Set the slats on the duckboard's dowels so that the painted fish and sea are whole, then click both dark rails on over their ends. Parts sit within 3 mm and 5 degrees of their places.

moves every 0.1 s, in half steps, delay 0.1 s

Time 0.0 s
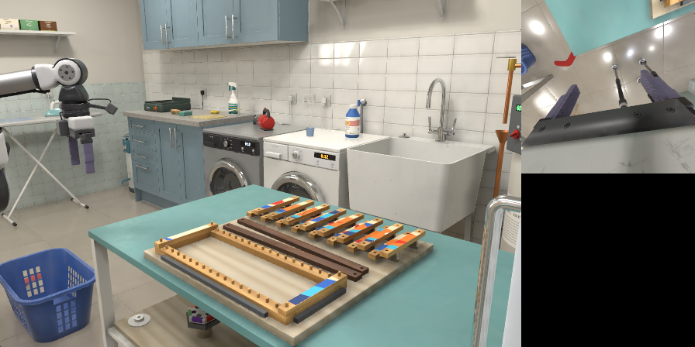C514 R387561511499600500562501421110e301521490

hold
B501498500
B502494501
B504488503
B506482505
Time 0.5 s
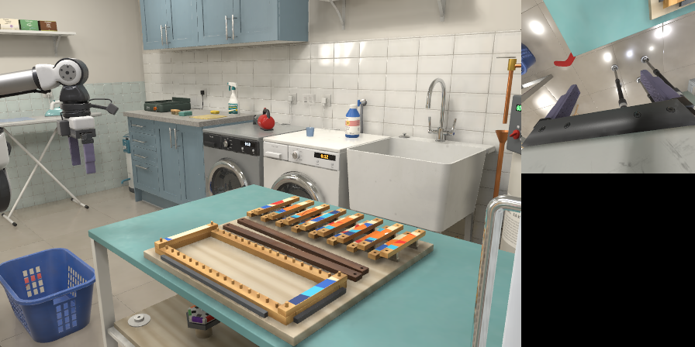C514 R388561510499600500562500422110e302521489

B508476506
B509471507
B511466508
B512463509
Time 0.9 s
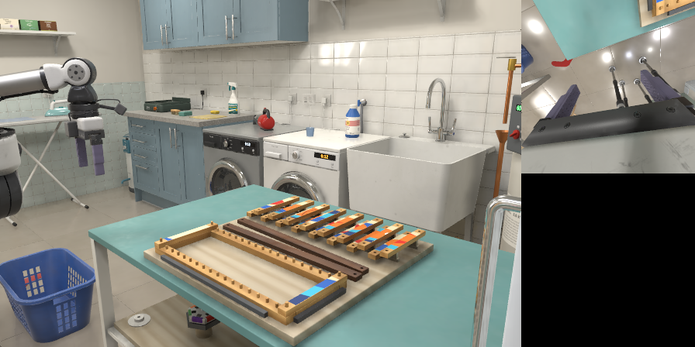C514 R395561505499600500563500423110e309521483

B513461510
B514460510
B514459510
B514459510
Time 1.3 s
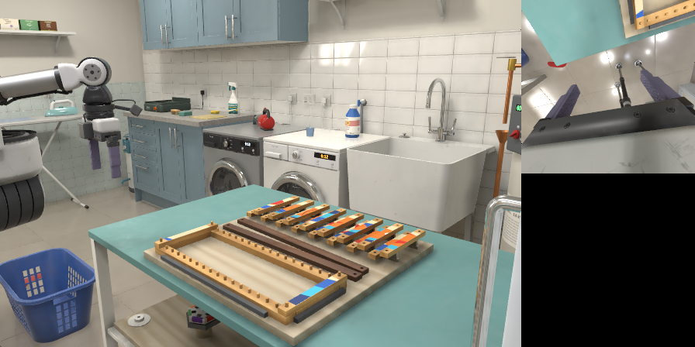C514 R407561497499600500566501425110e322521473

B513460510
B512462509
B511466509
B510470508
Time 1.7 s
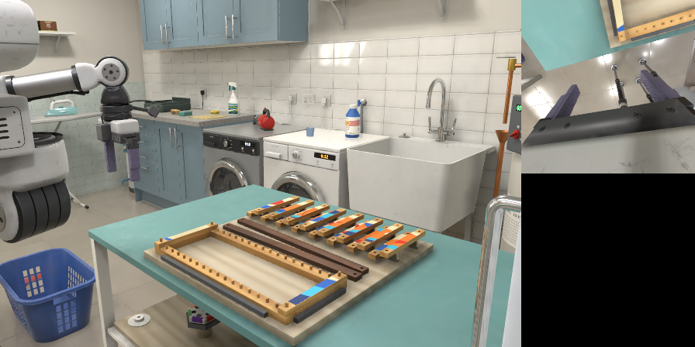C514 R420561490499600500568501427110e335521463

B509474506
B507479505
B505484504
B503490502
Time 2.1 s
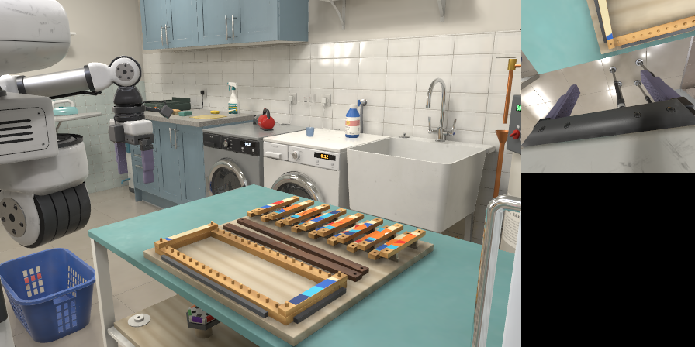C514 R427561485499600500569501428110e344521457

hold
hold
hold
hold
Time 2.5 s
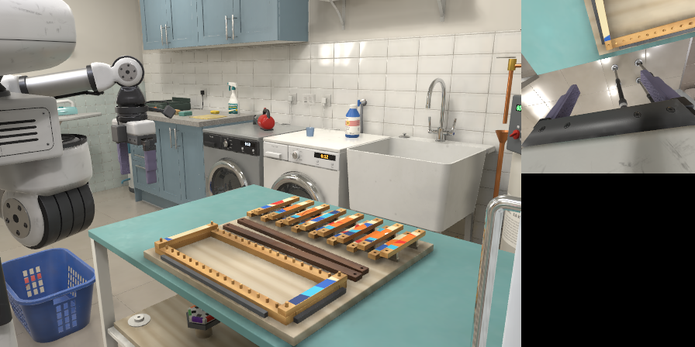C514 R428561485499600500569501428110e346521455

hold
R514502512
R529506524500500500489
R546512539
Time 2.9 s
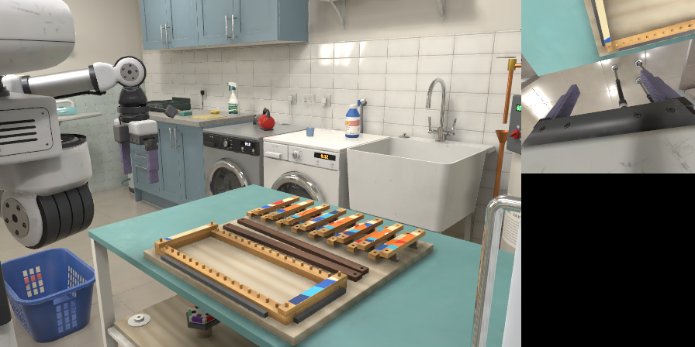C514 R430561486499600500569501428110e347521457

R557518550500500500478
R569526559e560490562
R577530565500500500471e568494565
R580532568e574508567
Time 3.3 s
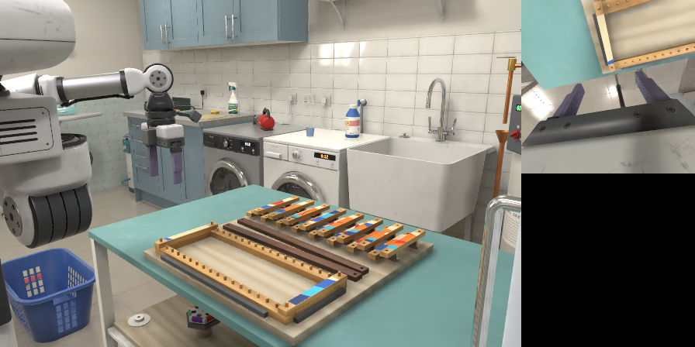C514 R444566498499600500569500428085e357519469

R580536568501500499488e574540573
R580538568e575546569
R580538568501500499489
R580538568
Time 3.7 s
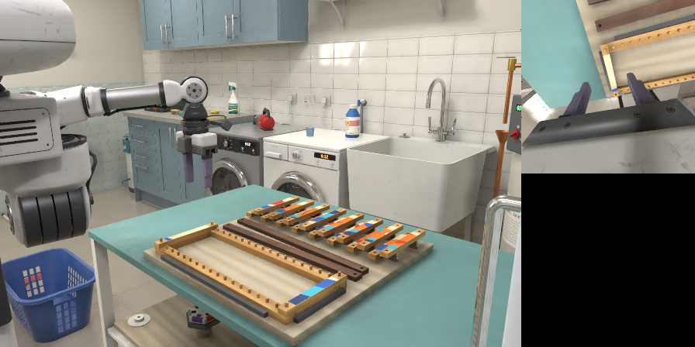C514 R461574512499600499569500428059e374525484

R580538568501500499489
R578538569
R578538569501498499489
R580538568
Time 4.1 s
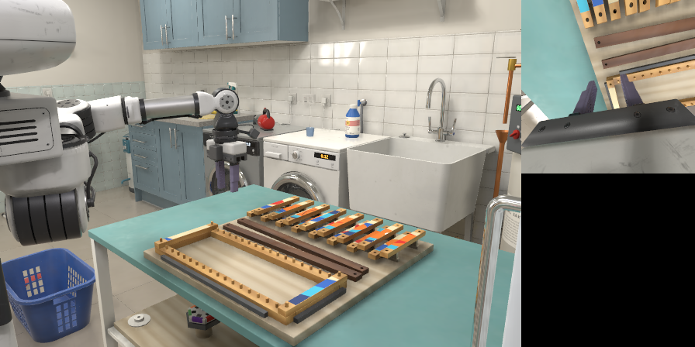C514 R478582527500600499569500428037e392530493

R580538568
R580536568
R577536567
R571532562
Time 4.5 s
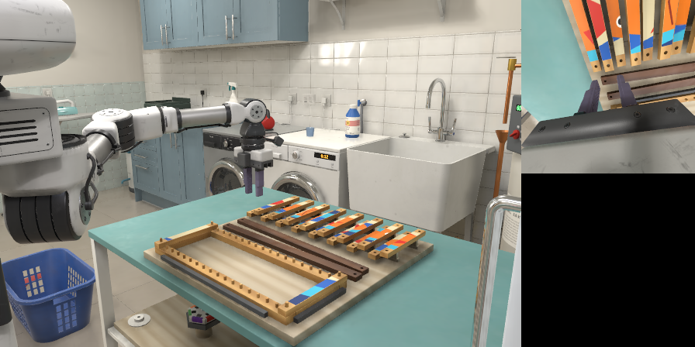C514 R495589542500600499570499429032e414536498

R560530553
R542526537
R524526522503500500500
R510514510
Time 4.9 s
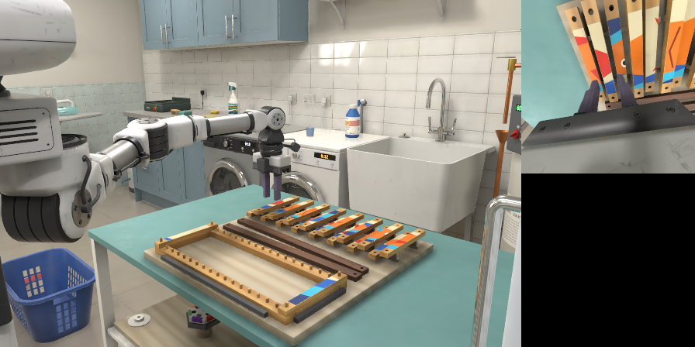C514 R506596551500600499570500429032e434541497

R503506503
hold
hold
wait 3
R500496500
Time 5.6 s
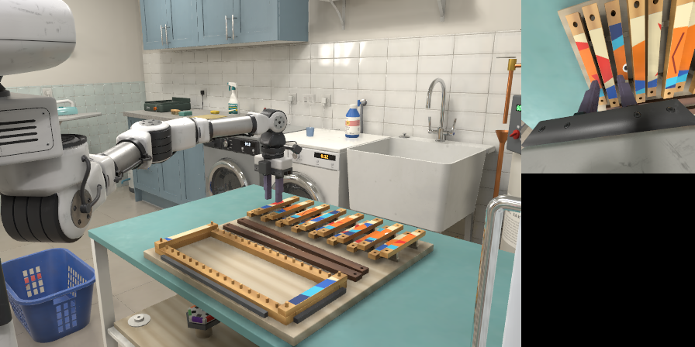C514 R507597552500600500570500429032e436542497

R500494500
hold
R499498501
R499502501
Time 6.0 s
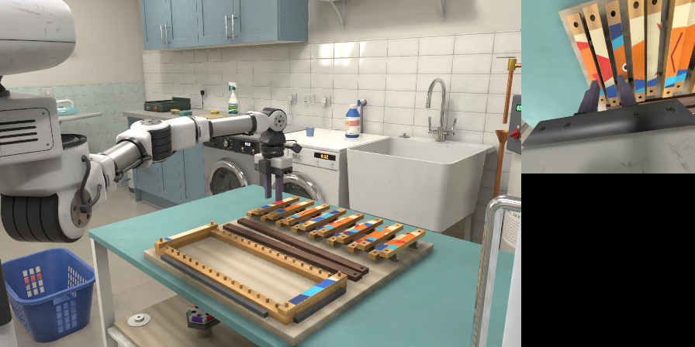C514 R507596552500600500570500429032e436542497

R499504501499500499500
hold
hold
hold
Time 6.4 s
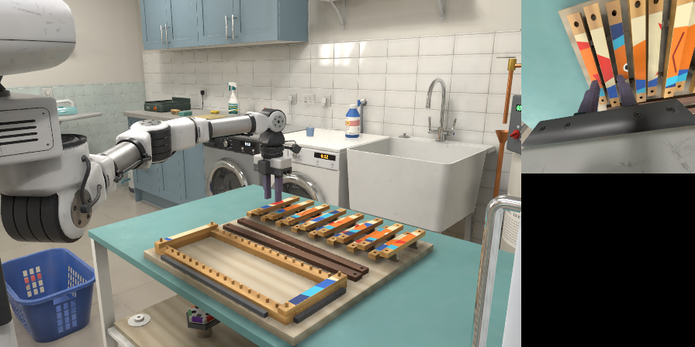C514 R506597552500600500570499429032e435542497

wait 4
R500498500
R499496499
R499498499501500501500
hold
R500502500
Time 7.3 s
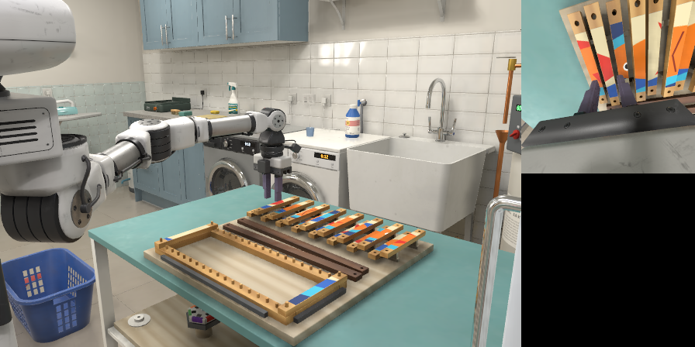C514 R506596552500600500570500429032e435542497

R500504500
hold
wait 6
R500498500
R500496500
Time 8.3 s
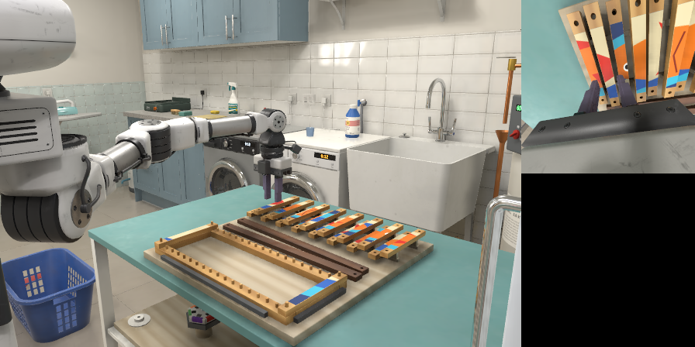C514 R506597552500600500570500429032e435542497

hold
hold
R501502501
R500504500
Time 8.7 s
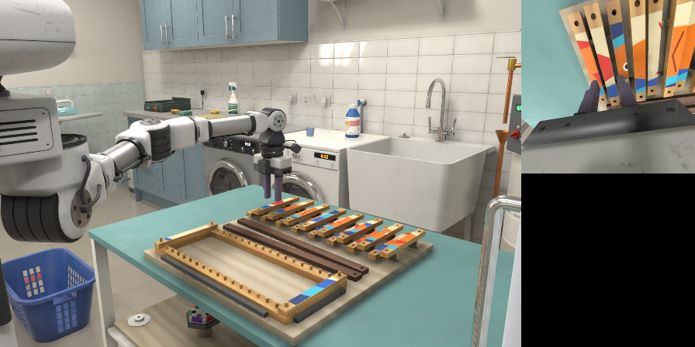C514 R506596552500600500570500429032e435542497

R500504500
hold
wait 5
R500498500
R500496500
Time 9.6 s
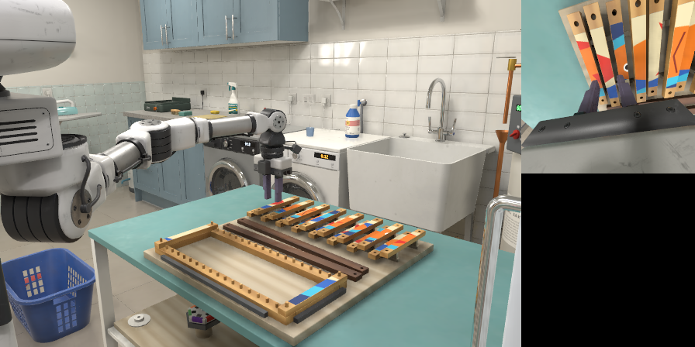C514 R506597552500600500570500429032e435542497

hold
hold
R500502500499500499500
R500504500
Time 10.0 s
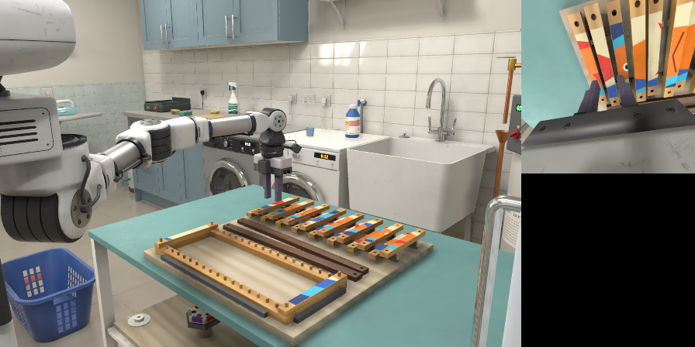C514 R506596552500600500570500429032e435542497

hold
hold
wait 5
R503508500
R504514499501500501500
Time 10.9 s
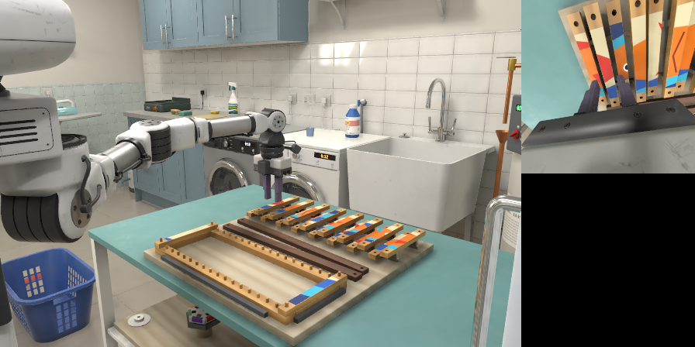C514 R506597552500600500570499429032e435542497

R503518500
R501514501
R501510501
R500506500
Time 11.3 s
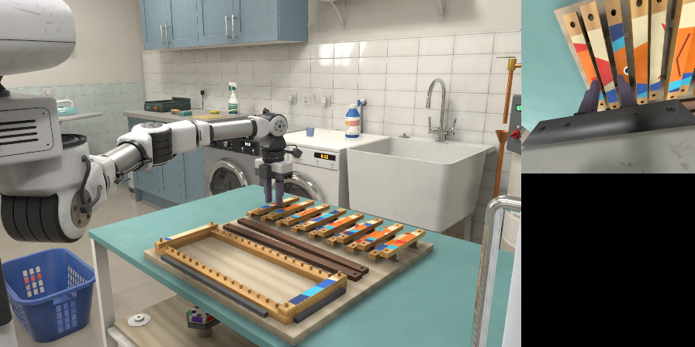C514 R507600552500600500570500429032e436544497

hold
hold
R500500500500500500483
hold
hold
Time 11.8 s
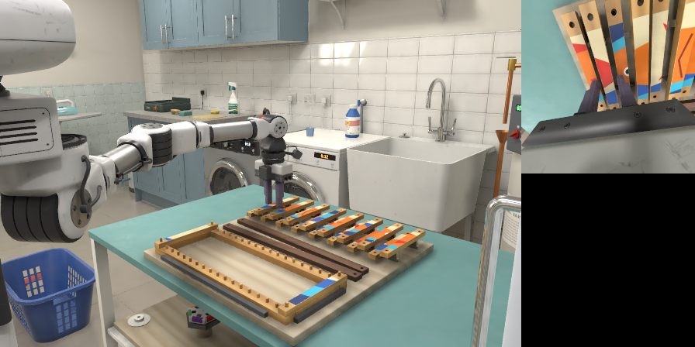C514 R507601552500600500570500429032e436544497

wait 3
R500500500500500500495
hold
hold
R500480500
R497462497
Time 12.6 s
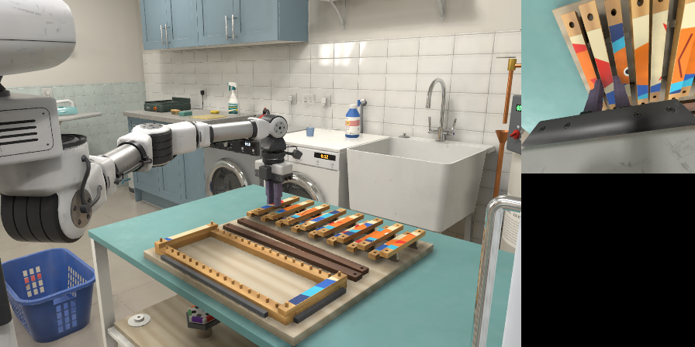C514 R507601552500600500570500429019e436544497

R483454477
R464462451
R447472429
R437484416
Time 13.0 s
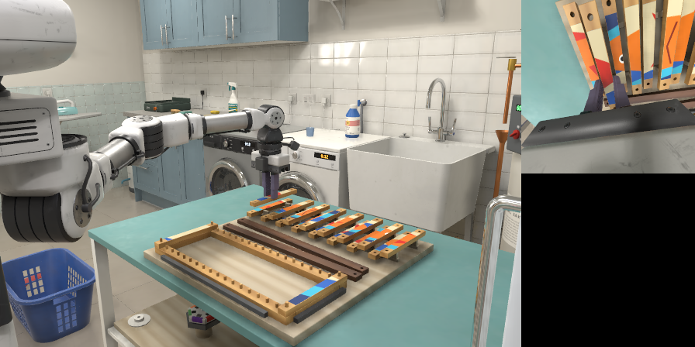C514 R503593547500600501570501429019e428539498

R433494409
R433496406497502500500
R433498406
R432500407
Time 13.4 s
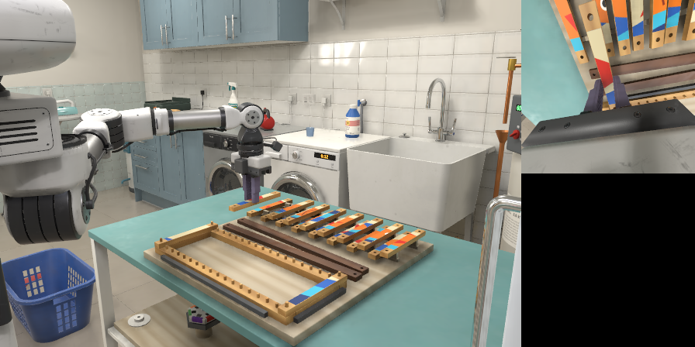C514 R489591528500600501570501428019e405535497

R432502407
R432502407
R433504406
R435506407499500499500
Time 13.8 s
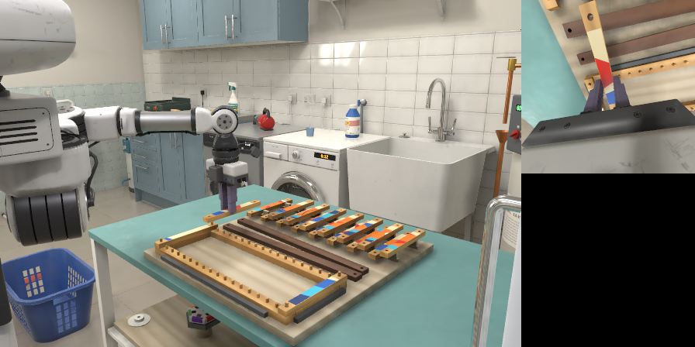C514 R475591509500600501569501428019e386533492

R439512417e434496467
R450518431e447498471
R467524454
R483528474
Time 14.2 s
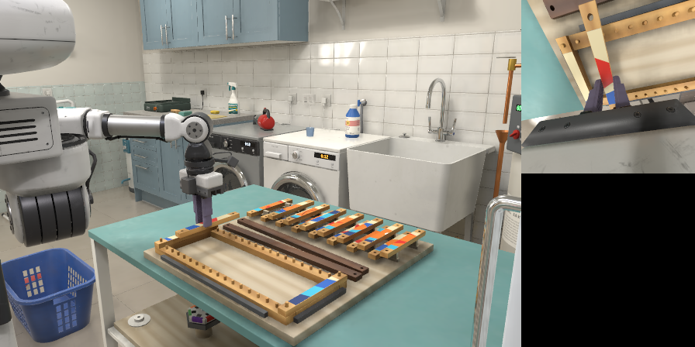C514 R462593491501600501569500428019e372532485

R494520491
hold
R500500500
hold
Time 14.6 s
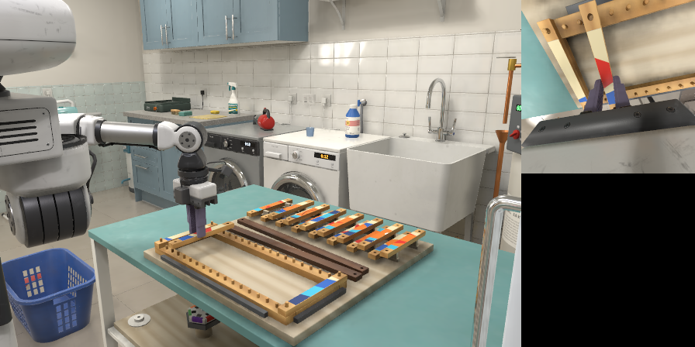C514 R460597488500600501569500428019e370534484

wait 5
R504508499499500501500
R507516499
R507518499
R503516500
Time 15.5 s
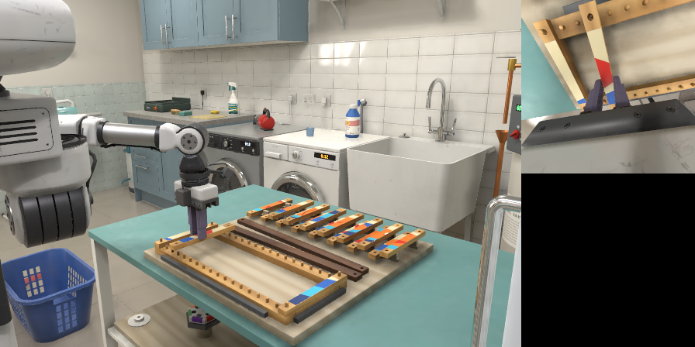C514 R461599488500600500569500428019e371535485

R500514500
R500512500
R500508500
R500504500
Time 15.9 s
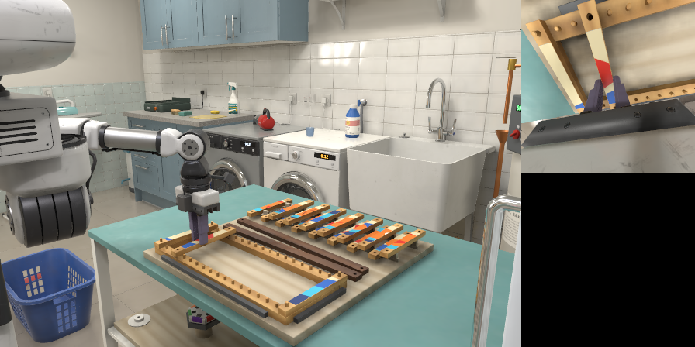C514 R461602488500600500569500428019e371536486

hold
hold
R500502500500500500510
R500502500500500500509
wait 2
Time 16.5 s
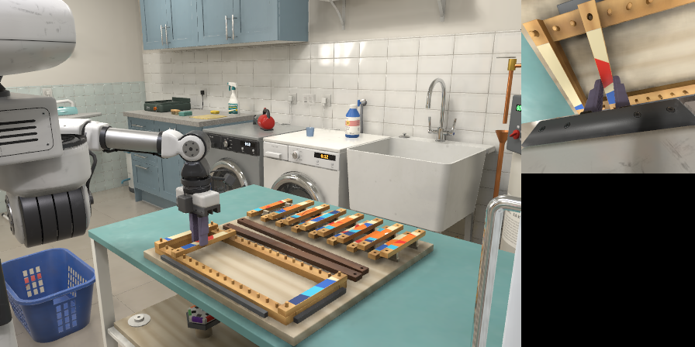C514 R461603488499600500569500428019e372536486

hold
hold
hold
hold
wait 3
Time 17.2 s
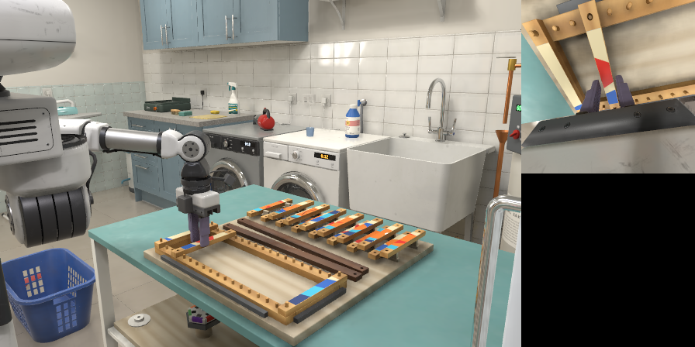C514 R461603488500600500569500428028e372536486

hold
R500482500
R504464504
R521458521
R542462540
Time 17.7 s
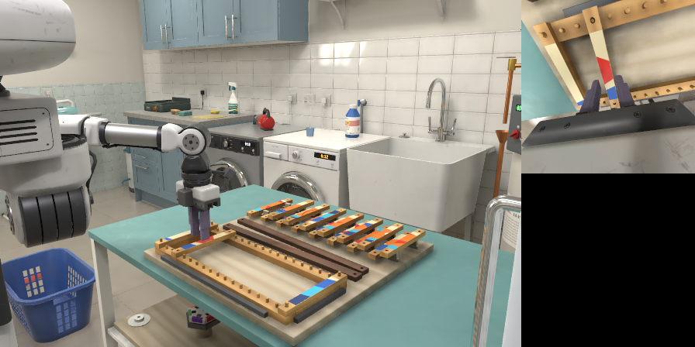C514 R462598489500600500570500428028e372535486

R561472557
R573484569500500500503
R578494575
R580498576
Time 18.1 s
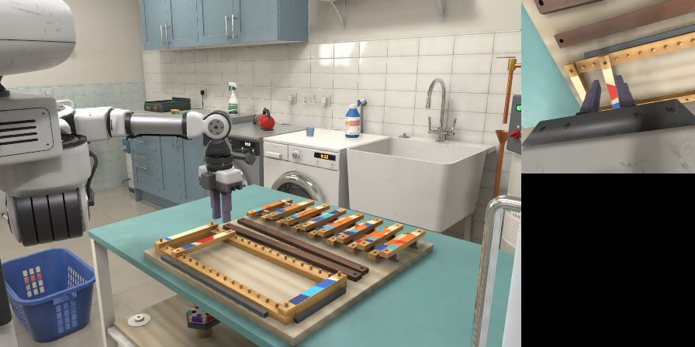C514 R475592502500600499569500428028e384533491

R580500576
R578502577
R578502577
R578502577
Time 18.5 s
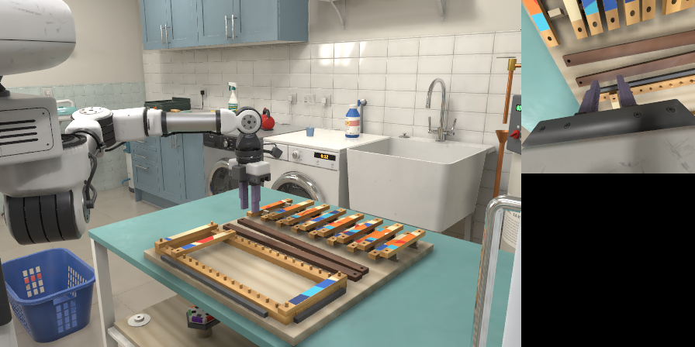C514 R492592518499600499569499428031e403535497

R580504576
R580506576
R571508570503498500500
R559512560
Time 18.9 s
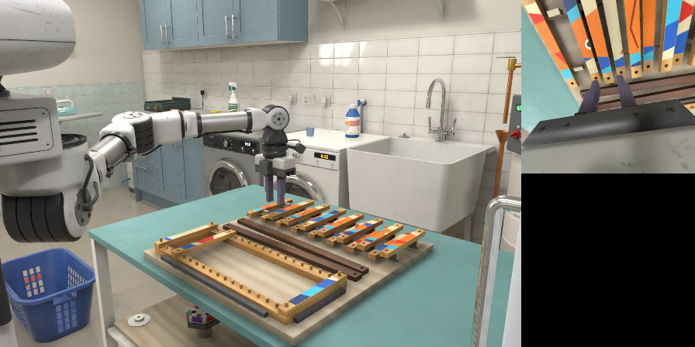C514 R509593534500600498570499428031e425538498

R540518542
R524522524
R510516510
hold
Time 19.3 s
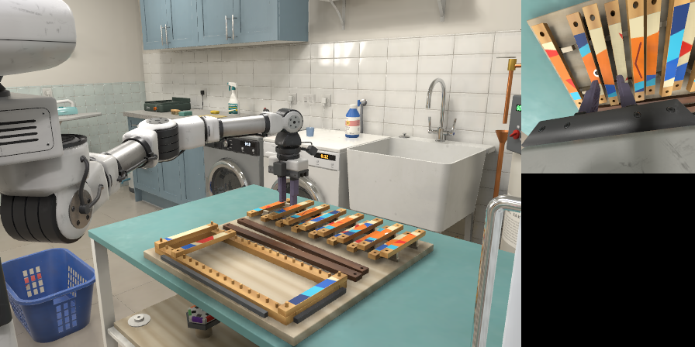C514 R517596542499600499570500429031e440541496

R499500501
hold
hold
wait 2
R500508500
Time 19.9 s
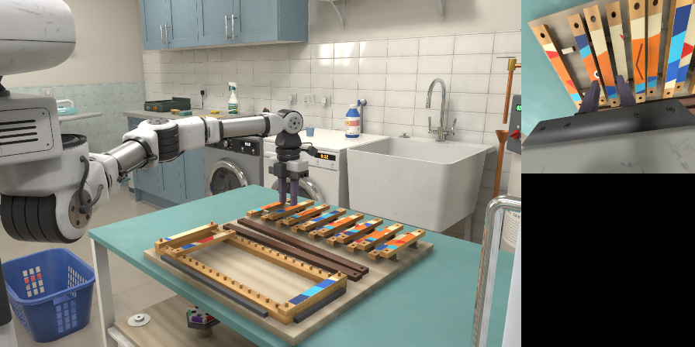C514 R517597542500600500570500429031e440541496

R501516501
R501520501
R501516499500502497500
R500510500
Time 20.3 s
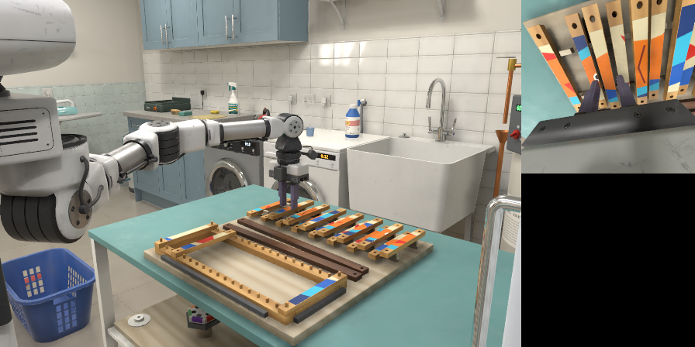C514 R517600542500600500570500429031e440543496

R500506500500500500500
hold
hold
R499500499500500500484
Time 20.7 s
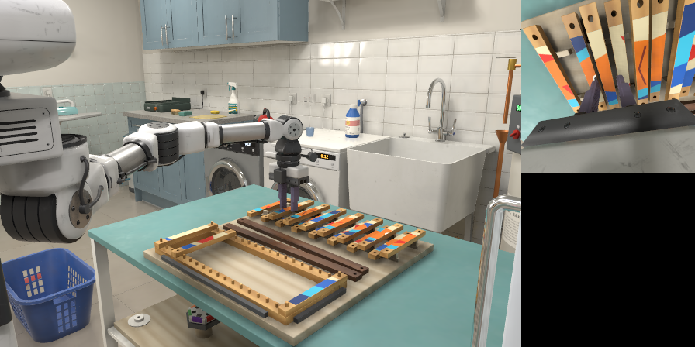C514 R517601542500600500570500428031e440544496

hold
hold
hold
hold
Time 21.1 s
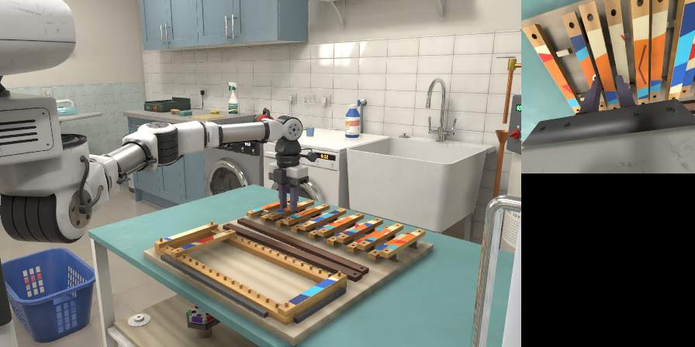C514 R517601542500600500570500428022e439544496

hold
hold
R500500500500500500495
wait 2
R500480500
R497462497
R485454476
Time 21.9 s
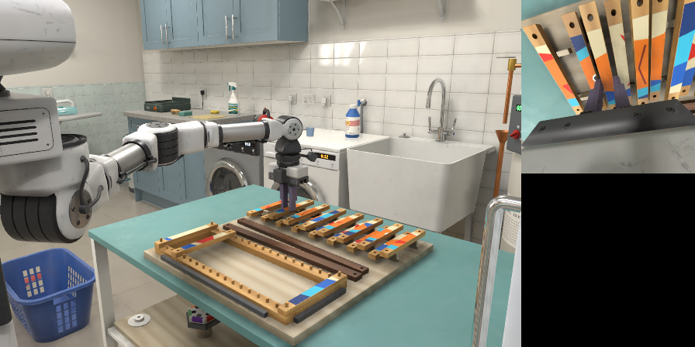C514 R517600542500600500570500428019e440543496

R468460453
R451470430
R442484412
R438492404
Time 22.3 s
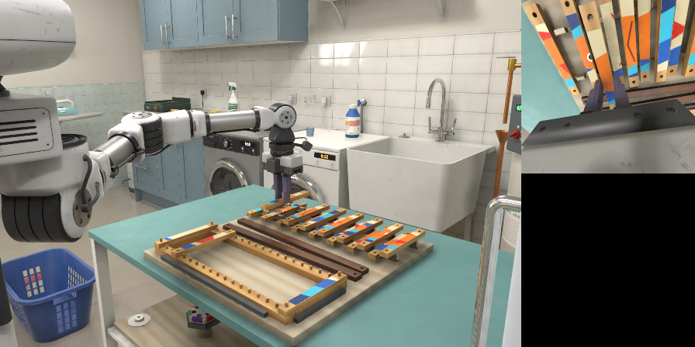C514 R511591533500600501570500428019e428537497

R436496403
R436498403
R438498402
R438500402
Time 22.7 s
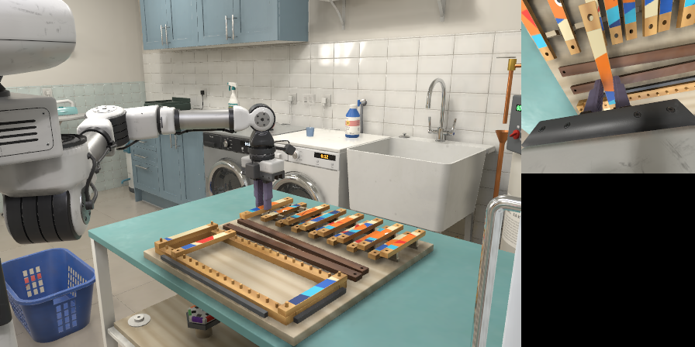C514 R498590512500600501570500428019e409533497

R438502404
R438504404
R438506404e442486481
R443512413
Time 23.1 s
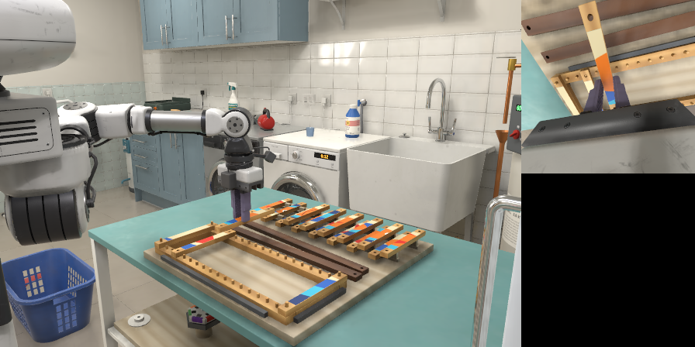C514 R484590492500600501570500428019e394531494

R454518427
R471526453
R485528476
R493518490
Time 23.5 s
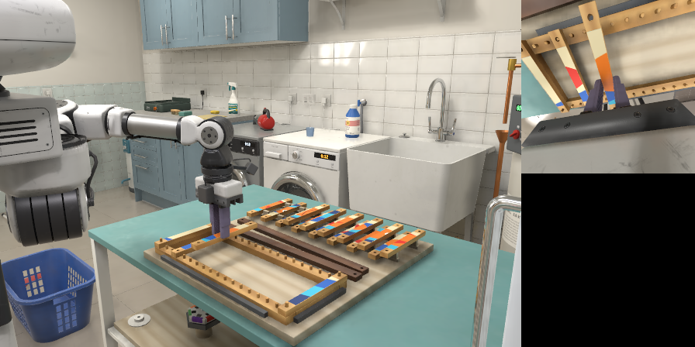C514 R475594476500600501570500428019e386530491

hold
hold
hold
hold
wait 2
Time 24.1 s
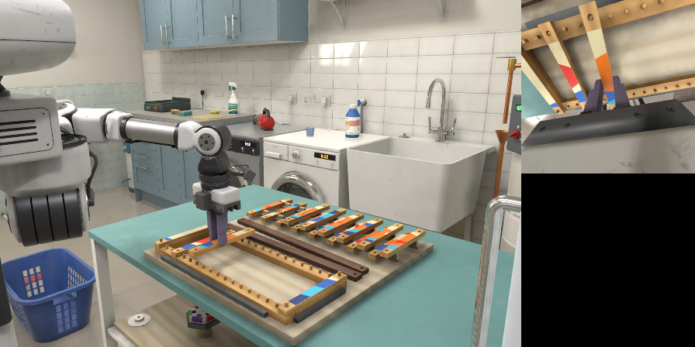C514 R474597475500600500570500428019e385531491

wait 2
R500510500
R501520499499500501500
R501522499
R501518501
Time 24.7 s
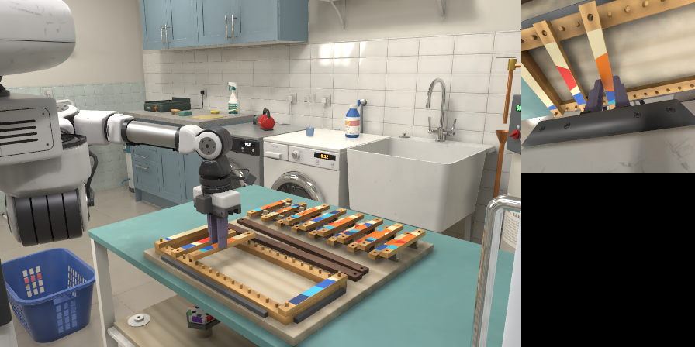C514 R474599475499600500570500428019e386532492

R500514500
R500510500
R500508500
R500506500
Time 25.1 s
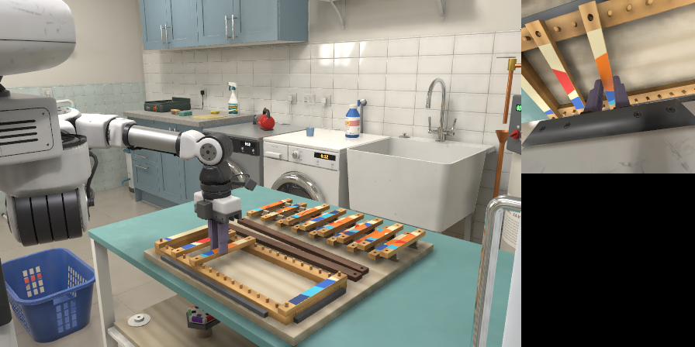C514 R474602475500600500570500428019e386534492

hold
hold
R500500500500500500510
R500500500500500500509
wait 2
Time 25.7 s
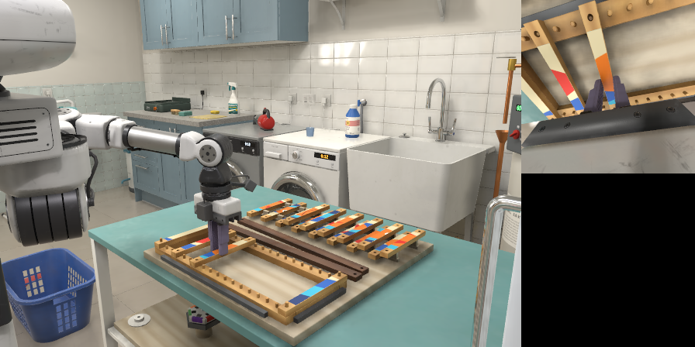C514 R474603475500600500570500428019e386534492

hold
hold
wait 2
R500482500
R504464504
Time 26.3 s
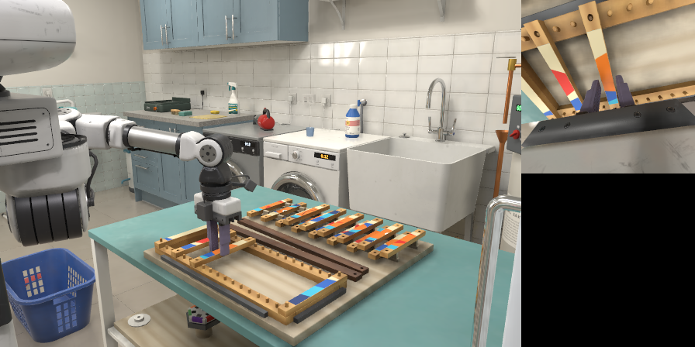C514 R474603475500600500570500428028e386534492

R519458523
R540462542
R559474560
R568486573500500500503
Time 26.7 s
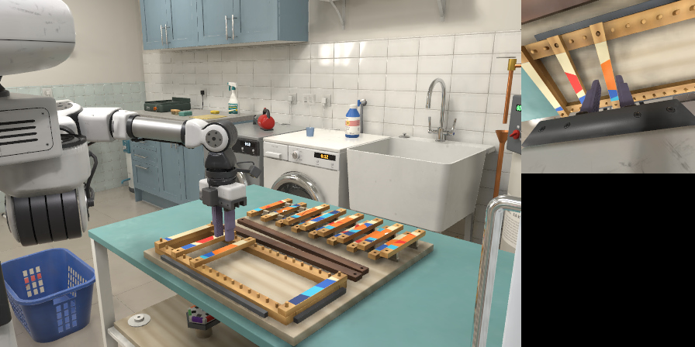C514 R478595480500600500570500428028e389531493

R574494579
R575496580
R575498580
R575500580501500499504
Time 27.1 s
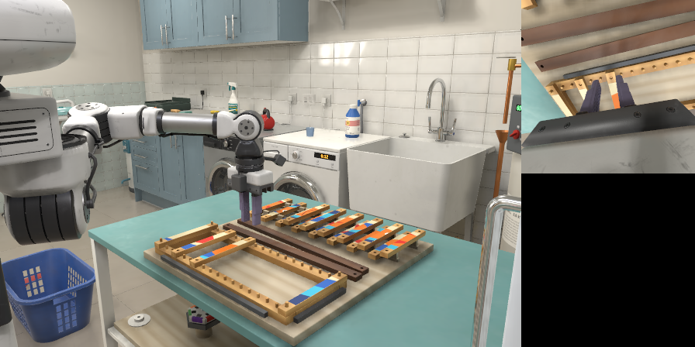C514 R494592496500600499570500428028e404532496

R575502580
R577504582
R577504582
R574506579503500500500
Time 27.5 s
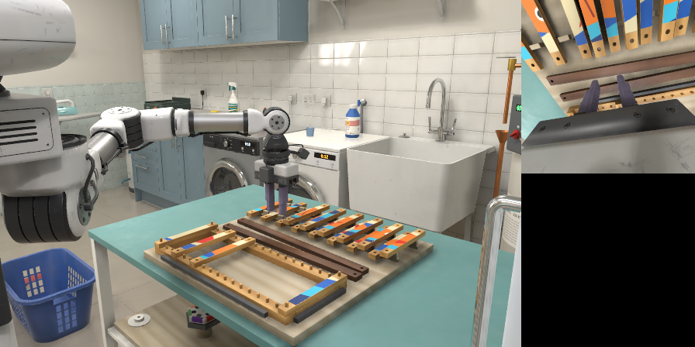C514 R510592513500600499570499428032e422535498

R567508572
R559512560
R539518543
R522522526
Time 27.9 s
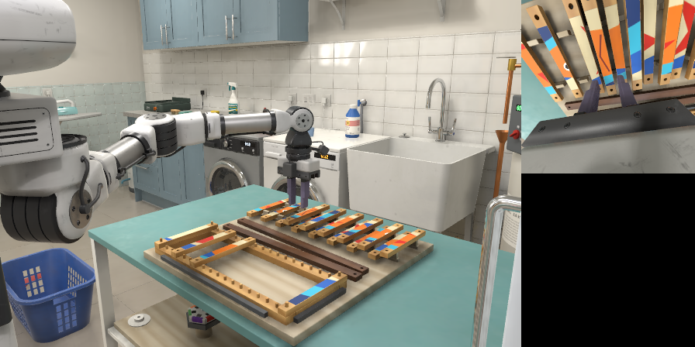C514 R524593529500600499570499428032e441539495

R510516513
hold
hold
hold
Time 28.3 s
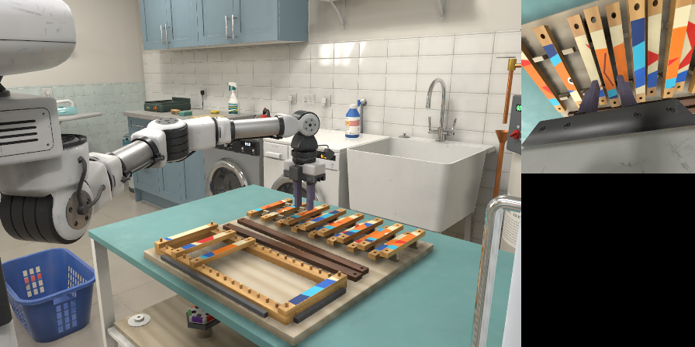C514 R527597532500600499570500428032e446541494

R500500500
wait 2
R501508499
R501516499
R499520499
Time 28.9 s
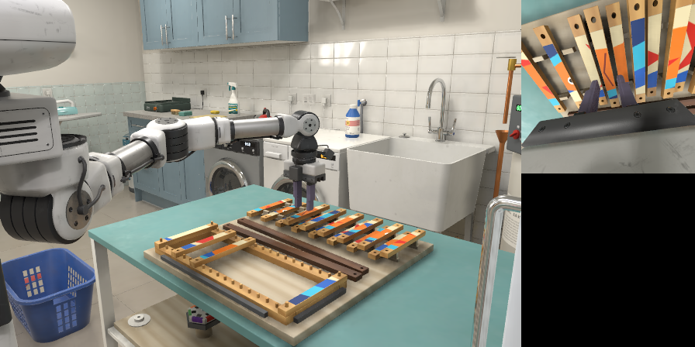C514 R527597532500600500570500428032e446541494

R499516499
R500510500
R500506500
R500504500
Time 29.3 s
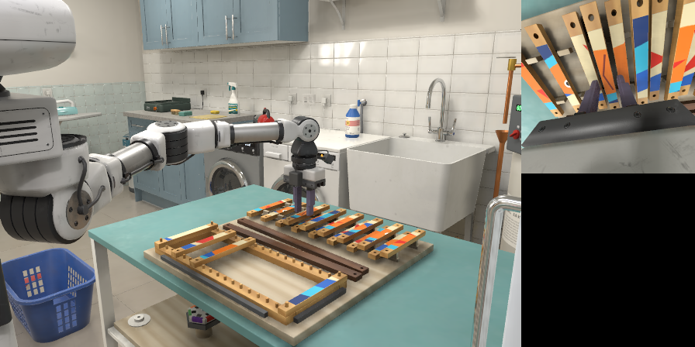C514 R527600532500600500570500428032e445543494

hold
R500500500500500500483
hold
hold
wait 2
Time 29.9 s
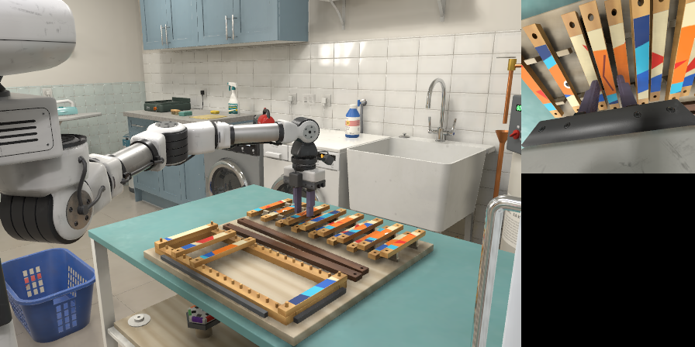C514 R527601532500600500570500428032e445543494

hold
hold
hold
R500482500500500500495
R499464496
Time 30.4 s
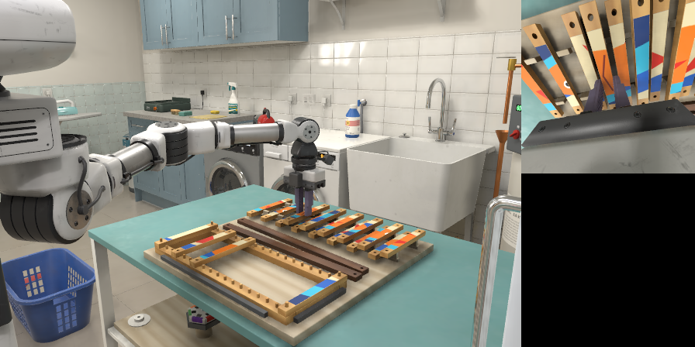C514 R527601532500600500570500428019e445543494

R492456474
R482460450
R474470425
R467482406
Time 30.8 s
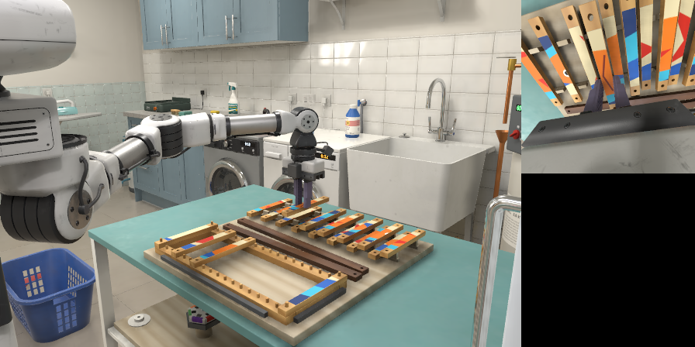C514 R525593526500600500570500428019e441538495

R465492398
R465496395
R465498395
R463498396
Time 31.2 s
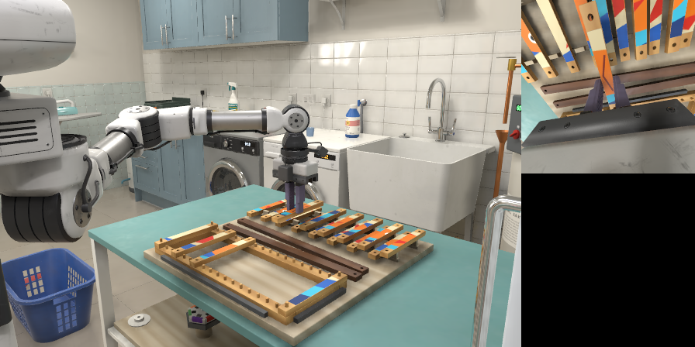C514 R518590505500600501570501428019e429534497

R465500398e467480498
R465500398
R465502395
R466504396
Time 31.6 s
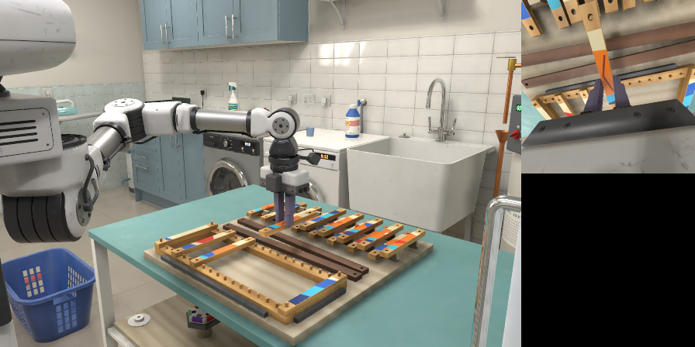C514 R511590483500600501570501428019e422530496

R465504398
R465506401
R469512408
R474518422
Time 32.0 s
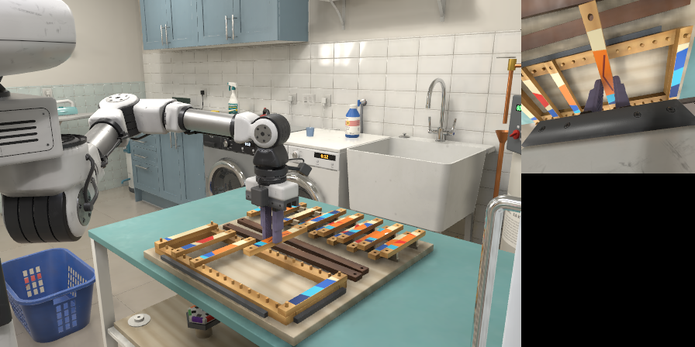C514 R503591461500600501570501428019e420527496

R484524449
R492528474
R497518491
R500506497
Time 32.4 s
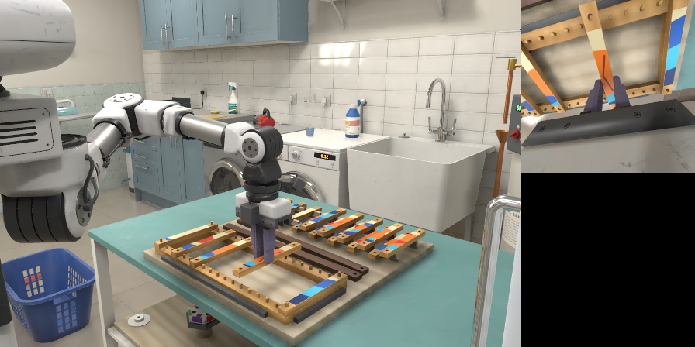C514 R499596449500600501570501428019e423528496

hold
R500500500
hold
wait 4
R501508501
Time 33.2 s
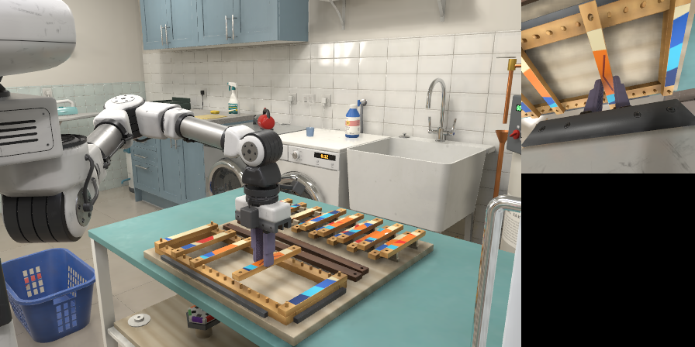C514 R499597449500600500570500428019e423528496

R501516501
R501518501
R500516500
R499514501
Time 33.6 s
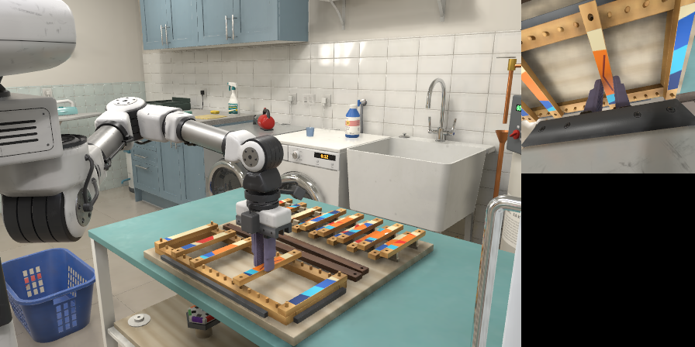C514 R499600449500600500570500428019e424529496

R500512500
R500508500499500501500
R500504500
hold
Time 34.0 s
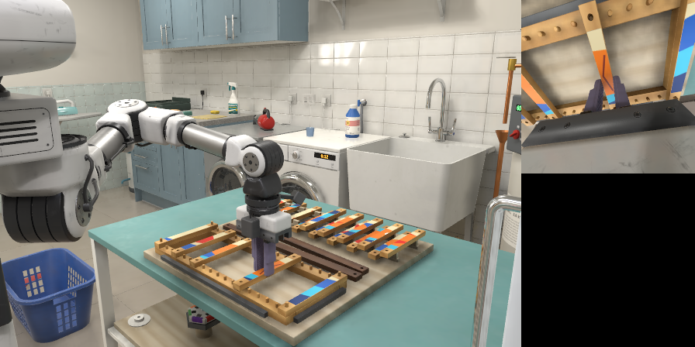C514 R499602449499600500570500428019e424531496

hold
hold
R500500500500500500510
R500500500500500500509
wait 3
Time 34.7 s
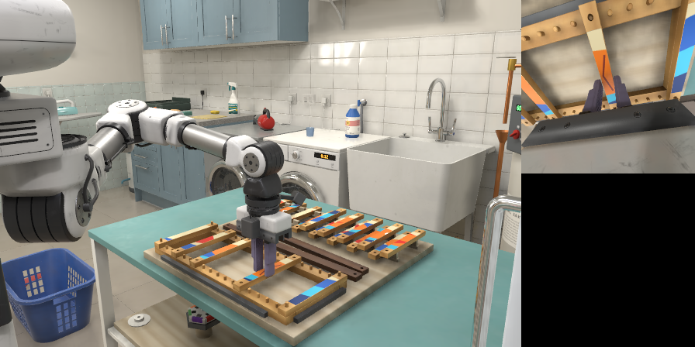C514 R499602449499600500570500428029e424531497

hold
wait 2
R500482500
R504464504
R522458520
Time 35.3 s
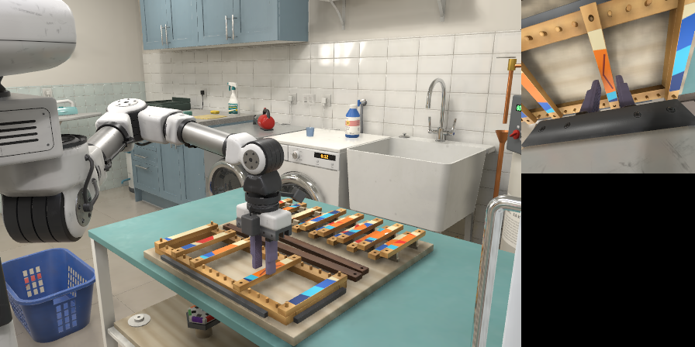C514 R499600450499600500570500428028e424530496

R543462539
R564474555
R575486566500500500503
R580494570501500499500
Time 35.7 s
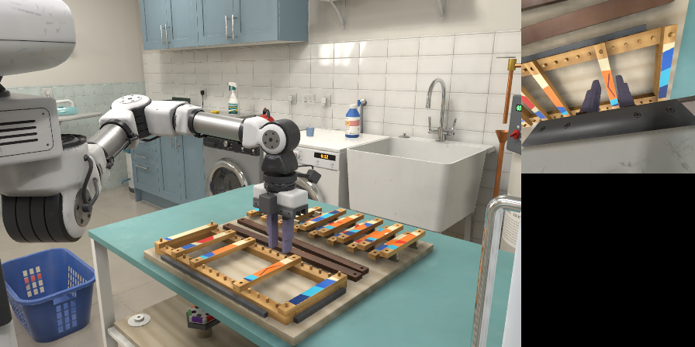C514 R510593459499600500570500428028e427528496

R583496570
R584498572
R582500573
R582502573
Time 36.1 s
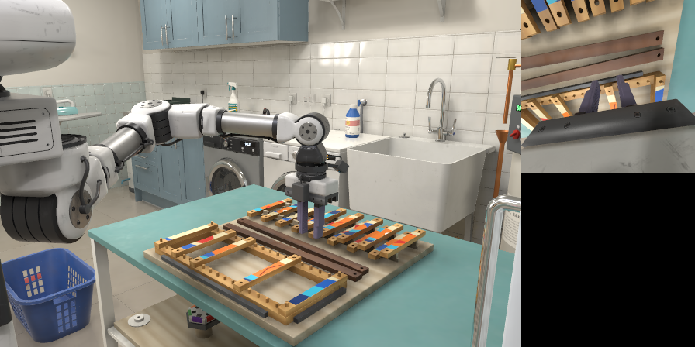C514 R528592474499600499570500428031e438531494

R582504573
R584504572
R583506570
R574508565
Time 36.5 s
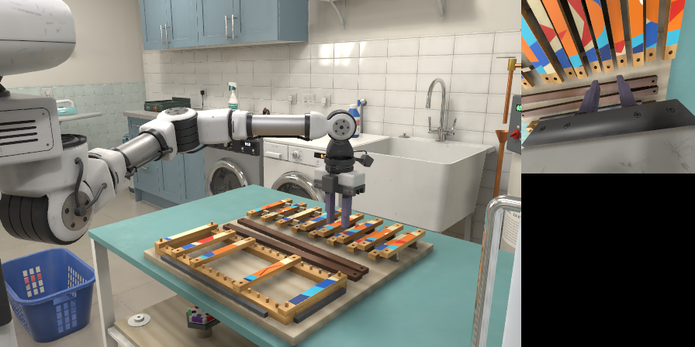C514 R545592490499600499570500428031e453535490

R563510556
R543518539
R527522522
R511516509
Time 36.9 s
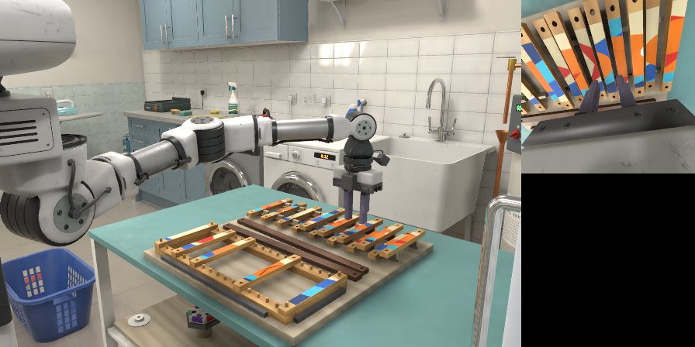C514 R557595500499600499570500428031e468539482

hold
R500500500501500499500
hold
hold
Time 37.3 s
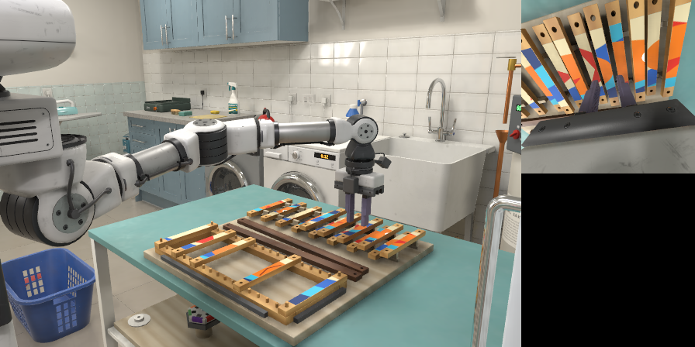C514 R557596501500600500570500428031e470541481

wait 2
R501508501
R504518501
R503520500
R500516500
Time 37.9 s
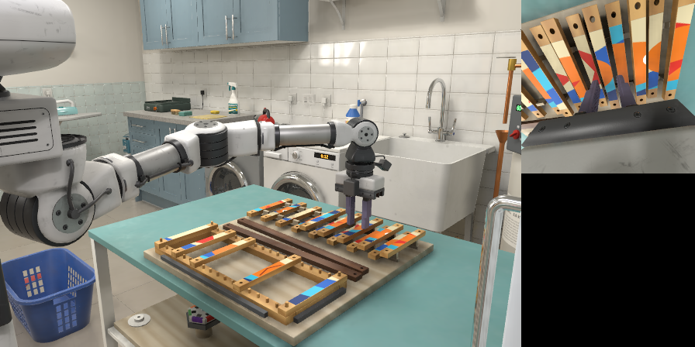C514 R558599501500600500570500428031e470542481

R500512500
R500508500
hold
hold
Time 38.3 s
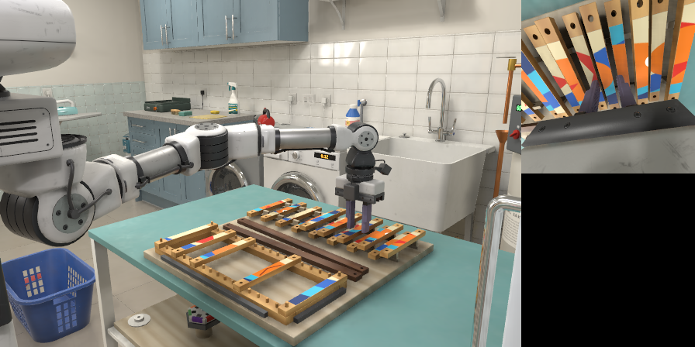C514 R558601501500600500570500428031e470543481

R500500500500500500484
hold
hold
hold
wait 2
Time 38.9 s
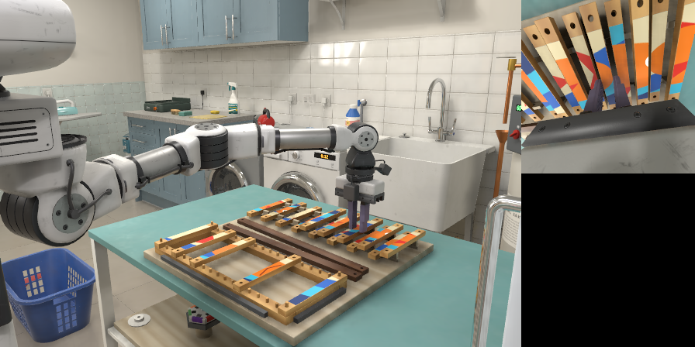C514 R558601501500600500570500428019e470543481

hold
R500500500500500500495
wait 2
R500482500
R497462497
R483454477
R465458453
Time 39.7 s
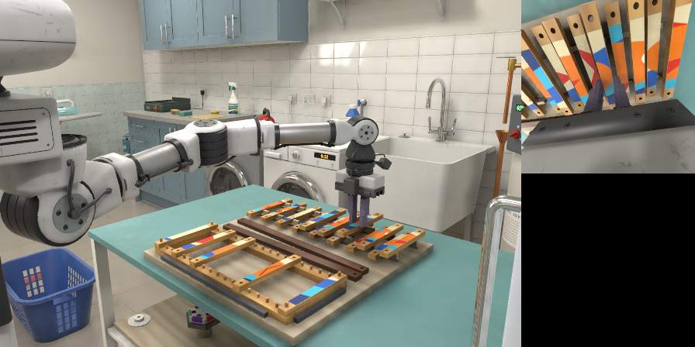C514 R557596500500600500570500428019e470541481

R450470431
R439482417
R433492409
R433496406
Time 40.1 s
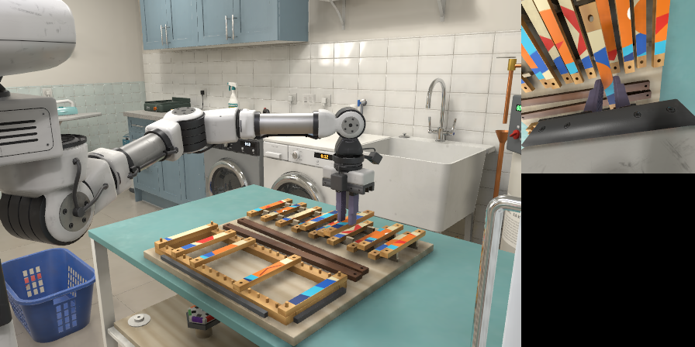C514 R546590485501600501570500428019e458535488

R433498406e453476515
R433500406
R432500407
R433502409
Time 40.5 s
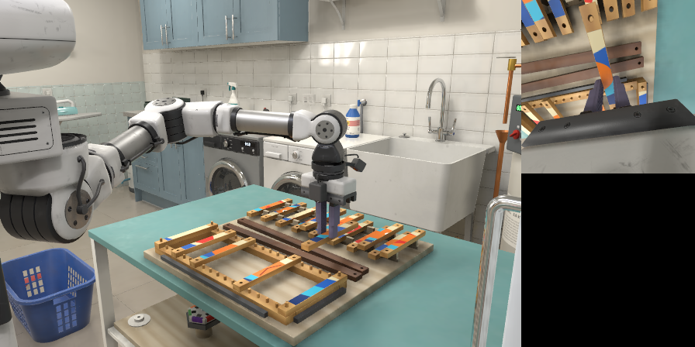C514 R532590465501600501570500428019e447530491

R433504409
R435506407
R442512417
R450518431
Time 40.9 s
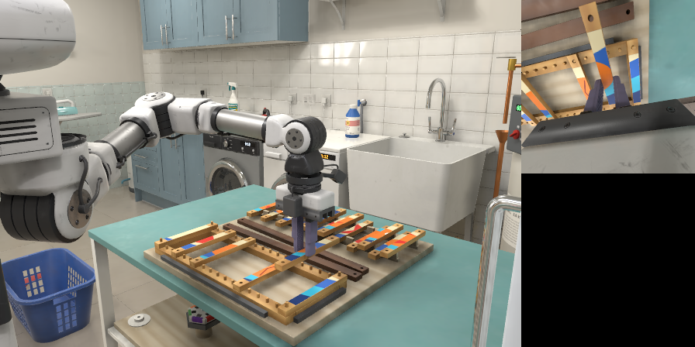C514 R518591445501600501570500428019e442527492

R467524454
R483528474
R493518490499500501500
R499506499
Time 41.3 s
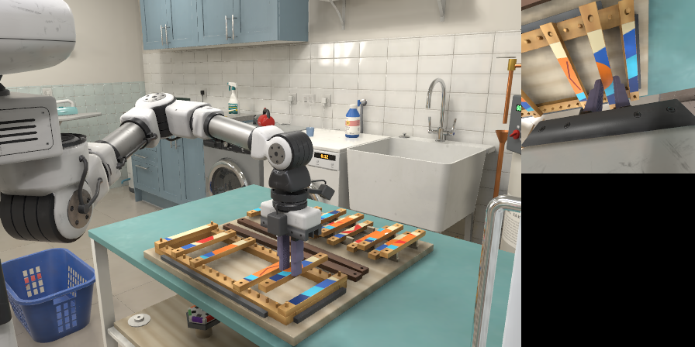C514 R512596437500600501570500428019e442527492

hold
hold
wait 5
R501510499
R503518500
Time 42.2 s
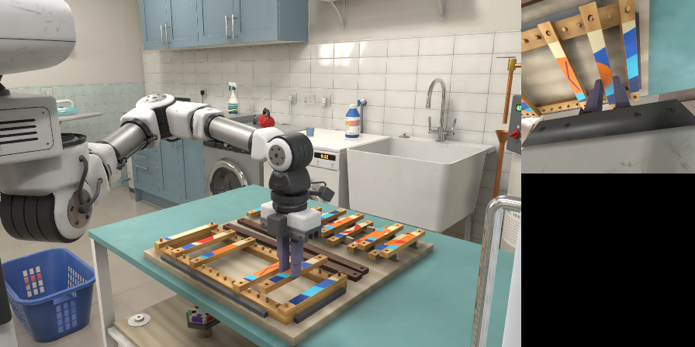C514 R512597437500600500570500428019e442528492

R503520500
R500518500
R500516500
R500512500
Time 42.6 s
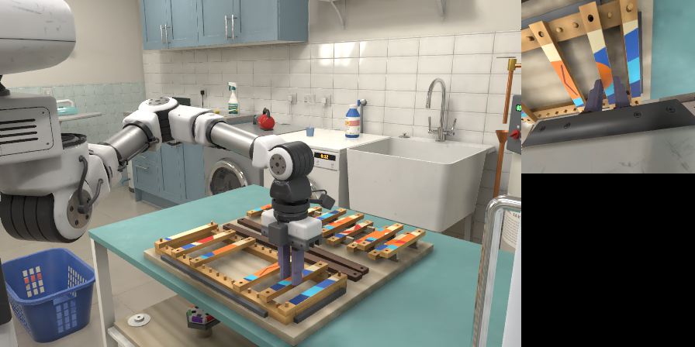C514 R512601437500600500570500428019e443529492

R500508500
R500504500
hold
R500502500
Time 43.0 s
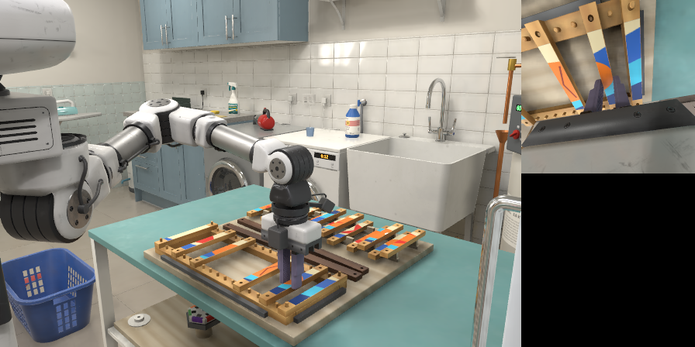C514 R512602437500600500570500428019e443530493

hold
hold
R500500500499500501510
R500500500499500501509
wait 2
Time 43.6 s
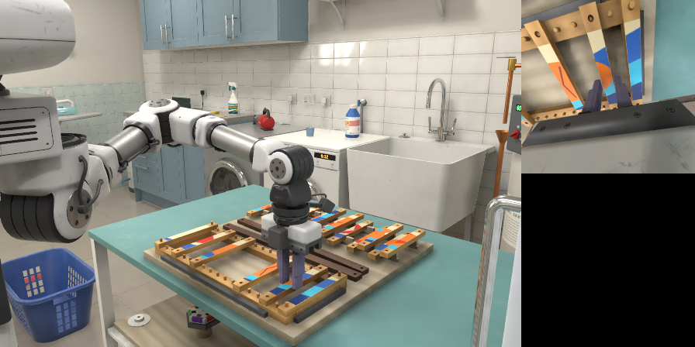C514 R512602437500600500570500428029e443530493

hold
hold
R500484500
R503466503
R511460523
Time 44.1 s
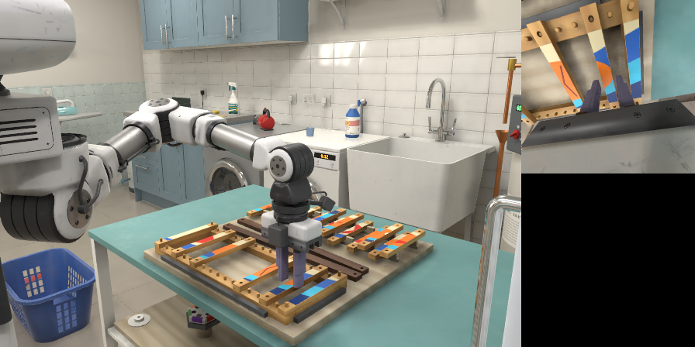C514 R512600437500600500570500428028e443530493

R523462547
R533472568
R540484584500500500503
R543494590
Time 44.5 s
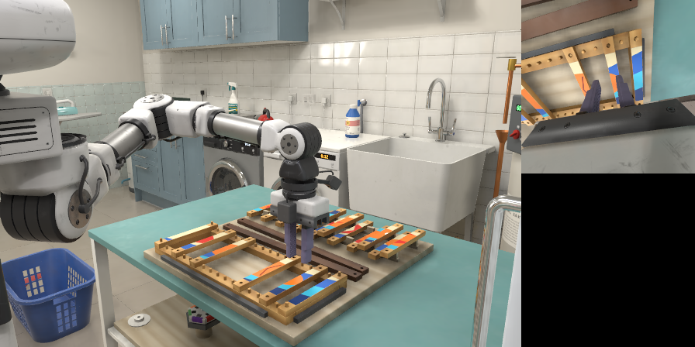C514 R518593448499600500570500428028e441528493

R544496591
R544498591501500499500
R544500591
R544502591
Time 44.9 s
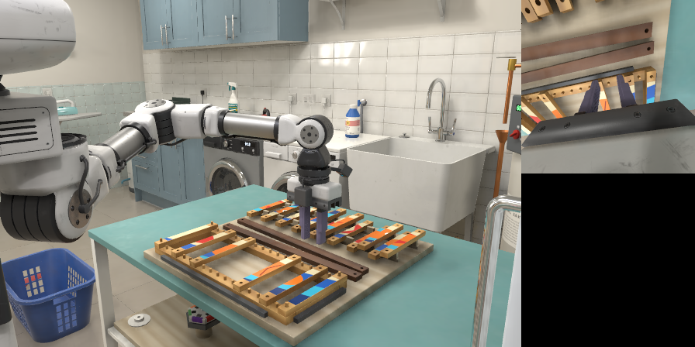C514 R527592468499600499570500428031e441531494

R544502591
R544502591
R544502591
R545502590
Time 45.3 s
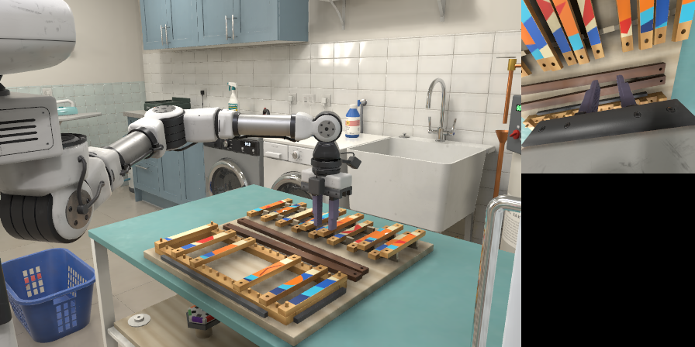C514 R536592488499600499570500428031e446534493

R544504588
R540506581
R534510570
R525516546
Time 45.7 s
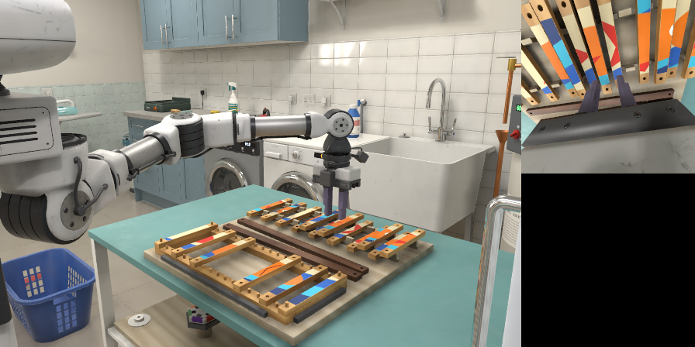C514 R545593506499600499570499428031e456538489

R514520526
R507514510
R503504503
R501498499501500499500
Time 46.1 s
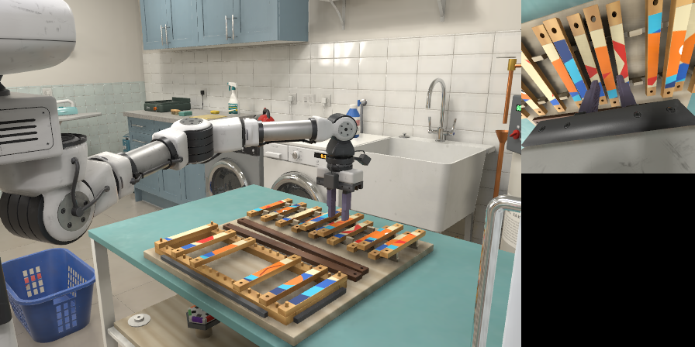C514 R548597511500600499570500428031e461541487

hold
hold
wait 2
R500508500
R500518500
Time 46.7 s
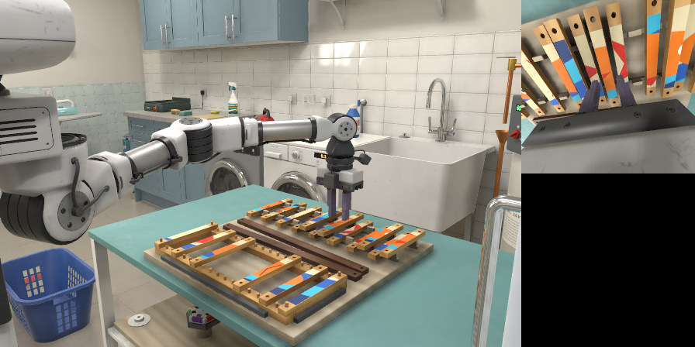C514 R548596511500600500570500428031e461540487

R500520500
R500516500
R500512500
R500508500
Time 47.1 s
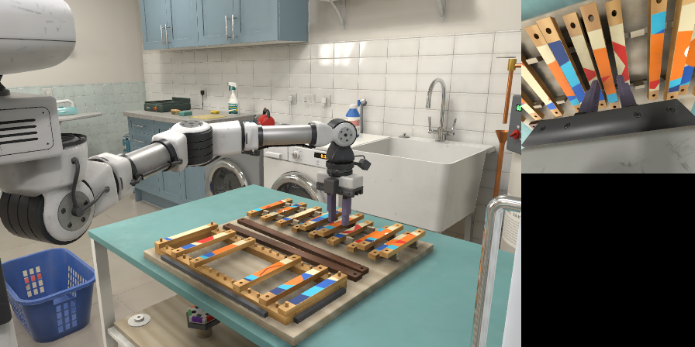C514 R548600511500600500570500428031e461542487

hold
hold
R500500500500500500484
hold
hold
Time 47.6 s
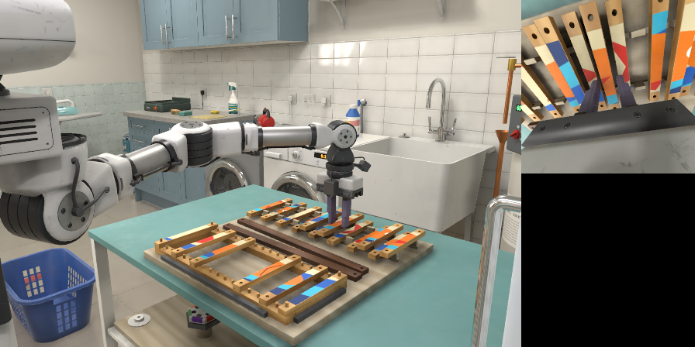C514 R548601511500600500570500428031e461543487

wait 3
R500500500500500500495
hold
hold
R500482500
R497462497
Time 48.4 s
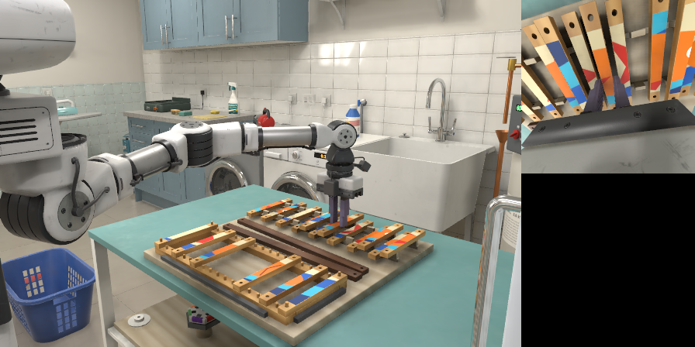C514 R548601511500600500570500428019e461543487

R482454479
R462458458
R443470438
R430484426
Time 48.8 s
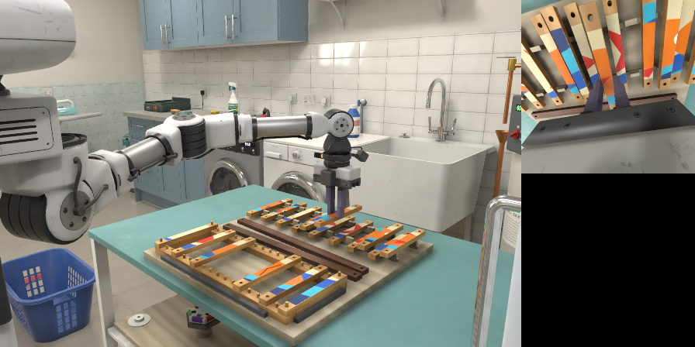C514 R544593507500600500570500428019e455537489

R426492418e421472522
R423496418
R422498417
R423500416
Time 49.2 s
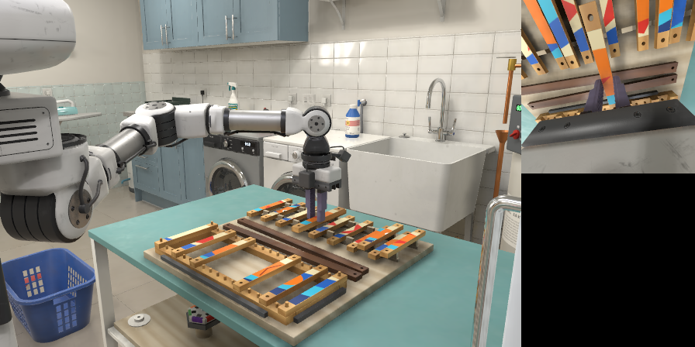C514 R529590490501600501570500428019e438531494

R423500416
R425502417
R423504418
R425506420
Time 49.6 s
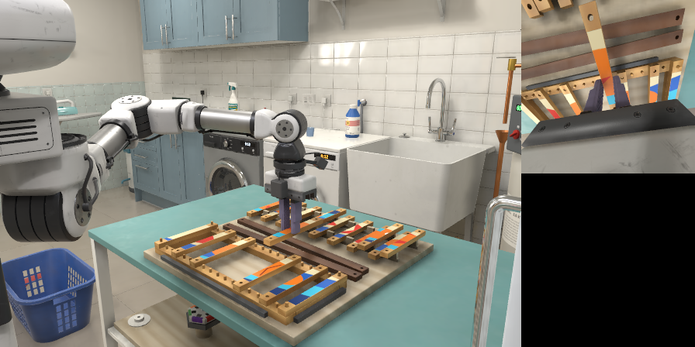C514 R512590472501600501570500428019e425528496

R433512426
R444518437
R462526458
R479528479
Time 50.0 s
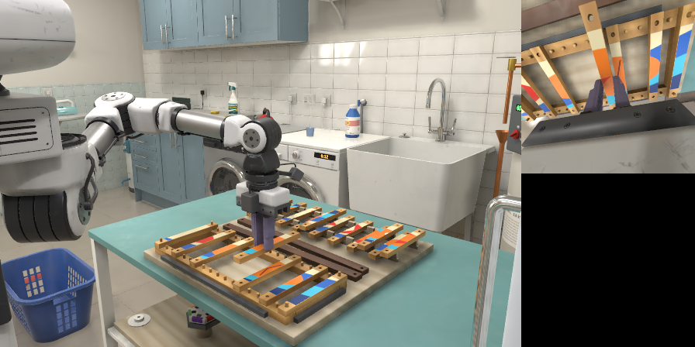C514 R498593457500600501570500428019e417527496

R493518493
R499506499
hold
hold
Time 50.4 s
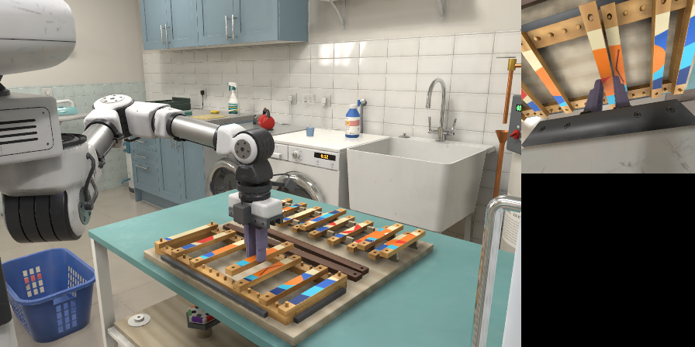C514 R495597454500600500570500428019e417528496

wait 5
R499508499
R499516499
R499516499
R500514500
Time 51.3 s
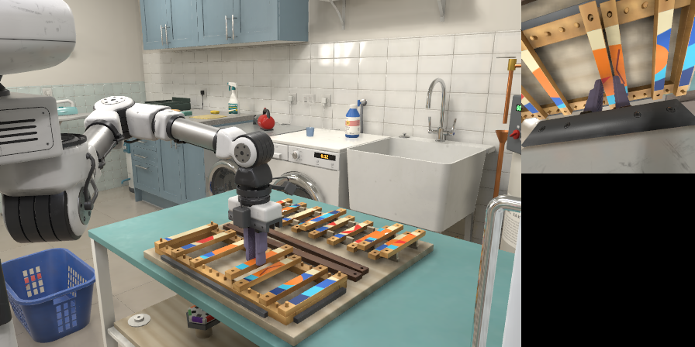C514 R495599454500600500570500428019e417529496

R499512501
R499510501
R500506500
R501504499
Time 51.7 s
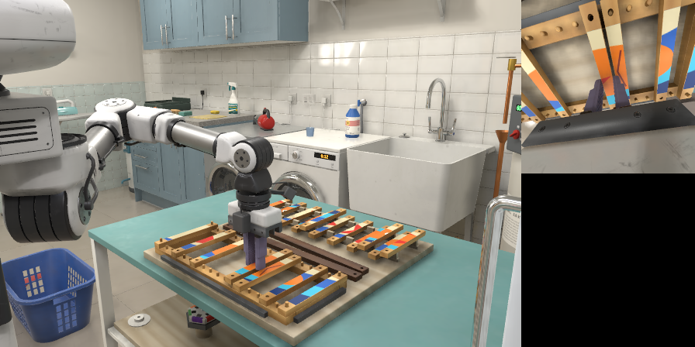C514 R495601454500600500570500428019e417530497

hold
R500500500
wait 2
R500500500499500501510
R500500500499500501509
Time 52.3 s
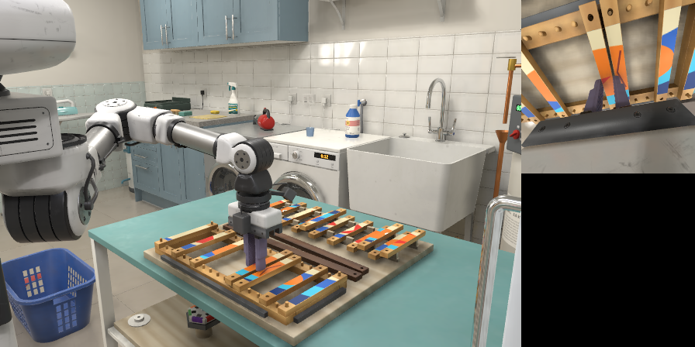C514 R495602454500600500570500428019e417530497

hold
hold
hold
hold
hold
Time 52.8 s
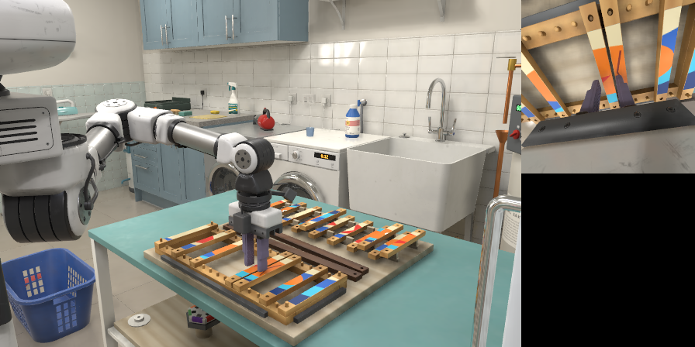C514 R495602454499600500570500428028e417530497

hold
R500482500
R504464504
R524460522
R546468542
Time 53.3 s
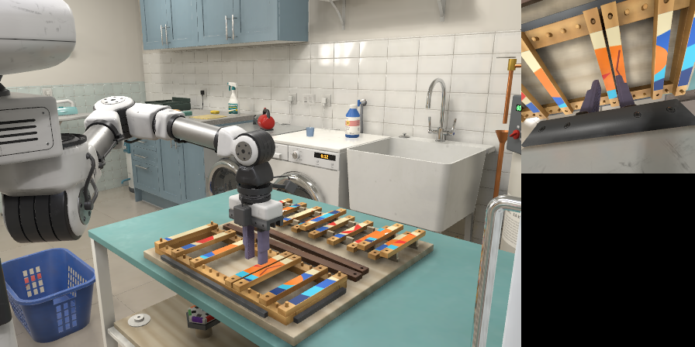C514 R496597455500600500570500428028e417529496

R566478559
R578488569501500499503
R582494573
R582498573
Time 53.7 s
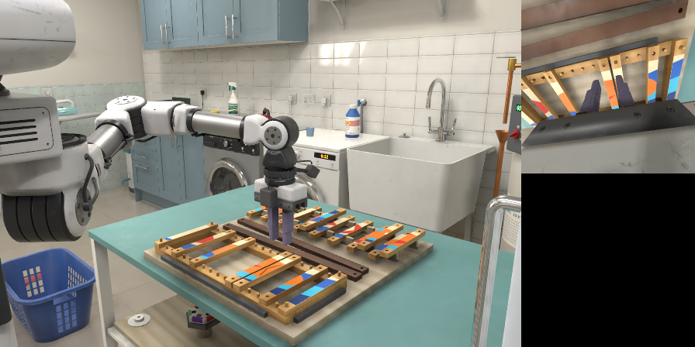C514 R511592468500600500570500428028e424529496

R584500575
R584502575
R584502575
R584504575
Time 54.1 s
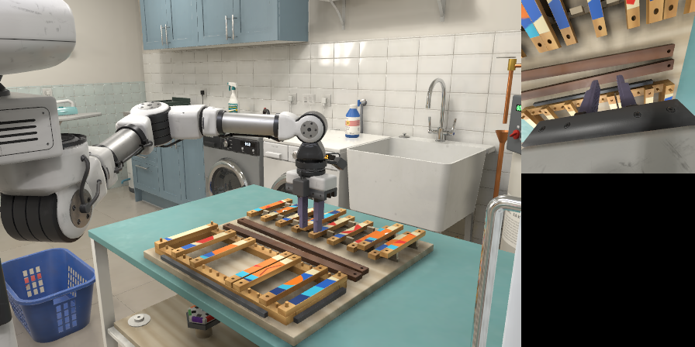C514 R528592484500600499570500428031e437532495

R582506573503500500500
R581510572
R573516566
R562524555
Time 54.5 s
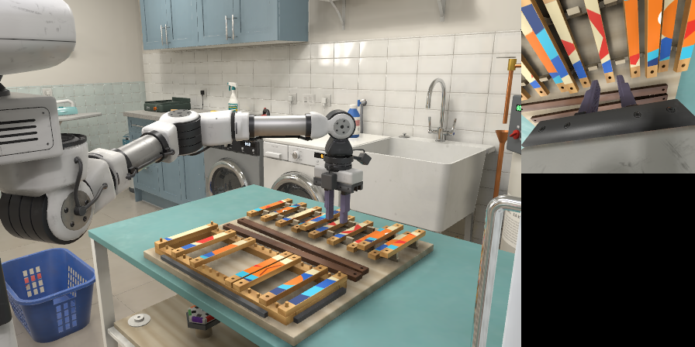C514 R546593499499600499570500428031e455536489

R541530536
R520532517
R507522507
R501508501
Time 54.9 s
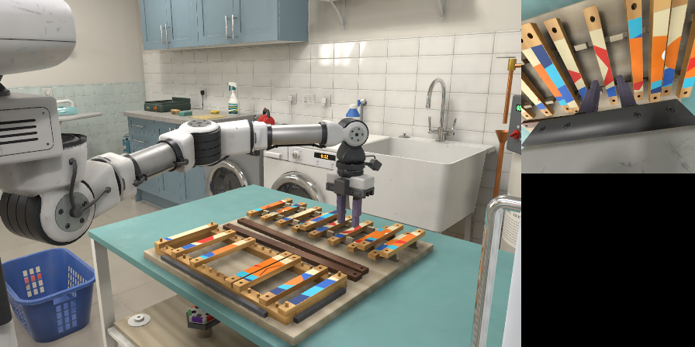C514 R553599506499600500570500428031e466541484

hold
hold
hold
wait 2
R500508500
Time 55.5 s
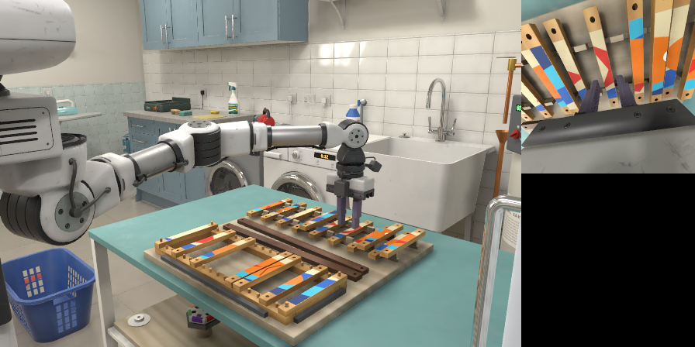C514 R553600506500600500570500428031e466542484

R499518501
R499520501
R500516500
R500512500
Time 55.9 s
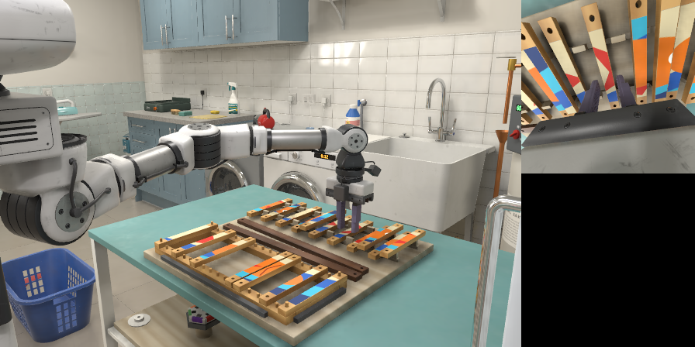C514 R553603506500600500570500428031e465543485

R500508500
hold
hold
R500500500499500499484
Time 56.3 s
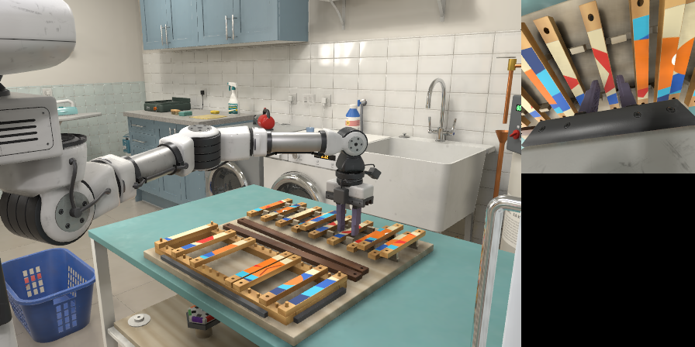C514 R553604506500600500570500428031e465544485

hold
hold
hold
hold
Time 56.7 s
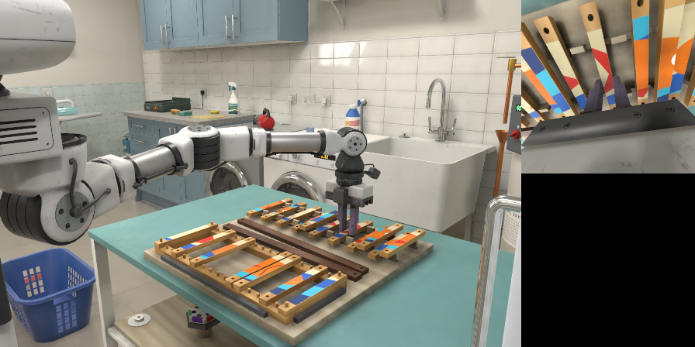C514 R553604506500600500570499428019e465544485

hold
R500498500500500500495
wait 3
R500482500
R497464500
R483448497
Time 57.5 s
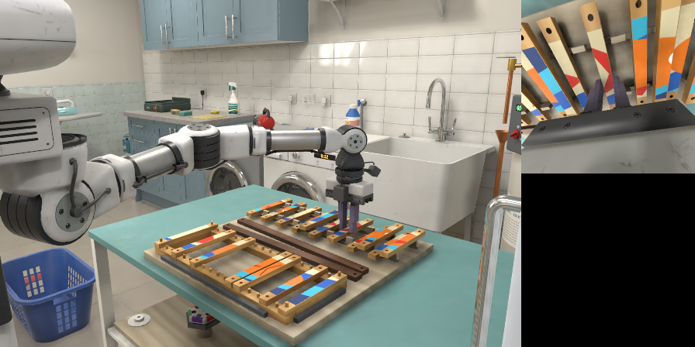C514 R553602506500600500570499428019e465544485

R463446494
R434456492
R408472489500500500500
R394486486
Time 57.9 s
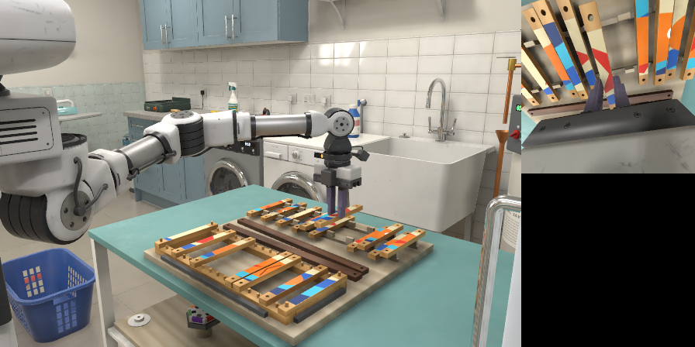C514 R542592504501600500570500428019e456537489

R393492484
R393496484e394476520
R393498484e395480513
R391498486
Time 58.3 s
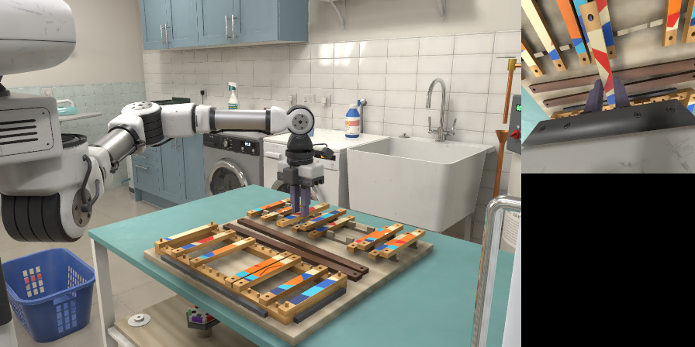C514 R519590501501600501570500428019e432532496

R391500486
R393502484
R394502486
R394502486
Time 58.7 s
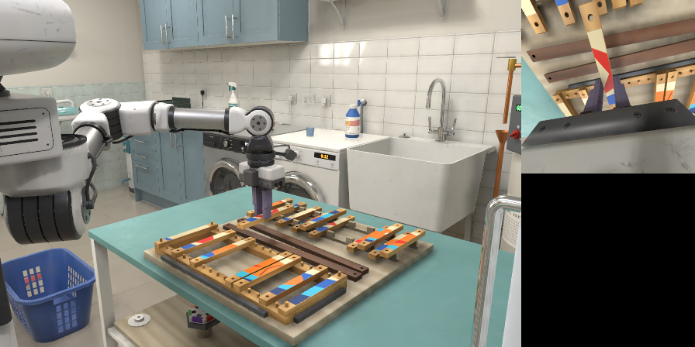C514 R496590498501600501570500428019e408530496

R393502484
R391504486
R396508487
R405514489
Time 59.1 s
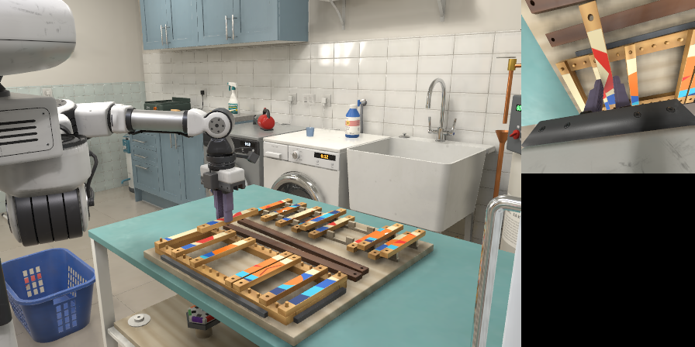C514 R473591494501600501570500428019e385530491

R421518490
R448522492
R473526495
R490518498
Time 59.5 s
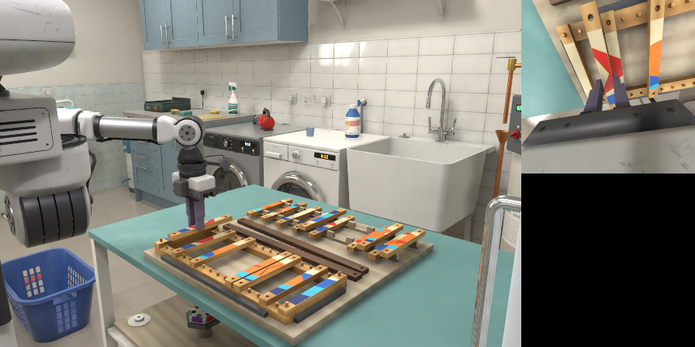C514 R458595492500600500570500428019e369532483

hold
R500500500
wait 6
R500508500
R499514499499500501500
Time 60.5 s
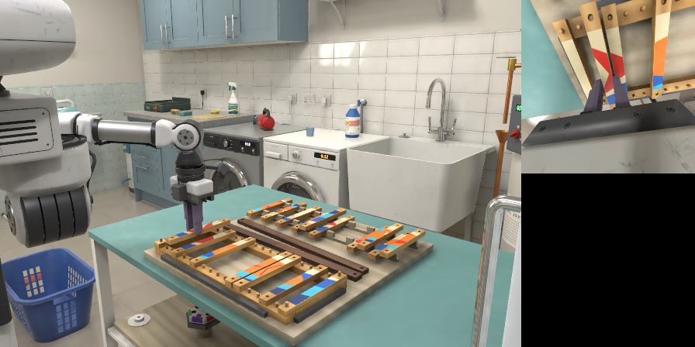C514 R457597492500600500570500428019e368533483

R499516499
R497514500
R497512500
R500508500
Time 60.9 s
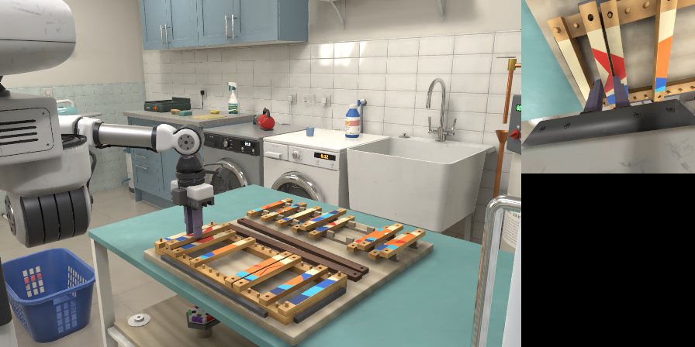C514 R457600492500600499570500428019e368535483

R500506500
R500504500
hold
hold
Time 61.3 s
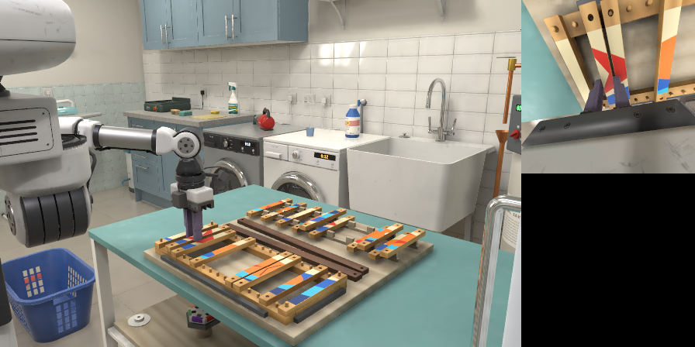C514 R457601492500600500570500428019e368535484

R500500500500500500510
R500500500500500500509
hold
hold
hold
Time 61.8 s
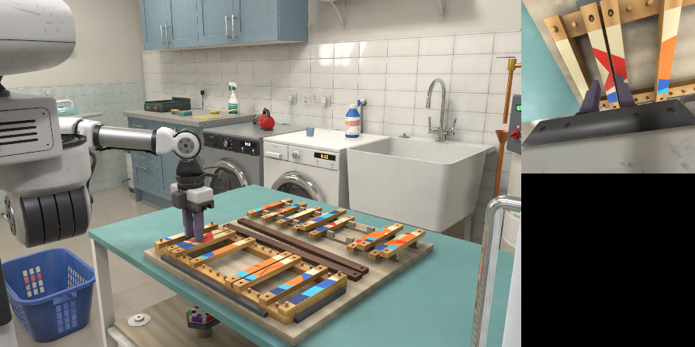C514 R457602492500600500570500428028e368535484

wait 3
R501482501
R506464506
R518460527
R536468551
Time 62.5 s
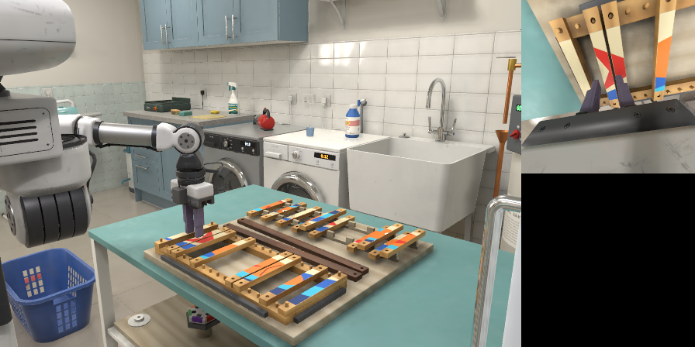C514 R458598493500600500570500428028e368534483

R551478576
R560488587501500501503
R564494591
R564498594
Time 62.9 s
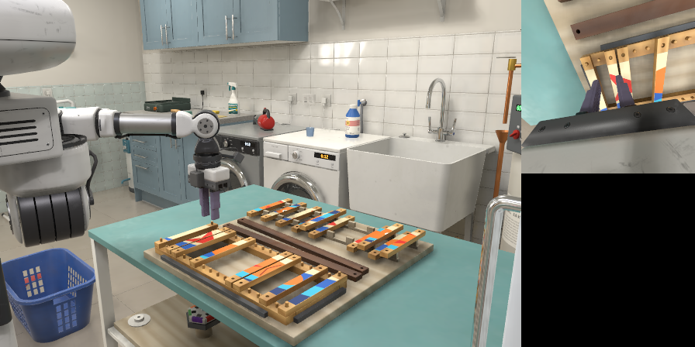C514 R467592507499600499570500428028e380532489

R564500594501500499500
R564500594
R564502594
R565504596
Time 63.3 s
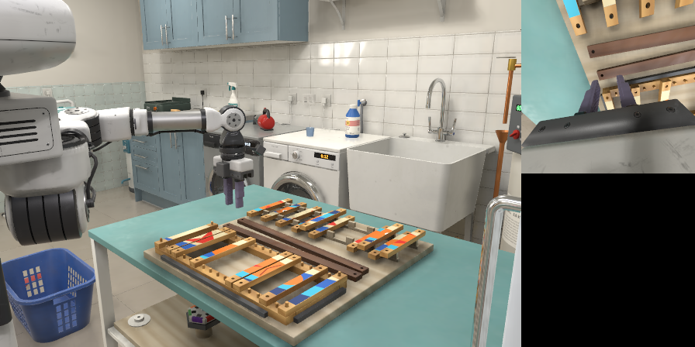C514 R481592527499600499570500428031e398535496

R565506596
R562510593
R555516583504500499500
R546524570
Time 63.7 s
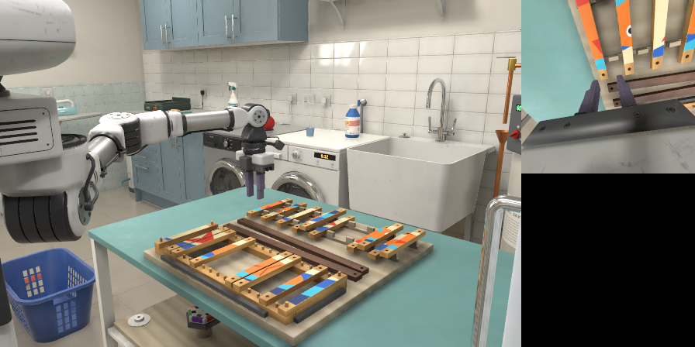C514 R495593548500600499570499428031e421539498

R529532544
R514534523
R504522510
hold
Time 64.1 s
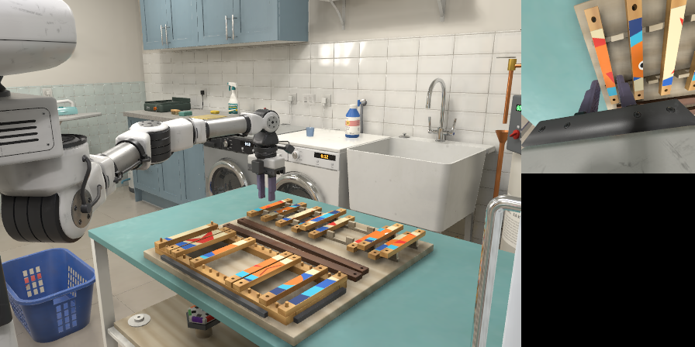C514 R502599558500600500570500428031e435543497

R500500500
hold
hold
hold
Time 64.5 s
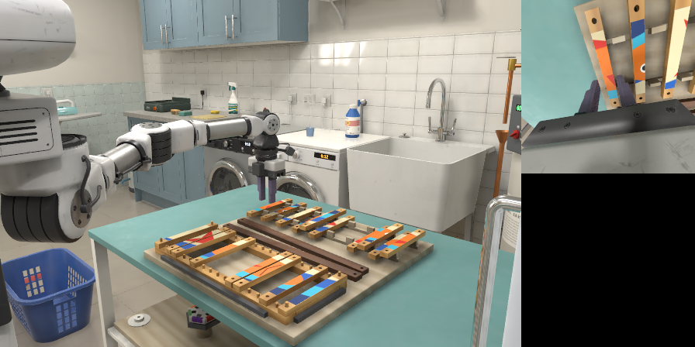C514 R502600558500600500570500428031e435544497

hold
R499510499
R500518497
R499522499499500501500
R499518499
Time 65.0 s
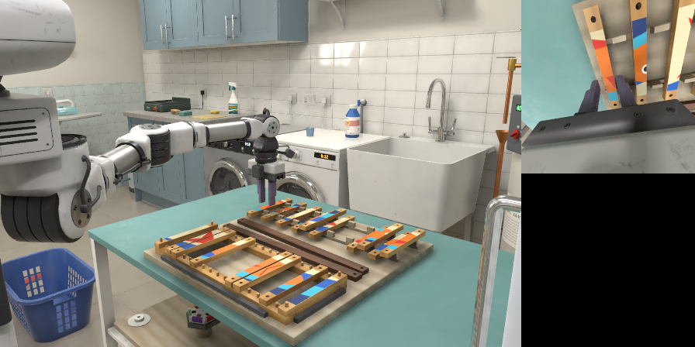C514 R502602558500600500570500428031e435545497

R500512497
R500506500
hold
R500502500
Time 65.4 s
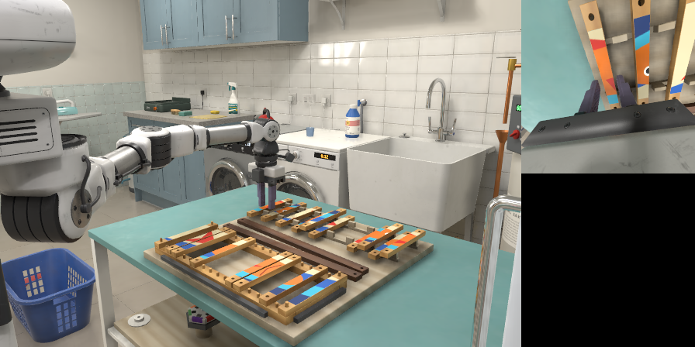C514 R502604558500600500570500428031e435546497

R500500500500500500484
R500500500
hold
hold
hold
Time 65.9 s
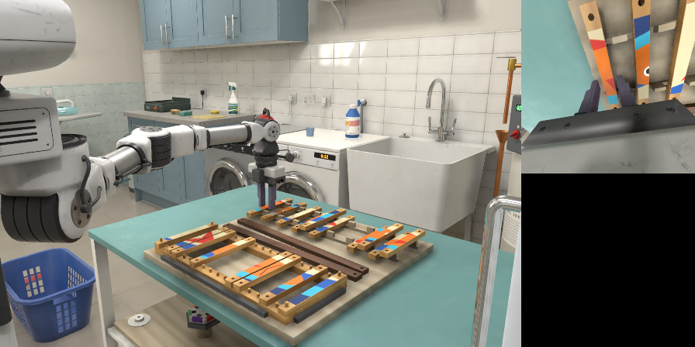C514 R502604558500600500570500428024e435546497

hold
hold
R500500500500500500495
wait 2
R500482500
R500462497
R497446483
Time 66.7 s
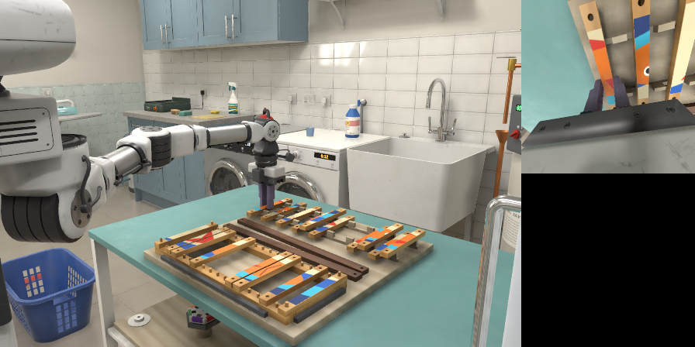C514 R502603558500600500570500428019e435546497

R493444465
R488456433
R484472406
R482484395
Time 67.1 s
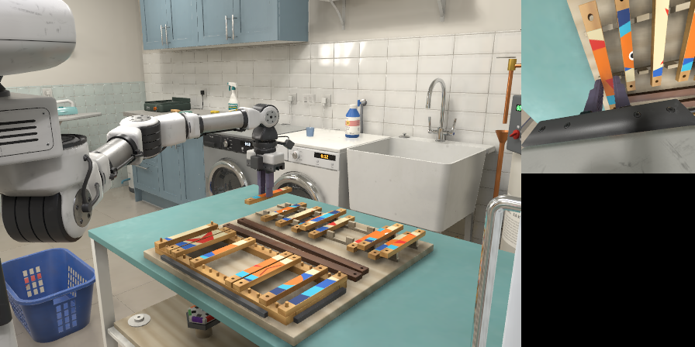C514 R500592550500600501570501428019e427539498

R482492392
R483496391
R483498391e448480492
R483498391
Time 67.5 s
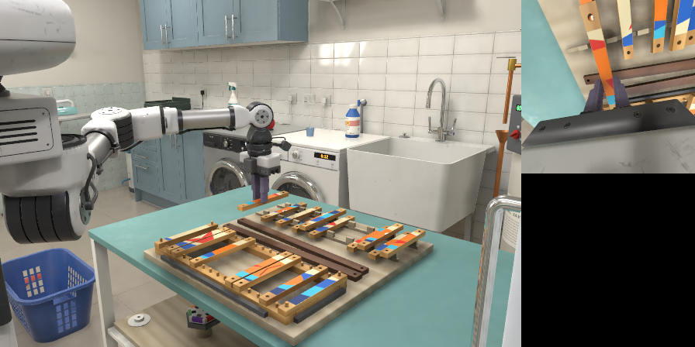C514 R497590527499600501570501428019e412535498

R483498391497500500500
R482500392
R482502392
R483502391499500499500
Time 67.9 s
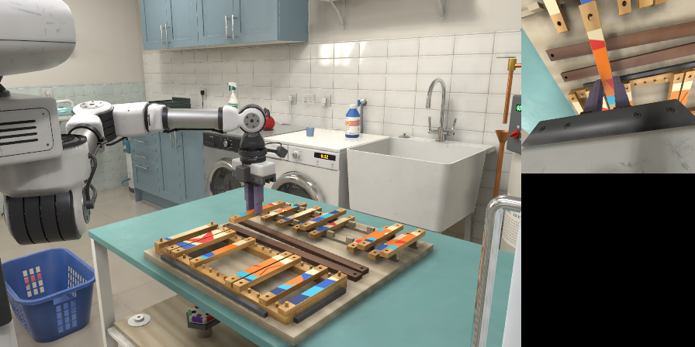C514 R493590504500600501570501428019e403531496

R484502392
R484504392
R483508394497500500500
R484512404
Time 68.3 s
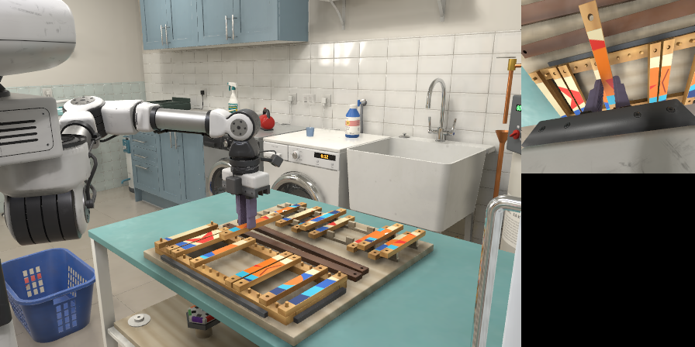C514 R489591480500600501570501428019e400528495

R488518419
R492524446
R498526472
R499518490
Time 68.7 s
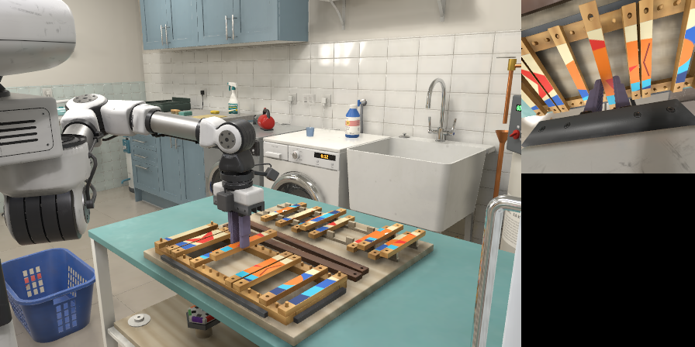C514 R487594463500600501570500428019e403528495

R500506497
hold
hold
hold
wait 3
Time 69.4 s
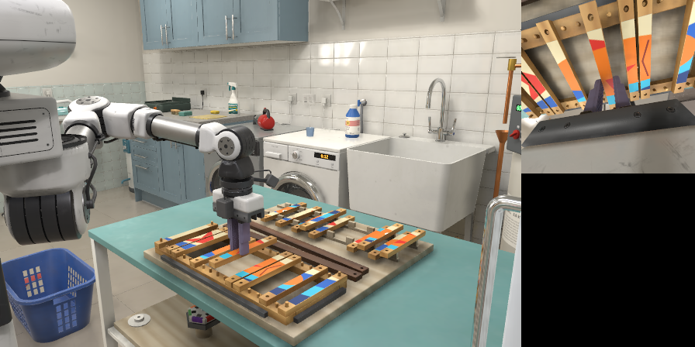C514 R486597462500600500570500428019e403529495

hold
R500510503
R500518503499500501500
R501520501
R500518500
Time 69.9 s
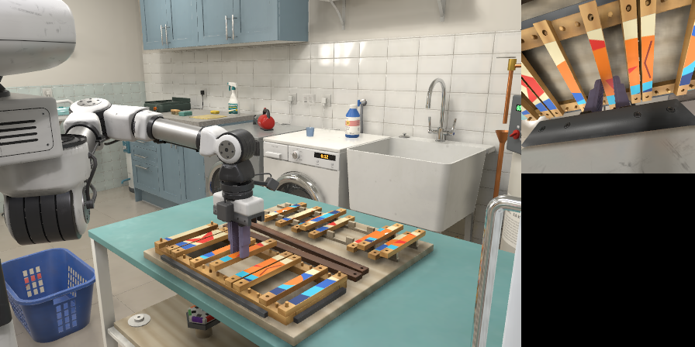C514 R486599462500600499570500428019e403530496

R500516500
R500512500
R500508500
R500504500
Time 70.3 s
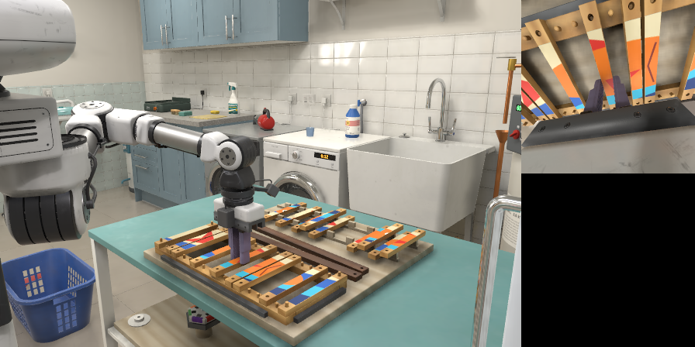C514 R487602462500600499570500428019e404531496

R500502500
hold
hold
R500500500500500500510
R500500500500500500509
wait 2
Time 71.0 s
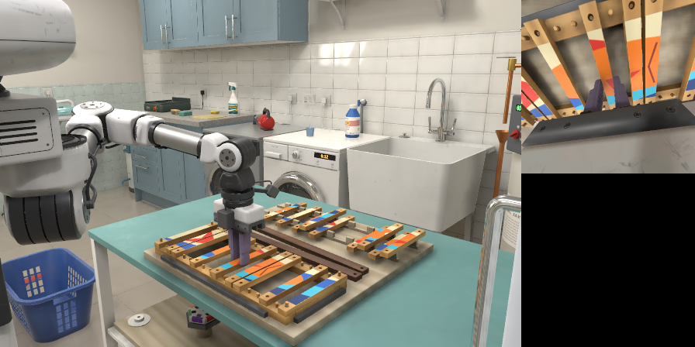C514 R487603462500600500570500428019e404531496

hold
hold
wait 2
R500484500
R501466504
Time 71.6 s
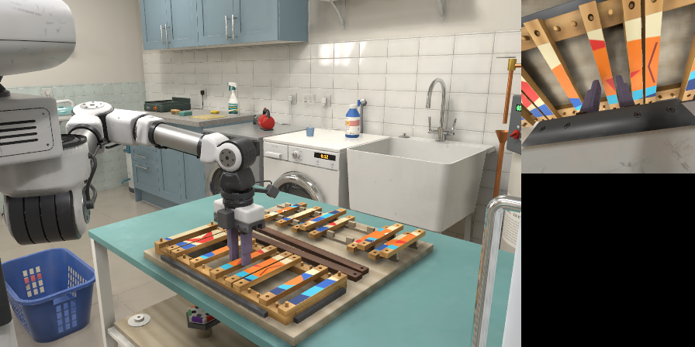C514 R487603462500600500570500428028e404531496

R511458523
R523462547
R534474570
R541484585500500500503
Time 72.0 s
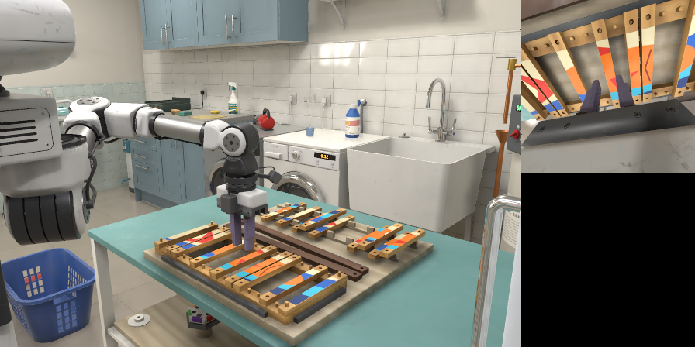C514 R489595467500600500570500428028e404529495

R544492591
R544496594e532506505
R544498594e535506505
R544498594e538510505
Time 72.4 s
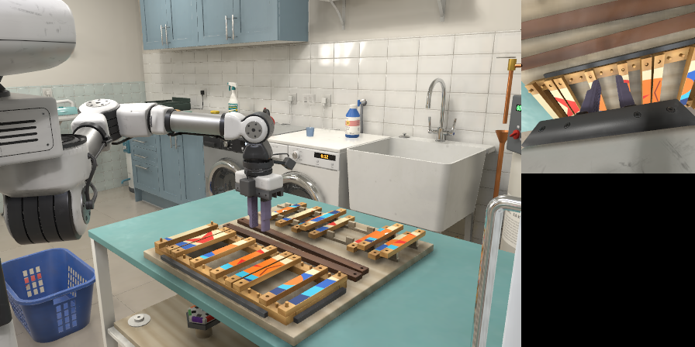C514 R498592487500600499570499428028e409530496

R545502593503500500500e544514505
R545502593e551514504
R545502593e554512501
R545504593
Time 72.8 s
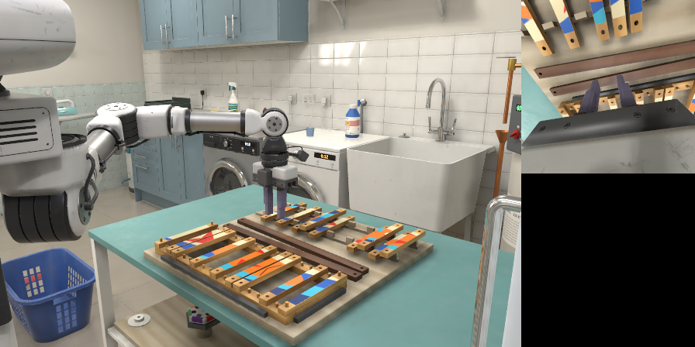C514 R508592507499600499570500428031e419533497

R545508593
R544512591
R539518583
R533524568
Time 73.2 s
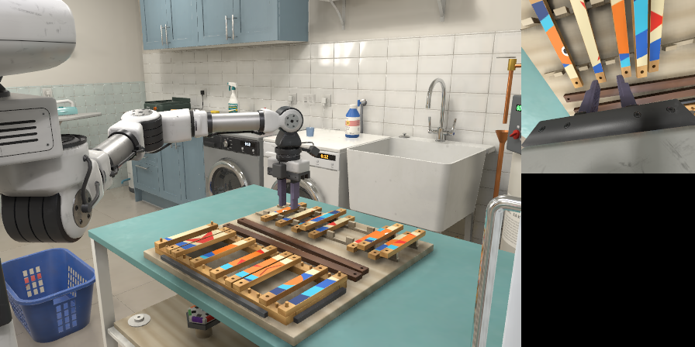C514 R517593527499600499570500428031e433537497

R522530543
R511530520
R504520507
hold
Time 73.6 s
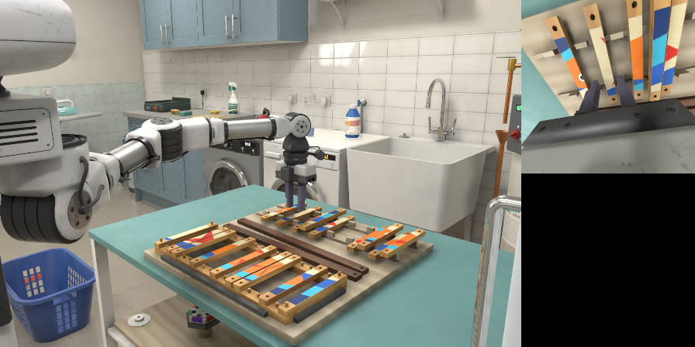C514 R522599537499600499570500428031e442542495

hold
hold
hold
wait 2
R500510500501500499500
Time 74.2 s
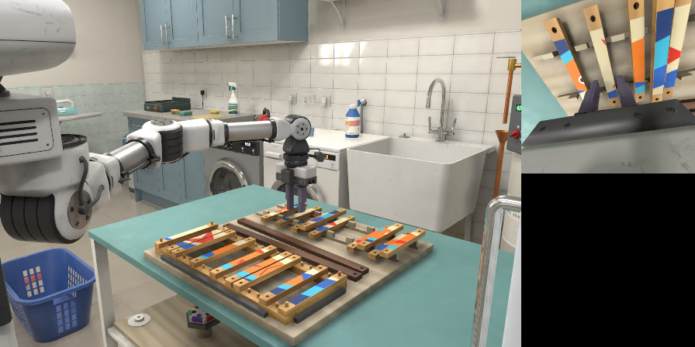C514 R522600537500600500570500428031e443542495

R500518500
R501520501
R501516501
R500512500
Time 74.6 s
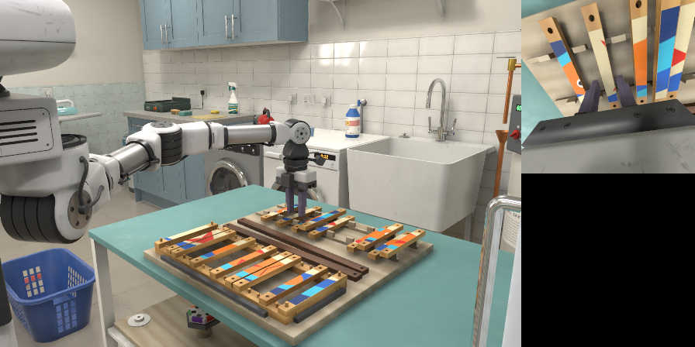C514 R522603537500600500570500428031e442543495

R500508500
hold
R500500500
R500498500500500500484
hold
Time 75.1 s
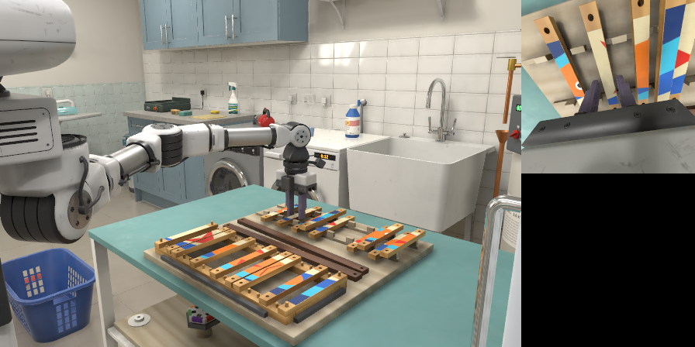C514 R522605537500600500570500428031e442544495

R500500500
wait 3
R500500500500500500495
hold
hold
R500484500
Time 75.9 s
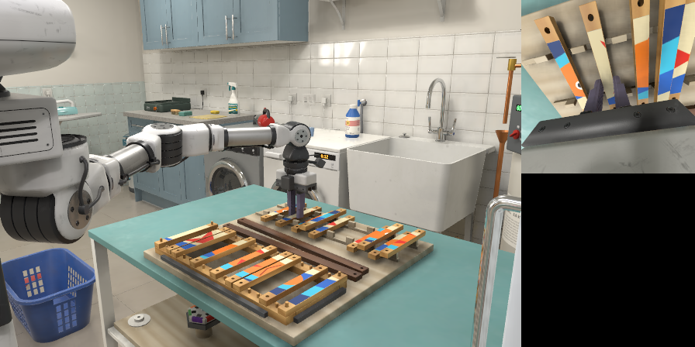C514 R522604537500600500570500428019e442544495

R499464499
R487448493
R472444485
R447454471
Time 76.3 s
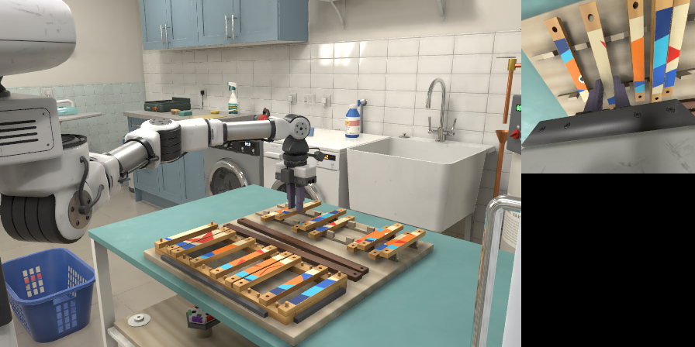C514 R521598536500600500570500428019e441541495

R424470457
R413484451
R410492448
R409496446
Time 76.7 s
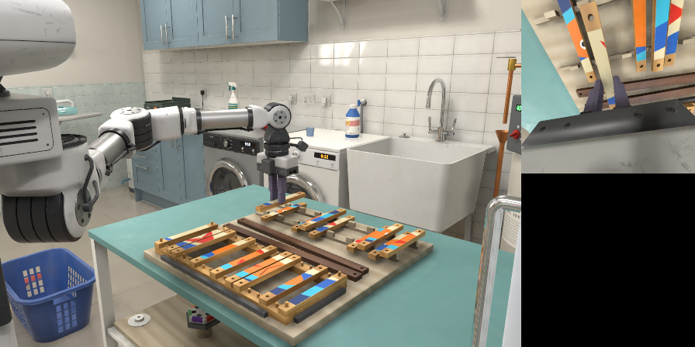C514 R507591528501600501570500428019e422535498

R410498448
R410500448
R410500448
R410502448
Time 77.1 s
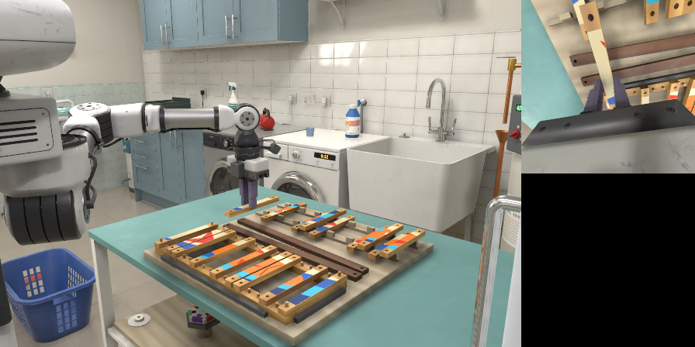C514 R487590517500600501570500429019e400532495

R410504448
R410504448
R412506449e413494456
R421512454e423498458
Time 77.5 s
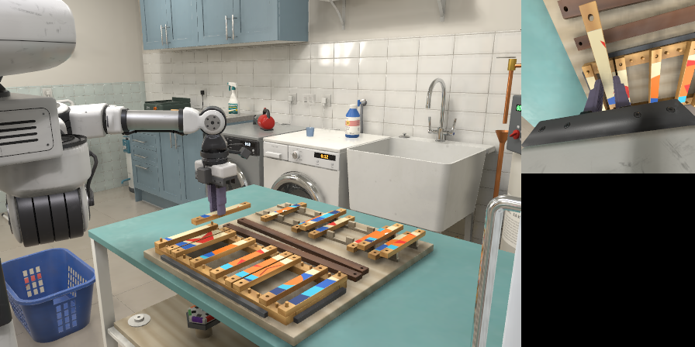C514 R468591506500600501570501428019e379531489

R435520462e433506462
R458526477
R479528487
R492518494
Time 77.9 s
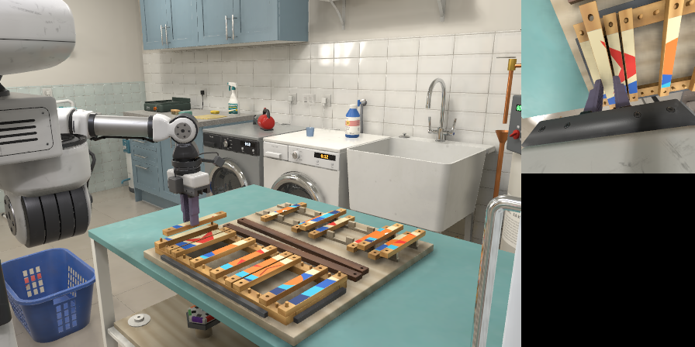C514 R454595498500600501570500429019e366532481

hold
hold
hold
hold
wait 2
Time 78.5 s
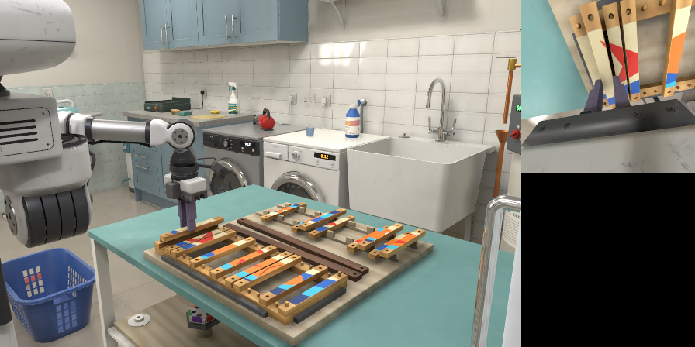C514 R453597497500600500570500428019e365533480

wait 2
R501506499
R500514497499500501500
R500516497
R499514499
R500512500
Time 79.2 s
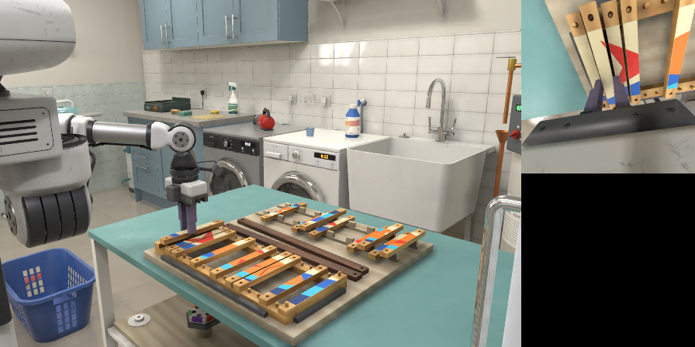C514 R453599496499600500570500429019e365534481

R500510500
R500506500
R500504500
R500502500
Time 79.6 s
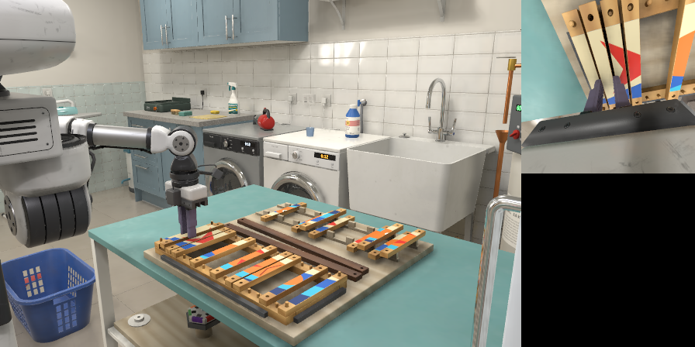C514 R453601496499600500570500429019e365535481

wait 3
R500500500500500500510
R500500500500500500509
hold
hold
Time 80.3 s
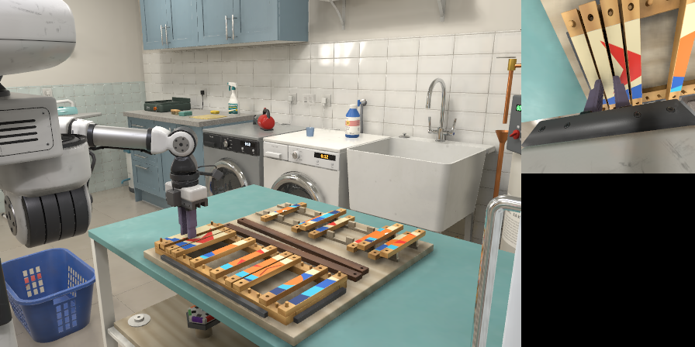C514 R453602496499600500570500428019e365535481

hold
hold
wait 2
R501482501
R506464506
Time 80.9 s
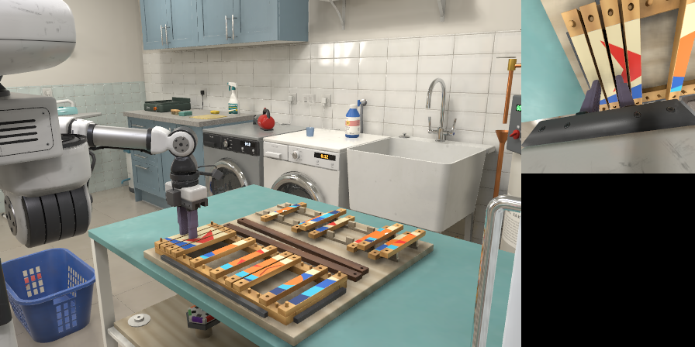C514 R453602496499600500570500428028e365535481

R524460522
R546466539
R569478556
R580488568500500500503
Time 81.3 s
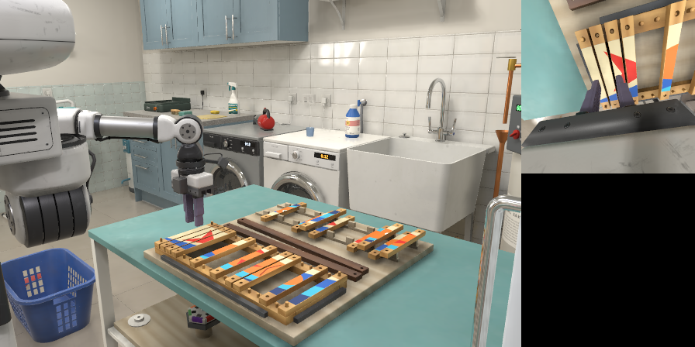C514 R458594501499600500570500428028e370532484

R584494572
R584498572
R587500572
R585502573
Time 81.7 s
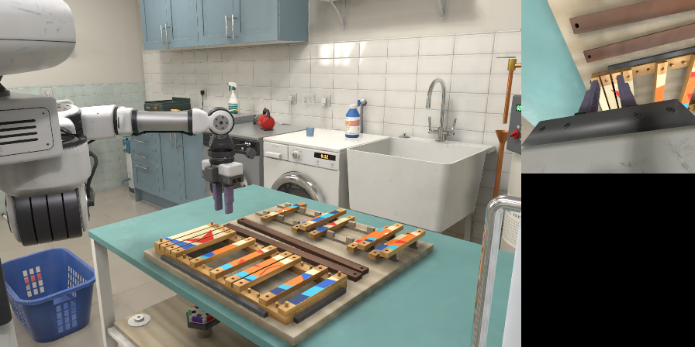C514 R476592516499600499570500428031e389532493

R585504573
R584504572
R584506572
R584510572
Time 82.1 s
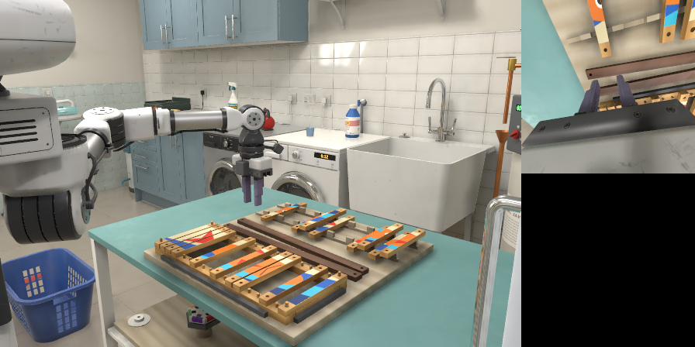C514 R494592531499600499570500428031e411535498

R574520565
R560526553
R538530536
R517534517
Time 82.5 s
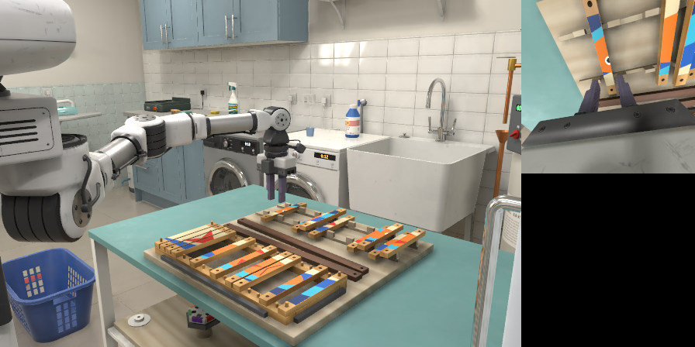C514 R510595545500600498570499428031e435540497

R504522507
R501508504501500499500
hold
R500500500
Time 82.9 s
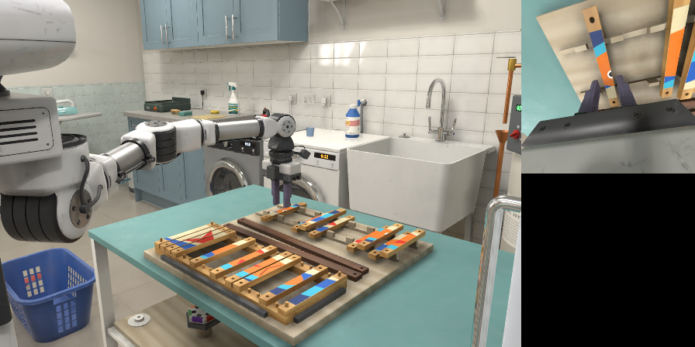C514 R512600547500600499570500428031e438543496

hold
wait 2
R497510500
R497518500503500500500
R497520500
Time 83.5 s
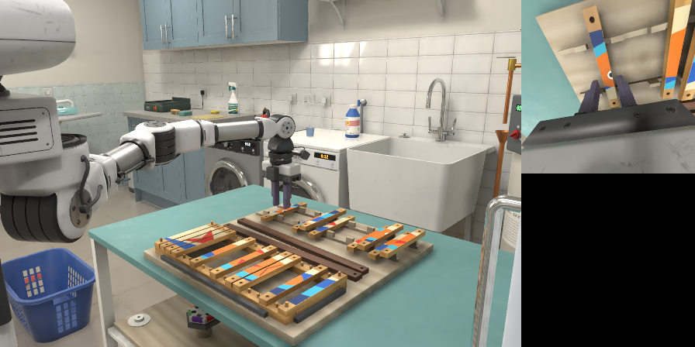C514 R512601547500600500570500428031e438543497

R500516500
R500512500
R500508500
hold
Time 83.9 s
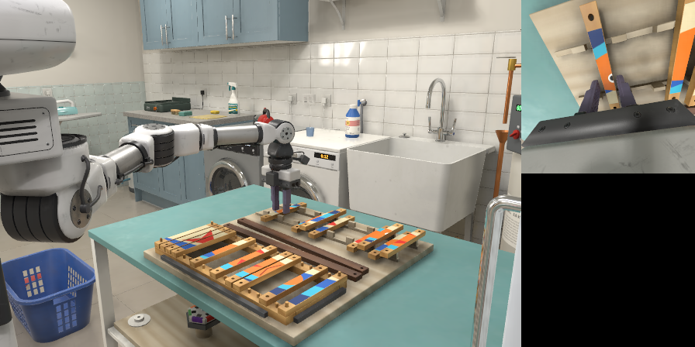C514 R512604547500600501570500428031e437545497

hold
R500500500500500500484
hold
hold
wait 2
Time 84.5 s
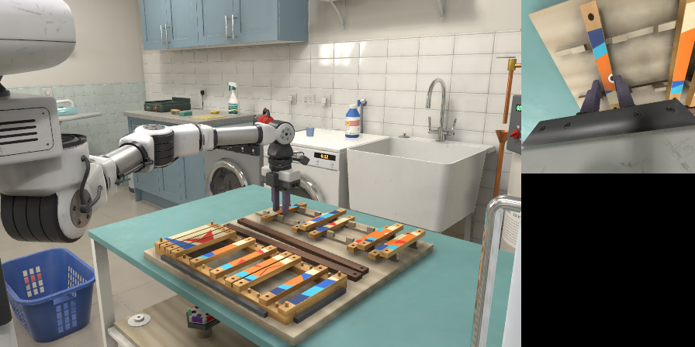C514 R512604547500600501570500428020e437545497

hold
R500500500500500500495
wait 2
R500482500
R500462497
R500446483500490500500
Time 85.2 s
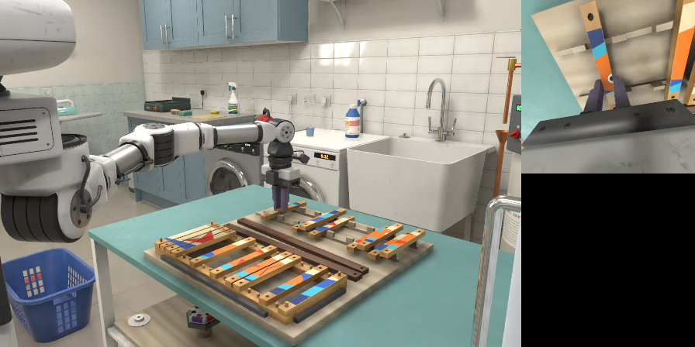C514 R512602547500600501570501428019e437544497

R500444466500478500500
R501456438500456500500
R500472417497436500500
R500484408497426500500
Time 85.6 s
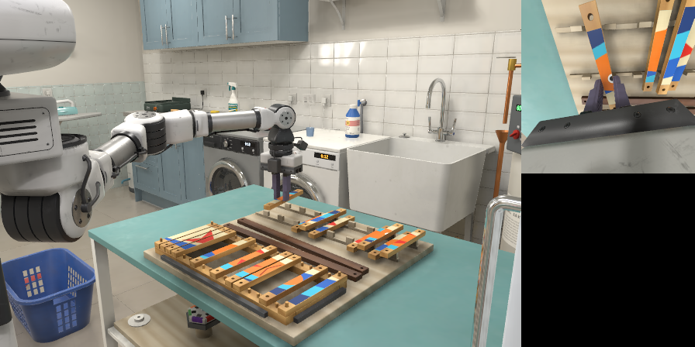C514 R512592537500600501585501447019e433538497

R500492411497424500500
R501496415499426499500
R500496419499426499500e479472495
R500496422497424500500e487468493
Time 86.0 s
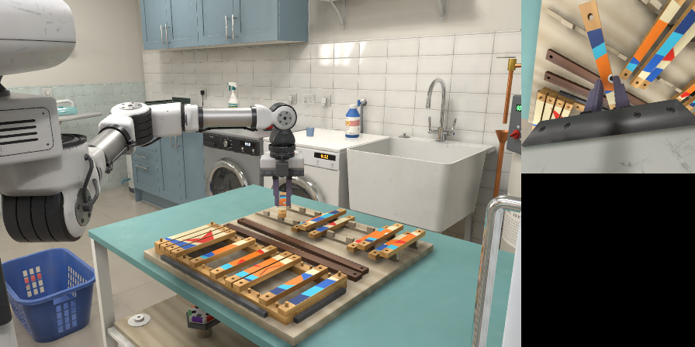C514 R512590518500600501600500500019e425532497

R500498425499424501500
R500500425499424501500
R500500425497424500500
R501498426497424500500e496494499
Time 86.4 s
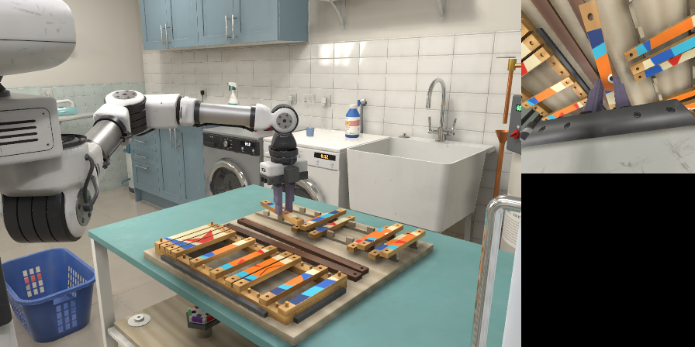C514 R512590502499600500584500554019e423525495

R501498426500426500500e500500500
R501500426500426500500e503492497
R501500426500424500500e506502500
R500500425497424500500e508502500
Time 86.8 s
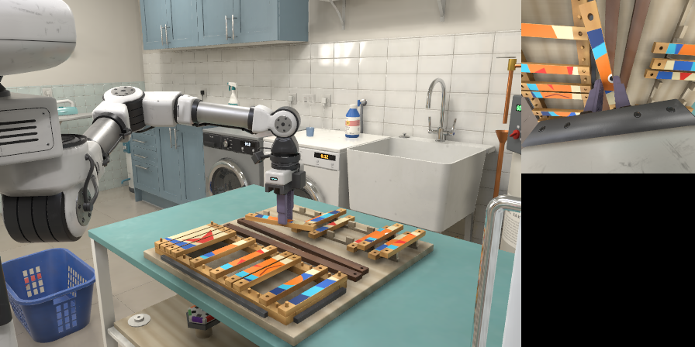C514 R512590486500600501543500590019e423523494

R500502425497424500500e513508502
R500500422500424500500e517506500
R500502419500424500500
R500504414499424501500e525500498
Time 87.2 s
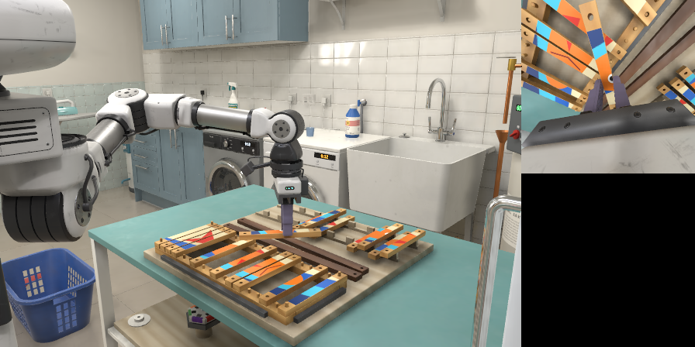C514 R512590469500600500487500599019e426525495

R500506411499426501500e534508498
R500512417499434501500
R501516426500444500500
R501522449500462500500
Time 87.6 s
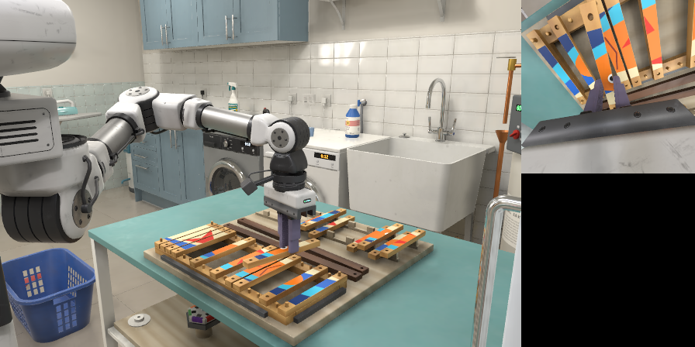C514 R512592451500600500440500580019e432524493

R499526473499482499500
R499518490497494500500
hold
R501500499500500500500
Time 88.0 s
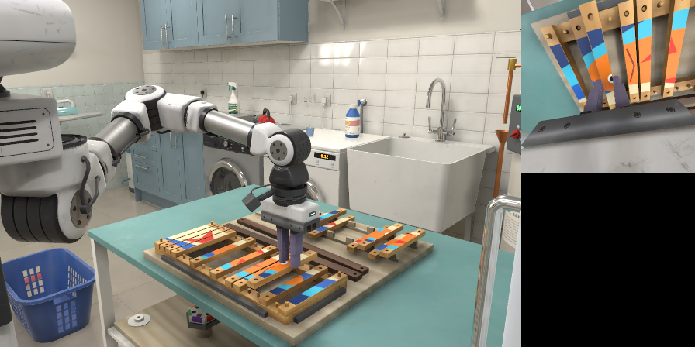C514 R512596446500600499430500572019e436523492

hold
hold
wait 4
R503508503
R504516504
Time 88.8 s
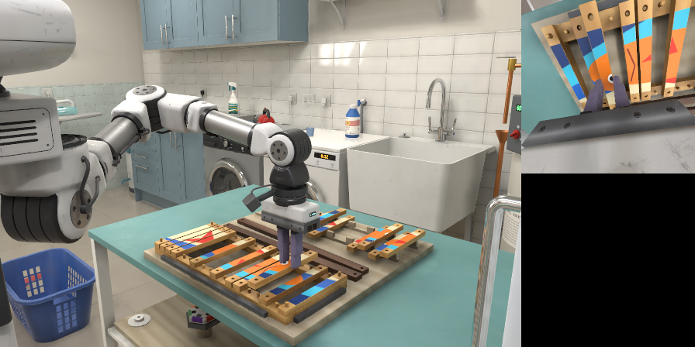C514 R513596446500600500430500572019e437523492

R504518504
R500516503
R499514501
R500510500
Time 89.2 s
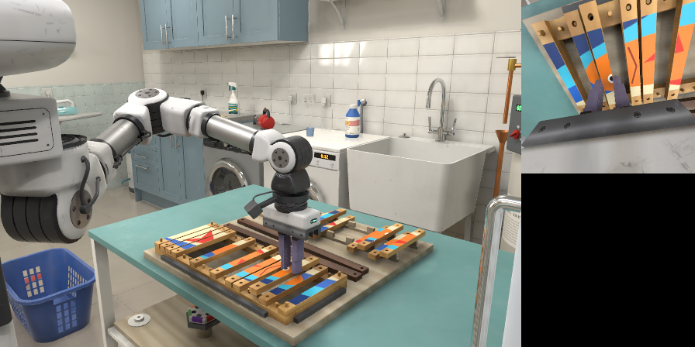C514 R513600446500600499430500572019e437525493

R500506500
R500506500
hold
hold
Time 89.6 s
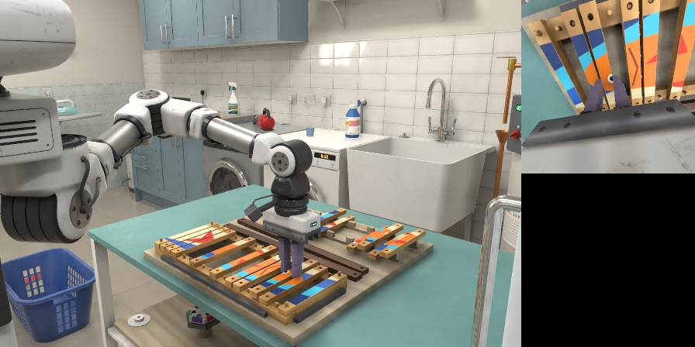C514 R513602446500600500430500572019e438525493

hold
R500500500500500500510
R500500500500500500509
hold
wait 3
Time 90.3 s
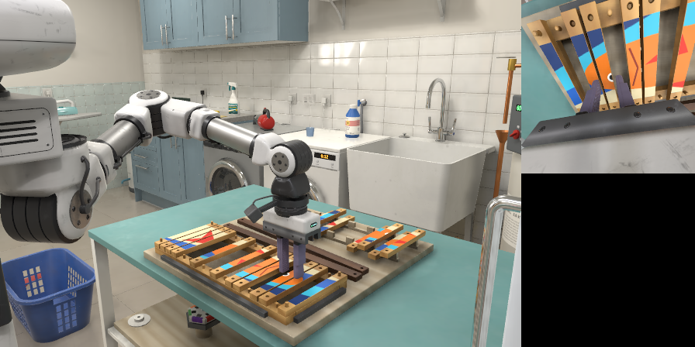C514 R513602446500600500430500572028e438526493

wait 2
R500482500
R503466506
R511462528
R521466553
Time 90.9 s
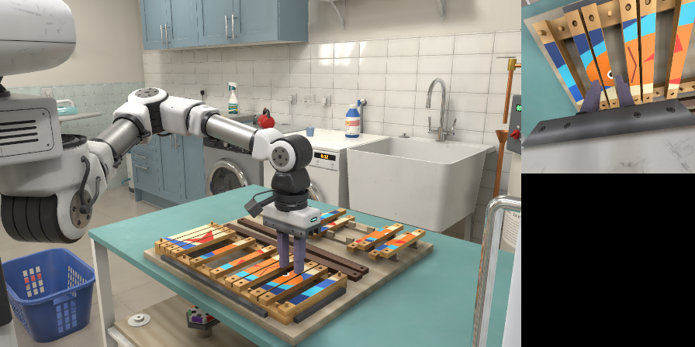C514 R513598447500600500430500572028e437524492

R529476575
R534488590500500500503
R535494597
R537496598
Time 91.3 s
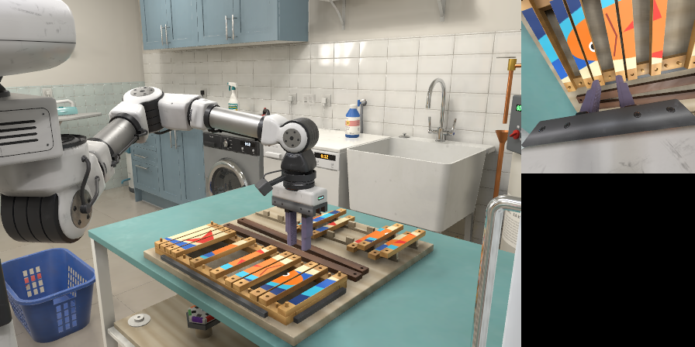C514 R519593462500600499430501572028e435524493

R538498597
R537500595
R537502595503500500500
R535502597
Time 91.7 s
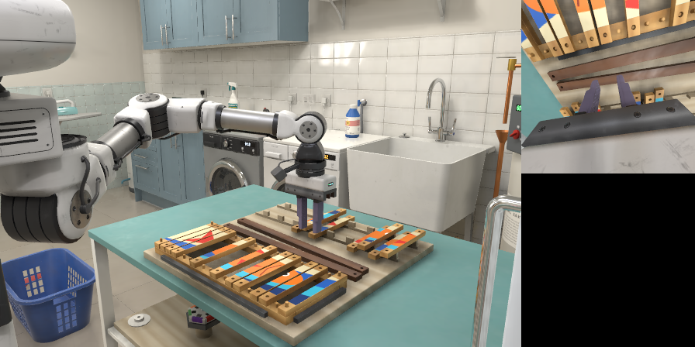C514 R527592483500600499430501572031e438528493

R538502597
R538502597
R537502595
R537504595
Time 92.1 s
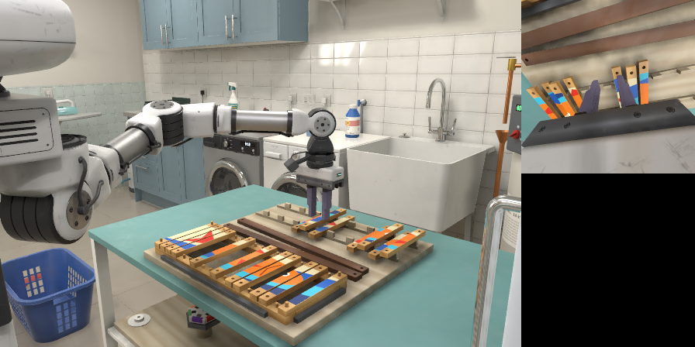C514 R534592504499600499430500572031e446532492

R534506587
R529510573
R521516550
R512520527
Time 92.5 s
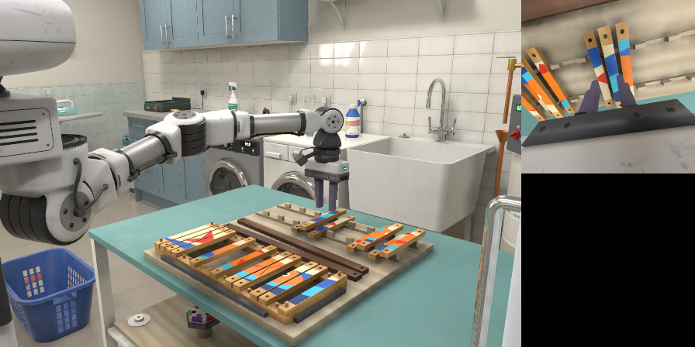C514 R541593522500600499430501572031e459537488

R506514511
hold
hold
hold
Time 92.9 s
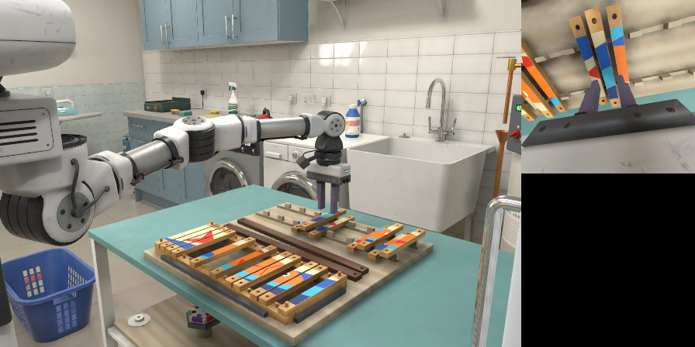C514 R543596526500600500430500572031e462540486

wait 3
R501508501
R501518504503500500500
R501520504
R500516503
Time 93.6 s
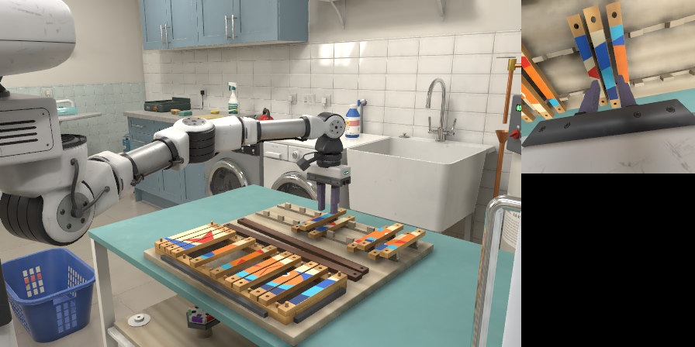C514 R543598526500600500430500572031e462541486

R500512503
hold
R500502500
R501500499500500500484
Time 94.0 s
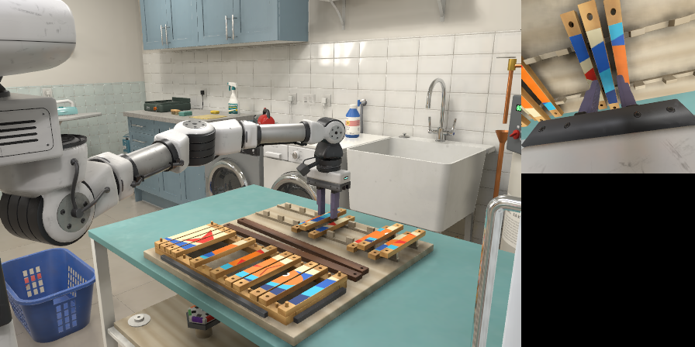C514 R543601527500600501430499572031e462542486

R500500500
hold
hold
hold
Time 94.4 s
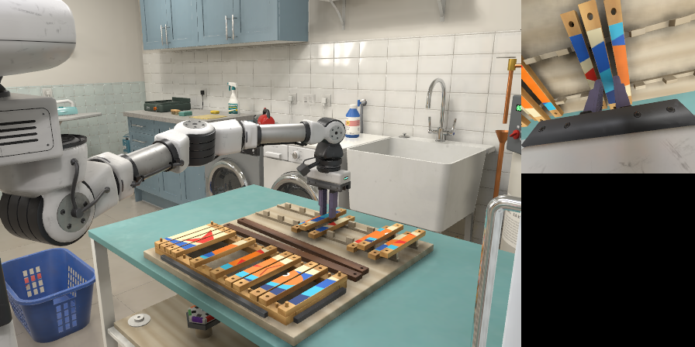C514 R543601527500600501430499572019e462542486

hold
R500482500500500500495
R499464496500502500500
R493456476500514500500
R486462452500530500500
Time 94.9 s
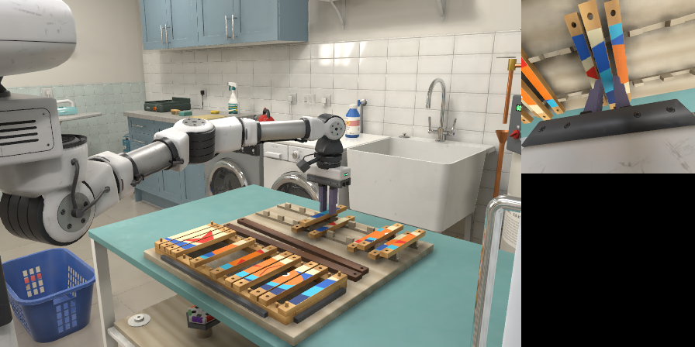C514 R543597526500600501431499572019e462540486

R480472430500550500500
R476484418499566501500
R476492418499574501500
R478496421497574500500
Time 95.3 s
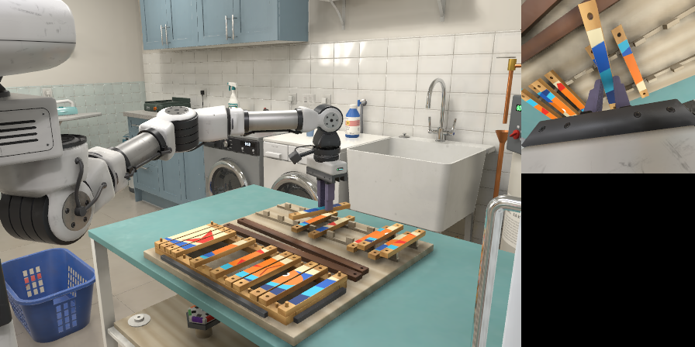C514 R539591513500600502459498591019e451534490

R480496425497574500500
R481496426499574501500
R481498429500574500500
R480500430500574500500
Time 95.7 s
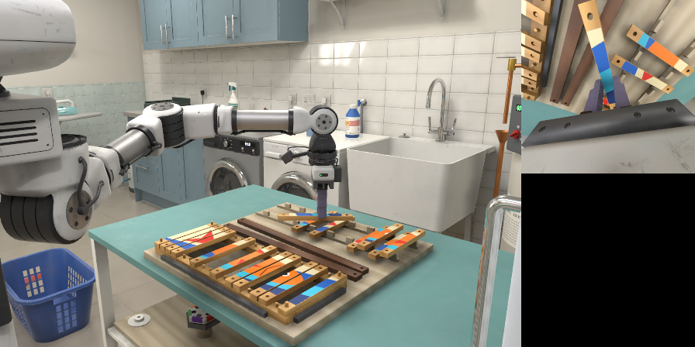C514 R534590497500600501514499599019e444532493

R480500433499572501500
R482498433499572501500
R481500435500574500500
R481500435500574500500
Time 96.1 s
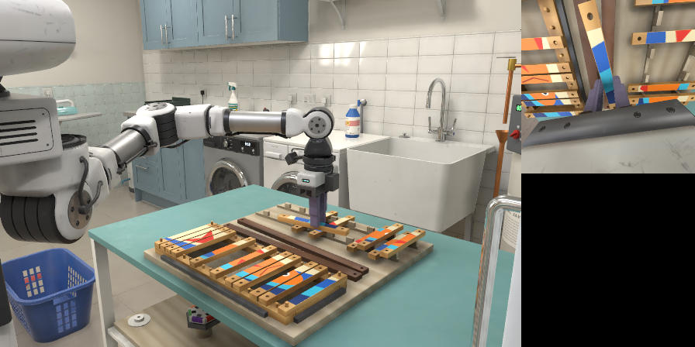C514 R530590482501600501564499577019e441533494

R480500433499572501500
R481500432499572501500
R481500432500574500500
R480502430500574500500
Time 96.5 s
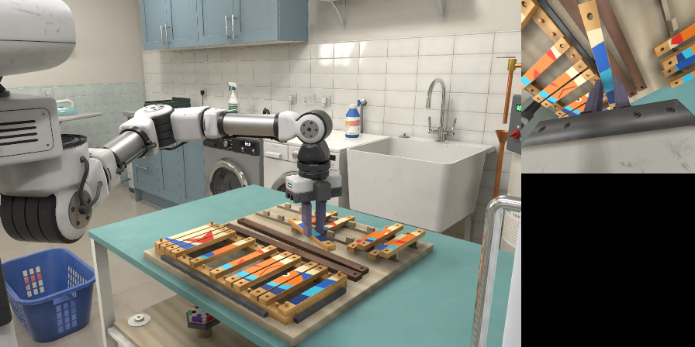C514 R526590467501600500595499532019e440534494

R478502429499572501500
R478502426499572501500
R478504423500572500500
R478506421500572500500
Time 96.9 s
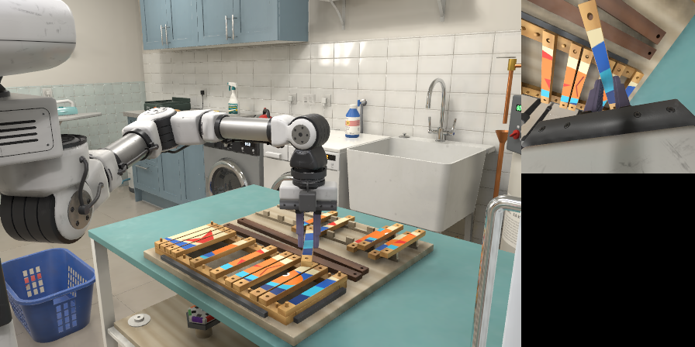C514 R522590452500600500597500477019e442535494

R478510423500566500500
R478516432499556501500
R485524453499534501500
R492526474500516500500
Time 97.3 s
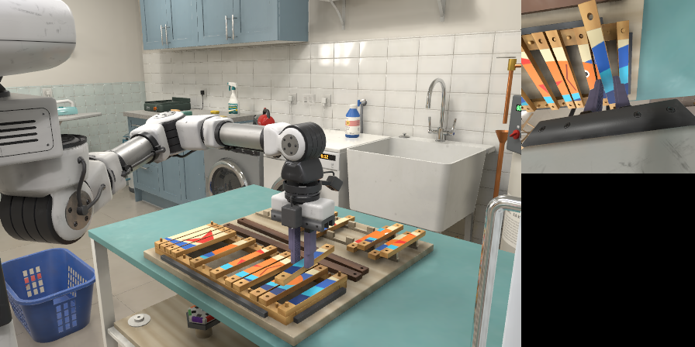C514 R517593436500600500575500434019e448538493

R497518491
hold
R500500500
hold
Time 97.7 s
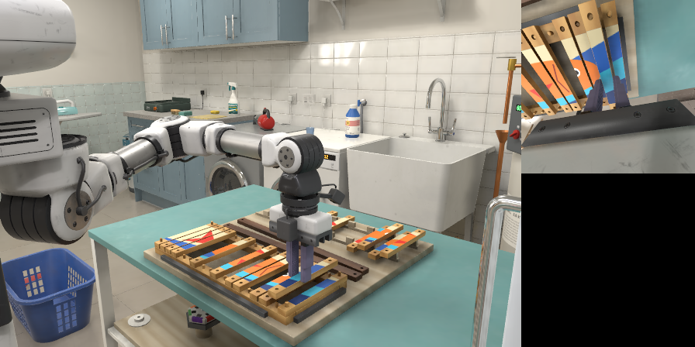C514 R516596432500600500570500428019e449540492

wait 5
R500508500
R499516501
R500518500
R500514500
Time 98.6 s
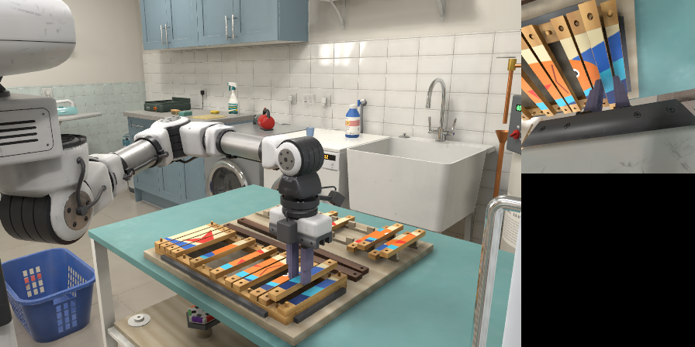C514 R516598432500600500570500429019e449540492

R500512500
R500510500
R500508500
R500506500499500501500
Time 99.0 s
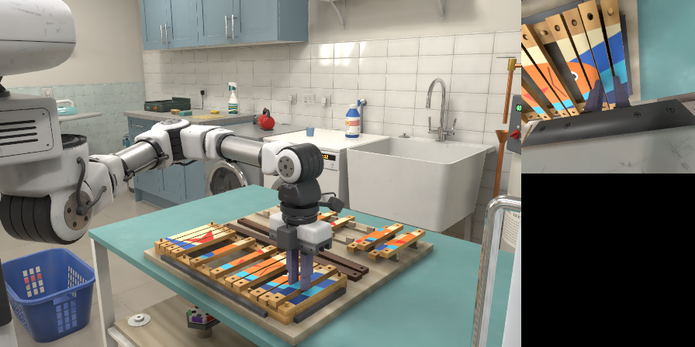C514 R516601432500600500570500429019e449542493

Re503512500
hold
hold
hold
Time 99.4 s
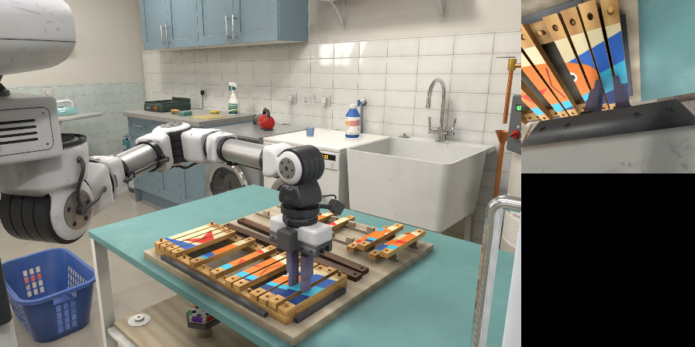C514 R516602432499600499570500429019e450543493

R500500500500500500510
R500500500500500500509
hold
hold
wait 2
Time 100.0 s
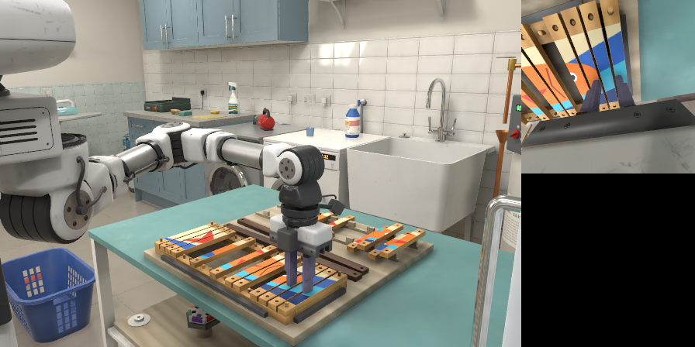C514 R516602432499600499570500429028e450543493

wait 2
R500482500
R504464504
R521460524
R540468547
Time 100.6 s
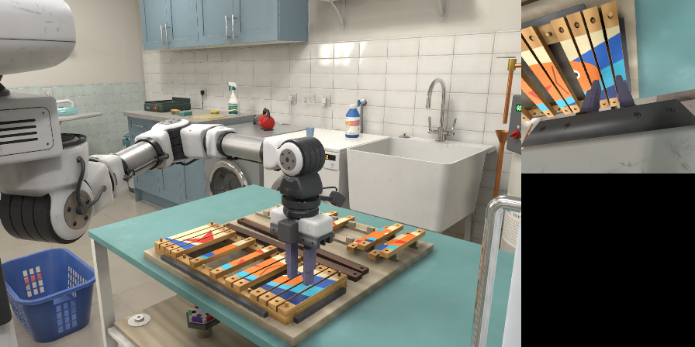C514 R517597433499600499570500428028e449541493

R557478564
R567488574501500499503
R572494580
R574498582
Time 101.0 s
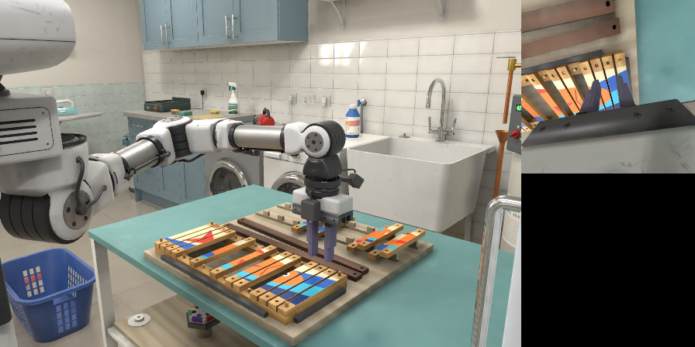C514 R530592448499600499570500429028e451540492

R574500582
R572502580501500499504
R572502580
R574502582
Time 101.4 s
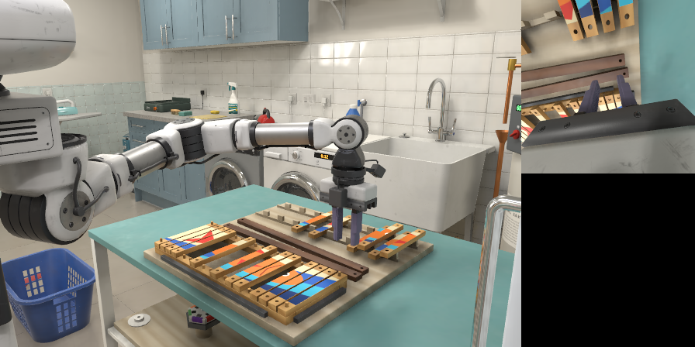C514 R545592465500600499570500429032e458541489

R572504583
R571506582
R566508573
R557510562
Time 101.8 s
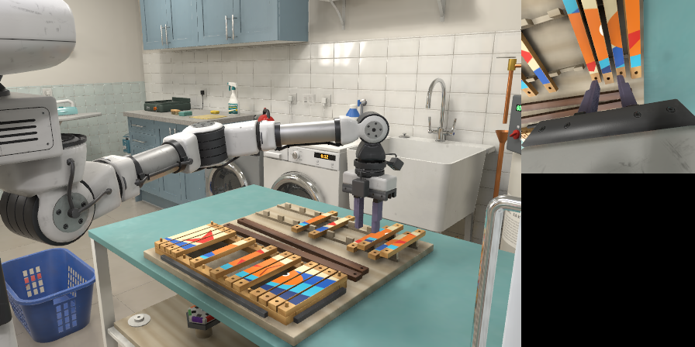C514 R560593483499600499570500429032e469542482

R539516543
R524522524
R511516511
R504506501
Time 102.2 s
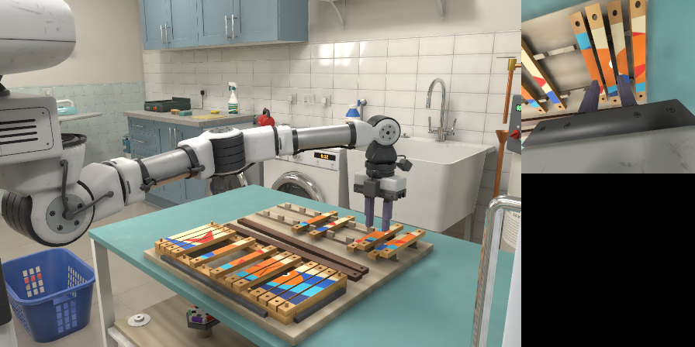C514 R567596491500600499570499429032e479544474

hold
hold
hold
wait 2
R501508499
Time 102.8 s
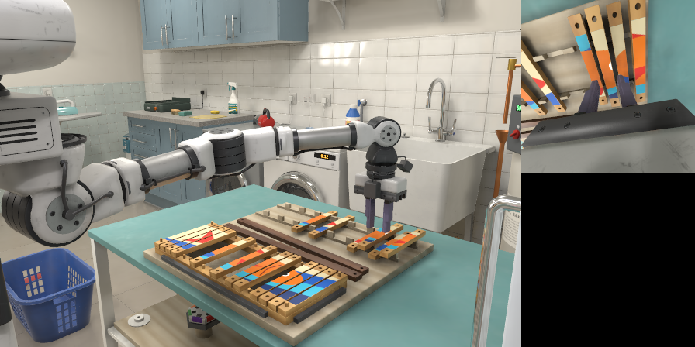C514 R568596491500600499570500429032e480544474

R501516499501502501500
R501520499
R501516499501500499500
R500510500
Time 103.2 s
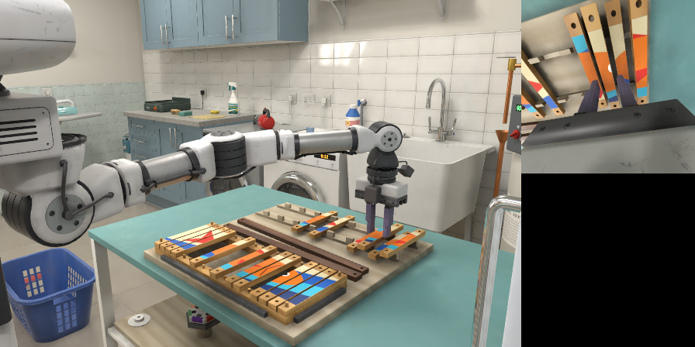C514 R568600490499600500569500428032e480546473

R499506501
hold
hold
R500500500500500500483
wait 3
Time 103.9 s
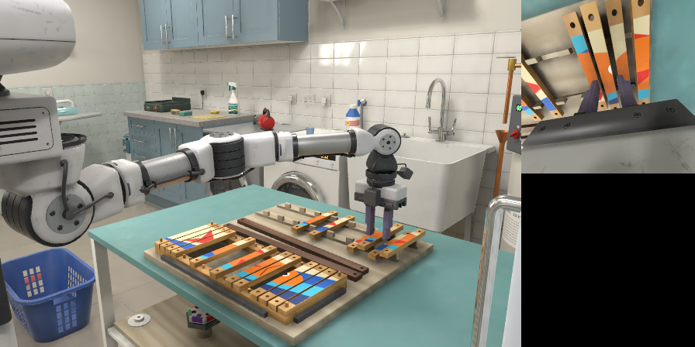C514 R568601491500600500570500428032e479546474

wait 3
R500500500500500500495
hold
hold
R501482499
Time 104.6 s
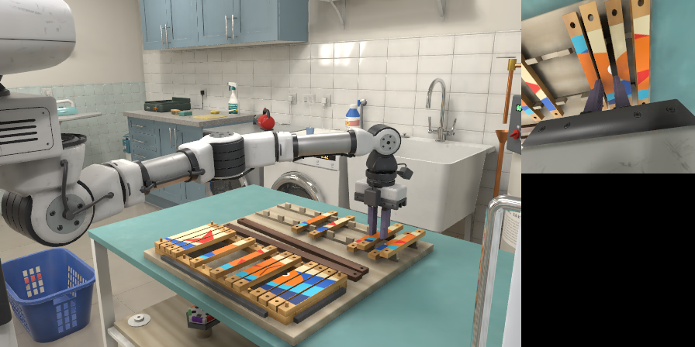C514 R568601491500600500570500428019e479546474

R497462497
R479454484
R452458468
R429470452499500501500
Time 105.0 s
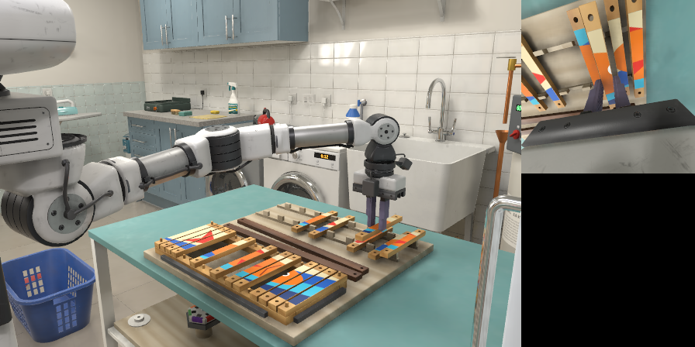C514 R565594488500600501570500428019e477543476

R415482441
R409492435
R408496434
R406498435
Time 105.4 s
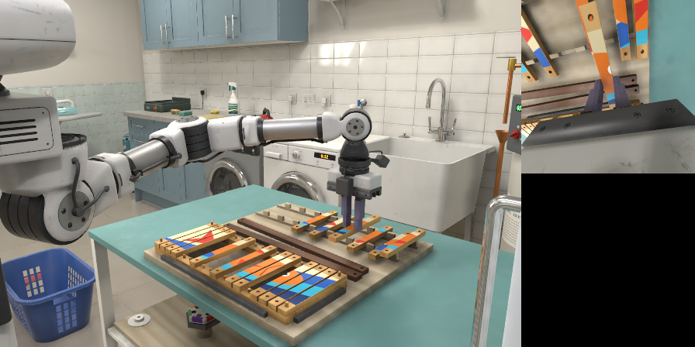C514 R547590476500600501570501428019e460540487

R406498435
R406498435e437504525
R406502435e442506520
R406504435
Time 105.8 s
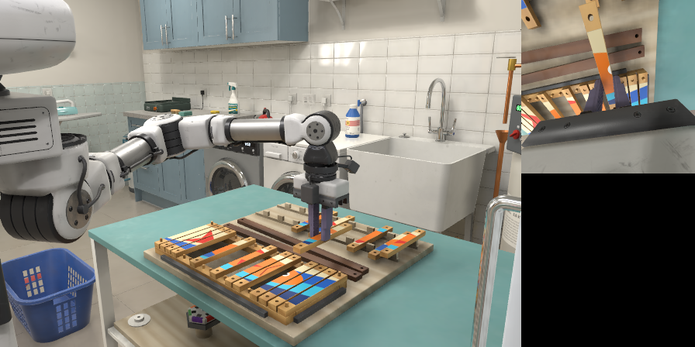C514 R527590462500600501570501428019e445539494

R409506435
R417510441497500503500
R430516451
R455526468
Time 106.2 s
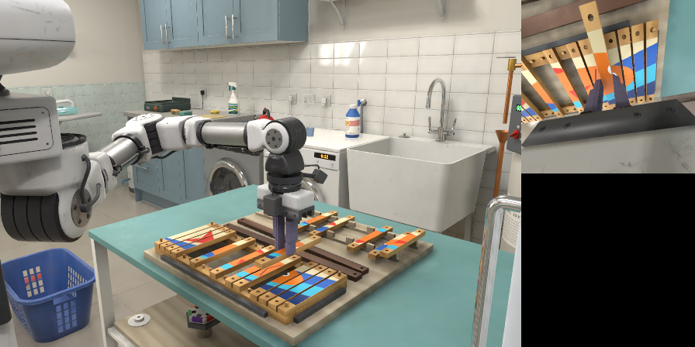C514 R508592449500600501570501428019e434539497

R478528483
R492518491
R497506497
hold
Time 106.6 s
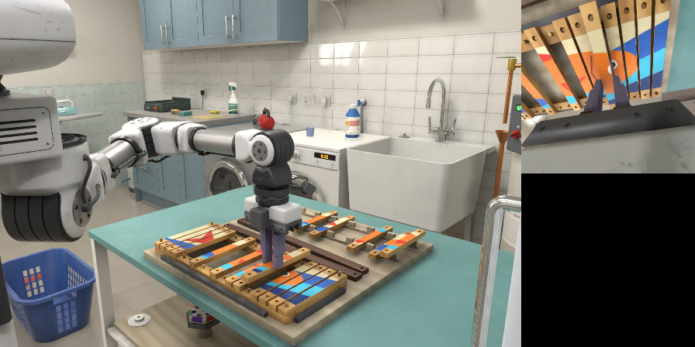C514 R504596445499600500570501428019e431541498

hold
hold
R500500500
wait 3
R500508500500500497500
R499516499
R497518500
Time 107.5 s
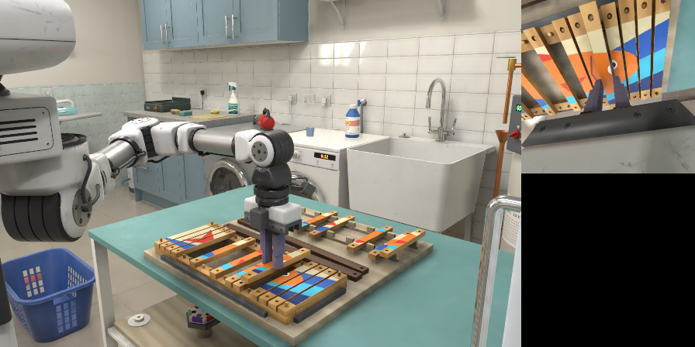C514 R504597445500600500570500428019e431541498

R500516500
R500514500
R500512500
R500508500
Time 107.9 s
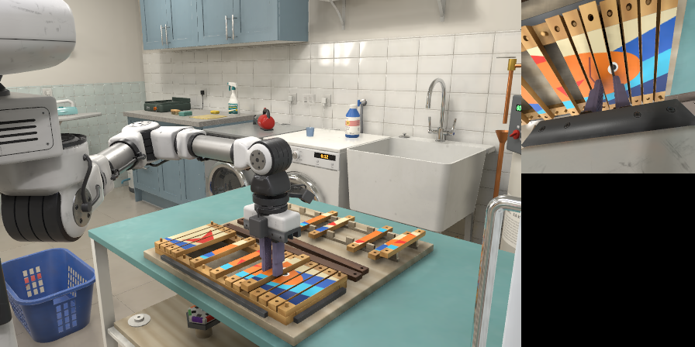C514 R504601445500600500570500428019e431543498

R500504500
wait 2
R500500500500500500510
R500500500500500500509
hold
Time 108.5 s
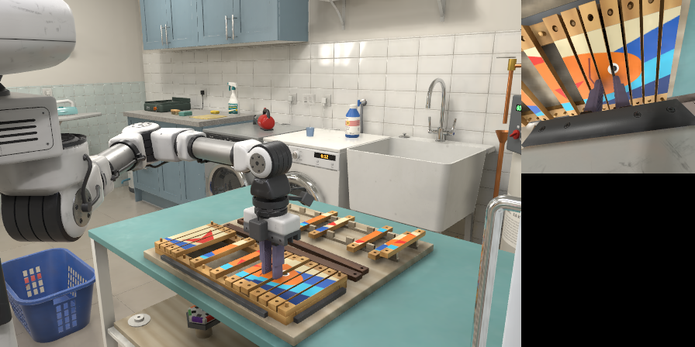C514 R504602445500600500570500428019e431544498

hold
hold
hold
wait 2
R500482500
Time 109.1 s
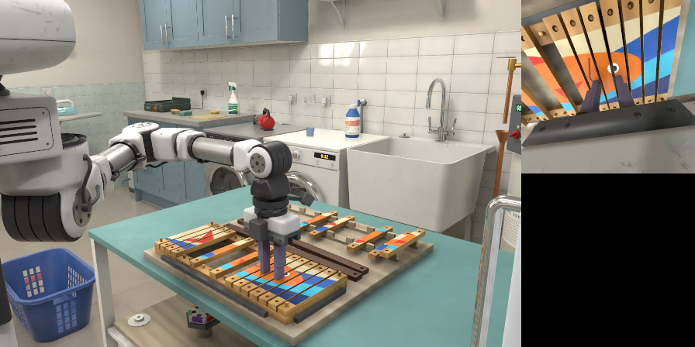C514 R504602445500600500570500428028e430544498

R503466506
R514462526
R526468547
R539478568
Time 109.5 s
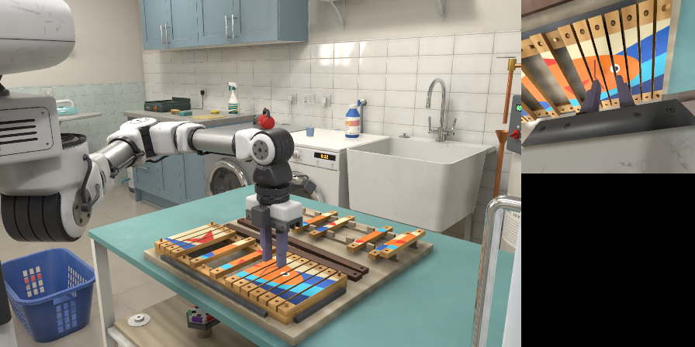C514 R505595449500600500570500428028e430541498

R544486583500500500503
R550494588
R550498588
R550498588
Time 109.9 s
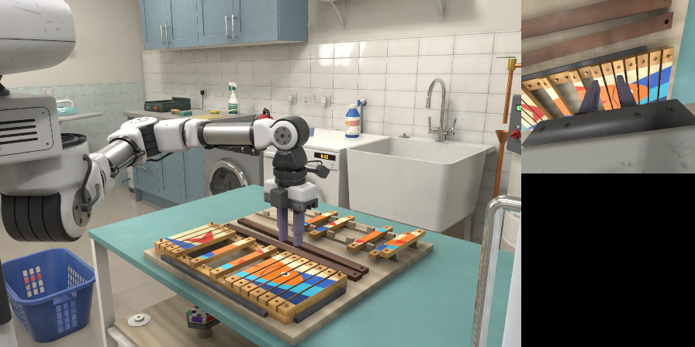C514 R515592466500600499570499428031e430541498

R550500588
R550500588
R548502590
R550502588
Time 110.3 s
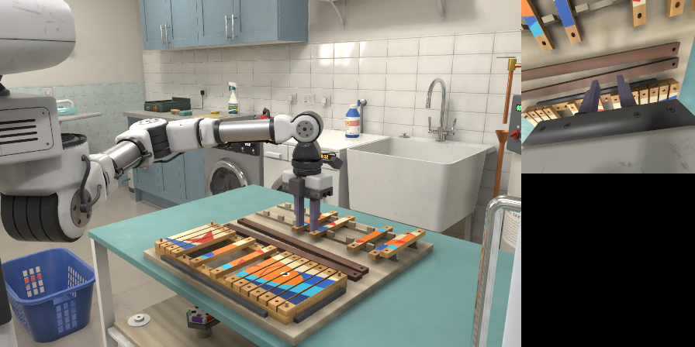C514 R526592486500600499570499428031e436542497

R550504588
R550506588
R548510587
R544516577
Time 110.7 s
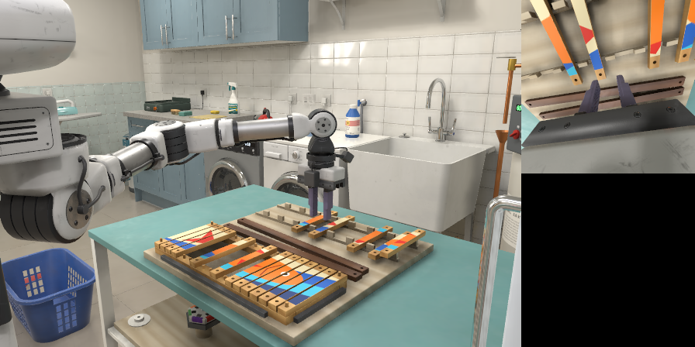C514 R536593505500600499570499428031e446542494

R536524563504498499500
R525528540
R514530517501500499500
R506520506
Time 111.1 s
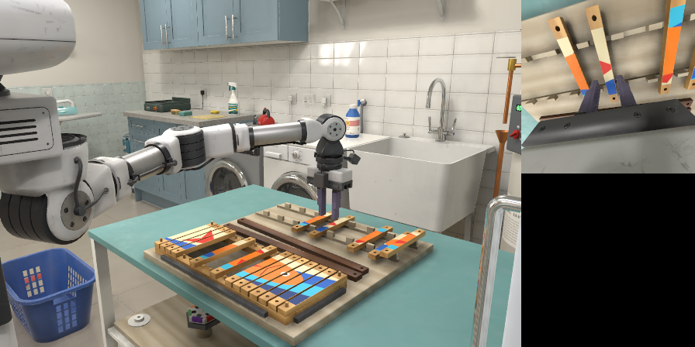C514 R542598516500600500570500429031e456545490

hold
hold
hold
hold
hold
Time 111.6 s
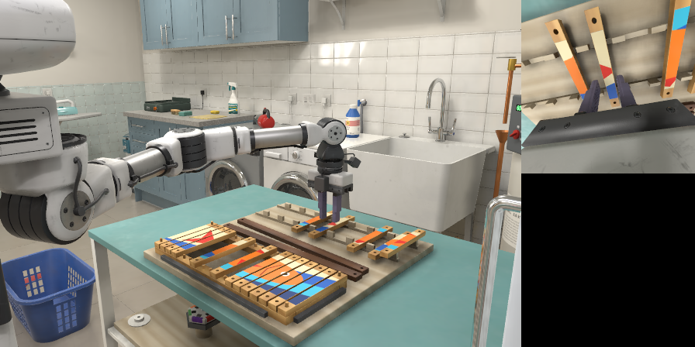C514 R543600517501600500570499429031e456546490

hold
R500510497
R500518497
R499520499500500503500
R499516499
R500512497500500500500
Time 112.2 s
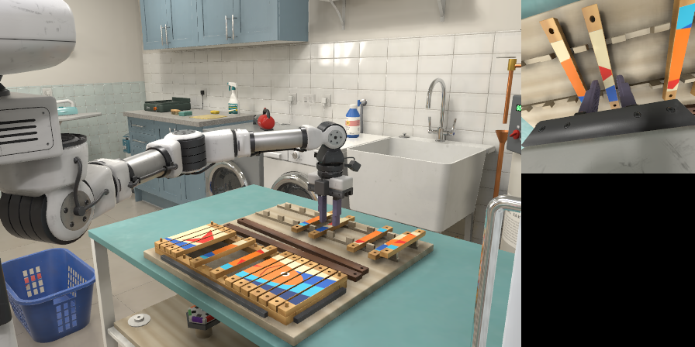C514 R542603516500600500570500429031e456548490

R500508500
hold
hold
R500500500500500500484
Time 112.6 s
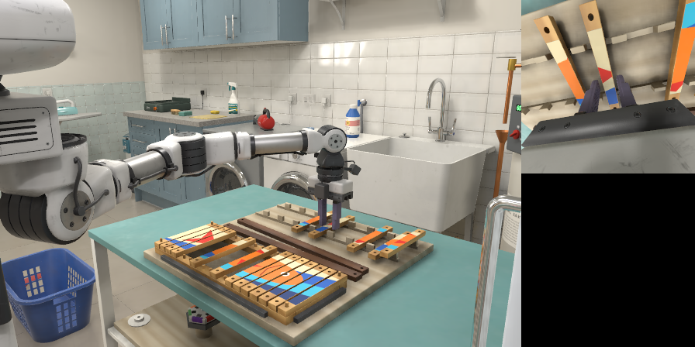C514 R543604516500600500570500429031e456548490

hold
R500500500
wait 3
R500500500500500500495
hold
hold
R500482500
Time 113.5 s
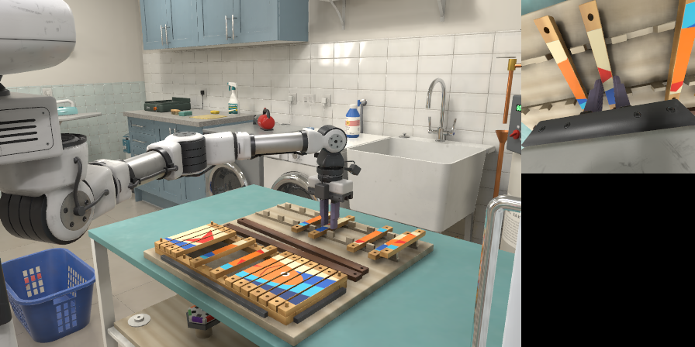C514 R542604516500600500570500429019e456548490

R499462499
R486446494
R468444487
R440454475
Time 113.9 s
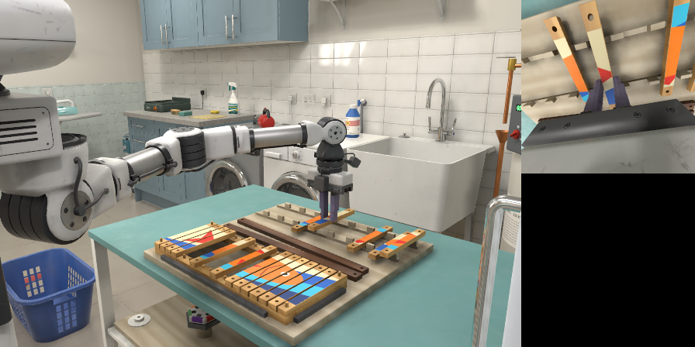C514 R541598516500600500570500429019e455545491

R416472465
R403484461
R402492459
R400498458e398504516
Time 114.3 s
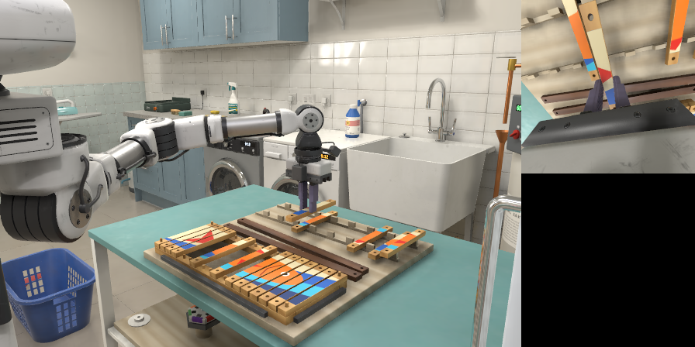C514 R525590509500600501570500429019e436541497

R400500458e401510510
R402500459e402504503
R402500459e402502497
R400502458
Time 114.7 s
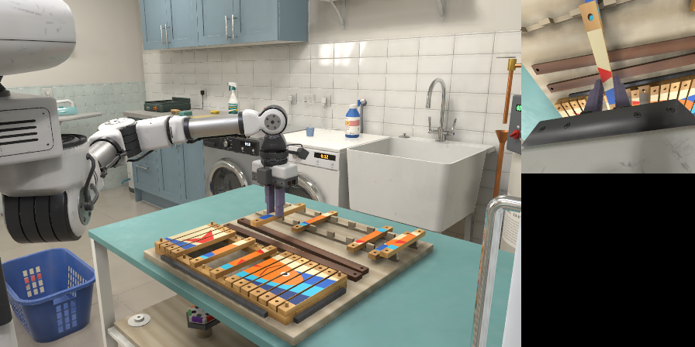C514 R504590500500600501570500429019e414541499

R400502458
R402504459
R403508461
R413512465
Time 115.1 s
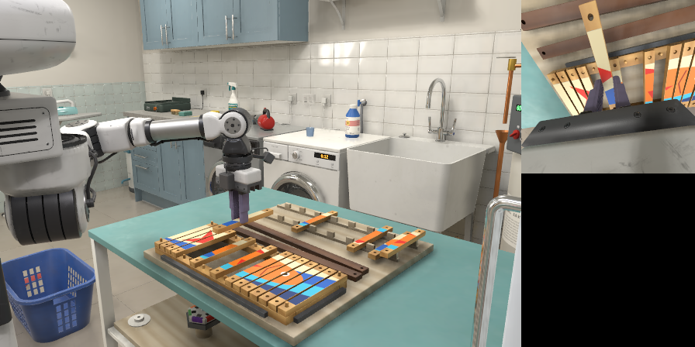C514 R482591491500600501570501429019e393542496

R427518471
R452526480
R475528488
R490518496
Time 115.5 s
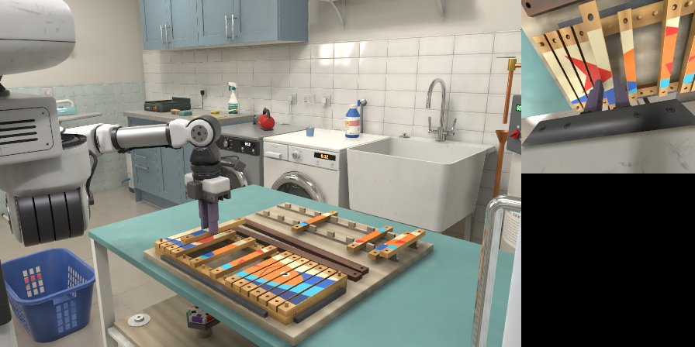C514 R467594485500600501570500429019e378545491

hold
hold
hold
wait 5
R500508497
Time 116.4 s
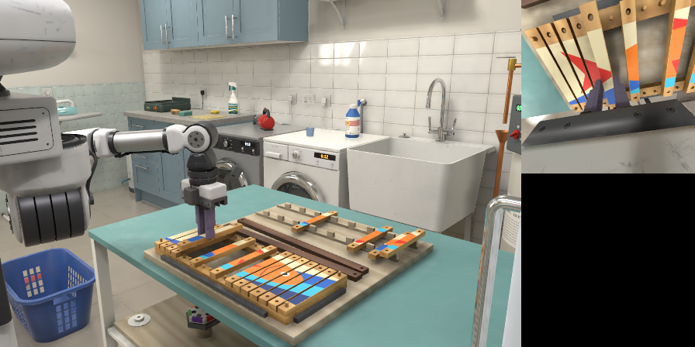C514 R466597484500600500570500429019e376546490

R499516496
R499516499
R500514500
R500512500
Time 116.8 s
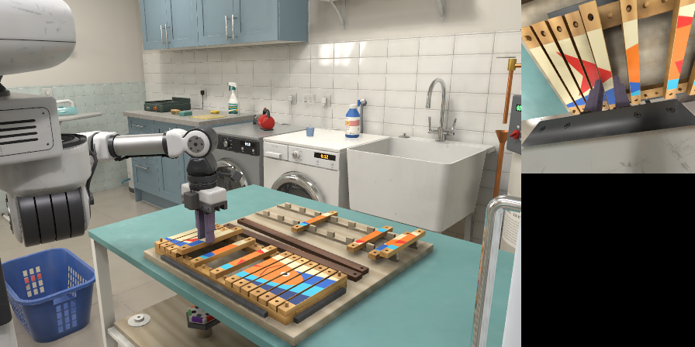C514 R466600484500600500570500429019e376547490

R500510500
R500506500
R500506500
hold
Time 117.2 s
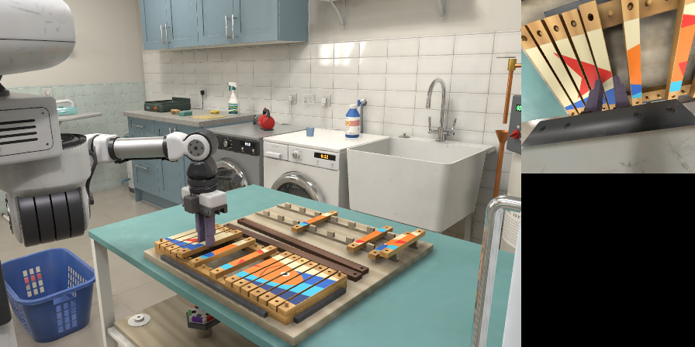C514 R466601484500600500570500429019e376548490

hold
hold
R500500500499500499510
R500500500499500499509
R500500500500500500500
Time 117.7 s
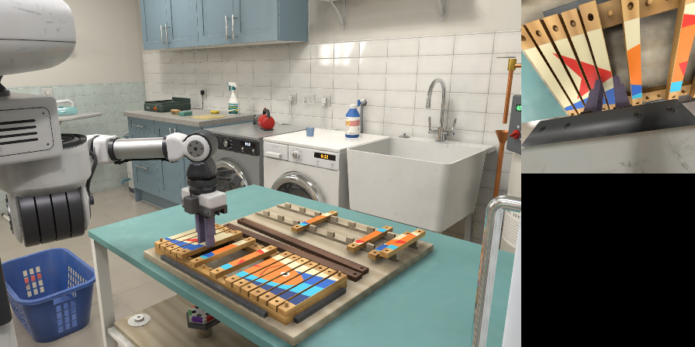C514 R465602484500600500570500429019e376549490

hold
hold
hold
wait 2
R501482501
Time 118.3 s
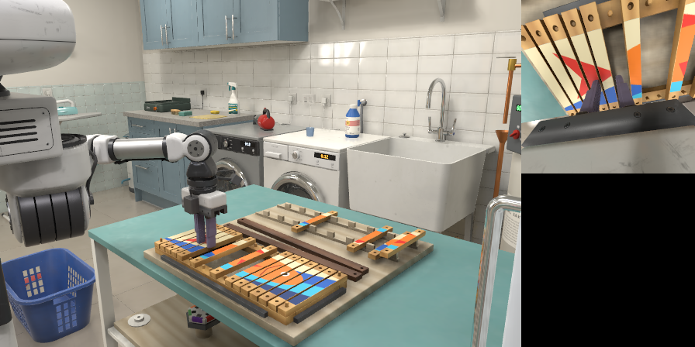C514 R465602484500600500570500429028e376549490

R507464504
R528460517
R553466535
R574478548
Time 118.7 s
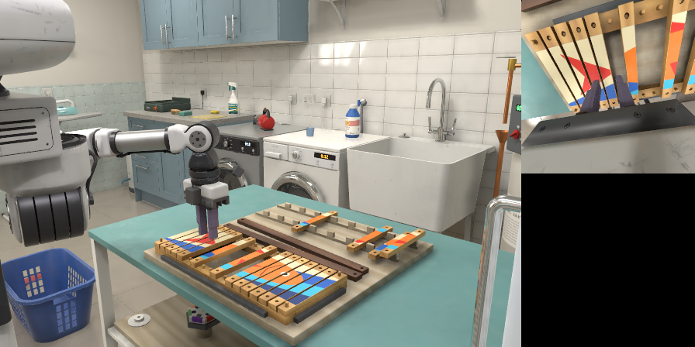C514 R468596485500600500570500429028e379546491

R588488556500500500503
R594494559
R595498561
R597500562
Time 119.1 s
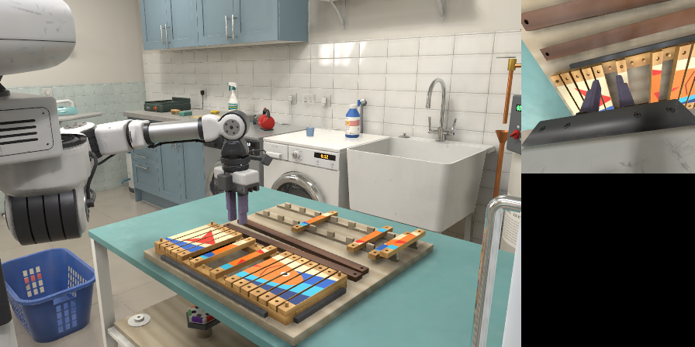C514 R486592497500600499570500428028e397543497

R597500562501500499503
R595502561
R595504561
R594506562
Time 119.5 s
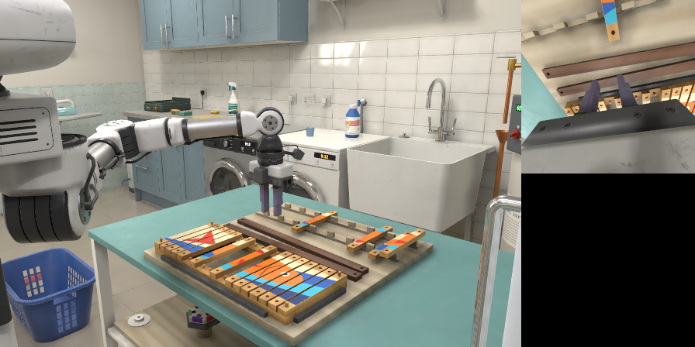C514 R507592510500600499570499428032e418542499

R593510561
R584518555
R569524545
R543532530
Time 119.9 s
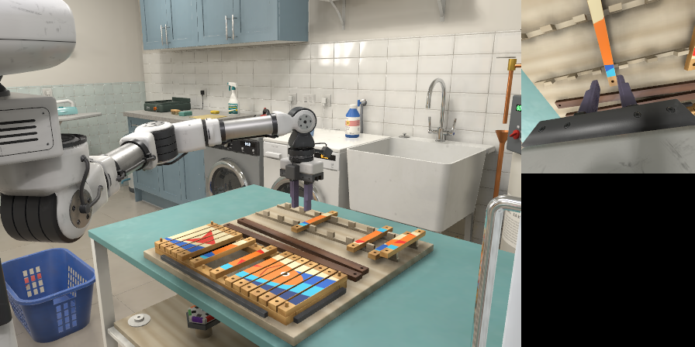C514 R526594522500600499570499428032e441543496

R521534516
R507522507
hold
hold
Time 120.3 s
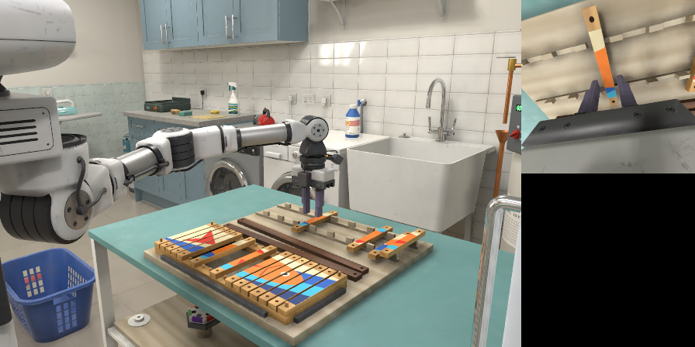C514 R533599526500600499570499428032e449546493

hold
hold
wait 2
R499510501
R499520501503502500500
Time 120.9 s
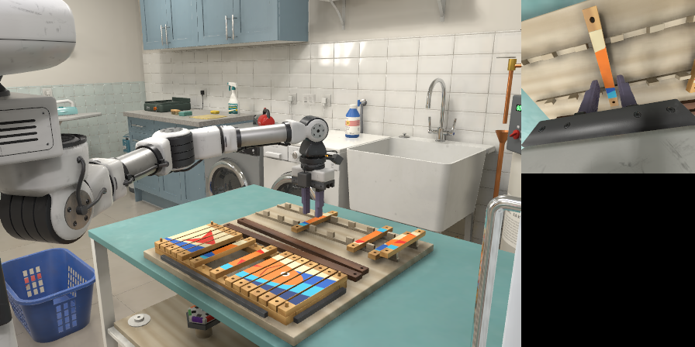C514 R533600526500600499570499429032e449546493

R499522501
R500518500500500500500
R500512500
R500506500
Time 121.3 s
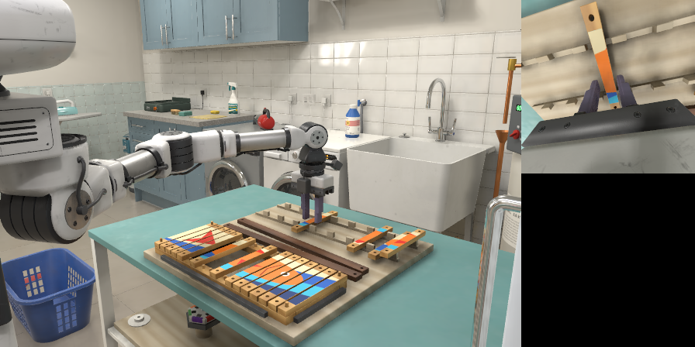C514 R532604527500600500570500428032e448548494

R500502500
R500500500500500500483
hold
hold
hold
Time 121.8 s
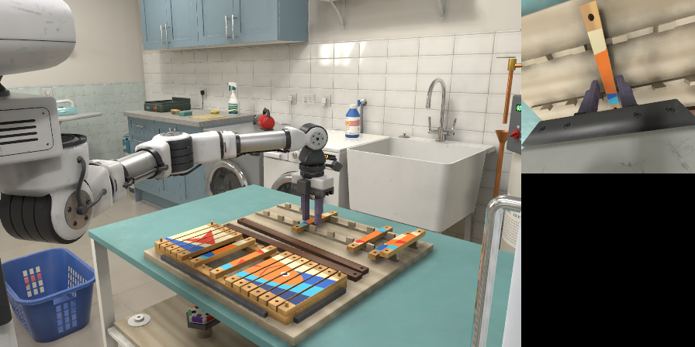C514 R532605527500600500570500428028e448549494

hold
hold
R500500500500500500495
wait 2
R500484500
R499464499
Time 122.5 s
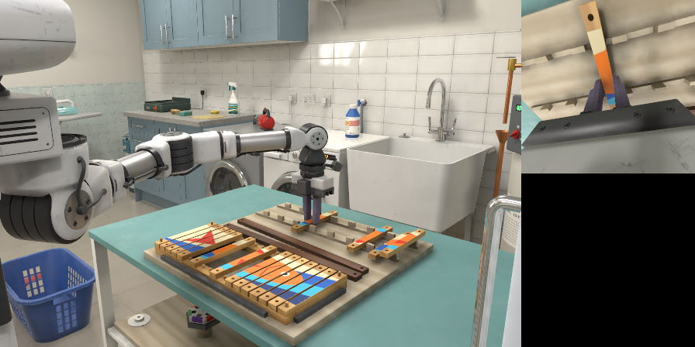C514 R532604527500600500570500428019e448549494

R492448491
R479444479
R460454458
R440470438
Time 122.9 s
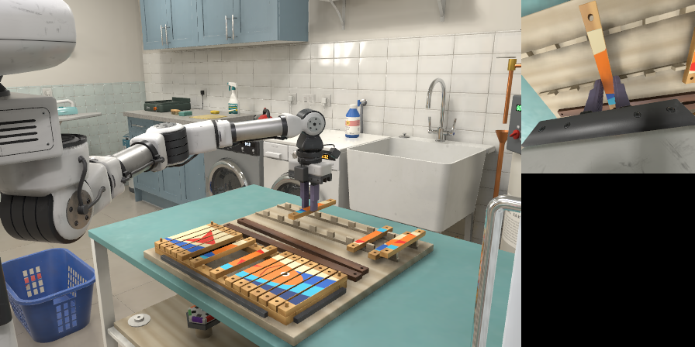C514 R529594523500600501570500428019e445544494

R432484430
R429492427e416502514
R429496427
R429498427
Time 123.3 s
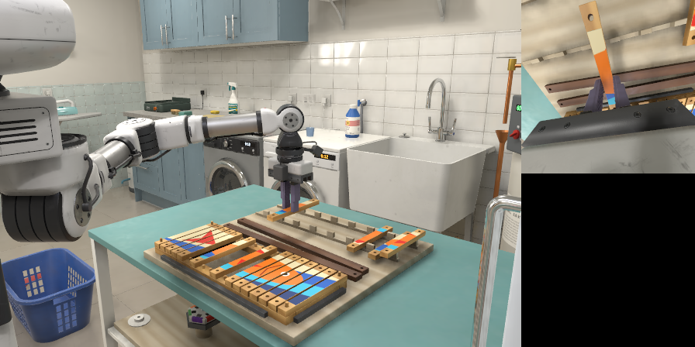C514 R515590508501600501570501428019e427541498

R429498427
R429500427
R429502427
R429502427
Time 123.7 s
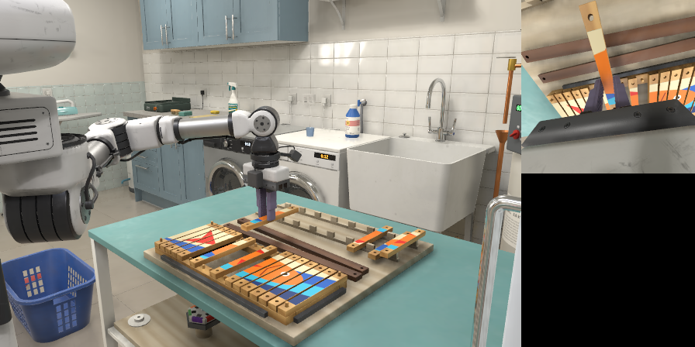C514 R499590493500600501570501428019e412541499

R429504427
R430508428
R439514434
R448518444496500501500
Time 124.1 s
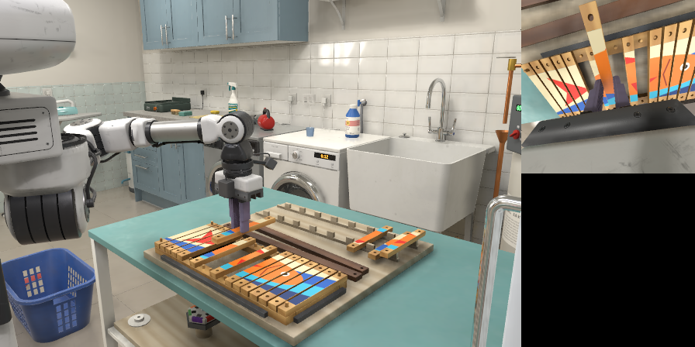C514 R484591477500600501570501428019e398541497

R465524464
R483528483
R494518494500500500500
hold
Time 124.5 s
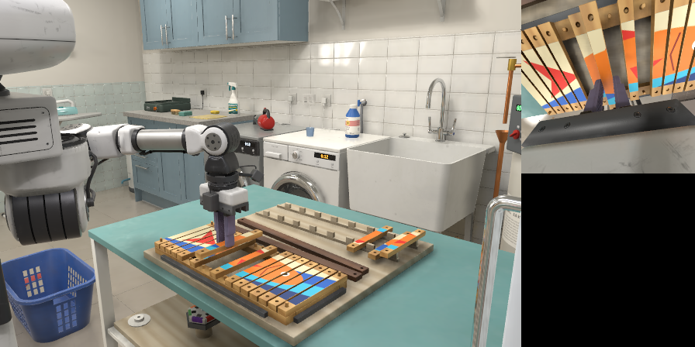C514 R478597471500600500570500428019e392544496

R500500500
hold
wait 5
R501508501
R501514501
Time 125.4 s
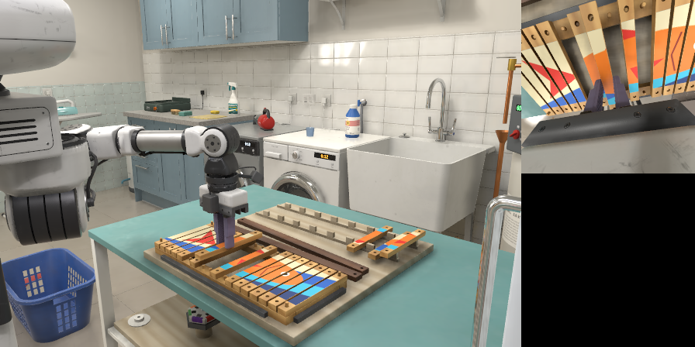C514 R478597471500600500570500428019e392544496

R501516501
R500514500
R500512500
R500510500
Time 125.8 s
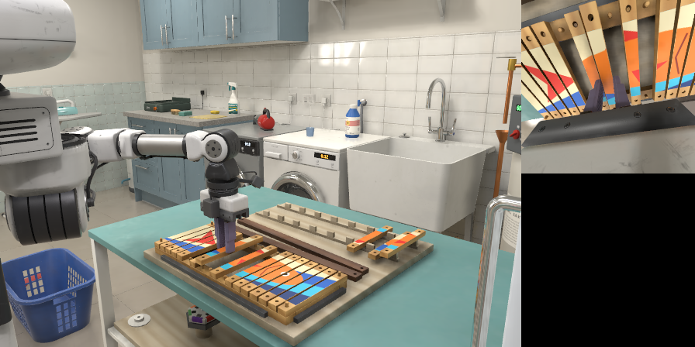C514 R478600471500600500570500428019e392546496

R500508500
hold
hold
hold
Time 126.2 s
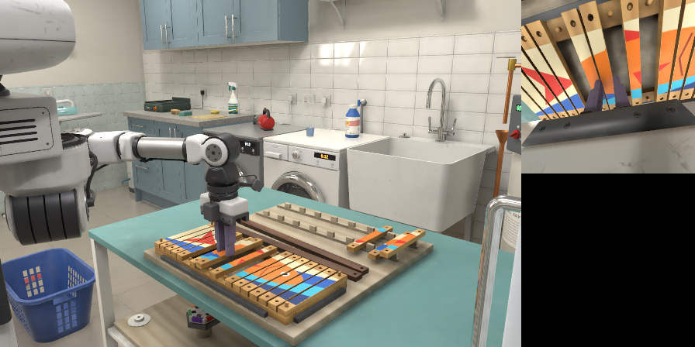C514 R478602471500600500570500428019e392546496

R500500500500500500510
R500500500500500500509
hold
hold
hold
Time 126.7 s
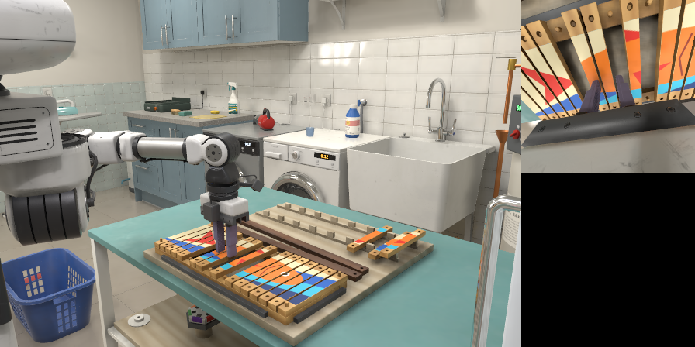C514 R478602471500600500570500428028e392546496

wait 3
R501482499
R507466502
R531462509
R558468516
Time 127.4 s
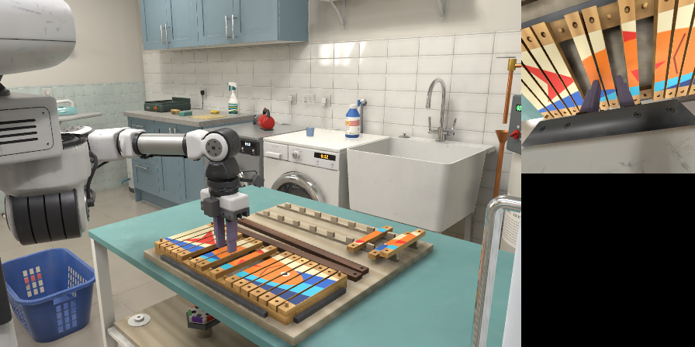C514 R479598471500600500570500428028e393545496

R583478525
R597488528500500500503
R601494530
R604496530
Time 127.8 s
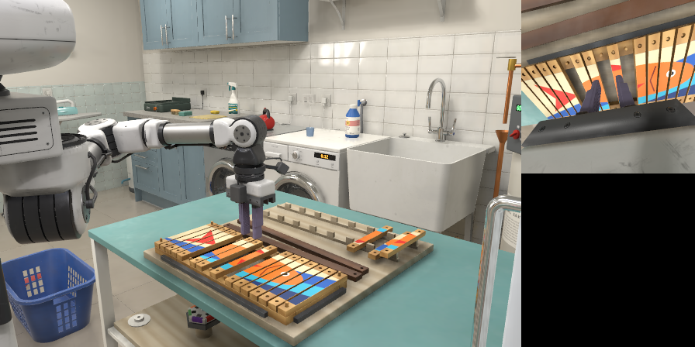C514 R495593476500600500570500428028e409541499

R606498531
R606500531
R604502532
R603502531
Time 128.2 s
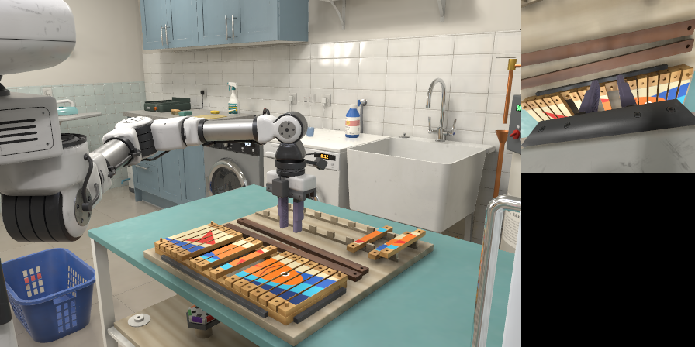C514 R518592482499600499570500428031e430541498

R603504531
R606506531
R606508531
R603510531
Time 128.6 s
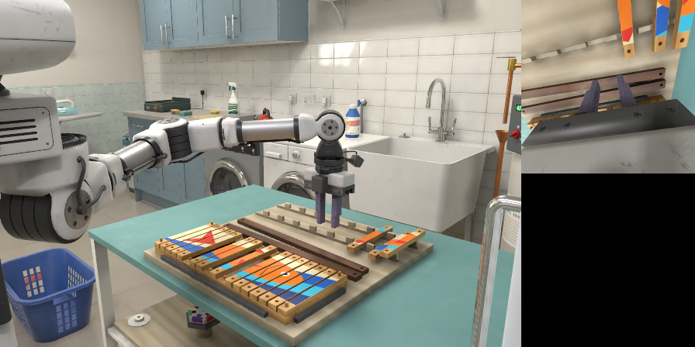C514 R540592489499600499570500428031e451541492

R592516528
R576524524
R549530516
R524532510
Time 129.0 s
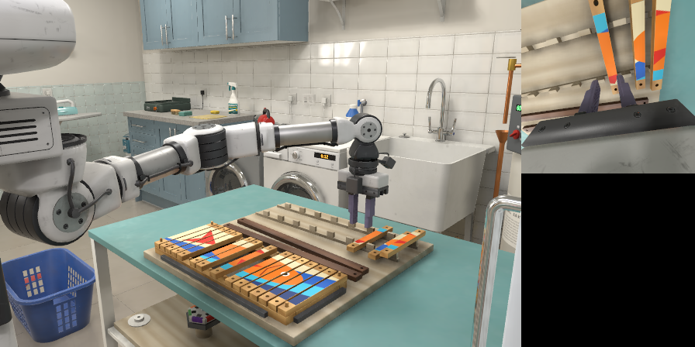C514 R560595494500600499570499428031e471544480

R506522506
R501508501
hold
hold
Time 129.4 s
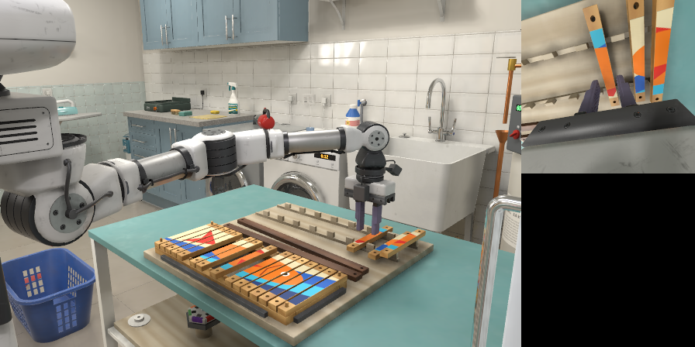C514 R563600496500600499570500428031e475546478

hold
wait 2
R500510500
R501518501
R501520501501500501500
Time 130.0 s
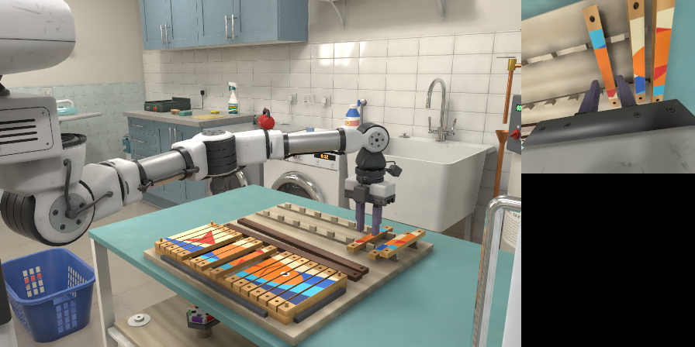C514 R563601496500600500570500428031e474546478

R500516500
R499512499
R500508500
hold
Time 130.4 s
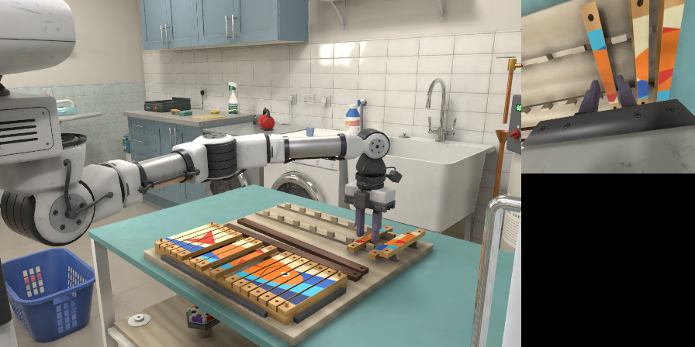C514 R563604496500600500570501428031e475548478

hold
R500500500500500500484
hold
hold
hold
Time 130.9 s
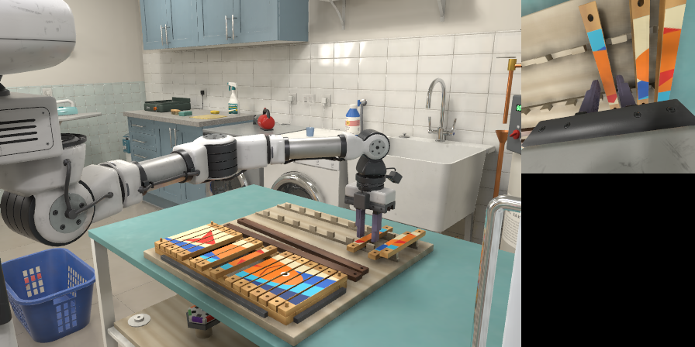C514 R563605496500600500570501428023e475548478

hold
hold
R500500500500500500495
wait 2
R500482500
R497462500500498500500
R487446496500488500500
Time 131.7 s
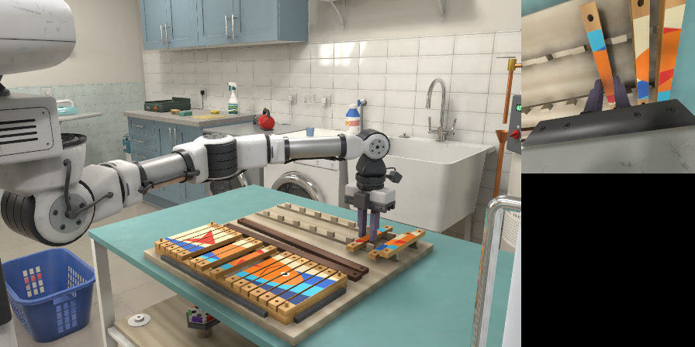C514 R563603496500600500570500428019e475547478

R472444491500476500500
R454456487500456500500
R437474481499436499500
R432486479497426500500
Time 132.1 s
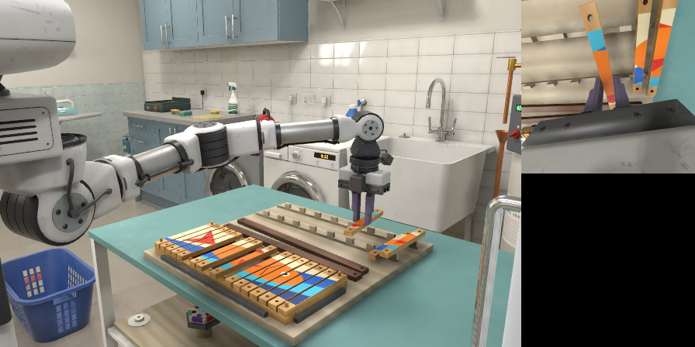C514 R557593494500600501582501443019e468541482

R435492479497426500500
R438496479499426501500e442498529
R439498481499424501500
R442500481499424501500
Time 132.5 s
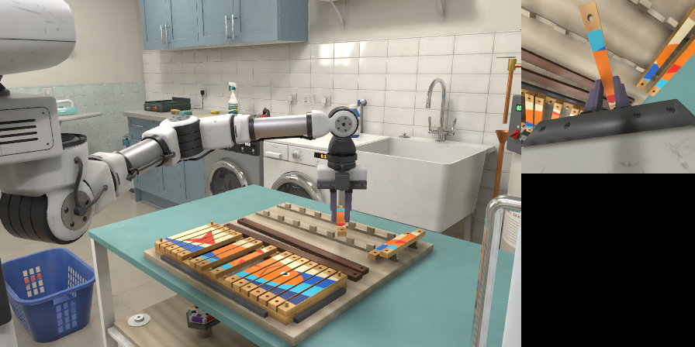C514 R543590489500600501600500494019e453539491

R444498482499426501500
R445500481497426500500
R446500482497424500500
R446500482499424501500
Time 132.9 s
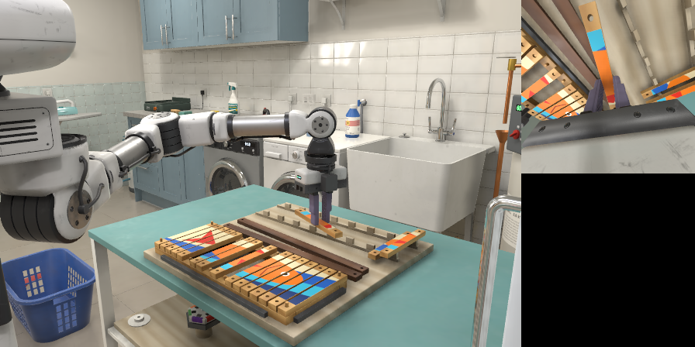C514 R531590485500600500588500548019e441538495

R445500484499426501500
R445500484499426501500
R446500482499424501500
R445500481500424500500
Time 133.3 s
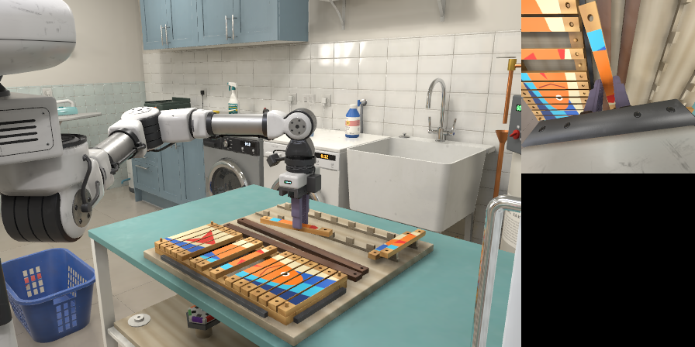C514 R519590482500600500549500587019e430534497

R444502482500426500500
R441502482499426501500
R441502482499424501500
R438504479500424500500
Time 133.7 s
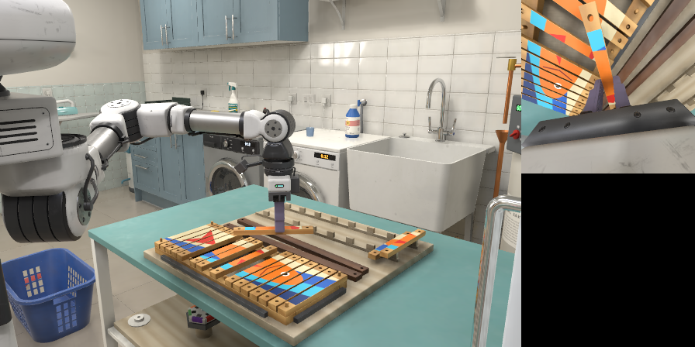C514 R507591478500600500494500600019e419530497

R435506479500428500500
R437512481497434500500
R445516484497442500500
R463524488499462501500
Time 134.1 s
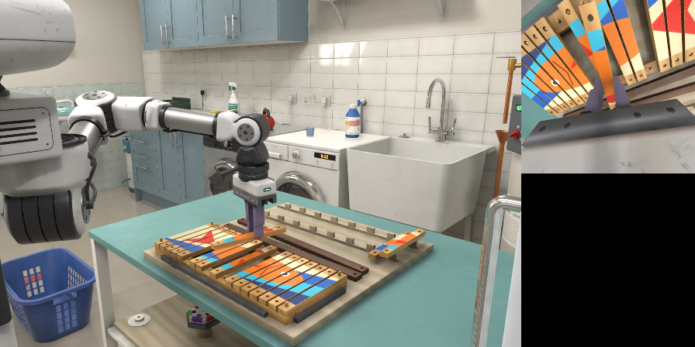C514 R493592473501600500444500583019e406525495

R482526493500482500500
R493518496
R497506500
hold
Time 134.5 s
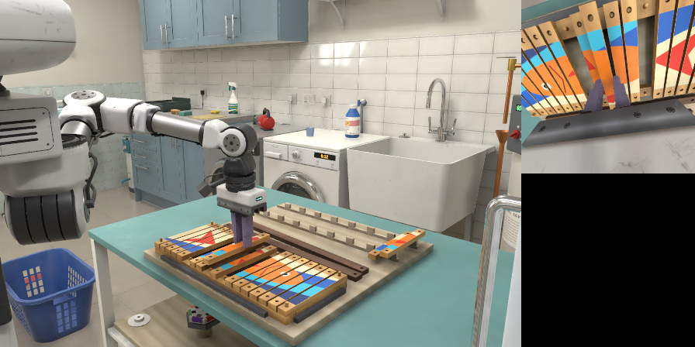C514 R488597471501600500430501571019e401525494

hold
hold
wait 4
R500506500500500503500
R500514500
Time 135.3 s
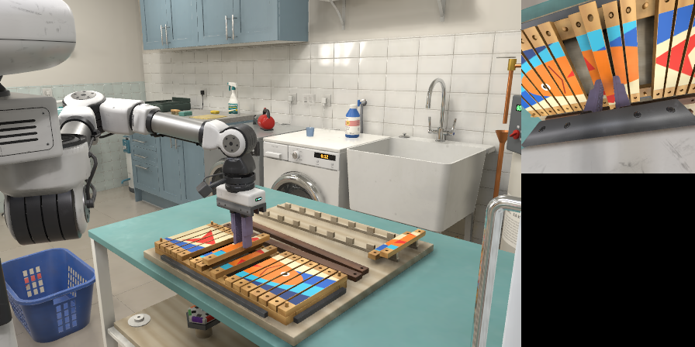C514 R488597472501600500430501571019e401525494

R500516500
R500514500499502499500
R500510500
R500508500500500500500
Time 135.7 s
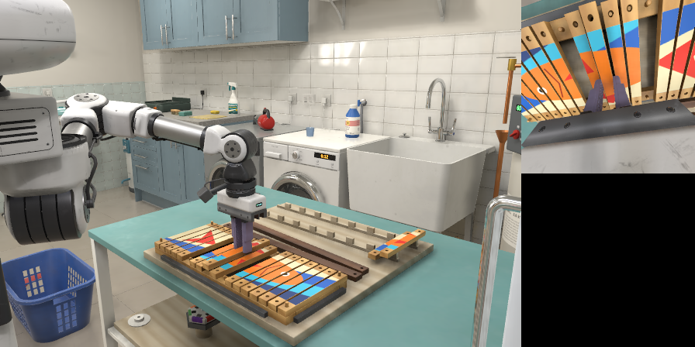C514 R488600472500600499431501572019e402527494

R500506500
R500504500e500510503
R500502500
hold
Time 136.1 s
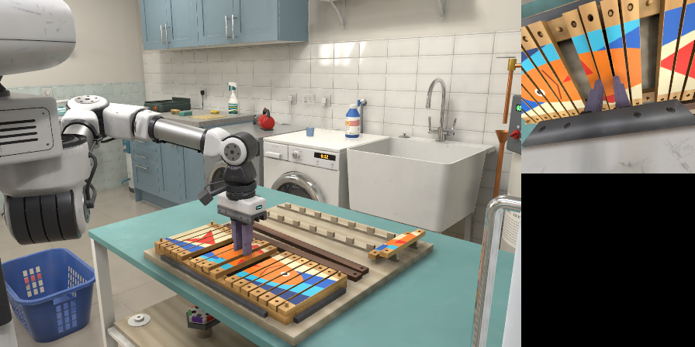C514 R488602472500600500430500572019e402528495

hold
R500500500500500500510
R500500500500500500509
hold
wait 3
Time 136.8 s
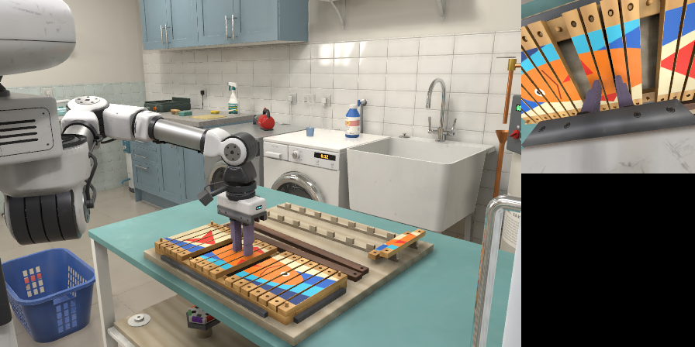C514 R488602472500600500430500572029e402528495

hold
hold
R503482500
R508464500500504500500
R531462503500520500500
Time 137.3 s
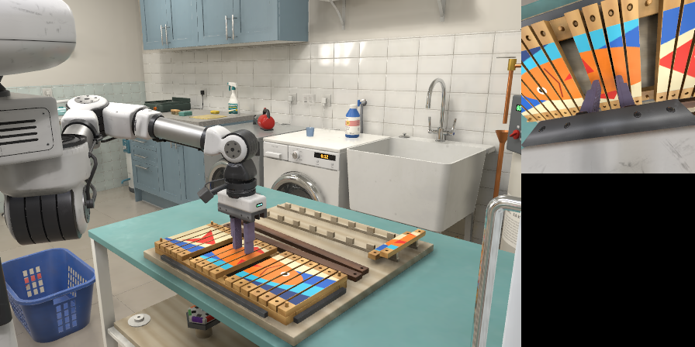C514 R488599472500600500431500572028e402528495

R558470505500540500500
R575480505500560500500
R582488507500574500500
R582494507500580500500
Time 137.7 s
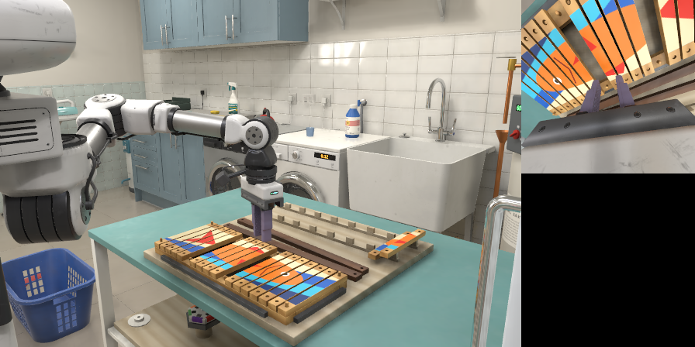C514 R501593473500600499459500591028e412527496

R578498505500580500500
R573500507500580497500
R571500507500580497500
R569500505501580499500
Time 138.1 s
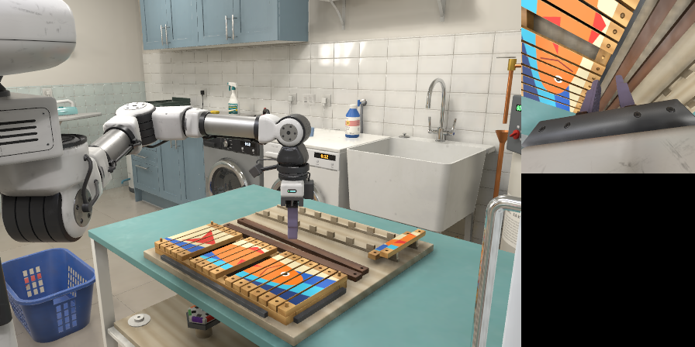C514 R518592474500600499518501598028e429532496

R569500505501580499503
R568500507501580499500
R568500507500580500500
R568502507499580499500
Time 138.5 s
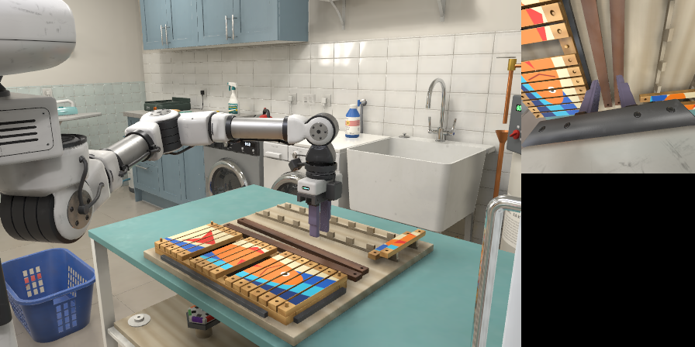C514 R532592476499600499570501571031e443536494

R568502507500580497500
R568502507501580499500
R569502505501580499500
R572502505501580499500
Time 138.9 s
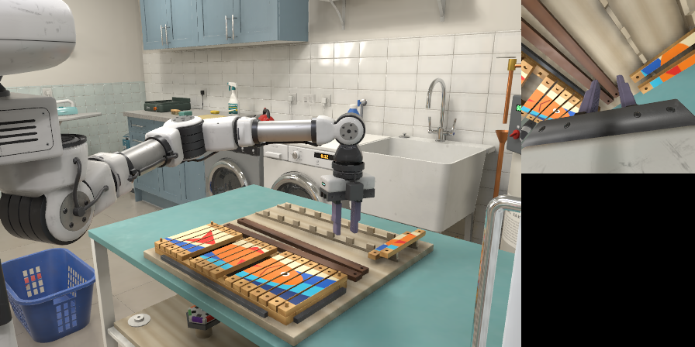C514 R547593477499600499598502519031e457539489

R573502507501580499500
R579502507501580499500
R582504507501578499500
R579506507501572499500
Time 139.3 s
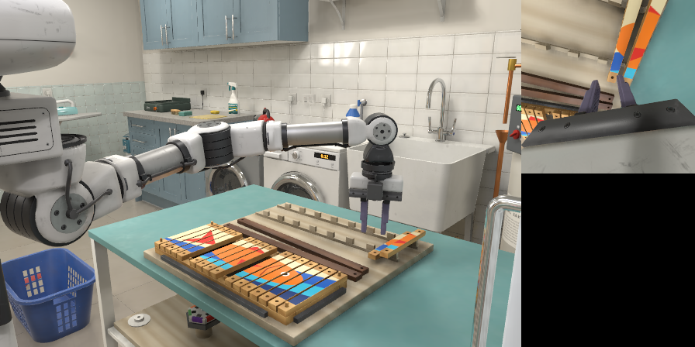C514 R564593478499600500592501460031e473542479

R571510507501560499500
R552516505501538499500
R531520503501520499500
R514512503
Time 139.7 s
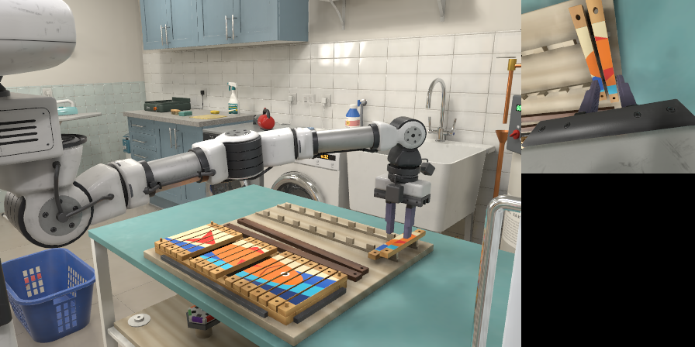C514 R577596479499600500571501430031e489544463

R506504503
hold
hold
R500500500
hold
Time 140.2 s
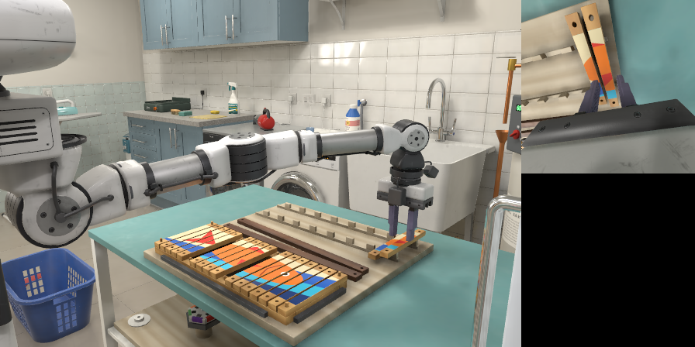C514 R578597480499600500570501428031e491545460

hold
R501506501499500499500
R503514503
R500518503
R500514500
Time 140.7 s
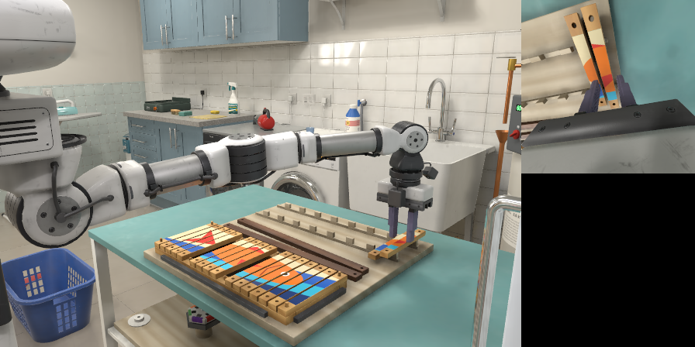C514 R578598480500600500570500428031e491546461

R500508500
R500506500
hold
hold
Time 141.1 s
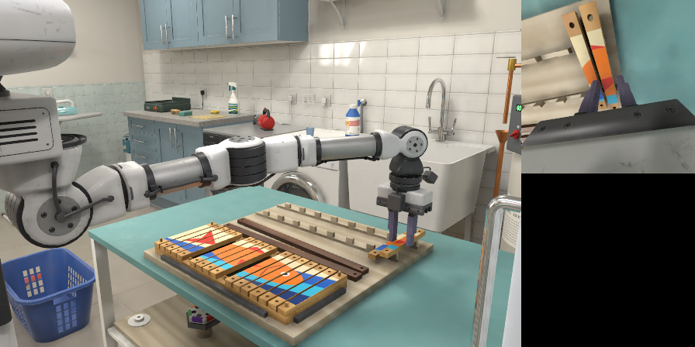C514 R578601480500600500570500428031e490547461

R500500500500500500484
hold
hold
hold
hold
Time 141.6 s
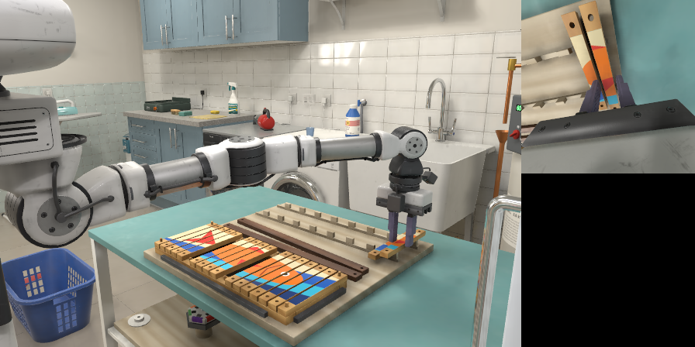C514 R578601480500600500570500428022e490547461

hold
hold
R500500500499500499495
hold
hold
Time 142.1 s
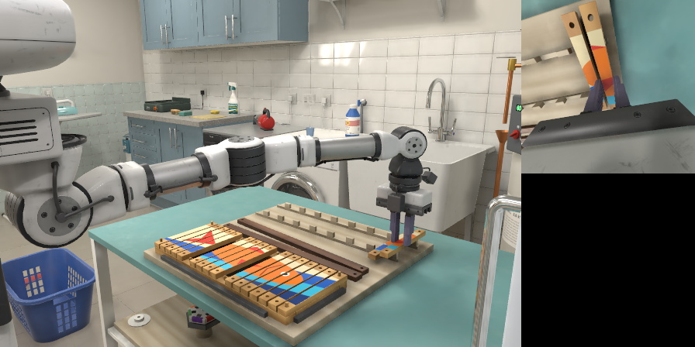C514 R578601480500600499570499428019e490547461

hold
R501480499
R496462499
R473456493
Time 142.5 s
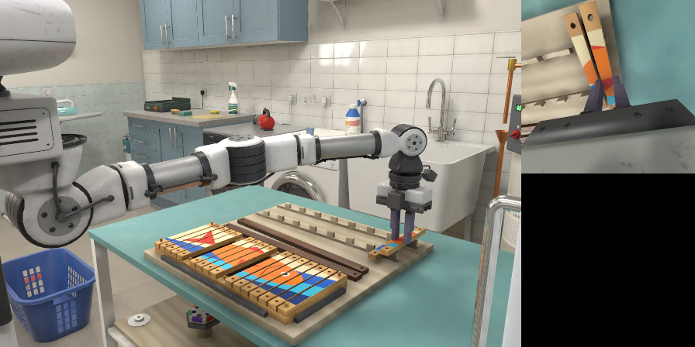C514 R578598480500600499570499428019e490546461

R446460488
R420472483
R401482476
R393492473
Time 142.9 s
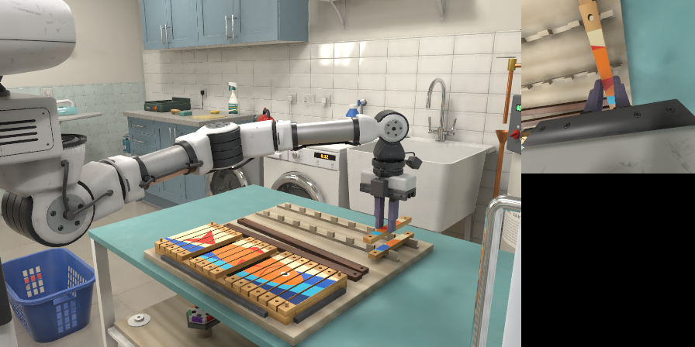C514 R565591477501600500570500428019e478541474

R391496472
R390496473
R390498473
R390500473
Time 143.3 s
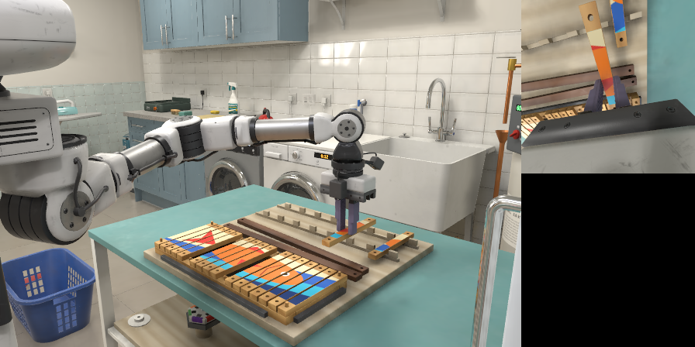C514 R542590471501600500570500428019e457539489

R390500473
R390500473
R390502473e413506520
R390504473
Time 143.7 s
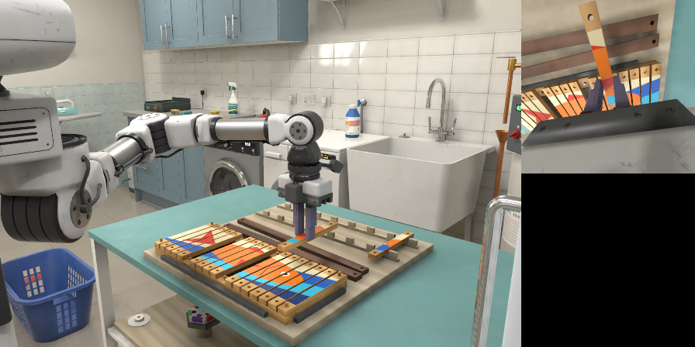C514 R519590465501600500570500428019e437538496

R393506473
R401510476
R415518479500500503500
R444524485
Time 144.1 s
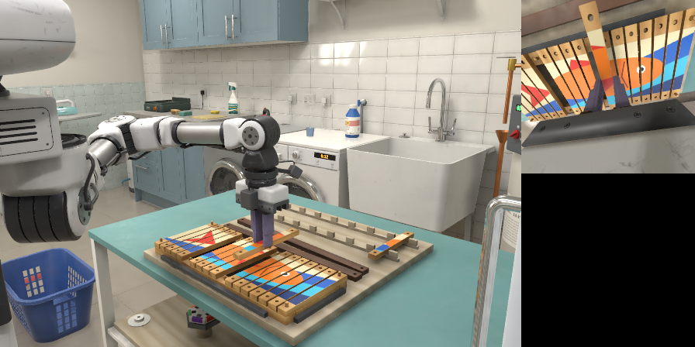C514 R497592460501600500570500428019e418540499

R470528493
R489520497500500500500
R496508499
hold
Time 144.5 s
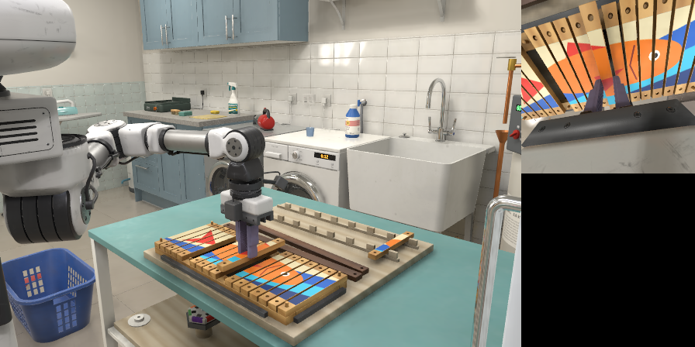C514 R491597458500600501570500428019e411542499

hold
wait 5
R500506500
R501514499
R501518499
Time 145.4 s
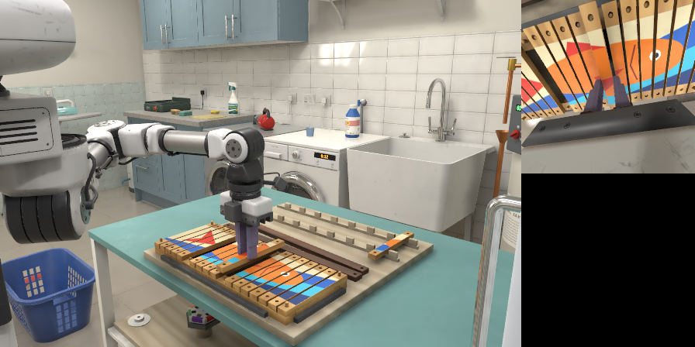C514 R491598458500600501570500428019e411543499

R500516500
R500512500
R500508500
R500506500
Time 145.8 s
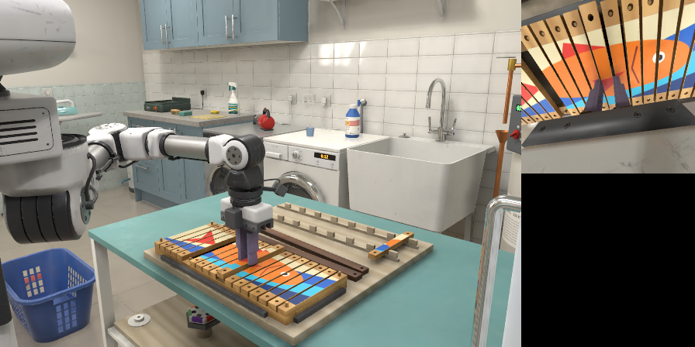C514 R491601458500600501570500428019e411544499

R500504500
R500502500
hold
hold
R500500500499500501510
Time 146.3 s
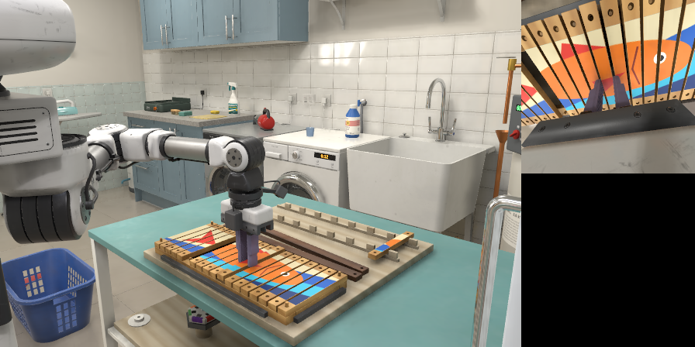C514 R491602458500600501570500428019e411545499

R500500500499500501509
hold
hold
hold
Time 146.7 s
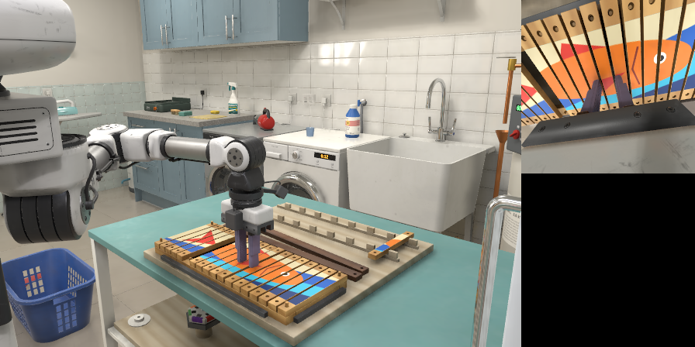C514 R491602458499600500570500428028e411545499

hold
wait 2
R500482500
R506466503
R530462510
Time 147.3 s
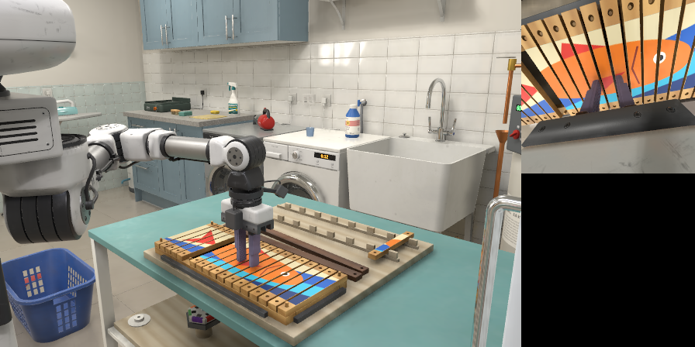C514 R491600458499600500570500428028e411544499

R556468518
R580478525
R596488530501500499503
R601494532
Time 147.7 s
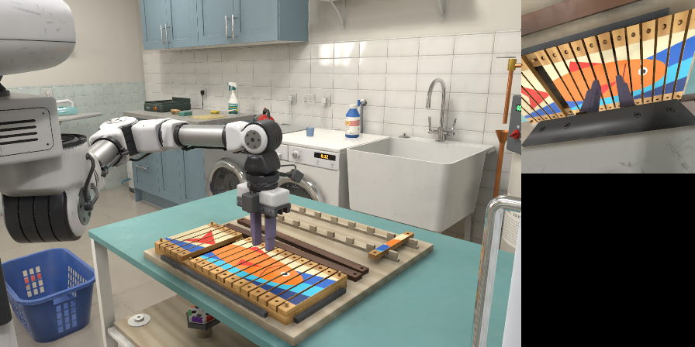C514 R502593462499600500570500428028e420540499

R603496534
R603498534
R601500532
R600502534
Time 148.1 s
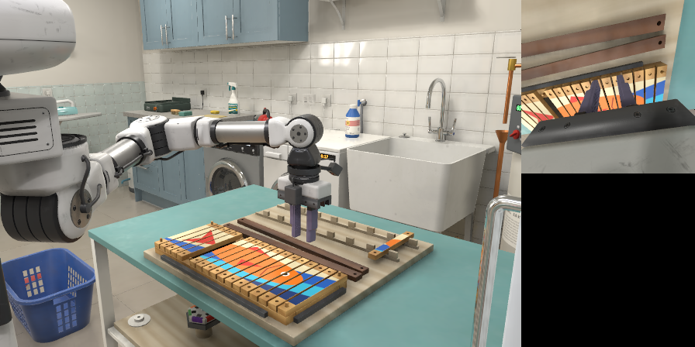C514 R524592469499600500570500428031e439540496

R601502535
R603504534
R603506534
R603508534
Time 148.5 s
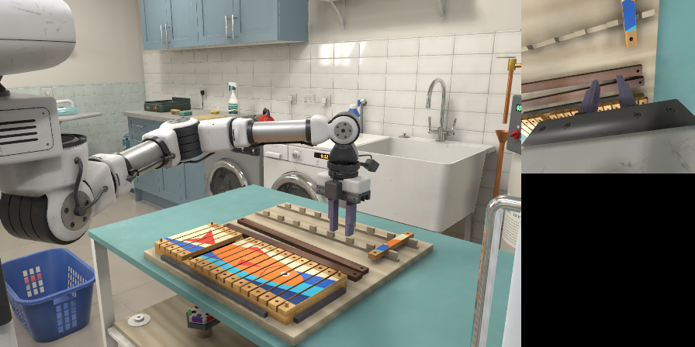C514 R546592476499600500570500428031e457541489

R600510534
R590518529
R575524525
R548530518
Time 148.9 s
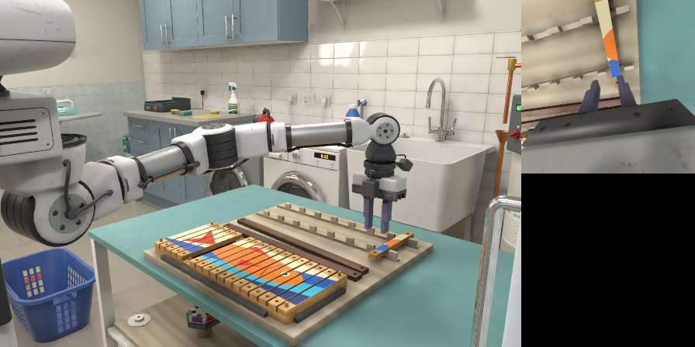C514 R566594483499600499570500428031e477543475

R523532509
R507522504
hold
hold
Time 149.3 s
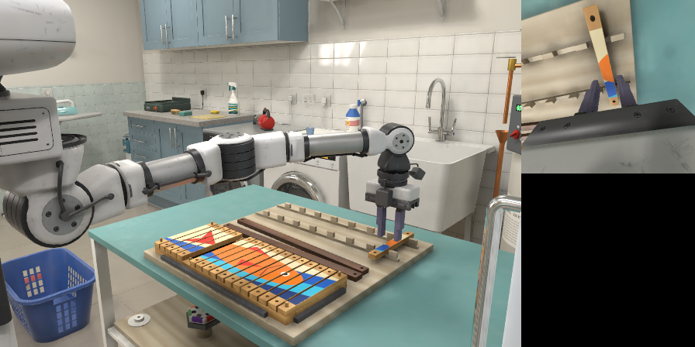C514 R573600485500600500570500428031e485546468

hold
hold
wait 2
R501510501
R500518503
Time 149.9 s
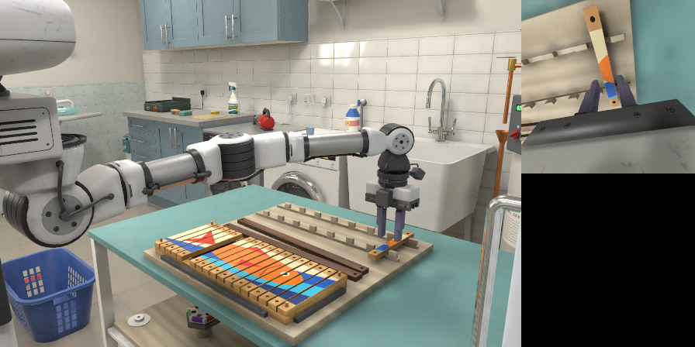C514 R573600485500600500570500428031e485546468

R499520501
R500516500
R500512500
R500508500
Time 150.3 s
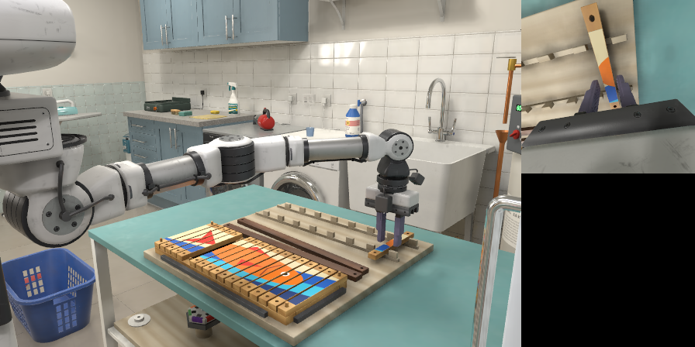C514 R573603486500600500570500428031e485548468

hold
hold
R500500500500500500484
hold
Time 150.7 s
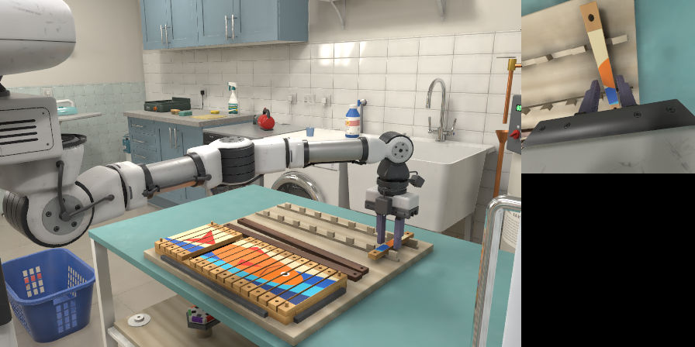C514 R573604486500600500570500428031e485548469

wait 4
R500500500500500500495
hold
hold
R500482500
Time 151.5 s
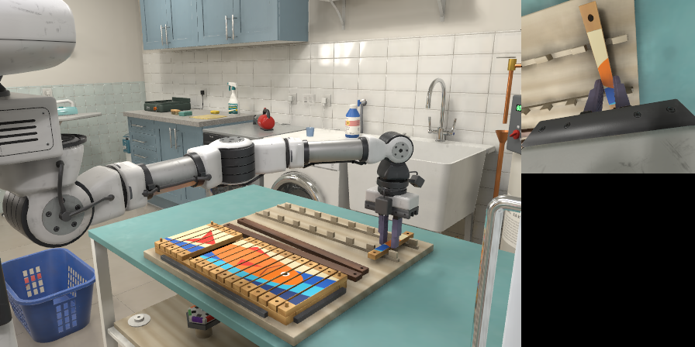C514 R573604486500600500570500428019e485548468

R497464500
R484448498
R467446498
R438456499
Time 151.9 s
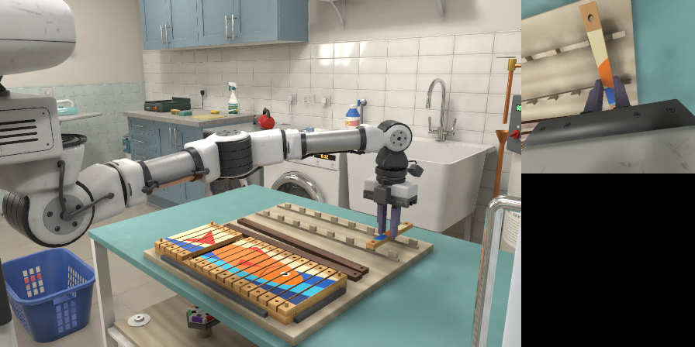C514 R571596485500600500570500428019e483545470

R411472495
R397484494
R395492493
R397496494
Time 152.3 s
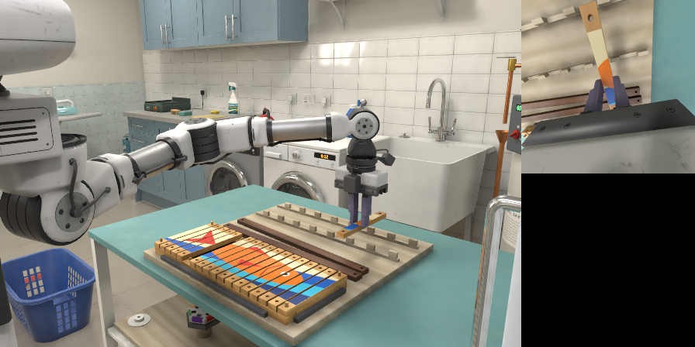C514 R552591484501600501570500428019e465540485

R397496494
R394498494e405504537
R394498494
R397500494
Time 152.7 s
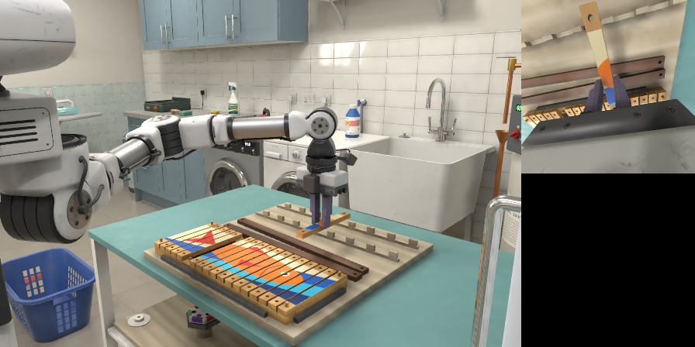C514 R529590483500600501570500428019e443540495

R397500494
R397500494
R397502494
R397504494
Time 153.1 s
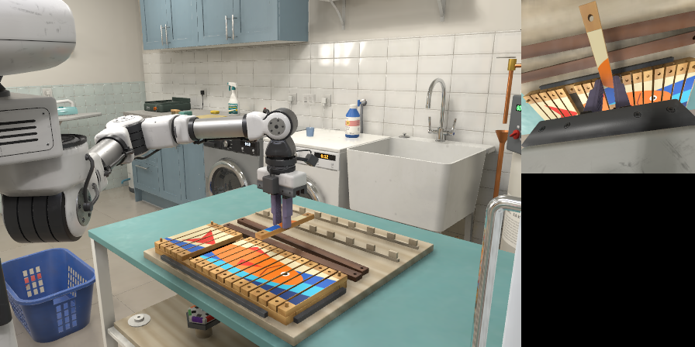C514 R507590482500600501570500428019e422540498

R397504494
R397504494
R398508496
R410512496
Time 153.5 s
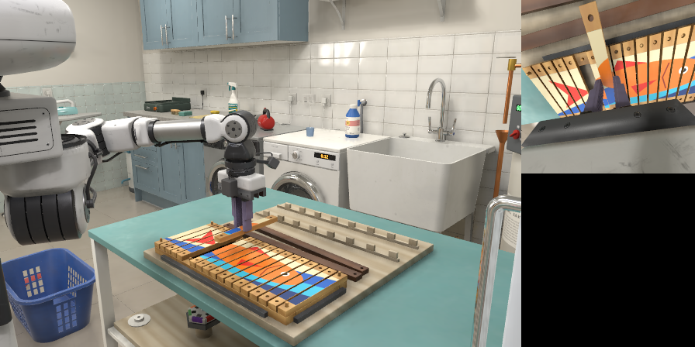C514 R485591480500600501570500428019e399541497

R424518496
R451524498
R475526500
R492516500
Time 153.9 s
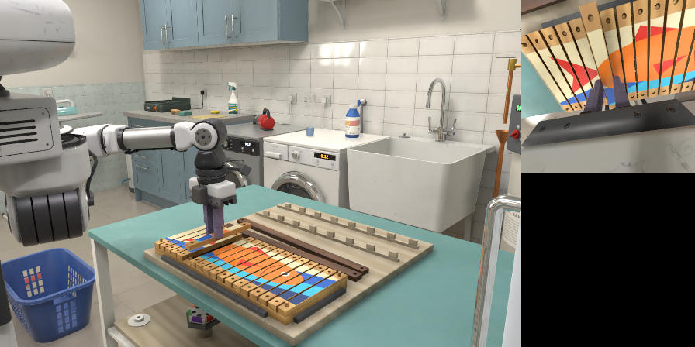C514 R471595479500600500570500428019e383544493

R497506500
hold
hold
R500500500499500499500
hold
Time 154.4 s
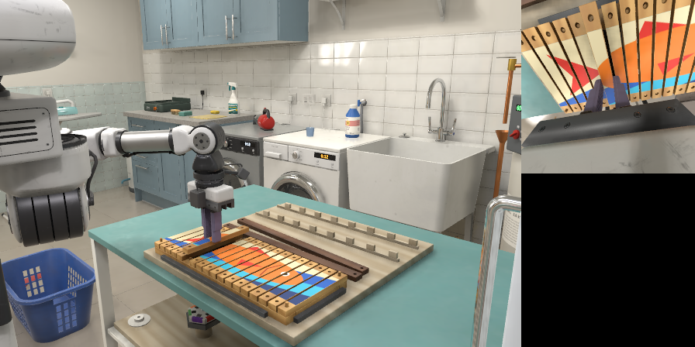C514 R470597480500600500570500428019e381545492

hold
hold
hold
R500506500
R500514500
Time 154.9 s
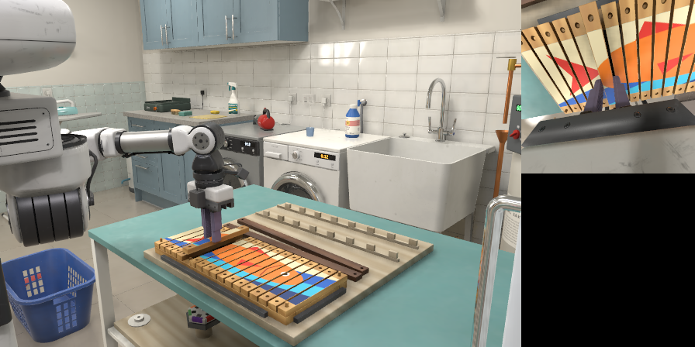C514 R470597480500600500570500428019e381546492

R500516500
R500514500
R500512500
R500510500
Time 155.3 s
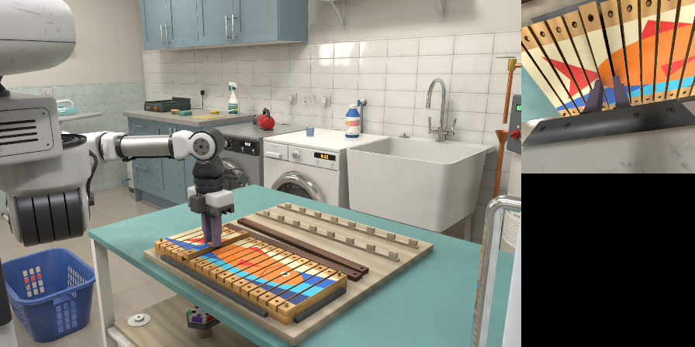C514 R470600479500600500570500428019e381547492

R500506500
R500504500
hold
hold
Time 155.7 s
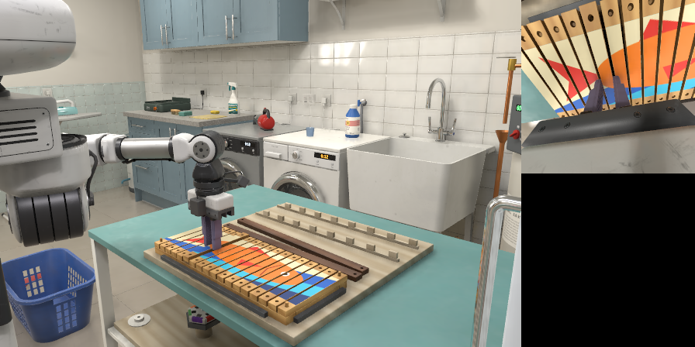C514 R470602479500600500570500428019e381548492

hold
R500500500500500500510
R500500500500500500509
hold
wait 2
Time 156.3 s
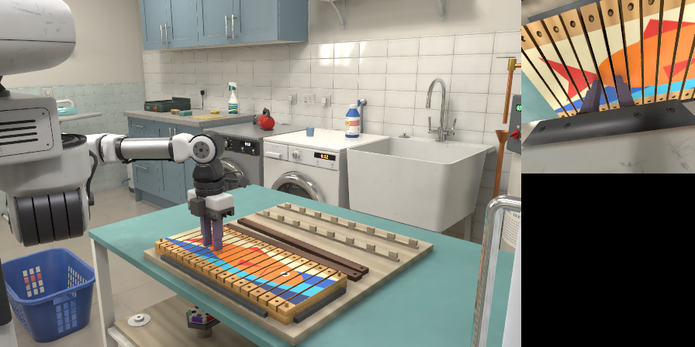C514 R470602479500600500570500428028e381548492

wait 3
R501480501
R507464502500496500500
R528468506500480500500
R551480512500462500503
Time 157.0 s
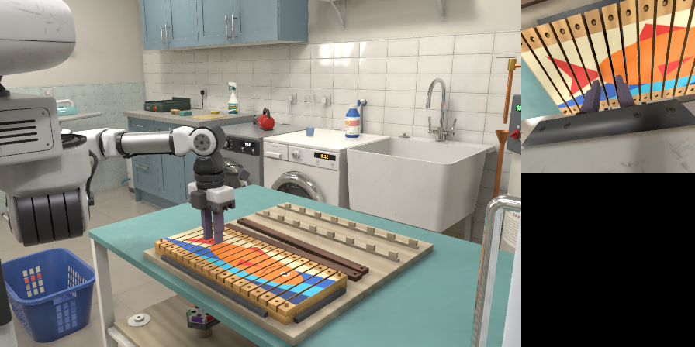C514 R471597480500600500572500431028e381546492

R563490516500442500500
R566496516500428500500
R563498516500422500500
R559498515500420500505
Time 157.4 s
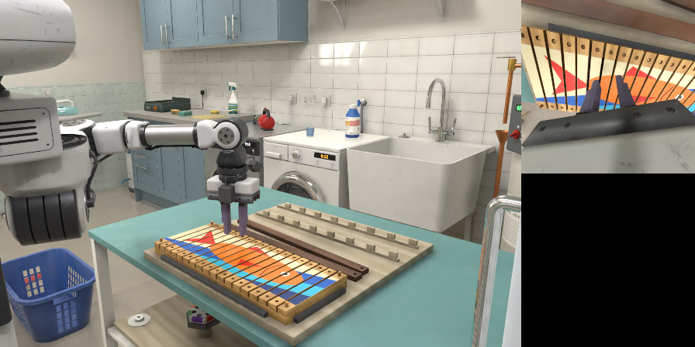C514 R485595483500600500595500469031e394541496

R558500513500420500500
R559502515500422500500
R561502516500422500500
R562502515500422500500
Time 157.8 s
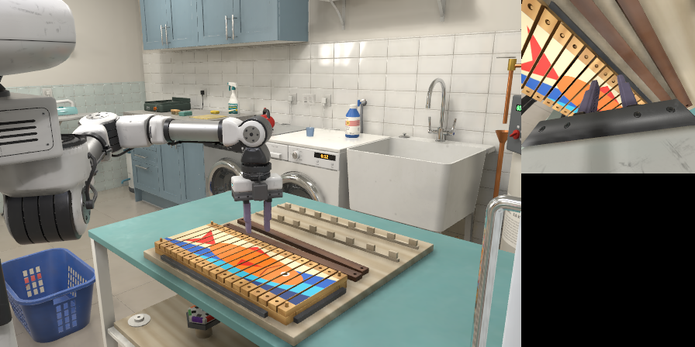C514 R497595487500600500596500528033e407538498

R562506515500430500500e558500502
R556514515500444500500
R538524510501468499500
R515530504
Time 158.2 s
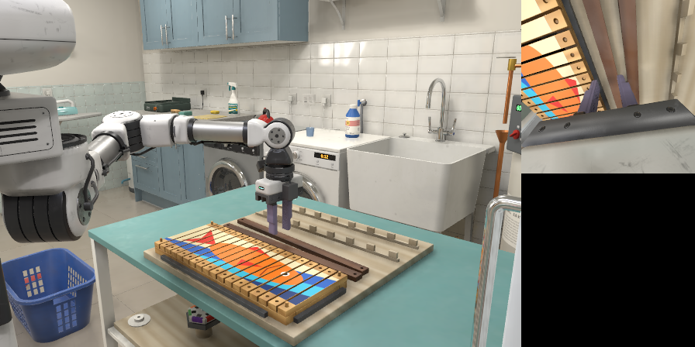C514 R510597490499600500573501569033e420537498

R503520500
R500508500500500500500
hold
hold
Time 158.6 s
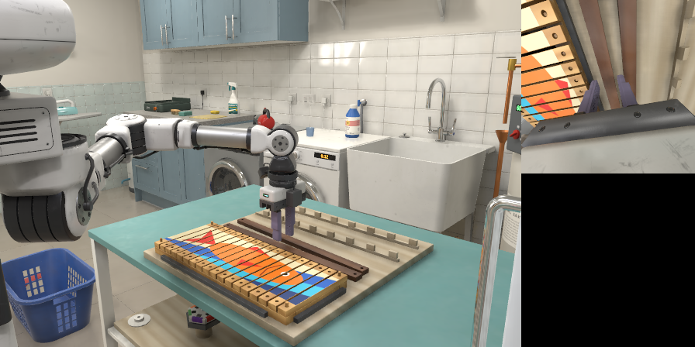C514 R511601490500600500571500570033e422539498

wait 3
R499510501
R497520500499500499500
R497524500
R499522501
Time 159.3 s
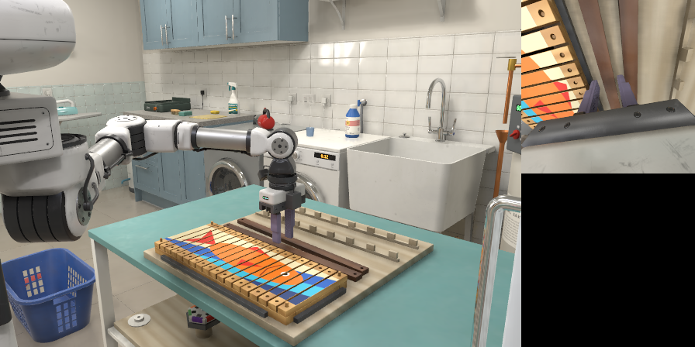C514 R511603490500600500571500570033e421540499

R500520500
R501518499
R501512499
R500506500
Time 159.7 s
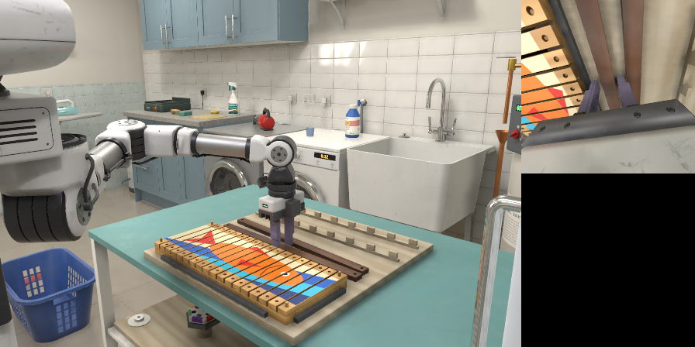C514 R511607490500600500571500570033e421542499

hold
hold
R500500500500500500479
hold
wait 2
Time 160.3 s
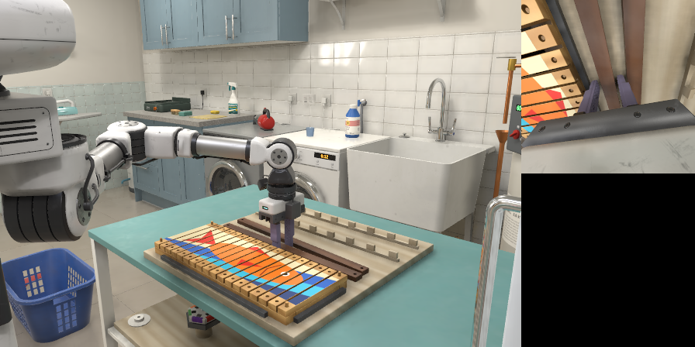C514 R511608490500600500571500570033e421543499

hold
hold
hold
hold
R500486500
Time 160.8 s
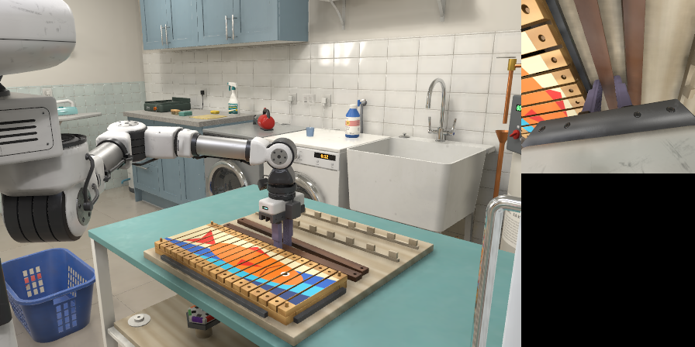C514 R511608490500600500571500570023e421543499

R500470500
R500454500
R497446497
R482446484
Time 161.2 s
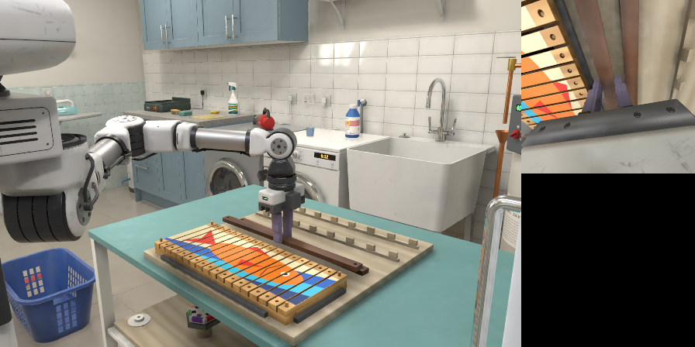C514 R511601490500600500571500570023e421540499

R465456467
R458478460
R459500461501502501500
R472516474
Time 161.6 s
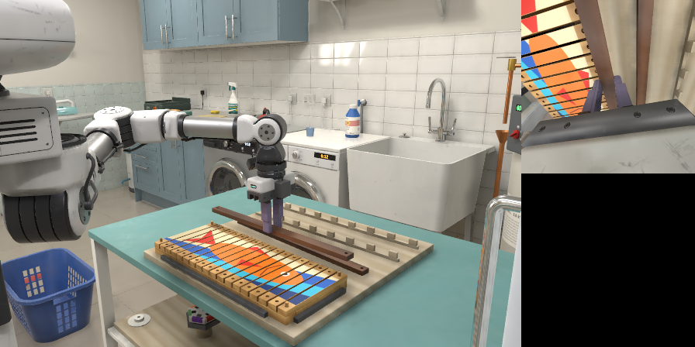C514 R503594483501600500572499570023e415535498

R487520487
R496514496
R499506499
hold
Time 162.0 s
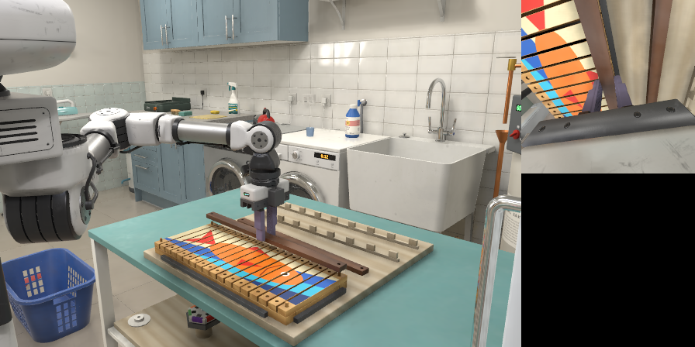C514 R501597481500600501572500569023e413535498

hold
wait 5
R501502501499498499500
R501504501
R500506500
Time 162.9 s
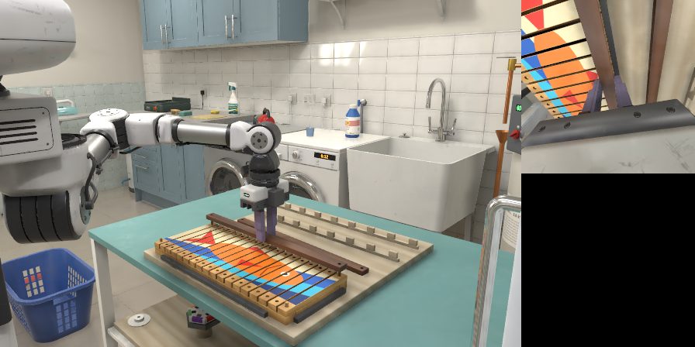C514 R501597481500600500572500570023e412536498

R501508499
R500510500
R500510500
R500508500
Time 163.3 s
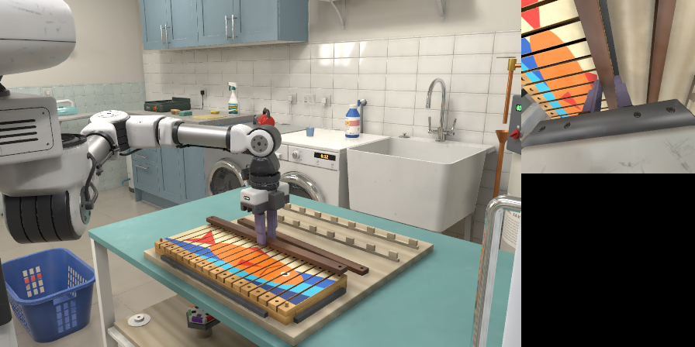C514 R501599481500600500572500570023e412537498

R500508500
hold
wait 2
R500502500
R500506500
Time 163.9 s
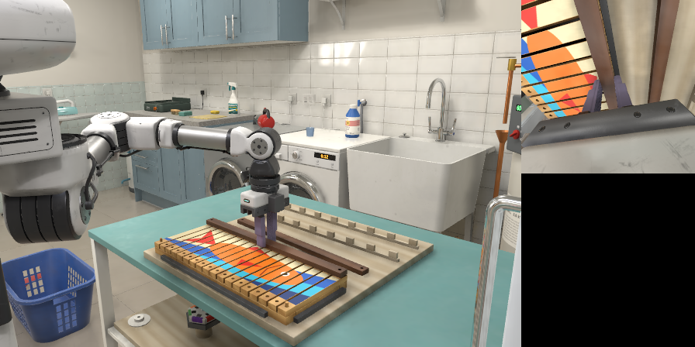C514 R501600481500600500571500570023e412538498

R500510500
R500512500
R500516500
R500518500
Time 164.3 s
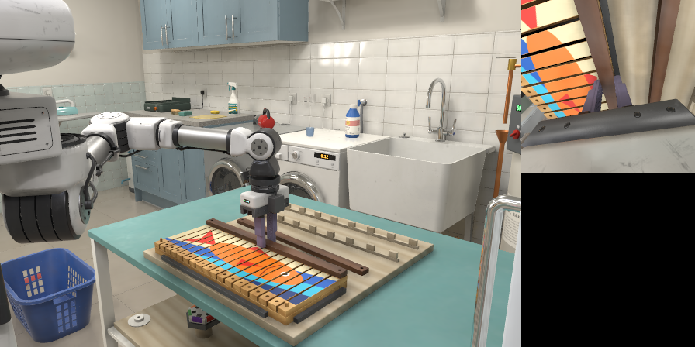C514 R501601481500600500572500570023e413538498

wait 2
R500512500
R500508500
R500502500
R500498500
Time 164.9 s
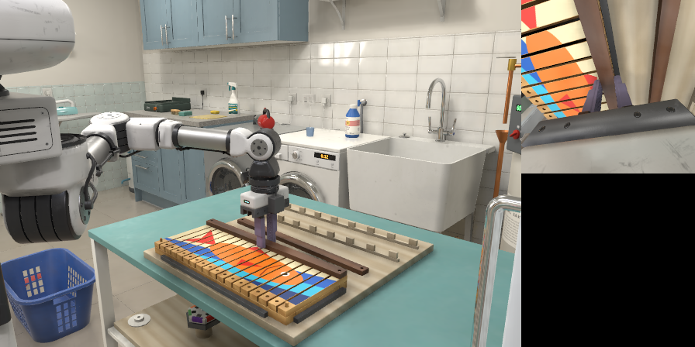C514 R501601481500600500572500570023e413538498

R500496500
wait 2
R501496501500500500510
R500496500500500500509
hold
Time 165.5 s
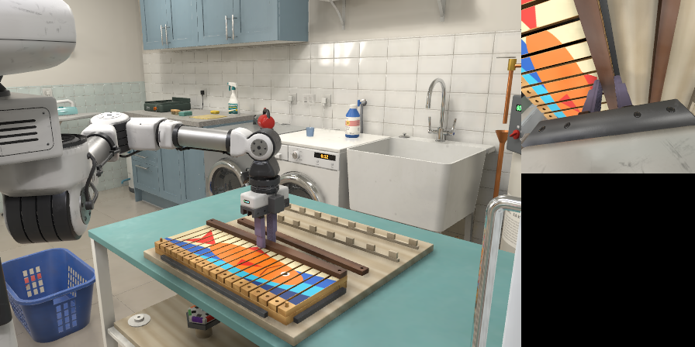C514 R501601481500600500572500570023e412538498

hold
R500500500
hold
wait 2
R500484500
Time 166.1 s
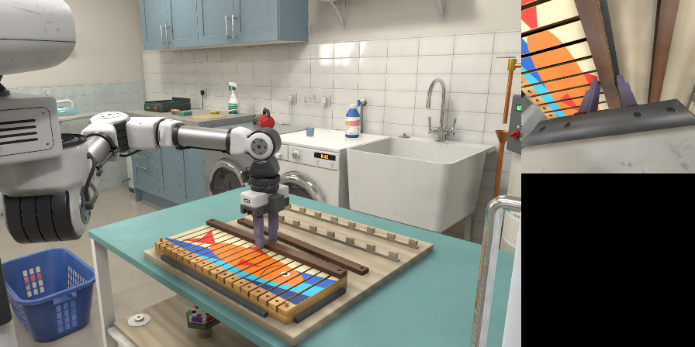C514 R501600481500600500572500570032e412537498

R504470504500500500504
R520470520
R538482539500502500500
R554492556500506500500
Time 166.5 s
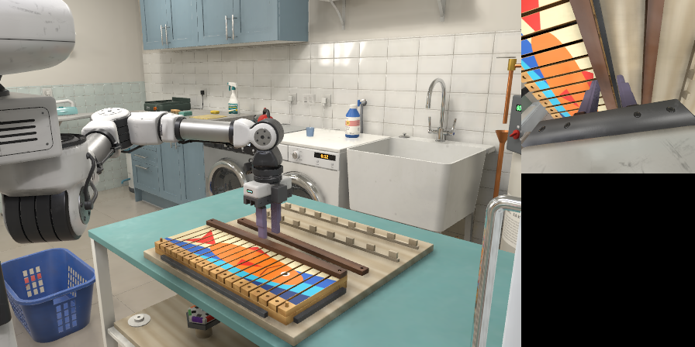C514 R504595483501600500572500570032e414535498

R563500564500508500500
R559510560500506500500
R546518550500504500500
R526526530
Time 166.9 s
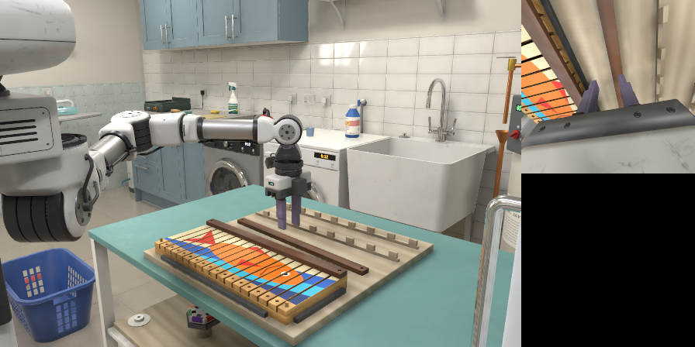C514 R516596496500600499575501566036e425537498

R510528510
R500520500
hold
hold
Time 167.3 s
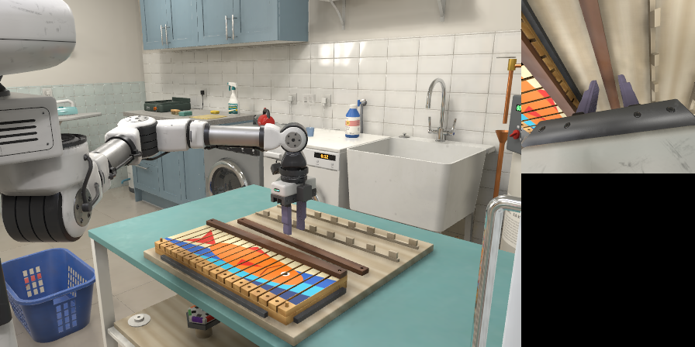C514 R518600499500600499575500566036e428540498

hold
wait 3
R500510500501502501500
R500520500
R500526497
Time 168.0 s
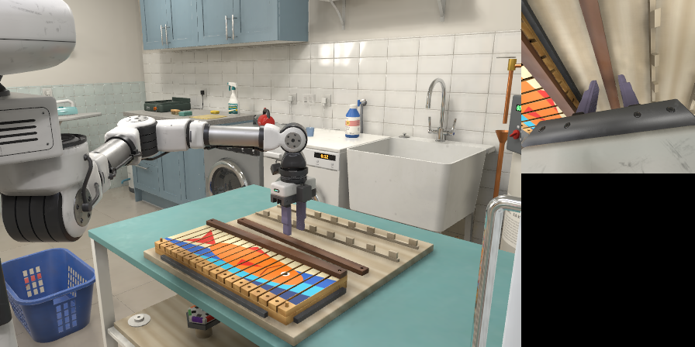C514 R518601499500600500575500566036e428540498

R499524499
R500520500
R500516500
R500512500
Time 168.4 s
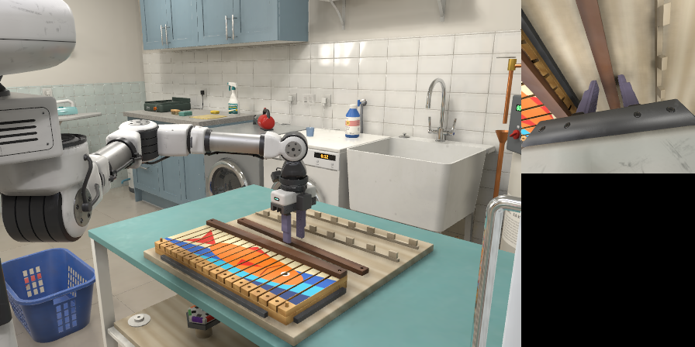C514 R518606499500600500576500565036e428542498

R500508500
hold
hold
R500500500500500500476
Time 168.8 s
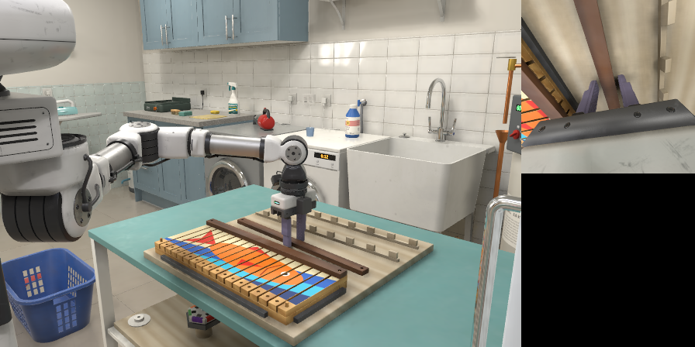C514 R518608498500600500576500565036e428543498

hold
hold
hold
hold
hold
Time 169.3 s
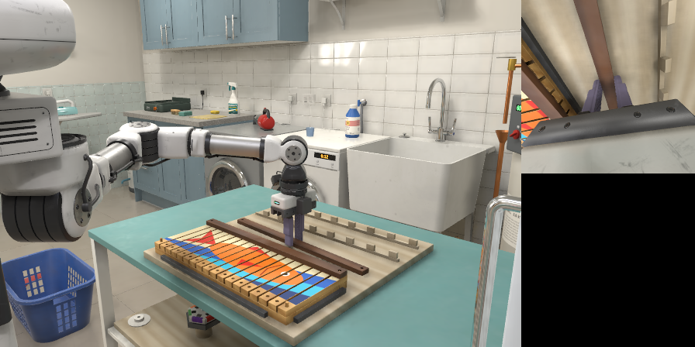C514 R518608498500600500576500565023e428543498

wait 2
R500486500
R500468500
R499452499
R493444493
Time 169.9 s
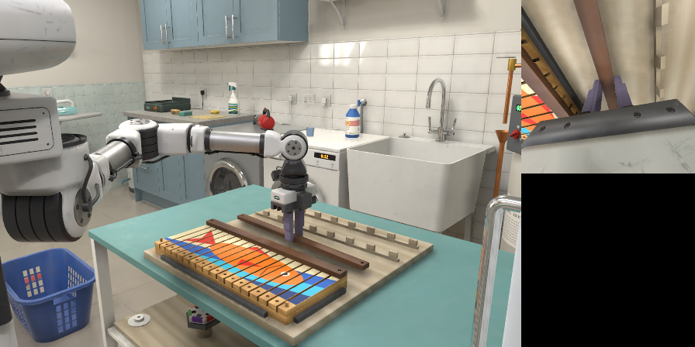C514 R518604498500600500576500565023e428542498

R473450476
R455462457500498500500e456482501
R444478446
R441488443500498500500
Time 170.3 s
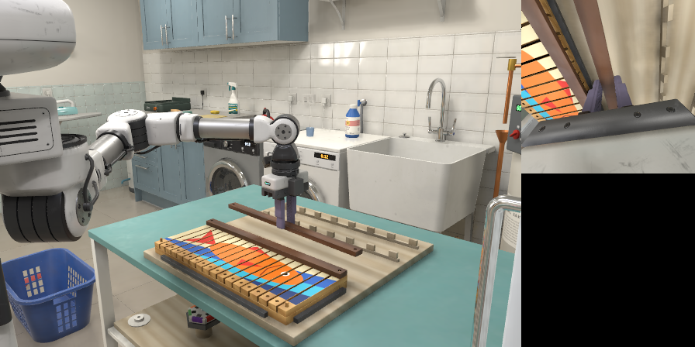C514 R511594492500600501575499566023e423536498

R440494441
R440498438499498501500
R440500438499498501500
R440500441499496501500
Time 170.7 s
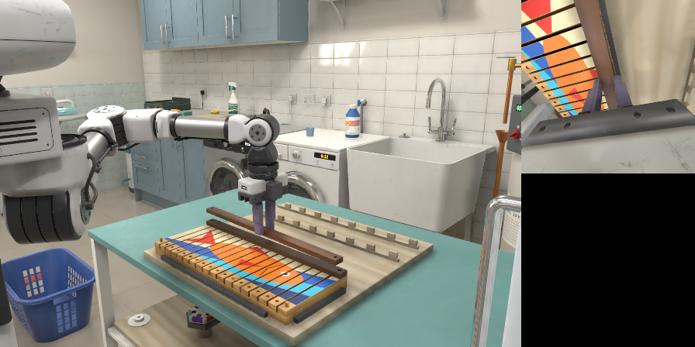C514 R498593479500600501574499567023e412534498

R440500441
R440500441
R440502441499498499500
R440504441
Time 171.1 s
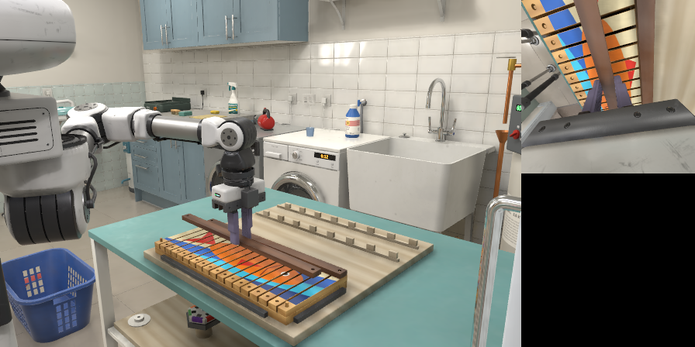C514 R485593466500600501573499568023e402532496

R446506447499498501500
R454508456
R471514470
R483516483
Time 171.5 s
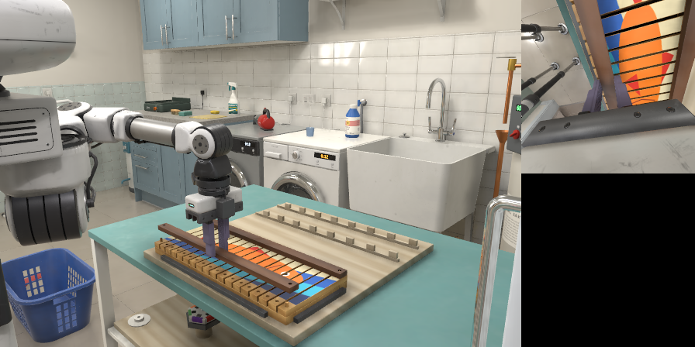C514 R474595455500600501572500569023e394532494

R493512493
R497504497
hold
hold
hold
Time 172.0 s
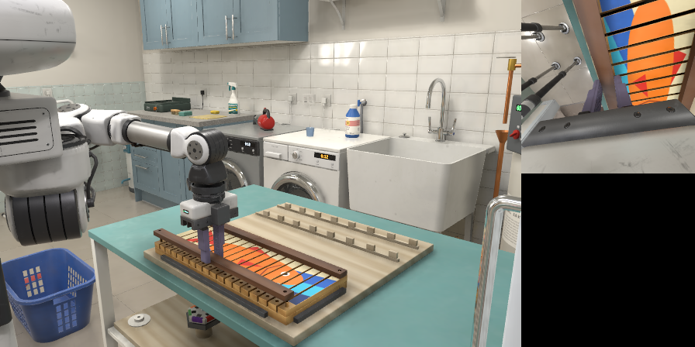C514 R473597454500600500572500569023e393532494

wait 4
R503502500
R506506500
R504508499
R501508499
R500510500
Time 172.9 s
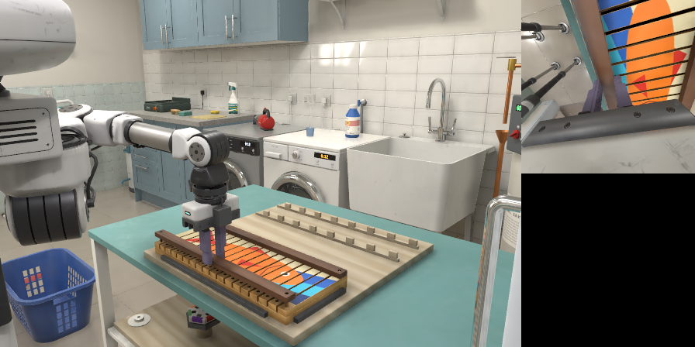C514 R474598454500600500572500569023e394533494

R500512500
R500510500
R500508500
hold
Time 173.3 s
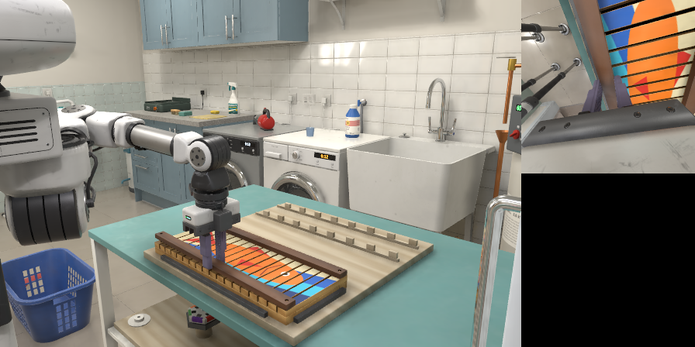C514 R474600454499600501572500569023e395533495

hold
R500498500
R500490500
R500482500
R500480500
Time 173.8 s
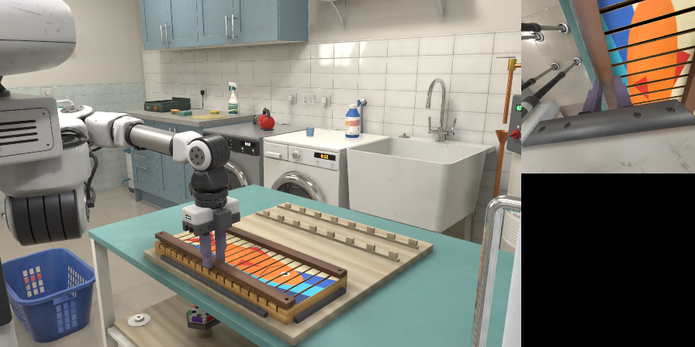C514 R474599454500600500572500569023e394533495

R500486500
hold
hold
hold
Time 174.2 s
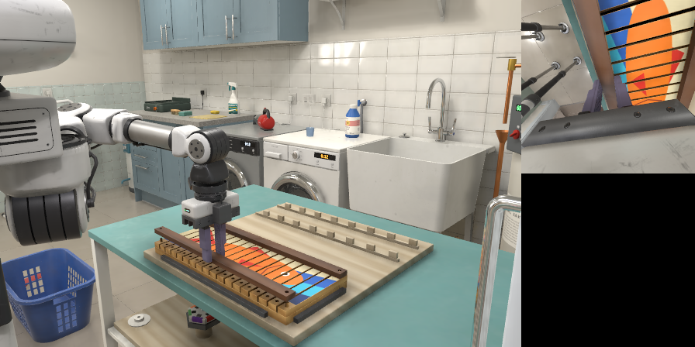C514 R474596454500600500572500569023e394532494

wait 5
R500502500500498500500
R501506499
R500508497
R499510499499500499500
R500512500
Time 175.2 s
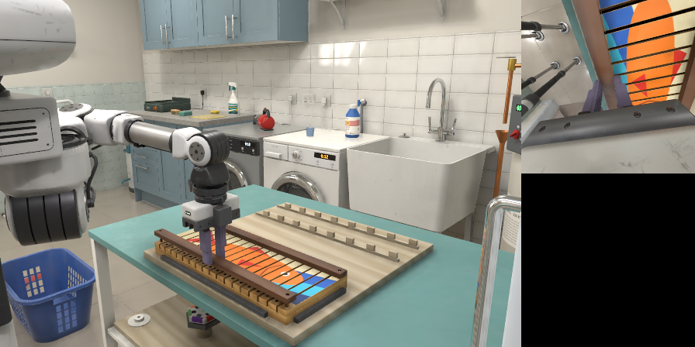C514 R474598453500600500572500570023e394532494

R500512500
R500510500
R500510500
hold
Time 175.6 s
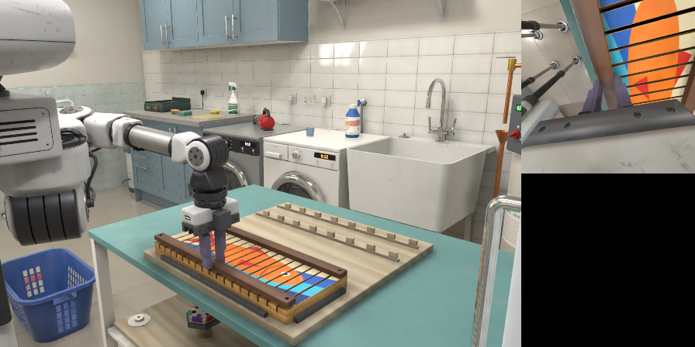C514 R474600453500600500572500570023e393534495

hold
hold
R500504500
R500508500
R501510499
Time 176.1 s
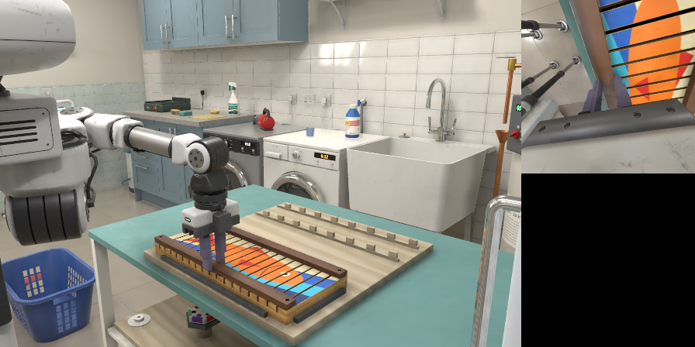C514 R474601453500600500572500570023e394534495

R501512499
R500516500
R500518500
hold
hold
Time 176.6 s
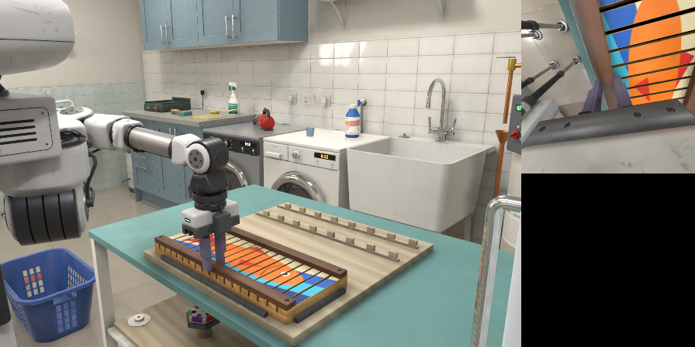C514 R474601454501600500572500570023e394534495

R501512499
R501508499
R501502499
R501498499
hold
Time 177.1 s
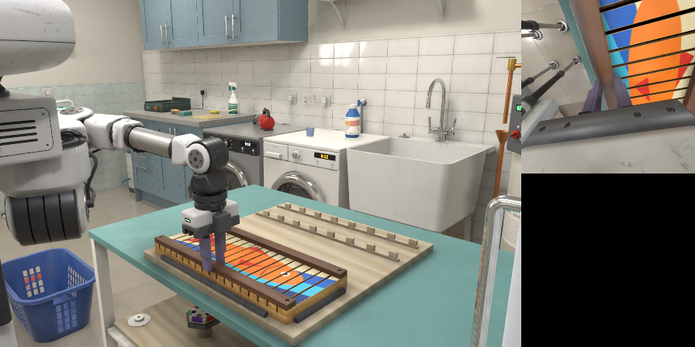C514 R474601454500600500572500570023e394534495

R501496499
hold
hold
R500498500500500500510
R500498500500500500509
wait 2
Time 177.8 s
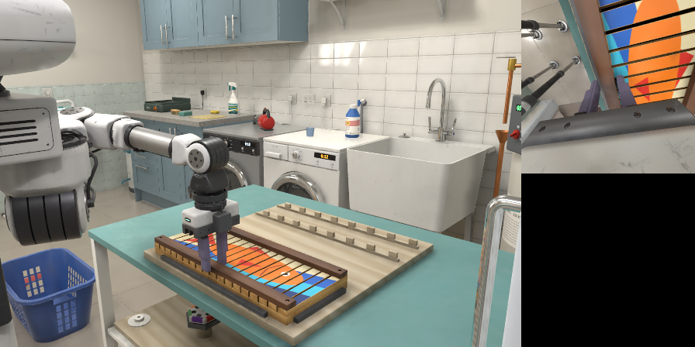C514 R474601453500600500571500570033e394534495

hold
hold
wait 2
R500482500
R500462500500500500518e497490497
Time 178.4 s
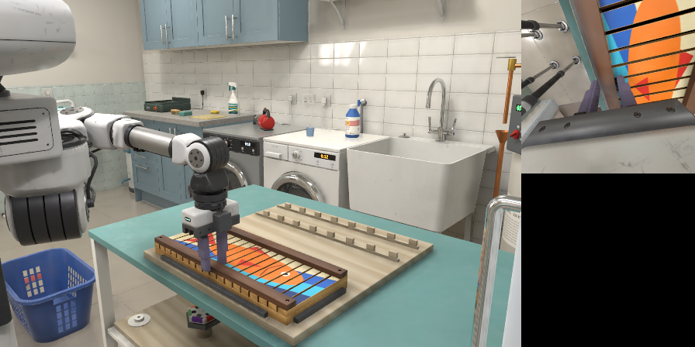C514 R474600453500600500571500570032e394534495

R500440500
R500424500500500500538
R500418500
R500420500500500500540
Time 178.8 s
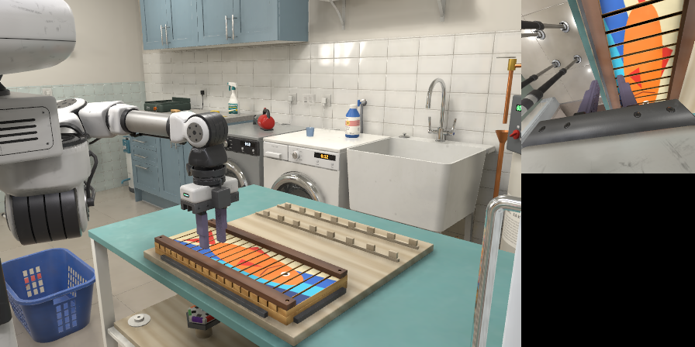C514 R474586453501600500571500570040e392530493

R500434500500500500533
R500452500
R500476500
hold
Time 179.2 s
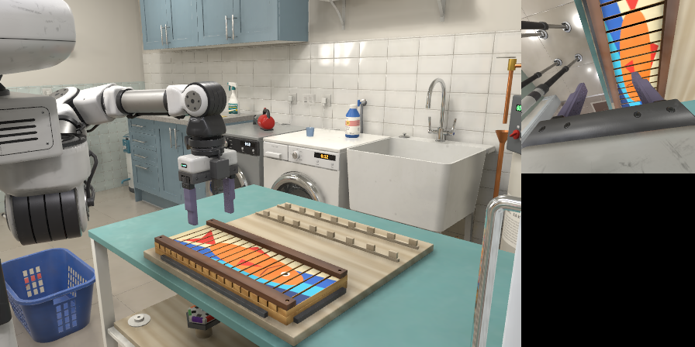C514 R474573453501600500571500570081e392524491

R500500500
hold
hold
hold
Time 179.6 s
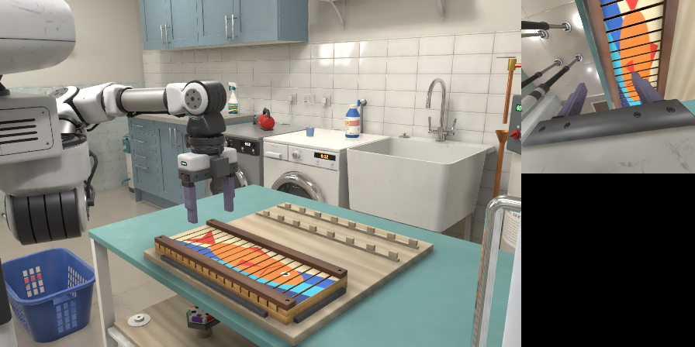C514 R474573453501600500571500570081e392523491

hold
hold
hold
hold
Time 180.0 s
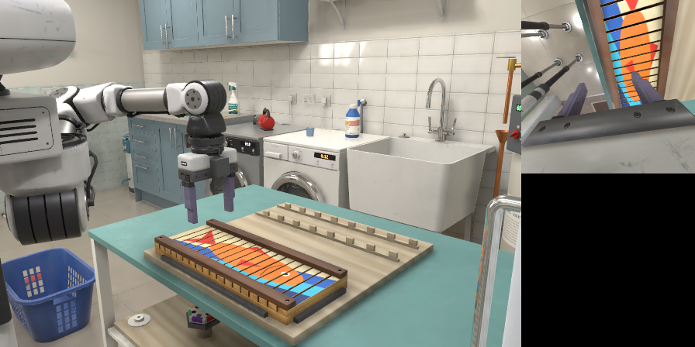C514 R474573453501600500571500570081e392523491

done
